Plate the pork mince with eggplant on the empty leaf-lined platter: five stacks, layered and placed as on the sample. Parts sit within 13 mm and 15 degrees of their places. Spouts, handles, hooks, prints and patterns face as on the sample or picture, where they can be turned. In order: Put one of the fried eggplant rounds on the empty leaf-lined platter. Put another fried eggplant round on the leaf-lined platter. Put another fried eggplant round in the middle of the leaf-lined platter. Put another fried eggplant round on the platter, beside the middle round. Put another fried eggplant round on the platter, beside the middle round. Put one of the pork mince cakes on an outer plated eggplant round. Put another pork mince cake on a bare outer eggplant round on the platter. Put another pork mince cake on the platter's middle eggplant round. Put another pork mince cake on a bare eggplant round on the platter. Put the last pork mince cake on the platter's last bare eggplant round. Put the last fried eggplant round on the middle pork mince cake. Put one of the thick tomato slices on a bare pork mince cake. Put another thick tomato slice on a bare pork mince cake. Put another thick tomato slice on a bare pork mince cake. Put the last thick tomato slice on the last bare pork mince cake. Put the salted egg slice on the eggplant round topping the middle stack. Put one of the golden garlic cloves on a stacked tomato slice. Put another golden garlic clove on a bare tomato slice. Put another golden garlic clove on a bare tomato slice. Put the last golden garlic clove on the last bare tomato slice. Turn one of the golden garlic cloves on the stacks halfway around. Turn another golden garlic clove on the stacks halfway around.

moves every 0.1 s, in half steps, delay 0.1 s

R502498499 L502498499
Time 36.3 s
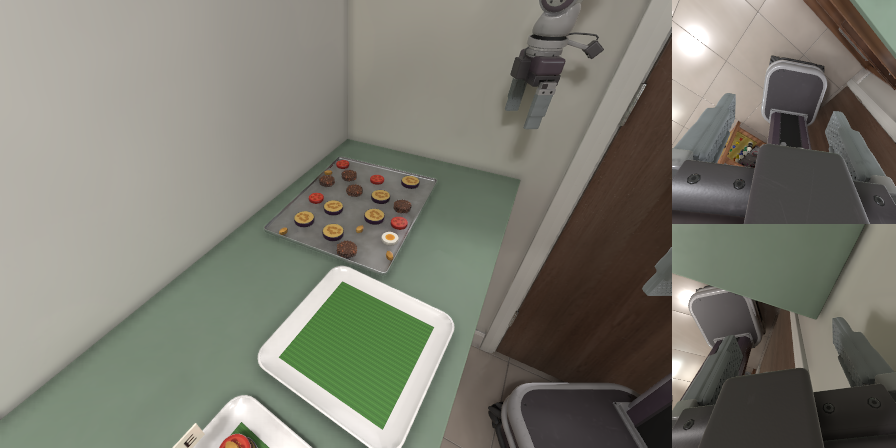C540 R601580432499600501502499600094e629465405 L582575294501600500501500600094e619460285

B501499504
B504498514
B509496527
B514494540
B518493552
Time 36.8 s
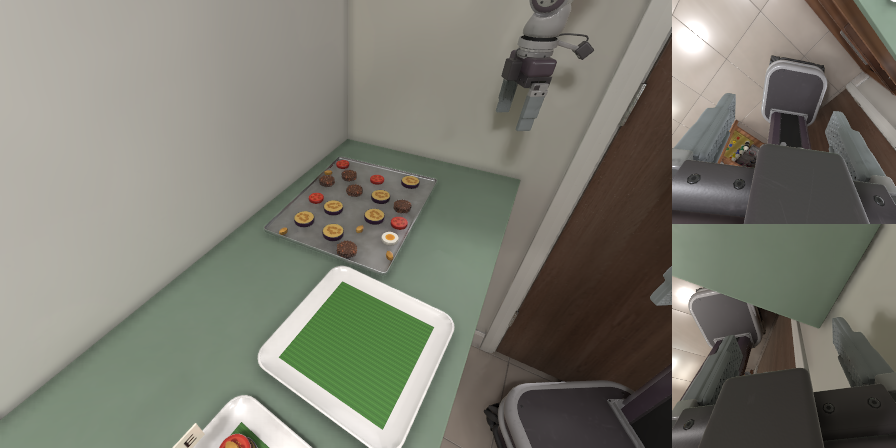C540 R595580430499600501497499600094e624465404 L582575291501600500497500600094e618460283

B520492562
B523491568
L502500496 B524491571
B524491573
B524491572
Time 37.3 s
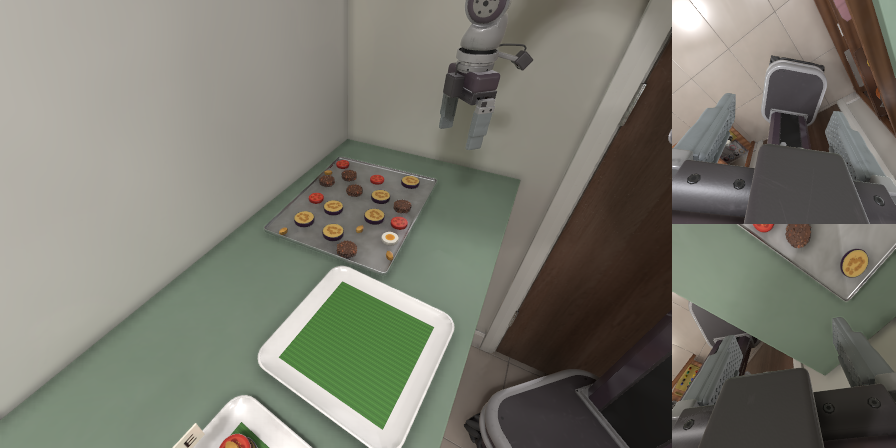C540 R560580411499600500474500597094e594465392 L580575272501600500473500596094e617460274

R505496497 B523491569
B520492561
B517492553
B513494541
B510496530
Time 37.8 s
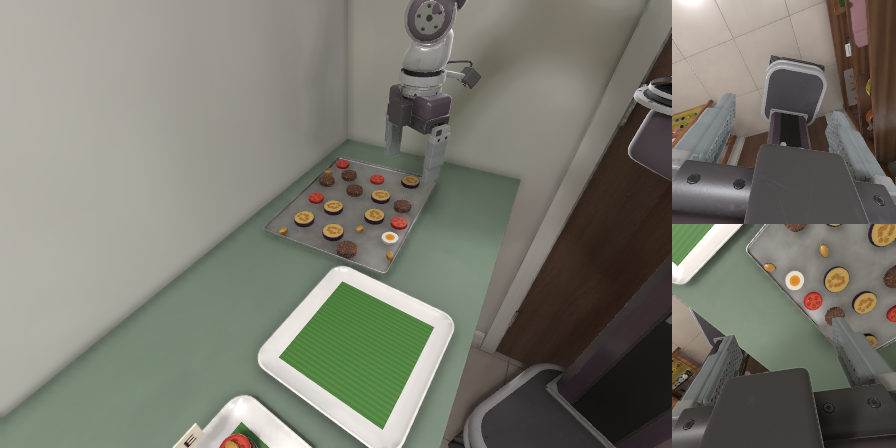C540 R528580380499600500450499587094e568465373 L583575252501600501449500586094e619460264

B506498516
B501497508
B498493514
B496485528
B494477543
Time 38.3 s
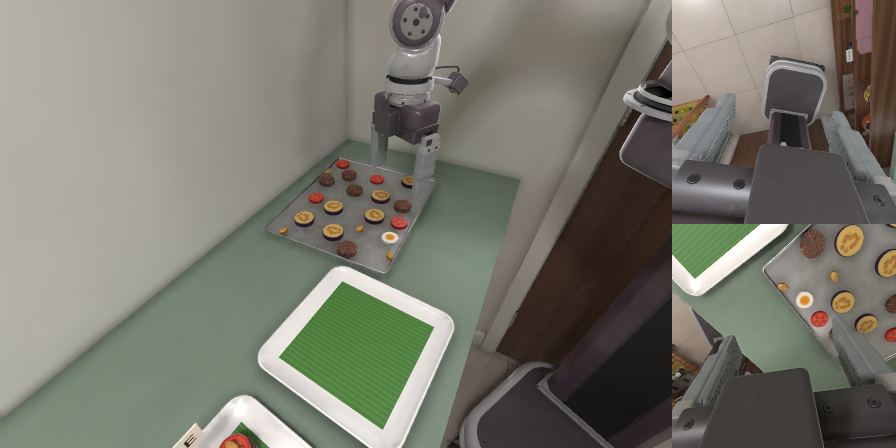C540 R522580373499600500444499583094e562465368 L586575249501600501443500582094e621460262

B493471555
B493466565
B493464569
B493464569
B493465567
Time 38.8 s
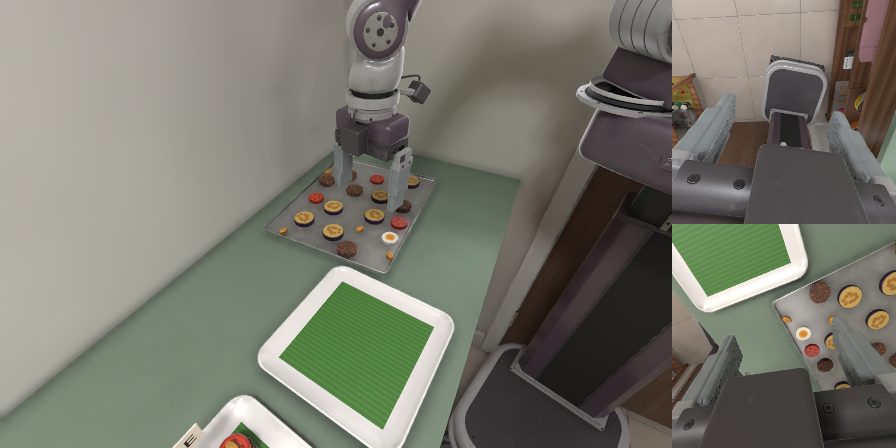C540 R508580359499600500427499568094e549465363 L598575253501600501426500567094e629460272

B493467563
B494473552
B495480540
B497487525
B499495510
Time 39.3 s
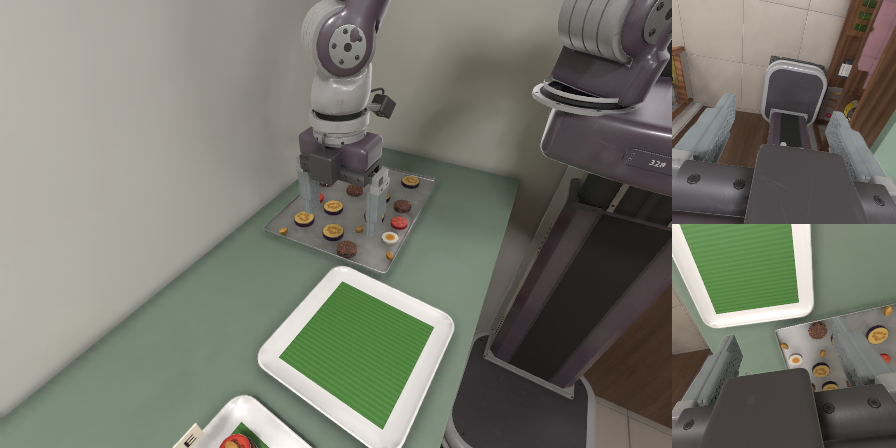C540 R498580344499600500415500552094e537465355 L608575258501600501414500551094e634460284

hold
hold
hold
hold
hold
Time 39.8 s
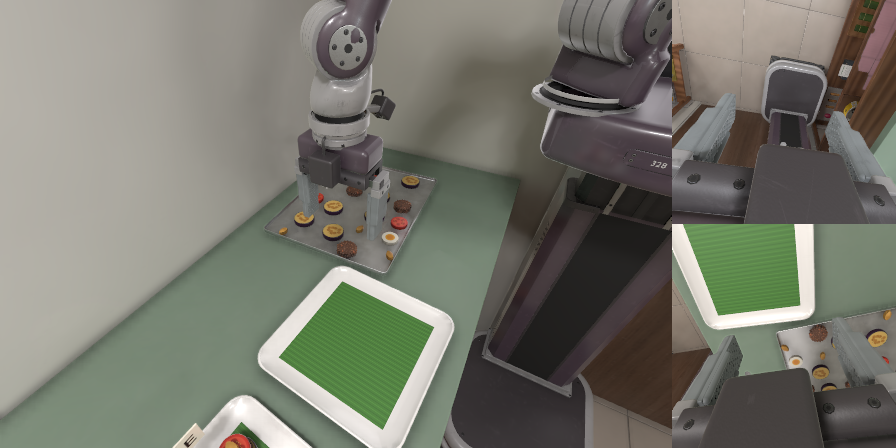C540 R498580343499600500414499551094e536465354 L608575258501600501414500551094e635460285

hold
R508504514500500500468
R511510531500502500500
R517520553500512500500
R526530571500522500500
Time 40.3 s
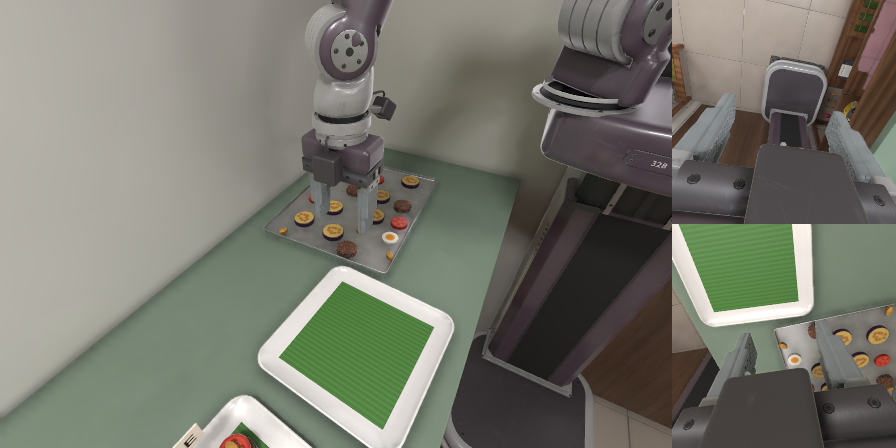C540 R499582348499600500415500553062e535465356 L609575257500600501414500551094e635460285

R530534582500530500500
R532536588502536499500
R530536589503538501500
R529536585503538501500
R529534580500538500500
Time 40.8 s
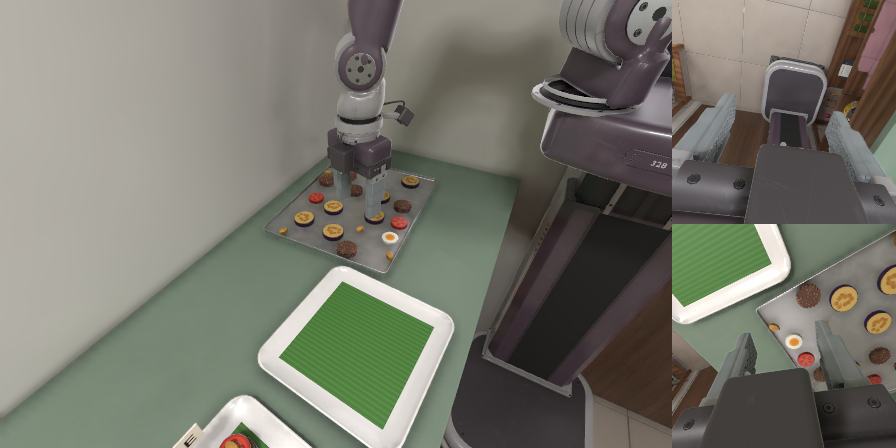C540 R506592370500600500435500576062e532469368 L609575258500600501414500551094e635460285

R529534580500538500500
R527534581503536501500
R527536581503536501500
R528540579502538499500
R527548577502538499500
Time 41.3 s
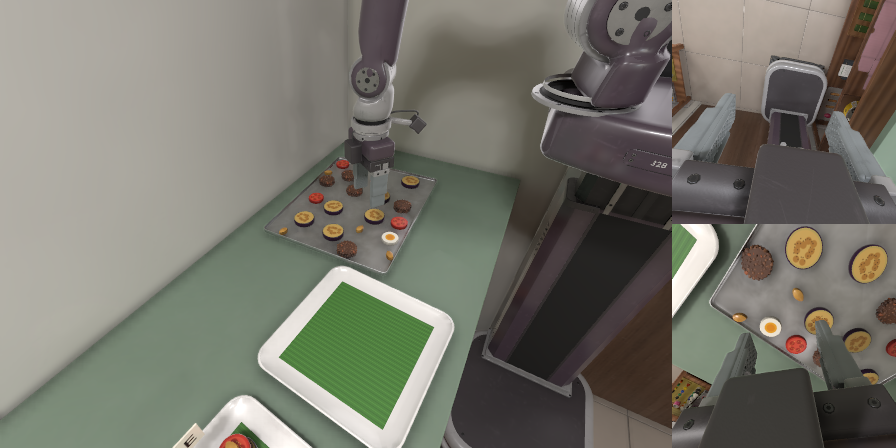C540 R513602392500600500465500594062e530477385 L609575258500600501414500551094e635460285

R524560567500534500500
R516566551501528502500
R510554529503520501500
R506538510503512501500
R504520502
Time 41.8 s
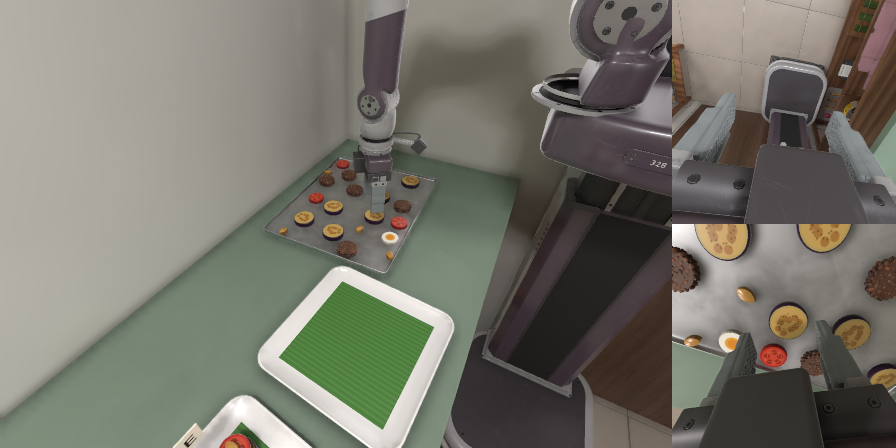C540 R517618406500600500490500600062e528491400 L608575258500600501414500551094e635460285

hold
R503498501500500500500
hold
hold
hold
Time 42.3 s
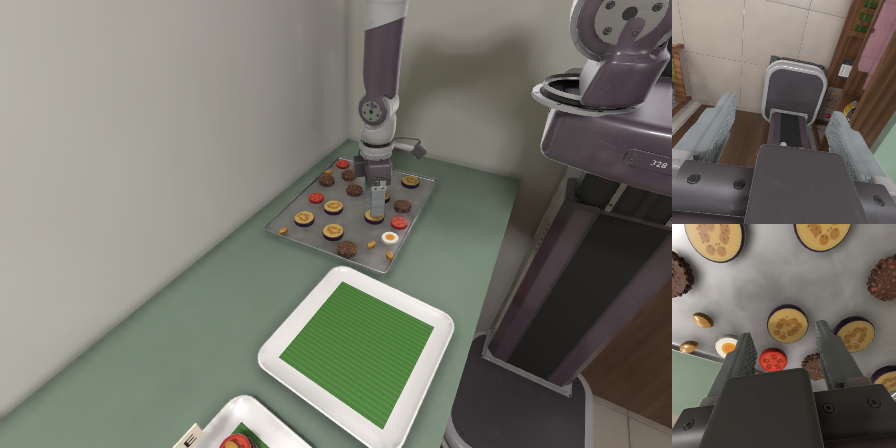C540 R517619406500600500491500600062e527493400 L609575258500600501414500551094e635460285

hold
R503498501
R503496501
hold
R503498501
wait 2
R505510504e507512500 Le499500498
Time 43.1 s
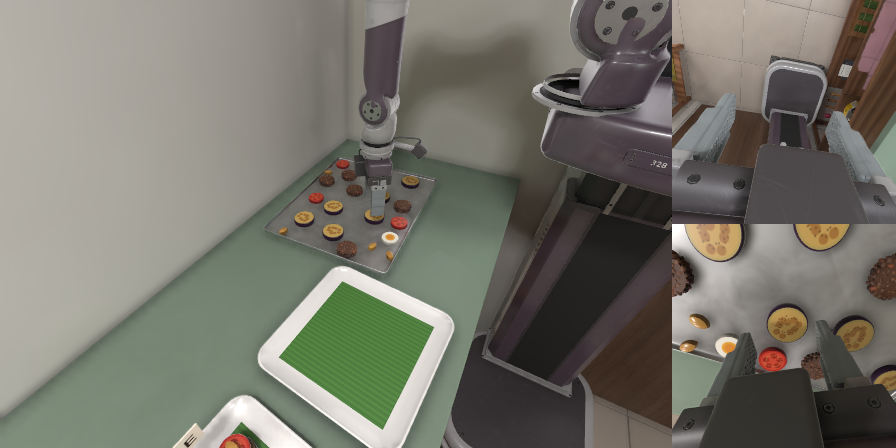C540 R517619406500600500491500600062e527493400 L609575258500600501414500551094e635460285

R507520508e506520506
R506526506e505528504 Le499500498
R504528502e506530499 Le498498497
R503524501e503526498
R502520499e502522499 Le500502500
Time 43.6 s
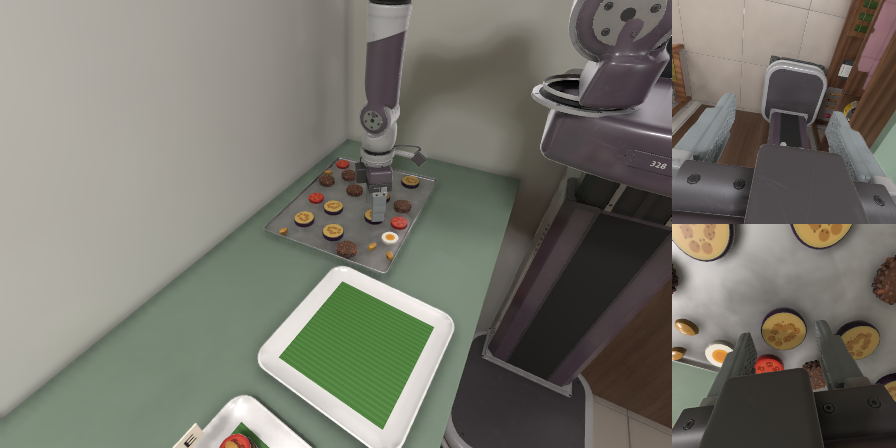C540 R518625407500600500491500600062e529499401 L609575258500600501414500551094e634459285

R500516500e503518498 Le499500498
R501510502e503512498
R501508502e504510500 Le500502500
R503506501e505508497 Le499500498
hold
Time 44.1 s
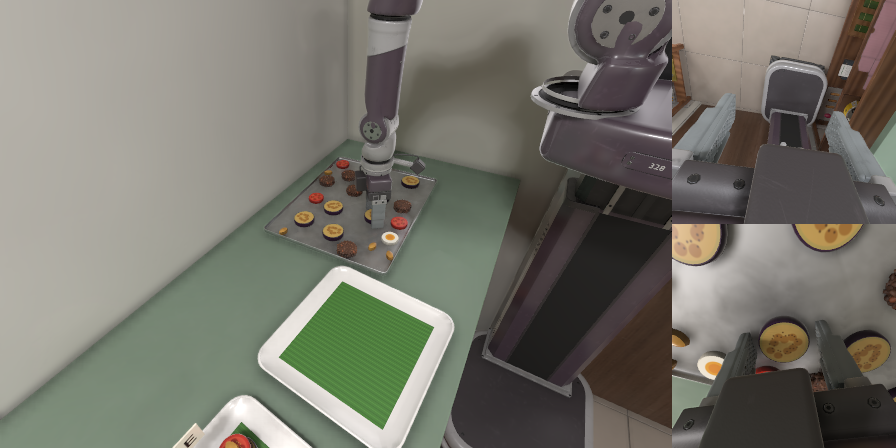C540 R518629407500600500491500600062e529504401 L609575258500600501414500551094e635460285

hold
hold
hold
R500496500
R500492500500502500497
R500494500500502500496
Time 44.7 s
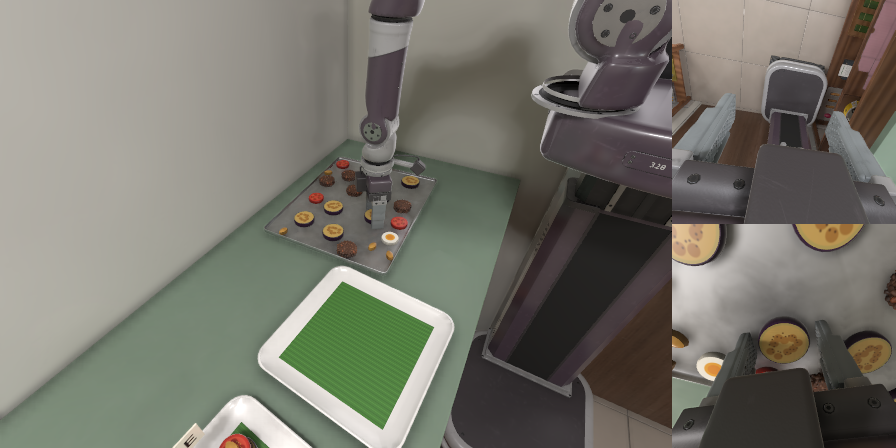C540 R518629407500600500491500600062e530504400 L609575258500600501414500551094e634459284

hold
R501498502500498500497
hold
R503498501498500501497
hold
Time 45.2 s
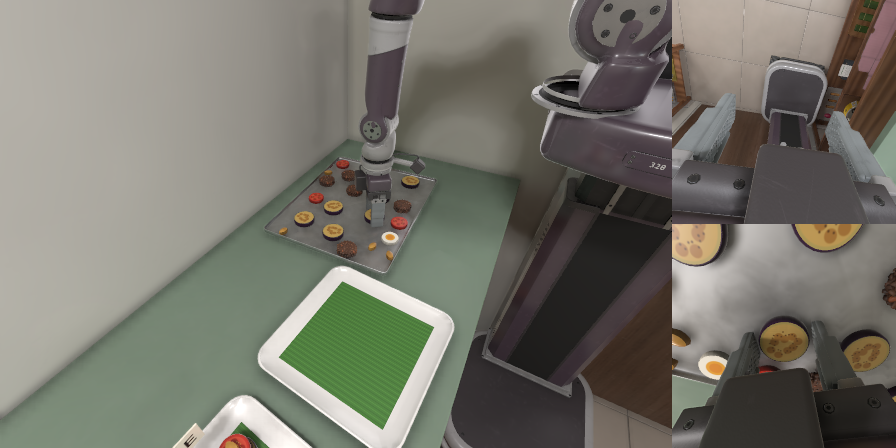C540 R518629407500600500491500600055e530503400 L609575258500600501414500551094e634459284

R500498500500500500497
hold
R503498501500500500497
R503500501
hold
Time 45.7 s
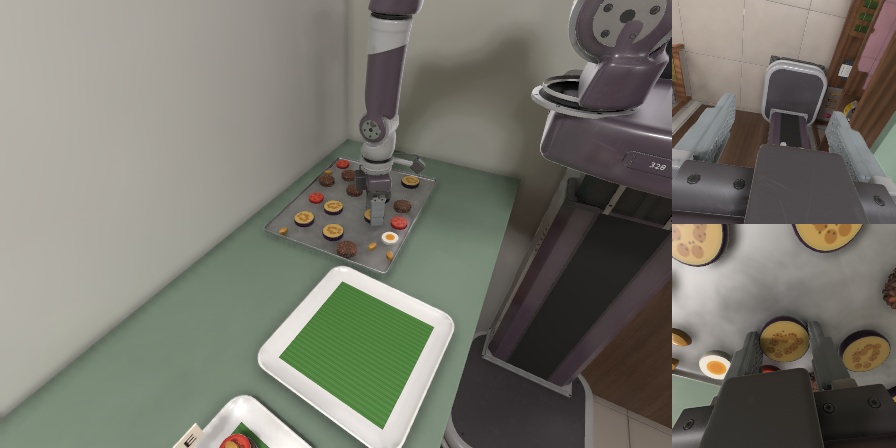C540 R518629407500600500491500600048e530503400 L609575258500600501414500551094e634459284

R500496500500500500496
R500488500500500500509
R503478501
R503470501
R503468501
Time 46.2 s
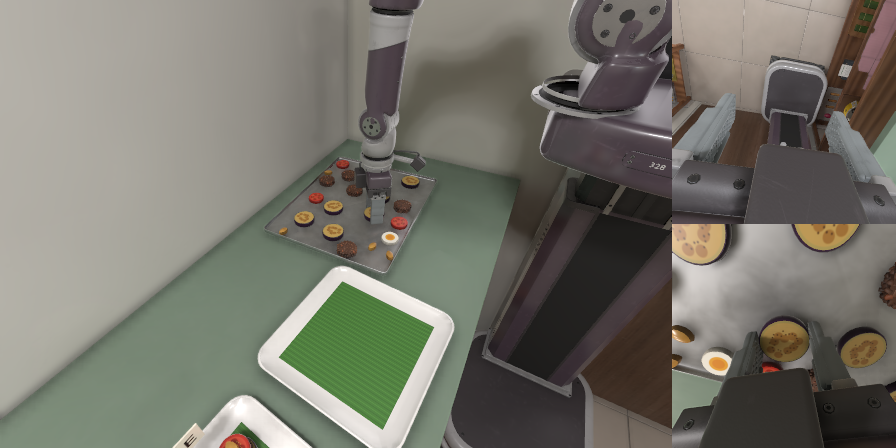C540 R518626407500600500491500600048e530501400 L609575258500600501414500551094e634459284

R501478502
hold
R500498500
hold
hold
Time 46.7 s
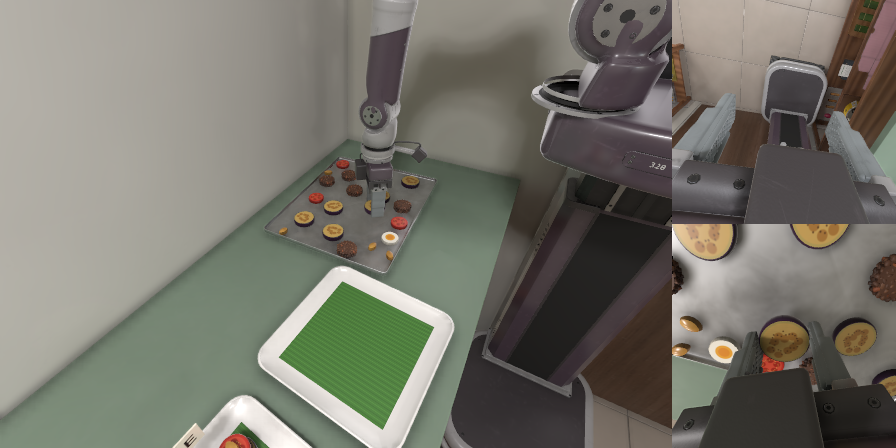C540 R518622407500600500491500600048e531497399 L609575258500600501414500551094e634459284

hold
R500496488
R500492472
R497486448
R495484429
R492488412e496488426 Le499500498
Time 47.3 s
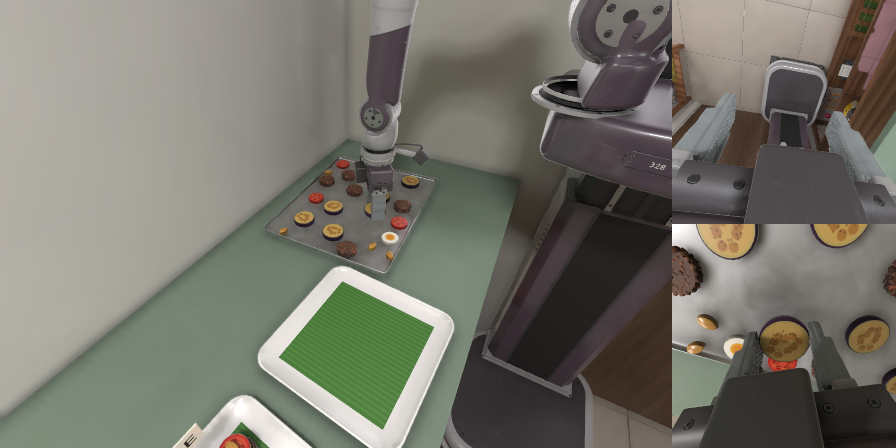C540 R518621400500600500492500600048e530495395 L609575258500600501414500551094e634459284

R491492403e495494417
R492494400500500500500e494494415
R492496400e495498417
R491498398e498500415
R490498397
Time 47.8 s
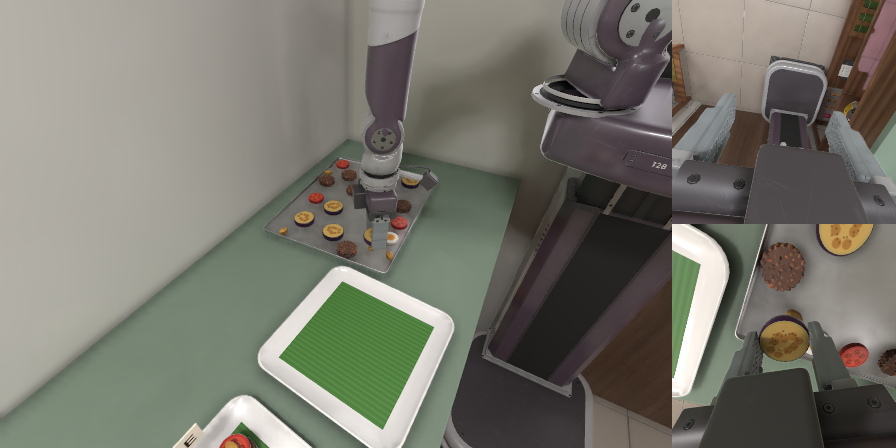C540 R515619374500600500492500600048e528493373 L609575258500600501414500551094e634459284

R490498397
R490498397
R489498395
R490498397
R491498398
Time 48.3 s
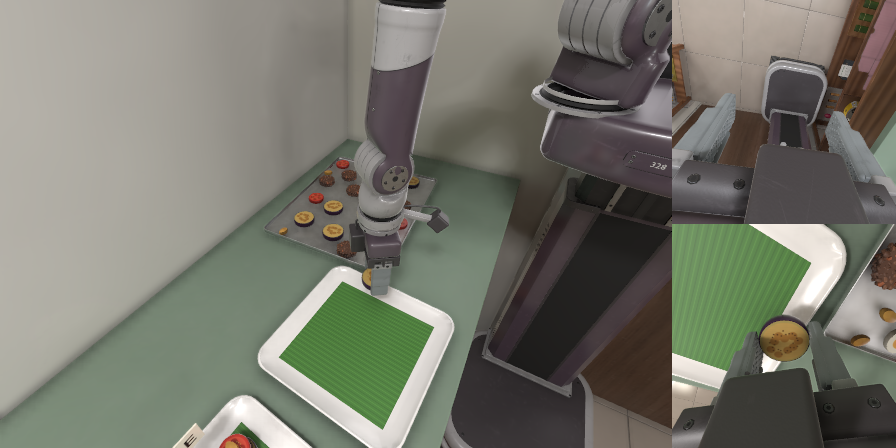C540 R513619348500600501492499600048e528494350 L609575258500600501414500551094e634459284

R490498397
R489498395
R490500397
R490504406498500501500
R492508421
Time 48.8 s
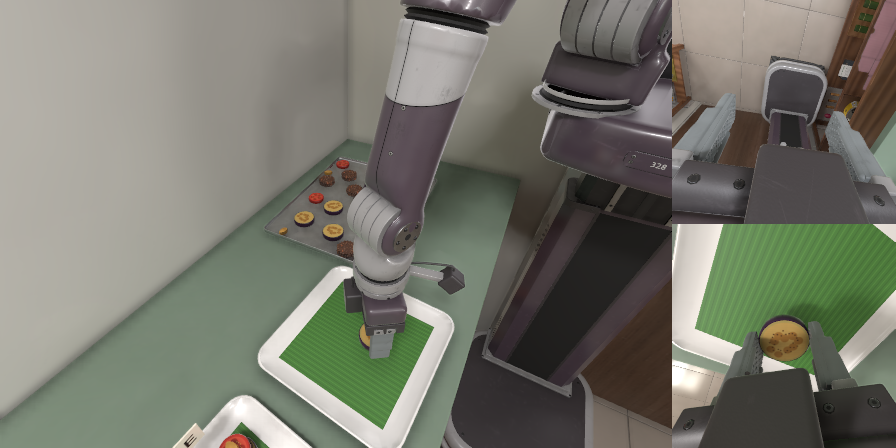C540 R510618320500600500492500600048e532497332 L609575257500600501414500551094e634459284

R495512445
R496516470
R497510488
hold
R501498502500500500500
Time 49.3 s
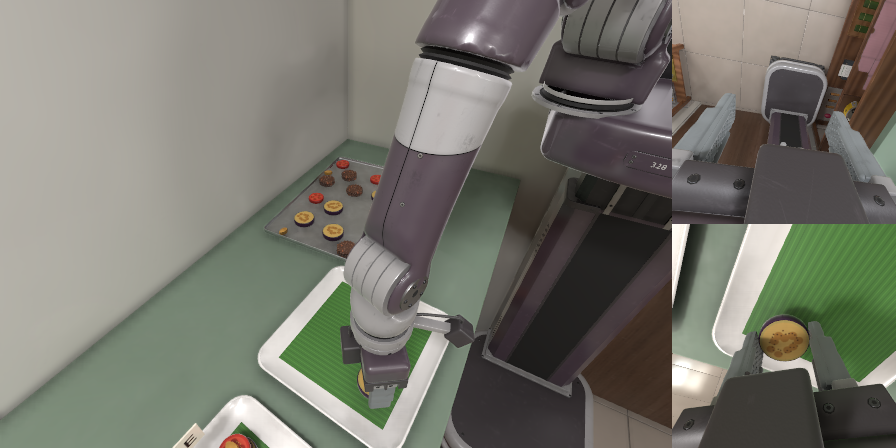C540 R509622304500600500492500600048e533503325 L609575257500600501414500551094e634459284

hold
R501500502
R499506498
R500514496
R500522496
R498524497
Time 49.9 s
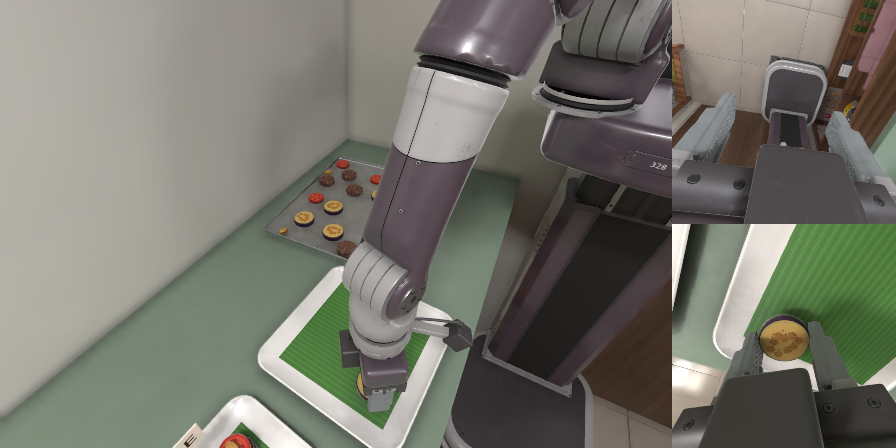C540 R509624304500600500492500600048e533505324 L609575257500600501414500551094e634459284

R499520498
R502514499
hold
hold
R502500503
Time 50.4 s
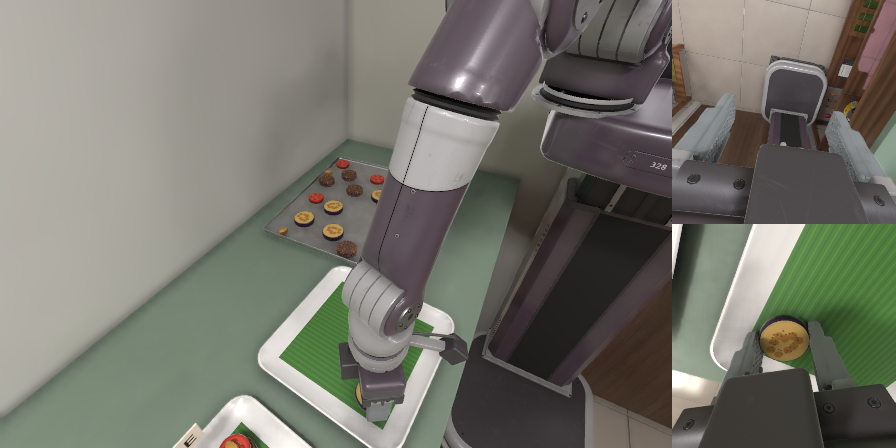C540 R508628303500600500492500600048e532509323 L609575257500600501414500551094e634459284

hold
hold
R501498502
R501498502500500500510
R501498502500500500506
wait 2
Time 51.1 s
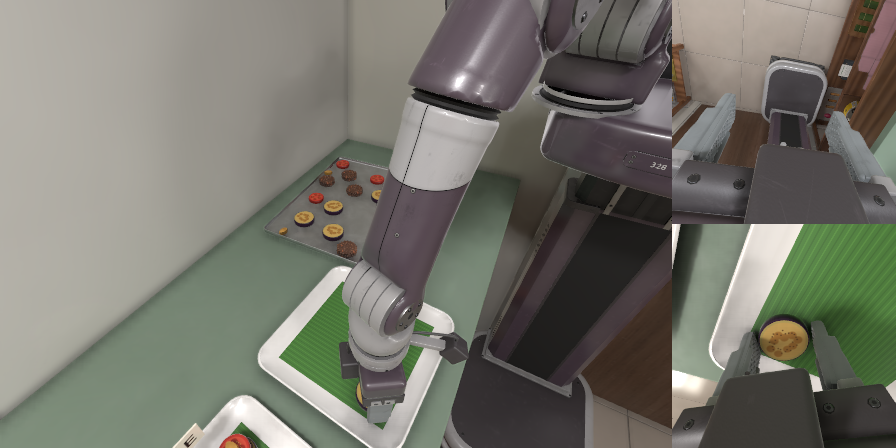C540 R509628303500600500492500600054e532509323 L609575257500600501414500551094e634459284

R501496502500500500503
R499484503
R500472507
R497466530500502500500
R492464556500506500500
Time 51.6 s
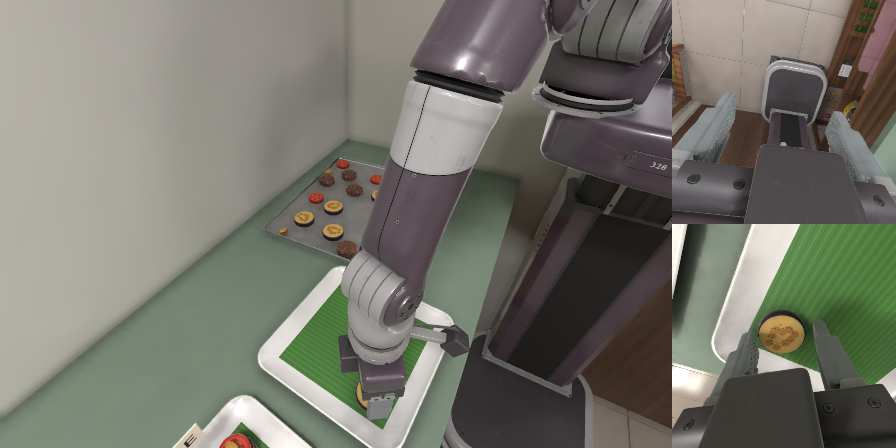C540 R508625304500600500492500600057e533506324 L609575257500600501414500551094e634459284

R488472582500508500500
R488486600500508500504
R484494607500508500500
R483498608502508499500
R485498609502510499500
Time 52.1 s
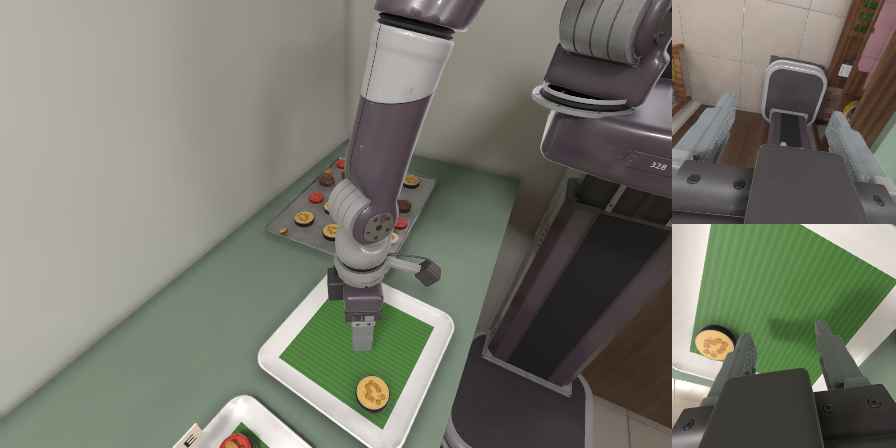C540 R504620328500600499499501600061e528498338 L609575257500600501414500551094e634459284

R485498609501510502500
R485498609501510502500
R485500609502510499500
R483500608502510499500
R483500608503510501500
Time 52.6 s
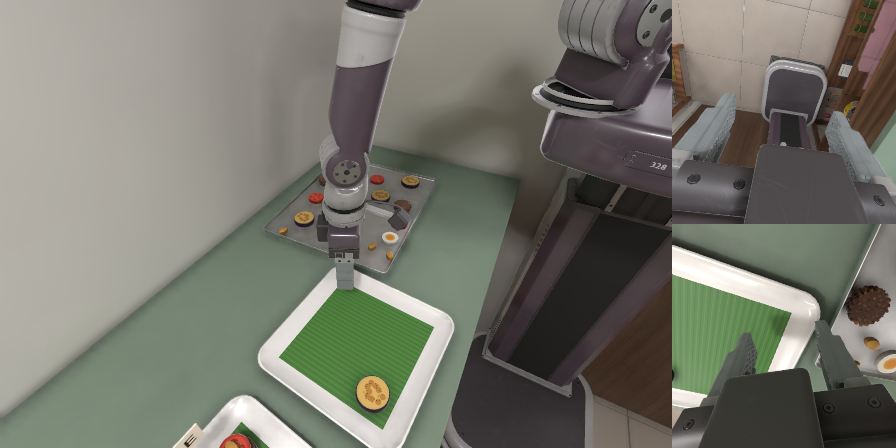C540 R499620357500600499508501600061e522497359 L609575257500600501414500551094e634459284

R484502607503510501500
R486502606503510501500
R485504600501508502500
R488508589500506500500
R490508566502504499500
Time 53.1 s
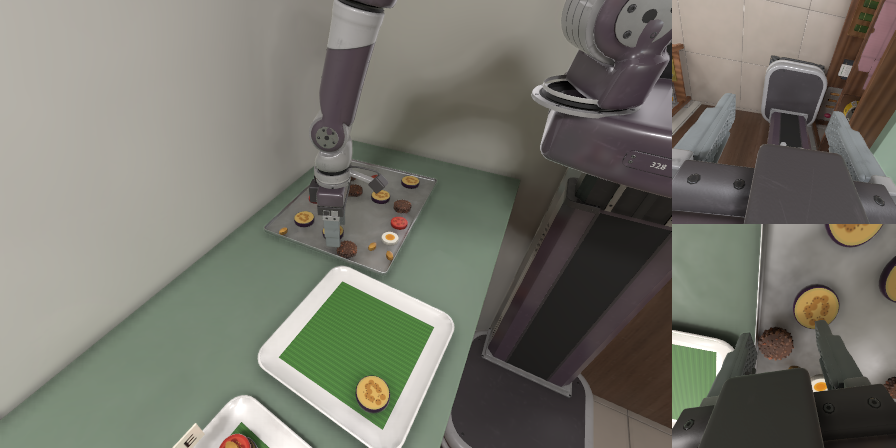C540 R495621385500600499517501599061e521499379 L609575258500600501414500551094e634459284

R495504543
R499502522
R500500507501500502500
hold
hold
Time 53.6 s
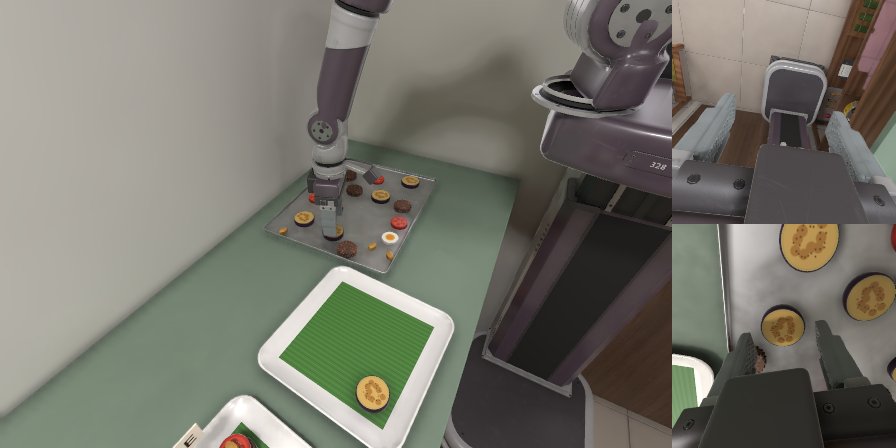C540 R494622393500600500518500598061e521501386 L609575258500600501414500551094e634459284

R500508500500500500497
R498518501500500500496
R498522501
R500522500501500502497
R503518501
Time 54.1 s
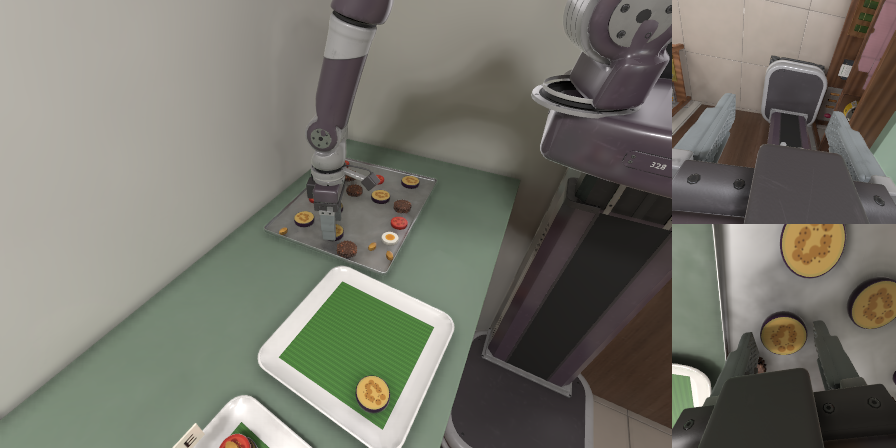C540 R493626393500600500518500598054e520505386 L609575258500600501414500551094e634459284

R503512501
hold
R501500502
R501498502500500500497
R501498502500500500496
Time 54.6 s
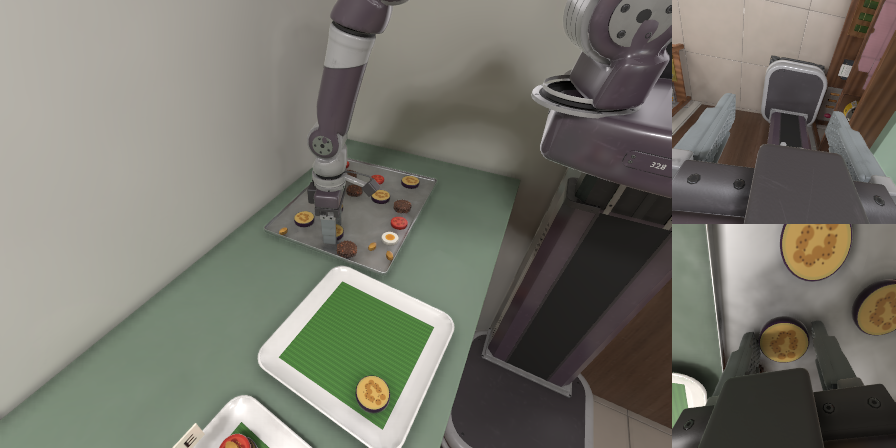C540 R493629393500600500518500598051e519507386 L609575257500600501414500551094e634459284

hold
R502500499500500500497
hold
hold
R501498502
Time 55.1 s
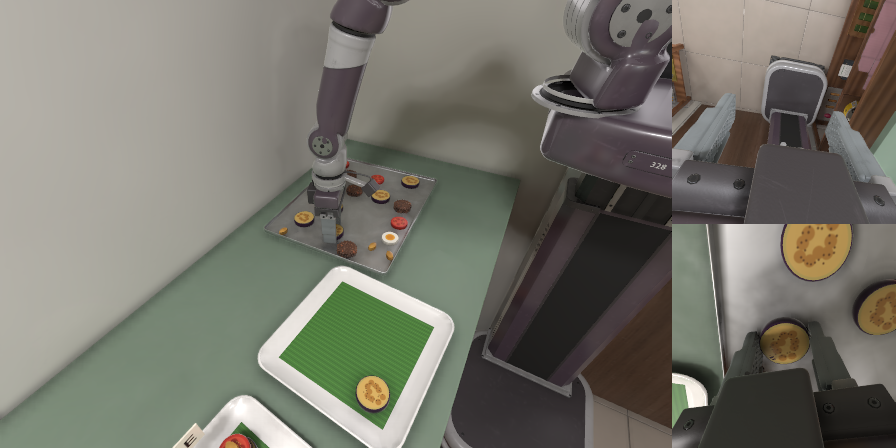C540 R493629393500600501518499598048e519507386 L609575257500600501414500551094e634459284

R501488502
R501476502
R503468501
R503468501
R501478502
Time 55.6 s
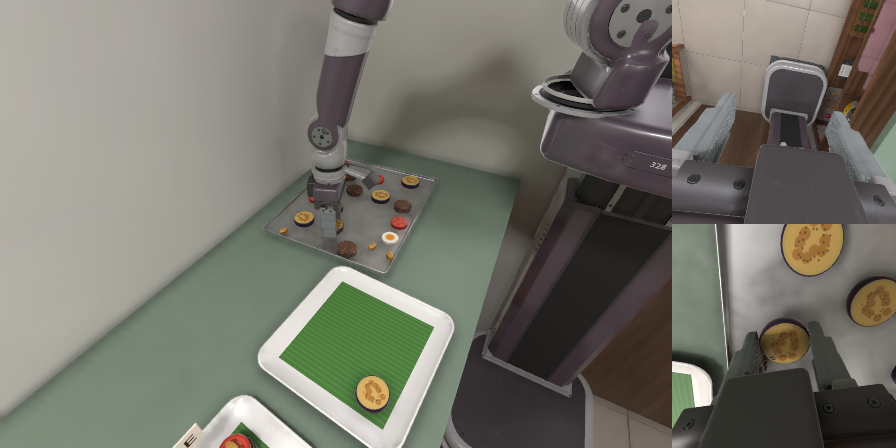C540 R493624393500600501518500598048e520503386 L609575257500600501414500551094e634459284

hold
hold
hold
R499496487
R498494469
R493492446
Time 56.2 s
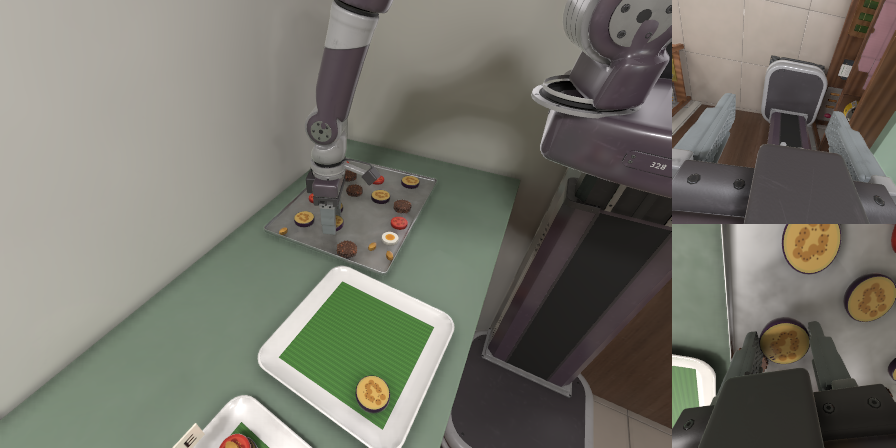C540 R493622393500600500518500598048e521501385 L609575258500600501414500551094e634459284

R490490424
R490492408
R488494398
R485496397
R487498396
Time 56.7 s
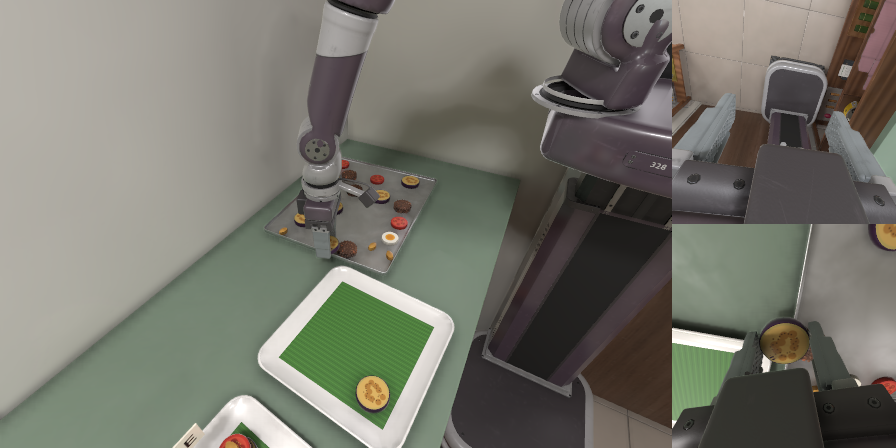C540 R490620370500600501518499598048e519499369 L609575257500600501414500551094e634459284

R487498396
R484498395
R486500394
R486502394
R486508401
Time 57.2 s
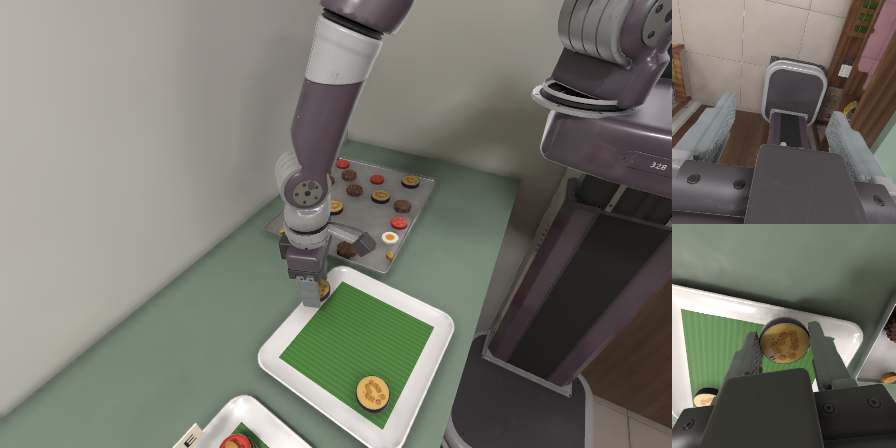C540 R486620341500600501518499598048e519502350 L609575257500600501414500551094e634459284

R487516412
R492526435
R495532461
R498528485
R501520497
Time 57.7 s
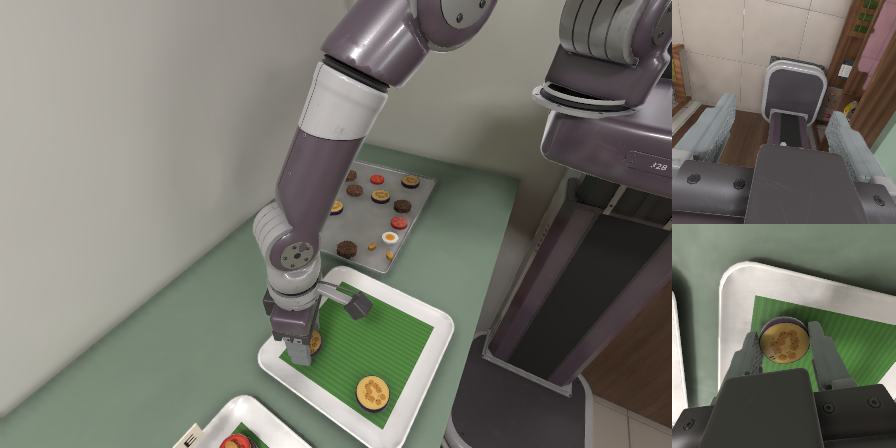C540 R483625321500600501518499598048e519512338 L609575257500600501414500551094e634459284

R501510502
hold
R501500502
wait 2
R501498502
R501498502500500500506
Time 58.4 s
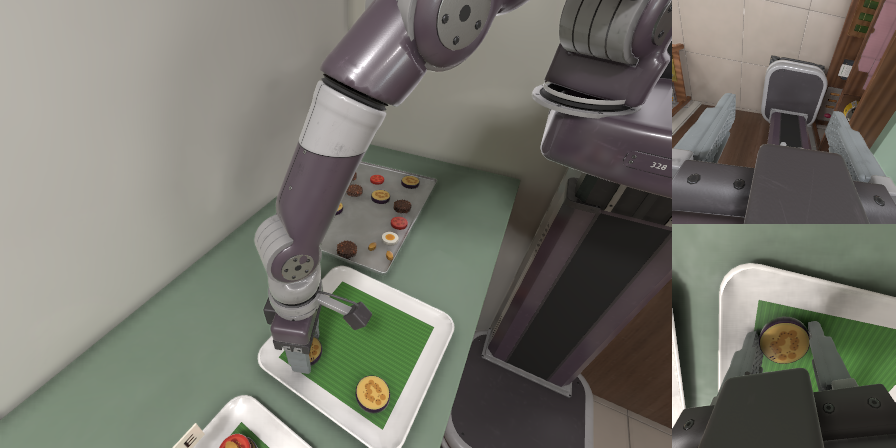C540 R483628320500600500518500598048e519514337 L609575257500600501414500551094e634459284

hold
hold
hold
R501496502500500500503
R501486502
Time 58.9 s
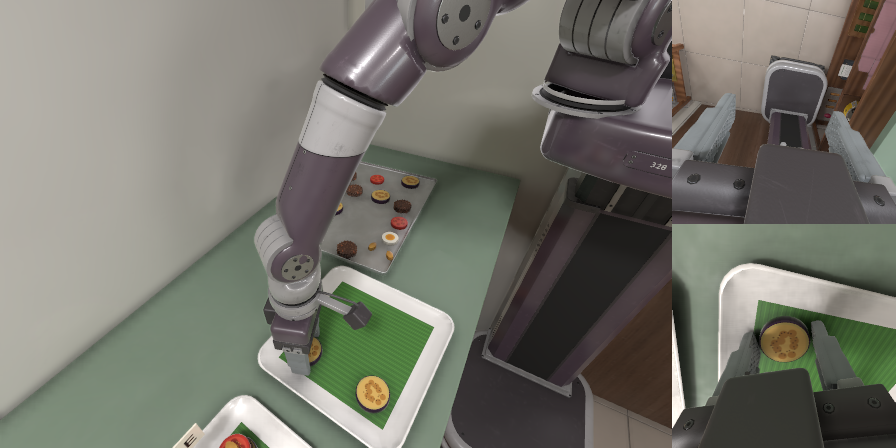C540 R483628320500600500518500598054e519514337 L609575257500600501414500551094e634459284

R501474506
R499466526
R497464550
R496472575500496500500
R494484592500496500504
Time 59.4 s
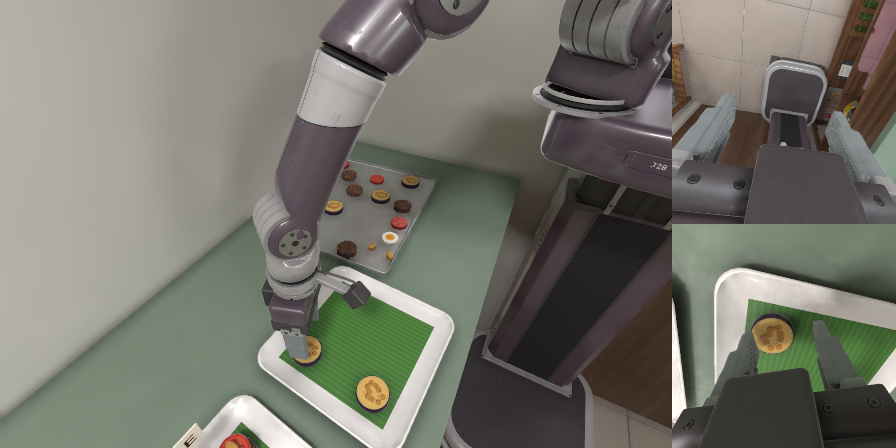C540 R482622325500600500518500598057e519507341 L609575257500600501414500551094e634459284

R492492600500496500500
R494496604502496499500
R493498602502494499500
R493500602500494500500
R492500605500496500500
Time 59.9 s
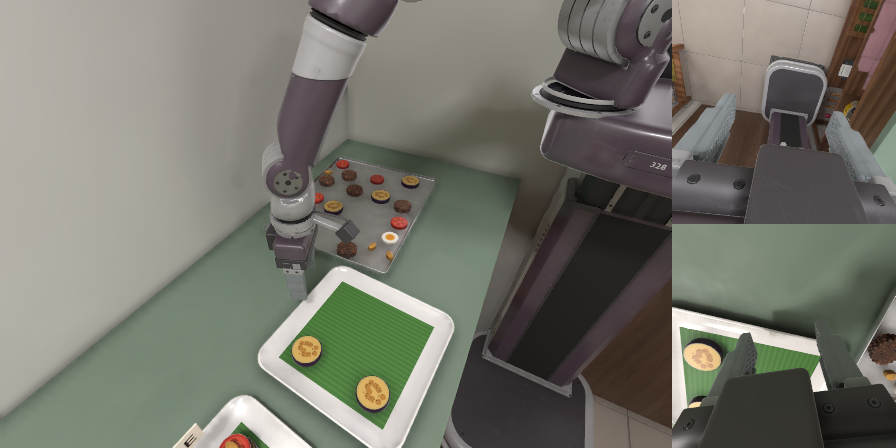C540 R480620352500600500514500599061e516503358 L609575257500600501414500551094e634459284

R493498606502496499500
R495498605503494501500
R493500602501494502500
R491502603501496502500
R491504603502496499500
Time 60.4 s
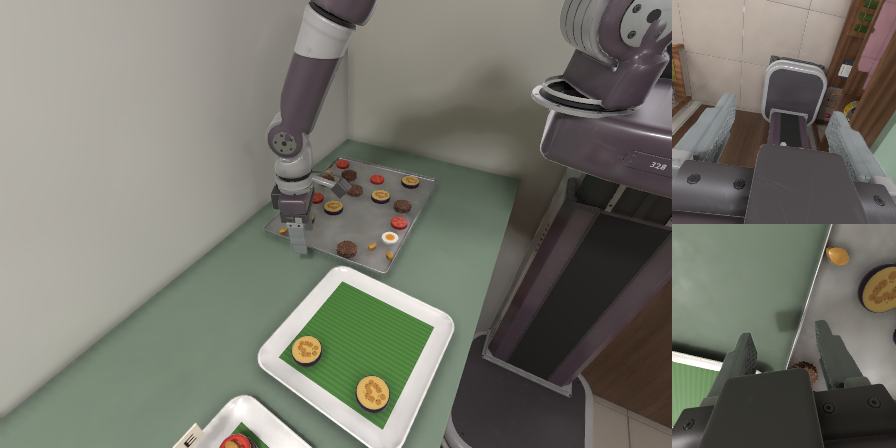C540 R478620377500600500509500600061e515504377 L609575257500600501414500551094e634459284

R493506595502496499500
R495506582501496502500
R496506560
R497504539
R500502519
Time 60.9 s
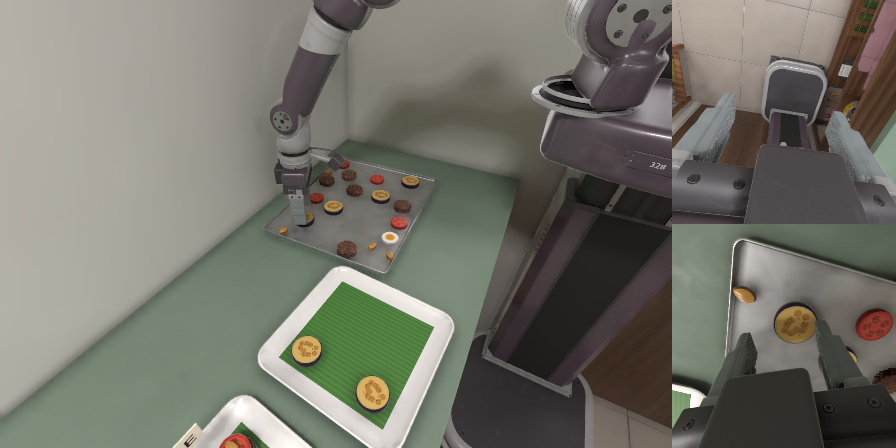C540 R476621402500600499506501600061e516509391 L609575258500600501414500551094e634459284

hold
hold
hold
R503508501500500500497
R503518501500500500496
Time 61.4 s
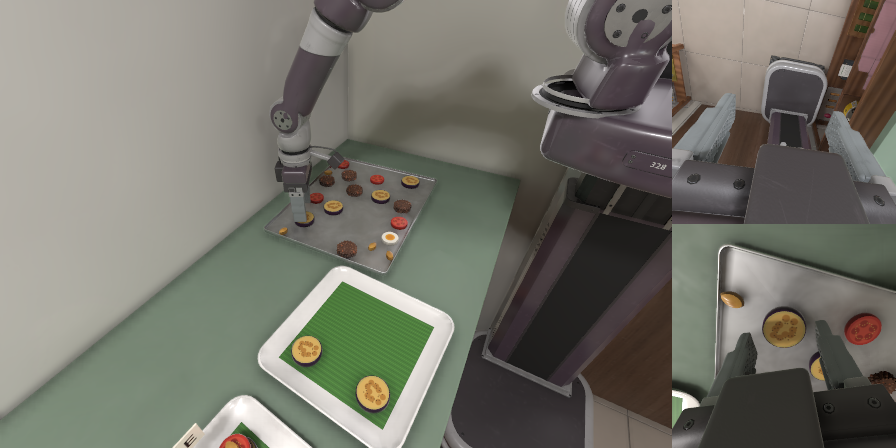C540 R475622405500600500506500600061e516510392 L609575258500600501414500551094e634459284

R503524501
R501524502500500500497
R503518501
R500510500
R500504500
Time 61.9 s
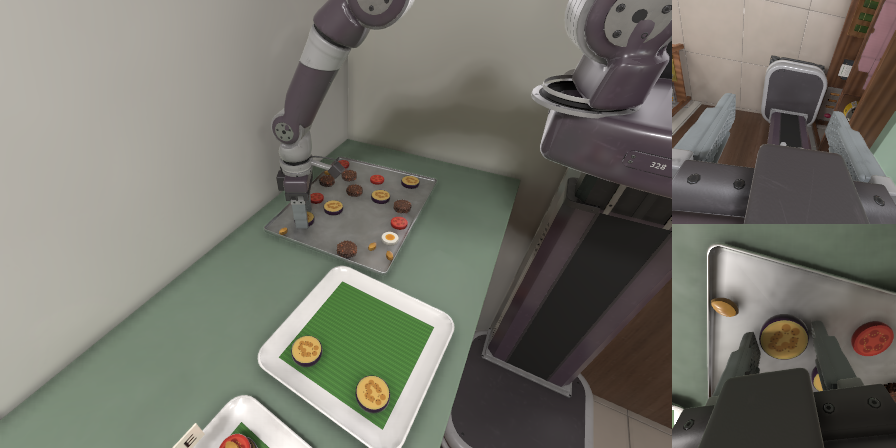C540 R476628405500600500506500600054e515515392 L609575258500600501414500551094e634459284

hold
hold
R501498502500500500497
R501498502500500500496
hold
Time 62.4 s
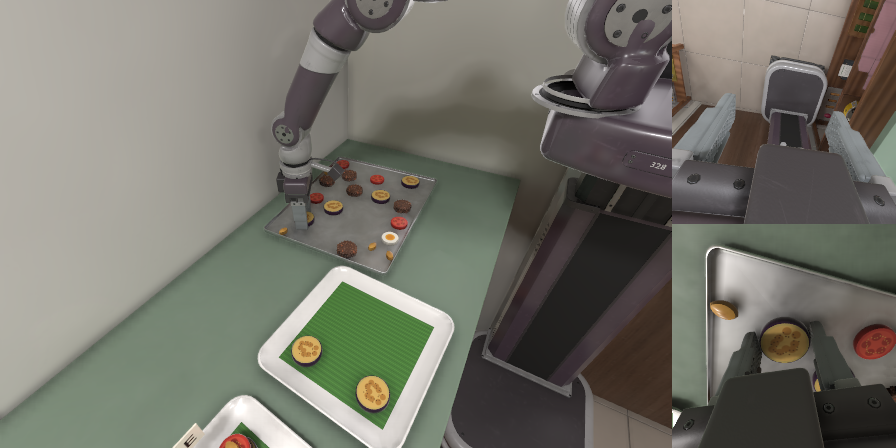C540 R476629405500600500506500600050e515516392 L609575258500600501414500551094e634459284

R503498501500500500497
hold
hold
hold
R501488502
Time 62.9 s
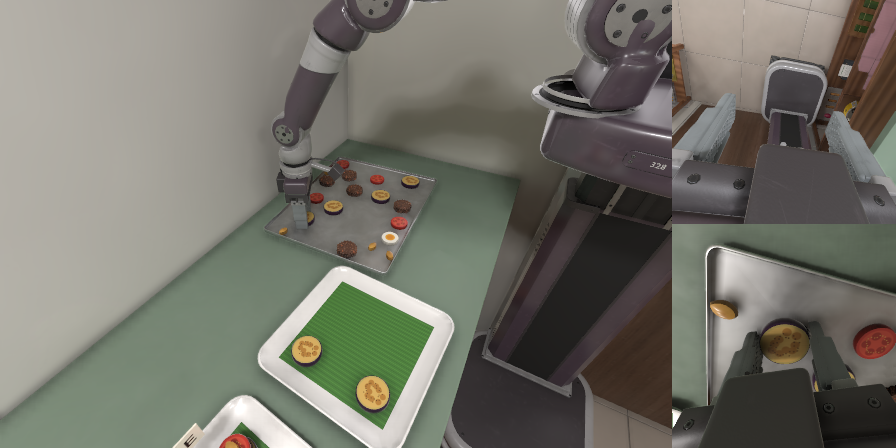C540 R476629405500600500506500600048e515516392 L609575258500600501414500551094e634459284

R501476502
R501468502
R503468501
R503478501
hold
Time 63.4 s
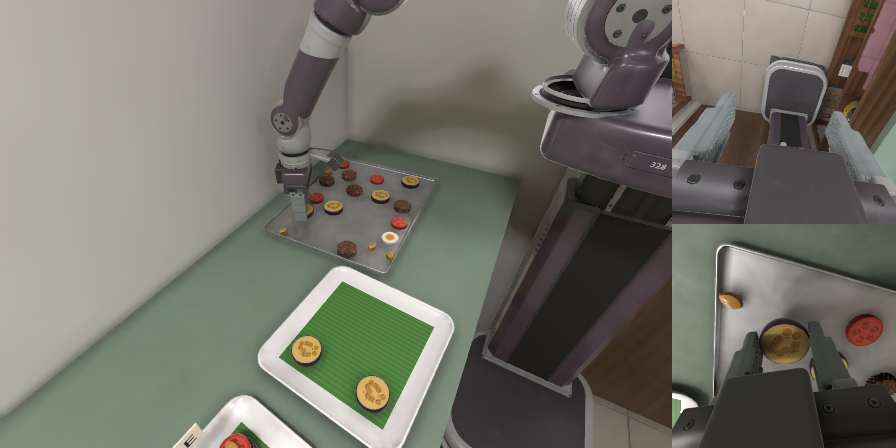C540 R476622405500600500506500600048e516511392 L609575257500600501414500551094e634459284

R503498501
hold
R502498499
R506496487
R511494472
R519490449
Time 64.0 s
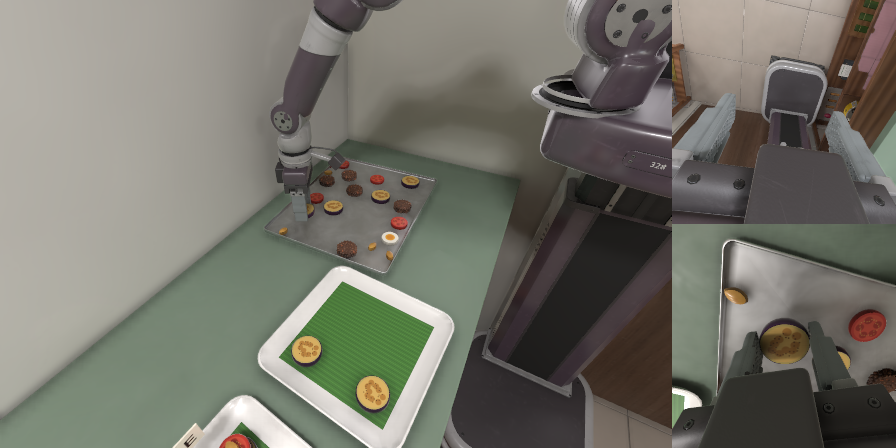C540 R476622404500600500506500600048e516509391 L609575258500600501414500551094e634459284

R528490425
R533492411
R536494404
R537494401e512482435 Le499500498
R537496399
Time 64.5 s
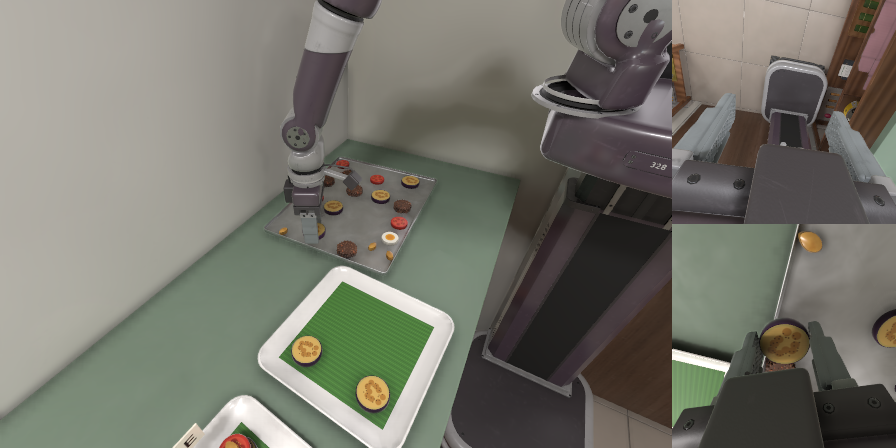C540 R483620384500600501506499600048e517502379 L609575257500600501414500551094e634459284

R537498399
R537500399
R537500399
R534498401
R536498400
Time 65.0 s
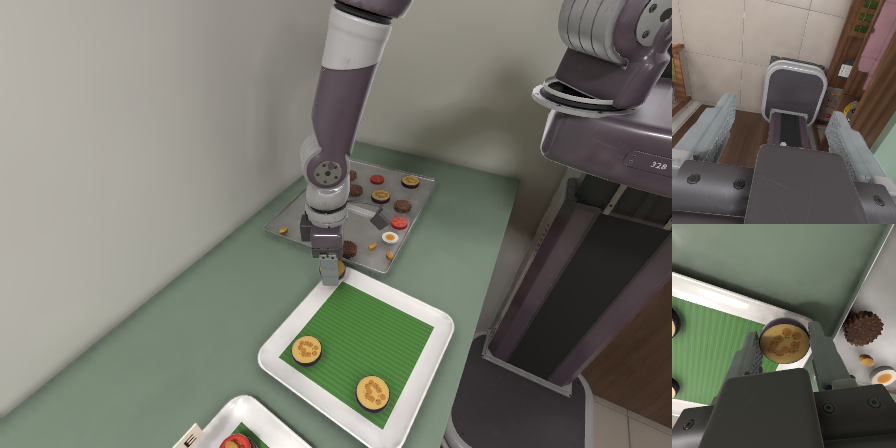C540 R494620353500600501506499600048e521499359 L609575257500600501414500551094e634459284

R536500400500500500500
R534508405
R531518414
R522528438
R513532462
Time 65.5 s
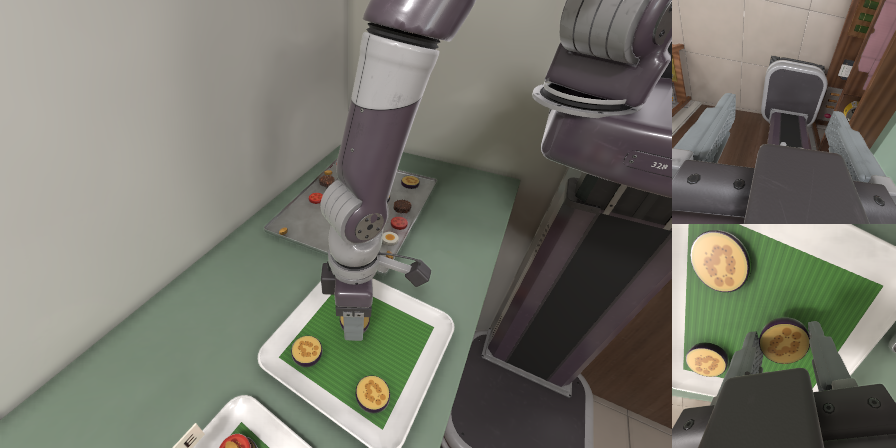C540 R503623328500600501506499600048e526500340 L609575257500600501414500551094e634459284

R507528484
R502520496
R500510500
hold
hold
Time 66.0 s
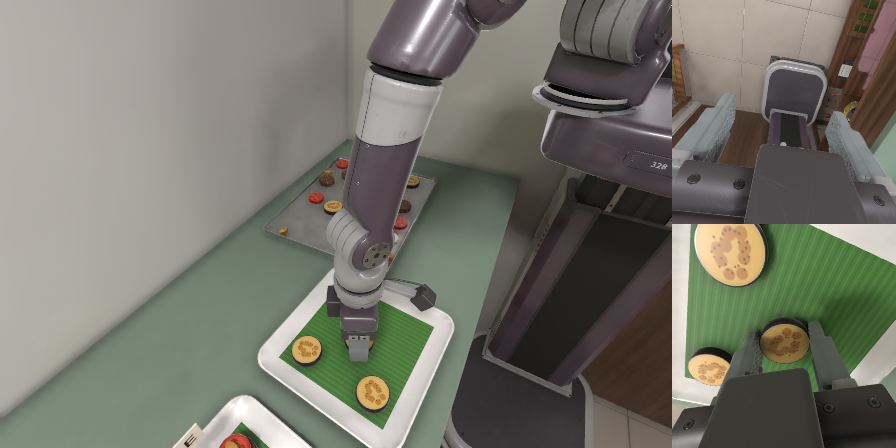C540 R504629324500600500506500600049e526506336 L609575257500600501414500551094e634459284

hold
R501498502500500500506
hold
hold
hold
R501496502500500500503
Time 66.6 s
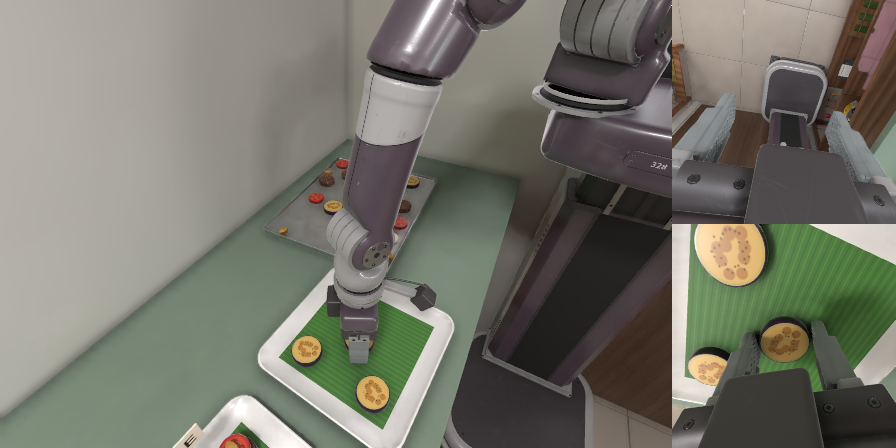C540 R504629324500600500506500600054e526506336 L609575257500600501414500551094e634459284

R499484503
R499472510
R498466532
R496466556
R492474584
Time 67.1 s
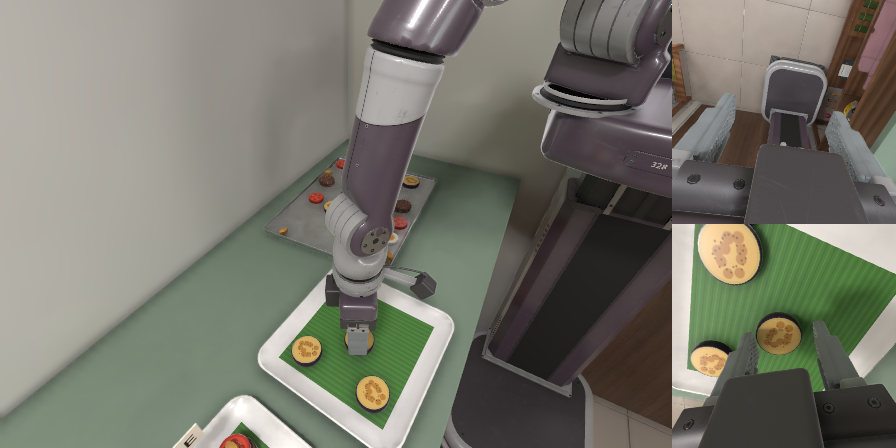C540 R504624327500600500506500600057e526502339 L609575257500600501414500551094e634459284

R490486601500500500504
R490494608
R488498609
R489498611
R488498609500500500500
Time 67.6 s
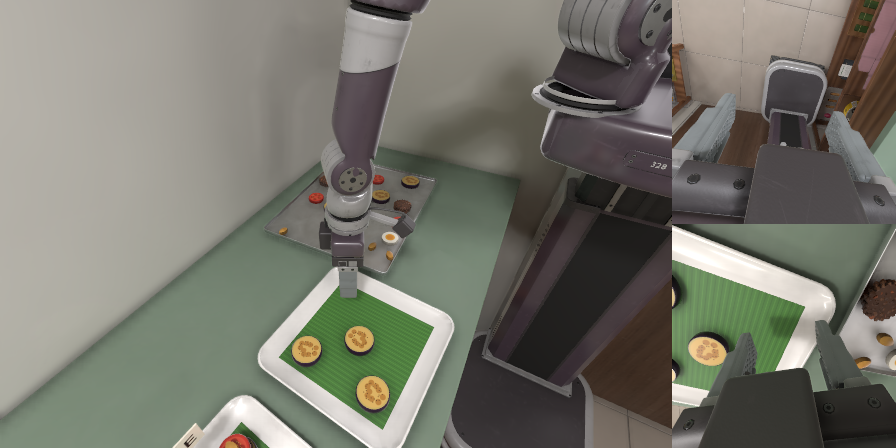C540 R501620353500600500506500600061e523497358 L609575257500600501414500551094e634459284

R488500609
R489500611
R489500611
R489500611
R489500611
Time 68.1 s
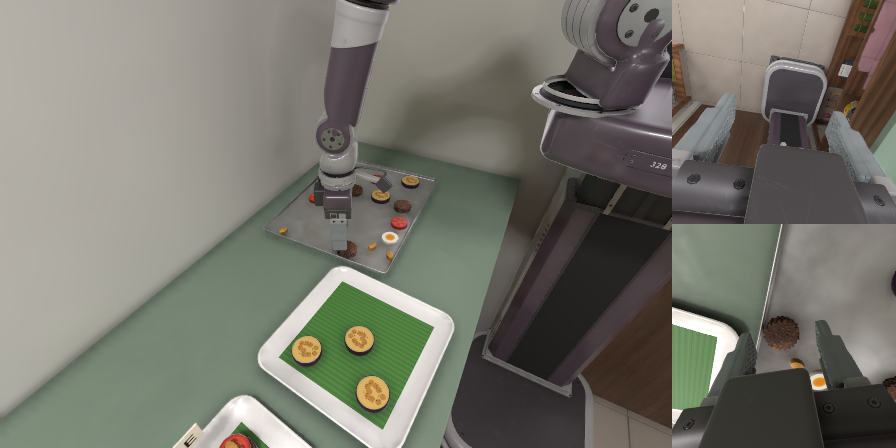C540 R497620380500600499506501600061e522498379 L609575257500600501414500551094e634459284

R490502608
R489506602
R489508591
R493508567
R498506543
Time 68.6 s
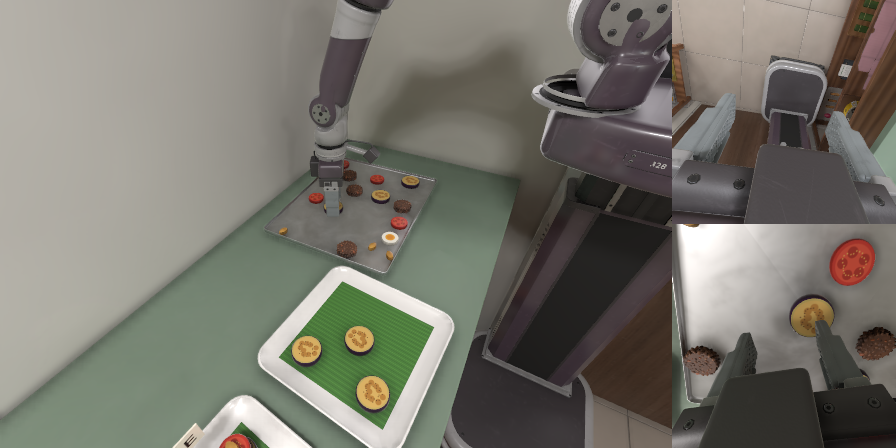C540 R494621410500600499506501600061e523502397 L609575258500600501414500551094e634459284

R499502522
hold
hold
hold
R501508502500500500497
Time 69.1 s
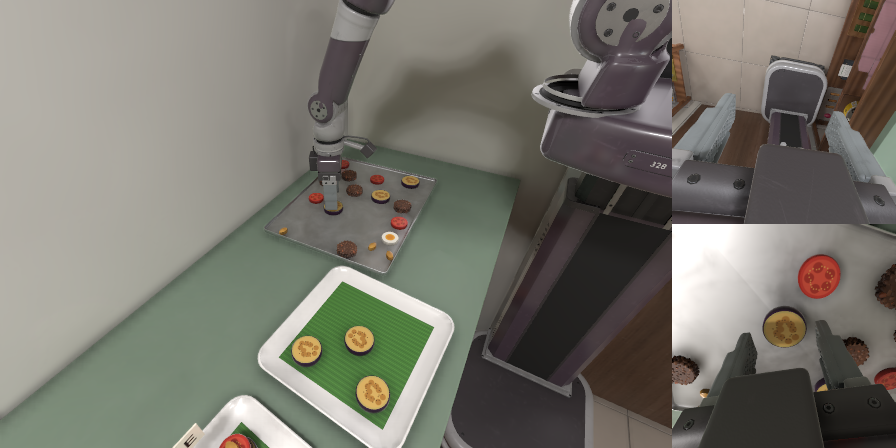C540 R493622416500600500506500600061e524504400 L609575258500600501414500551094e634459284

R501518502500500500496
R501524502
R501524502499500503497
R503520501
R503512501500500500500
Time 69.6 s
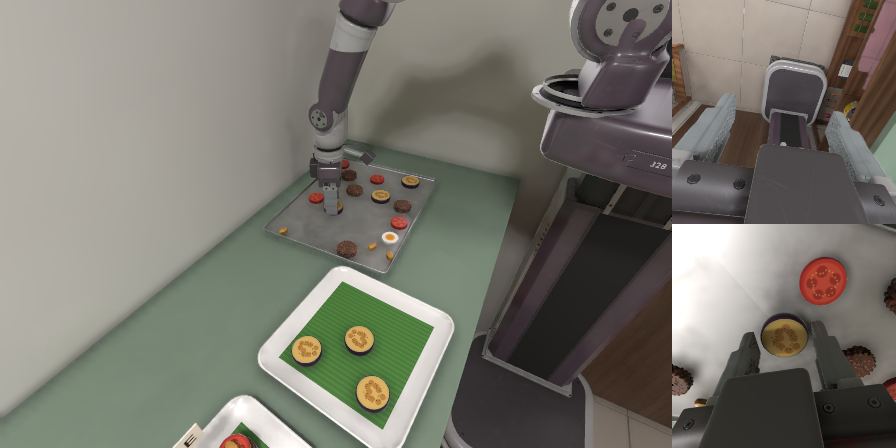C540 R493627416500600500506500600054e523509401 L609575258500600501414500551094e634459284

hold
hold
hold
R501500502500500500497
R500500500500500500496
R500498500
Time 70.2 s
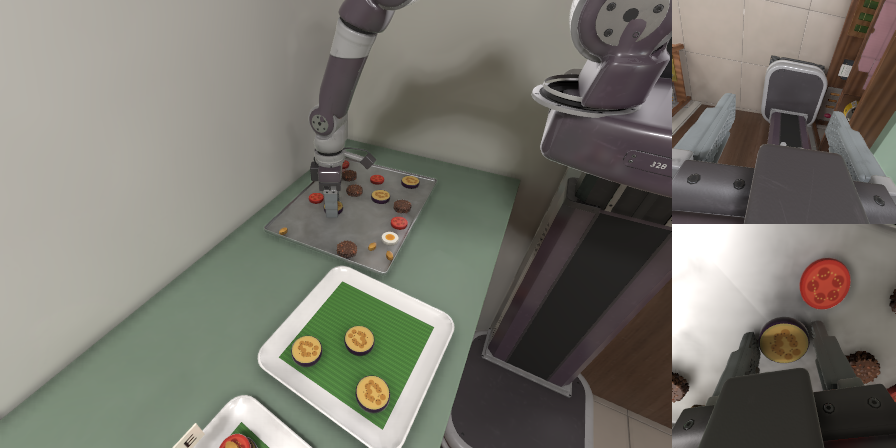C540 R493629416500600500506500600054e523511401 L609575258500600501414500551094e634459284

hold
hold
R503498501500500500497
hold
R501498502500500500497
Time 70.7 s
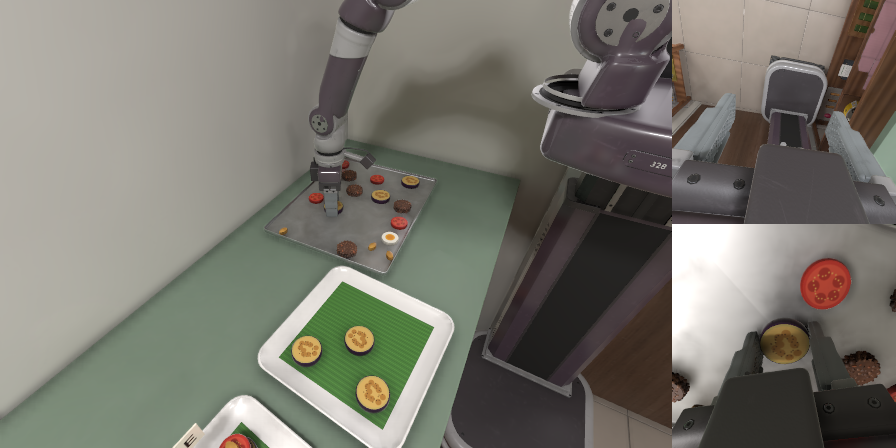C540 R493629416500600500506500600048e523511401 L609575258500600501414500551094e634459284

hold
hold
R503494501500500500496
R502484499501500502509
R500472500
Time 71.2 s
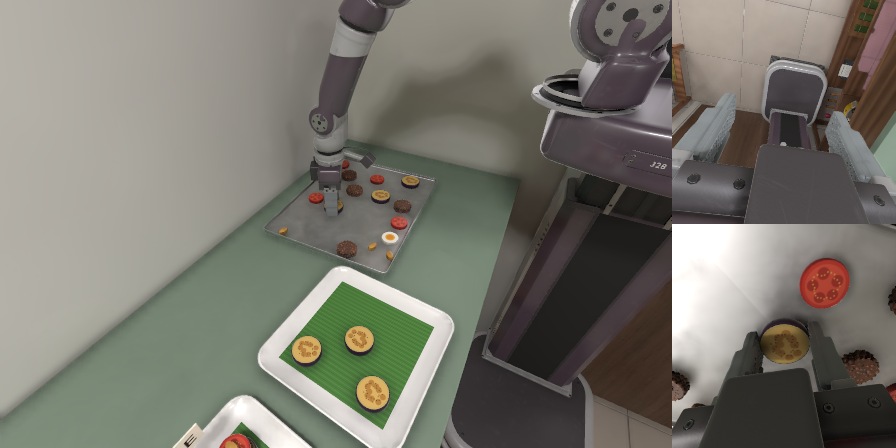C540 R493628416500600500506500600048e523510401 L609575258500600501414500551094e634459284

R501466502
R503472501
hold
hold
hold
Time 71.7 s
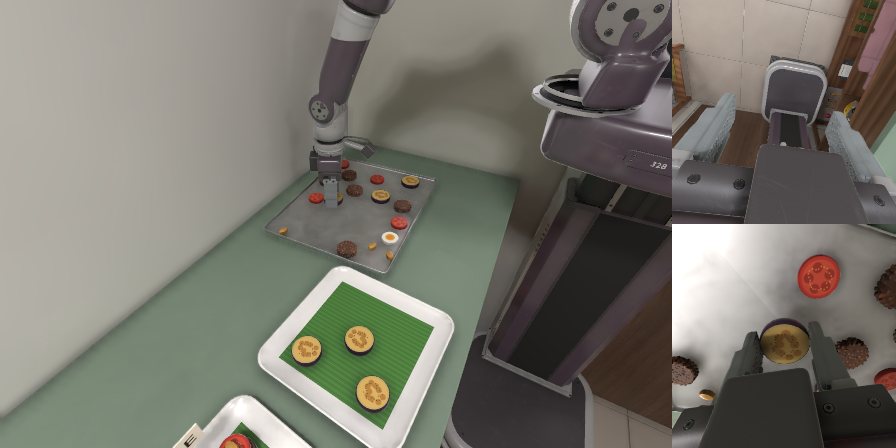C540 R493622416500600501506499600048e524504400 L609575258500600501414500551094e634459284

hold
R507496489
R511492472
R520490451
R528490430
R533492415
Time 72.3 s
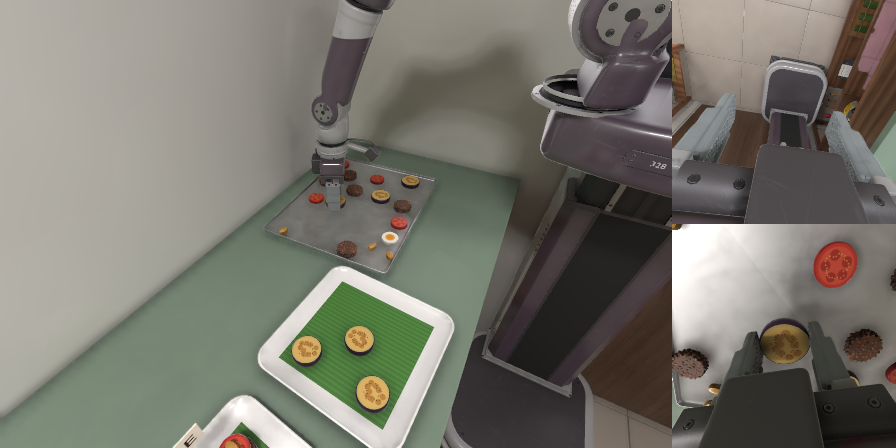C540 R495621412500600501506499600048e524502397 L609575258500600501414500551094e634459284

R535494407
R536496404
R536498404
R538498403
R537498401
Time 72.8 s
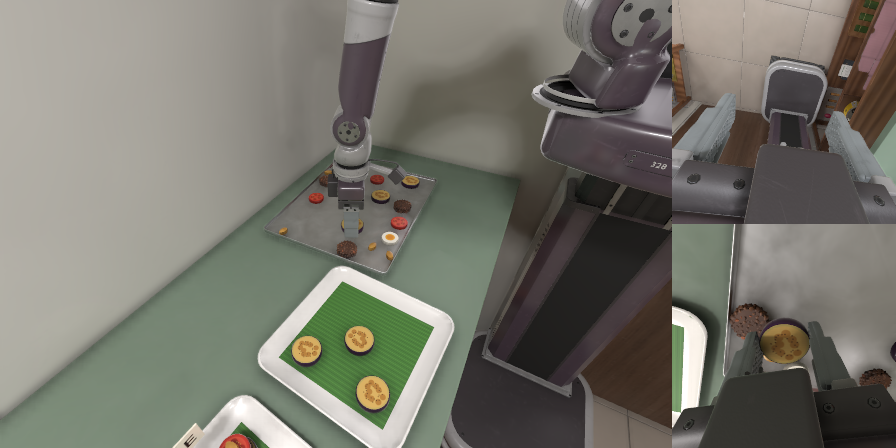C540 R504620385499600501506499600048e524496381 L609575257500600501414500551094e634459284

R536500404
R536500404
R537500401
R535498402
R534500405
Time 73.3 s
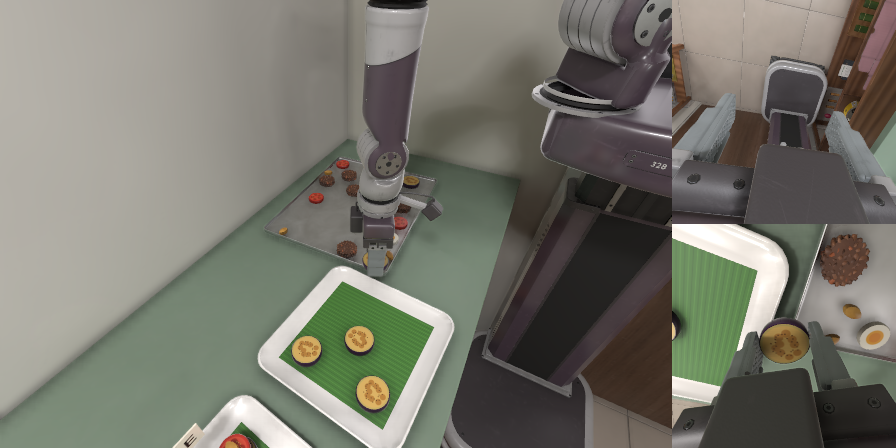C540 R515620357499600500506500600048e525494359 L609575257500600501414500551094e634459284

R533502406
R528508409
R525516417
R515524440
R507530465
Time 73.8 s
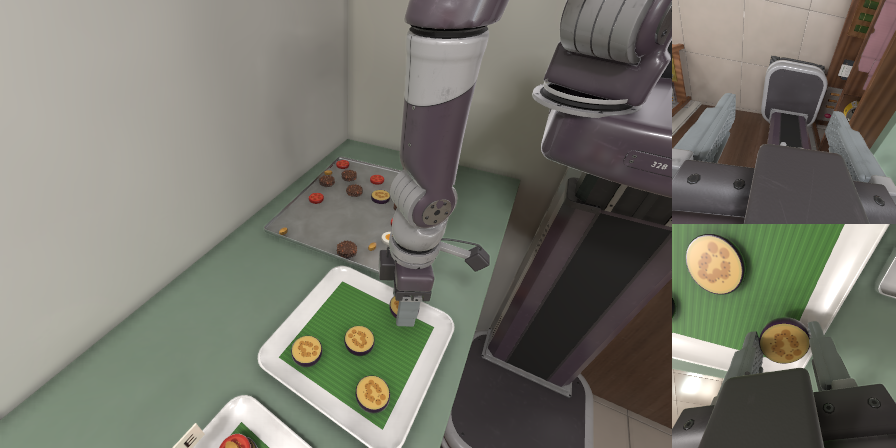C540 R524622335500600500506500600048e531496337 L609575257500600501414500551094e634459284

R500526484
R500520496
Re525516515 Le506506506
Re523508515
Re522506513
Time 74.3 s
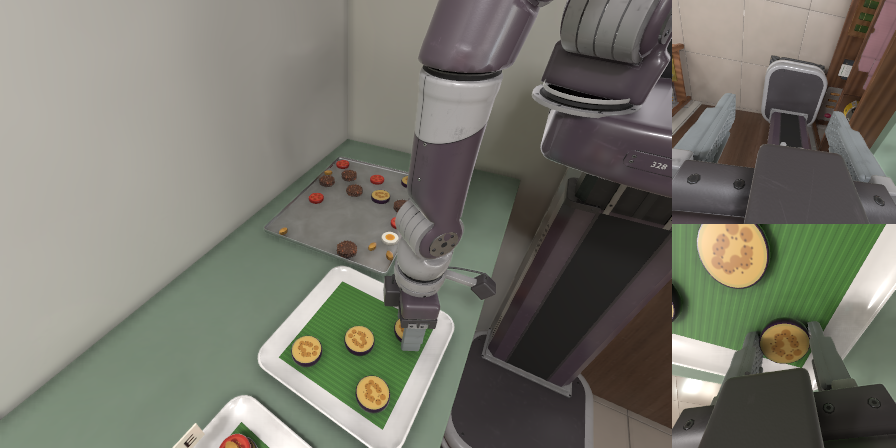C540 R525629328500600500506500600048e533503334 L609575257500600501414500551094e634460285

R501500502e523506515 Le499500498
Re520506514
hold
hold
hold
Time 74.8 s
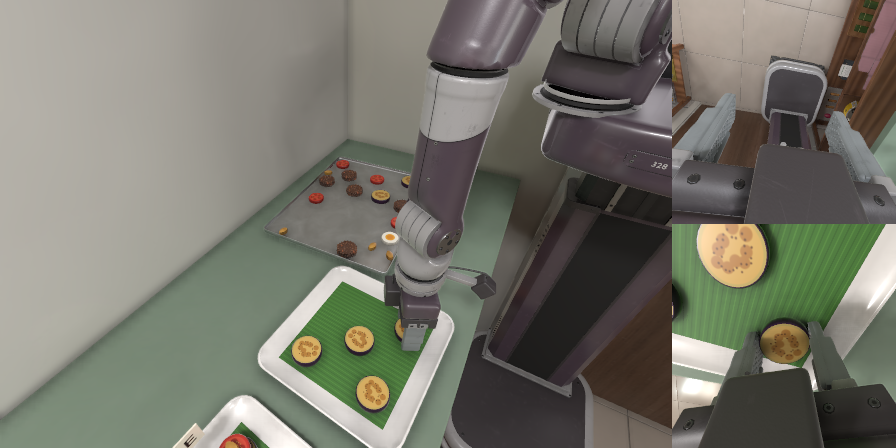C540 R525629328500600499506501600048e536503336 L609575257500600501414500551094e635460285

hold
R501498502
R501496502502500499510
R501496502502500499506
R501496502500500500500
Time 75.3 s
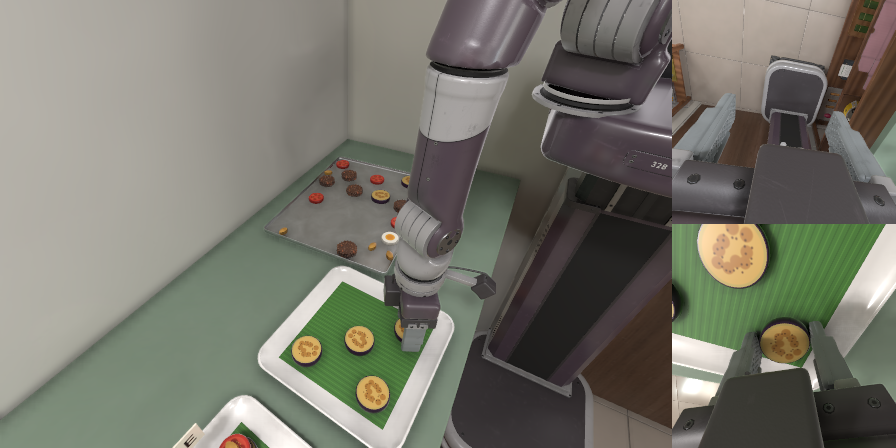C540 R525629328500600500506500600058e536503335 L609575257500600501414500551094e635460285

R499488503498500501503
R498476508
R496466528500500500500
R494464552
R489474579e490474562
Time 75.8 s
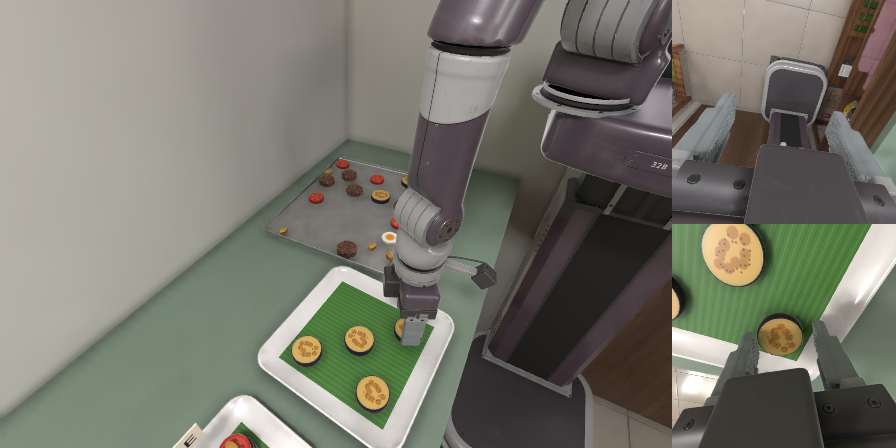C540 R525624331500600500505500600057e536498338 L609575257500600501414500551094e635460285

R486486594500500500505e489486576
R487492603e497496585 Le500500500
R488496605e504500586 Le499498498
R491498606e499502584
R492500605e497502581
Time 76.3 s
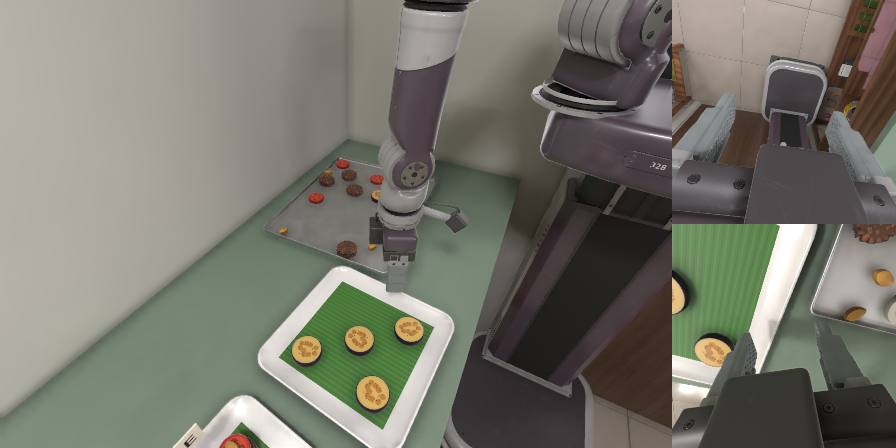C540 R521620355500600500505500600062e534494359 L609575258500600501414500551094e635460285

R498500606e501504581
R499500608e509504581 Le500500500
R501498607500500500500e512502579
R502498606e515506577 Le499500498
R507500605
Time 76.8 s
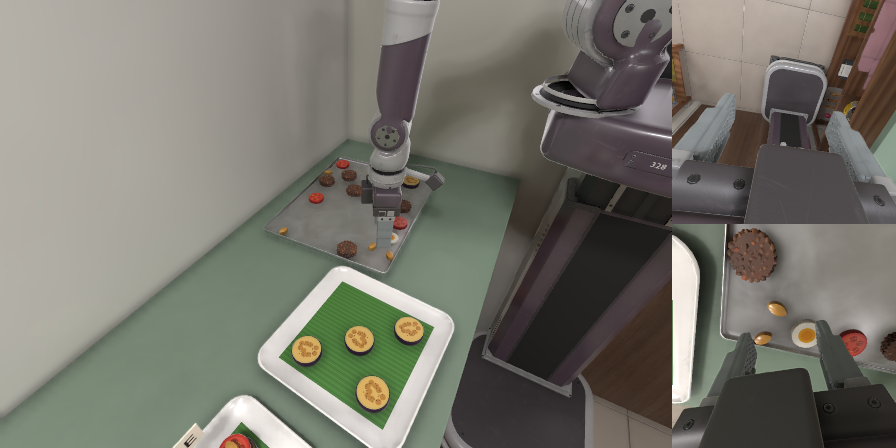C540 R519620384500600499505501600062e535495381 L609575258500600501414500551094e634459285

R509500606
R510502608
R512504607
R514506599
R514508587
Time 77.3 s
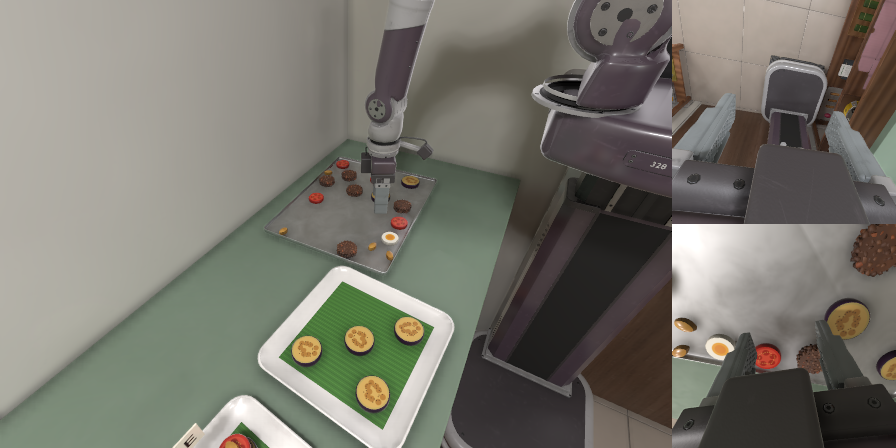C540 R521620409500600499505501600062e540497400 L609575258500600501414500551094e634459284

R512506563
R508504542
R504502523
hold
hold
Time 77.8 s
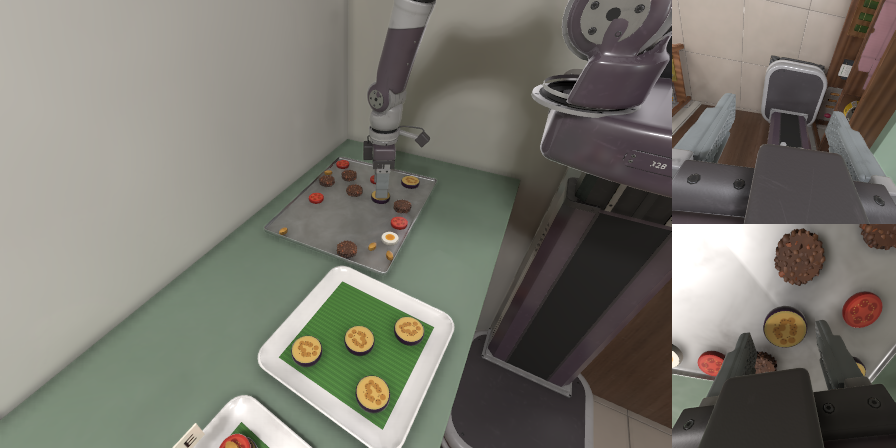C540 R524622427500600500505500600062e543500409 L609575258500600501414500551094e634459284

hold
hold
R500510500500500500497
R503520501500500500496
R503524501
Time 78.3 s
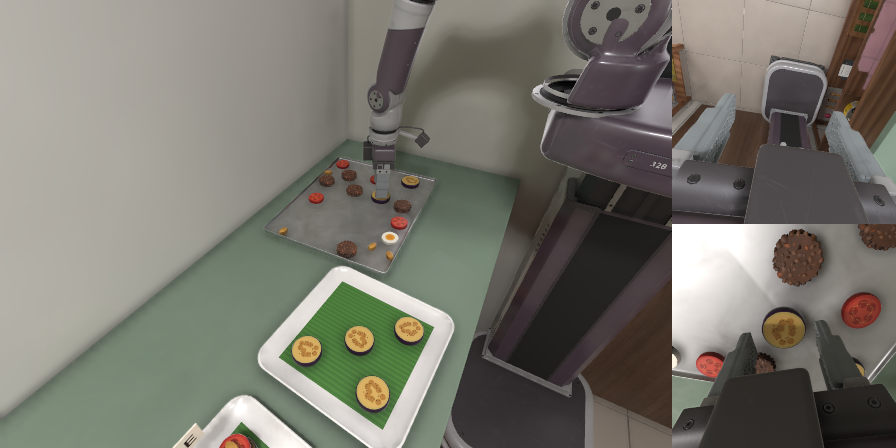C540 R524623427500600500505500600059e543501409 L609575258500600501414500551094e634459285

R501524502500500500497
R500518500
R502512499500500500497
hold
hold
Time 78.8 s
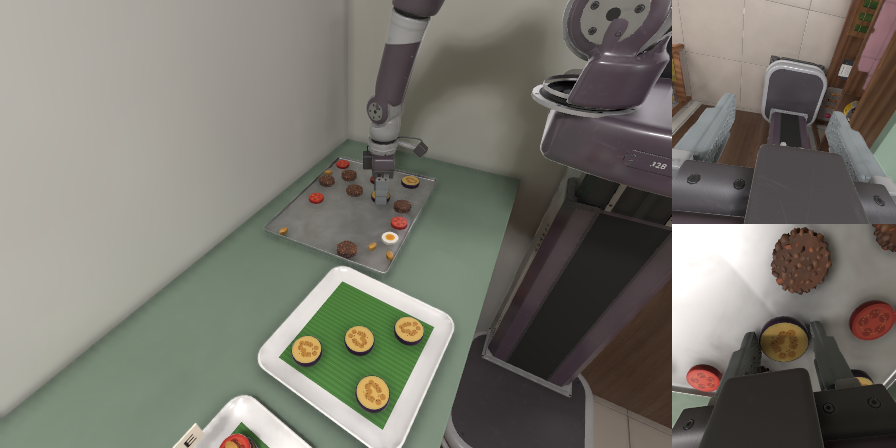C540 R524629427500600500505500600052e542506410 L609575258500600501414500551094e634459285

R501498502500500500497
hold
R501500502500500500497
hold
R500498500
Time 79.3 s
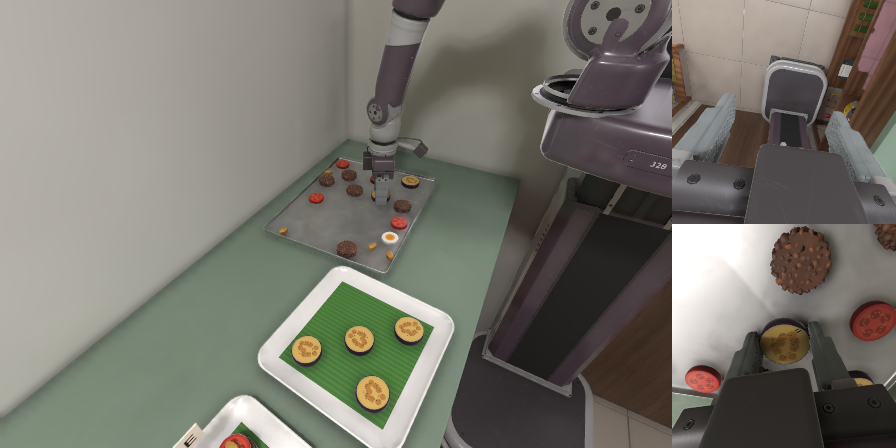C540 R524629427501600500505500600048e542507410 L609575258500600501414500551094e634459284

R500488500500500500496
R500478500500500500509
R503470501
R503468501
R501478502
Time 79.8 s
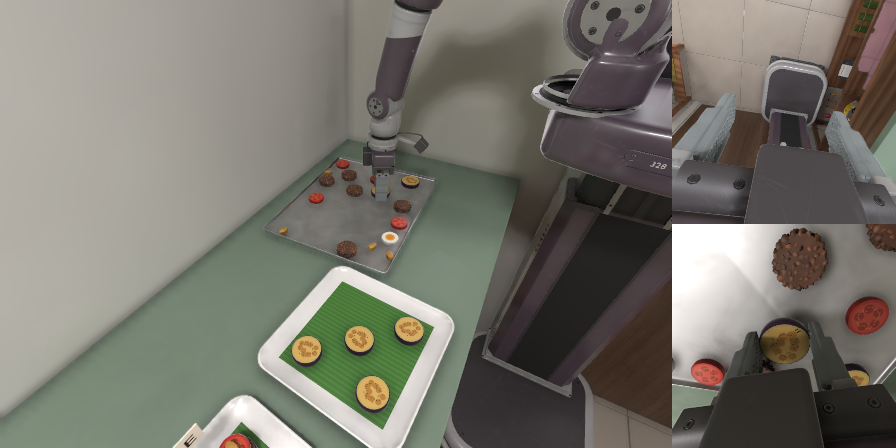C540 R524625427500600500505500600048e542503410 L609575258500600501414500551094e634459285

R500492500
hold
hold
hold
hold
R497496488
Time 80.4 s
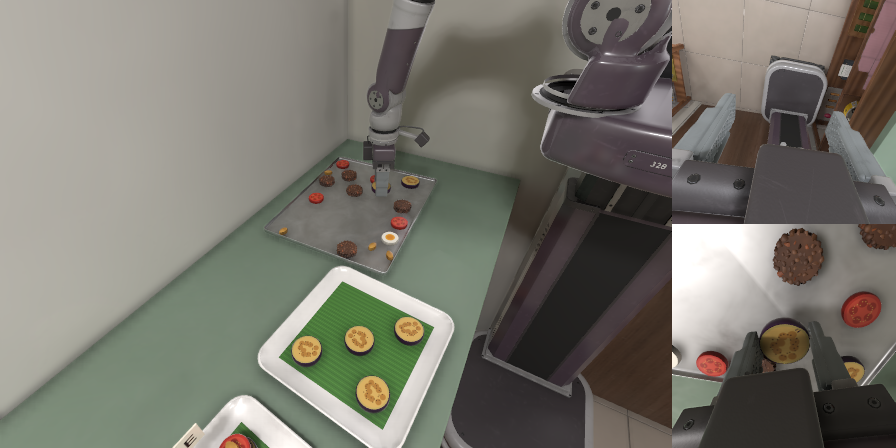C540 R524622427501600500505500600048e543501409 L609575258500600501414500551094e634459284

R493494472
R485492448
R478490427
R474492409
R471494401
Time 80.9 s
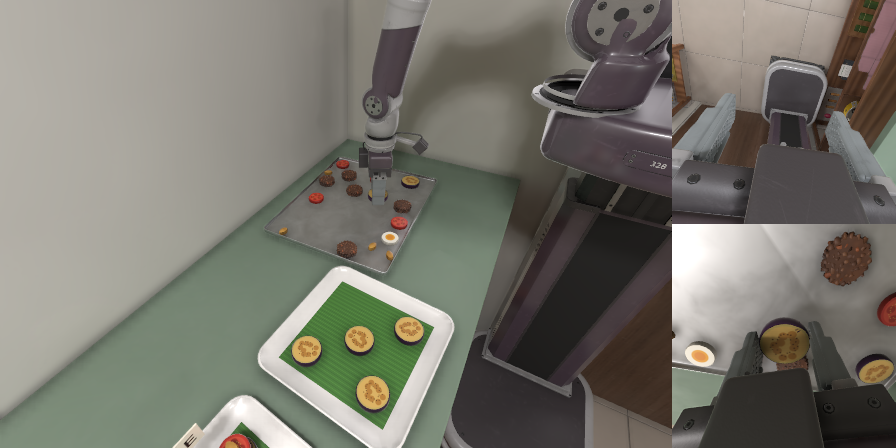C540 R520621414501600501505499600048e539498402 L609575258500600501414500551094e634459285

R470496399
R470498399
R471500396
R472500398498500501500
R471498396
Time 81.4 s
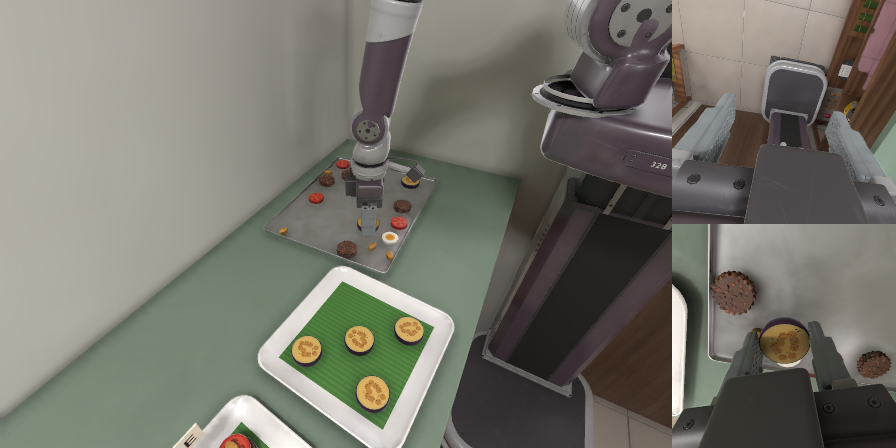C540 R512620386501600501505499600048e532496383 L609575258500600501414500551094e634459285

R469498397
R469500397
R469502400
R471508403
R474518413
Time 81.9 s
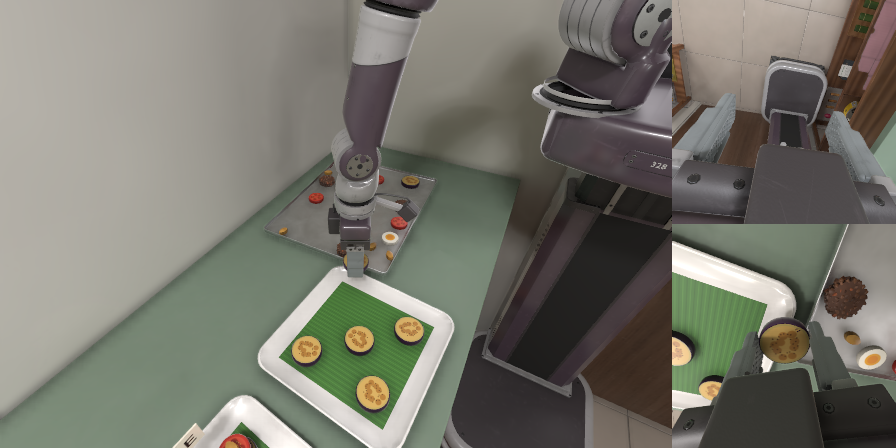C540 R504621358500600501505499600048e528498363 L609575258500600501414500551094e634459285

R481526437498500501500
R488530465
R495528484
R500520496
R500510500
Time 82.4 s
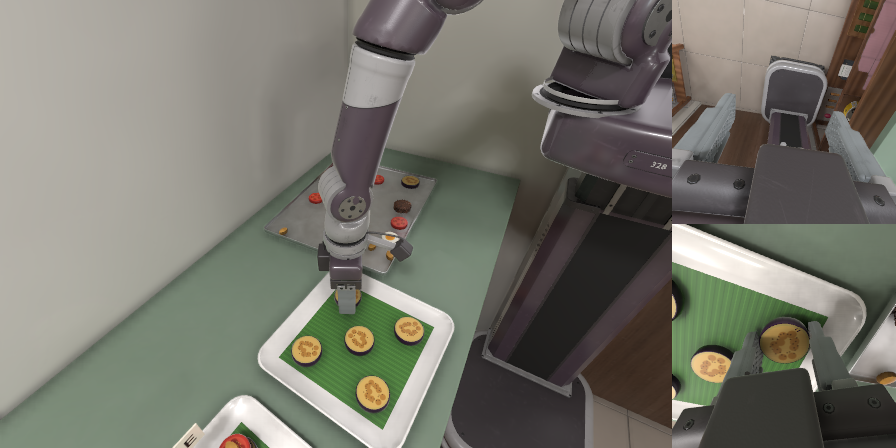C540 R500628345500600500505500600048e525506352 L609575257500600501414500551094e634459285

hold
hold
R499498503
R499496503500500500510
R501496502500500500506
hold
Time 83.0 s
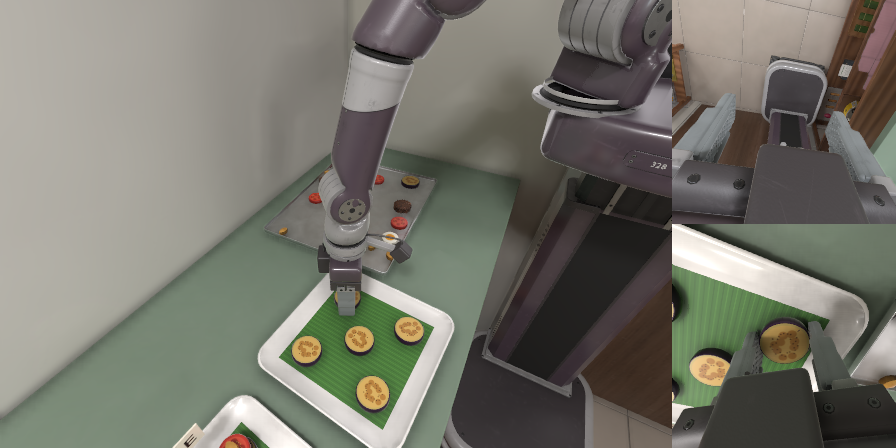C540 R500629345500600500505500600054e525507352 L609575258500600501414500551094e634459284

hold
R500496500500500500503
R501488502
R501478506500498500500
R502470515500488500500
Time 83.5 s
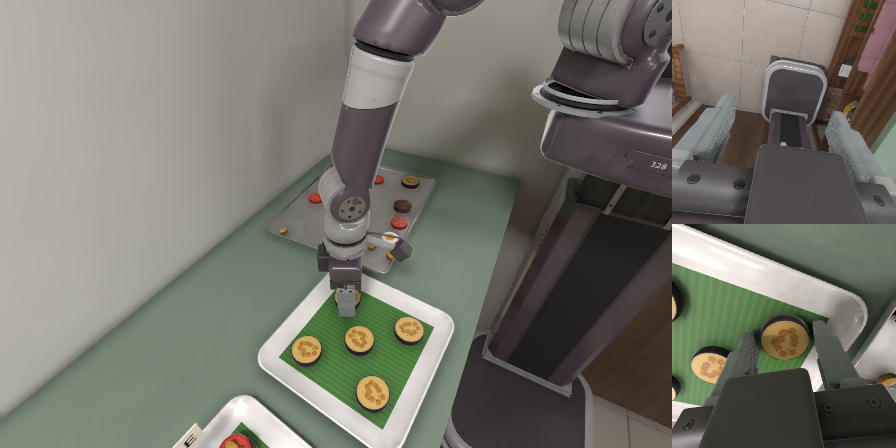C540 R500628345500600500505500600057e525505352 L609575257500600501414500551094e634459284

R501468525500474500500
R503476533500466500500
R503484536500466500497
R502488534500466500496
R502492534500464500500
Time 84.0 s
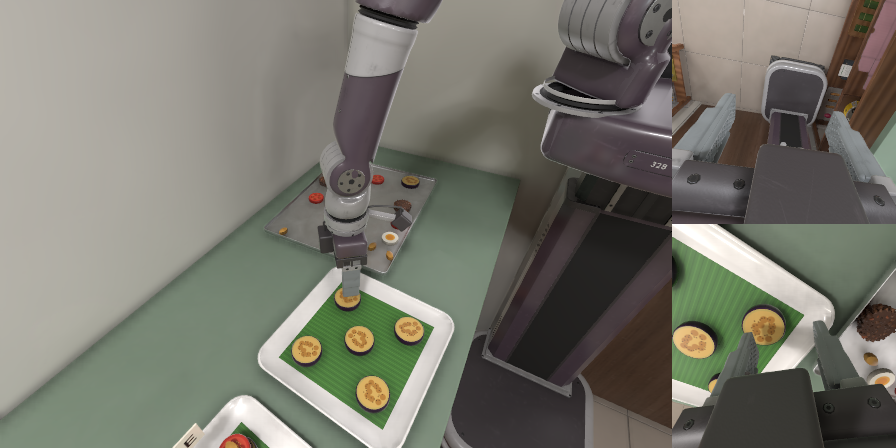C540 R500621352500600500482500598057e527499357 L609575258500600501414500551094e634459284

R502494534500464500500
R502496534500466500500
R502496534500466500500
R502496534500464500500e506500522 Le499500498
R503498533500464500503
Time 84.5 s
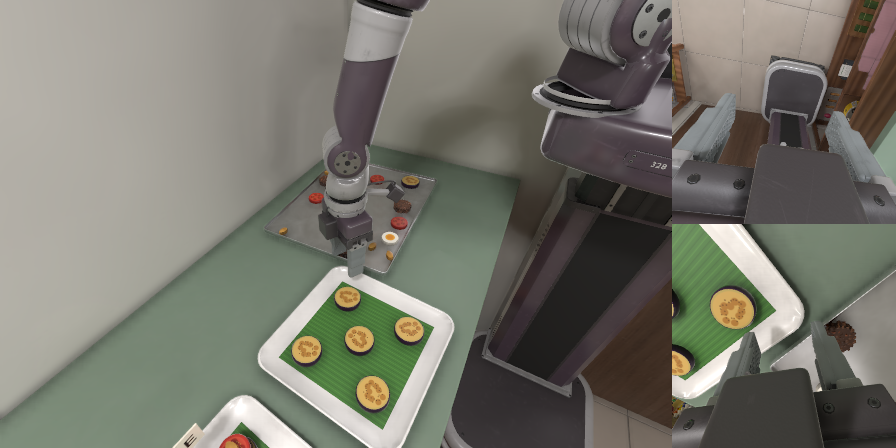C540 R500619361500600499451500587053e526498364 L609575258500600501414500551094e634459284

R504500535500466500500
R503498536500466500500
R502498538500466500500
R501502541500468500500
R503506540500472500500
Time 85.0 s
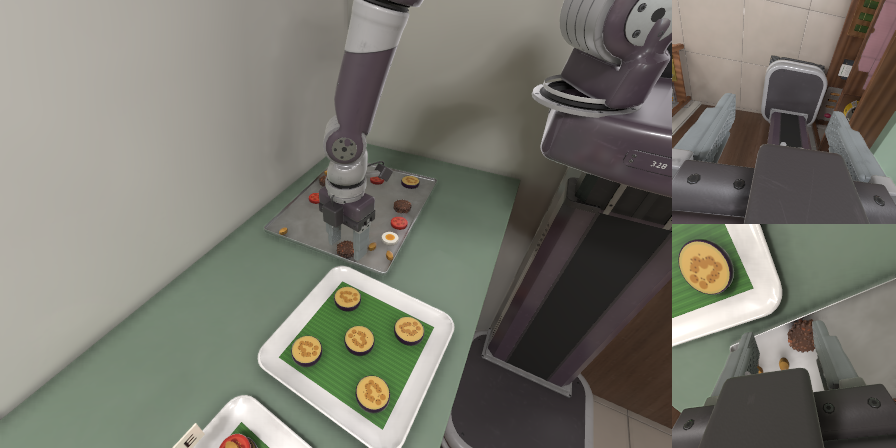C540 R501619371500600499425501566056e527498371 L609575258500600501414500551094e634459284

R503510533503484501500
R503514521503494501500
R502510511
hold
hold
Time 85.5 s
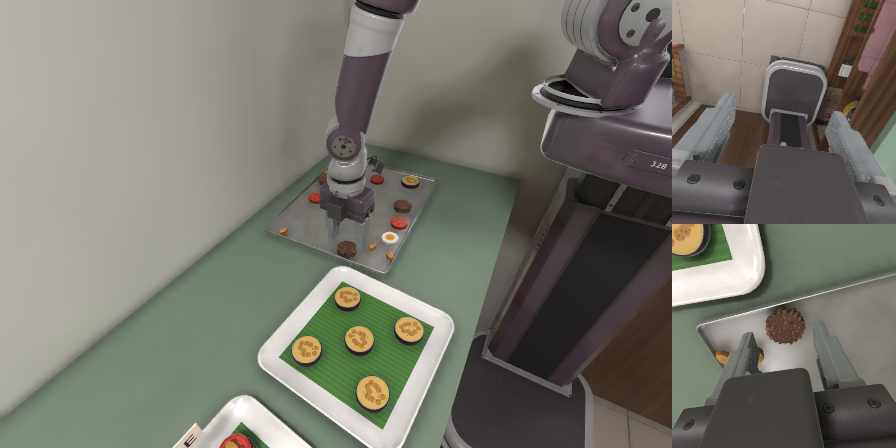C540 R501622378500600500416500555056e527500375 L609575258500600501414500551094e634459284

hold
R498508497500500500497
R494518494500500500496
R496524498
R500524500498500501497
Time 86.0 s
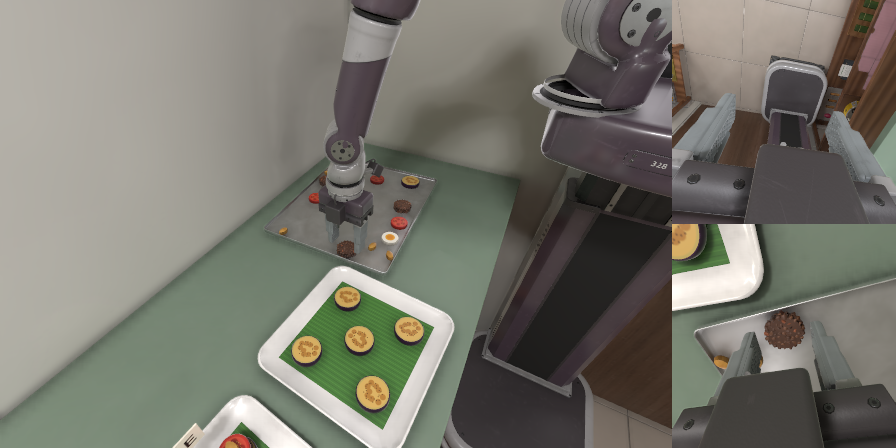C540 R501624378500600500416500555052e526502375 L609575258500600501414500551094e634459284

R503518501
R501512502500500500497
hold
R502500499
hold
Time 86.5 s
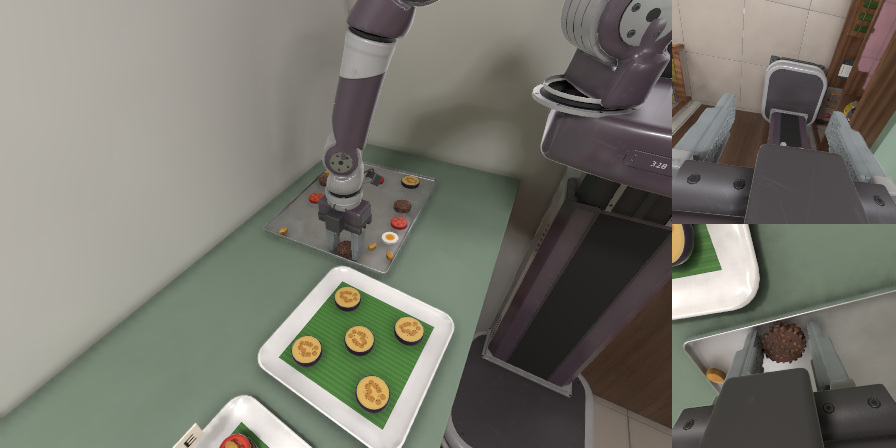C540 R500629378500600500416500555046e524507375 L609575258500600501414500551094e634459284

R503498501500500500497
R501498502500500500496
hold
R501500502500500500497
hold
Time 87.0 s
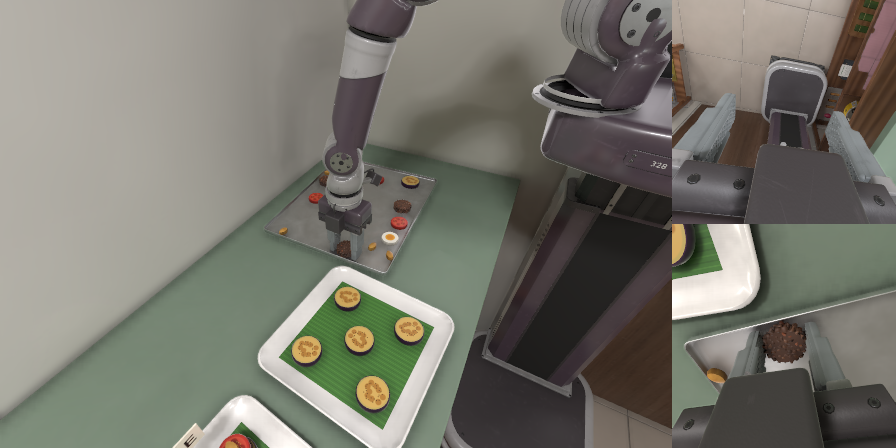C540 R500629378500600500416500555043e524506375 L609575258500600501414500551094e634459284

hold
R501494502
R503484501
R502472499
R500466500
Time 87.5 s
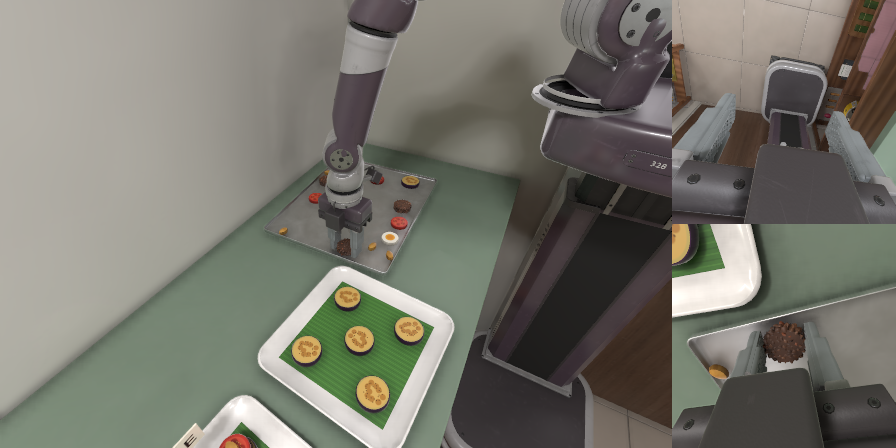C540 R500627378500600500416500555041e525505375 L609575258500600501414500551094e634459284

R501472502
hold
R501496502
hold
hold
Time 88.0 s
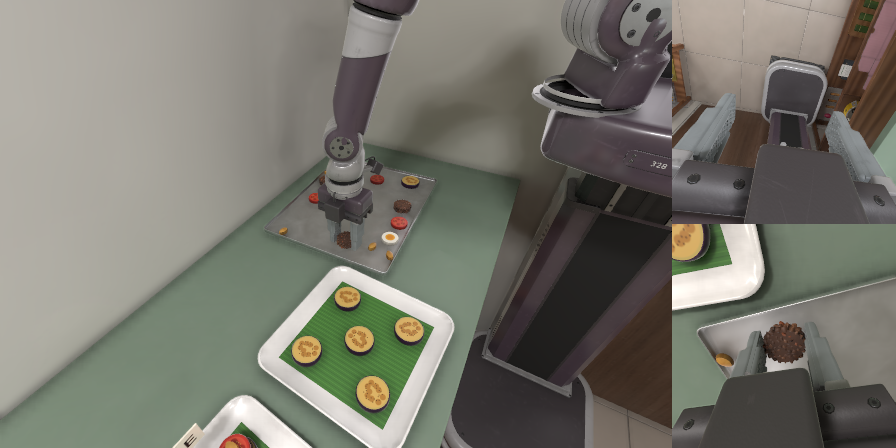C540 R500622378500600500416500555041e526500375 L609575258500600501414500551094e634459284

R501494490
R503488473500502500500
R506488448500508500500
R509492425500514500500
R510496408500518500500
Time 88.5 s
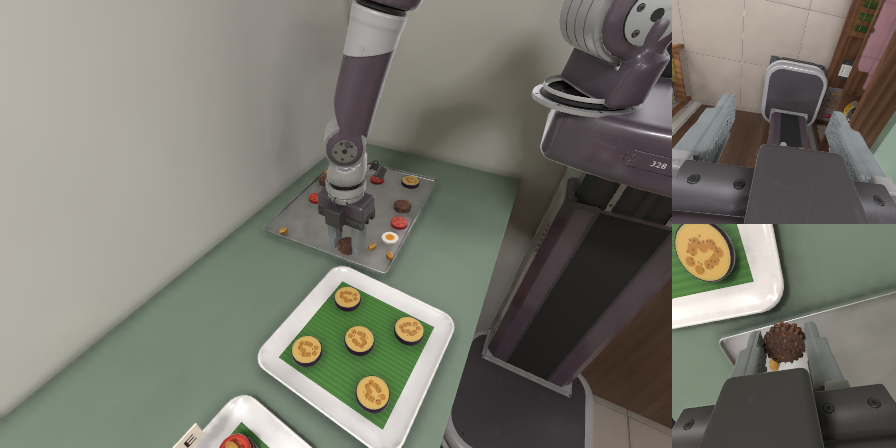C540 R501620369500600500419500558041e527499370 L609575258500600501414500551094e634459284

R511498398500522500500
R510498396498524501500
R511498393498526501500
R511500393498526501500
R511500393497526499500
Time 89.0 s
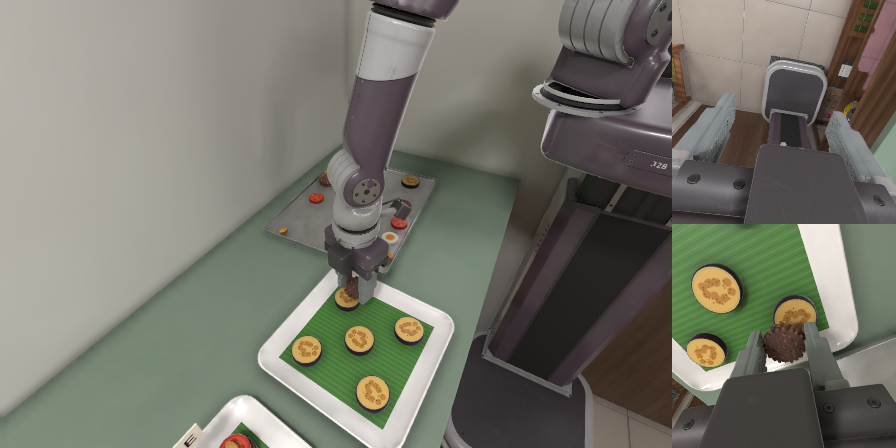C540 R504620344500600501431499573041e529498351 L609575257500600501414500551094e634459284

R511498393497526499500
R511500393498526501500
R510504396500524500500
R508506404497520499500
R507512426497514499500
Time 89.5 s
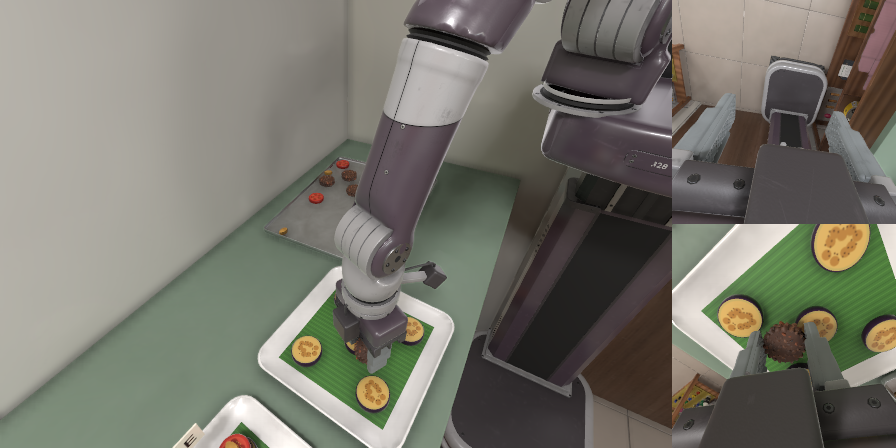C540 R507621315500600501450499587041e534502333 L609575257500600501414500551094e634459284

R506518452
R503520477498502501500
R499518491
hold
R501502502
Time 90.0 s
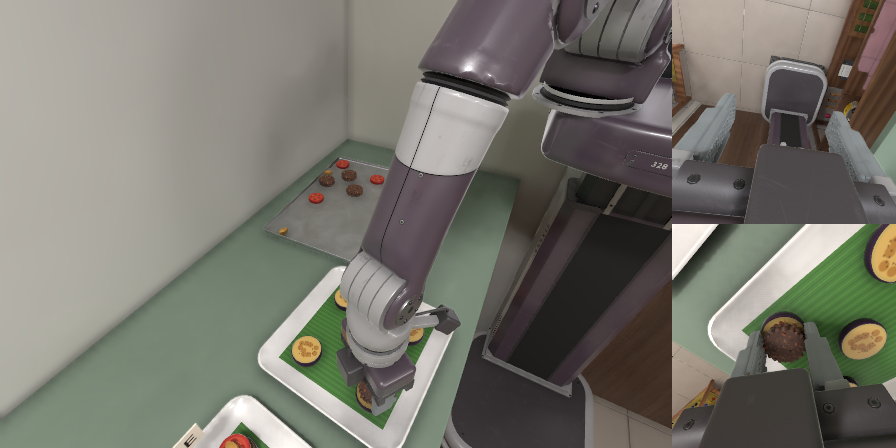C540 R508626303500600500456499590041e535508326 L609575257500600501414500551094e634459284

hold
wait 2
R502498503
R501496502500500500506
hold
R501498502
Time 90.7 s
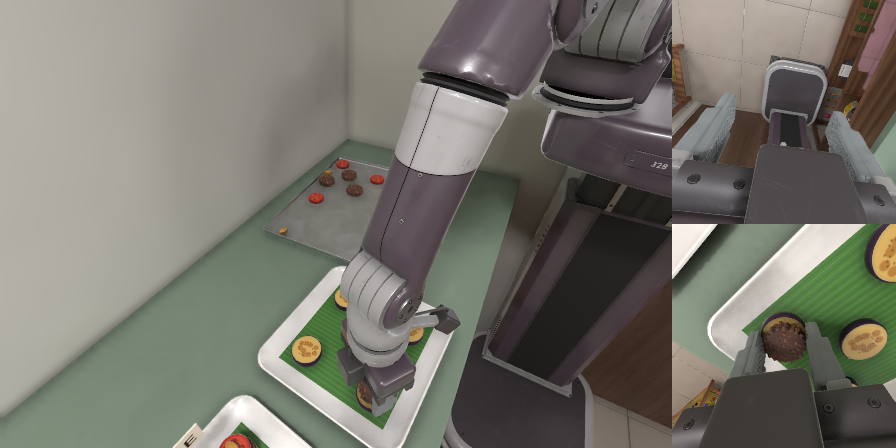C540 R508625303500600500456500590047e535508326 L609575257500600501414500551094e634459284

hold
R501496502500500500505
R501486502
R501474506
R501464521500502500500
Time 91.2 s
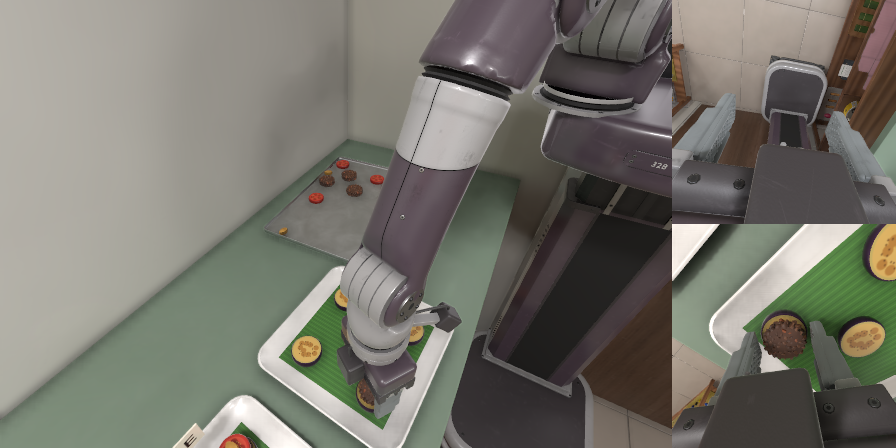C540 R508624303500600500456500590052e535507326 L609575257500600501414500551094e634459284

R500460539500506500500e506462529
R499472566499508498500e502470546
R501488588499508498504e491476552 Le502502503
R502498601500510500500e486482555
R501502604502510499500
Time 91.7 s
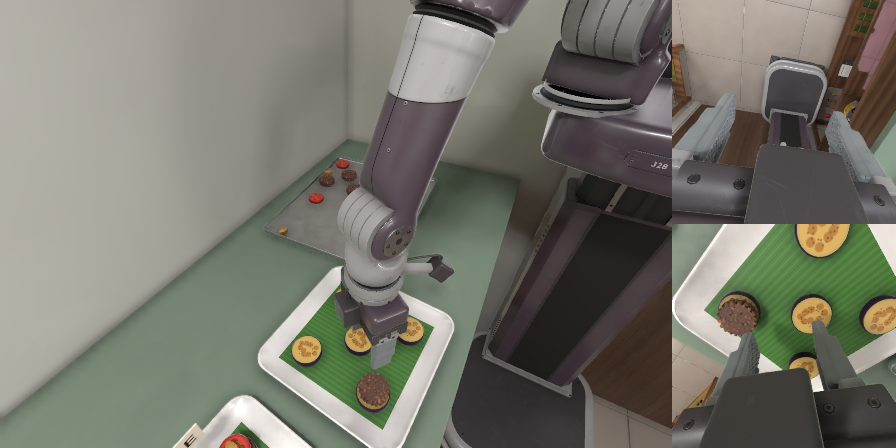C540 R508617319500600499462501592056e535498335 L609575257500600501414500551094e634459284

R501502607502512499500
R501502604503512501500
R501502607501512502500
R502502608500512500500
R502502606502512499500
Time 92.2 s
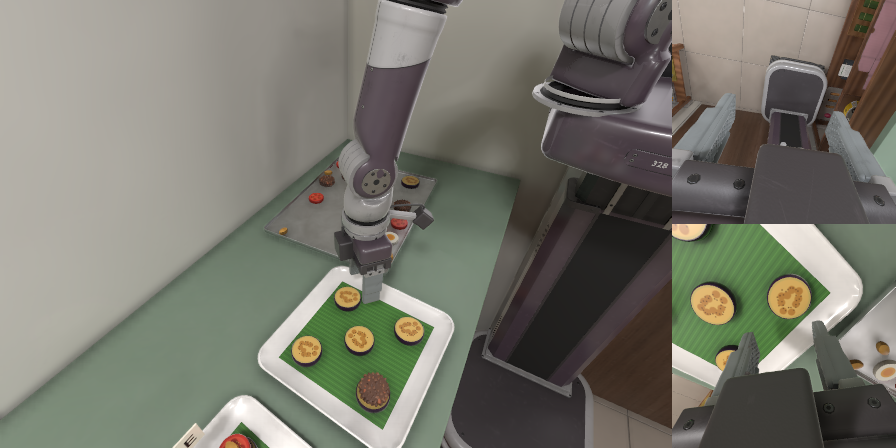C540 R507618348500600499472501596056e531495353 L609575257500600501414500551094e634459284

R501502604503514501500
R500504605503514501500
R500502605503512501500
R501502607502512499500
R501502607500514500500
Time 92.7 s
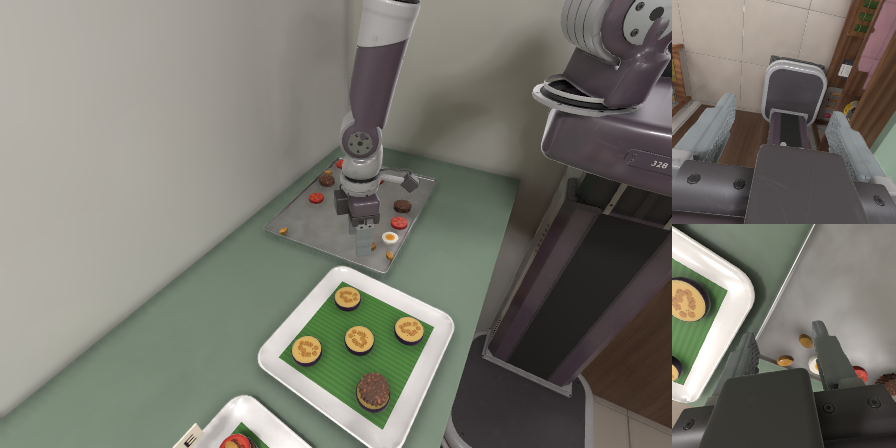C540 R507619376500600499484501599056e529495372 L609575257500600501414500551094e634459284

R501502607501514502500
R499502608503512501500
R501504607502512499500
R501504607502512499500
R501504607503510501500
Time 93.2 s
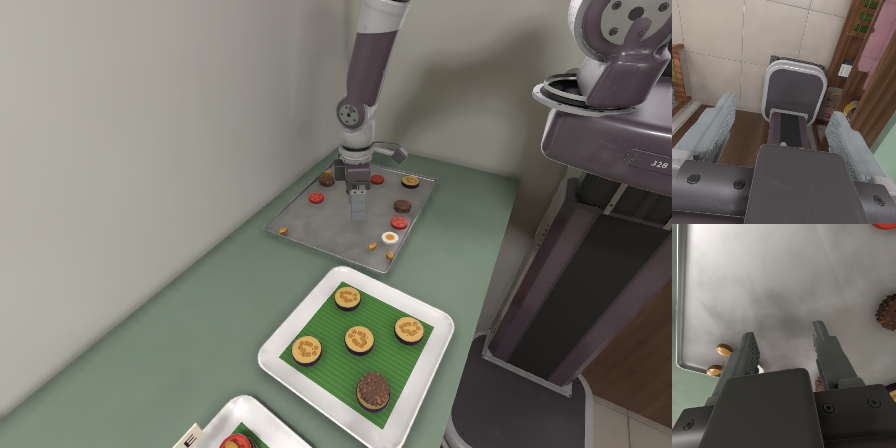C540 R507619402500600499495501600056e531498392 L609575257500600501414500551094e634459284

R501506607503510501500
R498506599503510501500
R499508584502508499500
R500506563
R501504541503502501500
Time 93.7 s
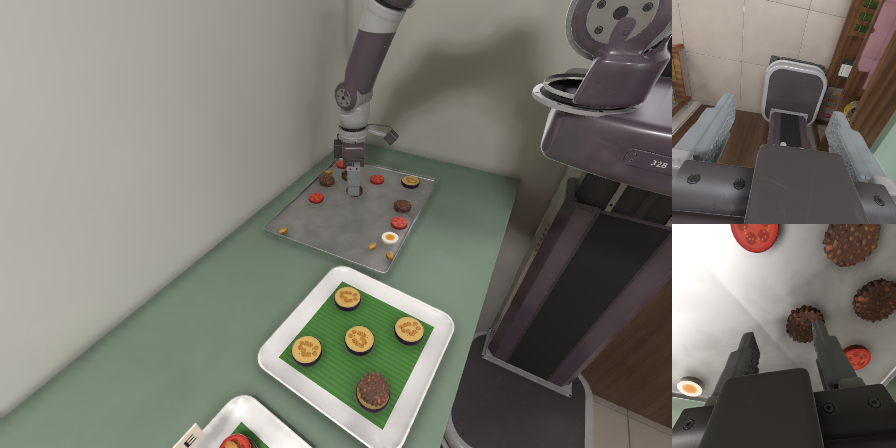C540 R507622430500600499504501600056e534504408 L609575258500600501414500551094e634459284

R501502521503502501500
hold
hold
hold
hold
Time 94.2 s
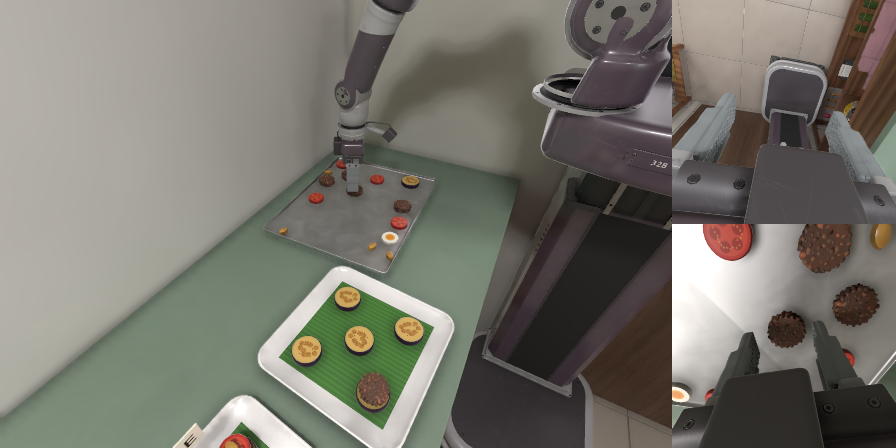C540 R506622434500600500505500600056e535506410 L609575258500600501414500551094e634459284

R502510503500500500497
R506520506500500500496
R505524504
R502522503500500500497
R501518502
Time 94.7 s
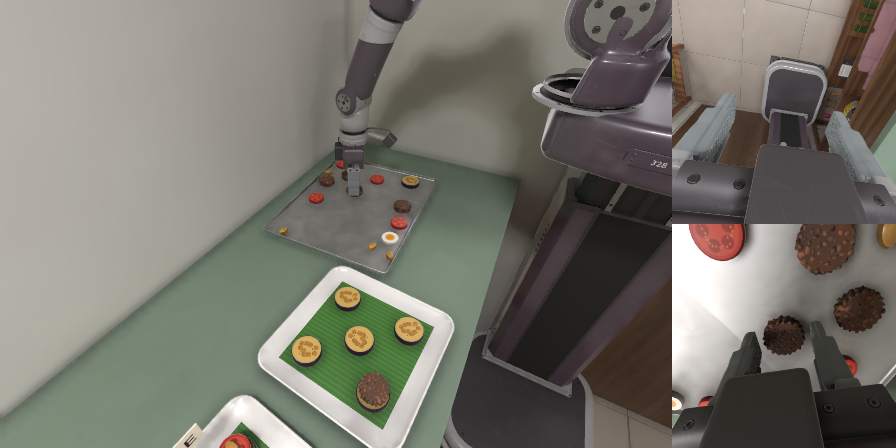C540 R507626434500600500505500600052e535509411 L609575258500600501414500551094e634459284

R500512500500500500497
R500504500
hold
R503500501501500502497
hold
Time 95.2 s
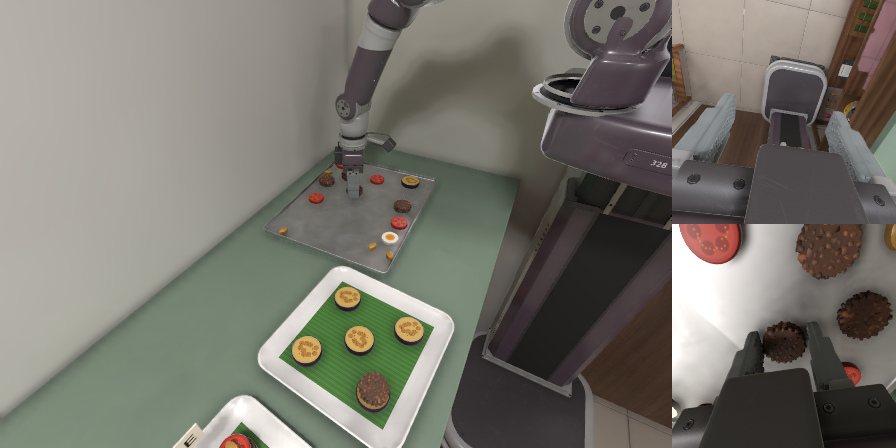C540 R507629435500600500505500600043e534512412 L609575258500600501414500551094e634459284

R500498500500500500497
hold
R501496502
R501488502
R503478501e507484496
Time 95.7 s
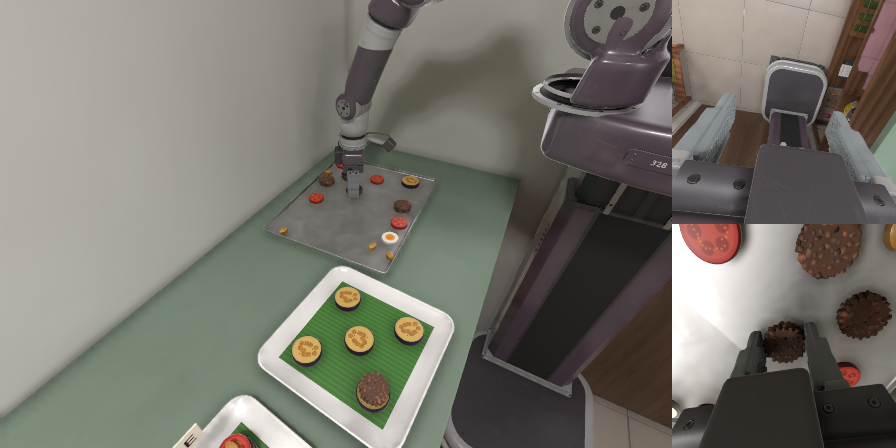C540 R507628435500600500505500600041e534512412 L609575258500600501414500551094e634459284

R502470499e511480491
R500466500e509478492
R500478500e503482498 Le502502503
hold
hold
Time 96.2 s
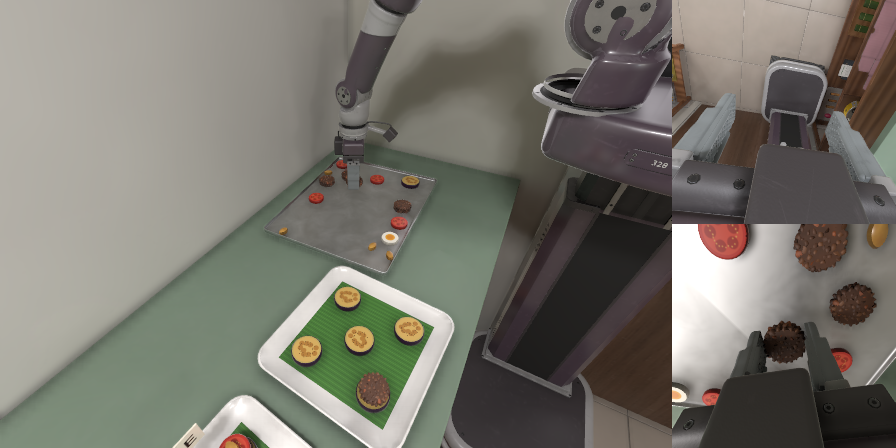C540 R507622434500600500505500600041e536506410 L609575258500600501414500551094e634459284

hold
R500496488
R497494472
R491492450
R486492429
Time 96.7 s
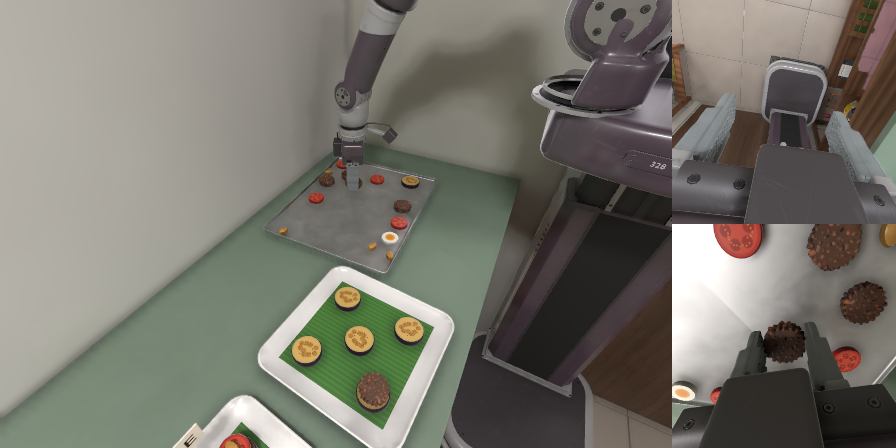C540 R506621430500600500505500600041e535505409 L609575258500600501414500551094e635460285

R481492413
R480494403
R480496400
R479498398
R480500400
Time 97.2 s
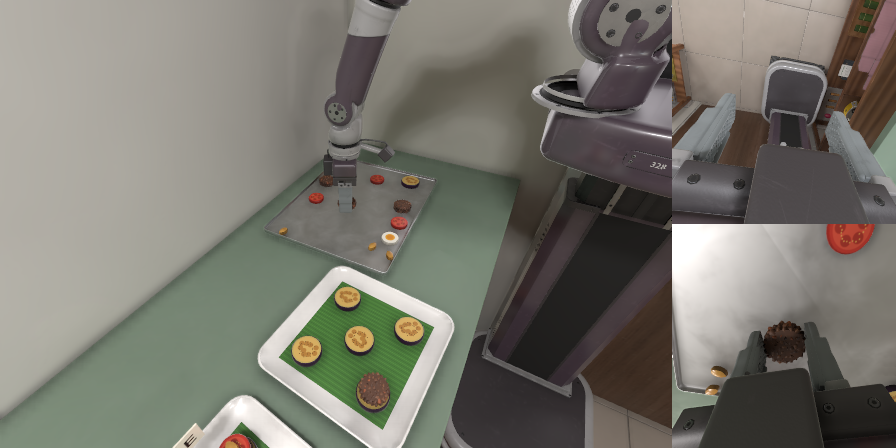C540 R501620408500600501505499600041e530501394 L609575258500600501414500551094e635460285

R478498401
R478498401
R479500398
R479500398
R478498401
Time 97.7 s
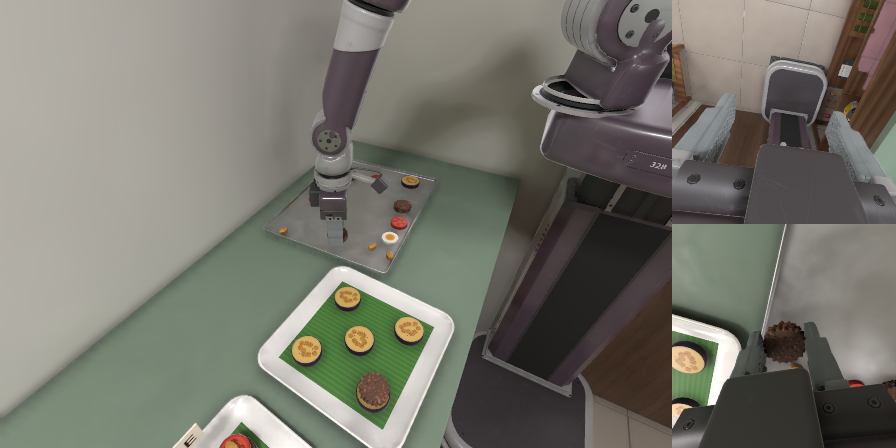C540 R495620377500600501505499600041e525500376 L609575258500600501414500551094e635460285

R477498399
R477500399
R477498399
R478498401
R476498398
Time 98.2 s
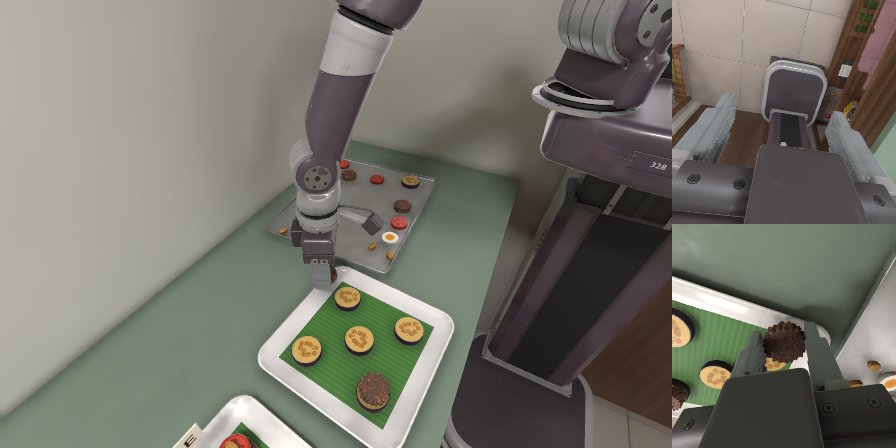C540 R489620350500600500505500600041e523502358 L609575257500600501414500551094e635460285

R477500399
R479504406
R481508413500500500500
R486514436
R490518459
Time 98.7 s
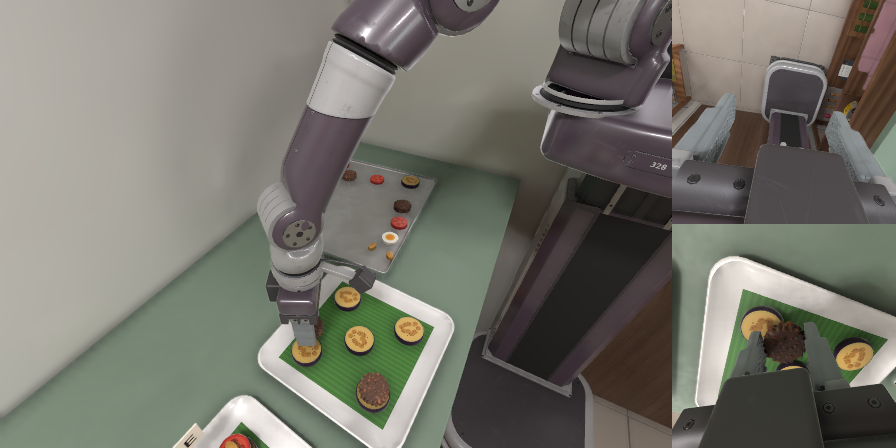C540 R484621324500600501505499600041e522508342 L609575257500600501414500551094e635460285

R495520480
R499516494
R500508500
R501502502498500501500
hold
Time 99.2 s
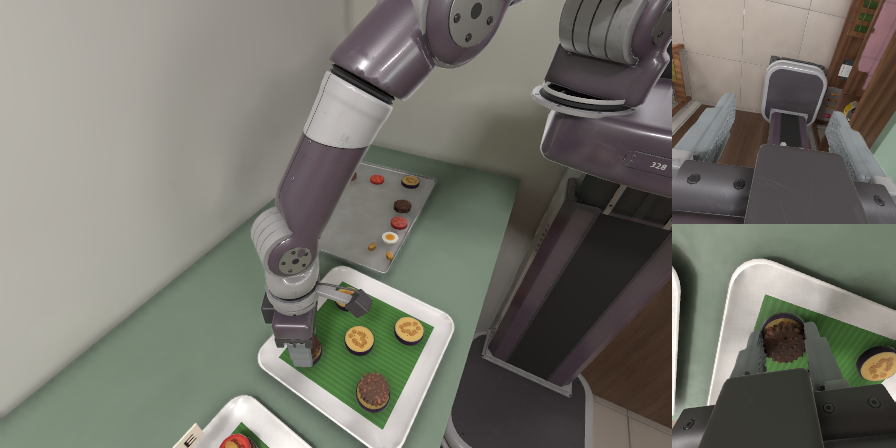C540 R483626320500600500505500600041e522514339 L609575257500600501414500551094e635460285

hold
R501498502500500500506
hold
hold
hold
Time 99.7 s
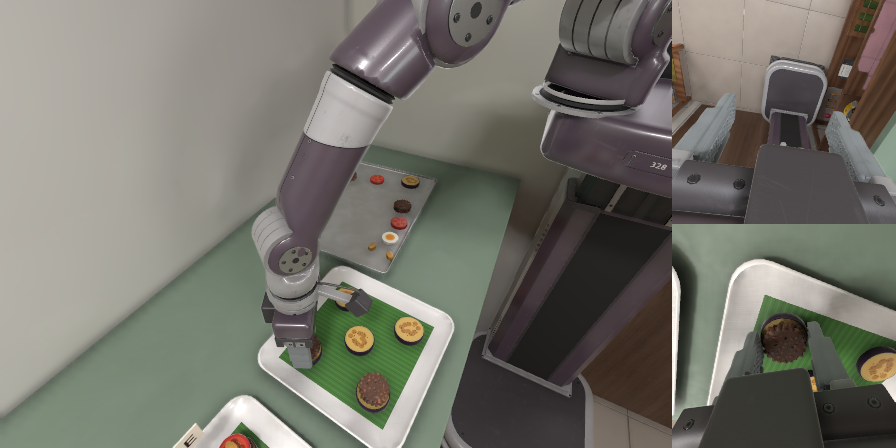C540 R483626320500600500505500600047e522514339 L609575257500600501414500551094e635460285

R501490502500500500505
R501478502
R506466510
R515458526
R529466548500502500500e517454529
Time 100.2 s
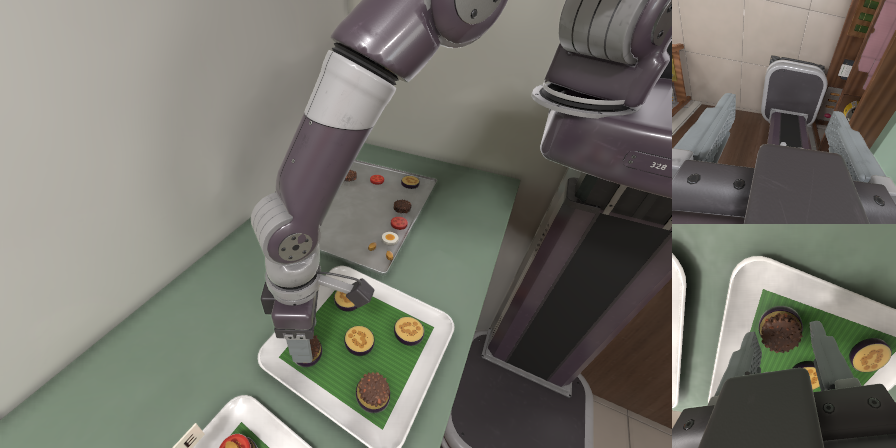C540 R483620322500600500505500600052e522510339 L609575257500600501414500551094e635460285

R542482571500504500500e519464540 Le501498497
R548494585500504500504
R551500590
R555502593502504499500
R555502593
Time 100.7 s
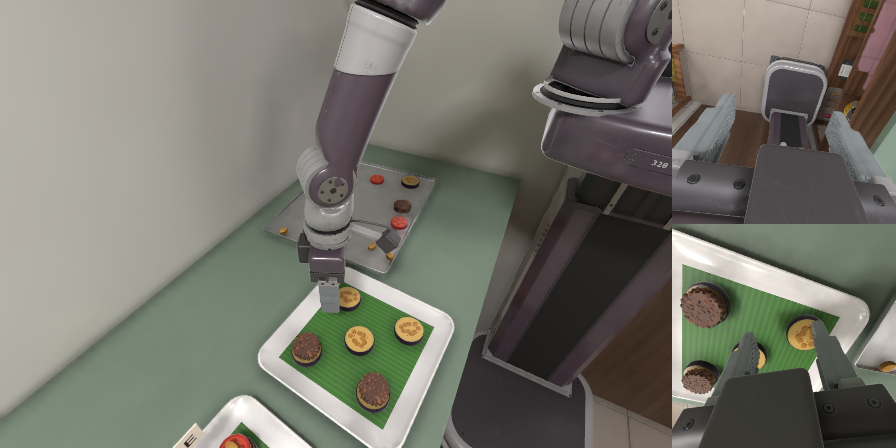C540 R495617342499600499508501600056e527499351 L609575257500600501414500551094e634459284

R553504594500504500500
R553504594500504500500
R555504593502504499500
R555504593502504499500
R552504592502504499500
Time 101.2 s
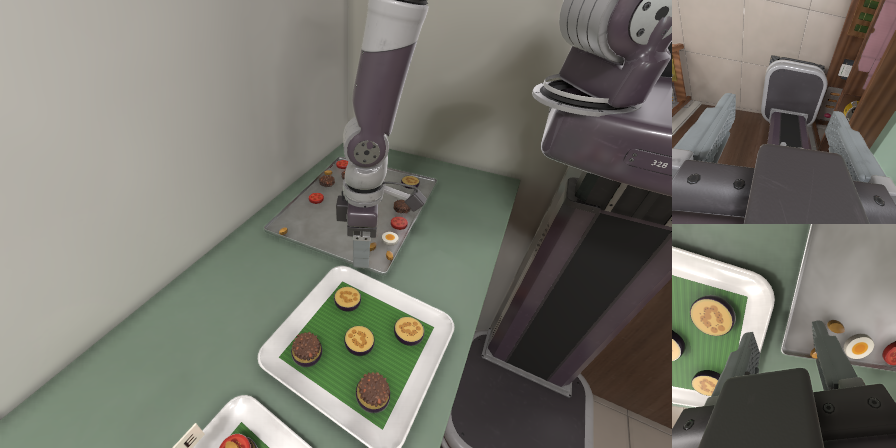C540 R509618368499600499512501599056e530495367 L609575258500600501414500551094e634459284

R553502594502504499500
R553502594502504499500
R553504594500504500500e531500572
R552506592500504500500e540506572 Le500502500
R552506592502504499500
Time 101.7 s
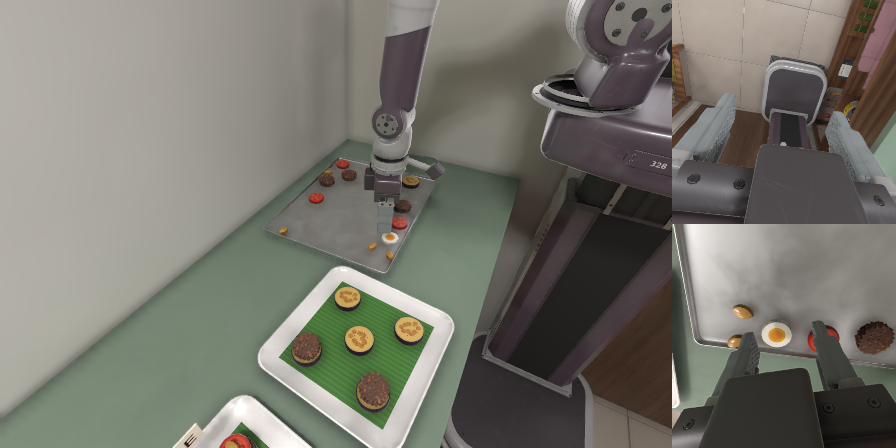C540 R523620393500600499516501599056e536494386 L609575258500600501414500551094e634460285

R550506589502504499500
R546508582502504499500
R538508568
R526508547
R515504526
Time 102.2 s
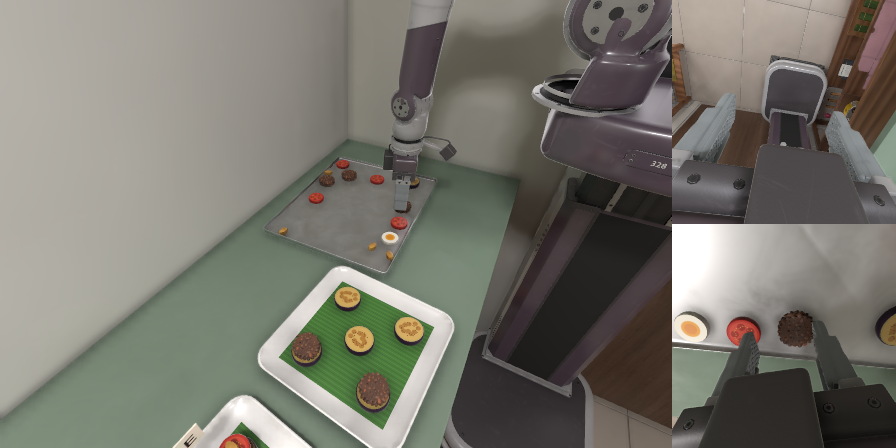C540 R534621413500600499518501598056e546496403 L609575258500600501414500551094e634460285

R505500513
hold
R501500502
hold
hold
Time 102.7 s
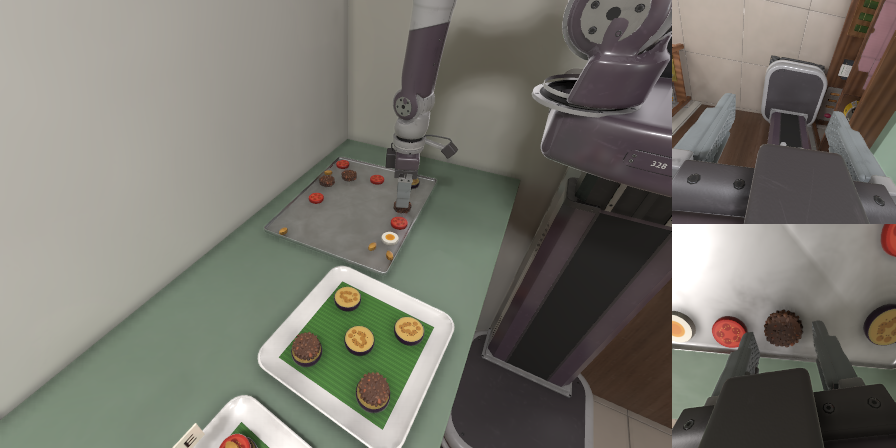C540 R536622416500600500518500598056e547497406 L609575258500600501414500551094e634459285

R501510502500500500497
R500520500500502500496
R500524500
R502524499500500500497
R501518502
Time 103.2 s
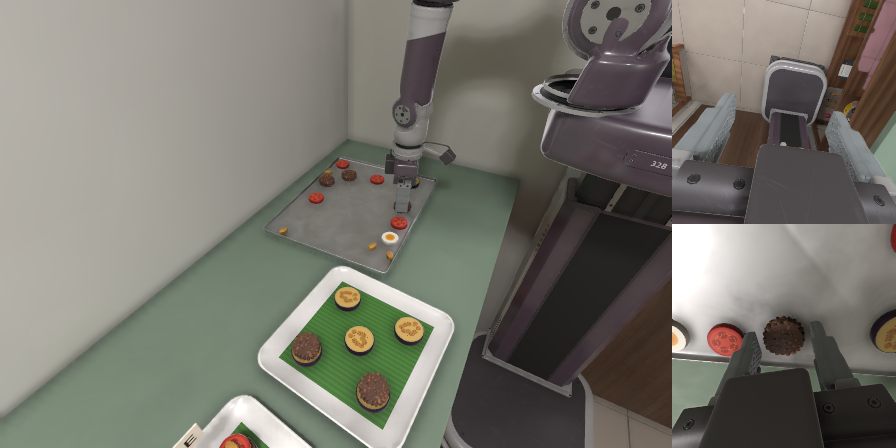C540 R536627416500600500519500598049e546501406 L609575258500600501414500551094e634459285

R501512502500500500497
hold
hold
hold
R500500500501500502497
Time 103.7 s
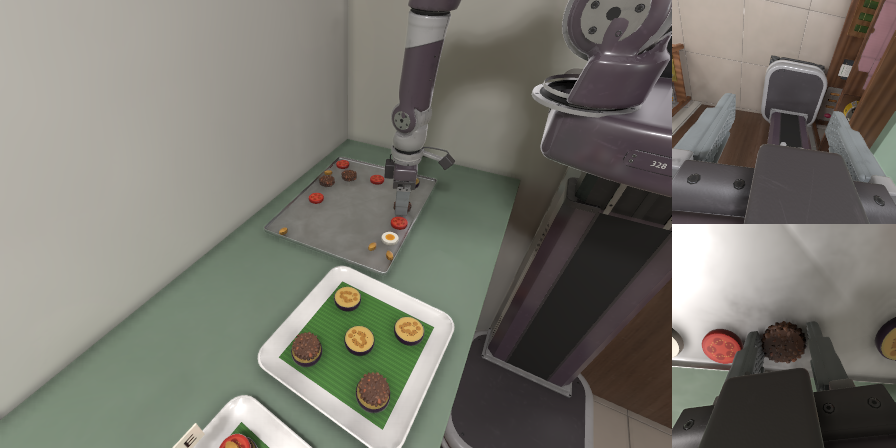C540 R536629416500600500519500598046e545503407 L609575258500600501414500551094e634459285

R500500500501500502496
hold
R503498501498500501497
R503492501
R501484502500500500500
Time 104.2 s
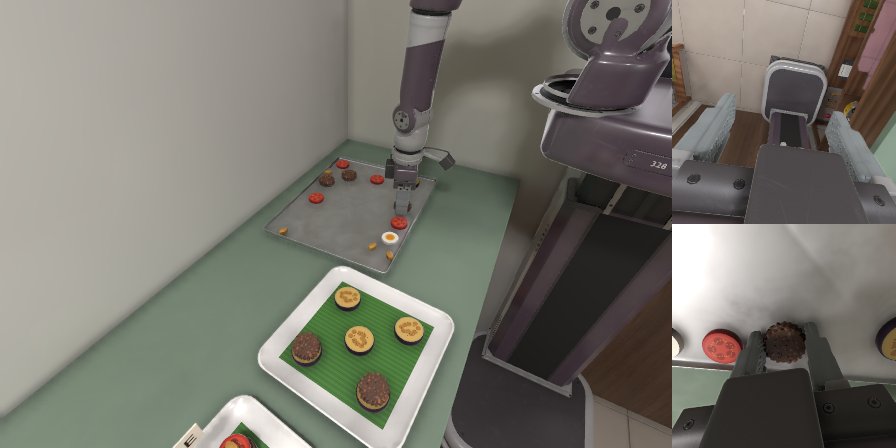C540 R536629416499600500519500598041e546503407 L609575258500600501414500551094e634459285

R500474500
R500466500
R501472502
R501486502
hold
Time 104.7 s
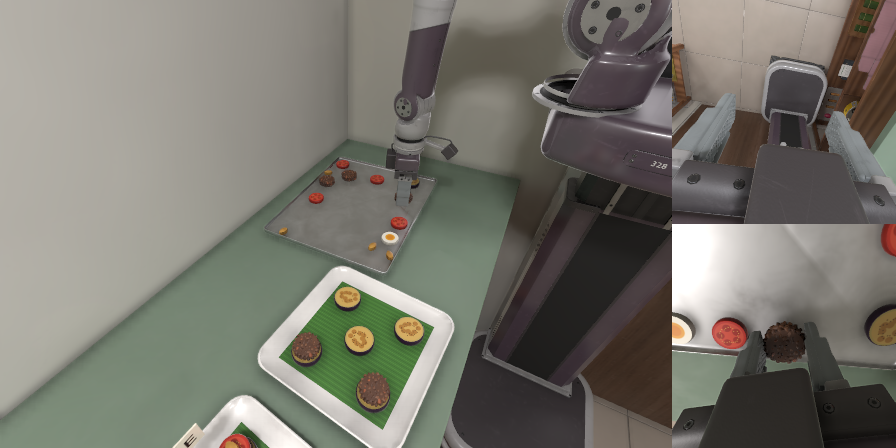C540 R536622416499600500519500598041e547497406 L609575258500600501414500551094e634459285

hold
hold
hold
R496496489
R488494472
R478492451e480492463
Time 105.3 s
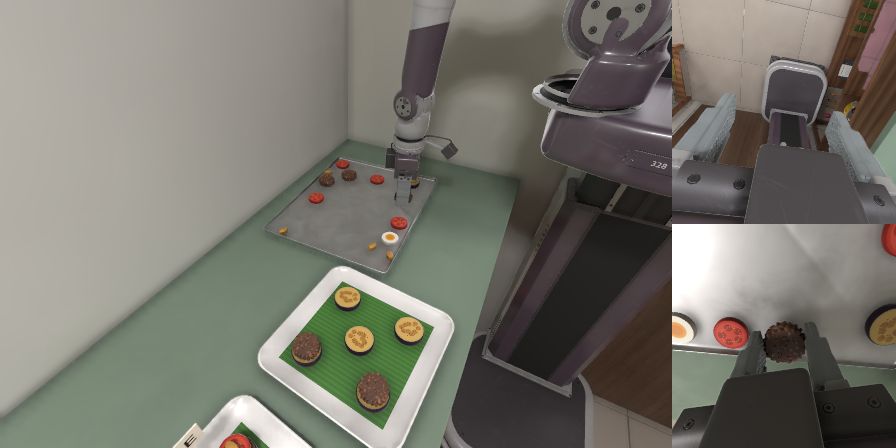C540 R535622415500600500519500598041e547497405 L609575258500600501414500551094e634459285

R469492432e476492447
R465494418e468494435
R462494409e466496427
R459496403e466496423 Le501502502
R461498402e471500420
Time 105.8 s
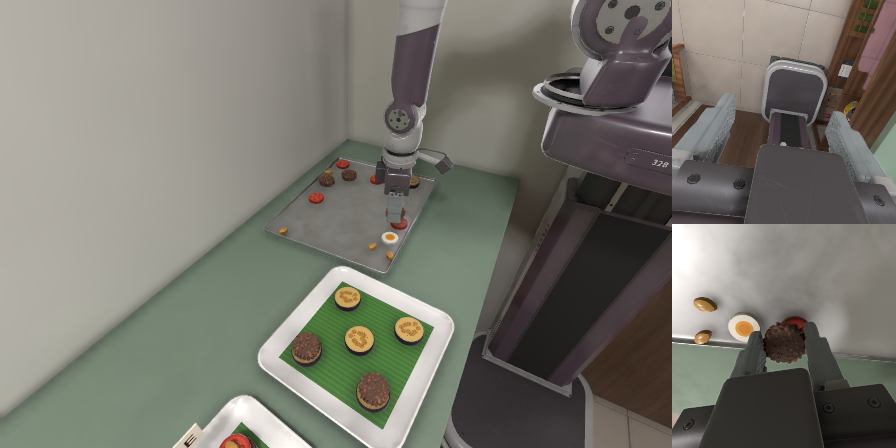C540 R528620398500600500519500598041e539495390 L609575258500600501414500551094e634459284

R462498404499500498500e478500420
R462498404e483504417
R461498402e489504418
R464498400e492506421
R467498401e499508424 Le500502500
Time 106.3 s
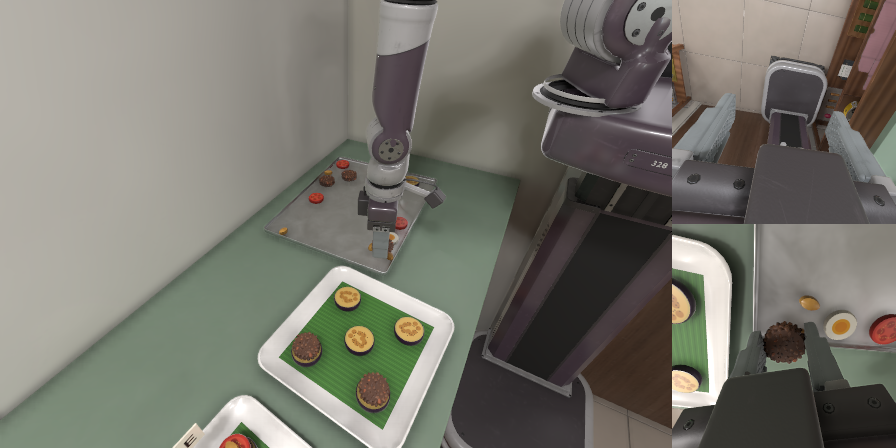C540 R517620369500600500519499598041e531495369 L609575257500600501414500551094e634459285

R466498399
R468498398498500501500
R469500400
R472502402
R476506412
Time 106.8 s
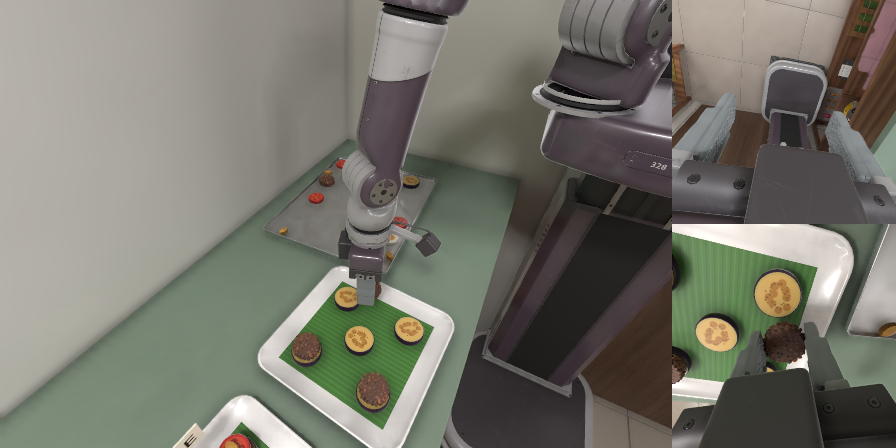C540 R509620344500600501519499598041e530498349 L609575257500600501414500551094e635460285

R481514432
R489520453
R496520477
R498516492
hold
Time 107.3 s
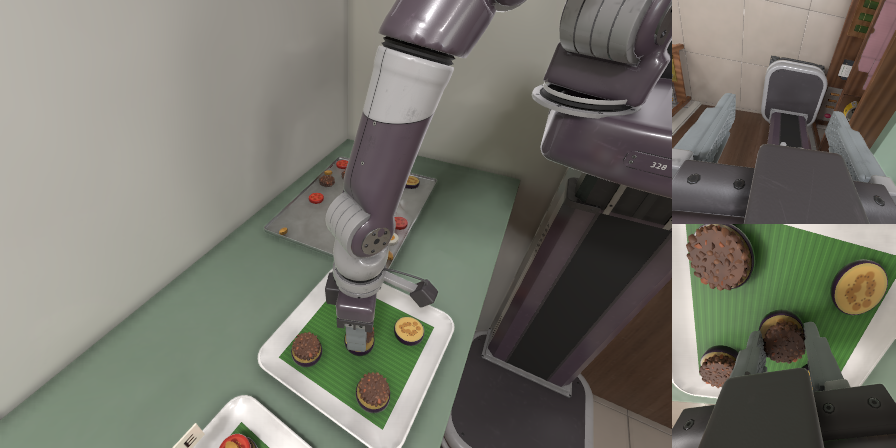C540 R504624325500600500519500598041e530504339 L609575257500600501414500551094e635460285

hold
R501500502
hold
R501498502500500500506
hold
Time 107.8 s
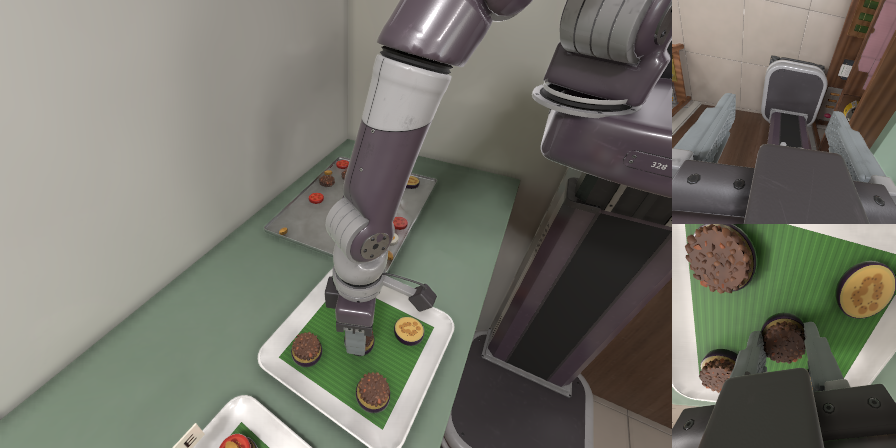C540 R504626324500600500519500598043e529505339 L609575257500600501414500551094e635460285

R501496502500500500505
R501484502
R501470506
R501462525500498500500
R501460548
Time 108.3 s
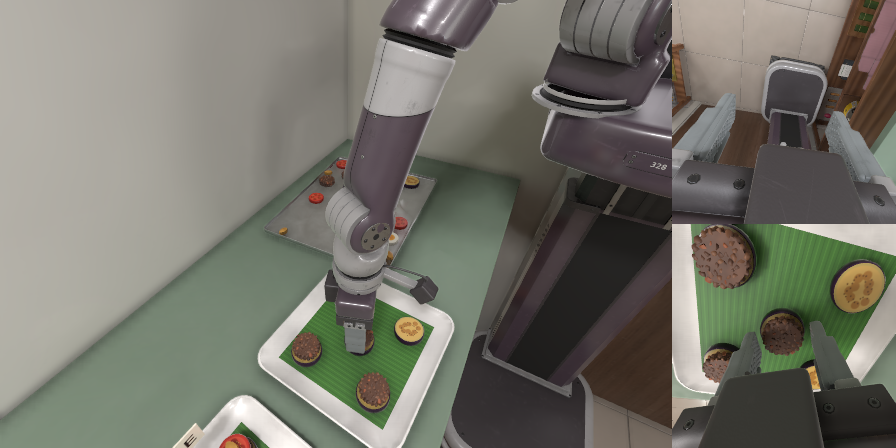C540 R504623325500600500519500598052e530502339 L609575257500600501414500551094e635460285

R501474576500498500500
R503492598500498500504
R502500608500498500500
R501502611502496499500
R503502610
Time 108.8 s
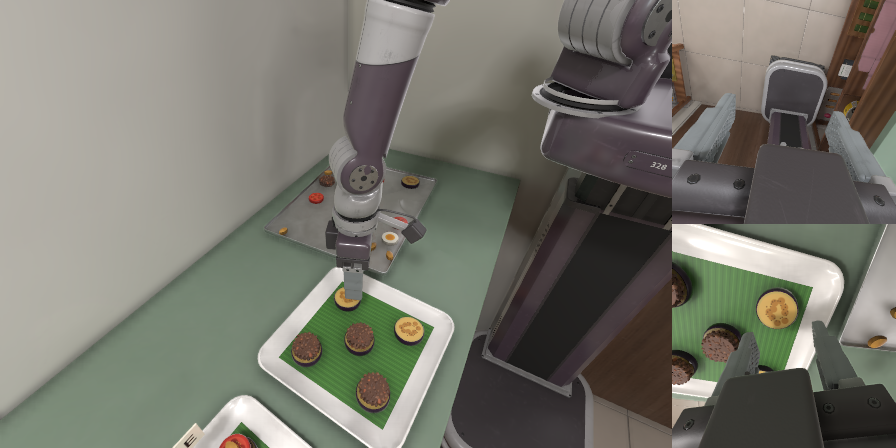C540 R504617349500600499516501599056e529495354 L609575258500600501414500551094e635460285

R504502612501498502500
R502502613501496502500
R502502613
R502504613502496499500
R501504611
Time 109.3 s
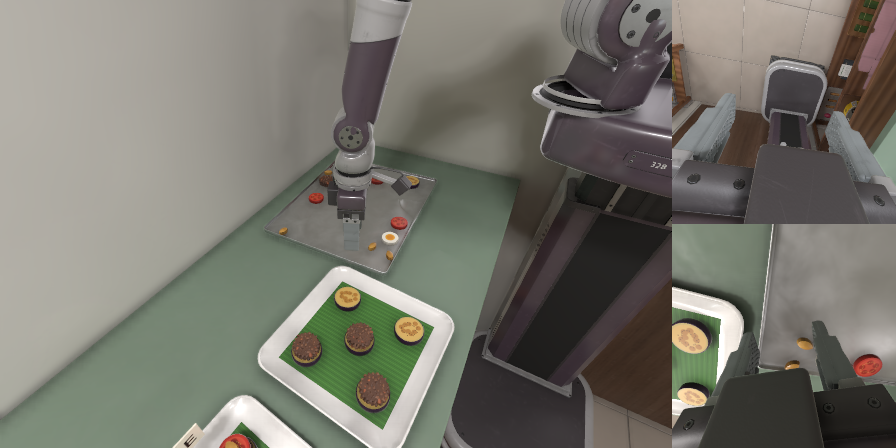C540 R504618376500600499513501599056e528495375 L609575258500600501414500551094e635460285

R501502611503498501500e516514570 Le499500498
R503502615503496501500
R504504612
R500504614502496499500
R500502614
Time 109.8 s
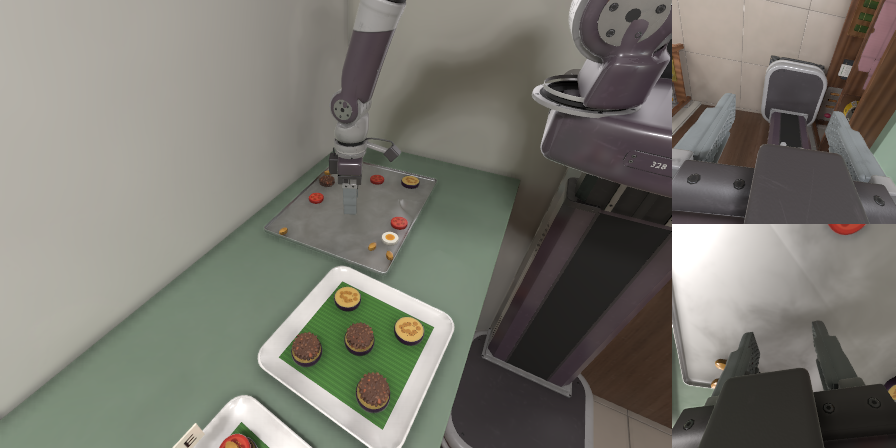C540 R504619410500600499510501600056e531499395 L609575258500600501414500551094e634459285

R502502613503498501500
R502504613503496501500
R501506611
R501508607501498502500
R501510595501498502500
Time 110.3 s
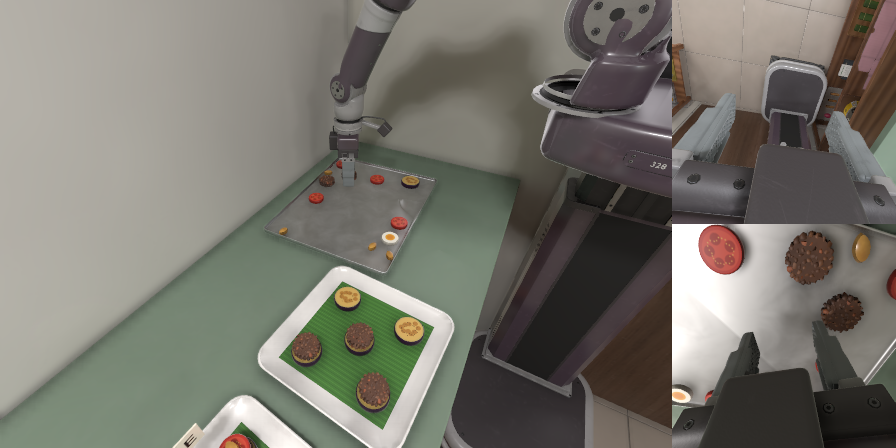C540 R504620437500600499507501600056e535506412 L609575258500600501414500551094e634459285

R502508571
R502506546
R500502523
R501500506502500499500
hold
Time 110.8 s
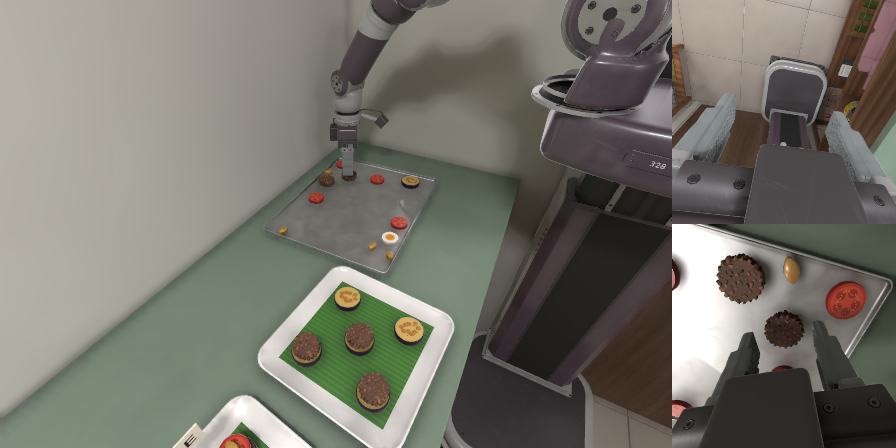C540 R504622454500600499506501600056e537514420 L609575258500600501414500551094e634459285

hold
hold
hold
R501508502500500500497
R503518501500500500496
R503522501
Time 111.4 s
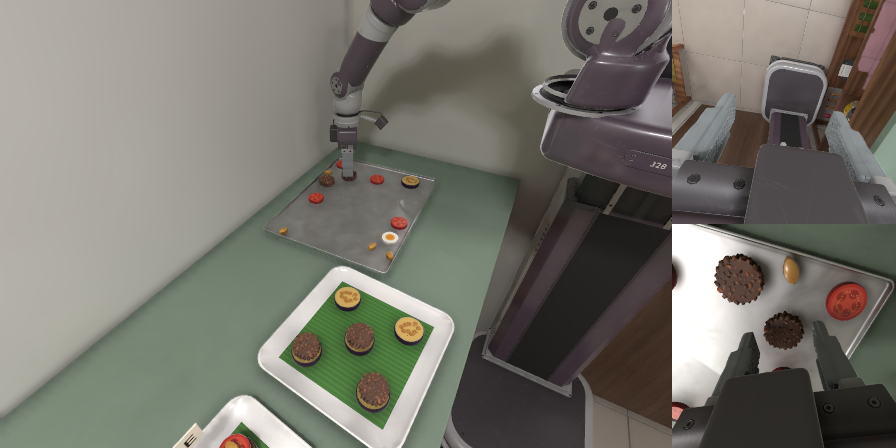C540 R504624454500600500506500600052e536514420 L609575258500600501414500551094e634459285

R503524501501500502497
R500520500
R500512500500500500497
R500504500
hold
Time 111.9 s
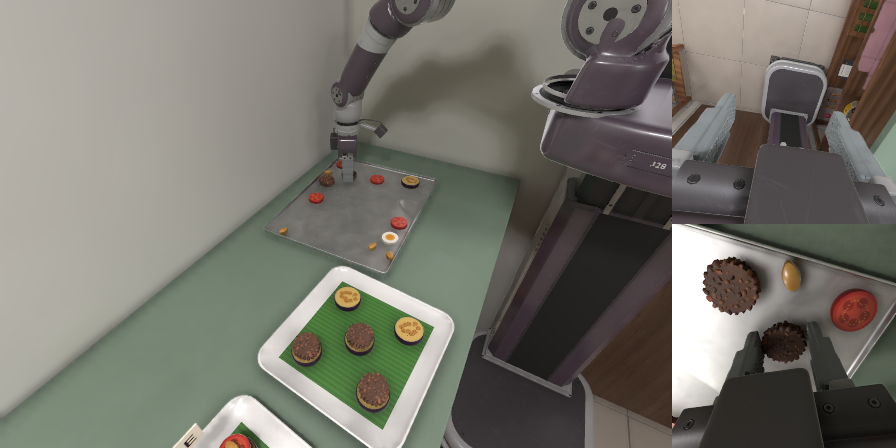C540 R504629454500600500506500600046e536519420 L609575258500600501414500551094e634459285

hold
R503498501500500500497
hold
R500498500500500500497
hold
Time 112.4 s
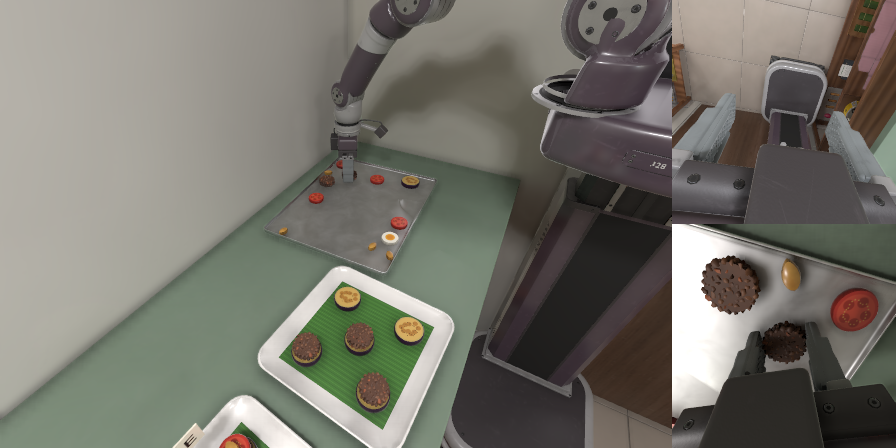C540 R504629454500600500506500600042e536520421 L609575258500600501414500551094e634459285

hold
R502488499
R502476499
R503468501
R501468502
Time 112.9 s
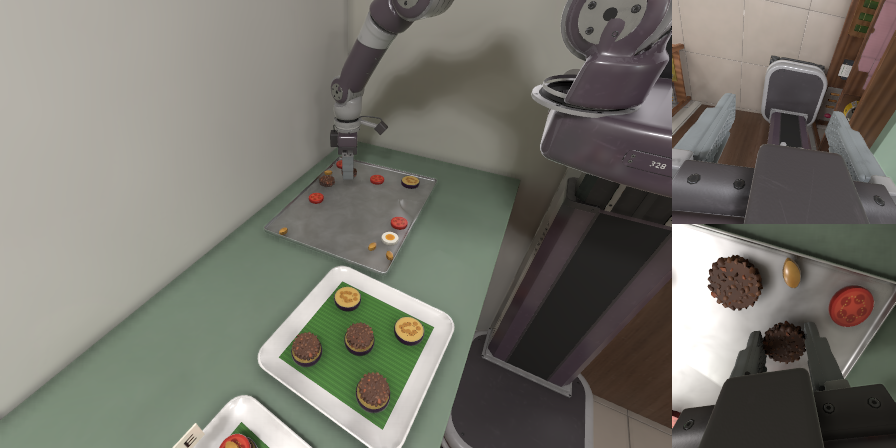C540 R504626454500600500506500600041e536517420 L609575258500600501414500551094e634459285

R500478500
hold
hold
hold
R503496486
R508494467
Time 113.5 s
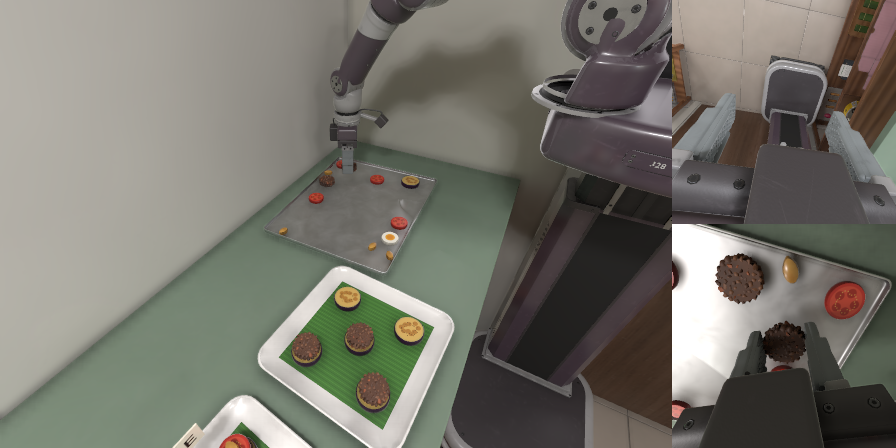C540 R504622454500600500506500600041e536514420 L609575258500600501414500551094e634459285

R512490442
R514490417
R516492402
R519494395
R520496393
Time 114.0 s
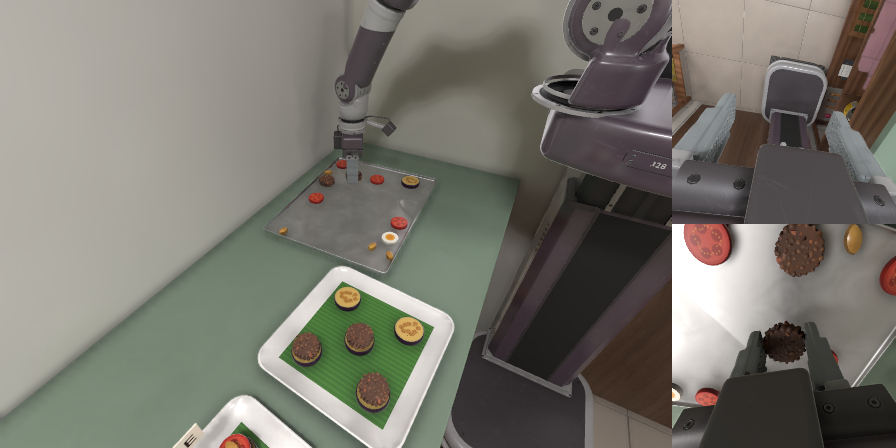C540 R507620436500600500506500600041e536505411 L609575258500600501414500551094e634459285

R519498391
R520500388
R519500391e494482436
R519500391e497488432
R520498393
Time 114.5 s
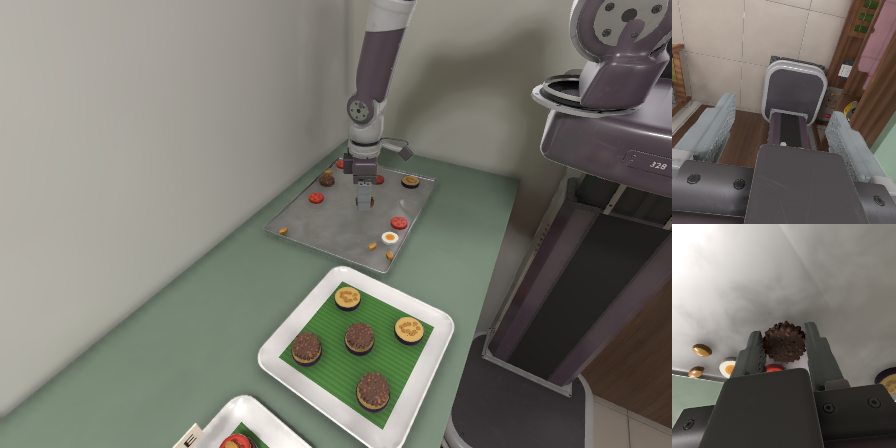C540 R512620406500600500506500600041e534497395 L609575258500600501414500551094e634459285

R517498392
R517500392
R519500391500500500500
R519498391
R517498392e512500414 Le499500498
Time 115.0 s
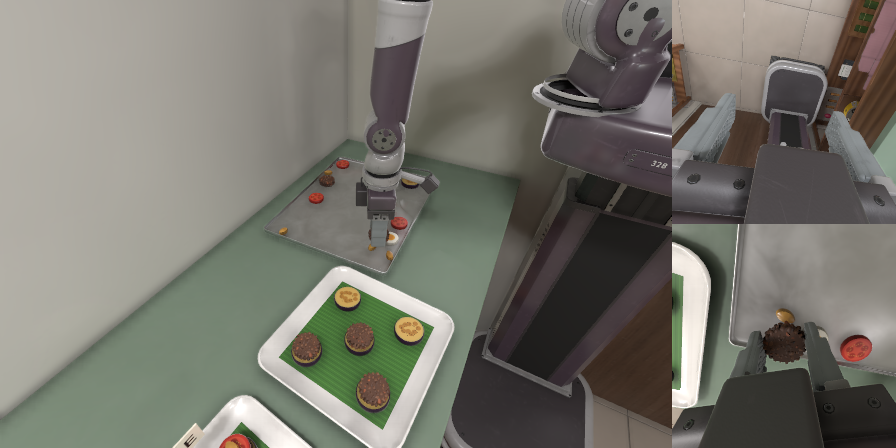C540 R517620376500600501506500600041e531495375 L609575258500600501414500551094e634459284

R517500392e526504415 Le498500497
R516500390e529504415
R516500390e523504417
R517502395e521508422
R514506403e522512431 Le500502500
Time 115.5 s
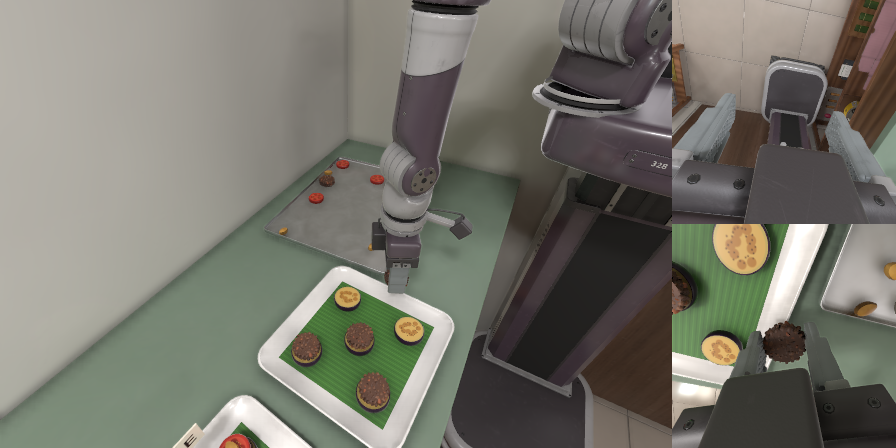C540 R522620347500600501506499600041e536495351 L609575258500600501414500551094e634459284

R511514424
R508518447
R503520470
R500518488
hold
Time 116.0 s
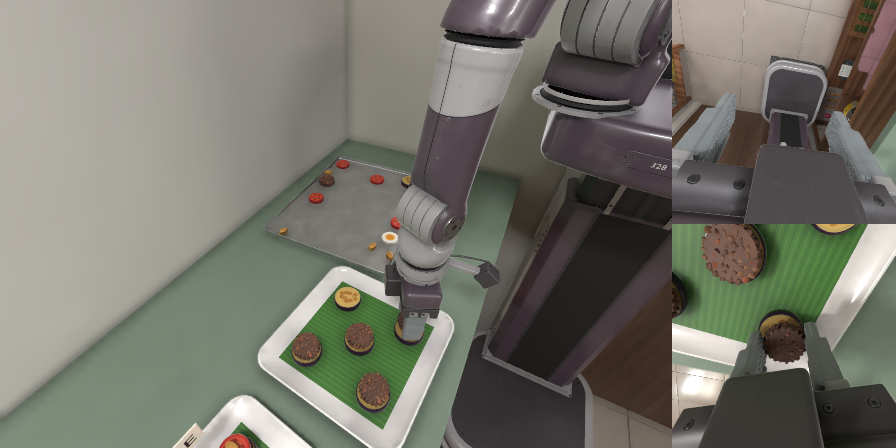C540 R525624329500600500506500600041e540500338 L609575257500600501414500551094e634459285

hold
hold
R501500502500500500506
hold
hold
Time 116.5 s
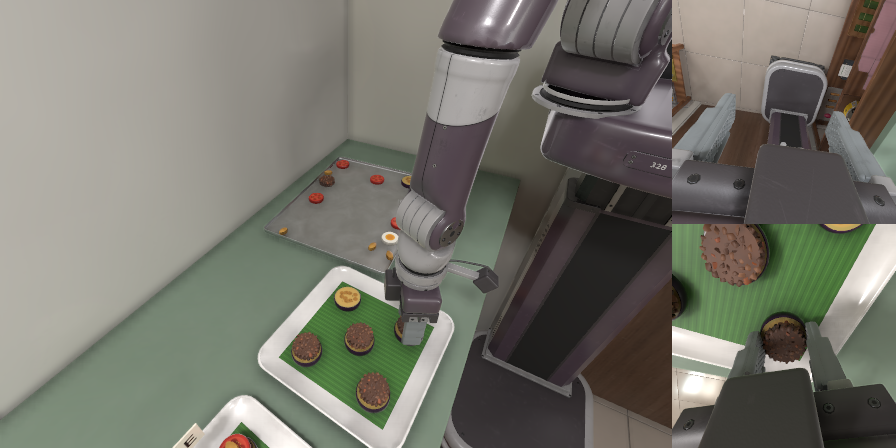C540 R525626328500600500506500600044e539501338 L609575258500600501414500551094e634459284

hold
R500492500500500500505
R500478500
R498466513
R492458530500504500500
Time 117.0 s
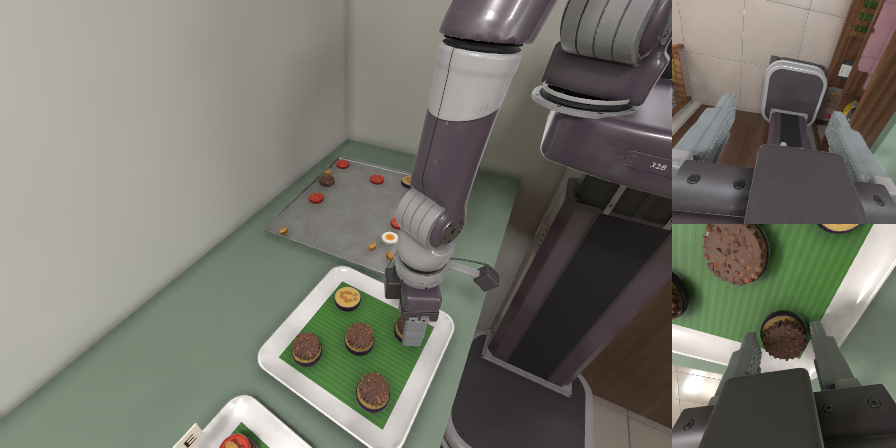C540 R525625328500600500506500600052e540499338 L609575257500600501414500551094e634459284

R483466554500510500500
R475484580500514500500
R471496596500518500503
R470500602502520499500
R471502603502520499500
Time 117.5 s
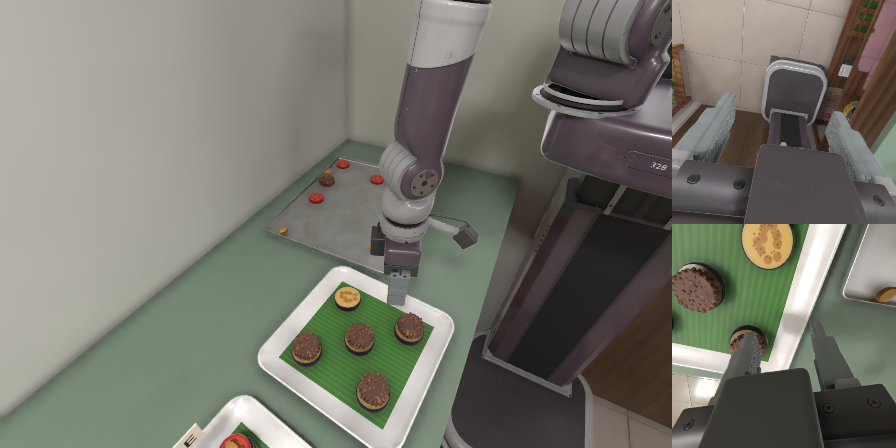C540 R520617345500600499516501599055e537493352 L609575257500600501414500551094e634459284

R470504606503520501500
R471504603503520501500
R470504606503522501500
R467502605501522502500
R470502606501522502500
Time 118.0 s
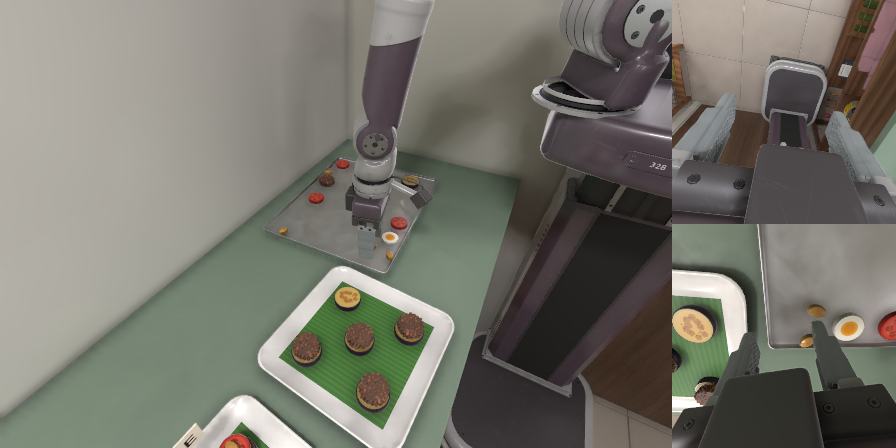C540 R511618373500600499534501594055e532494372 L609575258500600501414500551094e634459284

R469502604503522501500
R467504605502522499500
R469504604502522499500
R470502606503522501500
R470502606503522501500
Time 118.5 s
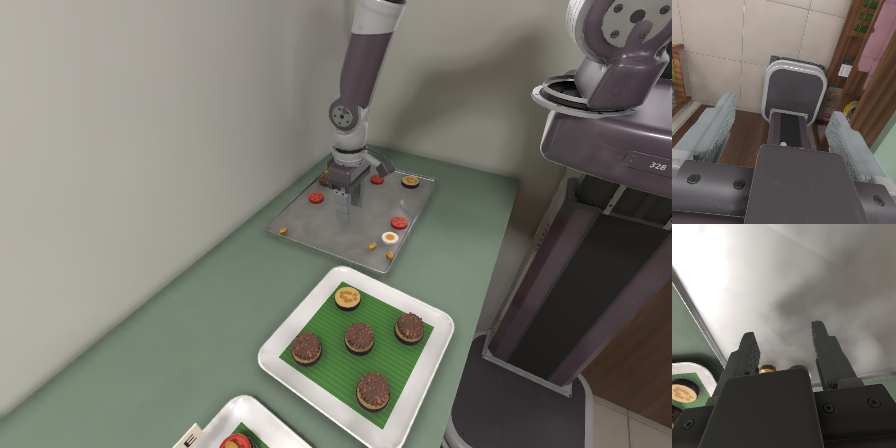C540 R503619401500600499553501585055e530499391 L609575258500600501414500551094e634459284

R470504606503520501500
R468504607503520501500
R467504605503520501500
R470506602503518501500
R475510594503514501500
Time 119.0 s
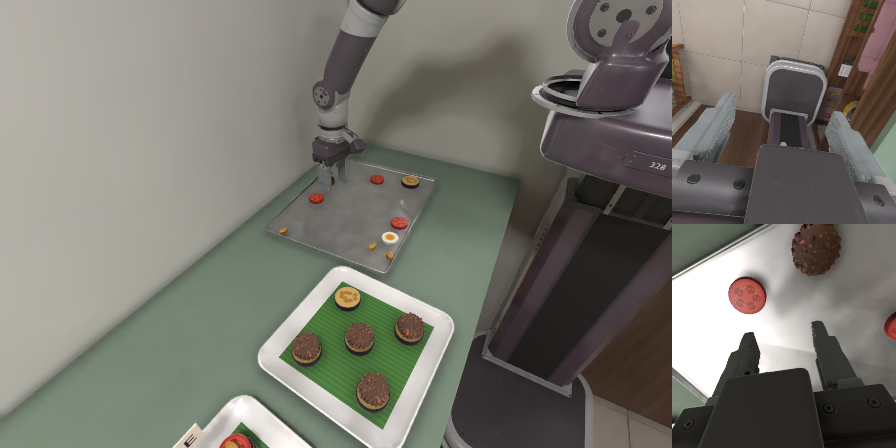C540 R494620430500600499568501573055e529508406 L609575258500600501414500551094e634459284

R479510575502512499500
R484506551
R491504528501504502500
R498502513
hold
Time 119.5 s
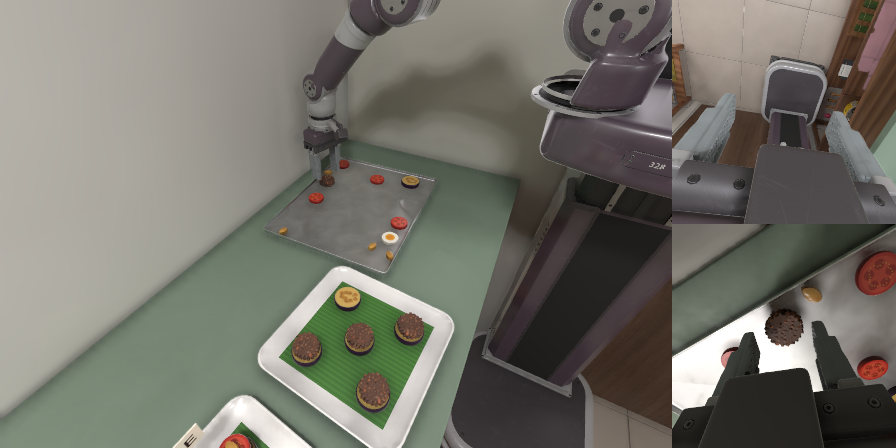C540 R489622447500600499574500567055e529519415 L609575258500600501414500551094e634459284

hold
hold
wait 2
R499498498
hold
hold
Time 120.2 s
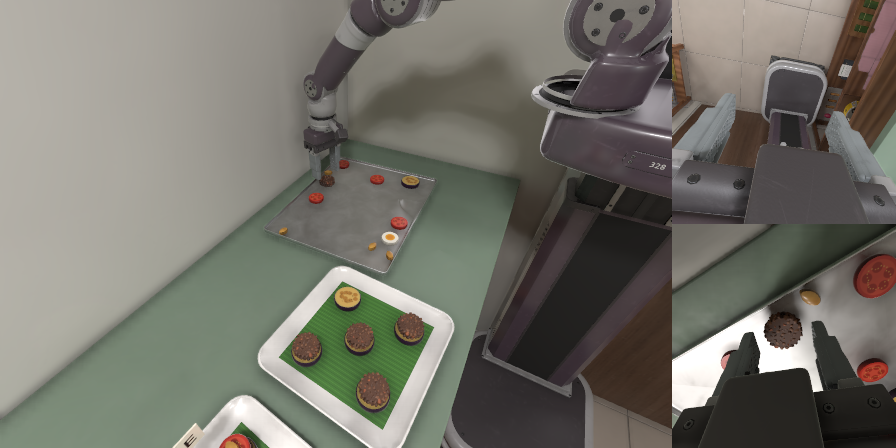C540 R488622448500600500575500567055e529519415 L609575258500600501414500551094e634459284

hold
R502508499500500500497
R503518498
R502524499500500500497
R503524501
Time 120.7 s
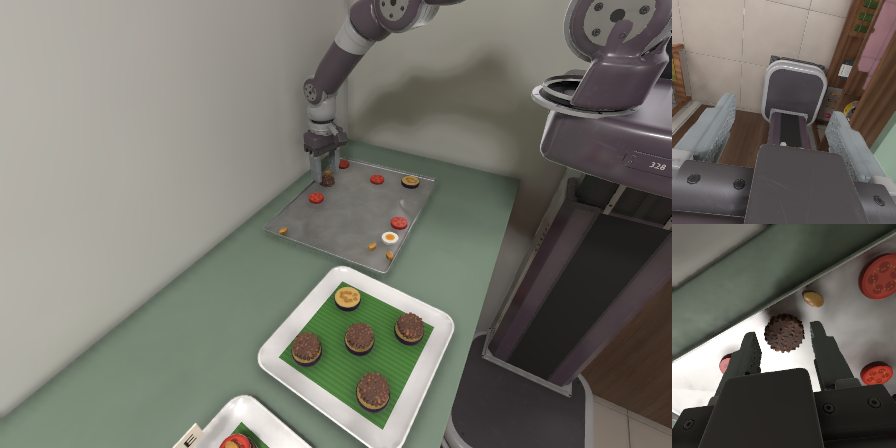C540 R489625447500600500575500567049e529521415 L609575258500600501414500551094e634459284

R501520502501500502497e503524498 Le499500498
R500512500
hold
hold
hold
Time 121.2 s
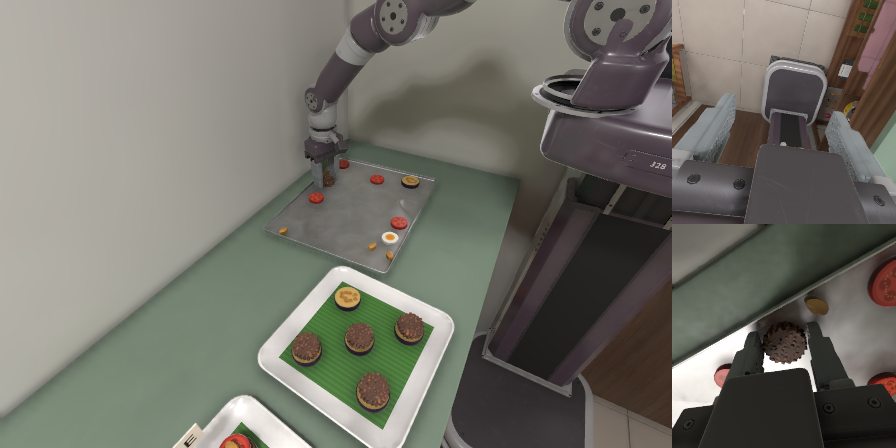C540 R489629447500600500575500566046e529525415 L609575258500600501414500551094e634459284

R501500502500500500497
R501500502500500500496
hold
R502498499500500500497
hold
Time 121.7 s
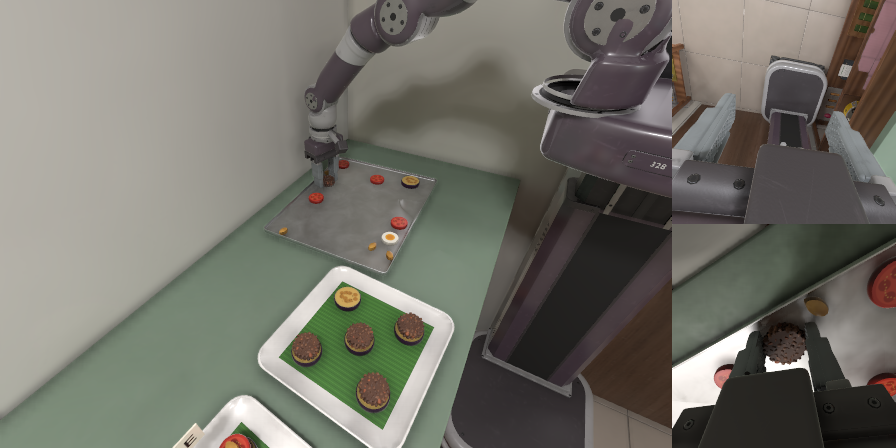C540 R489629447500600500575500566041e529526415 L609575258500600501414500551094e634459284

hold
R501496502
R501488502
R502478499
R502468499
R500466500
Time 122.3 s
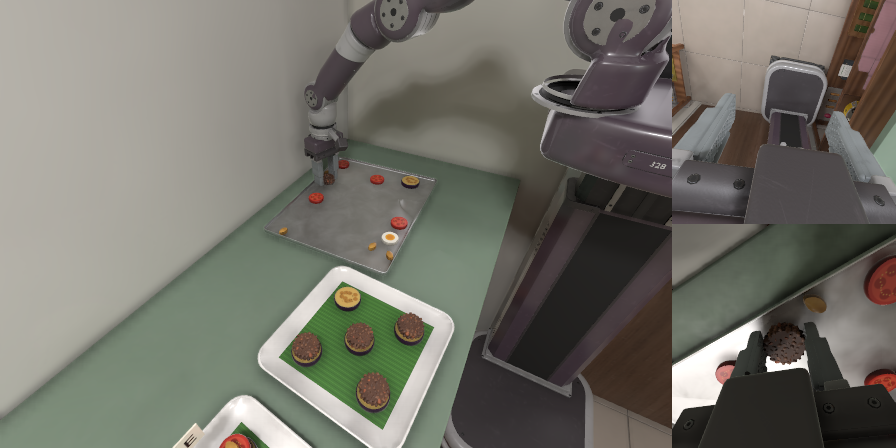C540 R489627447500600500575500567040e529523414 L609575258500600501414500551094e634459284

R503478501
hold
R500498500
hold
R501498497
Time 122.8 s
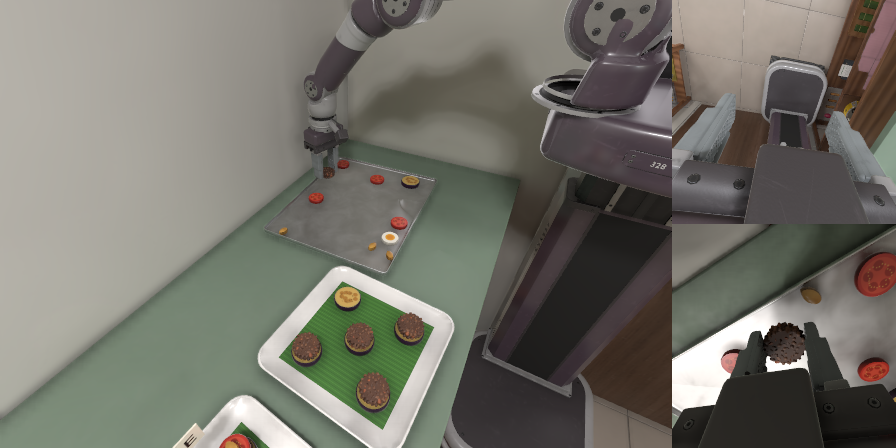C540 R489622447500600500575500567040e529519414 L609575258500600501414500551094e634459284

R503496486500498500500
R505494469
R507492442500496500500
R510490419500494500500
R512492402500492500500
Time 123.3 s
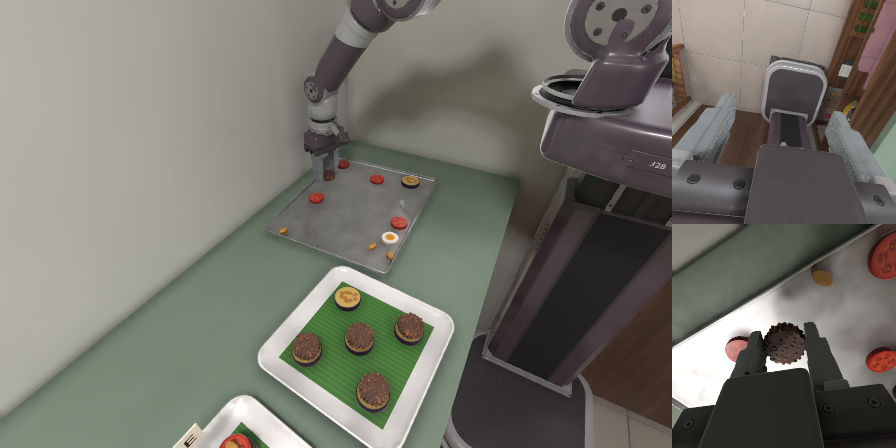C540 R489621440500600500573500568040e529515411 L609575258500600501414500551094e634459284

R513494392499492498500
R513496392499492498500
R513498392498490501500
R515498391498490501500
R514498390499490498500
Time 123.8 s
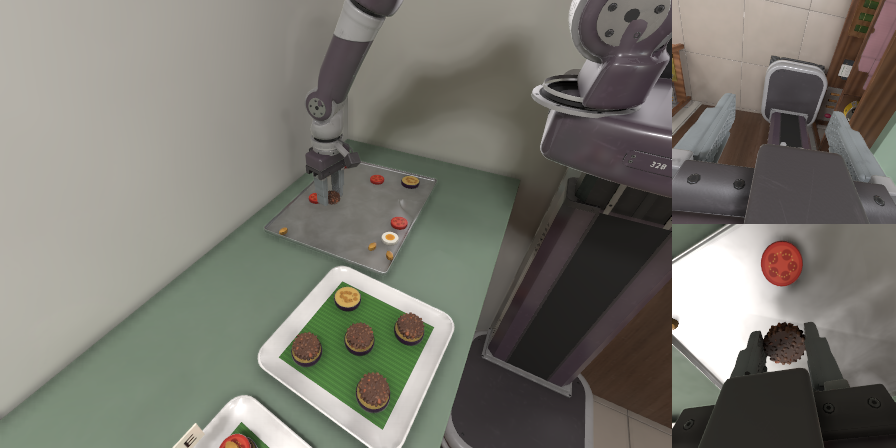C540 R492620412499600501568500573040e527505395 L609575258500600501414500551094e634459284

R512500391499490498500
R513500392497490499500
R512498391497490499500
R512498391498490501500
R513500392498490501500
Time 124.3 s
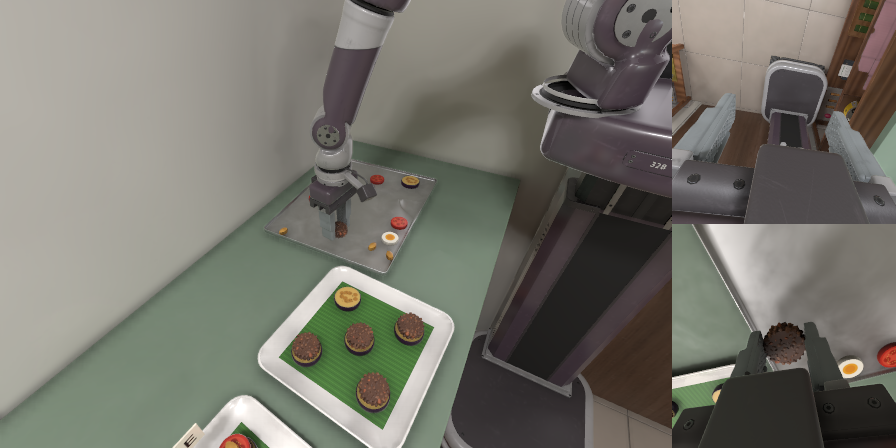C540 R495620385500600501561499579040e526500377 L609575258500600501414500551094e634459284

R512500391497490499500
R512504395497492499500e510506431 Le499500498
R510508403497492499500
R509514425
R504518449
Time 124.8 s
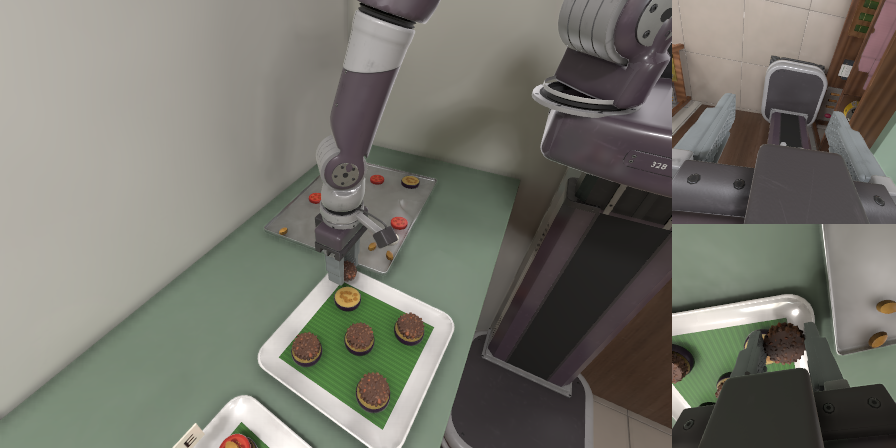C540 R499621353500600501554499584040e528501358 L609575258500600501414500551094e634459284

R503520473498498501500
R501518490
R502510499
hold
hold
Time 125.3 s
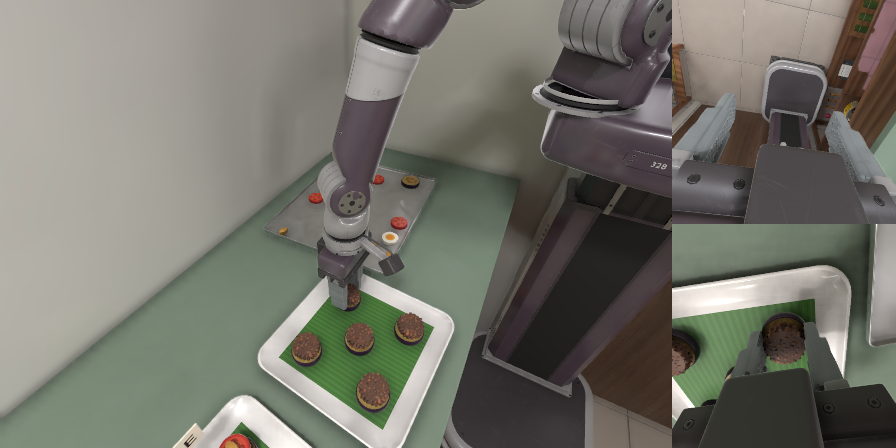C540 R500626346500600500552500585040e527505353 L609575258500600501414500551094e634459284

hold
hold
R500498500500500500506
hold
hold
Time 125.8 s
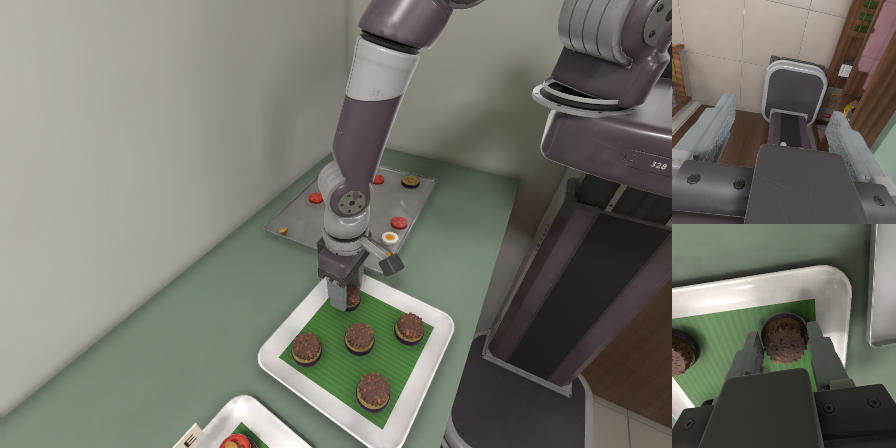C540 R500626346500600500553500585046e527505353 L609575258500600501414500551094e634459284

hold
R501492502500500500505
R501480502
R504468511500498500500
R514458527500492500500
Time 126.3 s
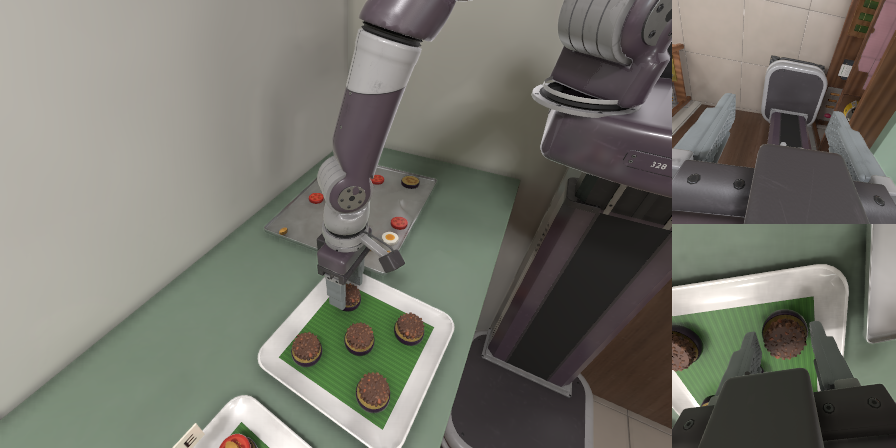C540 R500623346500600500552500585051e528503353 L609575258500600501414500551094e634459284

R524464548500486500500
R535482570500480500500
R544496586501476497510
R545500592501474497500
R546502594500472500500
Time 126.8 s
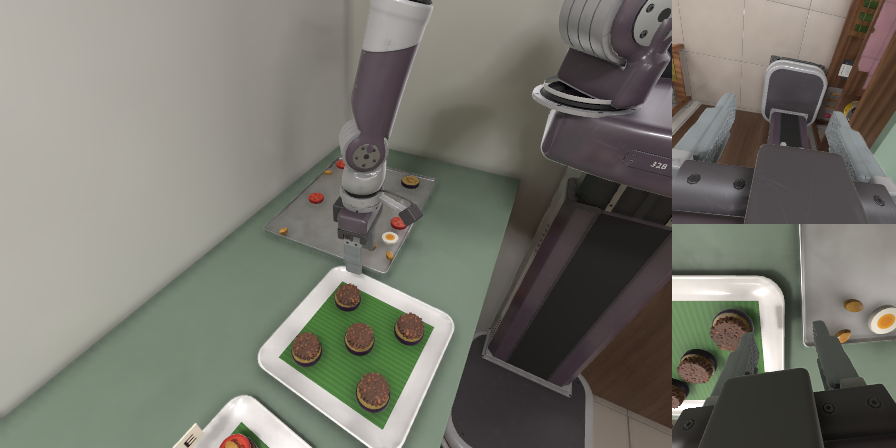C540 R508617363500600500537500593061e531495363 L609575258500600501414500551094e634459284

R547504595500470500500
R547504595502468499500
R547504595502468499500
R546504594500470500500
R547502595500468500500
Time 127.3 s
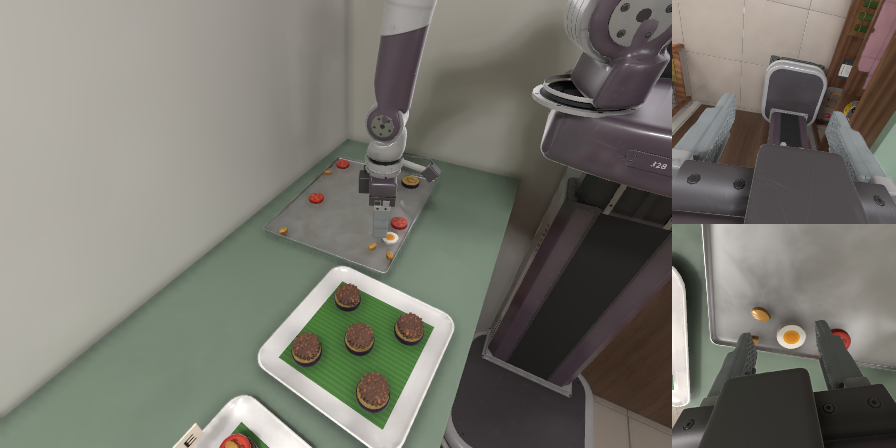C540 R520618389500600499510501600061e535494382 L609575258500600501414500551094e634459284

R547502595503468501500
R548504592503470501500
R548504592502470499500
R548504597502470499500
R547506598502470499500
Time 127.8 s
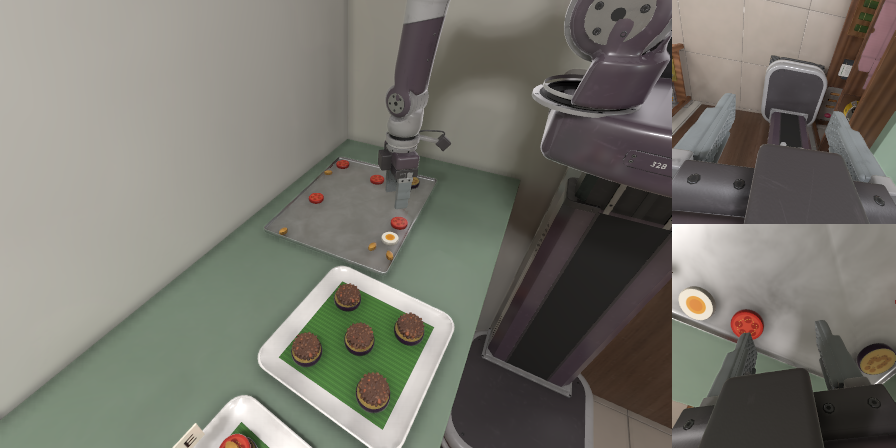C540 R532619414499600499481501598061e545494402 L609575258500600501414500551094e634459284

R547508595502472499500
R544508590502474499500
R540508583502478499500
R532508569502484499500
R521506548502490499500
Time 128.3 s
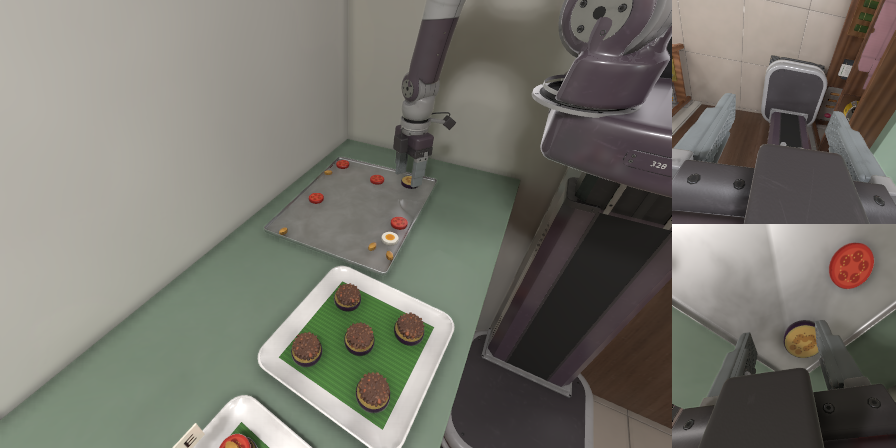C540 R544621439500600499458501591061e556498417 L609575258500600501414500551094e634459284

R514504527502494499500
R506502510
hold
hold
hold
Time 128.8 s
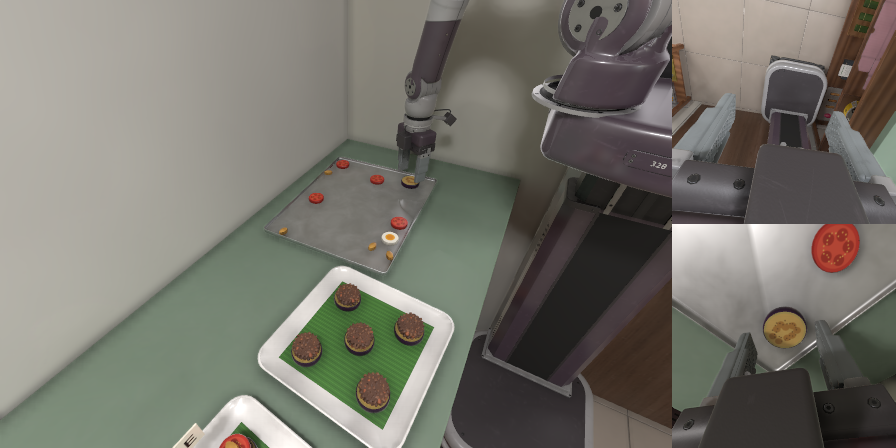C540 R546622444500600500455500589061e558500421 L609575258500600501414500551094e634459284

R500508500500500500497
R498518501500500500496
R499524503
R501524502501500502497
R502520499
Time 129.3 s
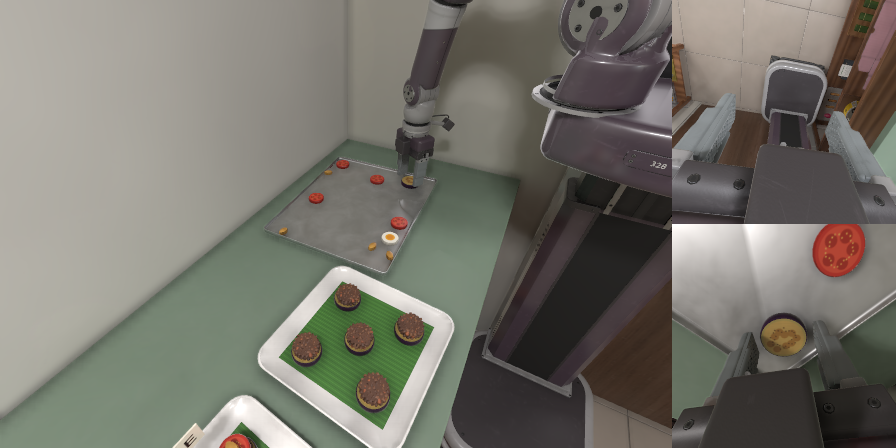C540 R546626444500600500455500589054e557504422 L609575258500600501414500551094e634459284

R502512499
R500506500
hold
hold
R503498501500500500497
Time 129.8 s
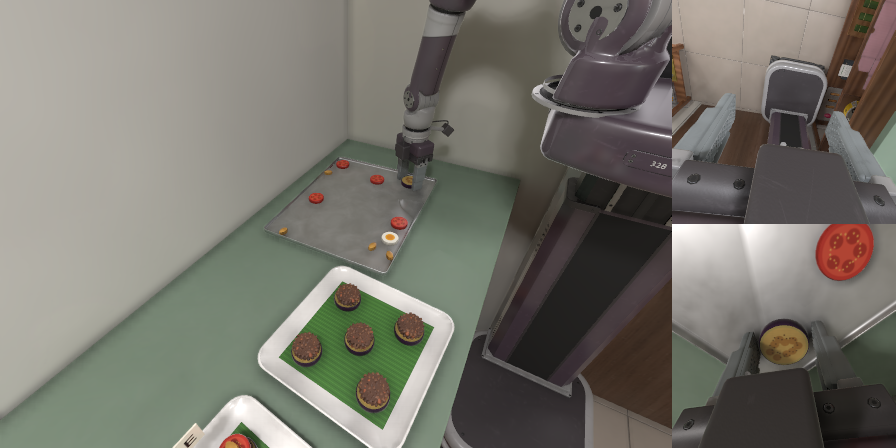C540 R546629444500600500455500589054e557507422 L609575258500600501414500551094e634459284

R503498501500500500496
hold
R500500500500500500497
hold
hold
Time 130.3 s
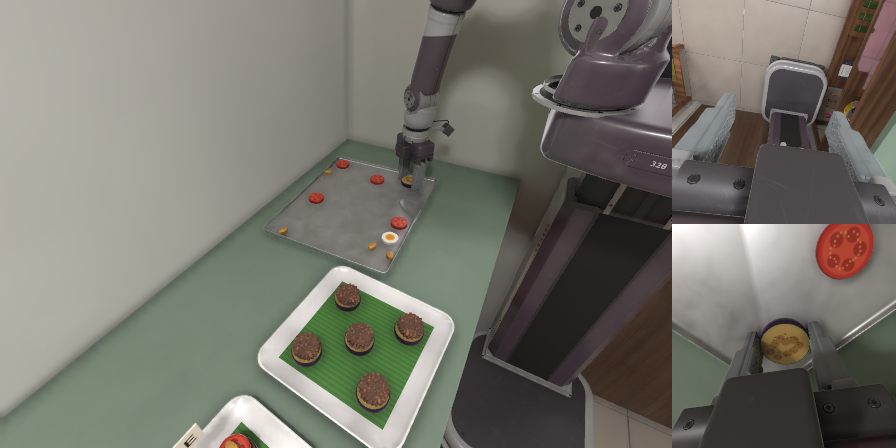C540 R546629444500600500455500589048e557506423 L609575258500600501414500551094e634459284

R500498500
R500488500
R500478500
R500470500
R500468500
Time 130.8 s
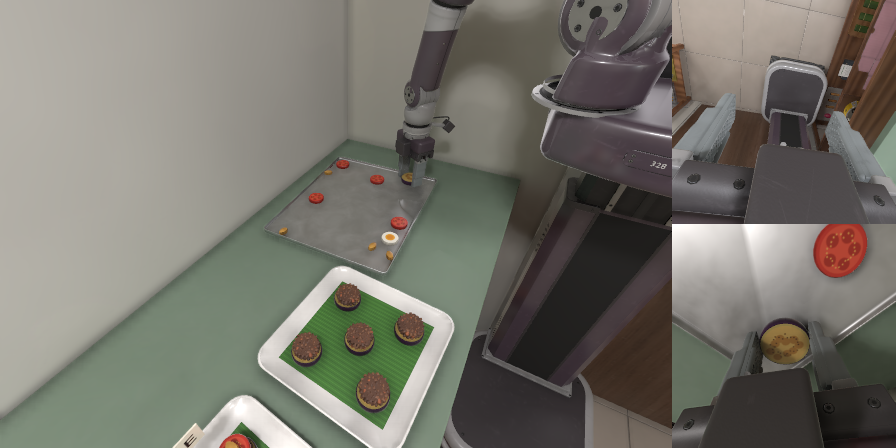C540 R546626444500600500455500589048e558504422 L609575258500600501414500551094e634459284

R501478502
hold
hold
hold
hold
R495494487
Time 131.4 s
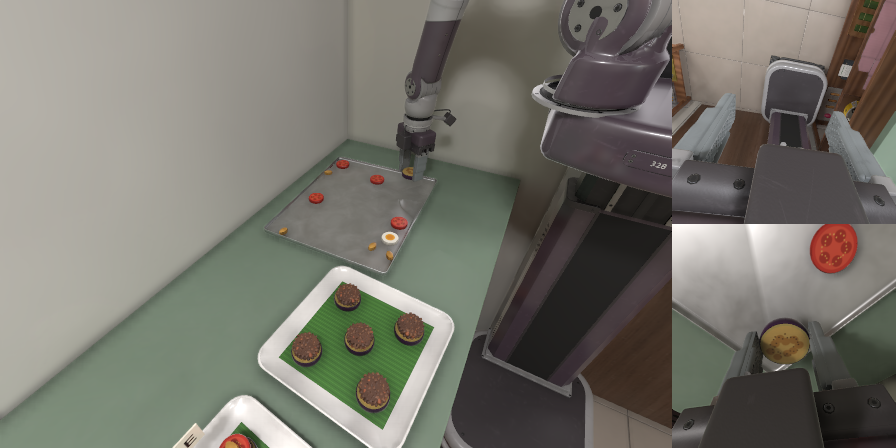C540 R546622444500600500455500589048e558500421 L609575258500600501414500551094e634459284

R489490469
R477486446
R468486426
R463488410
R460490401499502498500
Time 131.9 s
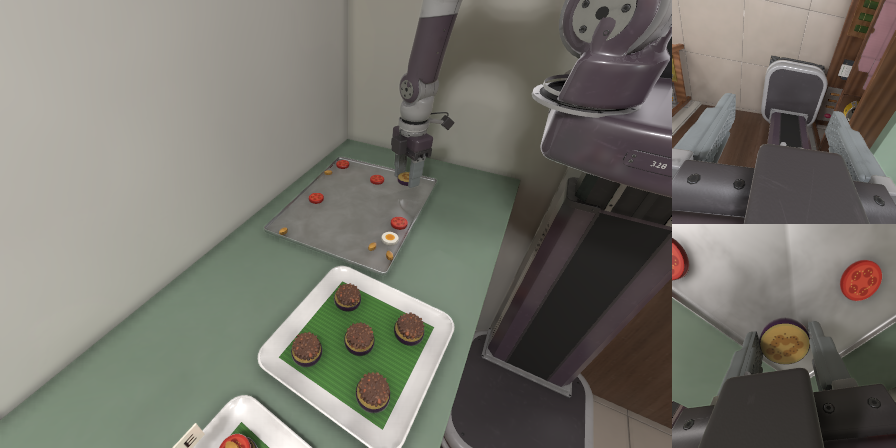C540 R540620430500600501455499589048e554496415 L609575258500600501414500551094e634459284

R459492399
R459496396
R462498397
R463498399
R463496399
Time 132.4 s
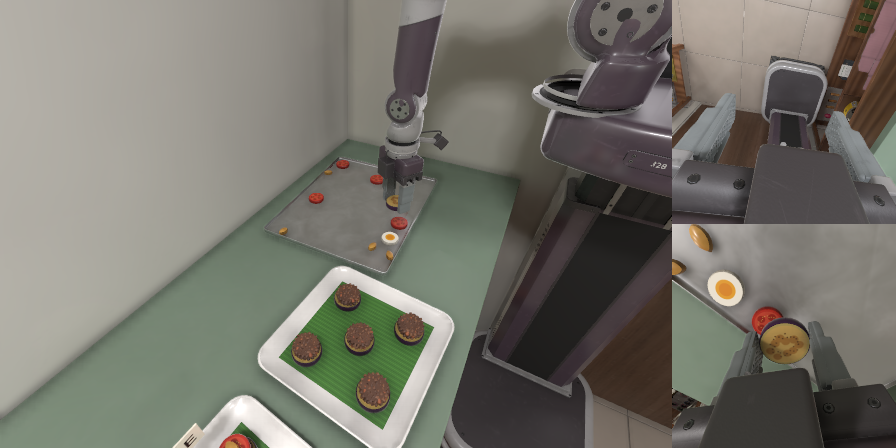C540 R529618402500600500456500590048e541493397 L609575258500600501414500551094e634459284

R462496397500502500500
R462496397
R463498399
R463496399
R462496397
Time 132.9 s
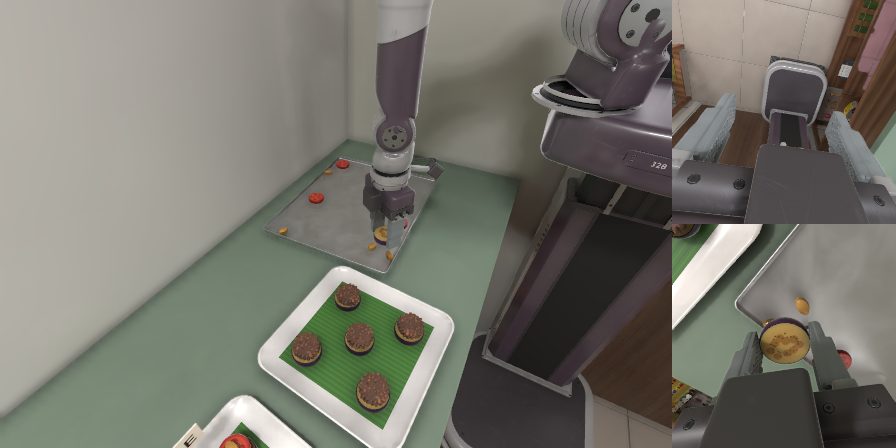C540 R519618373500600500456500590048e529492375 L609575258500600501414500551094e634459284

R462496397
R461496395
R464496393
R468498396498502501500
R469502397
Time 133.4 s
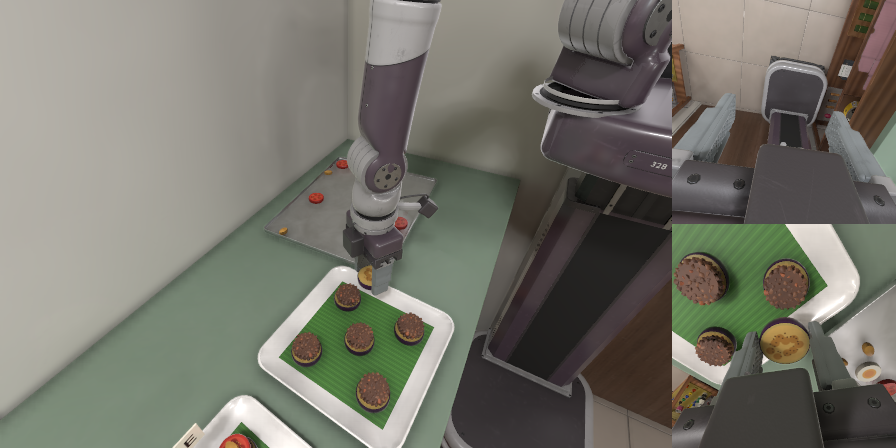C540 R510617345500600501457499590048e527492352 L609575258500600501414500551094e634459284

R472506405
R478510424
R484516446
R493518472
R498516489
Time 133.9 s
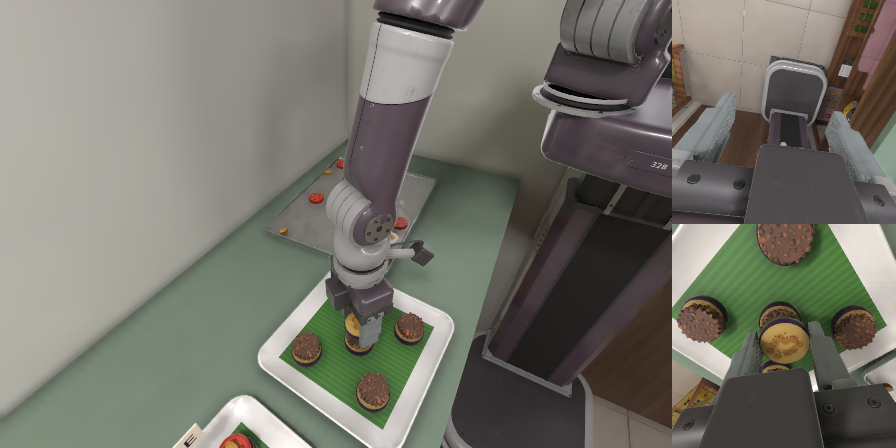C540 R504620324500600500457500590048e528498338 L609575257500600501414500551094e634459284

R501510497
hold
hold
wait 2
R499500503
hold
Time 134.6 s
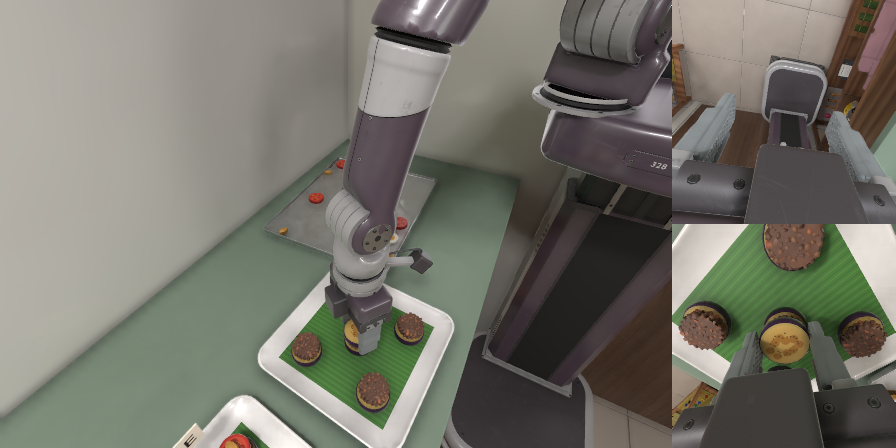C540 R504622324500600500457500590048e527500337 L609575257500600501414500551094e634459284

R501498502
hold
hold
R501500502500500500506
hold
R501496502500500500505
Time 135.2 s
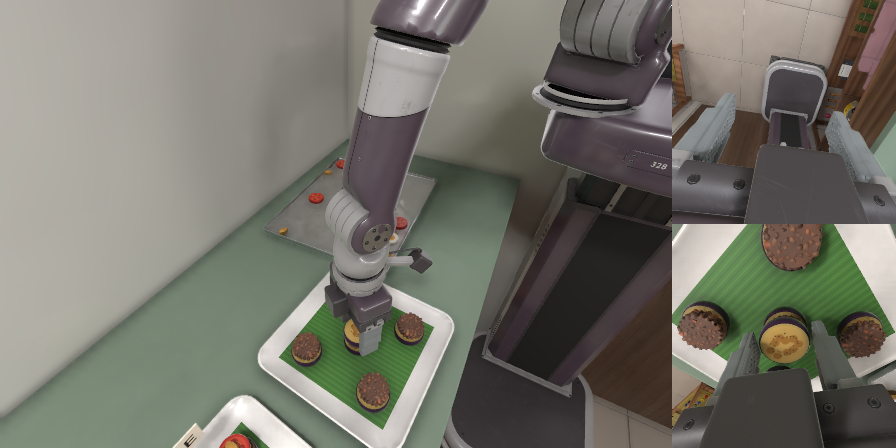C540 R504622324500600500457500590054e527500337 L609575257500600501414500551094e634459284

R501486502
R503474505
R507464519500506500500
R515464537500512500500
R523476563500520500500
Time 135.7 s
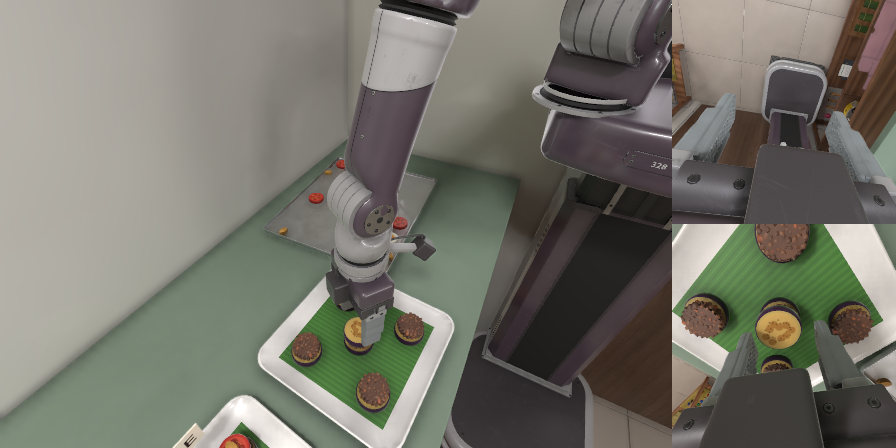C540 R505617326500600500459500591059e528496338 L609575257500600501414500551094e634459284

R530490582502526499493
R535500591502530499500
R538506596500532500500
R537508597500534500500
R535506593502534499500e511502570 Le499500498
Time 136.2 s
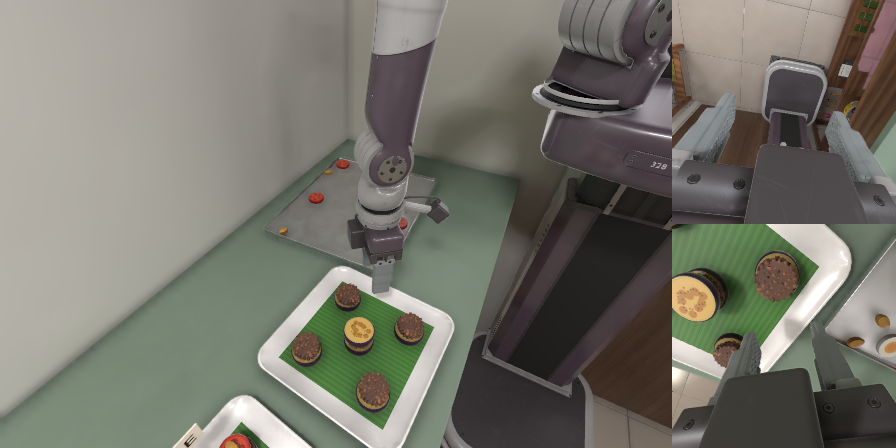C540 R513615350500600499485501599052e528490352 L609575257500600501414500551094e634459284

R536508592502534499500e517506571
R537508594502534499500
R537508594500534500500
R535510593500534500500e524510579 Le499500498
R534512592500534500500e538514580 Le498500497
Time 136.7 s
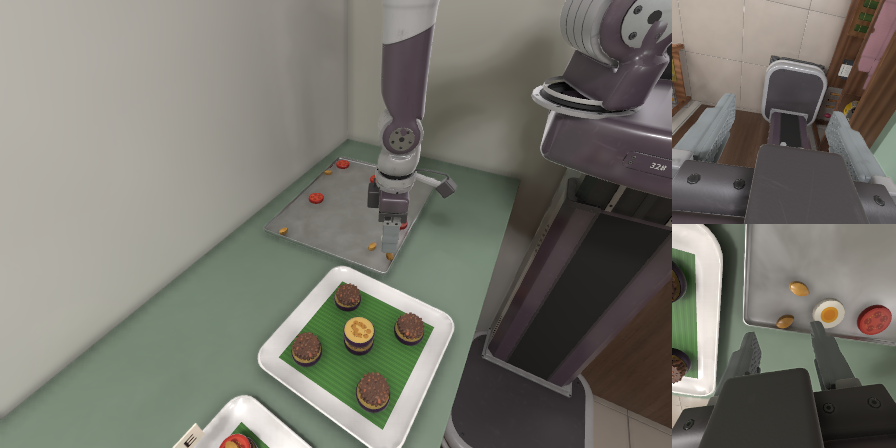C540 R522617373500600500514500599052e530491373 L609575258500600501414500551094e634459284

R534512592500532500500e541514578
R529512585500526500500
R524514576500522500500
R517510555500516500500
R508508537
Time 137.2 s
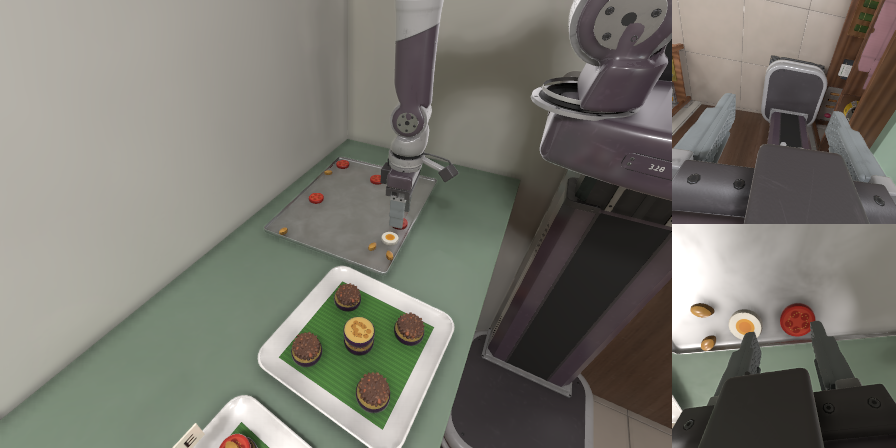C540 R532622398500600499542501591052e536495394 L609575258500600501414500551094e634459284

R502504520502502499500
hold
hold
hold
R497508499500500500497
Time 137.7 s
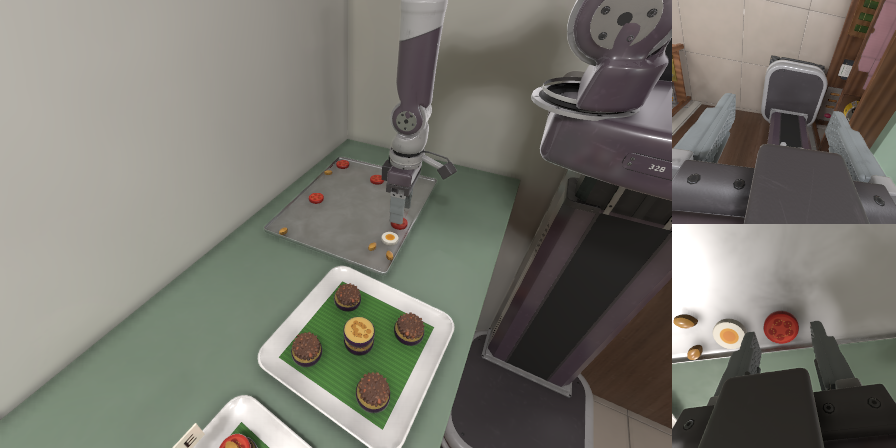C540 R532623401500600500543500590052e539496397 L609575258500600501414500551094e634459284

R496518498500500500496
R498524497
R500524500501500502497
R501518502
R500512500500500500497
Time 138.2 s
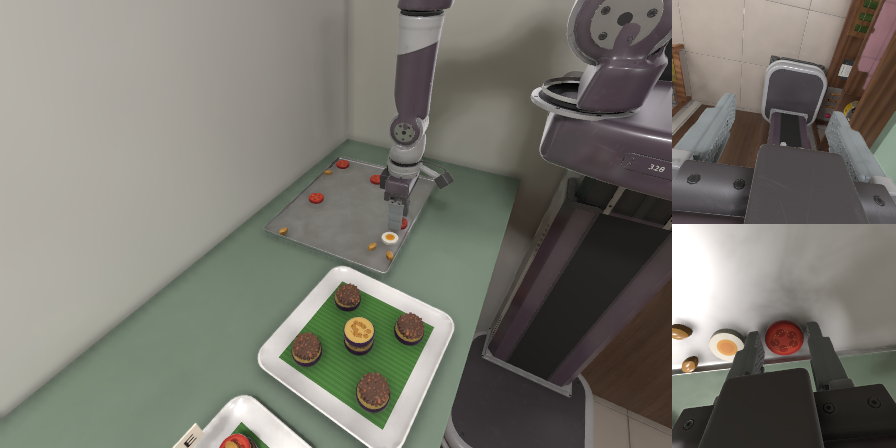C540 R532628401500600500543500590045e539501396 L609575258500600501414500551094e634459284

hold
hold
hold
R501498502500500500497
R501500502500500500496
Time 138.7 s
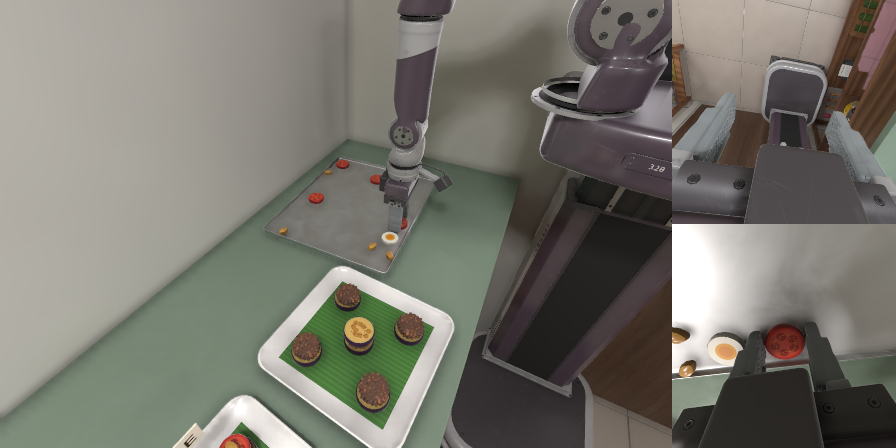C540 R531629401500600500543500590042e539503396 L609575258500600501414500551094e634459284

hold
R503498501500500500497
hold
R500500500500500500496
R500494500500500500509
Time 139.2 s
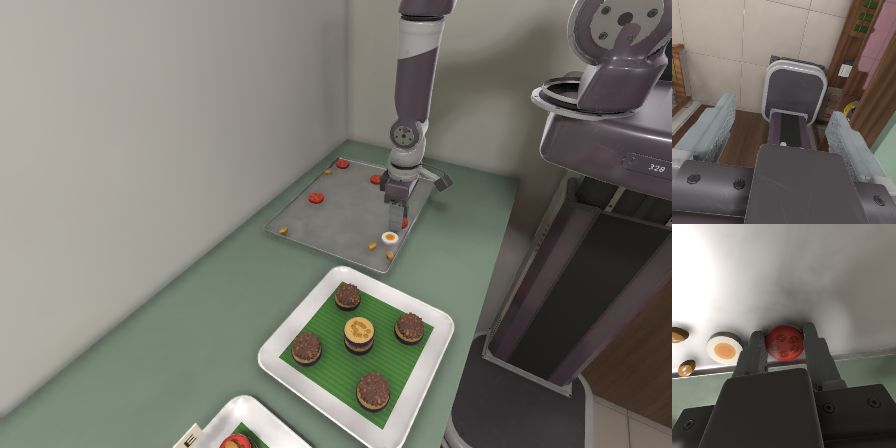C540 R532629401500600500543500590038e540503396 L609575258500600501414500551094e634459284

R501482502
R501474502
R500468500e493468504 Le501500502
R500472500e495472503
R501486502e498486501
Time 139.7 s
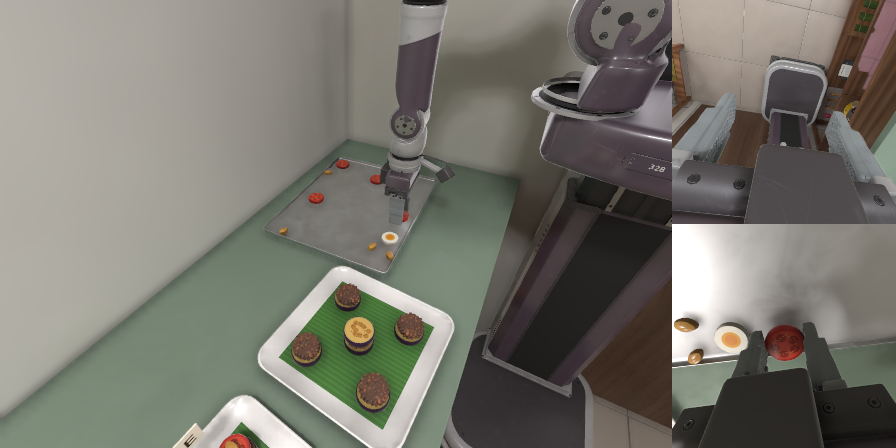C540 R532623401500600500543500590038e540498396 L609575258500600501414500551094e634459284

Re500498500
hold
hold
R498496489
R494492474
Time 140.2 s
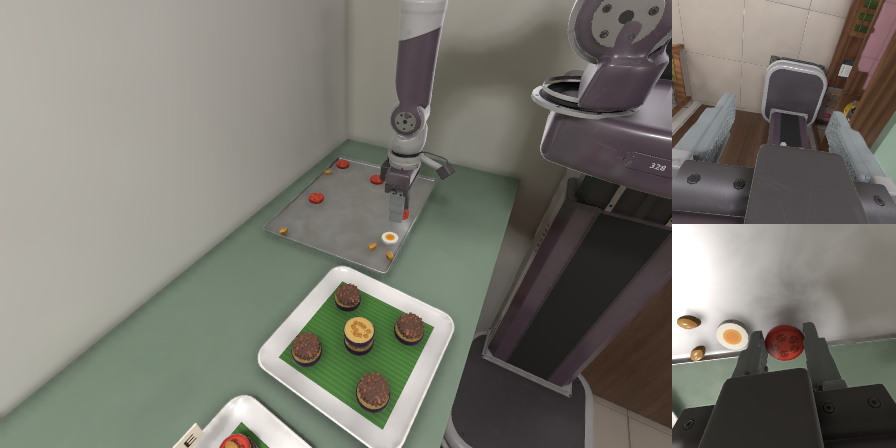C540 R532622401500600500543500590038e540496396 L609575258500600501414500551094e634459284

R488486452
R484484430
R482484415
R482486406
R479488406500500500500
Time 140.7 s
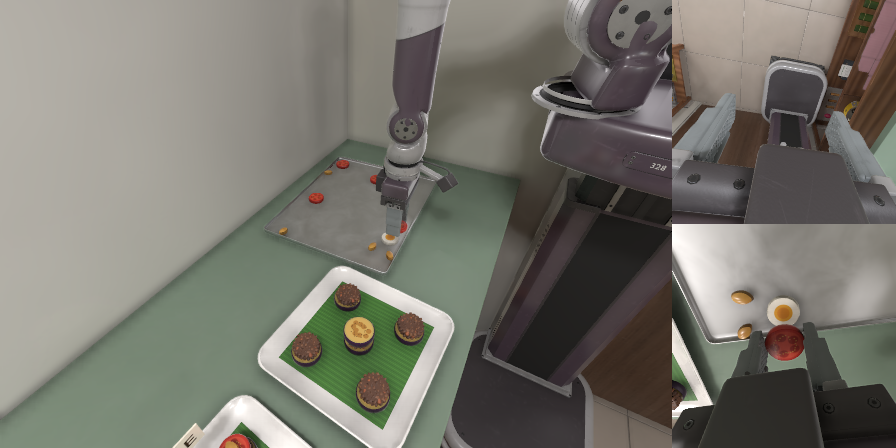C540 R527619383500600500543500590038e537493383 L609575257500600501414500551094e634459284

R477490407
R472488402e506494415
R471488403500500500500e520496421
R470488402e523498426
R474488401e517500431 Le501502502
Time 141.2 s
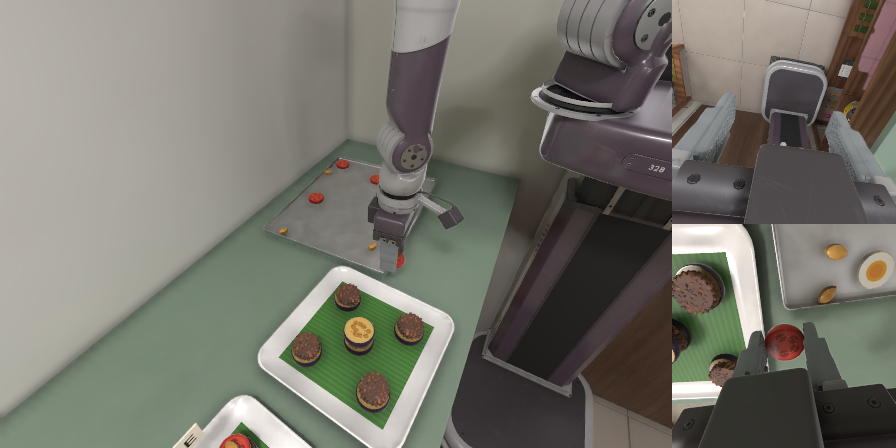C540 R521616356500600501543499590038e533491360 L609575257500600501414500551094e634459285

R475490399
R473494400
R474496401
R476496400
R476498400
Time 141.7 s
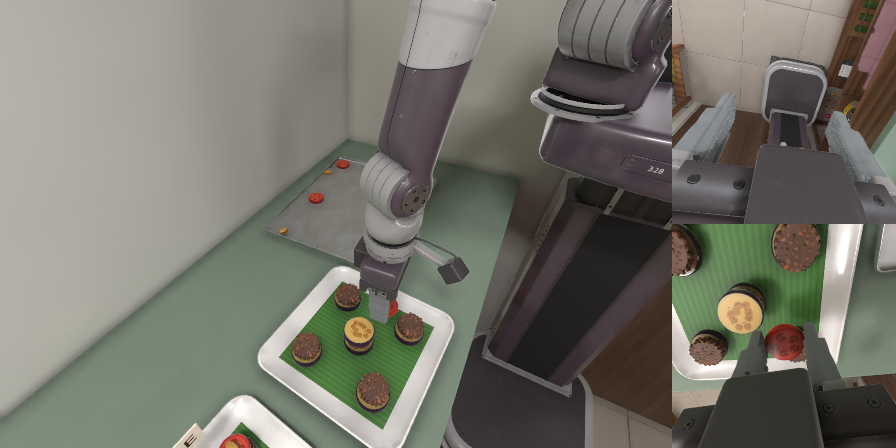C540 R514614328500600501543499590038e536492342 L609575257500600501414500551094e635460285

R475502403
R477508414498500501500
R481514430
R489524453
R493532476
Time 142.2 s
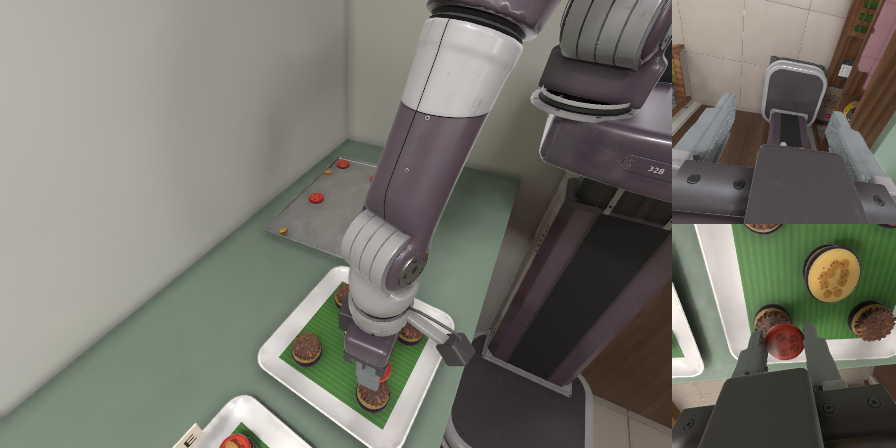C540 R508617305500600501543499590038e536499329 L609575257500600501414500551094e635460285

R496528493
R500518500
R501508502
hold
hold
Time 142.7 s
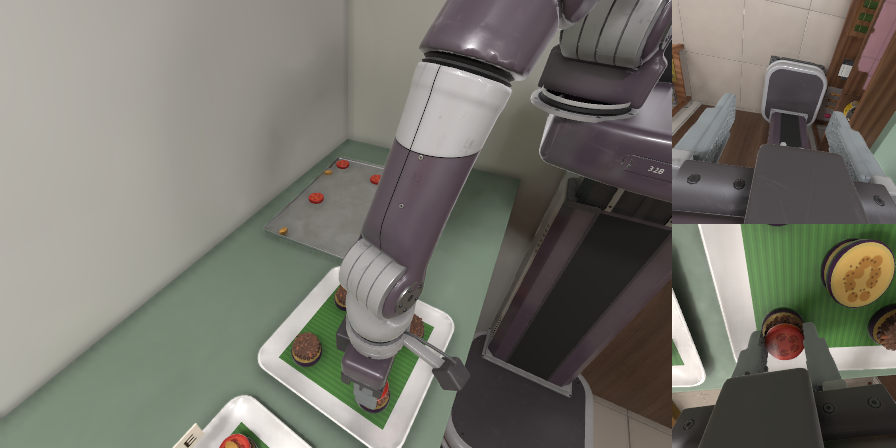C540 R508622303500600500543500590038e535505326 L609575257500600501414500551094e635460285

R501500502500500500510
R501500502500500500506
hold
hold
R499496503500500500505
R499484503
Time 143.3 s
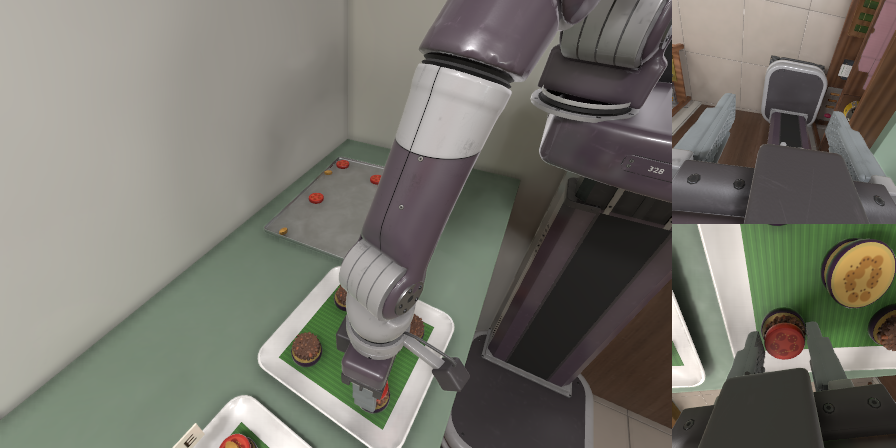C540 R508622303500600500543500590044e535505326 L609575257500600501414500551094e635460285

R500472504
R500464512
R496464525500498500500
R492474549500494500500
R486490571500494500503
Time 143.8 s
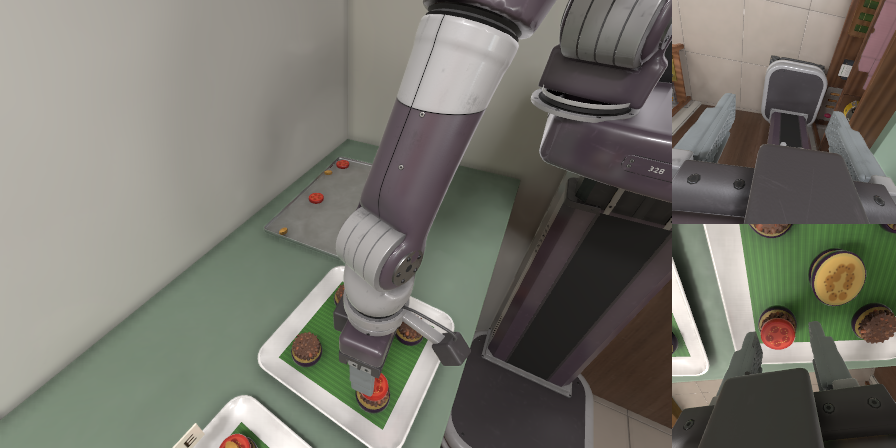C540 R507615307500600500542500591049e536499329 L609575257500600501414500551094e635460285

R483498589500494500500
R479498598502492499500
R481500602502490499500
R482500604500490500500
R481502605500490500500
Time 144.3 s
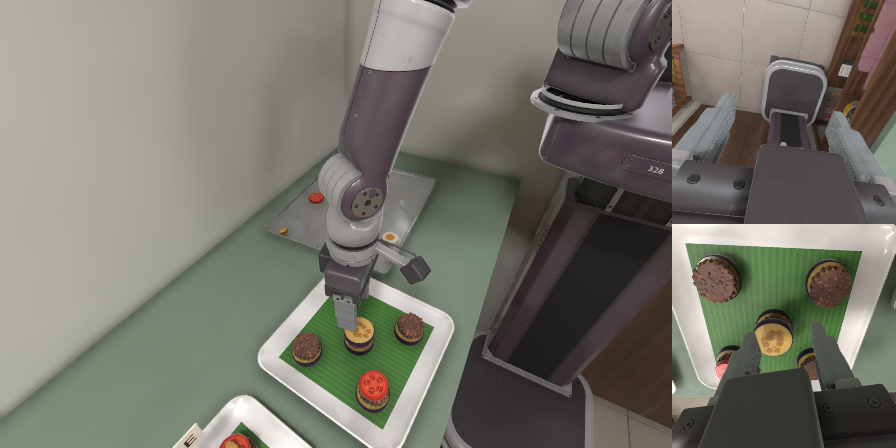C540 R502614332500600499535500594052e531495343 L609575257500600501414500551094e635460285

R479502606503490501500
R479504606503490501500
R481504605501490502500
R481506602500490500500
R479506606502490499500
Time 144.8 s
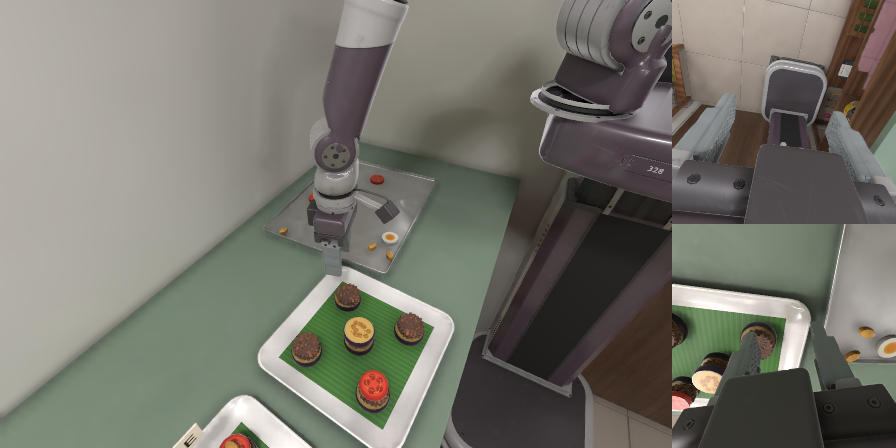C540 R496615360500600499526501596052e526495361 L609575257500600501414500551094e635460285

R479506606503490501500
R480506603501490502500
R479504601501490502500
R478504604503490501500
R480506603503490501500
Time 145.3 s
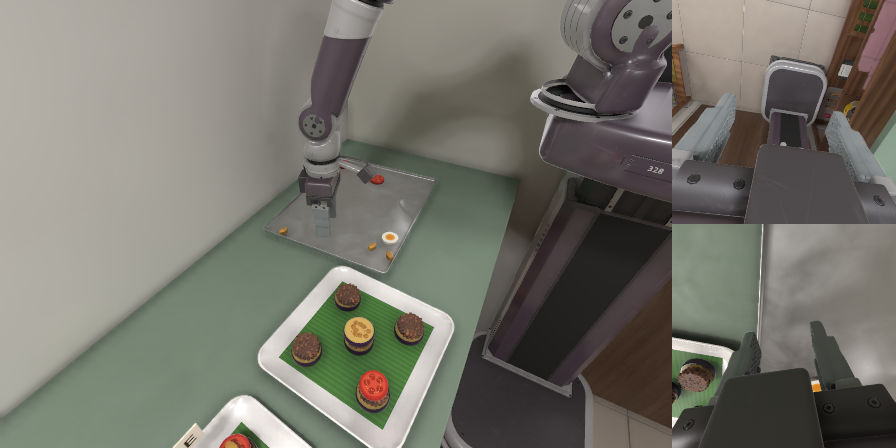C540 R490617385500600499518501598052e523499380 L609575258500600501414500551094e635460285

R480508603502490499500
R480508603502490499500
R480510603501492502500
R482514595501492502500
R485516581503494501500
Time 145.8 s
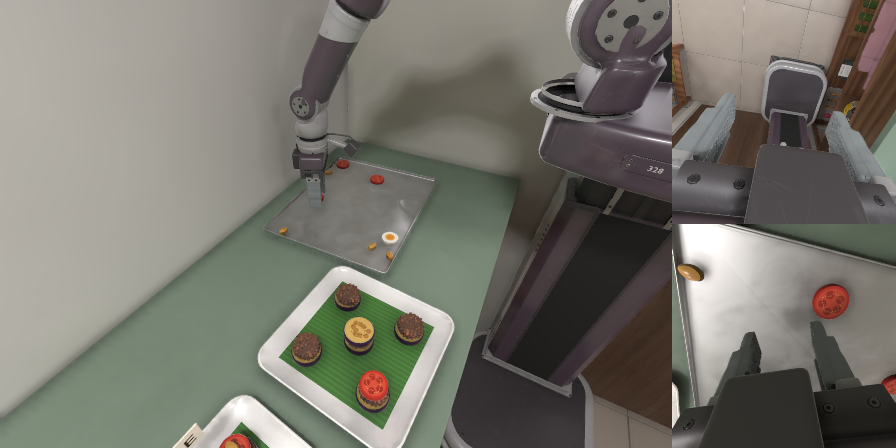C540 R484620416500600499509501600052e523506397 L609575258500600501414500551094e635460285

R489512560503496501500
R493508539
R495504519
hold
hold
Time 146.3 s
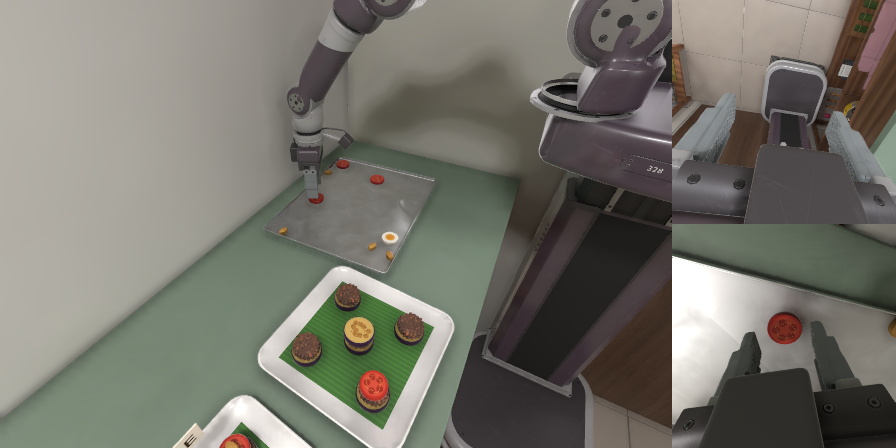C540 R481622427500600500506500600052e523514404 L609575258500600501414500551094e635460285

hold
hold
R504508502500500500497
R504518502500500500496
R501524502
R501524502500500500497
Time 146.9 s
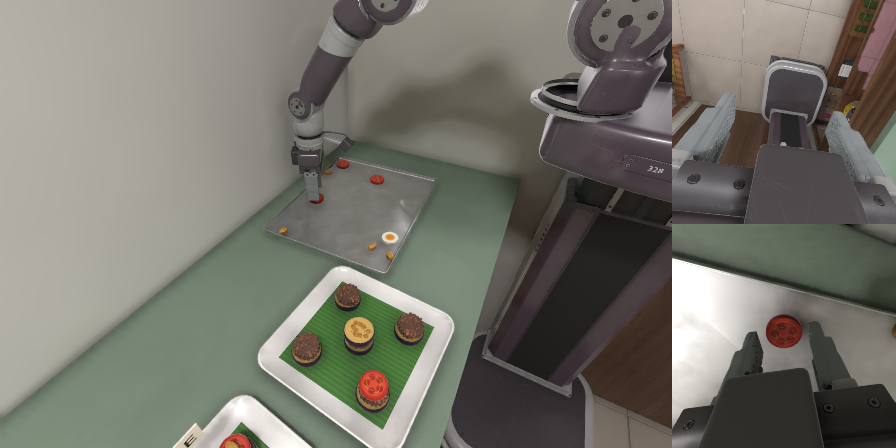C540 R482625428500600500506500600048e522516404 L609575258500600501414500551094e635460285

R501518502
R501512502501500502497
hold
hold
hold
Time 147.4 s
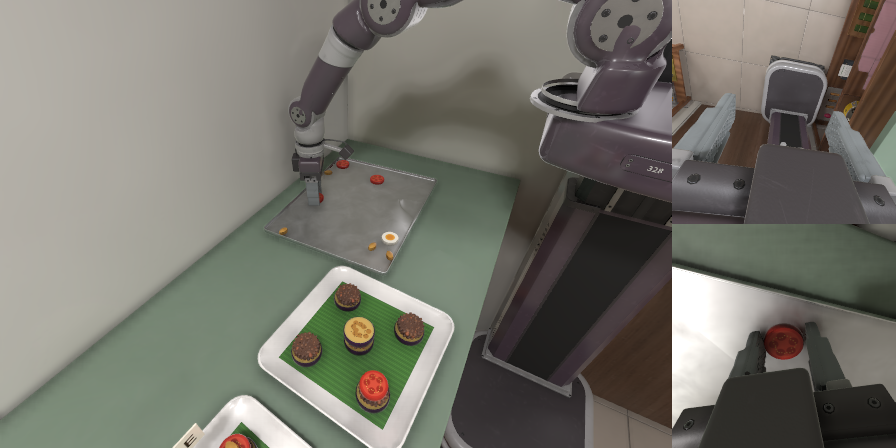C540 R482629428500600501506499600042e522520405 L609575258500600501414500551094e635460285

R502498499498500501497
hold
R501500502500500500497
hold
R500496500
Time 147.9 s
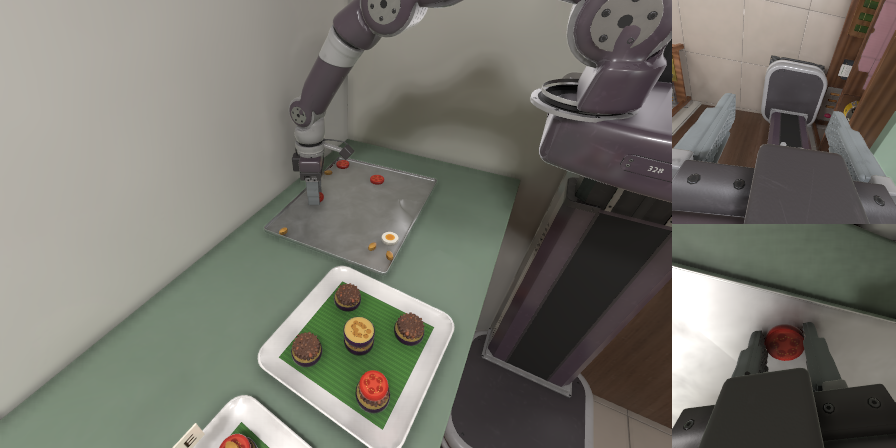C540 R482629428500600500506500600038e522520405 L609575258500600501414500551094e635460285

R502488499
R503478501
R501468502
R503466501
R502478499
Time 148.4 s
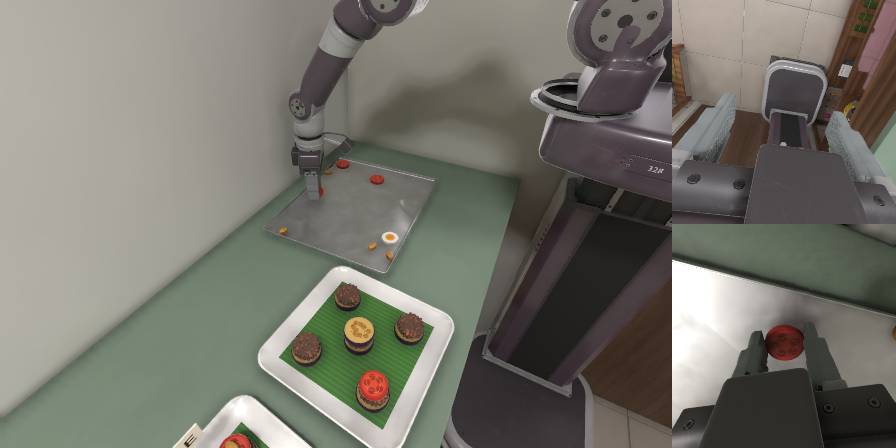C540 R481624428499600500506500600038e522516405 L609575258500600501414500551094e635460285

hold
hold
R501498502
R502498499
R500494488
R500490472
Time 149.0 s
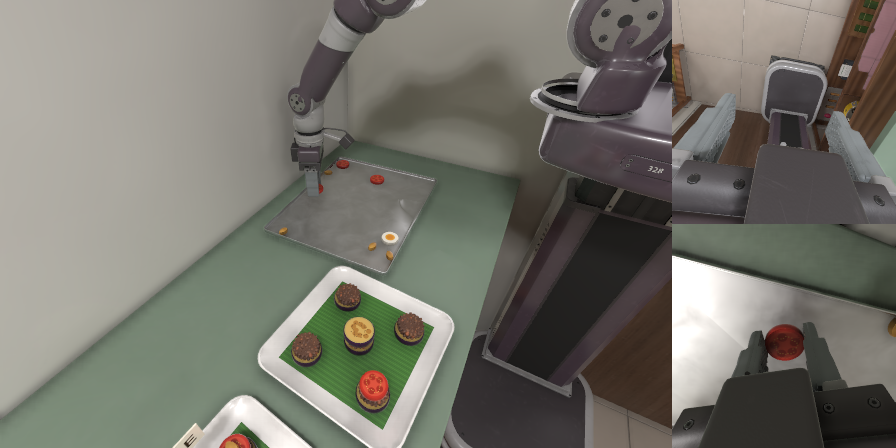C540 R482622427500600500506500600038e523514404 L609575258500600501414500551094e635460285

R502486448
R503486426
R502486410
R502488401
R502492394
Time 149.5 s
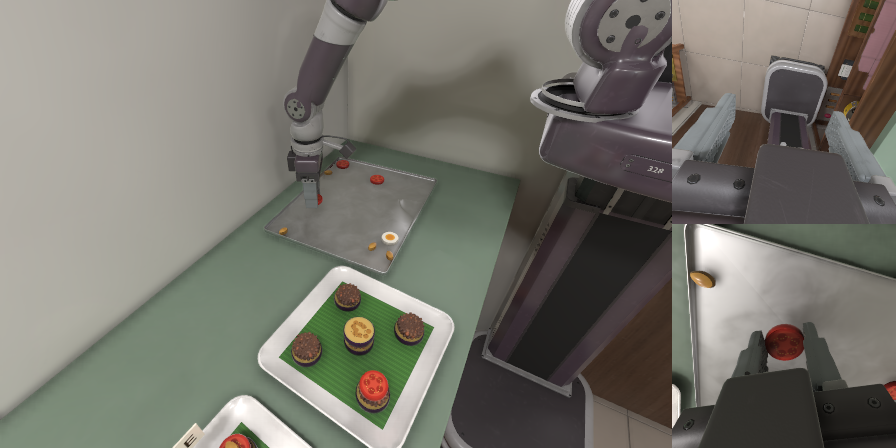C540 R482619409499600501506499600038e521507395 L609575258500600501414500551094e635460285

R501494397
R501496397
R500496395
R501496397499498498500
R500496395
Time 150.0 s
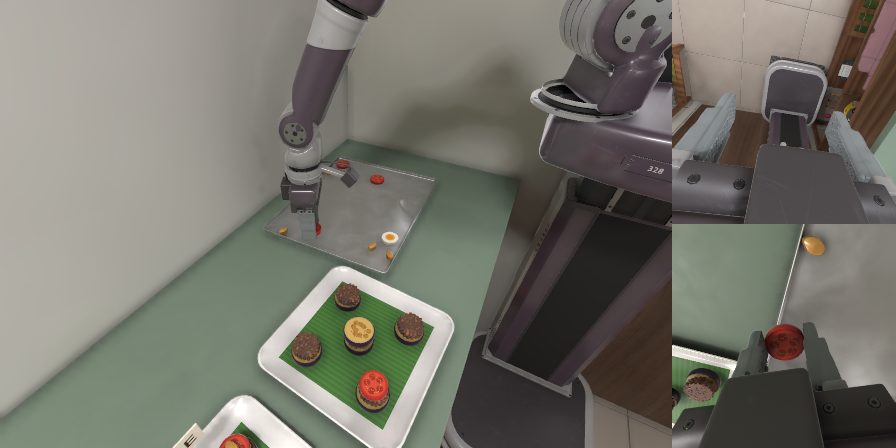C540 R482618383500600501506499600038e519502377 L609575258500600501414500551094e635460285

R501498397
R501496397
R500496395
R500498395
R500498395
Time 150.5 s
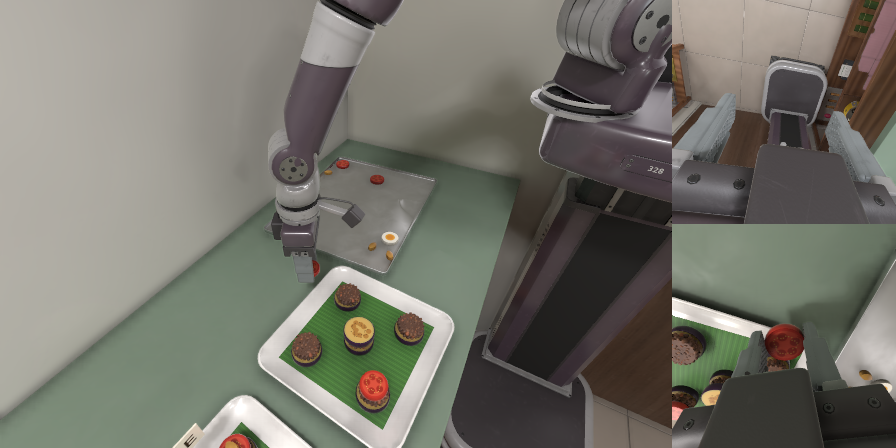C540 R482617354500600501505499600038e519501359 L609575257500600501414500551094e635460285

R500498395
R501500400
R501504411
R500512433
R498520454
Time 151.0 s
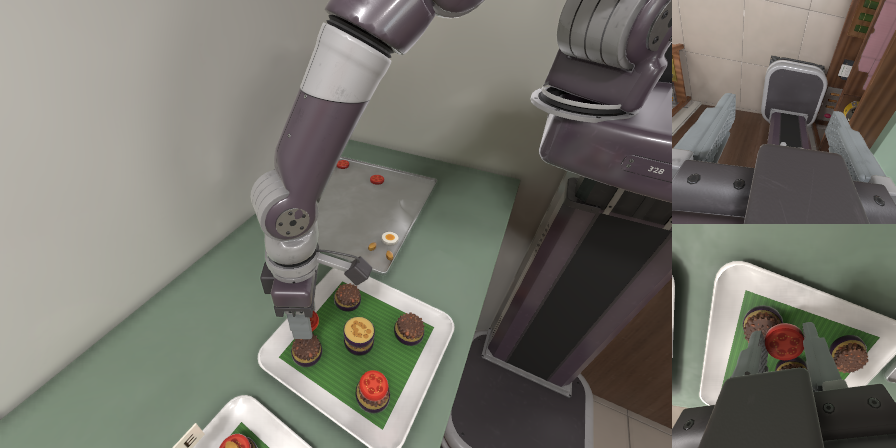C540 R483618325500600501505499600038e521505342 L609575257500600501414500551094e635460285

R498520478
R501516495
R502508499
hold
R501500502
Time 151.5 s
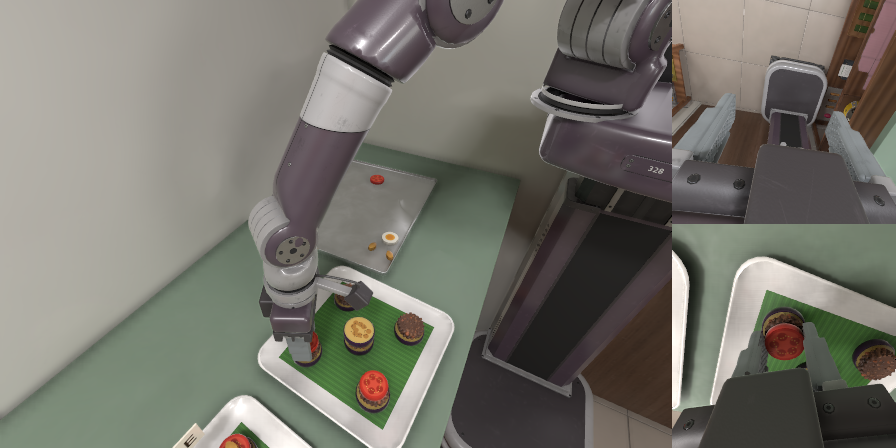C540 R483622320500600500505500600038e521510338 L609575257500600501414500551094e635460285

hold
hold
hold
R501498502501500502506
hold
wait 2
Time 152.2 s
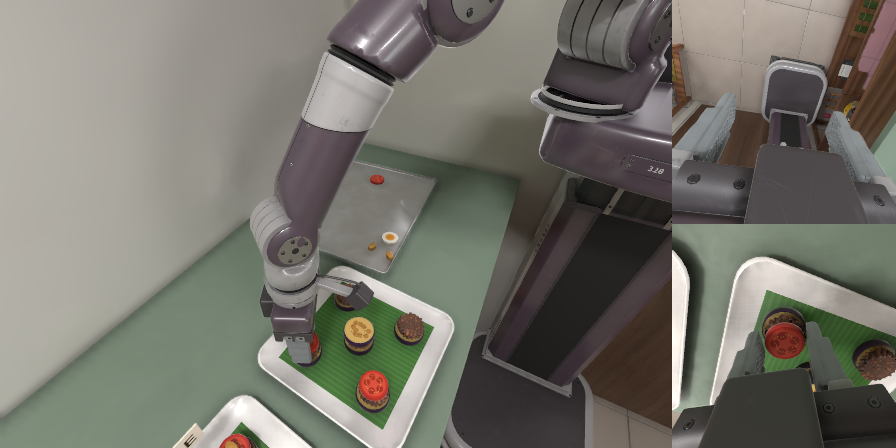C540 R483622320500600500505500600044e521510338 L609575257500600501414500551094e635460285

R501496502500500500505
R501486502
R502474508e510484508 Le499500498
R508466525
R516466546
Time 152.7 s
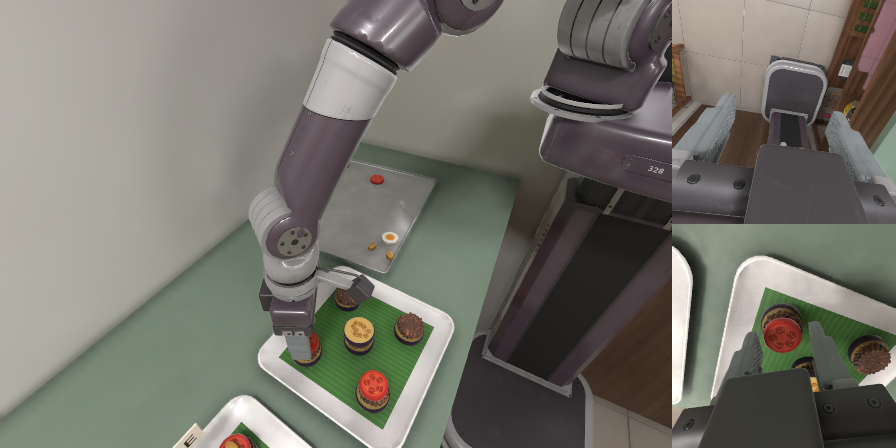C540 R483618321499600500505500600049e522508339 L609575257500600501414500551094e635460285

R524478572
R531492591499502498503
R534500601
R535502602502500499500
R535502602
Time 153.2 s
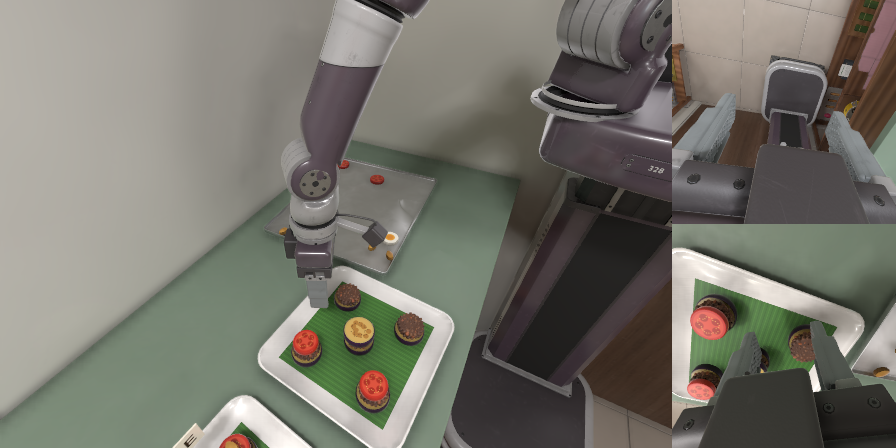C540 R490615343500600499506501600052e524499351 L609575257500600501414500551094e634460285

R535504602
R535504602
R533504603
R532502602
R534502601
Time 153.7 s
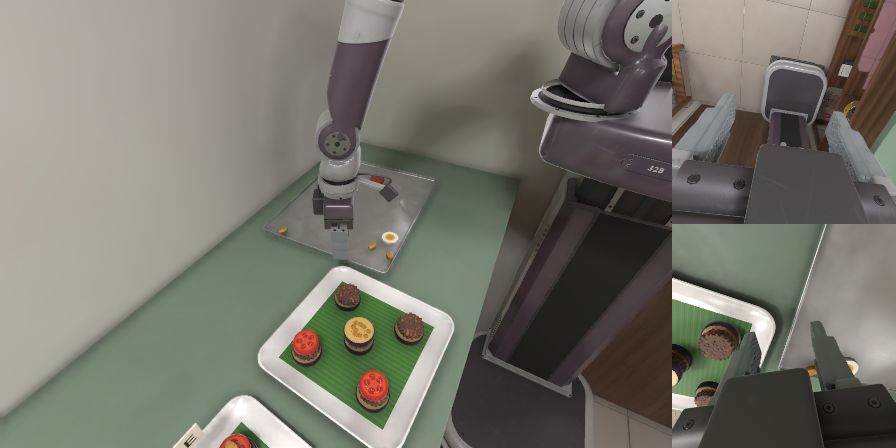C540 R499616371500600500506500600052e526495369 L609575258500600501414500551094e634460285

R535504602500500500500
R533504603
R533504603
R534504601
R532502602
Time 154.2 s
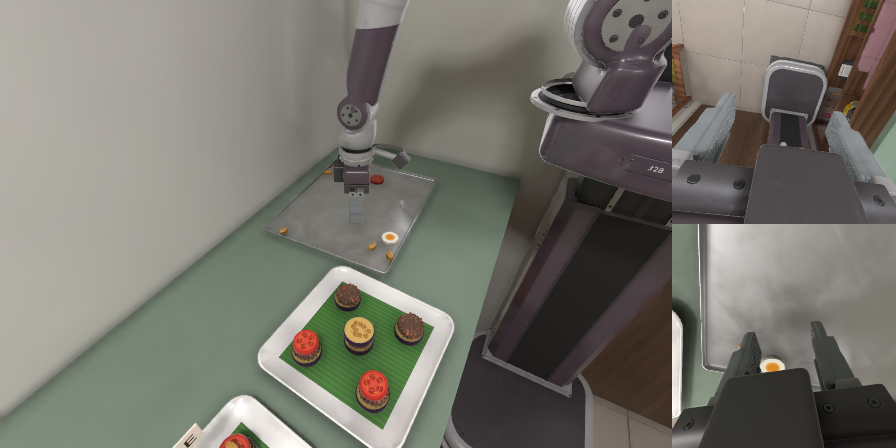C540 R508617399500600499506501600052e530495388 L609575258500600501414500551094e634460285

R533502603
R533504603
R533504603
R533506603
R533508603
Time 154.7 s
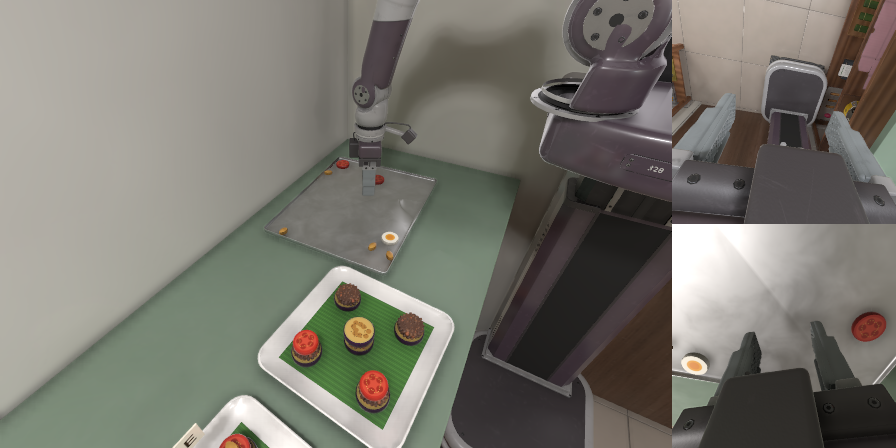C540 R516618426500600499506501600052e537497407 L609575258500600501414500551094e634460285

R530512594
R526514582
R518512561
R512510539
R507504519
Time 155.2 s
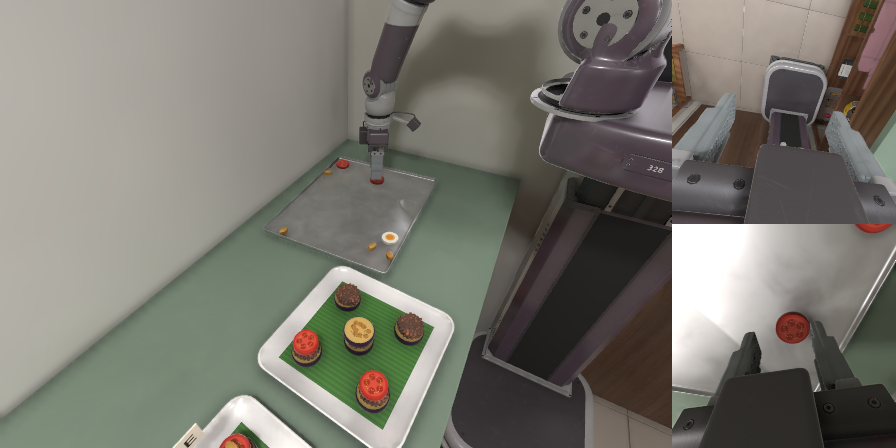C540 R523622447500600500506500600052e544504420 L609575258500600501414500551094e634460285

hold
R501500502
hold
R501500502500500500497
R503508501
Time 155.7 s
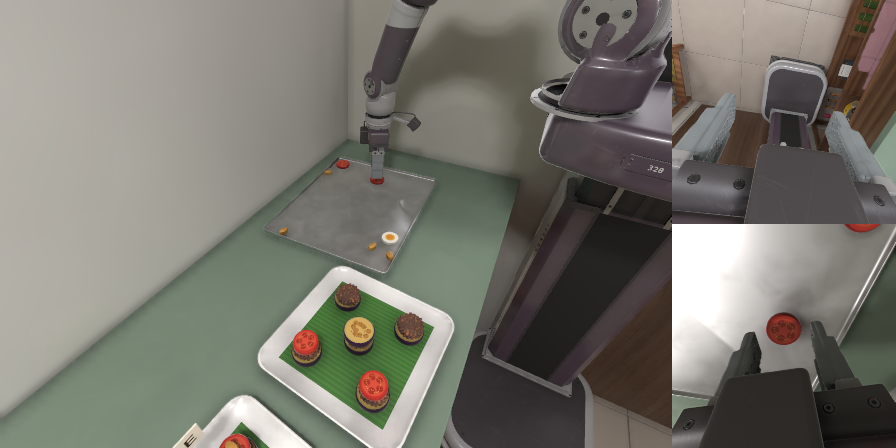C540 R523622449500600500506500600052e545505421 L609575258500600501414500551094e634460285

R503518501500500500497
R502524499
R502524499500500500497
R500518500
R500512500
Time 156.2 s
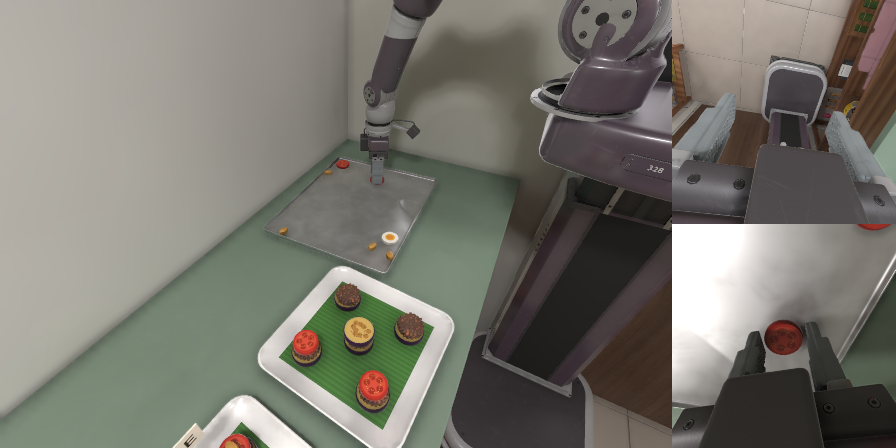C540 R524628449501600500506500600043e544509422 L609575258500600501414500551094e634460285

hold
hold
R503500501501500502497
R503500501501500502496
hold
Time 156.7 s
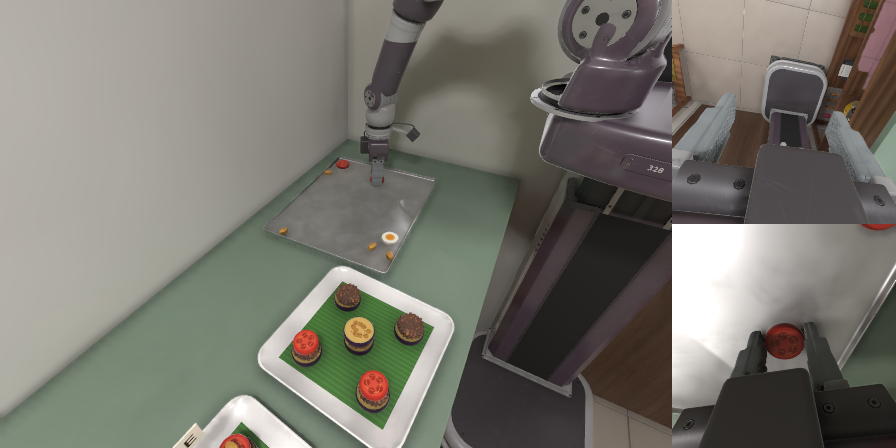C540 R524629449500600501506499600039e544511422 L609575258500600501414500551094e634460285

R500498500498500501497
hold
R500498500500500500496
R502498499500500500509
R502488499
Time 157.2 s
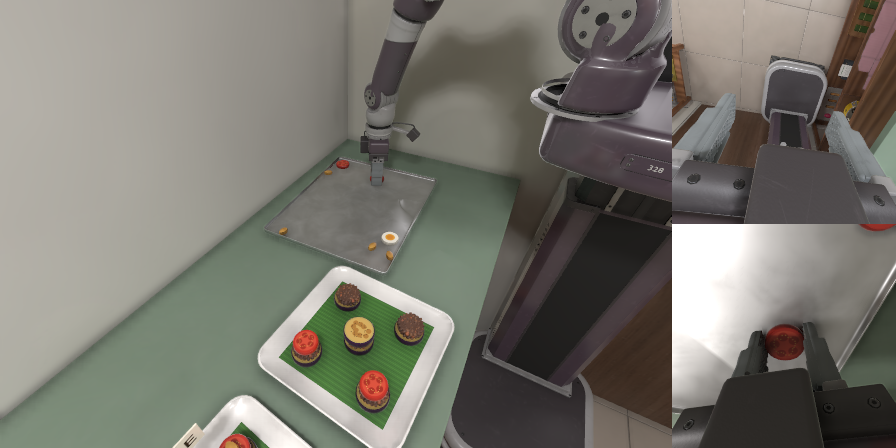C540 R523629449499600500506500600038e544511422 L609575258500600501414500551094e634460285

R503478501
R501470502
R500468500
R500478500
hold
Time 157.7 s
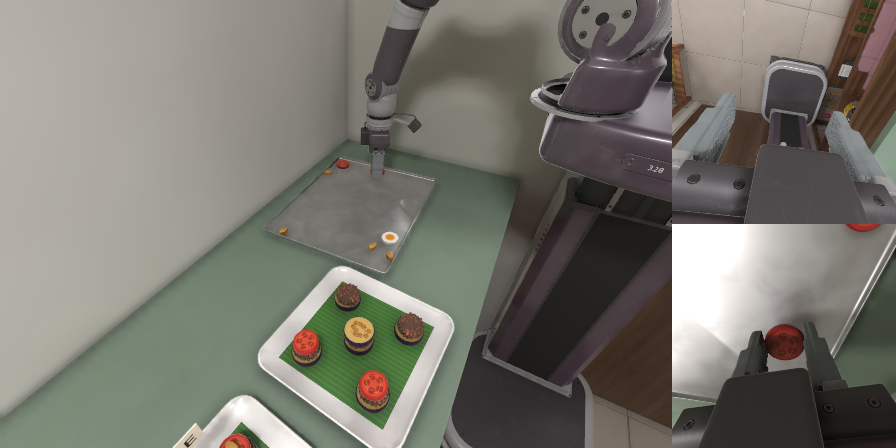C540 R524623449499600500506500600039e545506422 L609575258500600501414500551094e634460285

hold
hold
hold
R499494487
R498490469
R495486445
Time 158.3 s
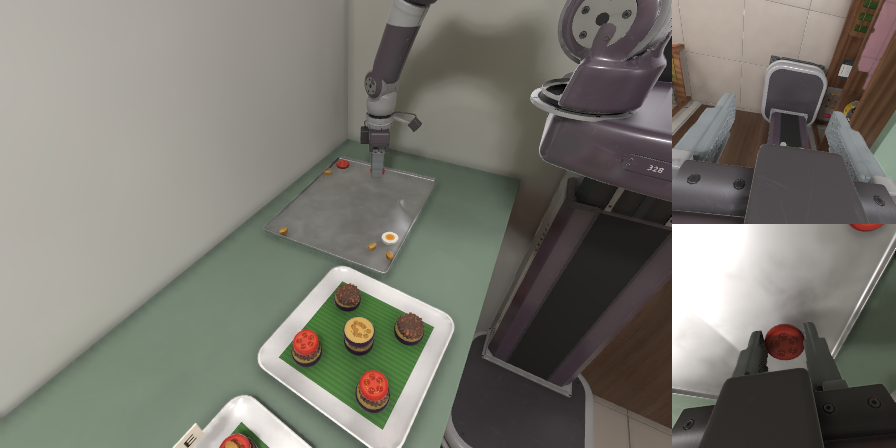C540 R523622447499600500506500600039e545504421 L609575258500600501414500551094e634460285

R490484424e485472455
R490488408499500498500e484476446
R491490398
R492492393
R493496395
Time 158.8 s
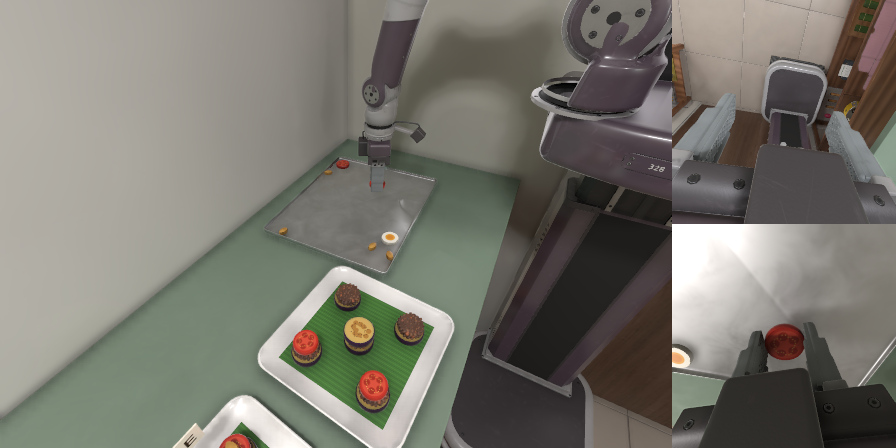C540 R521619423500600501506499600039e541497408 L609575258500600501414500551094e634459284

R494498396
R497498393
R499496393
R500496395500500500500
R502496394
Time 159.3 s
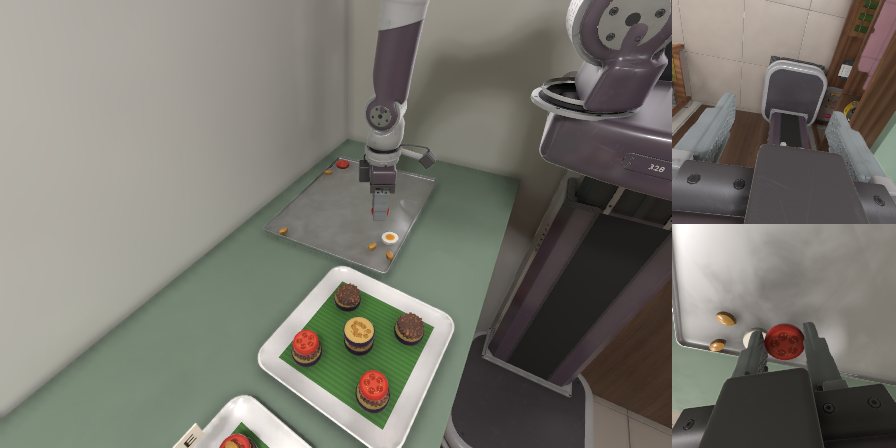C540 R519618397500600500506500600039e535493391 L609575258500600501414500551094e634459284

R503498396e493496418
R505498395e508500419 Le500502500
R506498392e510500415
R507496394e507498417
R508496395e509500418
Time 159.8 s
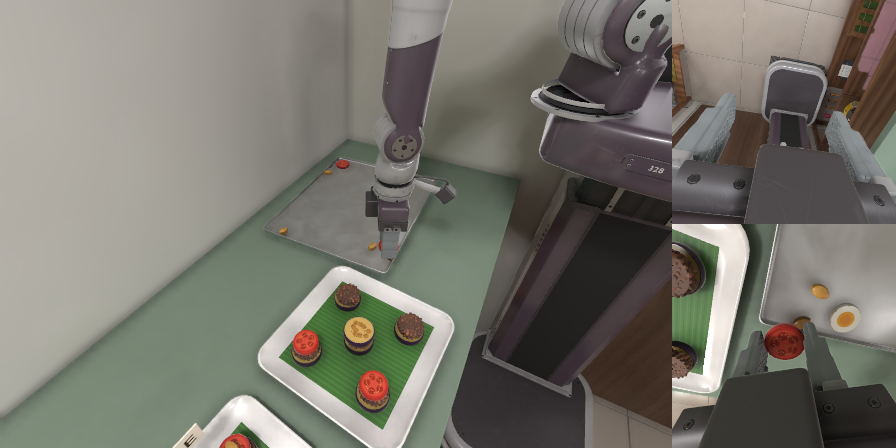C540 R521618365500600501506499600039e534492368 L609575258500600501414500551094e634459285

R509498394e515500419
R511498393e521504422 Le499502498
R512498400e520504428
R512502407e521508437 Le498498497
R509512429e513518451
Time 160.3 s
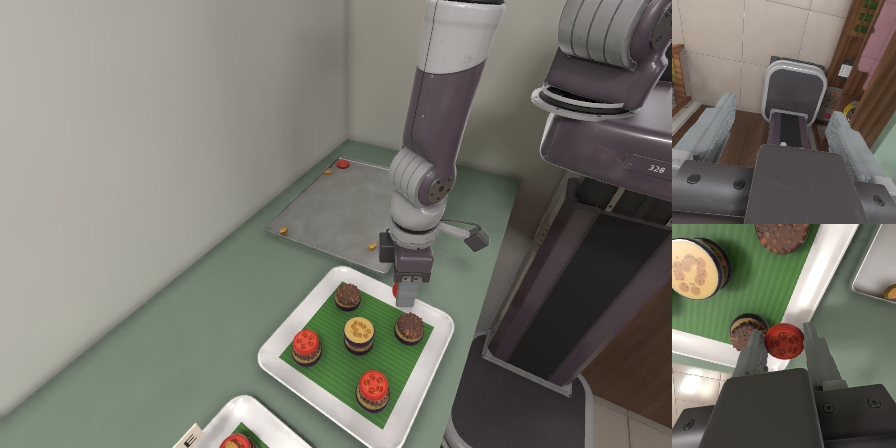C540 R524617340500600501505499600039e538492346 L609575257500600501414500551094e634459285

R507520456e507524468 Le500498500
R503522477
R500518493500500500500
R500510500
hold
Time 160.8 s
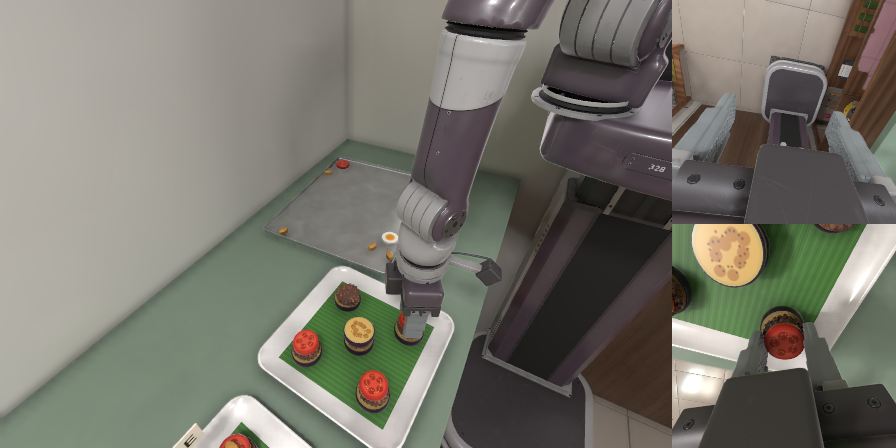C540 R525622328500600500505500600039e540497338 L609575257500600501414500551094e634459284

hold
R501500502500500500510
R501500502500500500506
hold
hold
R500496500500500500505
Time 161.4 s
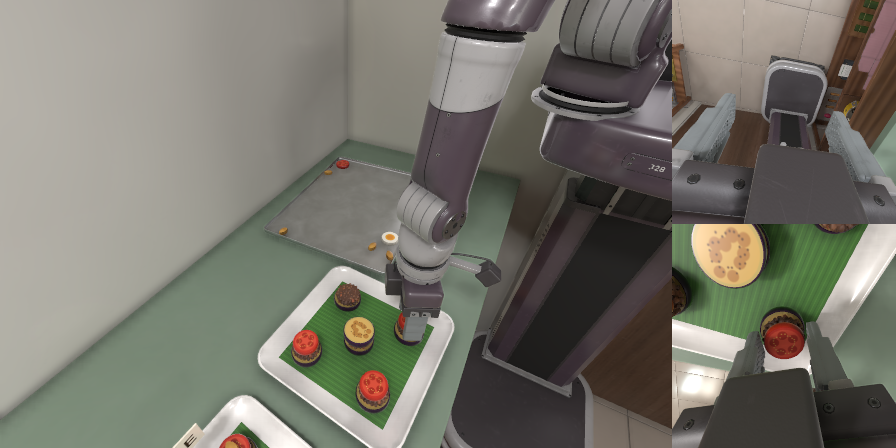C540 R525623328500600500505500600045e540498338 L609575257500600501414500551094e634459284

R501484502
R500470507500502500500
R496466528500506500500
R490468554500510500500
R488480582500516500500
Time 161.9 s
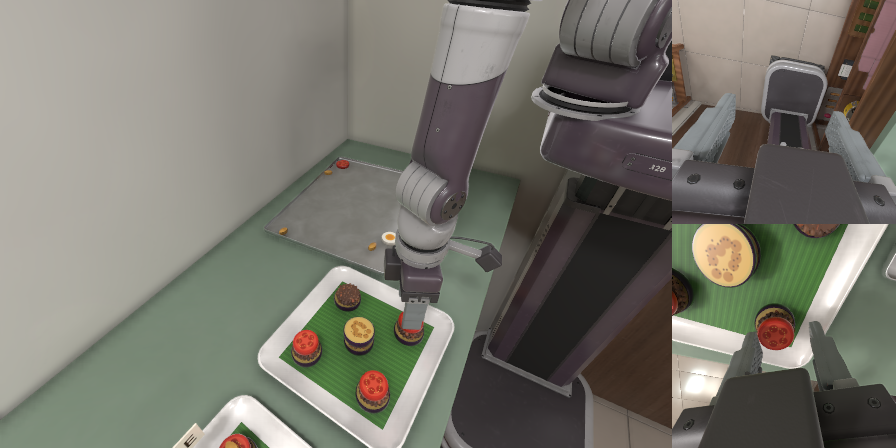C540 R525617333500600500508500600050e540493341 L609575257500600501414500551094e634459284

R485494600500520500500
R483502608500520500500
R483504612500522500500
R482502611503524501500
R484502610503524501500e490506578
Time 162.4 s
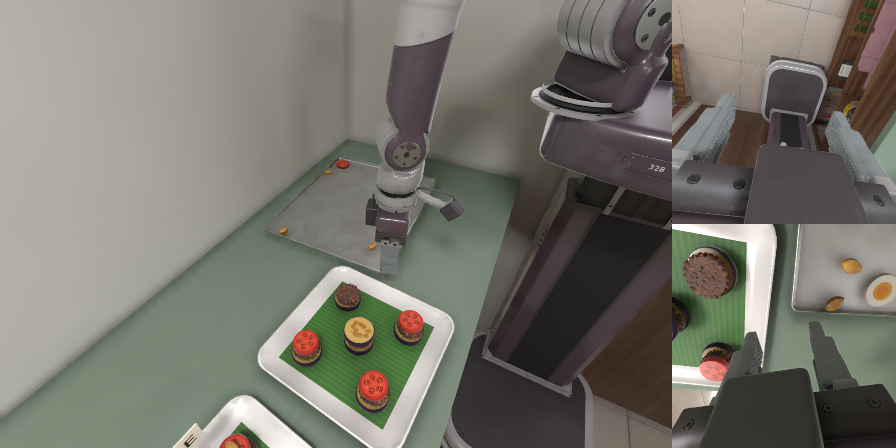C540 R520616357500600499525501597050e536490361 L609575257500600501414500551094e634459284

R485504611502526499500e498510583 Le501502502
R481504613502526499500
R481504613503526501500
R483504612503526501500
R484502610503526501500
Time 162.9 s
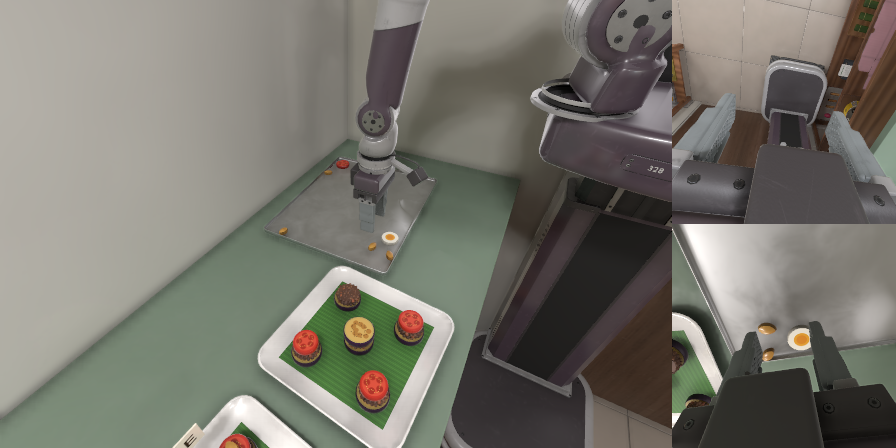C540 R515617390500600499549501587050e534493383 L609575258500600501414500551094e634459284

R483502612503526501500
R483504612502526499500
R483504612502528499500
R482504611503526501500
R482502611503524501500
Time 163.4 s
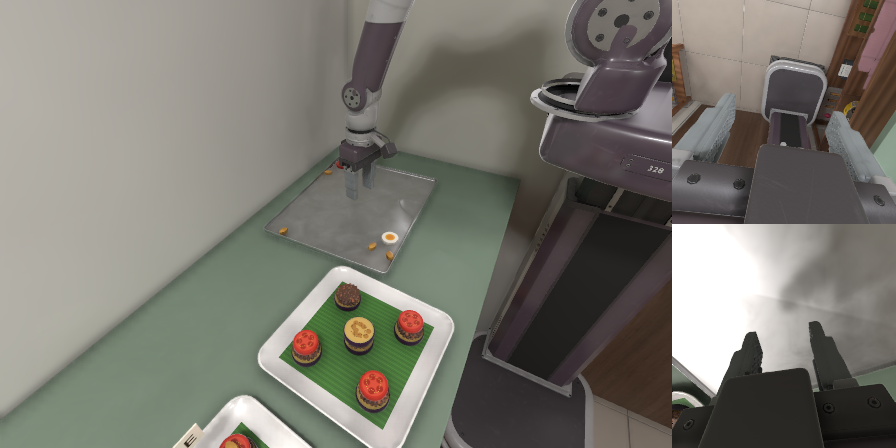C540 R510617417500600499568501574050e536498401 L609575258500600501414500551094e634459284

R481502613503526501500
R483504612502524499500
R483506612502522499500
R484508610503522501500
R484512602503520501500
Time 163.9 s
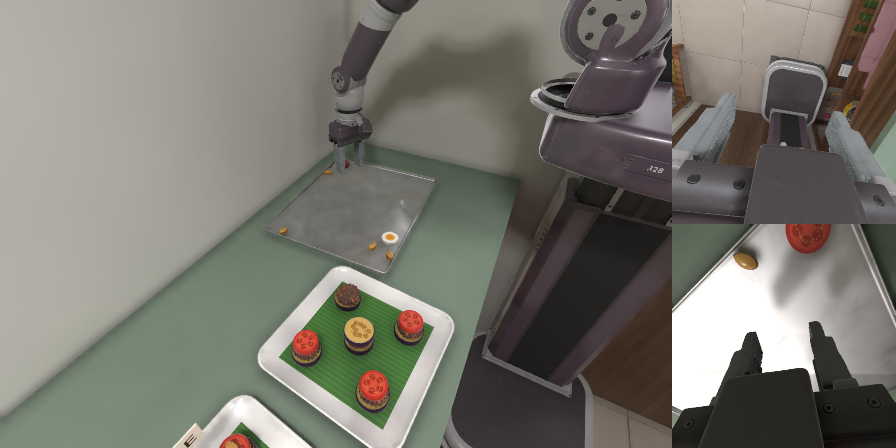C540 R505619450500600499584500555050e537508417 L609575258500600501414500551094e634459284

R485516593503516501500
R489514567503512501500
R493510544
R499504522501502502500
hold
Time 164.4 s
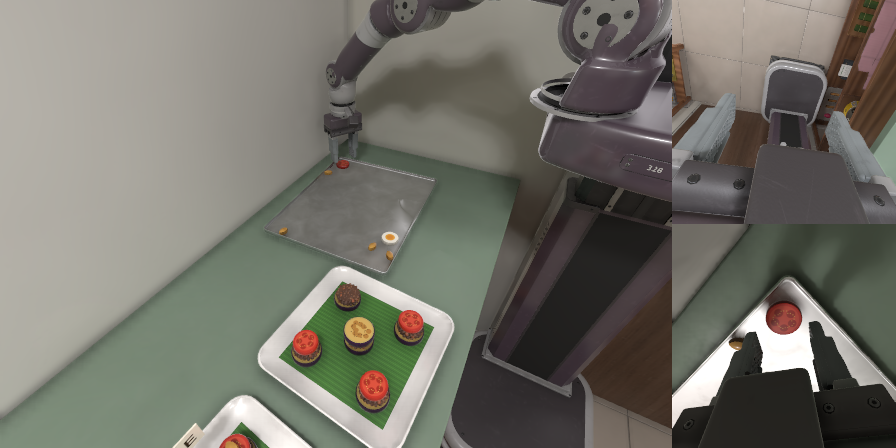C540 R501622468500600500589500545050e537523426 L609575258500600501414500551094e634459284

hold
hold
R500500500
hold
R502504499
R502512499
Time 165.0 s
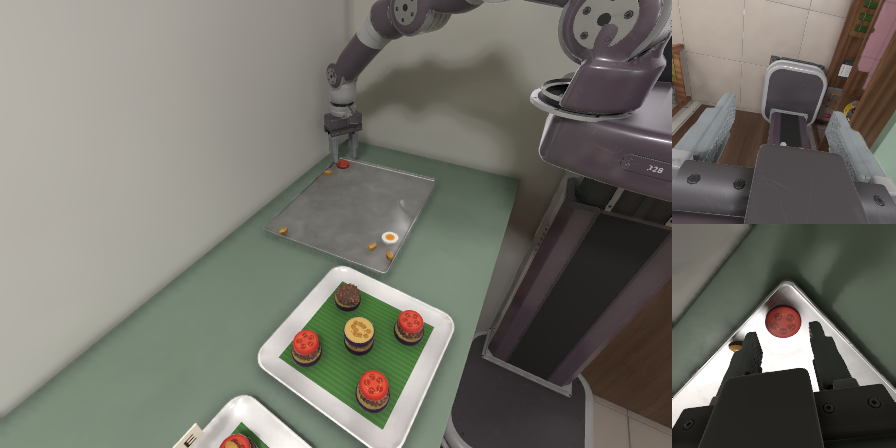C540 R501622469500600500589500545050e537524426 L609575258500600501414500551094e634459284

R502520499500500500497
R501524502
R501522502502500499497
R502516499
R500508500
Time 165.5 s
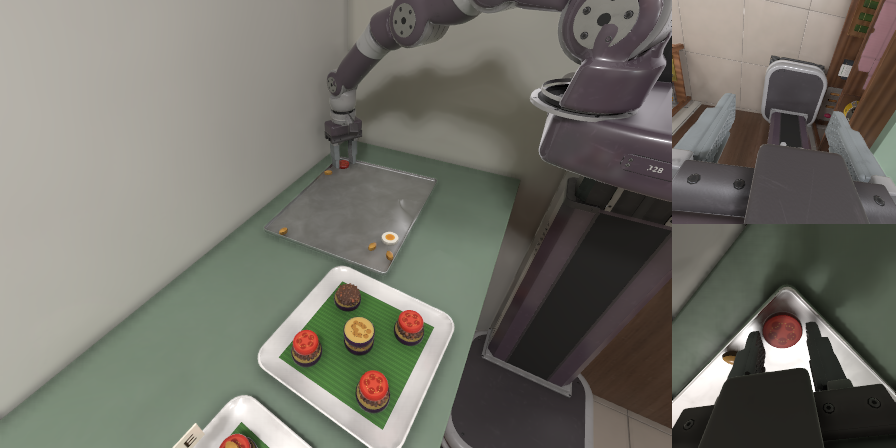C540 R502628469501600500589500545044e537530426 L609575258500600501414500551094e634459284

hold
hold
R502498499501500502497
R502498499500500500496
hold
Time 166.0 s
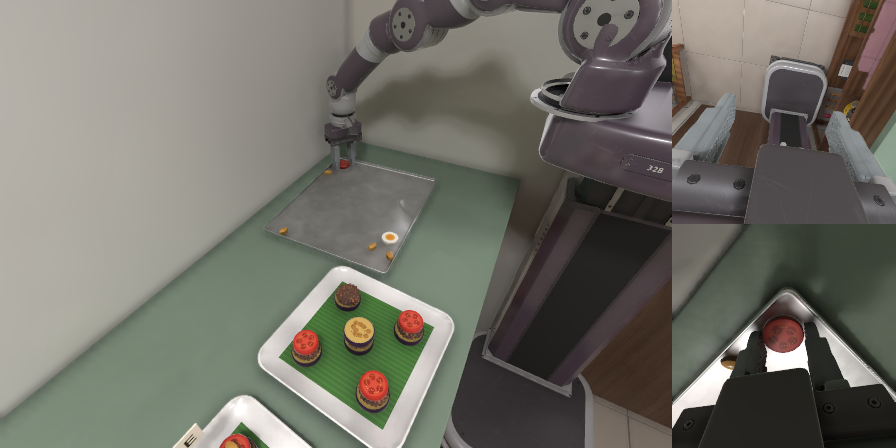C540 R501629469500600501589500545041e537530426 L609575258500600501414500551094e634459284

R500498500500500500497
hold
hold
R502498499
R502488499
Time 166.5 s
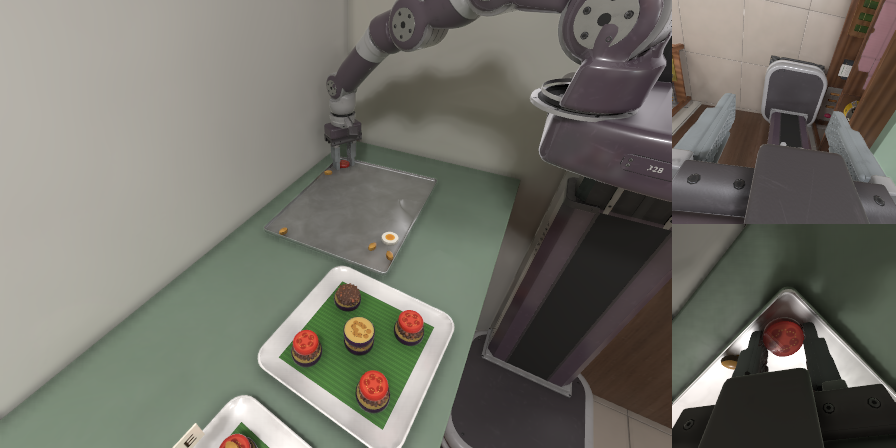C540 R501629469501600500589499545038e537531426 L609575258500600501414500551094e634459284

R502478499
R502468499
R502466499
R501478502
R502492499
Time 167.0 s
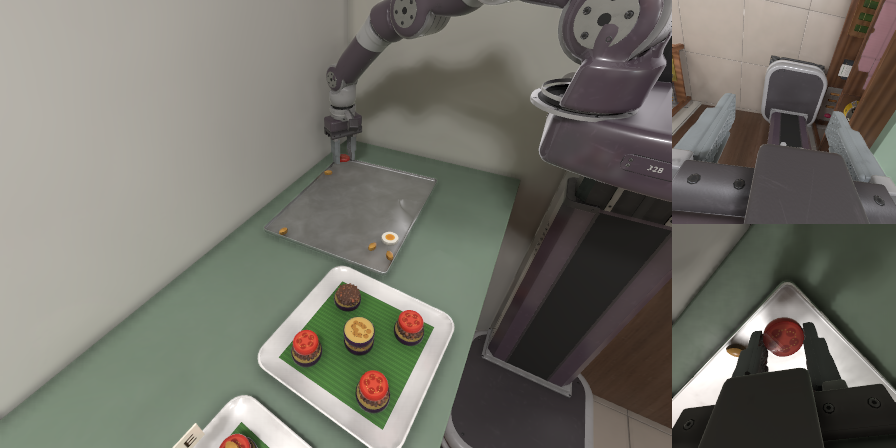C540 R501623469500600501589499545038e537525426 L609575258500600501414500551094e634459284

hold
hold
hold
hold
R502494487
R500490469498498501500
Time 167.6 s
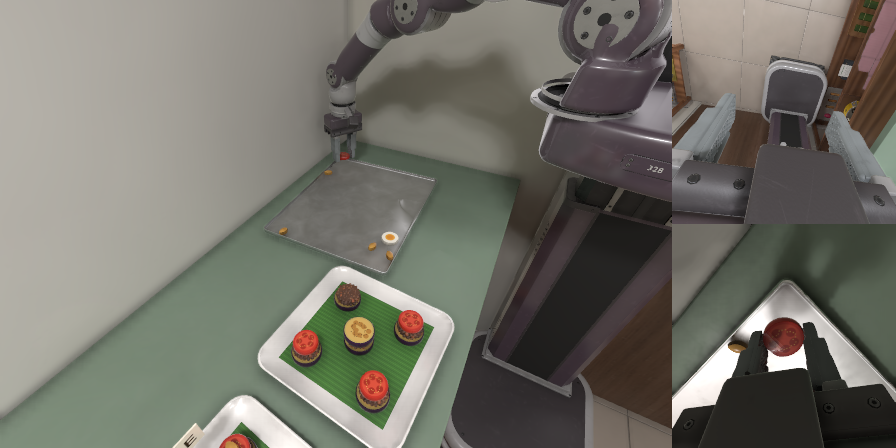C540 R502622469500600500589499545038e537524426 L609575258500600501414500551094e634459284

R500486442500494500500
R501484420500490500500
R501484404500488500500
R500488395500488500500
R502494390498488501500
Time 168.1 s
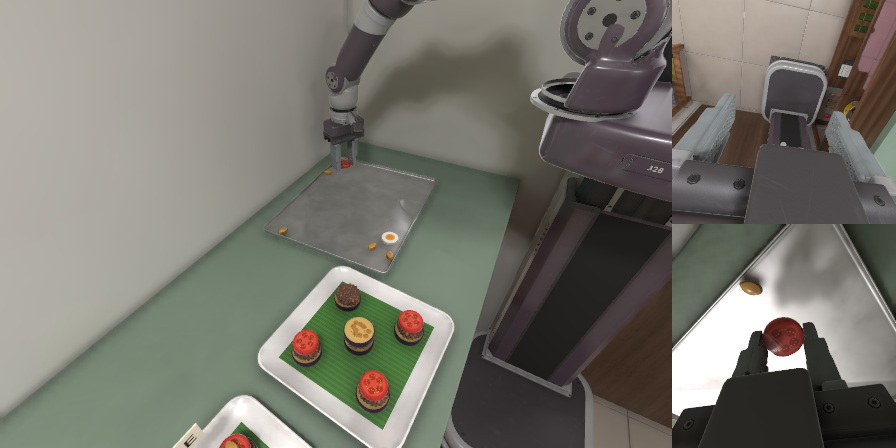C540 R501619449500600501585500552038e535511418 L609575258500600501414500551094e634459284

R502496390497486499500
R501496392497484499500
R502496390497484499500
R501496388499484498500
R499498389500484500500
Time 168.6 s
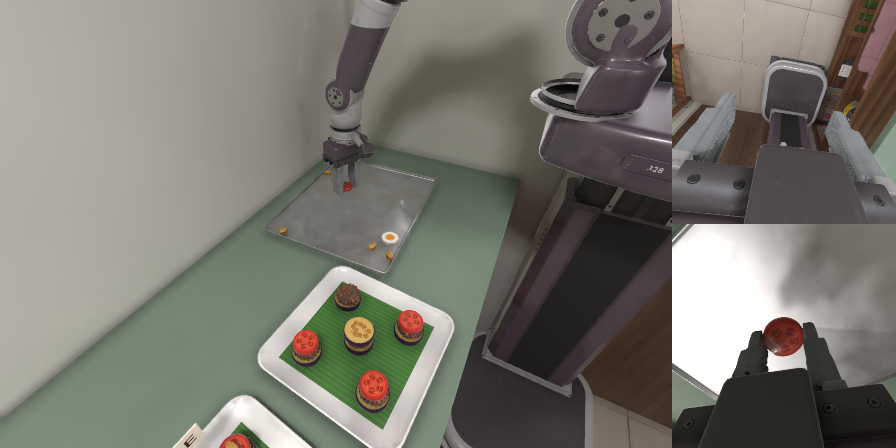C540 R502618419500600501578500563038e532501403 L609575258500600501414500551094e634459284

R500498391498484501500
R502496390497484499500
R500496391497486499500
R500498391498486501500
R501498392498484501500
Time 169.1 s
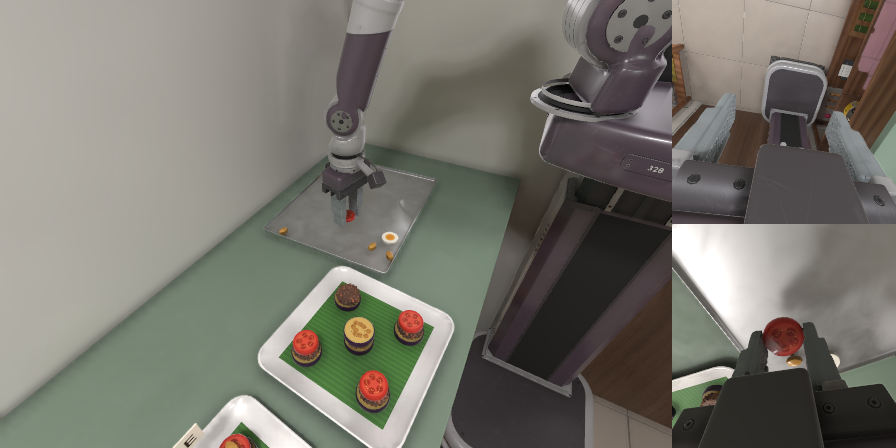C540 R502618389500600501568499573038e528496384 L609575258500600501414500551094e634459284

R499496389497484499500
R500498391497486499500
R498498392498488501500
R499500396498488501500
R499502405497488499500
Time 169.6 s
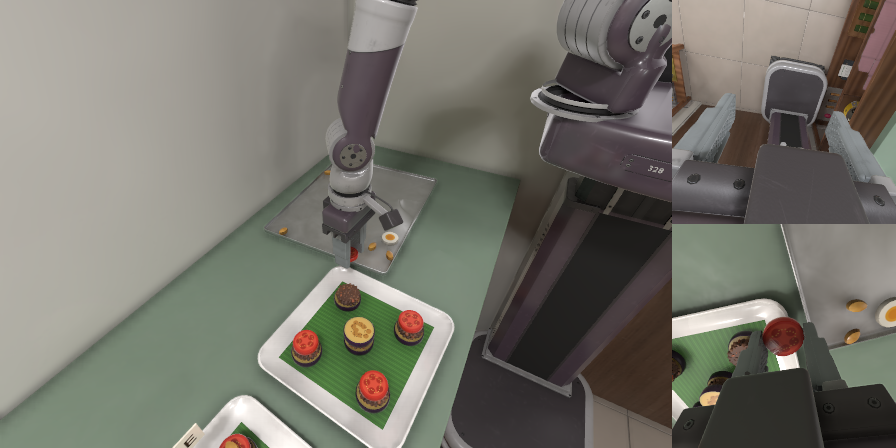C540 R502617362500600501558500581038e527495364 L609575258500600501414500551094e634459284

R500510426497492499500
R499520452
R499522475
R497518490
R499510498500498500500
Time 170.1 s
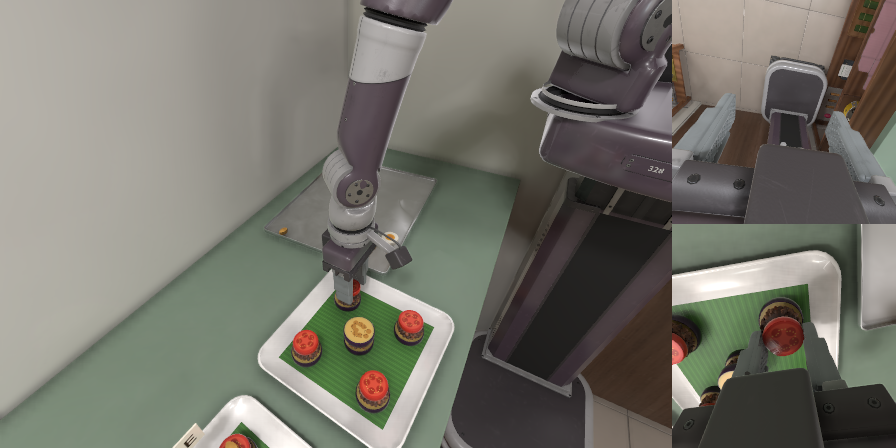C540 R502621345500600500554500584038e527499352 L609575258500600501414500551094e634459284

hold
hold
R500500500498500501506
hold
hold
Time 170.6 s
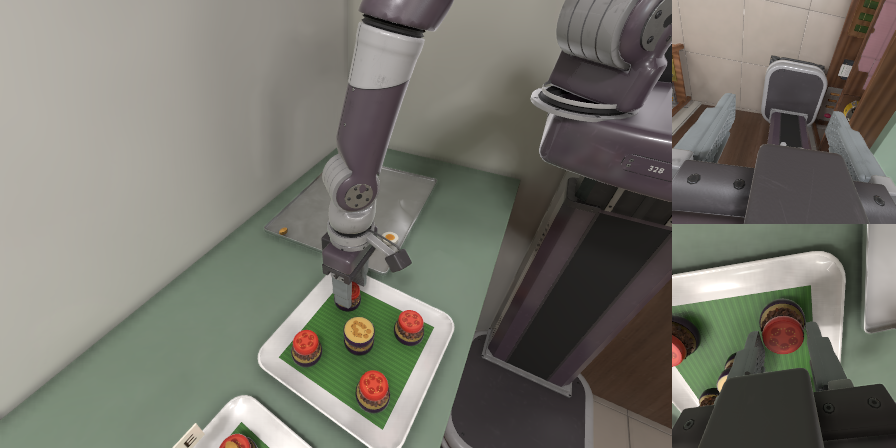C540 R502622344500600500553500585044e527500352 L609575258500600501414500551094e634459284

hold
R503496501500500500505
R503486501
R503474505
R511466519500498500500
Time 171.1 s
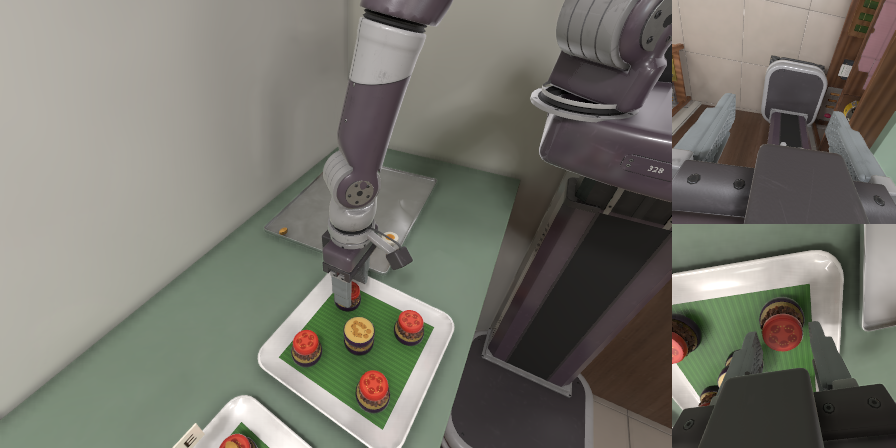C540 R502621345500600500553500585049e527499352 L609575258500600501414500551094e634459284

R521468536500494500500
R533480559500490500500
R543494577499488498500
R547504584502486499500
R549510587502486499500e515502561 Le499500498
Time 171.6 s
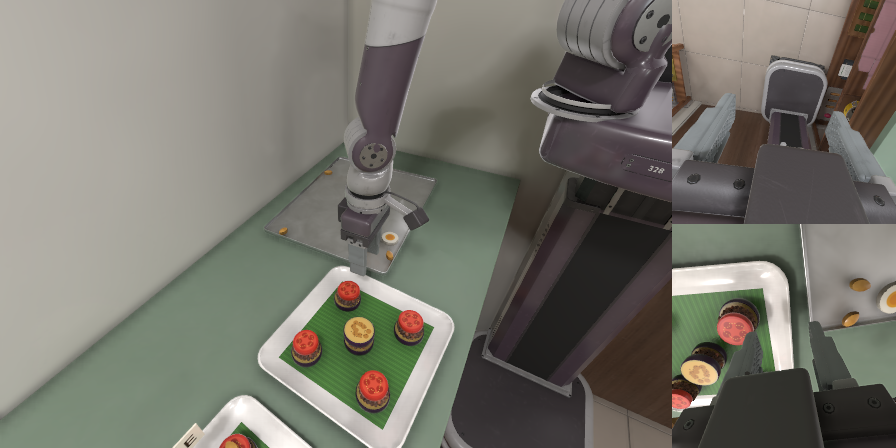C540 R509615357500600499547501588049e530492361 L609575258500600501414500551094e634459284

R550516589500486500500
R548520585500486500500
R546522577502486499500e520518560 Le499500498
R540520567502488499500e528520551 Le499496498
R528516551e529518536 Le497498499
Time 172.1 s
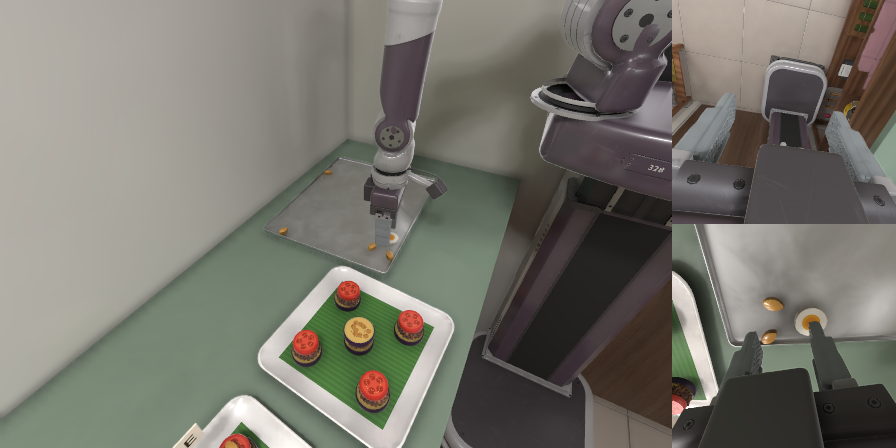C540 R522620382500600500534500594049e534494378 L609575258500600501414500551094e634459284

R517512532500498500500e519512524
R509506515500498500500e507504512
Re502500503
hold
hold
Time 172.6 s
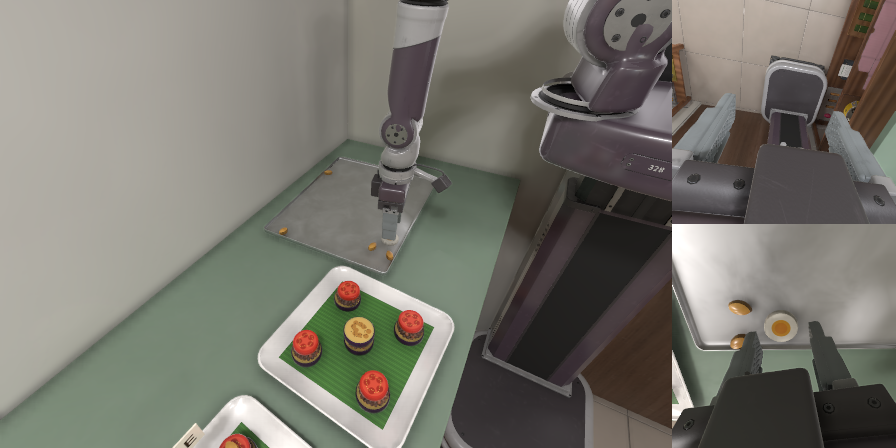C540 R525623388500600500532500595049e539497384 L609575258500600501414500551094e634459284

hold
hold
R497508499500500500497
R493518497500500500496
R496524498
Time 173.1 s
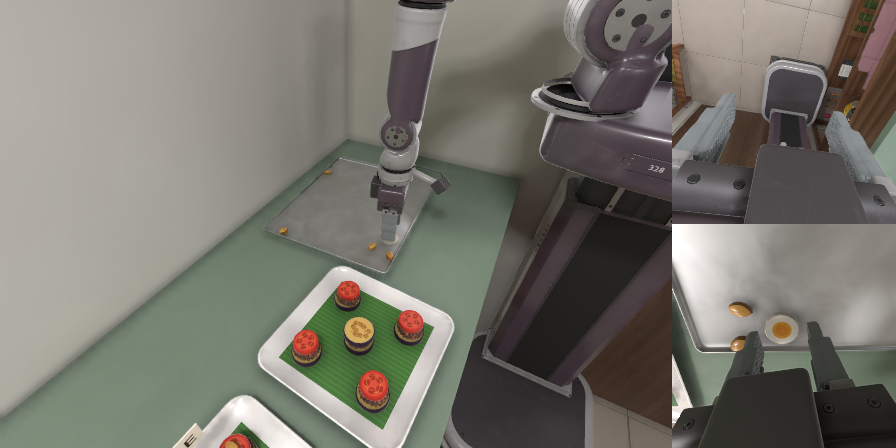C540 R525624387500600500532500595045e538498384 L609575258500600501414500551094e634459284

R500524500501500502497
R502518499
R500512500
hold
hold
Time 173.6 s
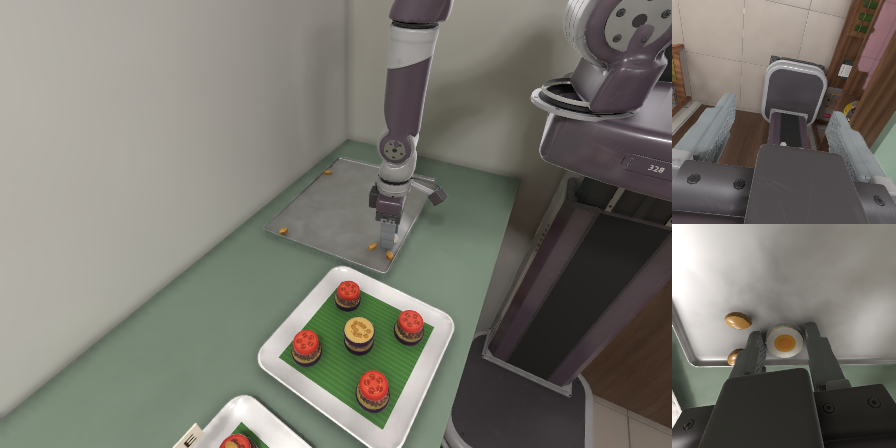C540 R525629387500600500532500595042e536503384 L609575258500600501414500551094e634459284

R501498502500500500497
hold
R502500499500500500497
hold
R500498500
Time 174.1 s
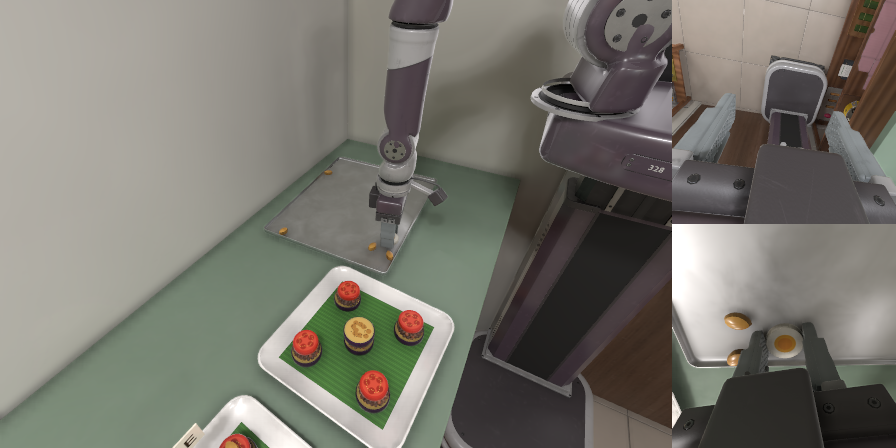C540 R525629387500600500532500595037e536503384 L609575258500600501414500551094e634459284

R500490500
R501478502
R503468501
R500468500
R500480500
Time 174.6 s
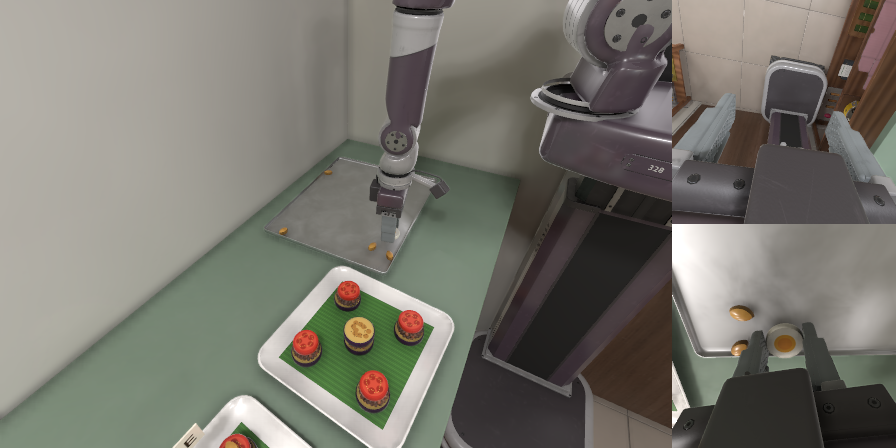C540 R525625387500600500532500595037e537499383 L609575258500600501414500551094e634459284

hold
R501498502
hold
R499498498
R495494487
R490490471
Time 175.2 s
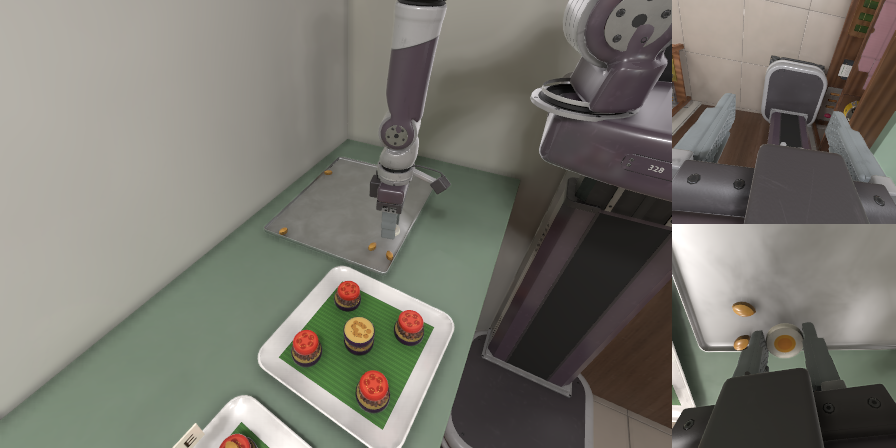C540 R524622387500600500532500595037e538497383 L609575258500600501414500551094e634459284

R483484447e497488455
R477478425e499484440
R472476410e498484429
R466478399e496488426
R465482398e497492428
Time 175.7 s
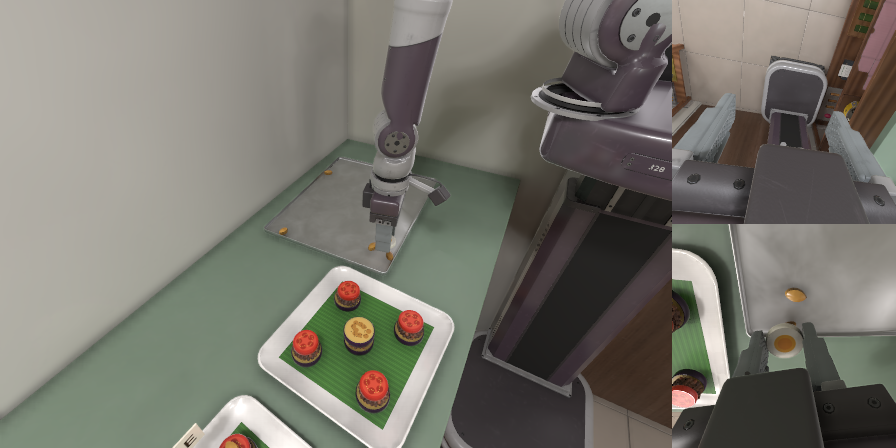C540 R519618371500600501532500595037e537493370 L609575258500600501414500551094e634459284

R464484396e496498430
R465488395e495504433
R465492395e497510437 Le500502500
R466496399
R468500407
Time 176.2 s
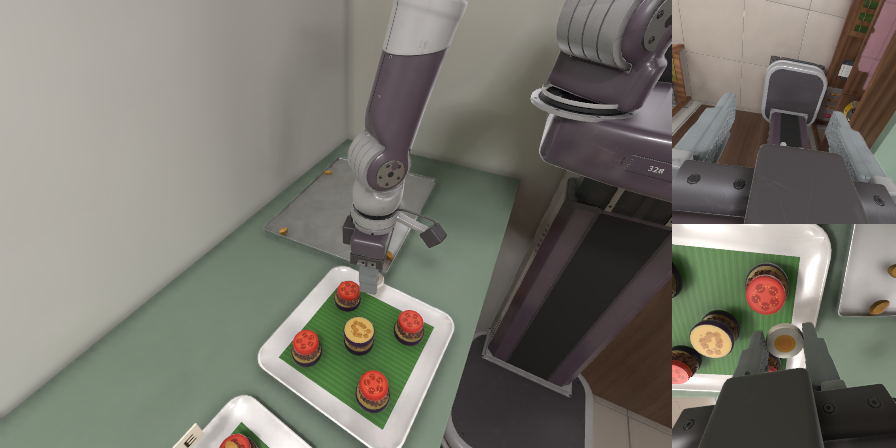C540 R511615345500600501532499595037e536493351 L609575258500600501414500551094e634459284

R475510426
R484518449
R492520475500500500500
R498518492
R499510498498500501500
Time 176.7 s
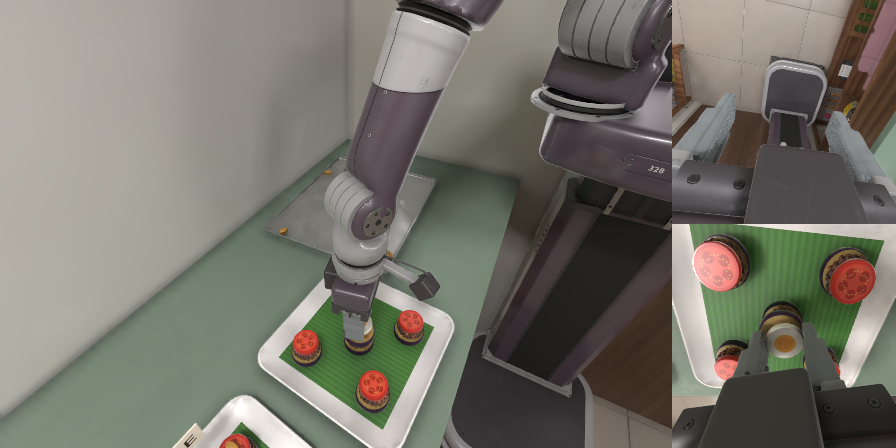C540 R504618325500600501532499595037e534500341 L609575257500600501414500551094e634459284

hold
hold
R501500502500500500506
hold
hold
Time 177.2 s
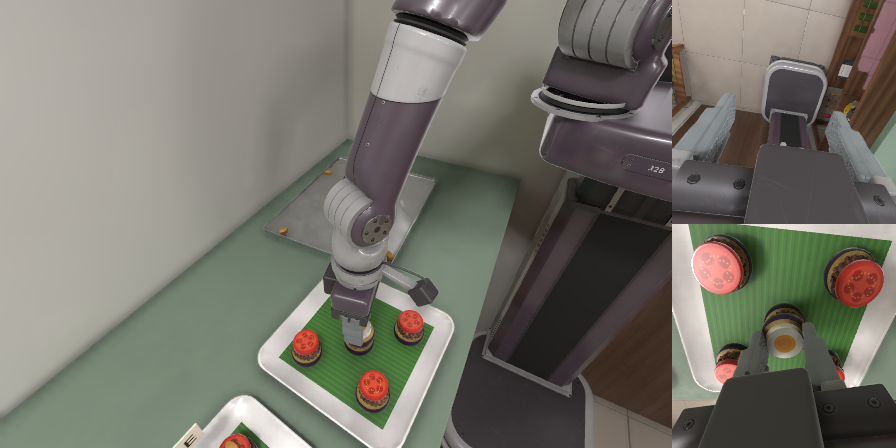C540 R504619324500600500532500595037e533501340 L609575257500600501414500551094e634459284

R501498502
R501496502500500500505
R502484503
R502470508500498500500
R506466526498486501500
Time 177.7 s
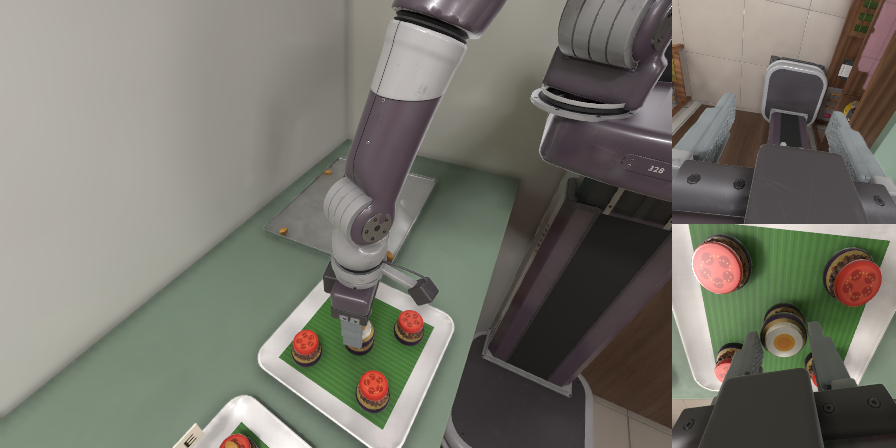C540 R504618324500600500532500595048e534500341 L609575257500600501414500551094e634459284

R510470548500472500500
R512482560499466498500
R514494564499464498479
R513500565500462500500
R513504562502462499500
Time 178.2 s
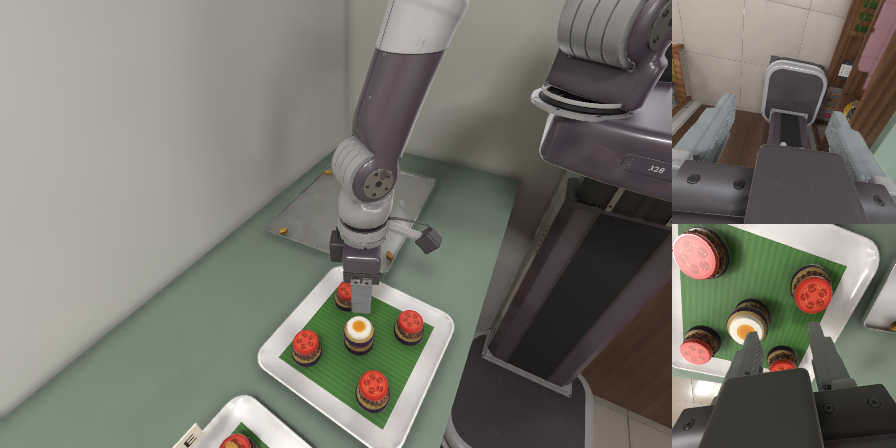C540 R506612337500600499508501600036e535493349 L609575257500600501414500551094e634459284

R513506557500462500500
R513508557500462500500
R512508556500462500500
R512510556500462500500
R512512556501462502500
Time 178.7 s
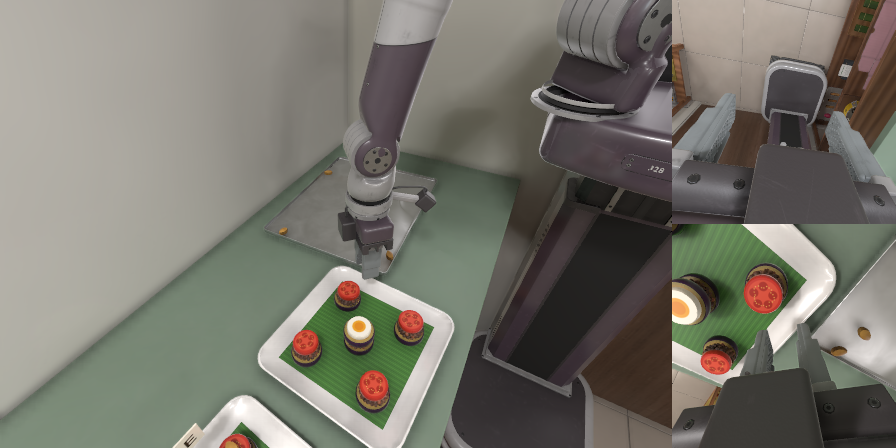C540 R509614353500600499472501596027e534492358 L609575257500600501414500551094e634459284

R512514556503462501500
R511516558502462499500
R511518558500464500500e502516538 Le499500498
R513518562500464500500
R514518564501464502500
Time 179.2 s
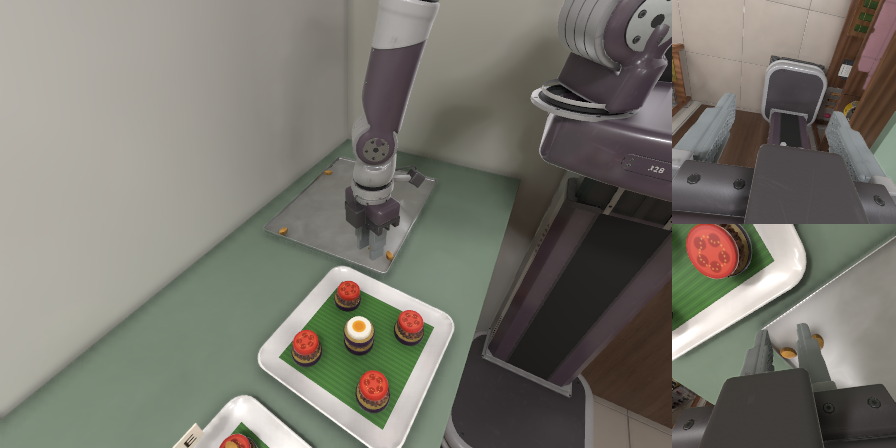C540 R512618366500600499443501582027e534495369 L609575257500600501414500551094e634459284

R512516551501474502500
R508514537500484500500
R503506521502492499500
hold
hold
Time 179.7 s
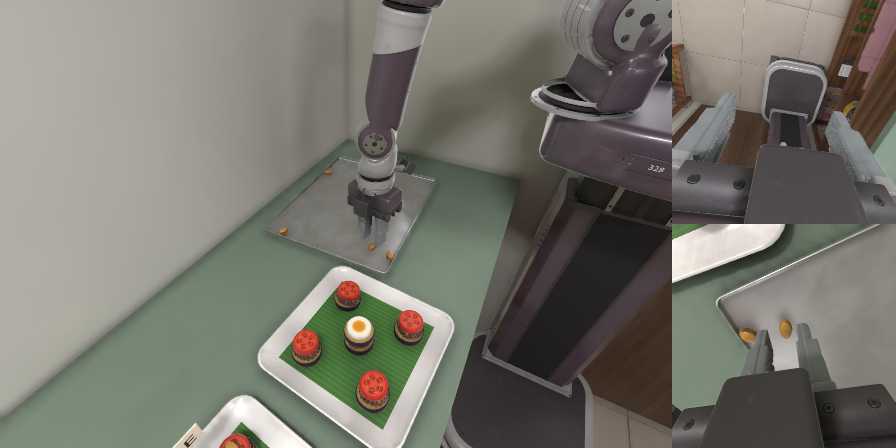C540 R514622380500600500424501565027e534498377 L609575258500600501414500551094e634459284

R500500500
hold
R501508502500506500500
R501518502498512501500
R498524501
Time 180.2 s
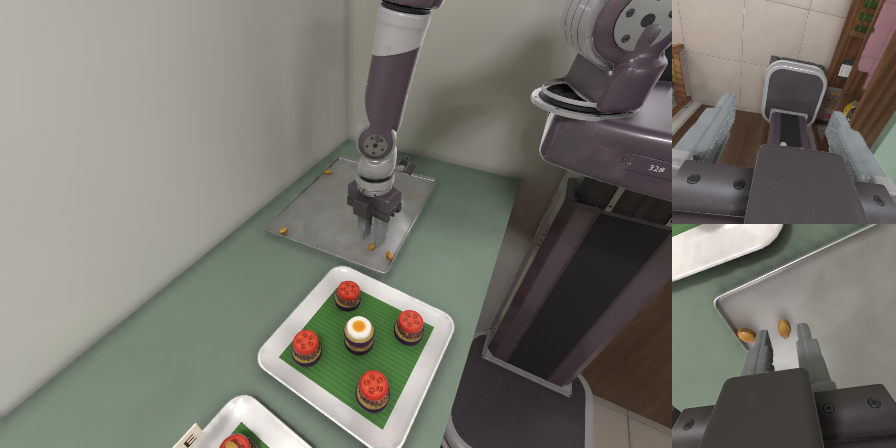C540 R514623380501600500426500567027e533499377 L609575257500600501414500551094e634459284

R500524500501502502500
R503518501
R501512502
hold
hold
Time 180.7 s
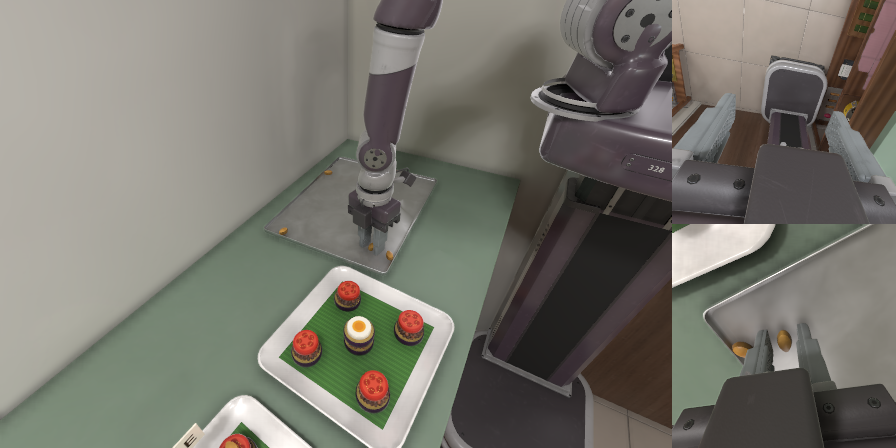C540 R514629380500600500428500569027e532504377 L609575257500600501414500551094e634459284

R500498500500500500497
R500498500500500500496
hold
R501500502500500500497
hold
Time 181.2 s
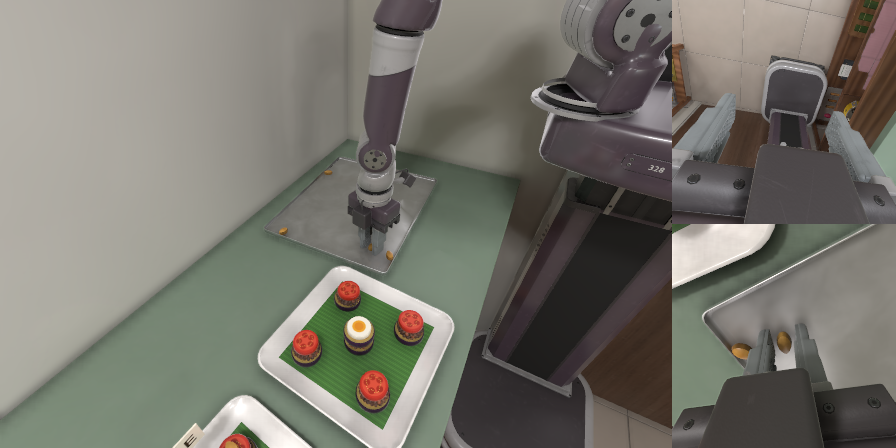C540 R514629380500600500428500569023e531505377 L609575257500600501414500551094e634459284

R501498502500500500497
hold
R503498501500500500497
hold
hold
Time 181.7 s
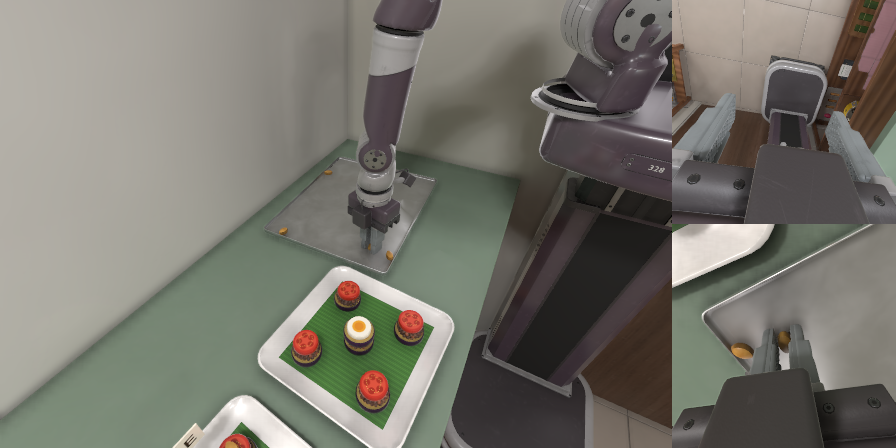C540 R514629380500600500428500569014e531504377 L609575257500600501414500551094e634459284

R500500500500500500497
hold
R501498502
R501488502
R501478502
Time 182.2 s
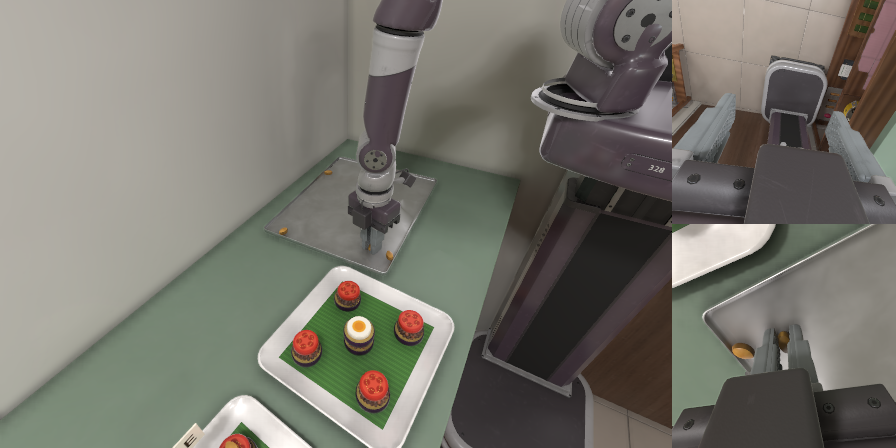C540 R514629380500600500428500569013e531504377 L609575257500600501414500551094e634459284

R501470502
R501468502
R500478500
hold
hold
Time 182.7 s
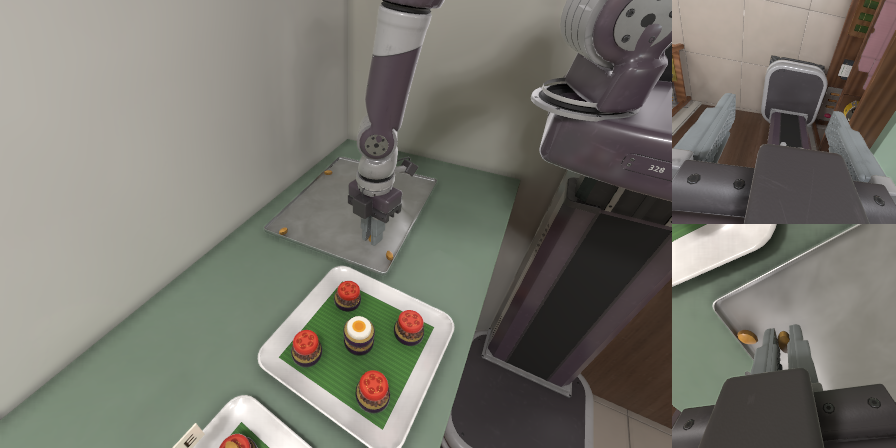C540 R514623380500600500428500569013e533498377 L609575257500600501414500551094e634459284

R501500502
R502498499
R500494488500496500500
R499488470500488500500
R496482446498478501500
R495476429498470501500
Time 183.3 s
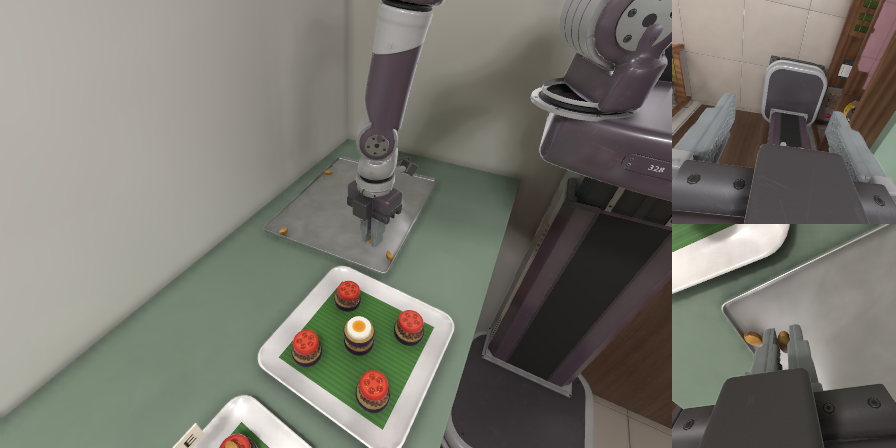C540 R514622378500600500426500568013e534497374 L609575258500600501414500551094e634459284

R494474420500466500500
R496476419499464498500
R495478421497462499500e512488449
R493480422497460499500e513490451
R495484424497462499500e509494453
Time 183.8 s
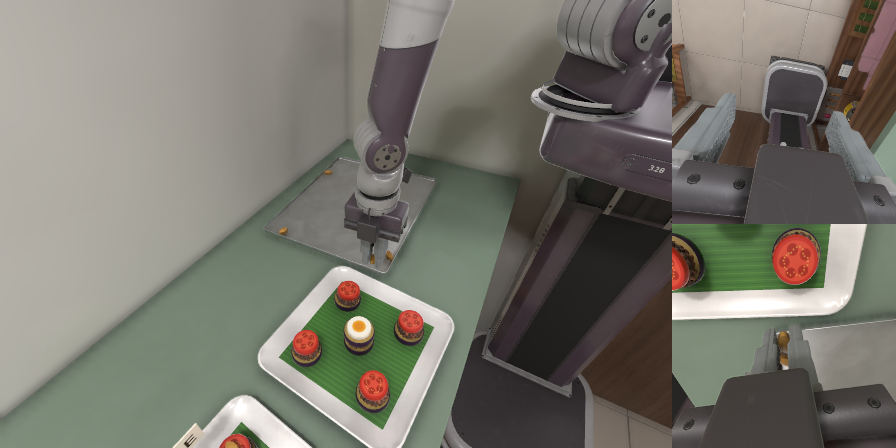C540 R512615355500600501408500539013e536492359 L609575257500600501414500551094e634459284

R495488424497462499500e510498454 Le499500498
R496492423497462499500
R495494424499462498500
R493496422500462500500
R494498420498460501500
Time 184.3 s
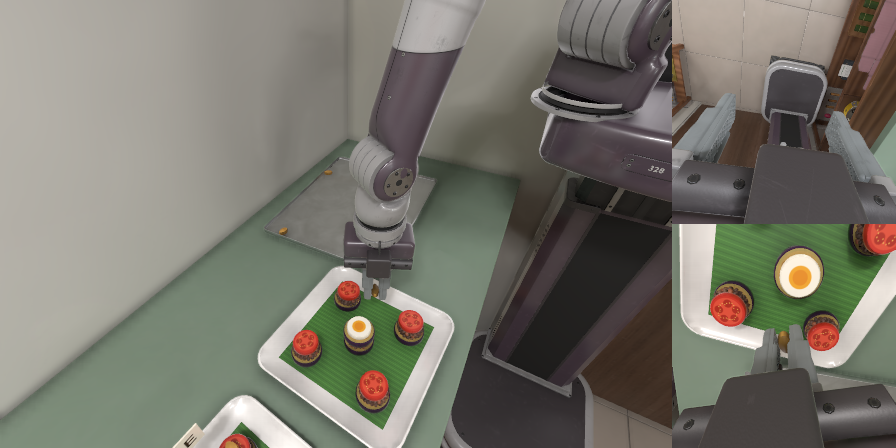C540 R511612334500600501400500504013e538492347 L609575257500600501414500551094e634459284

R494498420497462499500
R494500415497462499500
R493504418497464499500
R495510424497468499500
R495522445498476501500
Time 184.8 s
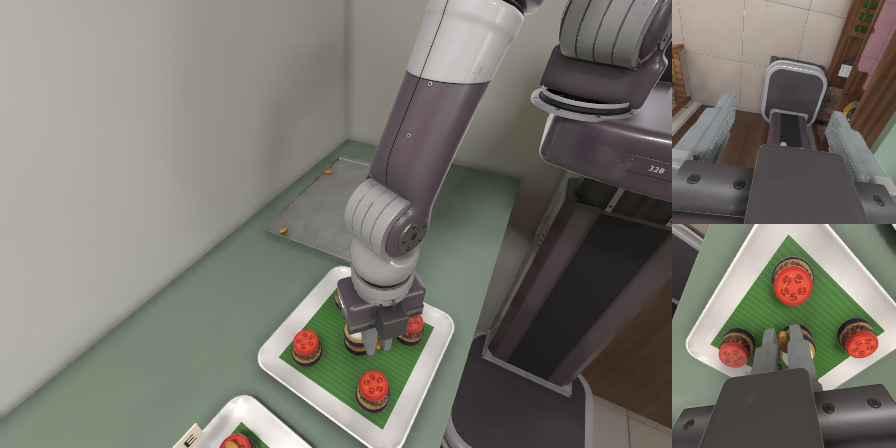C540 R509612311500600501405500469013e539496334 L609575257500600501414500551094e634459284

R498532469498484501500
R499530487
R500522496
R500510500
R501502502
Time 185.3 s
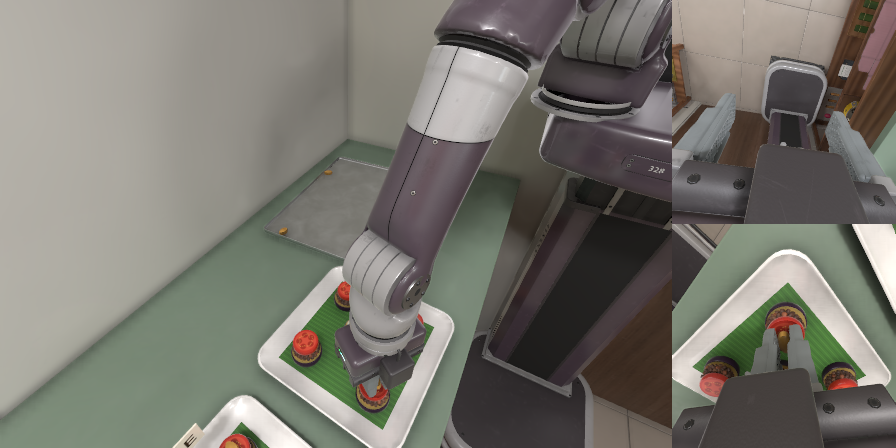C540 R509620303500600500410500457013e538504328 L609575257500600501414500551094e634459284

hold
hold
hold
R501496502500500500506
hold
hold
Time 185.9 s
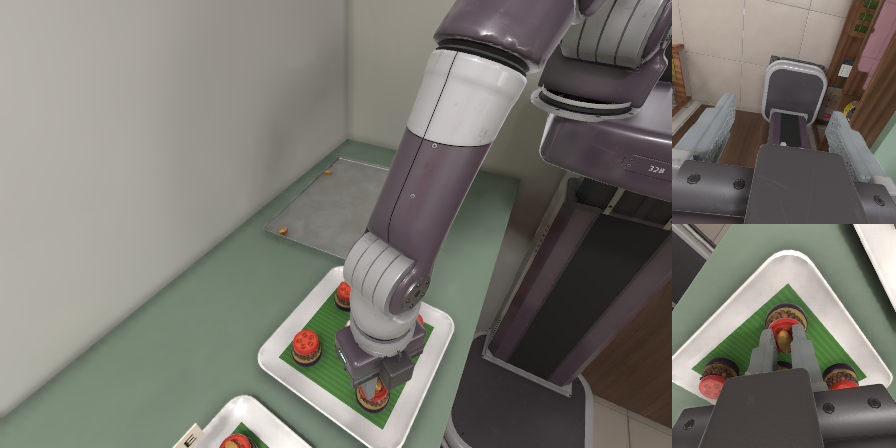C540 R509620303500600500410500457018e538504328 L609575257500600501414500551094e634459284

hold
R499496503500500500505
R499486503
R499472505
R493464523500506500500
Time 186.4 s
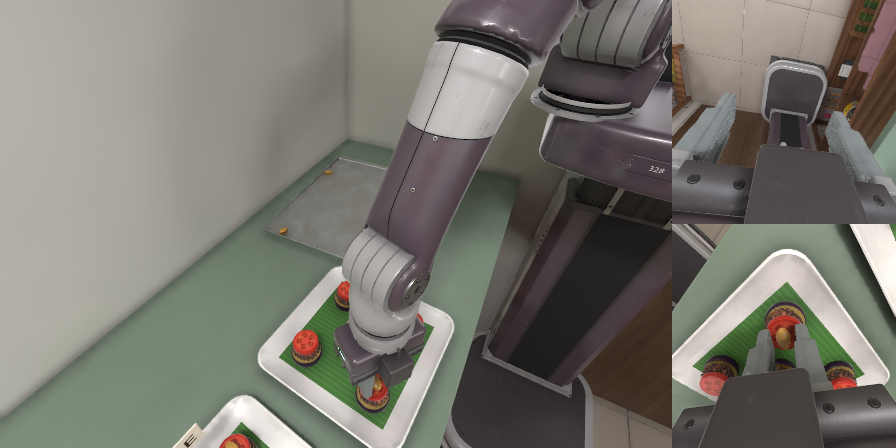C540 R509618303500600500410500457024e538503328 L609575257500600501414500551094e634459284

R483464545500514500500
R470478571499520498500
R460492589500526500504
R456498598500530500500
R456500603502532499500
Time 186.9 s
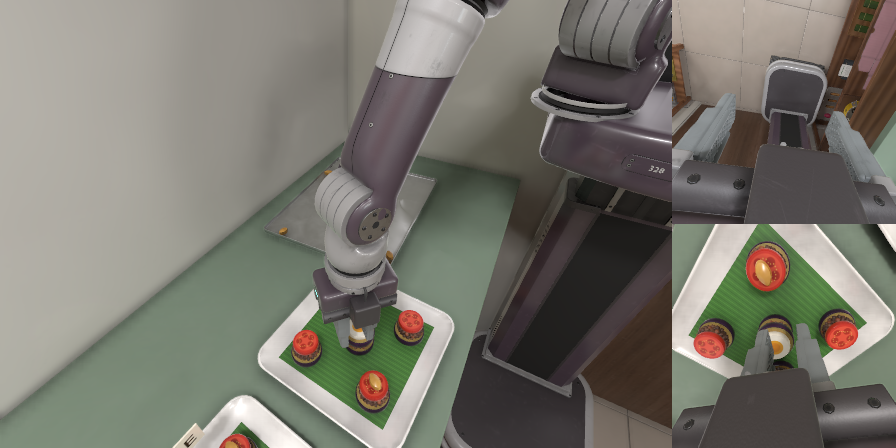C540 R501612319500600499404500474028e535497338 L609575257500600501414500551094e634459284

R455502604503532501500
R454506602503532501500
R457510600501534502500
R457512600501536502500
R455512601503534501500e479526559 Le499500498
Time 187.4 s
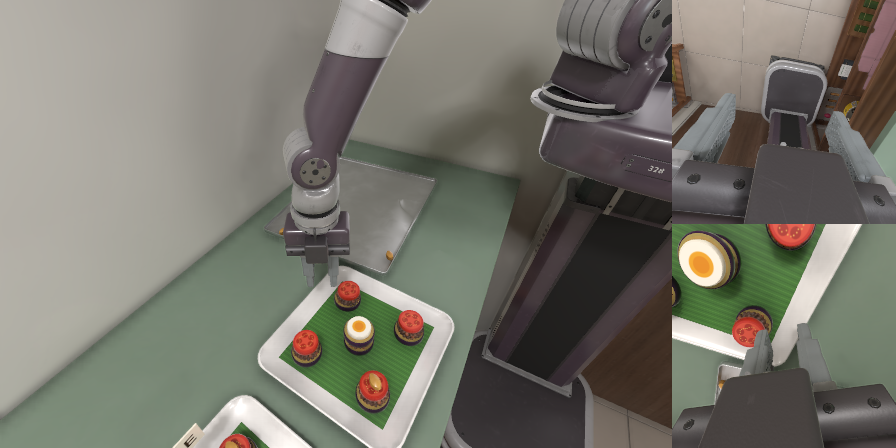C540 R488614347500600499400500505028e527498354 L609575257500600501414500551094e634459284

R455512601503534501500
R455514601501534502500
R455514601500532500500
R455514601503532501500
R456516598503530501500
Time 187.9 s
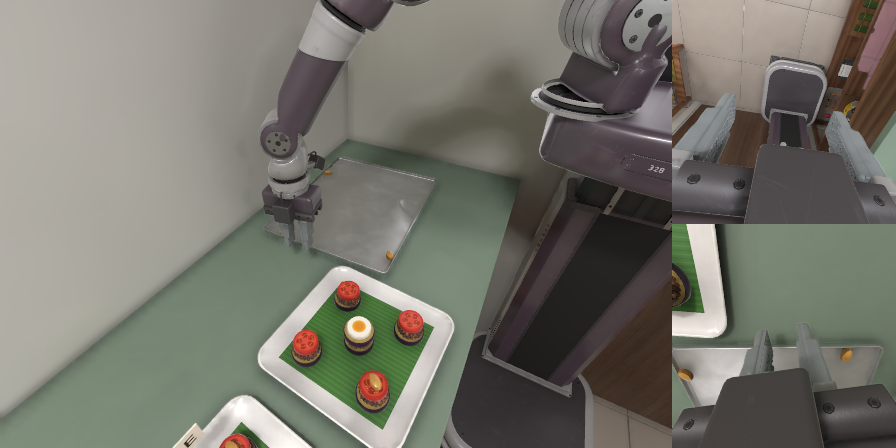C540 R477617371501600499406501533028e520506371 L609575257500600501414500551094e634459284

R459518592501528502500
R464518584501522502500
R474516562503514501500
R484510540503508501500
R492504518
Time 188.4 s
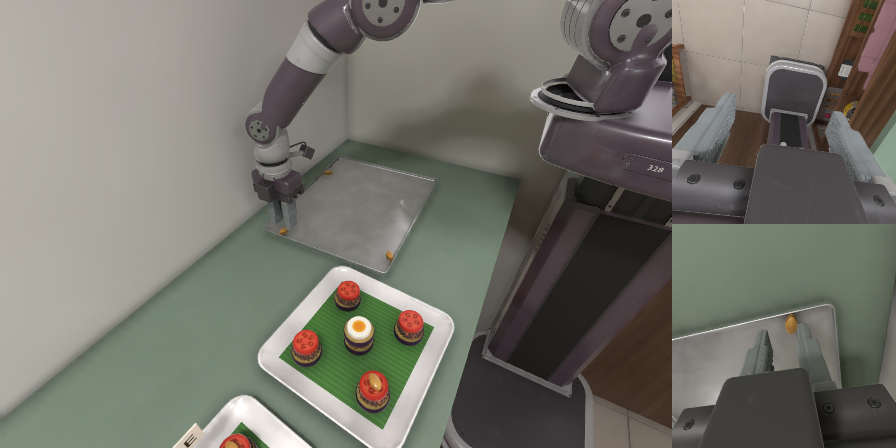C540 R466622395501600499416501554028e516517383 L609575258500600501414500551094e634459284

R499500505501502502500
R503500501
hold
hold
R500508500
R502518499
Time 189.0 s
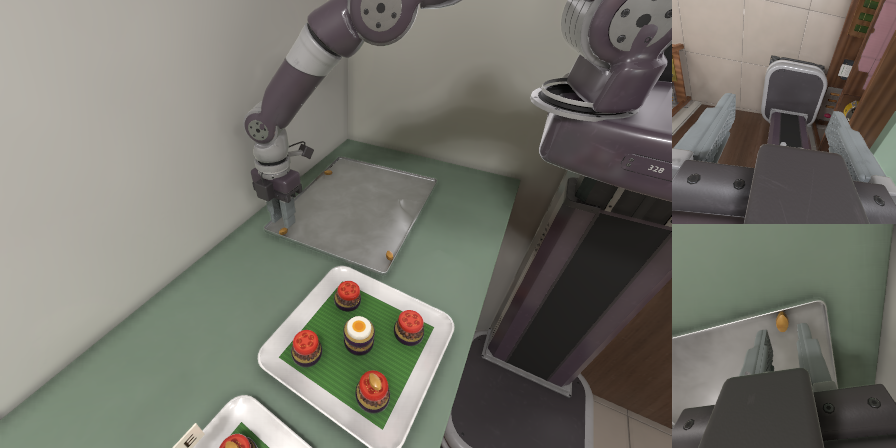C540 R465622396500600500416500555028e516519385 L609575257500600501414500551094e634459284

R503524501
R501524502
R501518502
R503510501
R501504502
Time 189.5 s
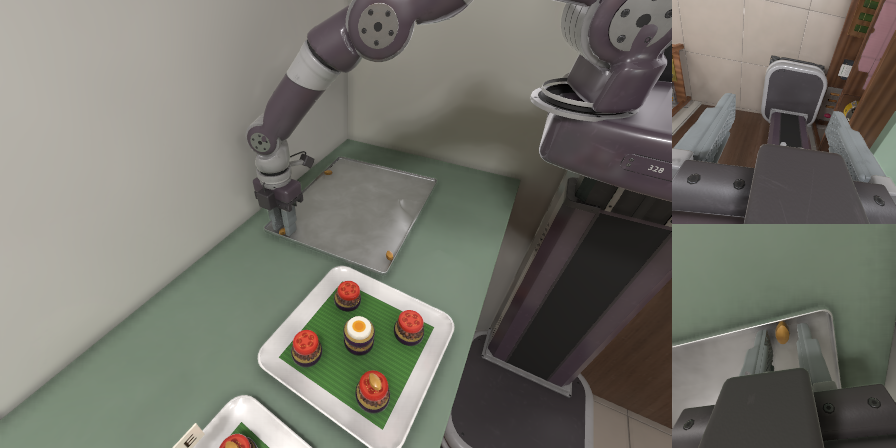C540 R465628396500600500416500555028e515524385 L609575257500600501414500551094e634459284

hold
hold
R502498499500500500497
hold
R503498501500500500497
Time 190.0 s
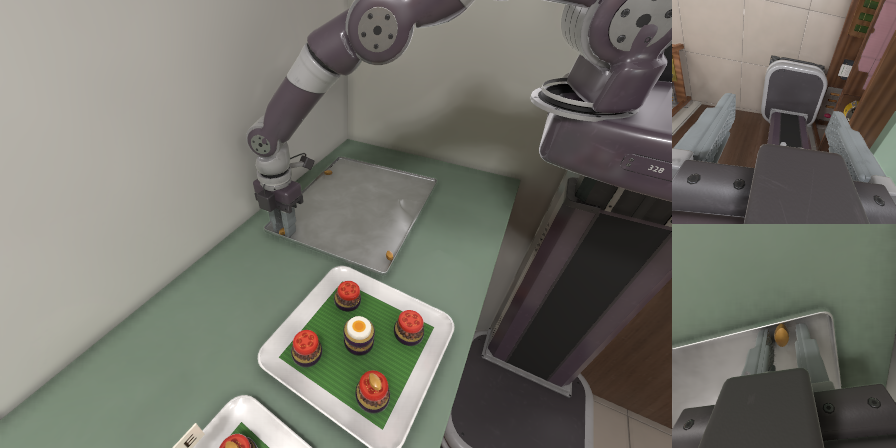C540 R465629396500600500416500555025e515525385 L609575257500600501414500551094e634459284

R501498502
R501498502500500500497
hold
R501498502498500501497
hold
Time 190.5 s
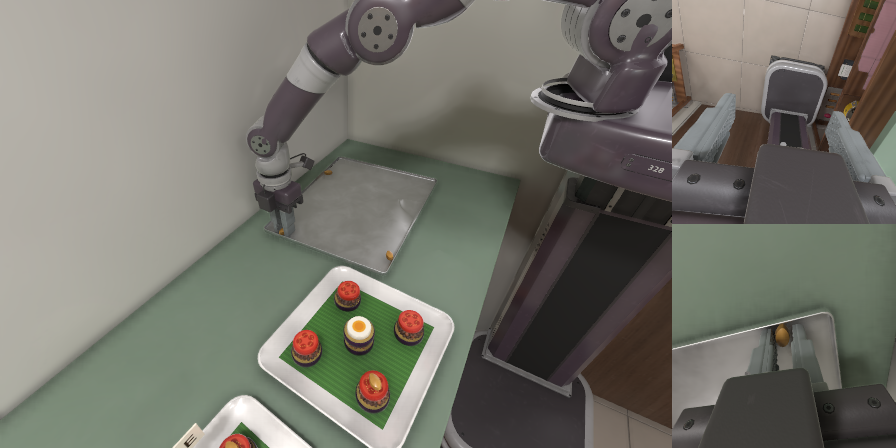C540 R465629396500600500416500555019e515525385 L609575257500600501414500551094e634459284

R503498501500500500497
hold
hold
R501488502
R501476502
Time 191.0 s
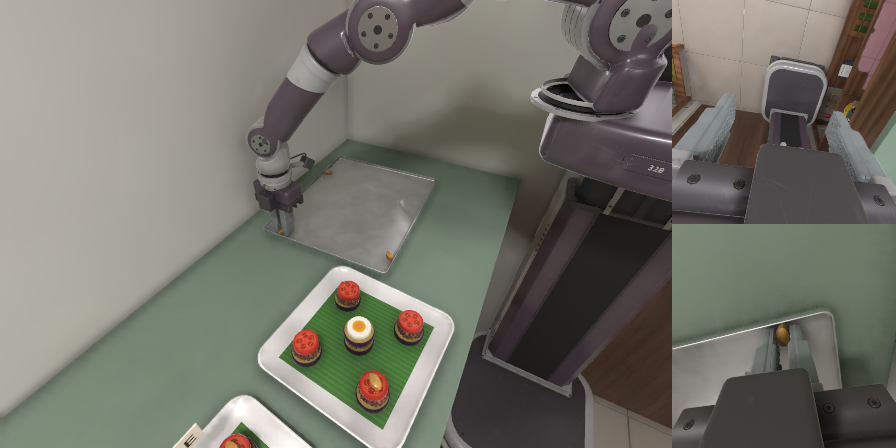C540 R465629396500600500416500555013e515525385 L609575257500600501414500551094e634459284

R503468501
R503468501
R500478500
hold
R501498502
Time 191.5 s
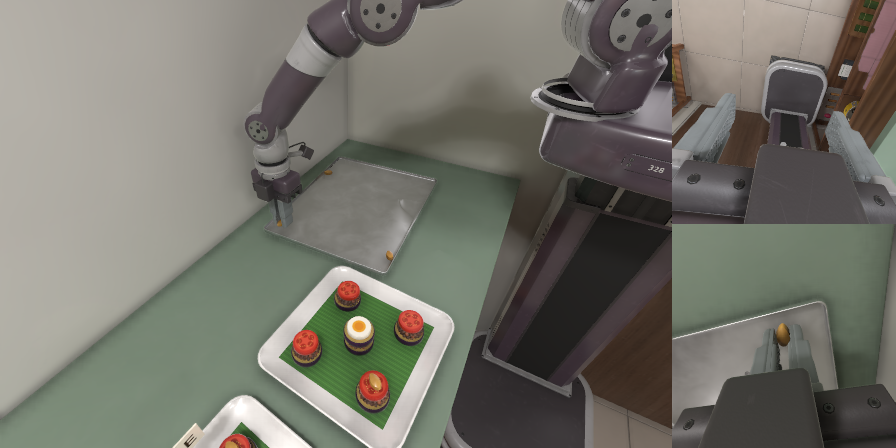C540 R465622396500600500416500555013e515519385 L609575257500600501414500551094e634459284

hold
R502498499
R506494487500504500500
R509490472500512500500
R516484449500522500500
R521482429500530500500
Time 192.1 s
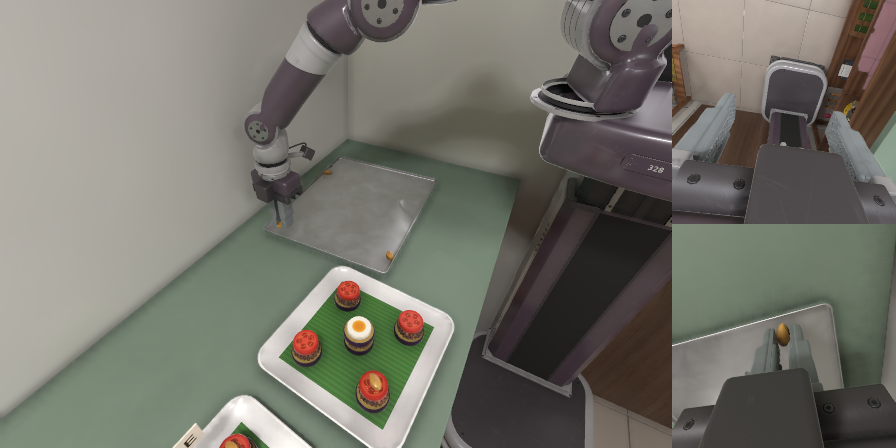C540 R466621393500600500419500558013e516517383 L609575258500600501414500551094e634459284

R521484422500536500500
R520486423500538500500
R521488425500538500500
R522492427499538498500
R520492428499538498500e512492458 Le499500498
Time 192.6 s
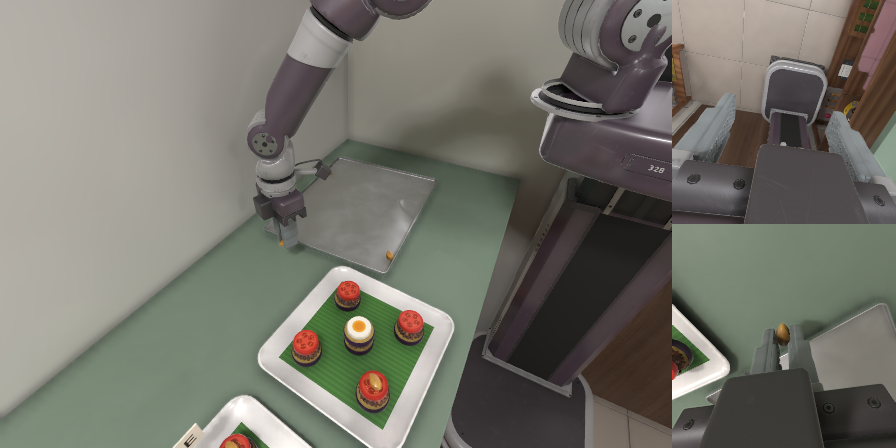C540 R471618372500600501442499581013e518509371 L609575257500600501414500551094e634459284

R519492430500536500500
R519492430500536500500
R519494430500538500500
R516492430498538501500
R519494430498538501500
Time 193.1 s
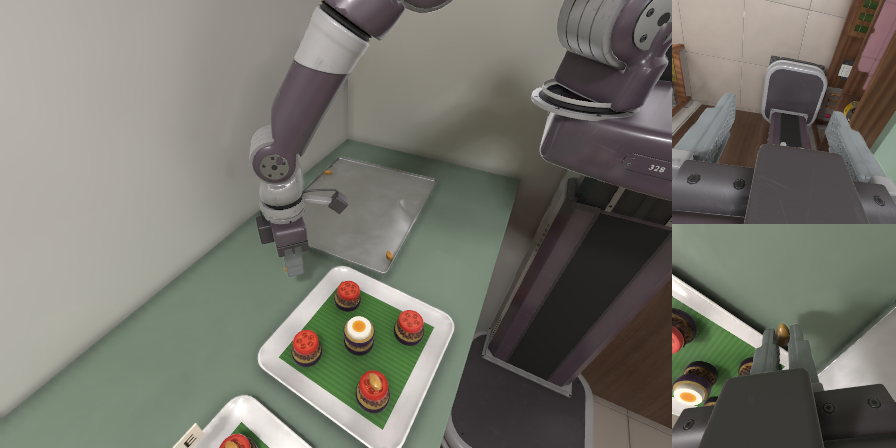C540 R476616352500600501474499597013e521506359 L609575257500600501414500551094e634459284

R522494427499538498500
R521494422499538498500
R520496421498536501500
R520500421498534501500
R518508436500526500500
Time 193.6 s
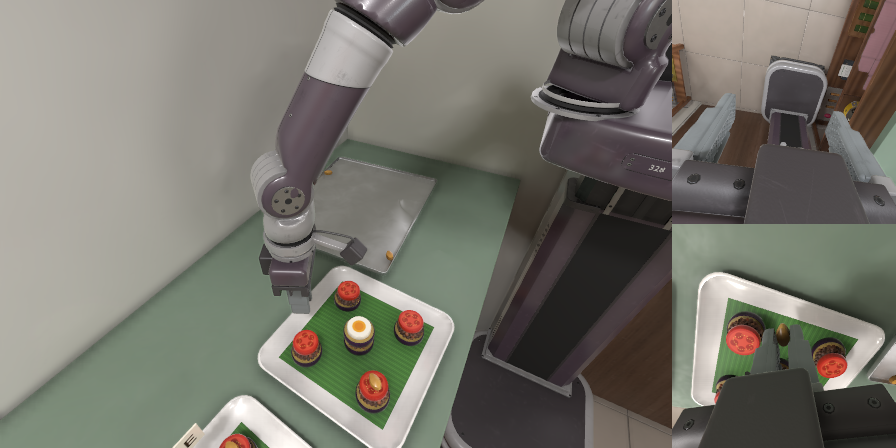C540 R482615331500600501510500600013e524505346 L609575257500600501414500551094e634459284

R515518454500518500500
R508522474
R502518492
R500510500
hold
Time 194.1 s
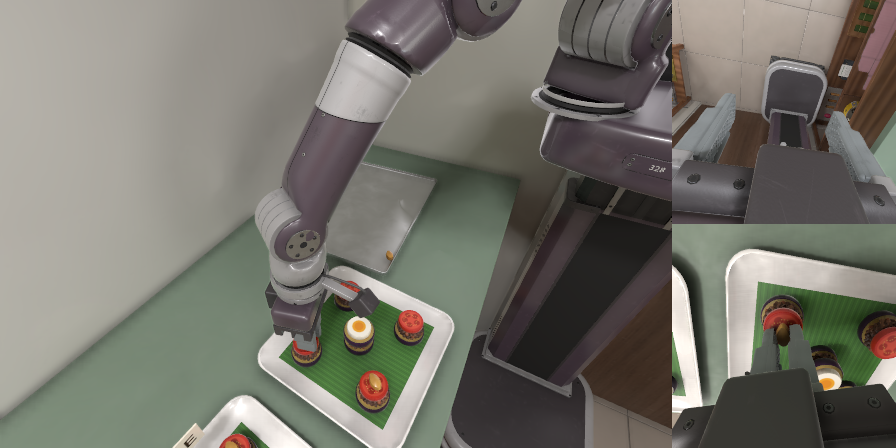C540 R485620319500600501524499597013e525509339 L609575257500600501414500551094e634459284

hold
R501498502500500500506
hold
hold
hold
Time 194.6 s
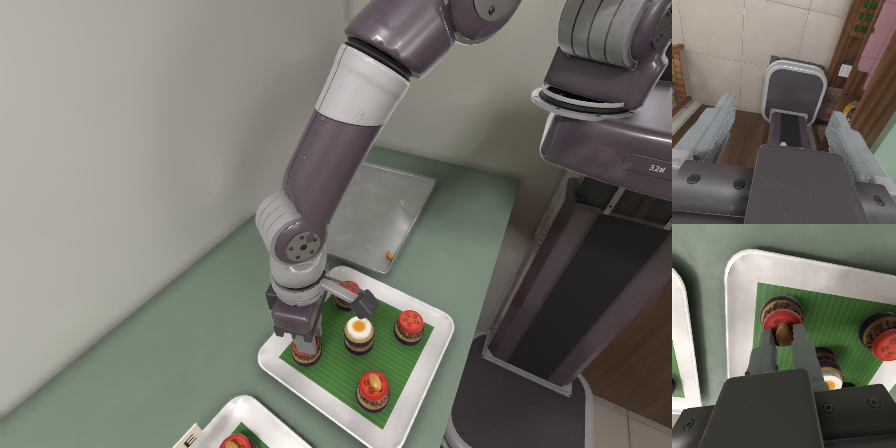C540 R485620319500600501524499597019e525510339 L609575257500600501414500551094e634459284

R501496502498500501505
R501484502
R504470507
R515464521500502500500
R525464539500504500500
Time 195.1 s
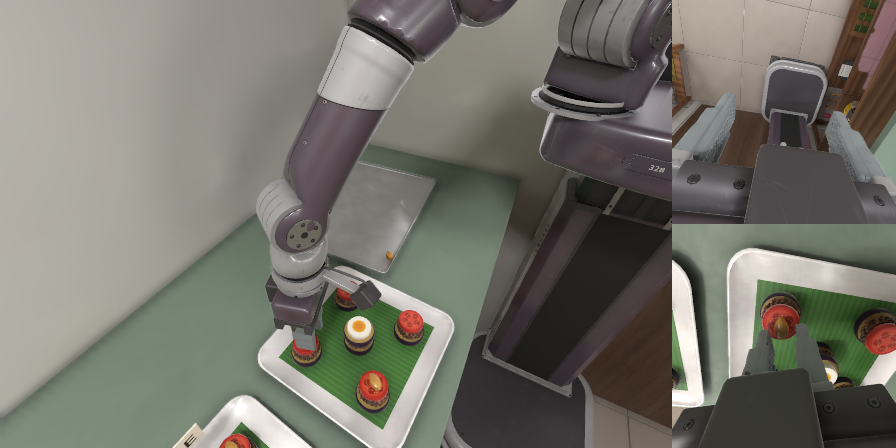C540 R486616320499600500524500597024e526506340 L609575257500600501414500551094e634459284

R540476563500506500500
R553490582501508497510
R560500590501510497500
R561506592502512499500
R561510592502510499500e523488551
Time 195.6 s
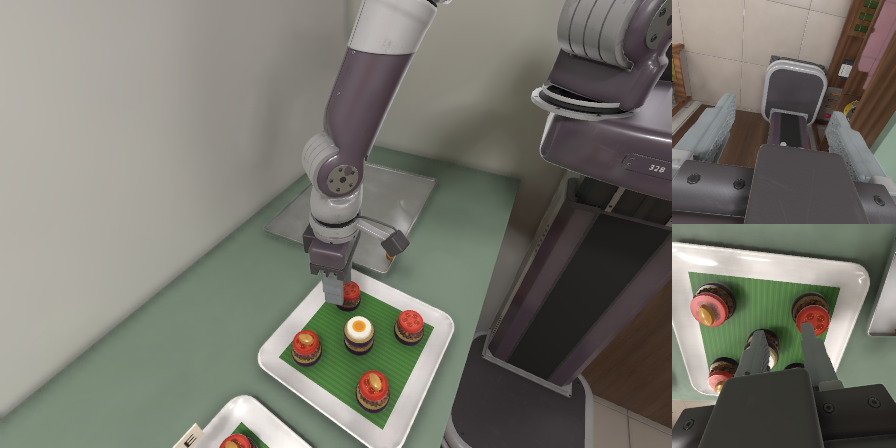C540 R498612340500600500531501595034e531495350 L609575257500600501414500551094e634459284

R561514592500510500500
R562522593500510500500
R560526590502510499500
R553530582502508499500
R548530574502508499500
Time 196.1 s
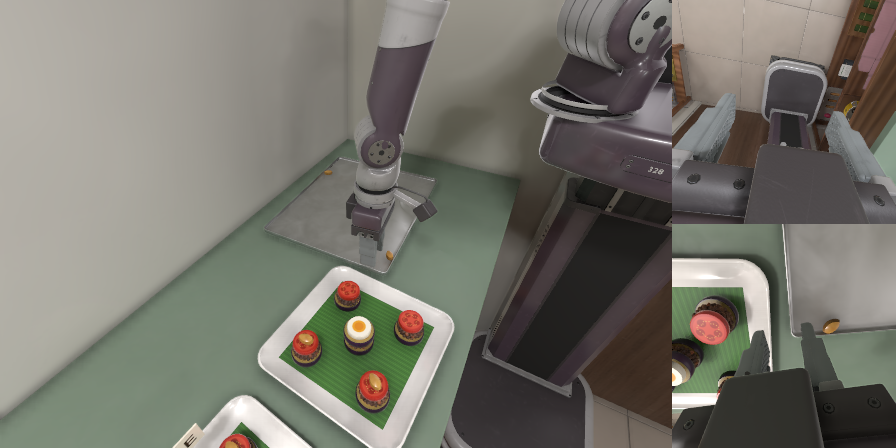C540 R512617362500600499539501592034e535494365 L609575257500600501414500551094e634459284

R539524554
R525516534
R511508519
hold
hold
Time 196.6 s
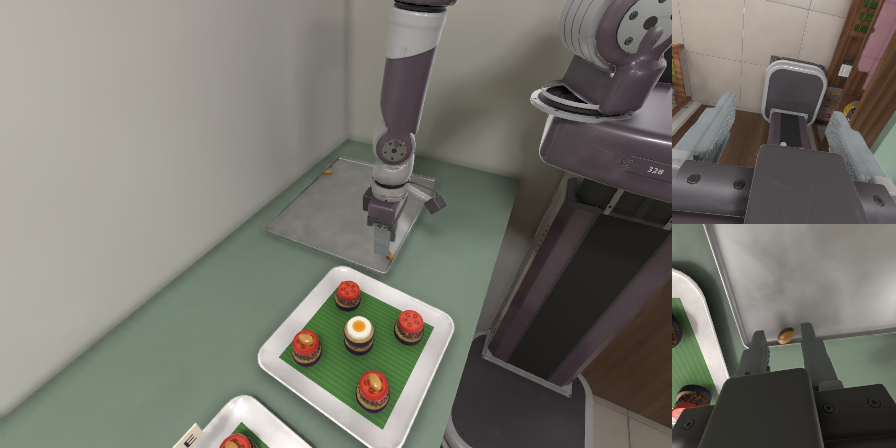C540 R520623375500600500543500591034e536497373 L609575257500600501414500551094e634459284

hold
R500508500
R500518500500498500500
R501524502
R501524502
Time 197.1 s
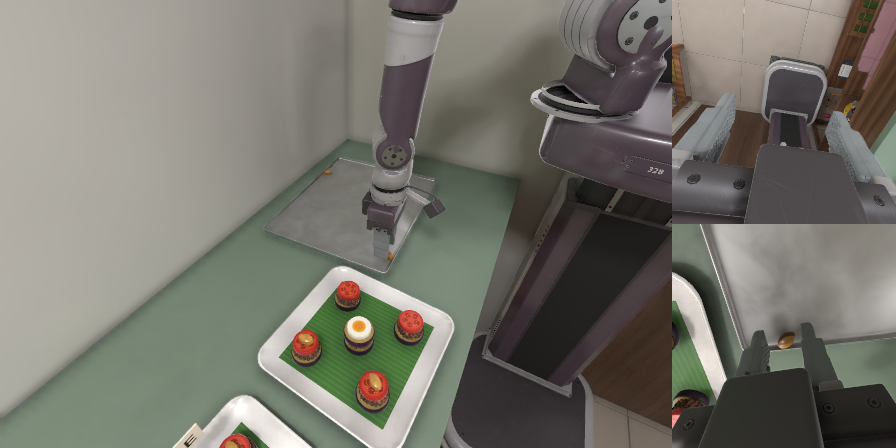C540 R520625374500600500542500591034e535499373 L609575257500600501414500551094e634459284

R501518502
R503512501
R501506502
hold
R501498502
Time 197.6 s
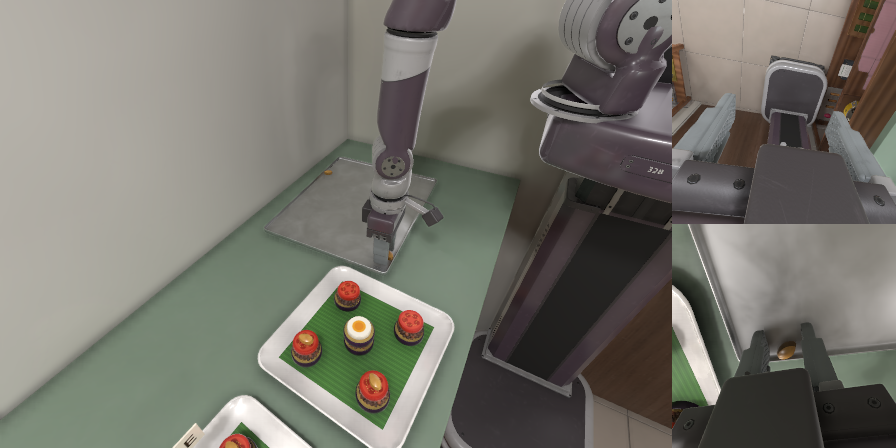C540 R520629375500600500542500591034e533504373 L609575257500600501414500551094e634459284

R501498502500500500497
hold
R501498502498500501497
hold
R503500501500500500497
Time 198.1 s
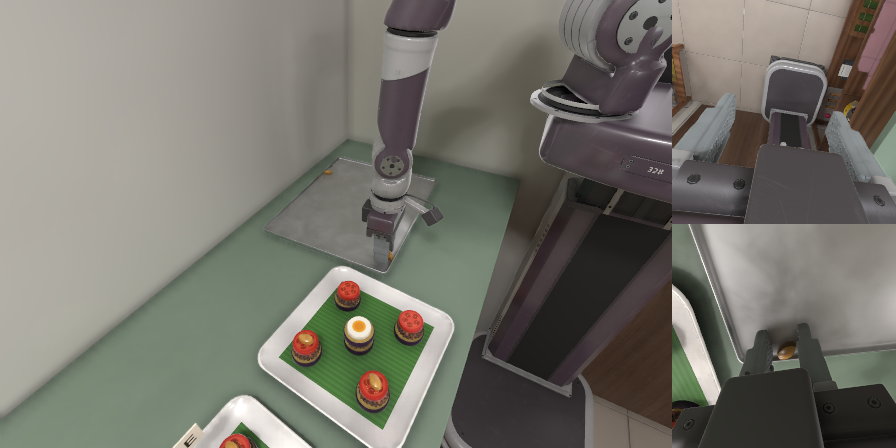C540 R520629375500600500542500591028e534504374 L609575257500600501414500551094e634459284

hold
R501498502500500500497
hold
R501498502500500500497
hold
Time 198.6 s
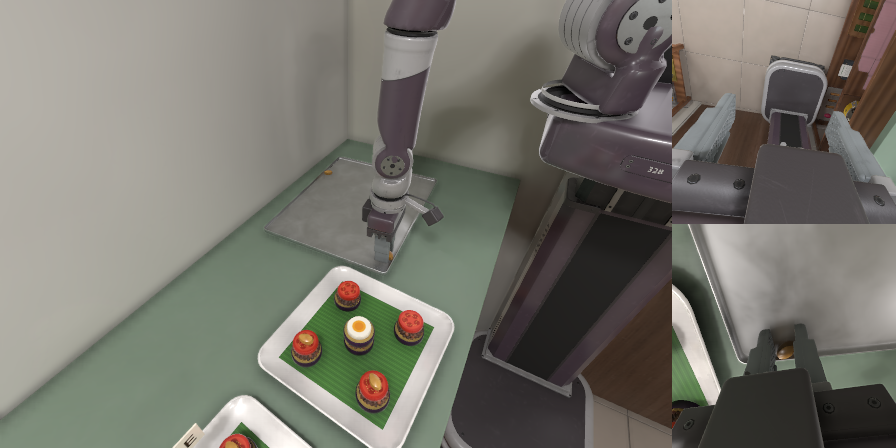C540 R520629375500600500542500591021e533504374 L609575257500600501414500551094e634459284

hold
R501490502
R501478502
R501468502
R501466502
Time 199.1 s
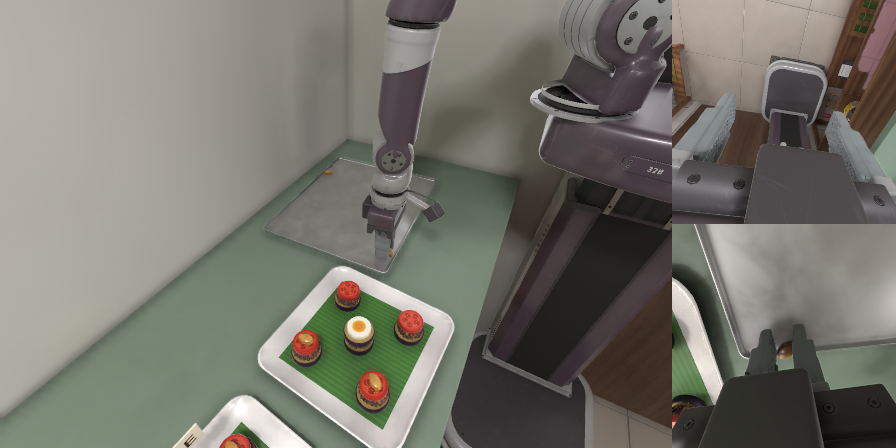C540 R520626375500600500542500591020e534501373 L609575257500600501414500551094e634459284

R500480500
hold
R501500502
hold
R503498501
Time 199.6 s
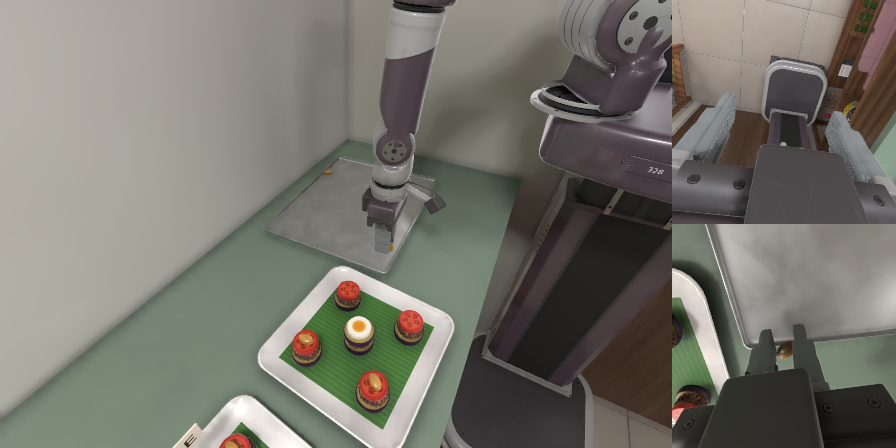C540 R520623374500600500542500591020e535497373 L609575257500600501414500551094e634459284

R504494491500502500500
R503490477500504500500
R502484457500506500500
R504478437500508500500
R506476420500510500500
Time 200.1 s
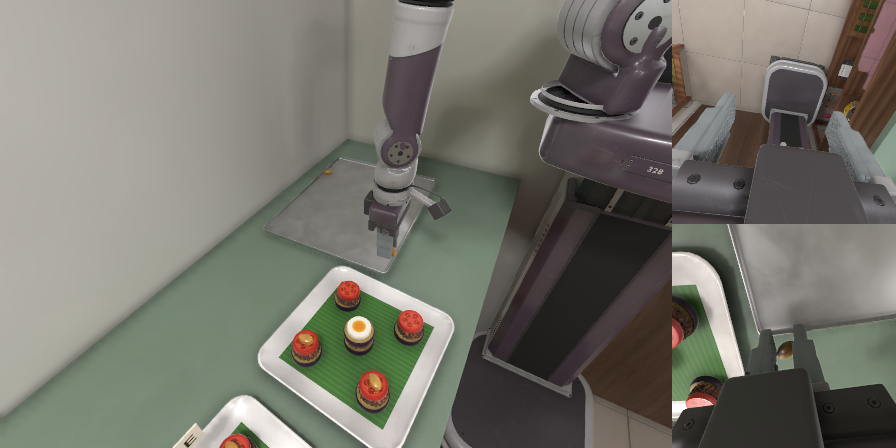C540 R521620367500600500545500589020e536495369 L609575257500600501414500551094e634459284

R507478410500512500500
R509482406498514501500
R507486405498514501500
R507492410497512499500
R506500420497510499500
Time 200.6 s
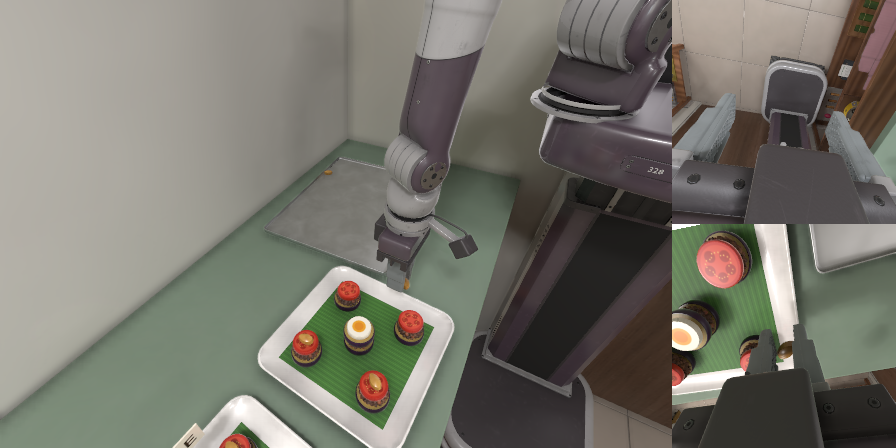C540 R522615344499600501554500584020e540491351 L609575257500600501414500551094e634459284

R504510440497508499500
R504520463
R501520483
R500516496
R500508500
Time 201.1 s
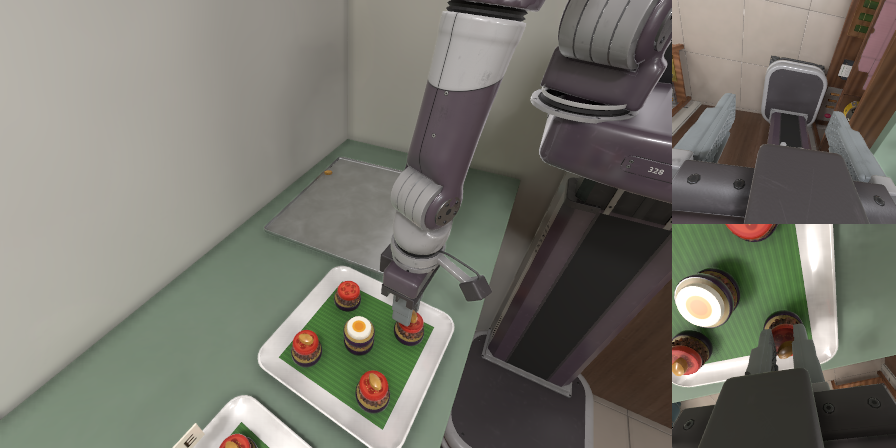C540 R523619330500600500559500581020e541495341 L609575257500600501414500551094e634459284

hold
hold
R501500502500500500506
hold
hold
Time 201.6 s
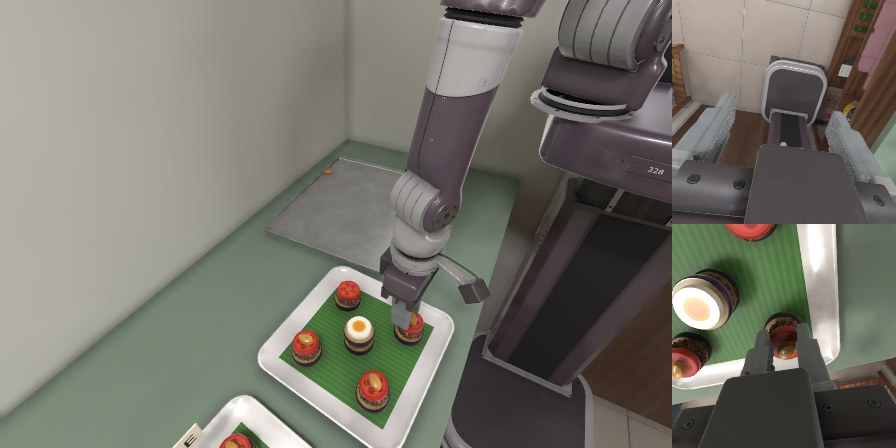C540 R524620330500600500559500581026e541496341 L609575257500600501414500551094e634459284

hold
R501496502500500500505
R501484502e509488504
R499472505e516478511
R496464521
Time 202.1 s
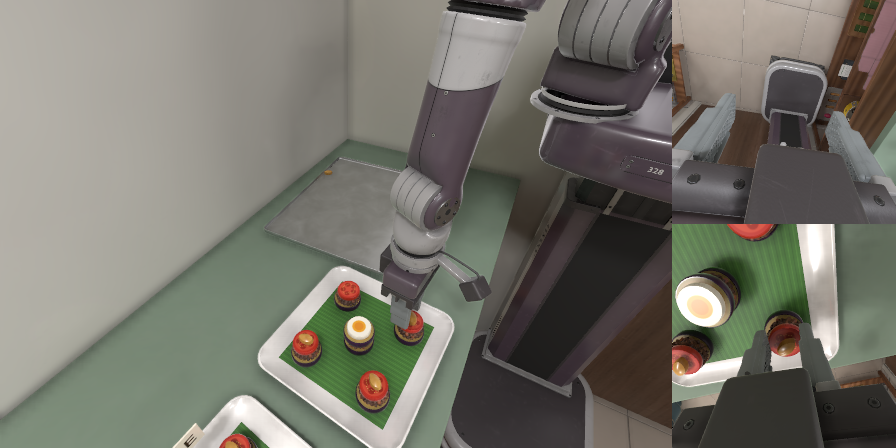C540 R523618330500600500559500581031e541495341 L609575257500600501414500551094e634459284

R493464539
R484476563500498500500
R478492585500496500497
R477502598500496500500
R475506603
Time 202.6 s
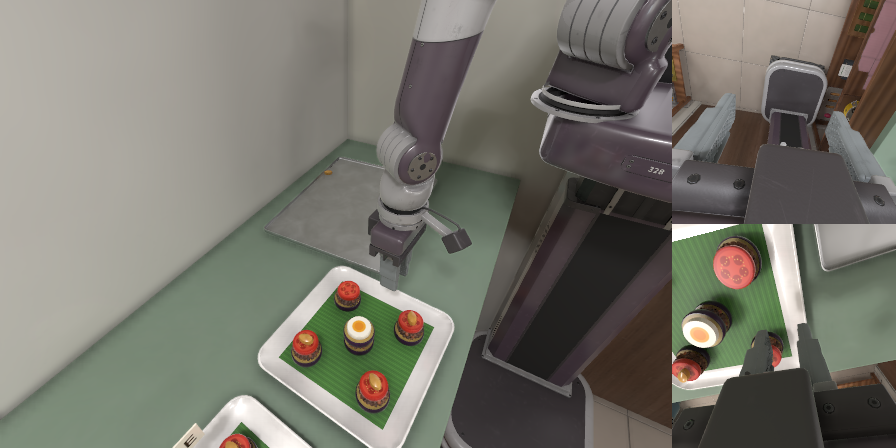C540 R519612346500600499557501582028e541489352 L609575257500600501414500551094e634459284

R476506605503496501500
R476506605503496501500
R474506606501496502500
R474508606501496502500
R475506603503496501500
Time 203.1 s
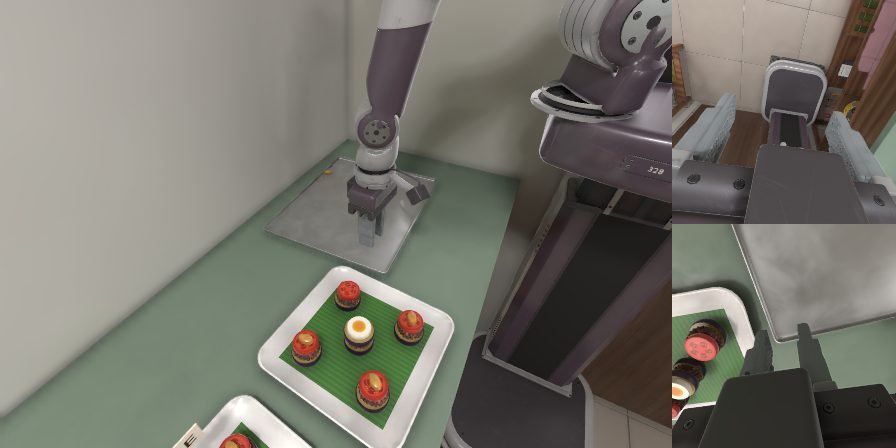C540 R512614374500600499554501584028e536491371 L609575257500600501414500551094e634459284

R476506605503496501500
R476508605502496499500
R475508603502496499500
R474506606503496501500
R473506604503496501500
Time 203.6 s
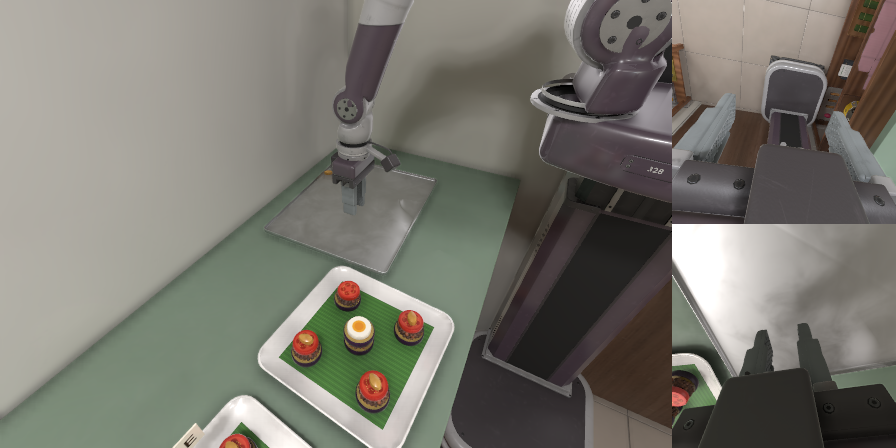C540 R505616402500600499551501586028e534496389 L609575257500600501414500551094e634459284

R473506604503496501500
R474506606503494501500
R475508603
R475508603501496502500
R474510606501496502500
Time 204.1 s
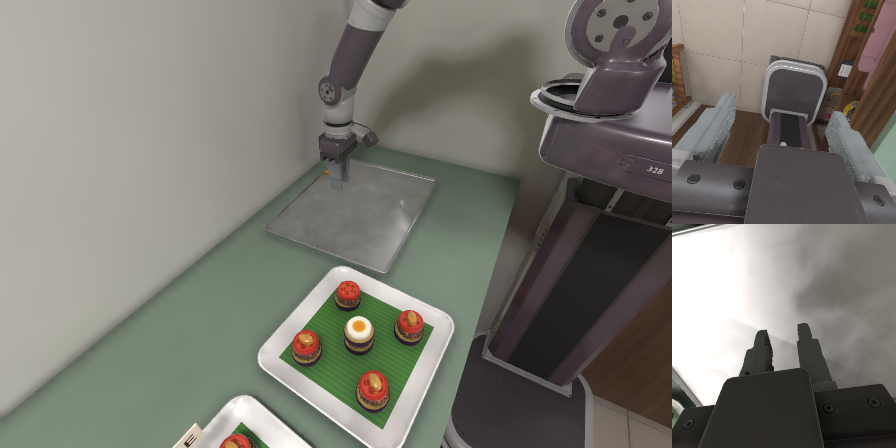C540 R498617427500600500548500588028e532504404 L609575257500600501414500551094e634459284

R476512605
R479514594503498501500
R479516582503496501500
R485514560
R490510538
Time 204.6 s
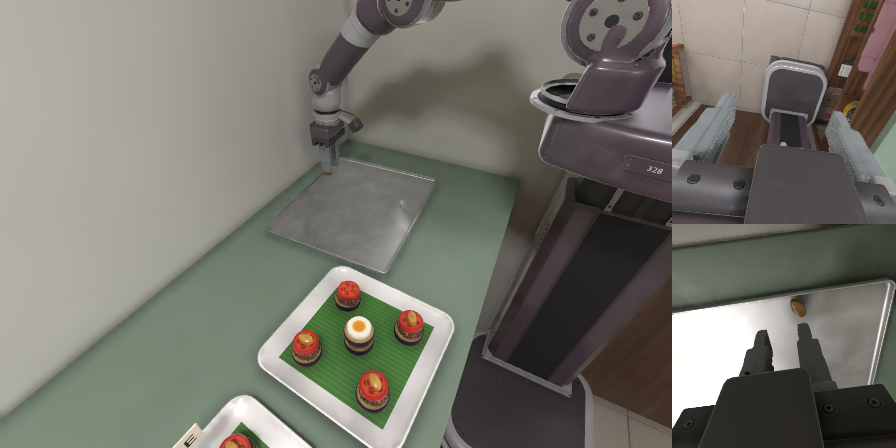C540 R492621452500600499545500589028e531519417 L609575258500600501414500551094e634459284

R497504518
R501502506
hold
R500500500500500500500
R500498500
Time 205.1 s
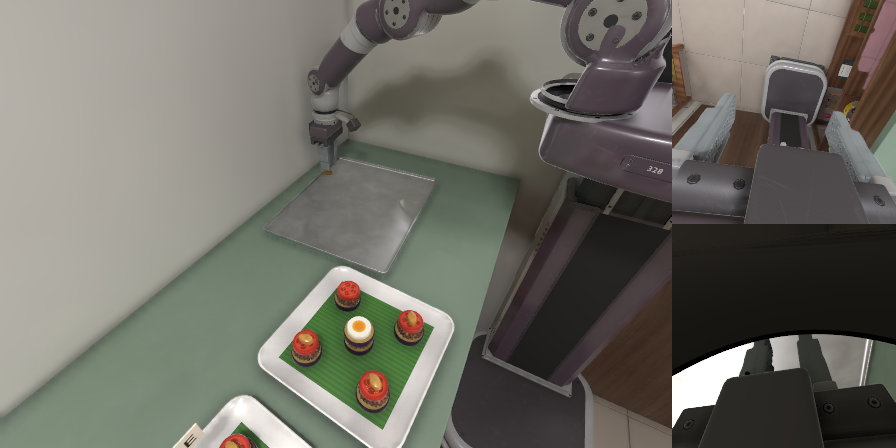C540 R490622458500600500544500590028e531524419 L609575258500600501414500551094e634459284

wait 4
R502500499
hold
R502498499
hold
hold
R504508502500496500500
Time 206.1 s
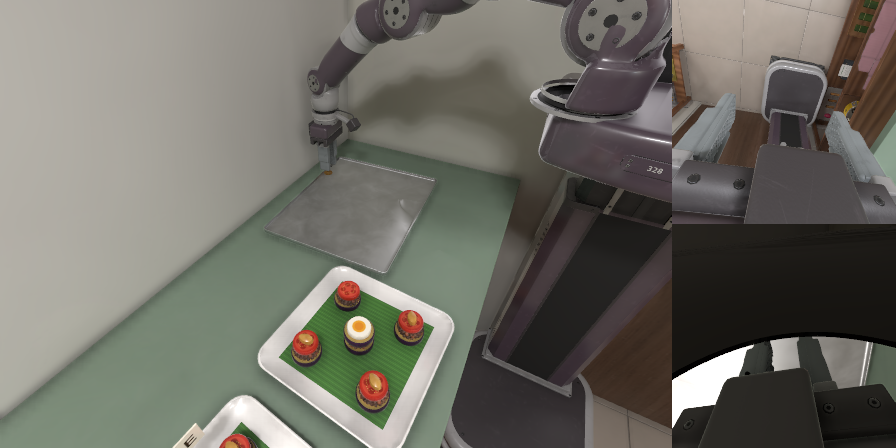C540 R490622457500600500544500590028e531524419 L609575258500600501414500551094e634459284

R508518505500494500500
R505524504500494500500
R501524502
R502518499
R500512500
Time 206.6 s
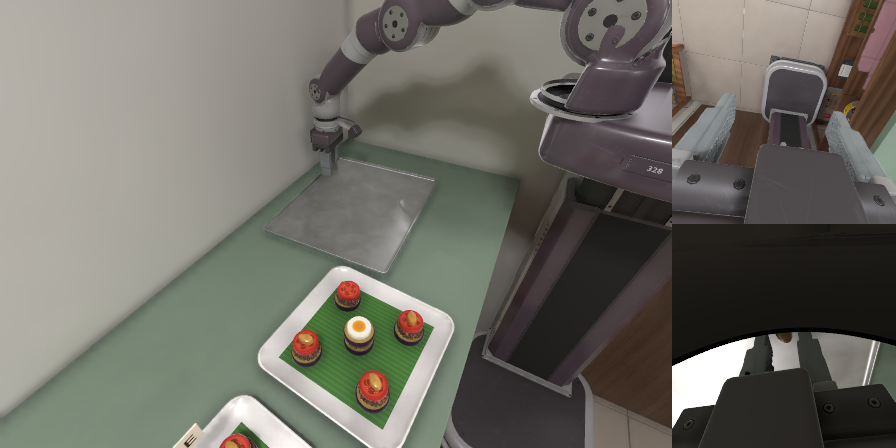C540 R491628458500600500541500591028e531529420 L609575258500600501414500551094e634459284

hold
hold
R503498501
R503498501500500500497
hold
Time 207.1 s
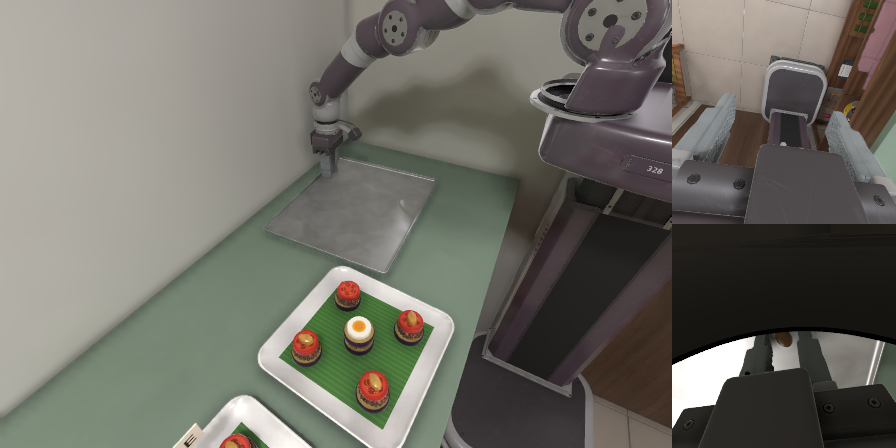C540 R491629458500600500541500591028e531531420 L609575258500600501414500551094e634459284

R500498500500500500497
hold
R502498499500500500497
hold
R502500499500500500497
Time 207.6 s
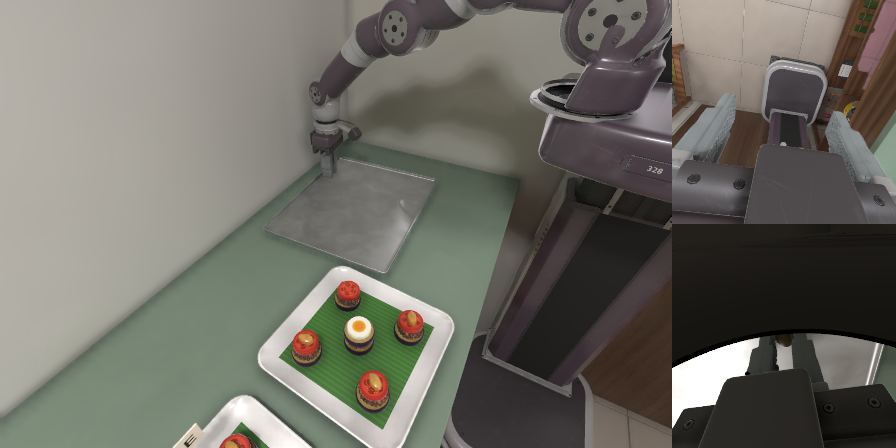C540 R491629458500600500541500591019e531531420 L609575258500600501414500551094e634459284

hold
R500498500
R500488500500500500497
R500478500e498472504
R503468501e497460507 Le499496498
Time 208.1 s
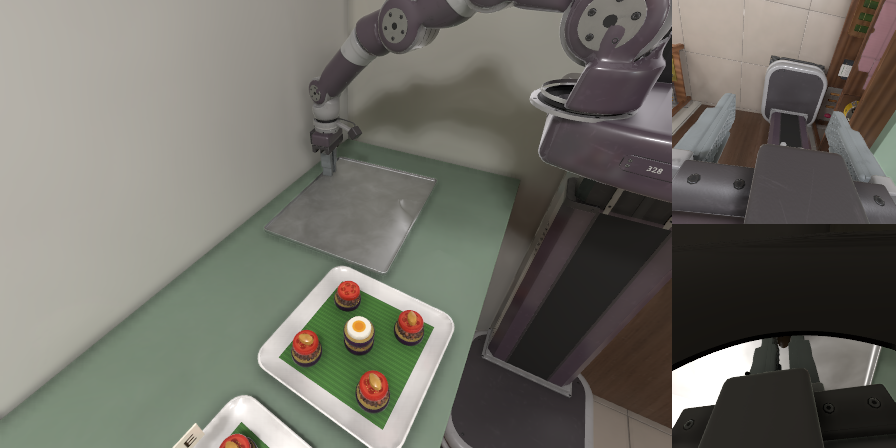C540 R491627458500600500541500591014e531530420 L609575258500600501414500551094e634459284

R503466501
R502478499
hold
hold
R501498502
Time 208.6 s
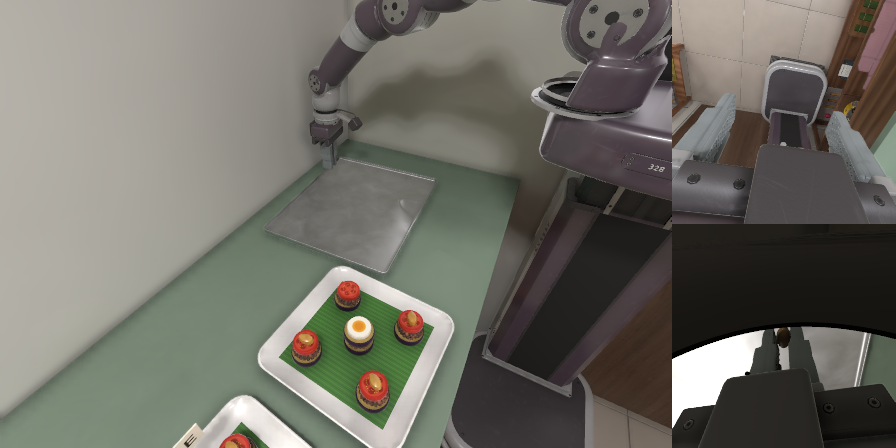C540 R491622458500600500541500591014e531523420 L609575258500600501414500551094e634459284

R502496499
R502494485498502501500
R504490467500504500500
R506486443500508500500
R508482419500512500500
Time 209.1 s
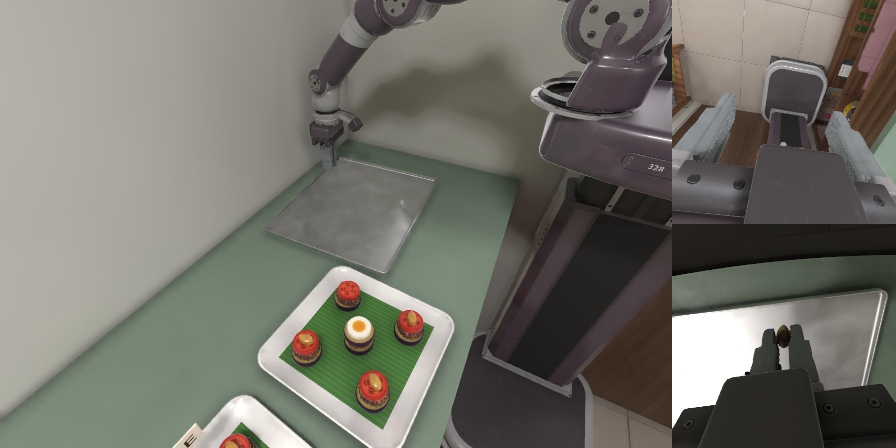C540 R491621453500600500543500590014e530520419 L609575258500600501414500551094e634459284

R509484402500514500500
R511486393500516500500
R512490391500516500500
R511492389497518499500
R511494389497518499500
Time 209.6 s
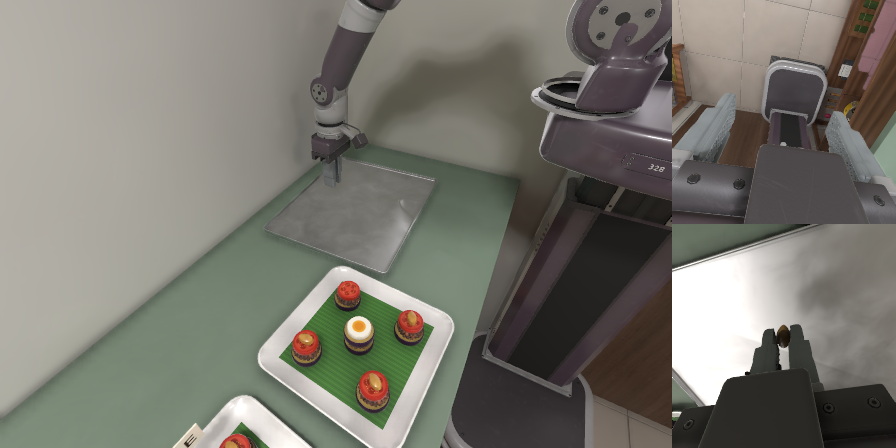C540 R494618426500600501555499583014e529505405 L609575258500600501414500551094e634459284

R512494391499518498500
R511494389500520500500
R509494390498520501500
R510494392497518499500
R512494391497518499500
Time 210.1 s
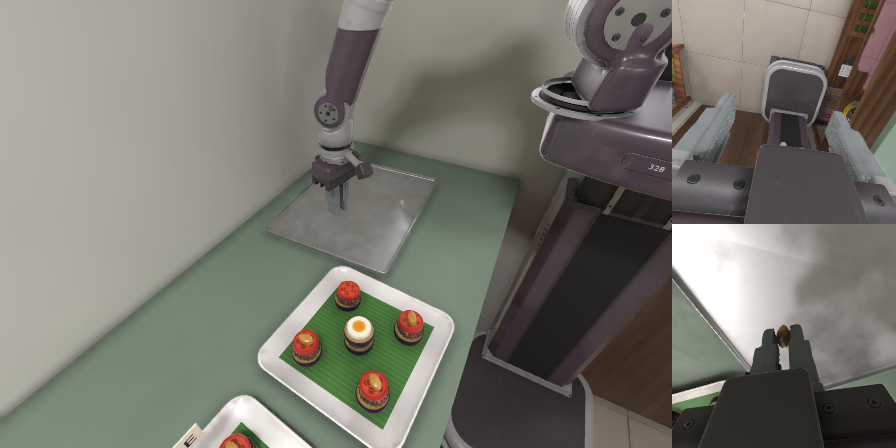C540 R497616395500600501570500572014e527497388 L609575258500600501414500551094e634459284

R512494391500518500500
R511494389500518500500
R509496390497518499500
R507496391497518499500
R508498395498516501500
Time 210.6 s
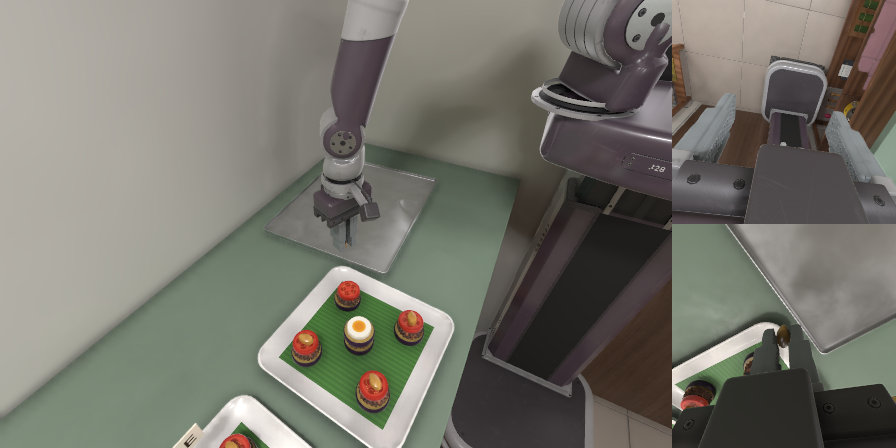C540 R500615365500600501581500559014e526494368 L609575258500600501414500551094e634459284

R509502402498512501500
R508510423497508499500
R504518449497506499500
R501522474
R499518491
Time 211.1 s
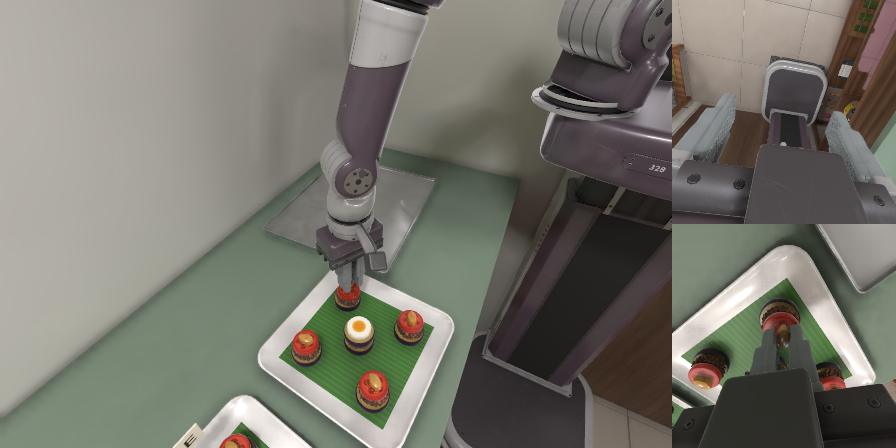C540 R501617345500600501586500552014e527496352 L609575257500600501414500551094e634459284

R501510497
hold
hold
hold
R501500502500500500506
hold
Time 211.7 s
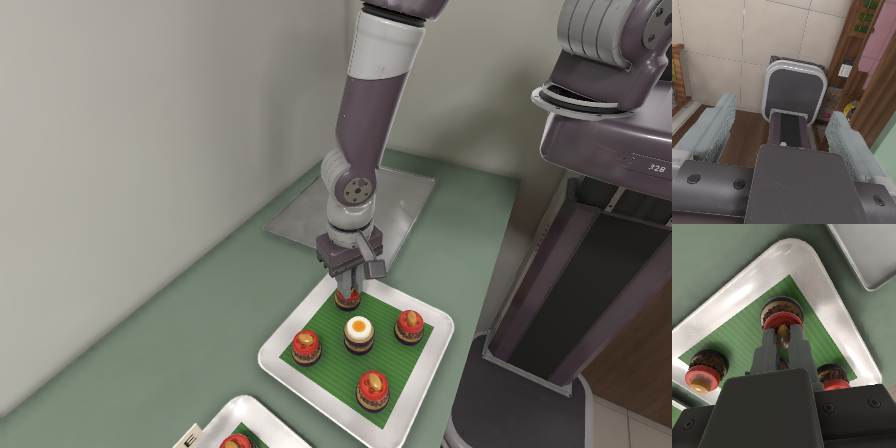C540 R501620344500600500586500551014e527498351 L609575258500600501414500551094e634459284

hold
hold
R500492500500500500505
R500480500
R501464506
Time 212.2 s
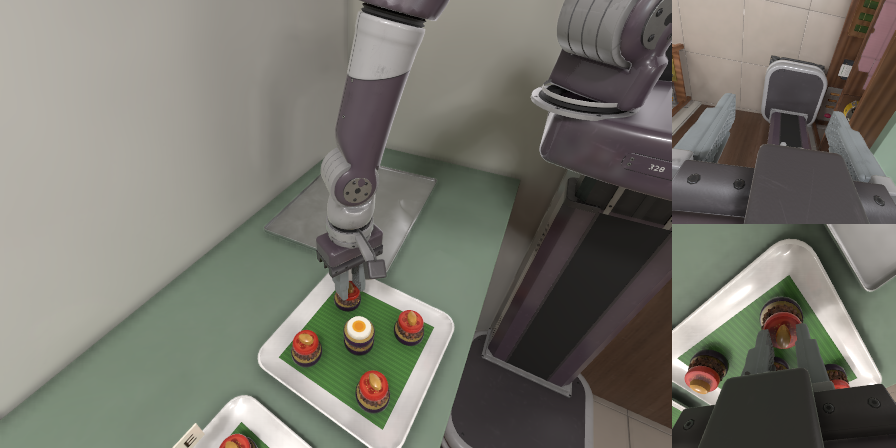C540 R501620344500600500586500552025e527498352 L609575258500600501414500551094e634459284

R505446513
R511438531e533448525
R517440553e532450539 Le502504503
R524450572500500500540
R527462581502500499540
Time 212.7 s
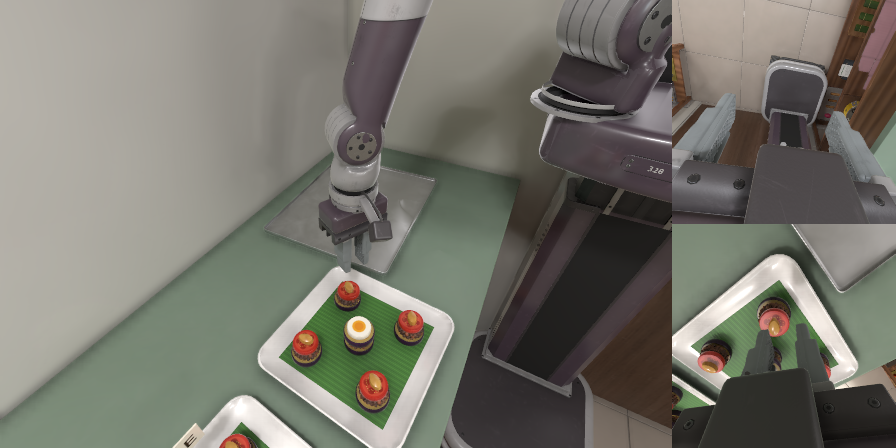C540 R503606351499600500586501552025e533486357 L609575257501600501414500551094e634459284

R530472587501500497540
R530474587501500497535
R529476585
R526480575
R521484559
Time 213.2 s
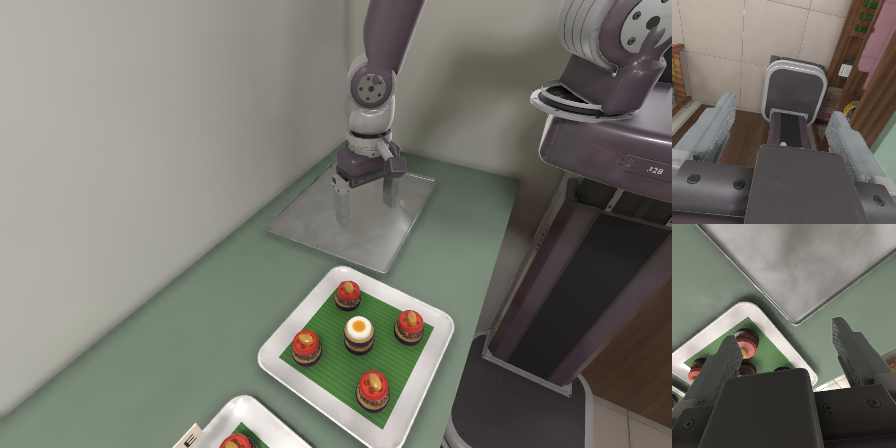C540 R510598373500600499586501551093e539477372 L609575258500600501414500551094e634459284

R515488540
R510492524
hold
R502500503500500500500
hold
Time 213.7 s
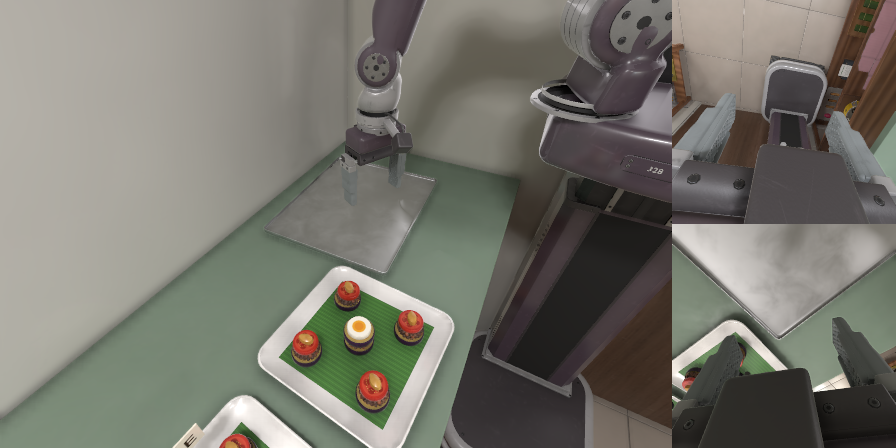C540 R514595383500600500586500551093e542475377 L609575258500600501414500551094e634459284

hold
R500498500
R499498494500500500460
R494500482500502500460
R488504465500504500460
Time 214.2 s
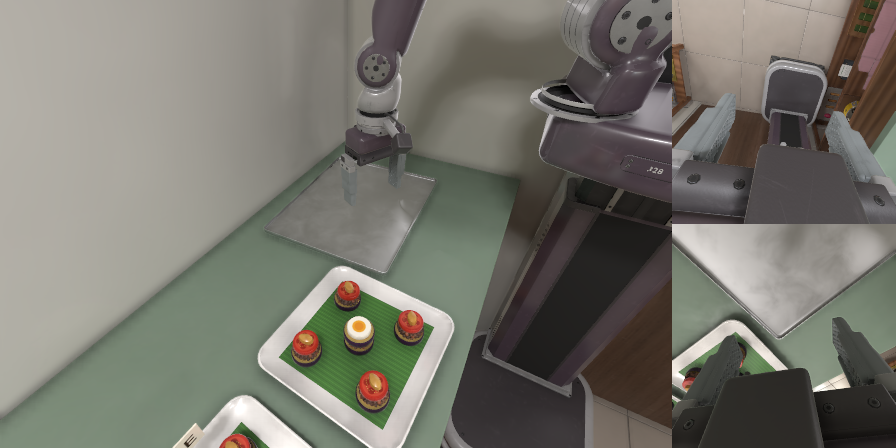C540 R514595383500600500586500551088e542475377 L609575258500600501414500551094e634459284

R481510444500506500471
R473518428500510500500
R470524418500512500500
R468530412499512503500
R468534412499512503500
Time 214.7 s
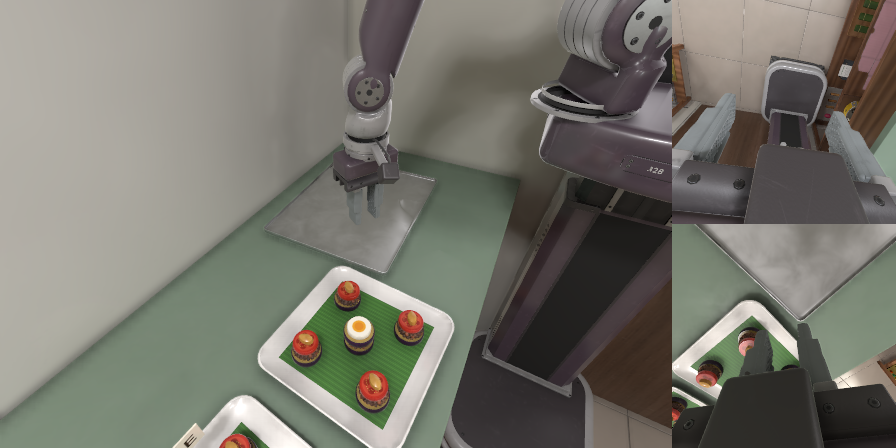C540 R508599366501600501589499545028e537479367 L609575258500600501414500551094e634459284

R472540417498512501500
R477544430498510501500
R482542450498506501500
R492534475
R498522492
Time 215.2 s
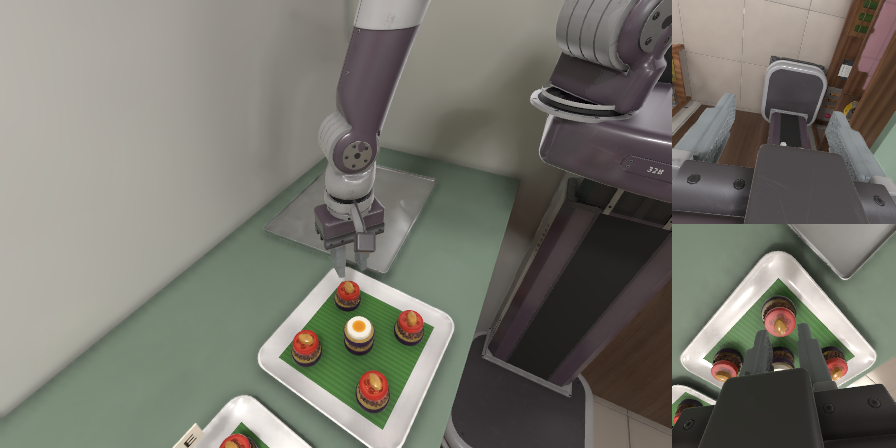C540 R501610346500600501593499537028e530490353 L609575257500600501414500551094e634459284

hold
R501500502
hold
hold
hold
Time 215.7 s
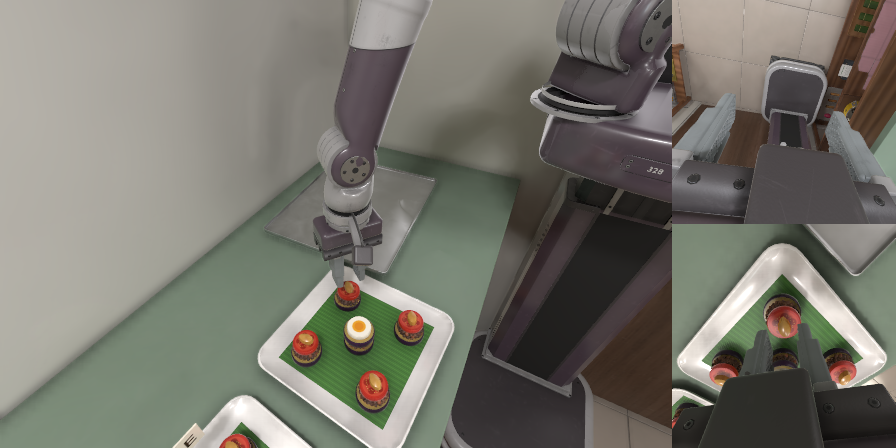C540 R501613345500600500593500536028e529493353 L609575257500600501414500551094e634459284

R501510502
R501520502
R501524502
R500522500
R500518500
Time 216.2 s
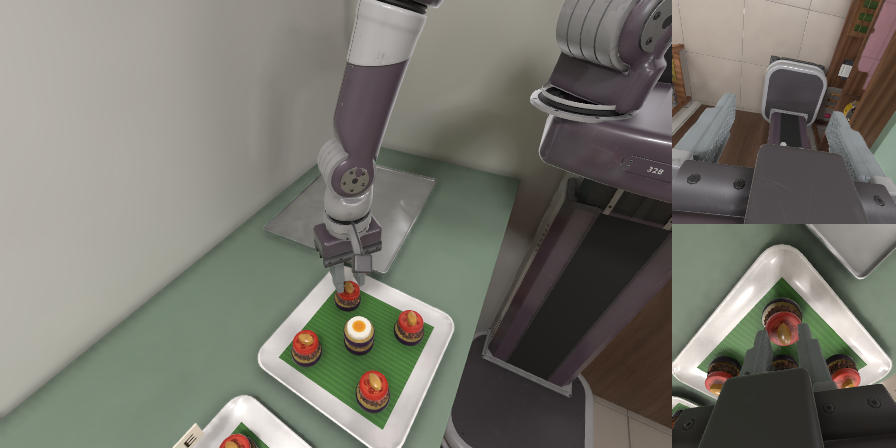C540 R501617345500600500593500536028e527496352 L609575257500600501414500551094e634459284

R501512502
R501504502
hold
hold
R501498502500502500497
R501498502500502500496
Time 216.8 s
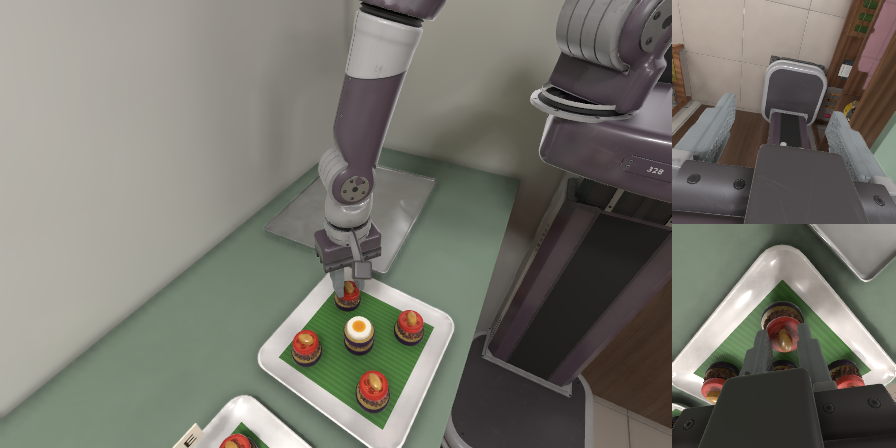C540 R501620345500600500593500536028e526498352 L609575257500600501414500551094e634459284

hold
R500500500498500501497
hold
R501498502500500500497
hold
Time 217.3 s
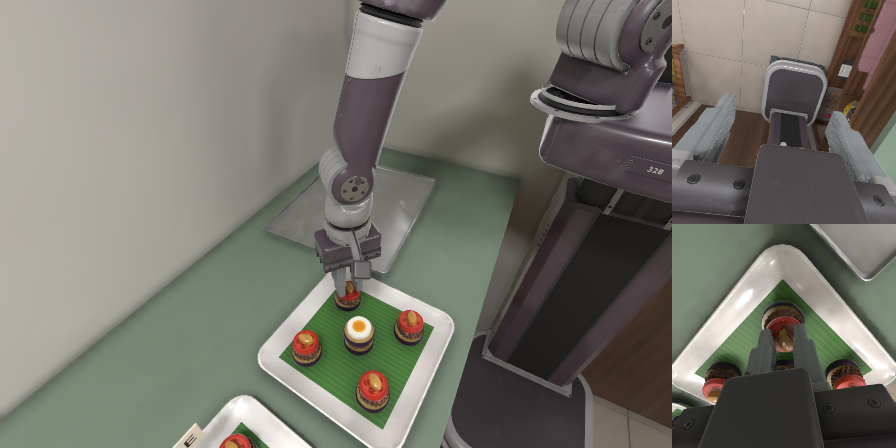C540 R501620345500600500593500536021e526498352 L609575257500600501414500551094e634459284

R503498501500500500497
hold
R500500500500500500497
hold
hold
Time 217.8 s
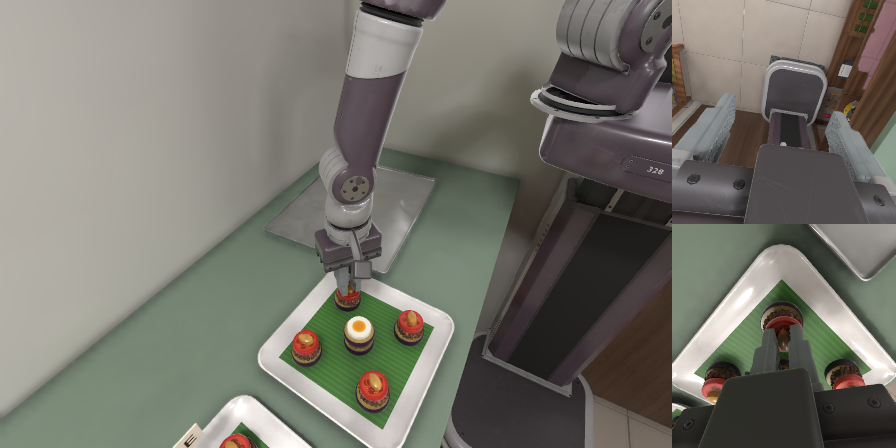C540 R501620345500600500593500536013e526498352 L609575257500600501414500551094e634459284

R501496502
R501492502
R501488502
R501486502
R501488502
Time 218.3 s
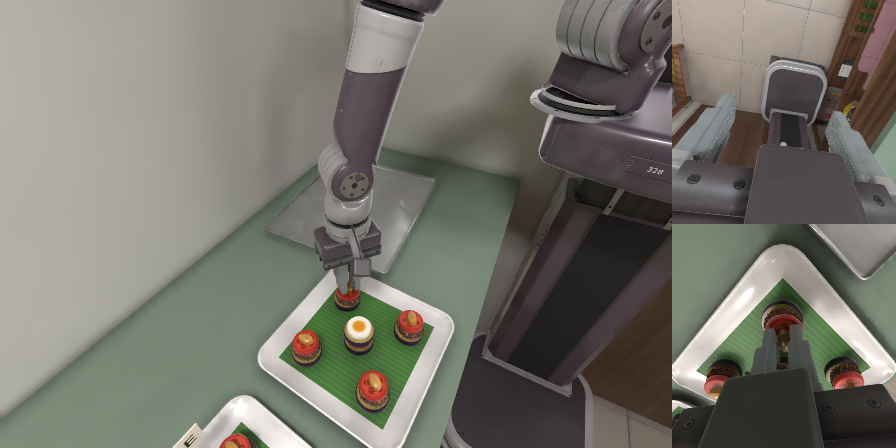C540 R500618345500600500593500536013e527497352 L609575257500600501414500551094e634459284

R503494501
hold
hold
hold
R501498502500492500500
R501498502500482500500
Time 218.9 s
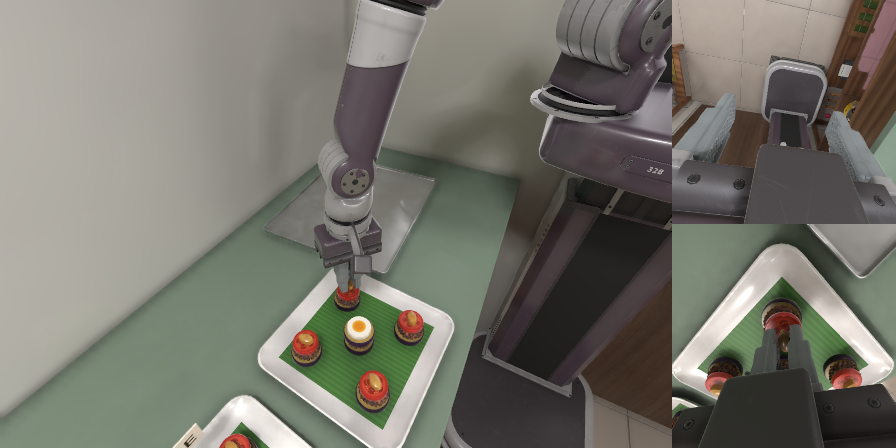C540 R501617345500600500593500536013e527496352 L609575257500600501414500551094e634459284

R501498502500472500500
R501498502500466500500
R501498502498462501500
R501500502498462501500
R501500502500470500500
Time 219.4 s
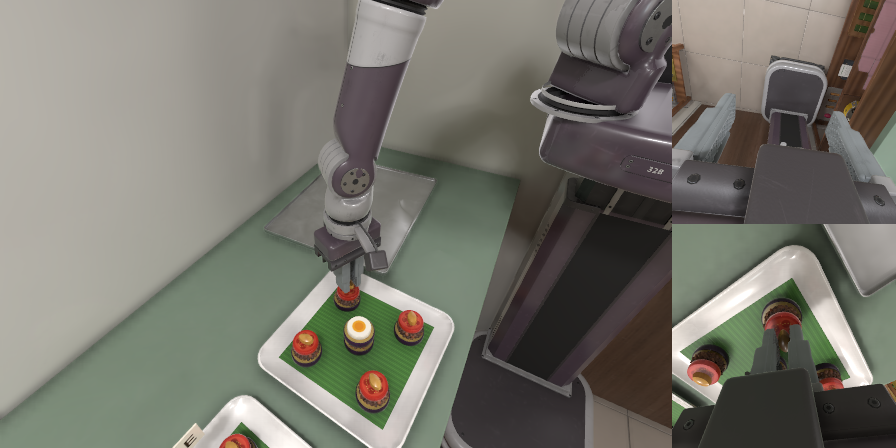C540 R501617345500600500583500556013e527496353 L609575257500600501414500551094e634459284

R500500500500480500500
R499504503500490500500
R499508505
R499510505
R499508503
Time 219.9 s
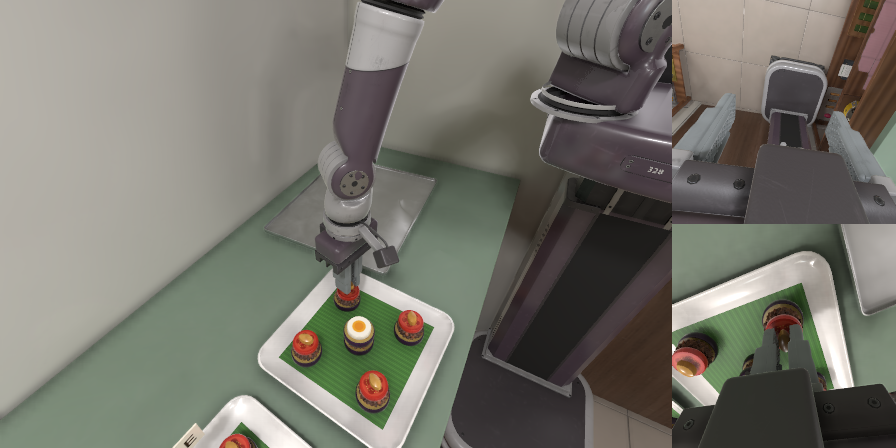C540 R500618345500600500570500572013e527497353 L609575257500600501414500551094e634459284

R501504502
R503502501
hold
hold
R501498502500498500506
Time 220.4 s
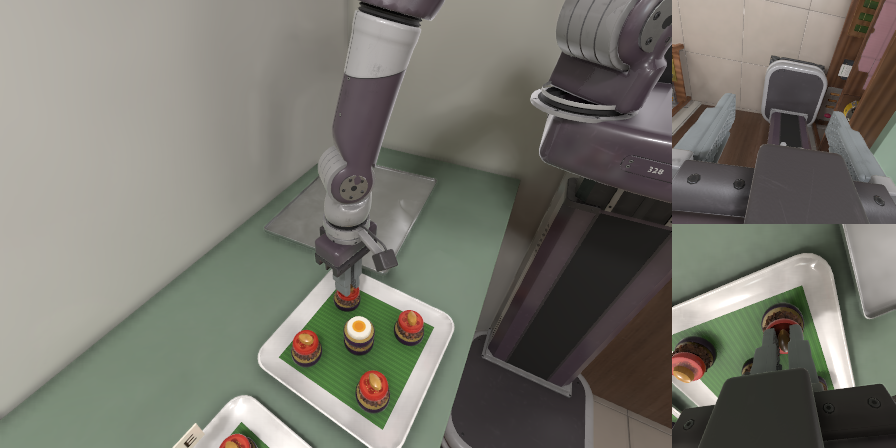C540 R500620346500600500570500572013e526498353 L609575257500600501414500551094e634459284

hold
hold
hold
R500496500500500500505
R500484500
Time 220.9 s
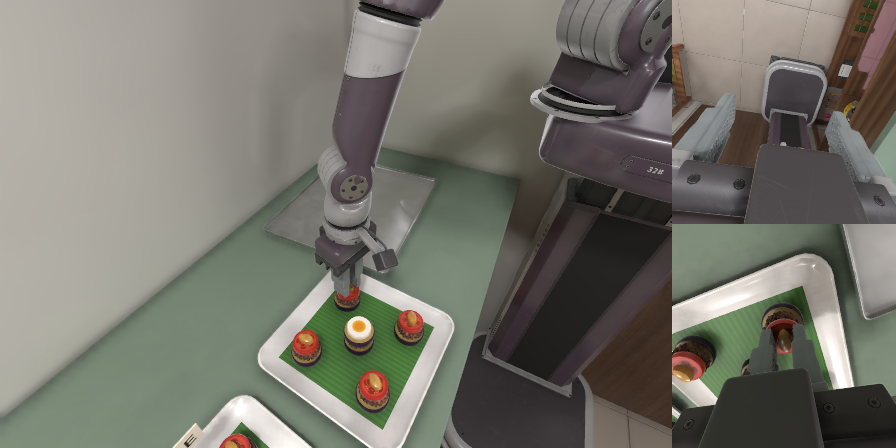C540 R500620346500600500569500572024e526498353 L609575257500600501414500551094e634459284

R497470495
R482462474500488500500
R466462450499476498500
R454472434499468498500
R449484426498464501504
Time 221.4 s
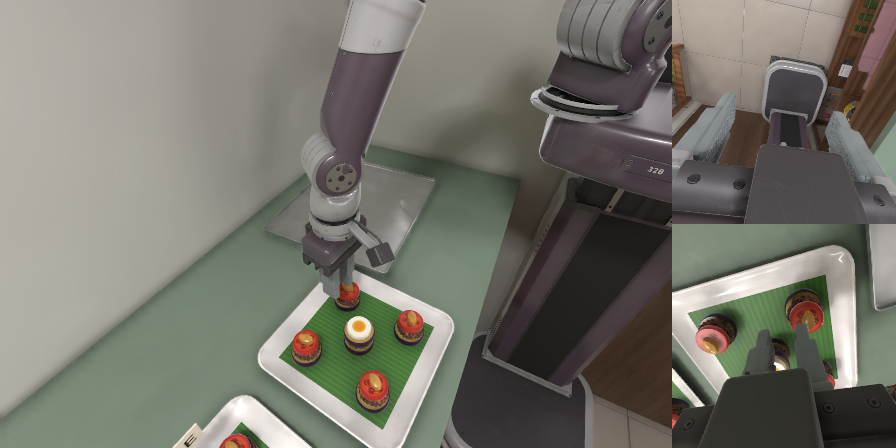C540 R495612338500600500560500580024e527494350 L609575257500600501414500551094e634459284

R449494426498466501500
R453502433500472500500
R468510454498484501500
R483514475
R495510491498500501500
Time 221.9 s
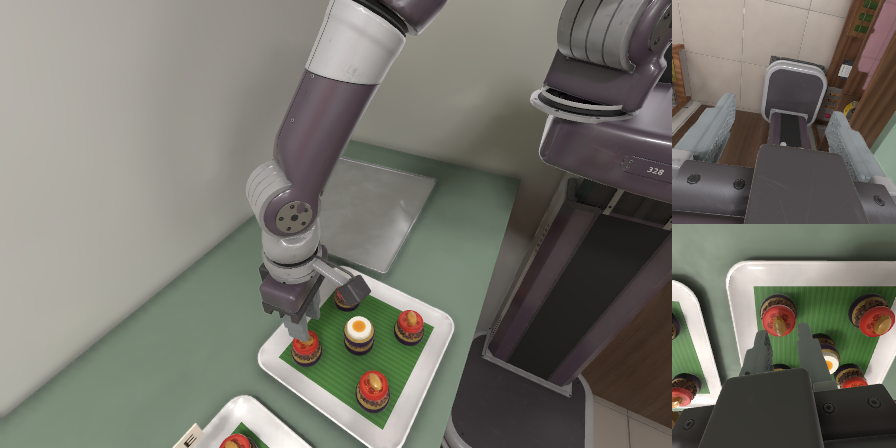C540 R483612321500600500539500592028e524501340 L609575257500600501414500551094e634459284

hold
hold
R501498502
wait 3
R500498504
hold
R501498502
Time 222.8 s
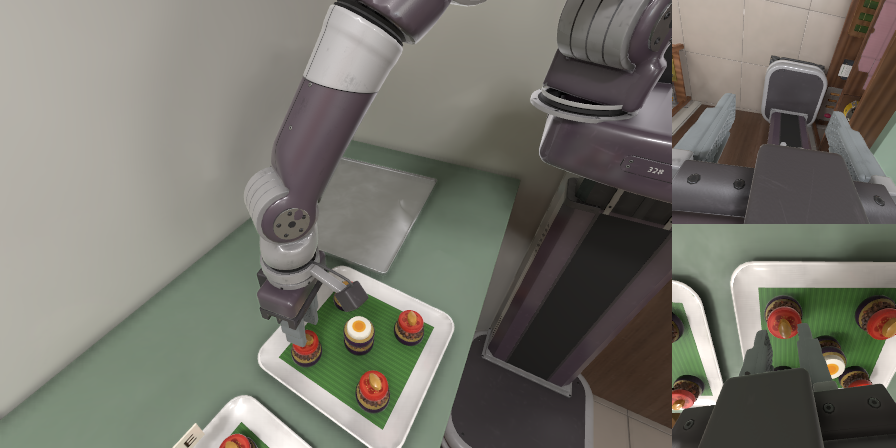C540 R483613320500600500539500592028e523502339 L609575257500600501414500551094e634459284

hold
hold
R503508501
R504518500
R503522501
R501522502
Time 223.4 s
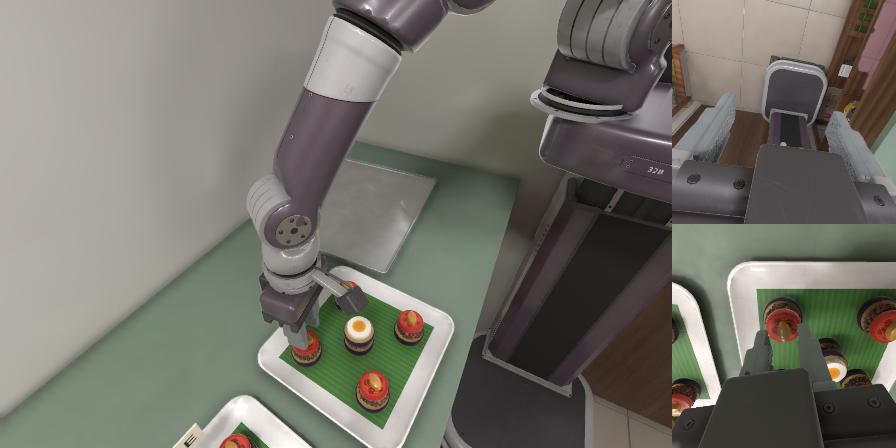C540 R483615320500600500539500592028e523504339 L609575257500600501414500551094e634459284

R501518502
R501512502
hold
R500500500
R500498500500500500497
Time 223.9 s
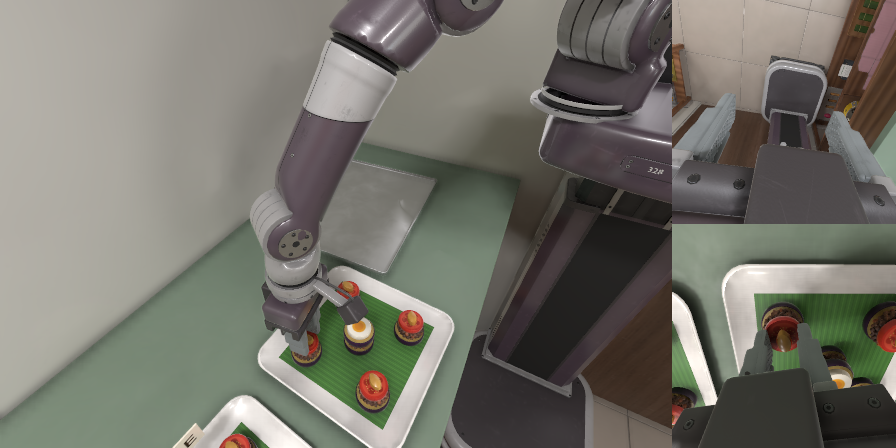C540 R483620320500600500539500592028e522508339 L609575257500600501414500551094e634459284

R501498502500500500496
hold
R501498502500500500497
hold
R501498502500500500497
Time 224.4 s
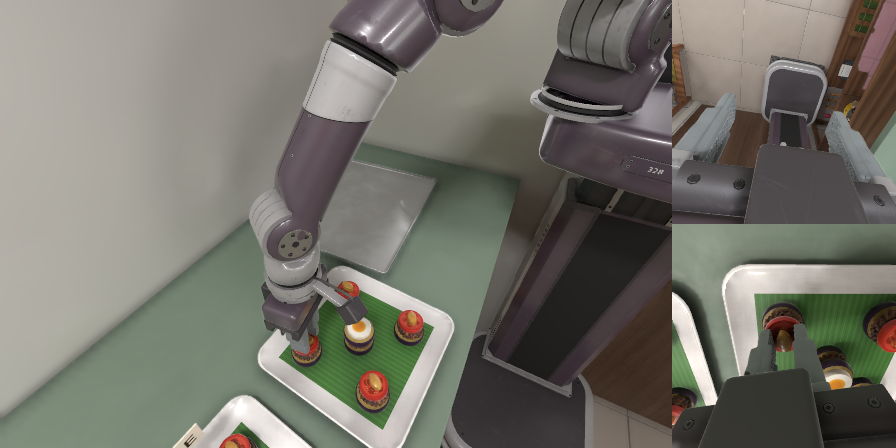C540 R483620320500600500539500592021e522508339 L609575257500600501414500551094e634459284

hold
R501498502500500500497
hold
R502498499500500500497
hold
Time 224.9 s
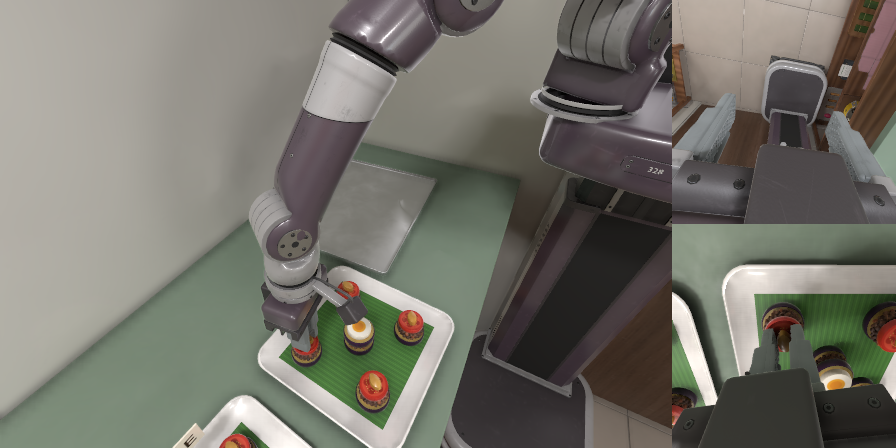C540 R483620320500600500539500592015e522508339 L609575257500600501414500551094e634459284

R501498502
hold
R501494502
R501490502
R501486502
R501486502
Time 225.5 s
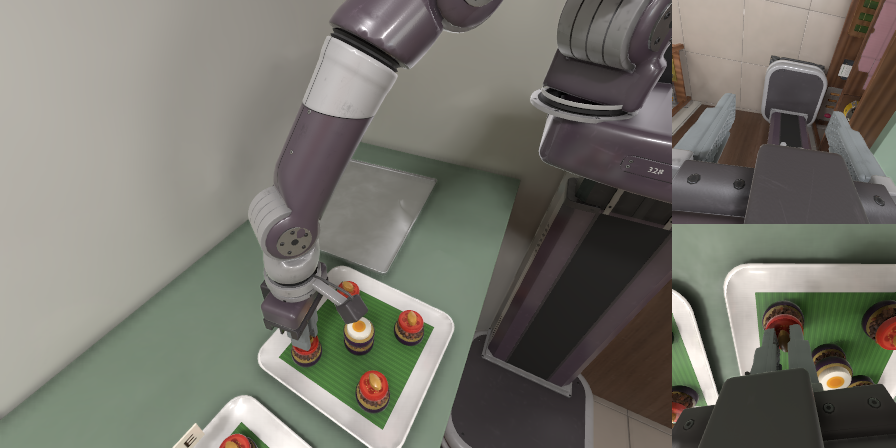C540 R483618320500600500539500592013e522507339 L609575257500600501414500551094e634459284

R501490502
hold
hold
hold
R501498502498486501500
R503498501498472501500
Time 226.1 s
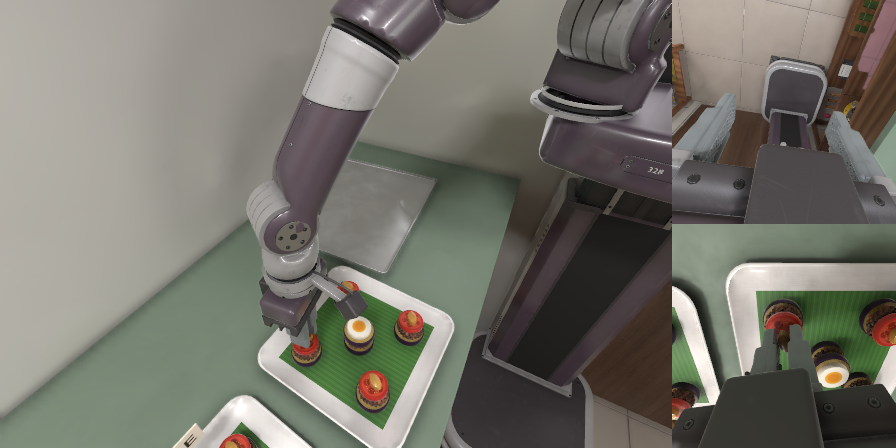C540 R483617320500600500539500592013e522506339 L609575257500600501414500551094e634459284

R503498501500456500500e505506501 Le500498500
R501498502500442500500
R501500502500432500500
R501500502499424498500
R501498502499422498500
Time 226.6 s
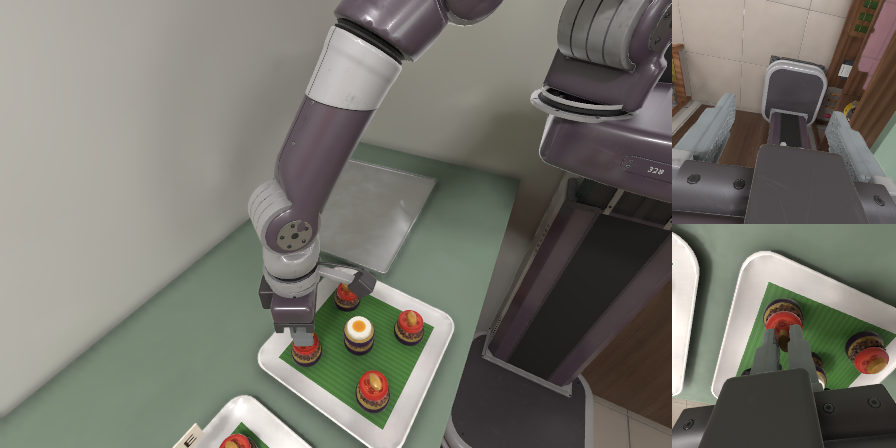C540 R483617320500600500495500600013e523506339 L609575257500600501414500551094e634459284

R501498502500422500500
R501498502498422501500
R501498502498420501500
R501498502500420500500
R503500501500422500500
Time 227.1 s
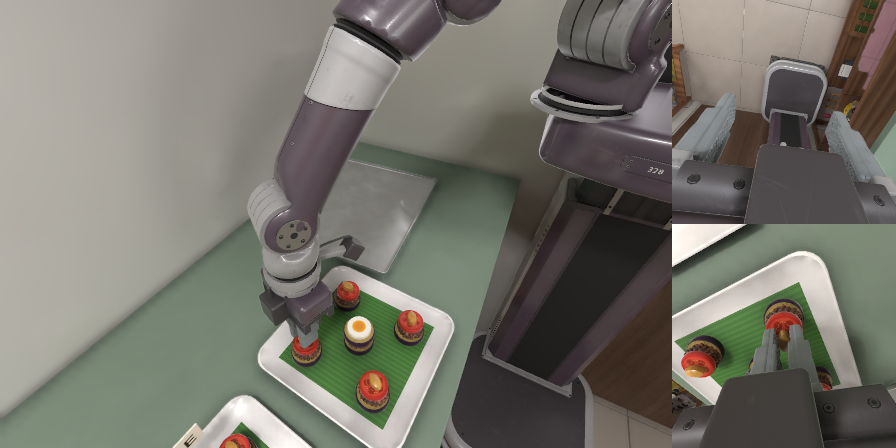C540 R483617320500600500429500570013e523506339 L609575257500600501414500551094e634459284

R501500502499424498500
R501498502499422498500
R501496502498422501500
R501498502498420501500
R501498502500422500500
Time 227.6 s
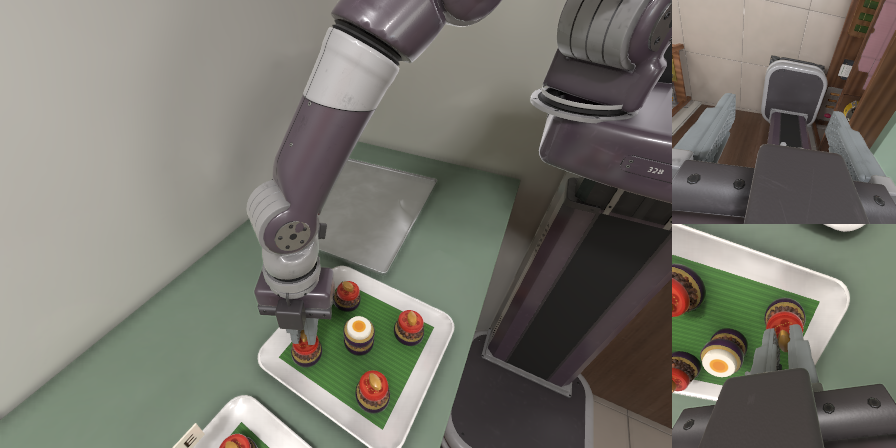C540 R483617320500600500400500503013e523506339 L609575257500600501414500551094e634459284

R500498500500422500500
R500498500500424500500
R501498502498424501500
R501498502498428501500
R501498502500436500500
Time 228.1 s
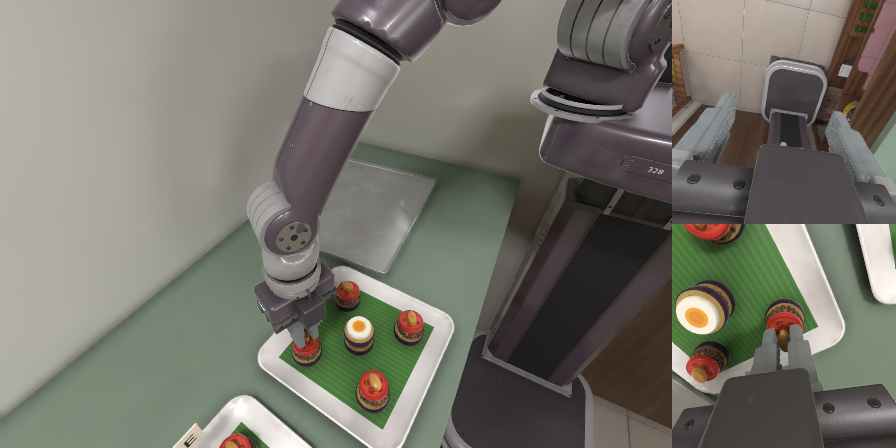C540 R483617320500600501420500440013e523506339 L609575257500600501414500551094e634459284

R501498502500450500500
R501500502500466500500
R501502502500482500500
R503506501
R503508501
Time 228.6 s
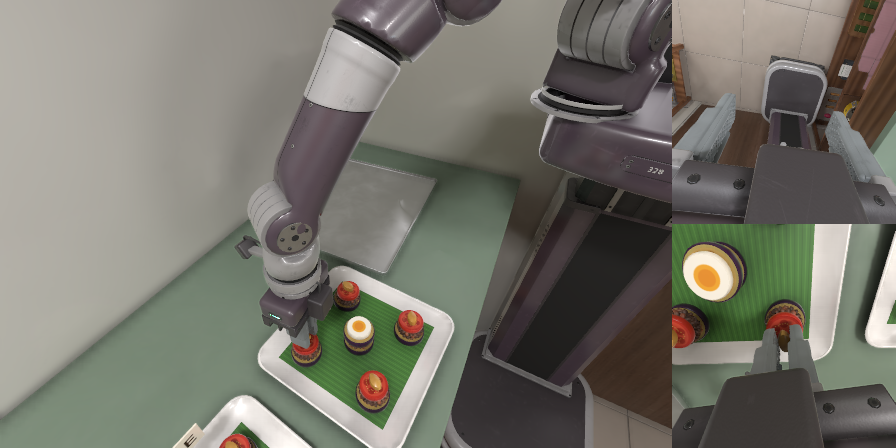C540 R483617320500600501457500410013e523506339 L609575257500600501414500551094e634459284

R501510502
R501508502
R501504502
hold
hold
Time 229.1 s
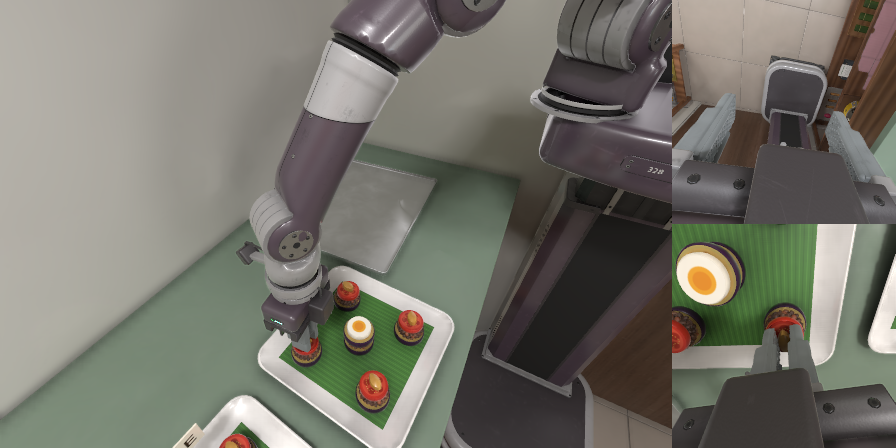C540 R483620320500600501457500410013e522508338 L609575257500600501414500551094e634459284

R501498502499500498506
hold
hold
hold
R503492501500500500505
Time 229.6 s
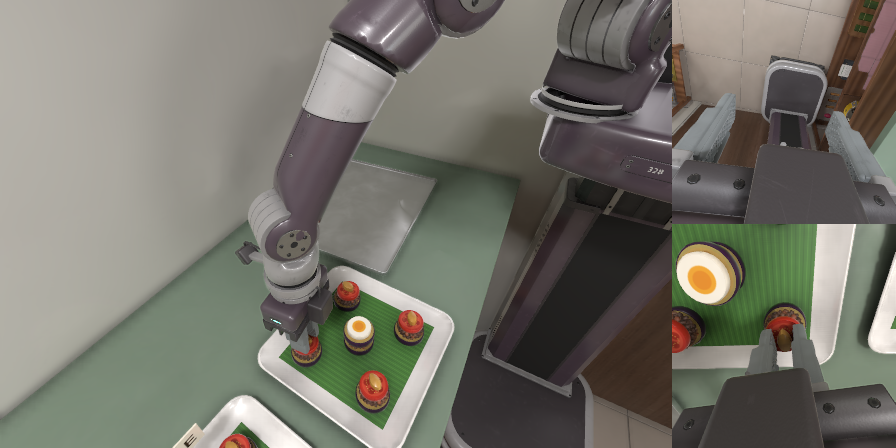C540 R483620320501600500457500410019e522508339 L609575257500600501414500551094e634459284

R503478501
R512468493501508502500
R528464484501522502500
R537468476500530500500
R540478474500534500500
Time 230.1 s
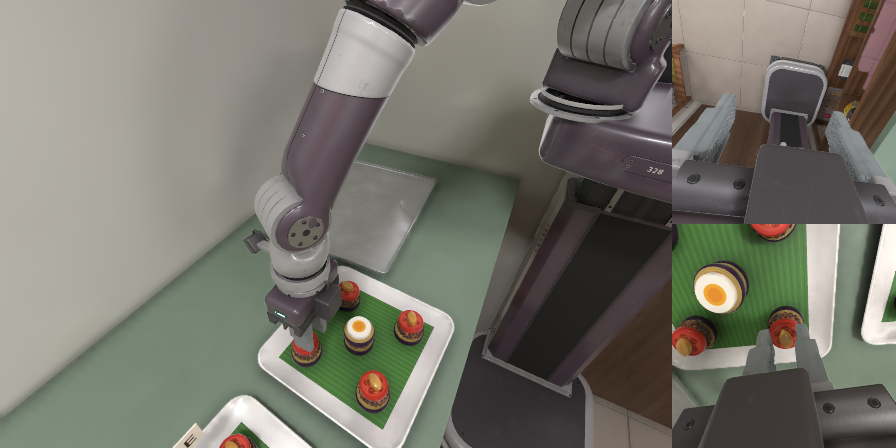C540 R487613317500600500448500415024e525502338 L609575257500600501414500551094e634459284

R540488474500536500504
R540492474499538498500
R540494474499536498500
R542496473500536500500
R544498472500536500500
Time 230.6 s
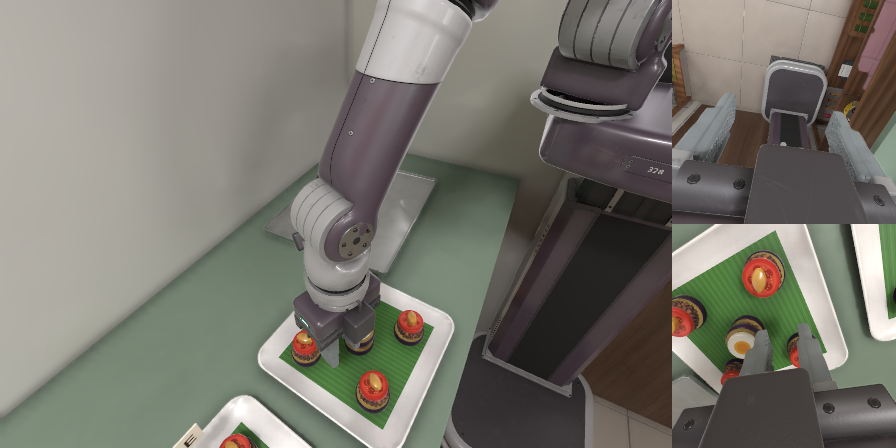C540 R497610310500600500424500435028e531497333 L609575257500600501414500551094e634459284

R547502470500534500500
R540506474500524500500e525506483 Le498500501
R528512484499512498500
R515512494
R506506499
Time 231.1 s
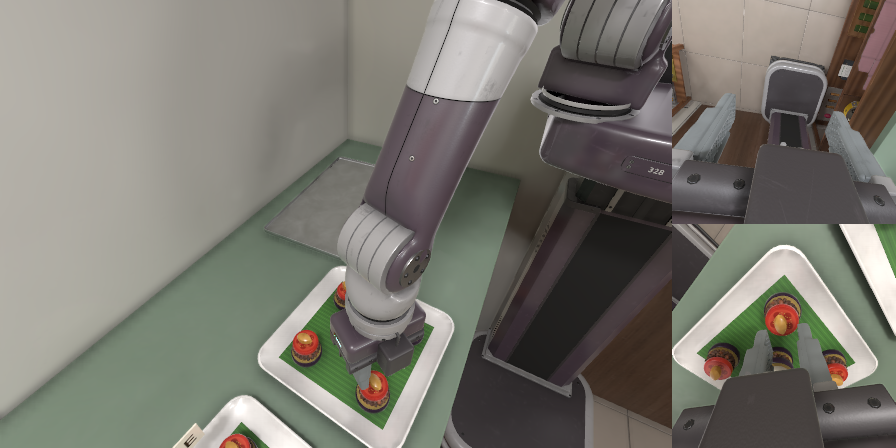C540 R508612303500600500410500456028e537497328 L609575257500600501414500551094e634459284

hold
hold
hold
R502508503
R502518503
R502524503
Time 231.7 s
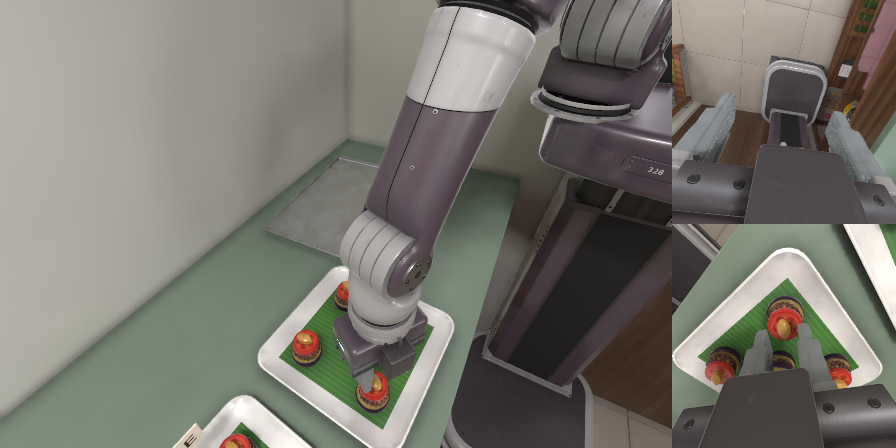C540 R509614303500600500410500456028e537498328 L609575257500600501414500551094e634459284

R501524502
R501518502
R501512502
hold
hold
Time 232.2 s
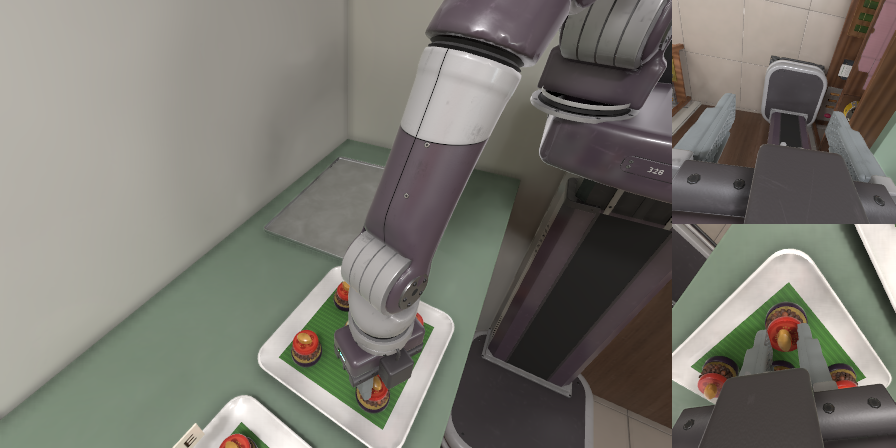C540 R509620303500600500410500456028e536503326 L609575257500600501414500551094e634459284

R501498502500500500497
R501500502500500500496
hold
R501498502500500500497
hold
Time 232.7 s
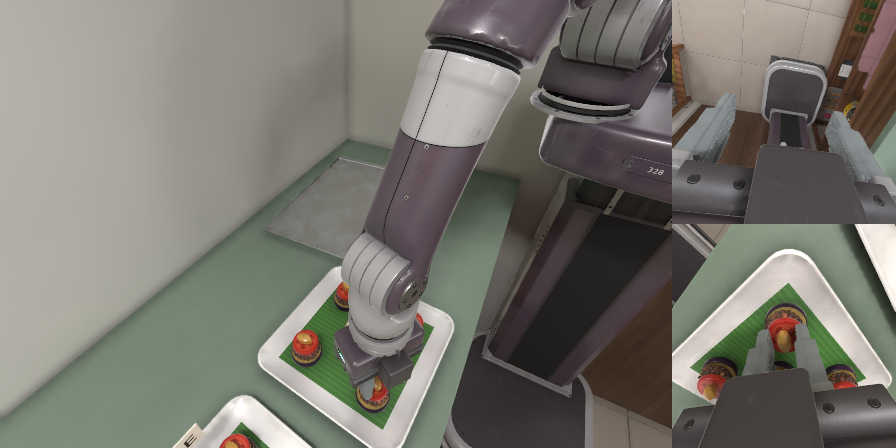C540 R509620303500600500410500456021e536503326 L609575257500600501414500551094e634459284

R501498502500500500497
hold
R501498502500500500497
hold
R501498502500500500497
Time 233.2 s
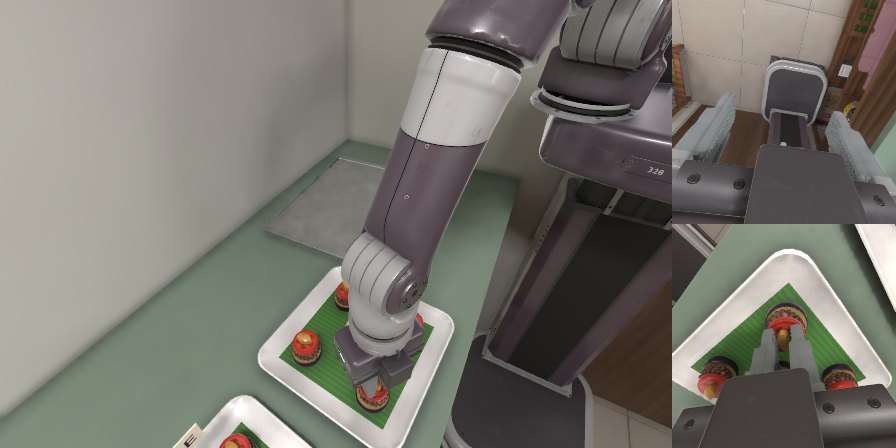C540 R509620303500600500410501456015e536503326 L609575257500600501414500551094e634459284

hold
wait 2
R501494502
R501490502
R501486502
R499486503
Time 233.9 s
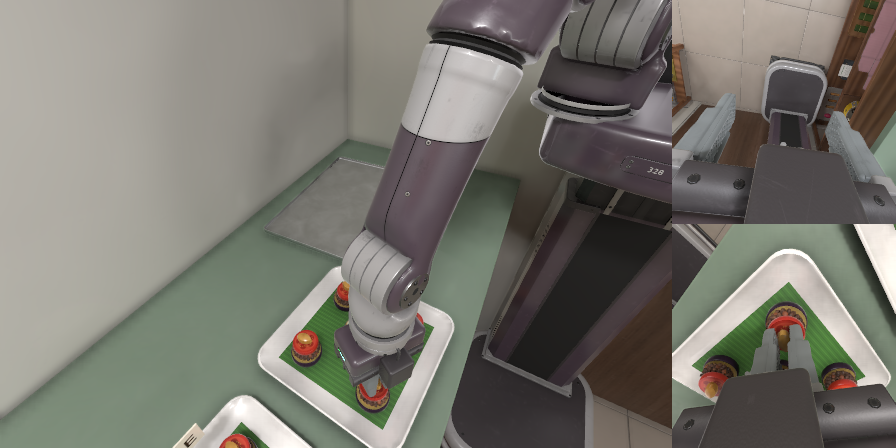C540 R509619303501600500410501456013e536502326 L609575257500600501414500551094e634459284

R499490503
R501496502
hold
hold
R501498502500512500500
R501498502500528500500
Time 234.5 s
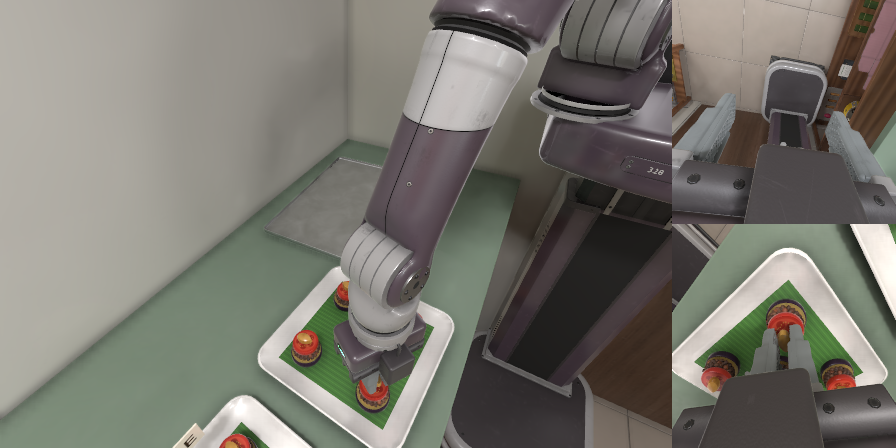C540 R509617303501600500410501456013e536501327 L609575257500600501414500551094e634459284

R501500502501544502500
R501500502501558502500
R501498502500568500500
R500498500500574500500
R501498502500578500500
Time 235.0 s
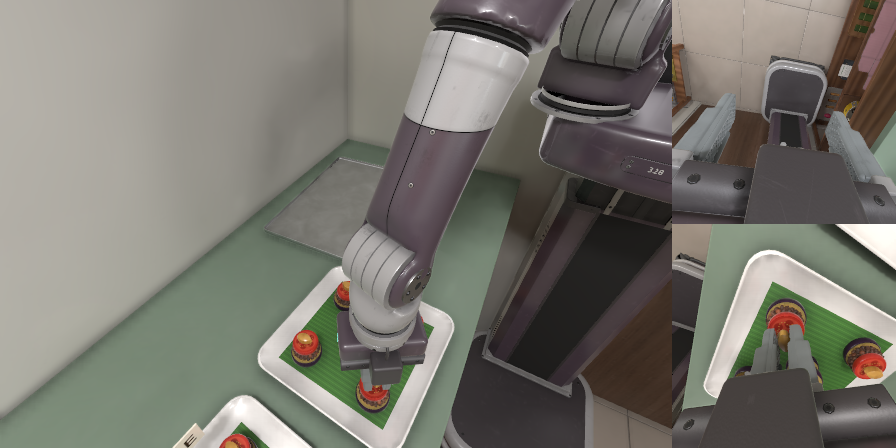C540 R509617303500600500400500500013e536501327 L609575257500600501414500551094e634459284

R501498502501578502500
R499498503501578502500
R501500502500578500500
R501500502500578500500
R501498502500578500500
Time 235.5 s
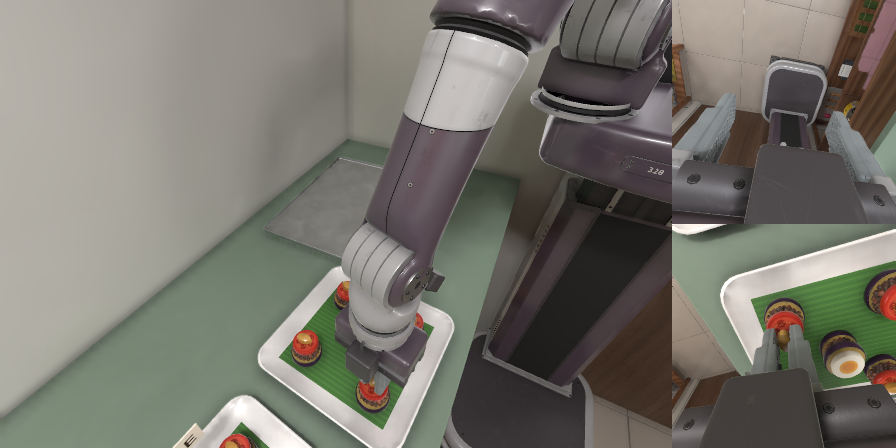C540 R509617303500600500426500568013e536500327 L609575257500600501414500551094e634459284

R501498502500578500500
R501498502501578502500
R501498502501578502500
R501498502500578500500
R501498502500578500500
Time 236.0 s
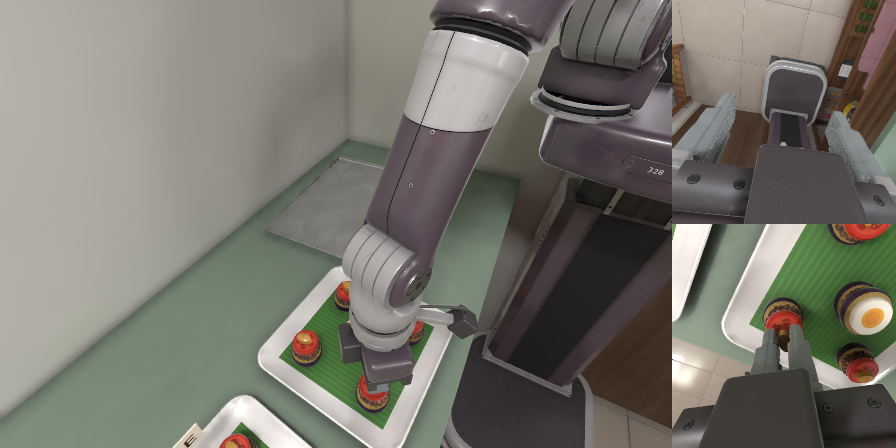C540 R509617303500600500485500599013e536500326 L609575257500600501414500551094e634459284

R501498502500578500500
R501498502501578502500
R499498503501576502500
R500498500500570500500
R501500502500564500500
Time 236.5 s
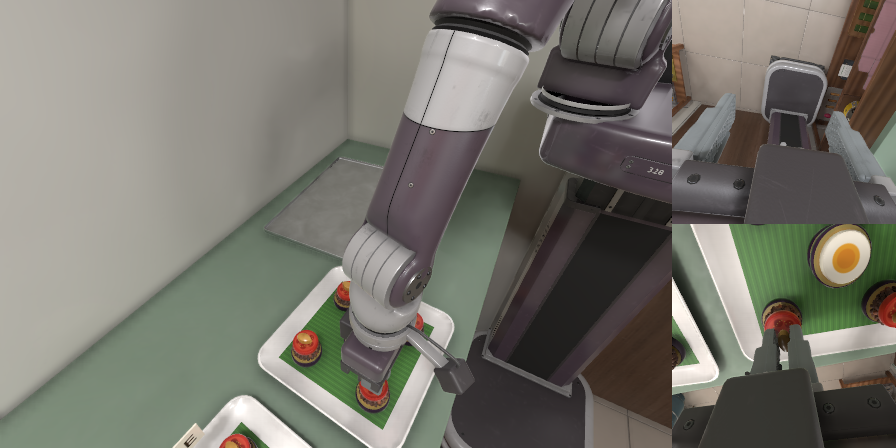C540 R509617303500600500561500579013e536500326 L609575257500600501414500551094e634459284

R501500502500550500500
R501498502500536500500
R498502504499518503500
R497506507
R499508505500500500500
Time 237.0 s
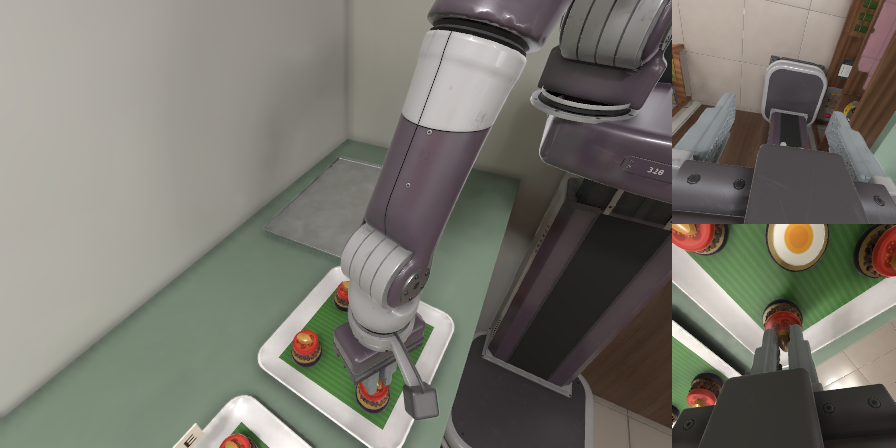C540 R509617303500600500588500548013e536500326 L609575257500600501414500551094e634459284

R499508503
R501508502
hold
R501500502
hold
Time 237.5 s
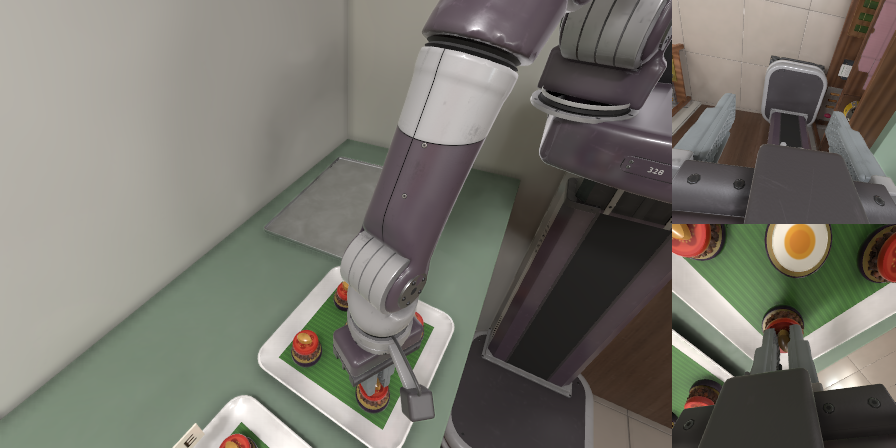C540 R508620303500600500588500548013e535502326 L609575257500600501414500551094e634459284

R501500502500502500500
hold
hold
R501498502
R501498502500500500506
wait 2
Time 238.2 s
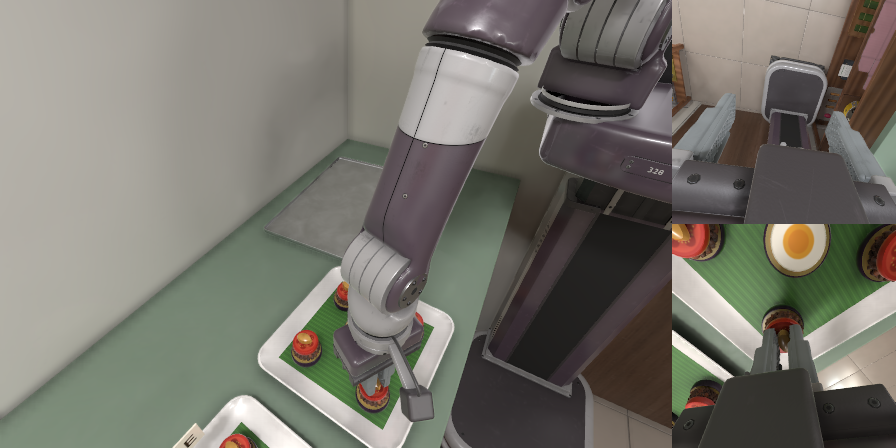C540 R508620303500600500588500547013e535502326 L609575257500600501414500551094e634459284

hold
R499496503500500500505
R499486503
R500472504
R503454512
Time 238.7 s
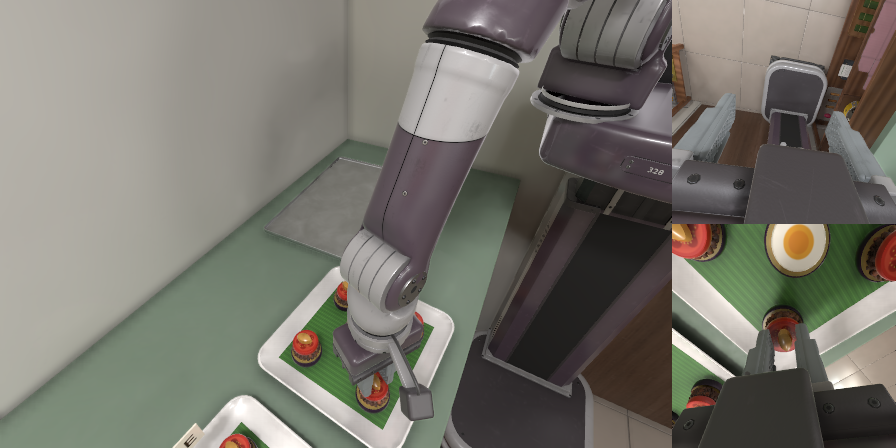C540 R508619303500600501588500547024e535501326 L609575257500600501414500551094e634459284

R504440526
R506444553e513446541
R507456578500500500540e514454555
R507468594499500498540
R509478602501500497540
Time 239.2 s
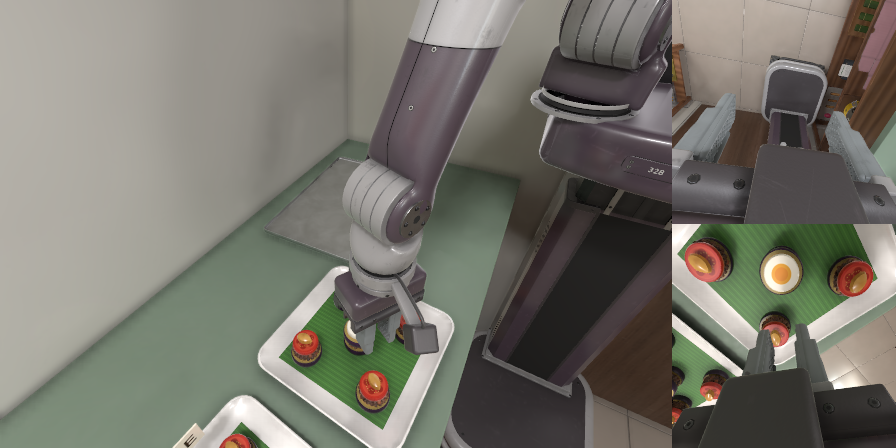C540 R509605314499600500588501547036e539488335 L609575257500600501414500551094e634459284

R510486603502500499529
R510486603
R510486603
R510486603
R507486603
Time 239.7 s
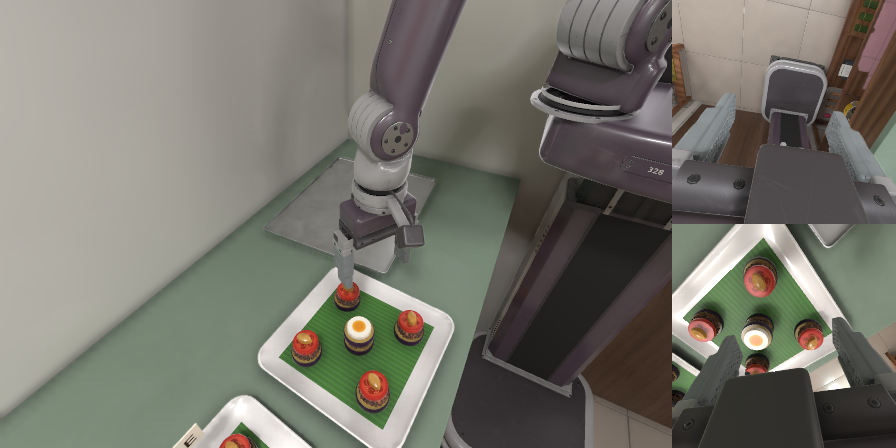C540 R511601339500600499588501547093e539481352 L609575257500600501414500551094e634459284

R508486604
R510486603
R510486603
R510486594502500499500
R507488582
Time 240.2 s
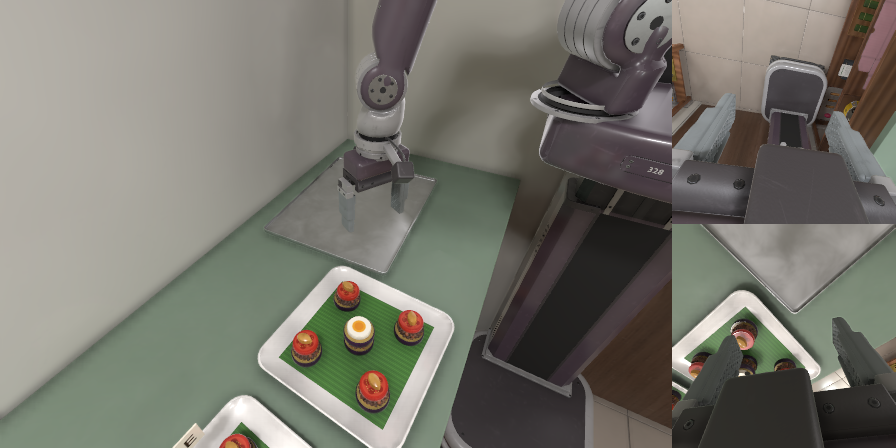C540 R512597367500600499588501547093e541476369 L609575257500600501414500551094e634459284

R504490561
R503494540
R502498520
R502498508
hold
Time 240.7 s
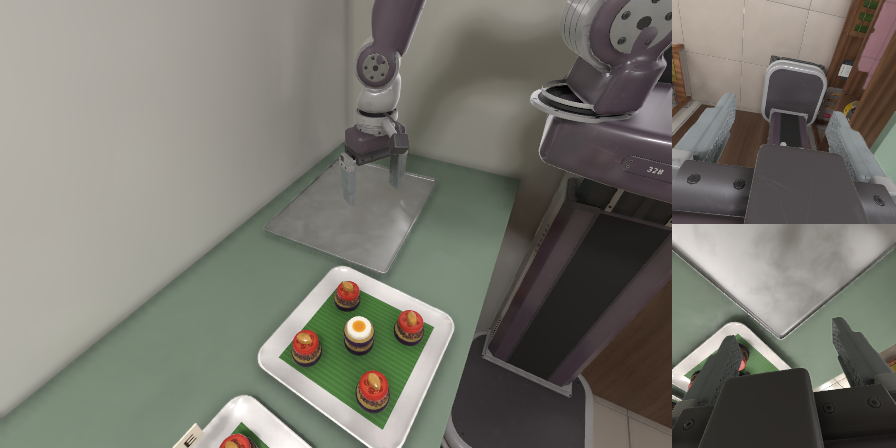C540 R514595383500600500588500547093e542475377 L609575257500600501414500551094e634459284

hold
R501500502
hold
hold
hold
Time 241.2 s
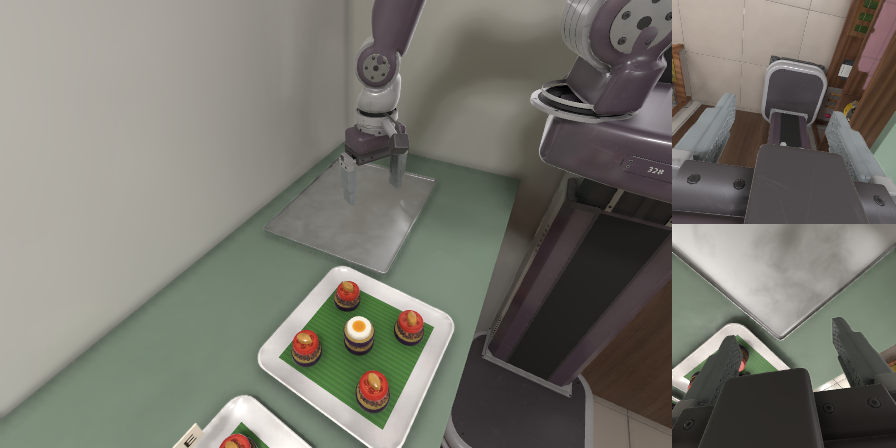C540 R514595383500600500588500547093e542475377 L609575257500600501414500551094e634459284

hold
hold
hold
hold
hold
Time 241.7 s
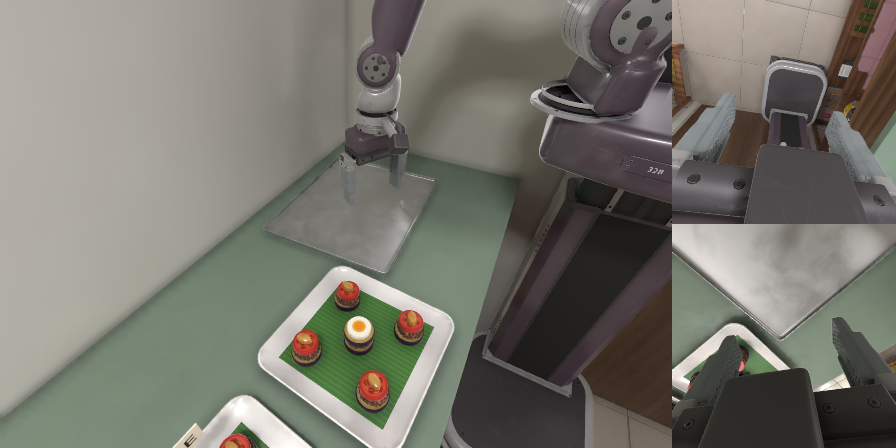C540 R514595383500600500588500547093e542475377 L609575257500600501414500551094e634459284

done
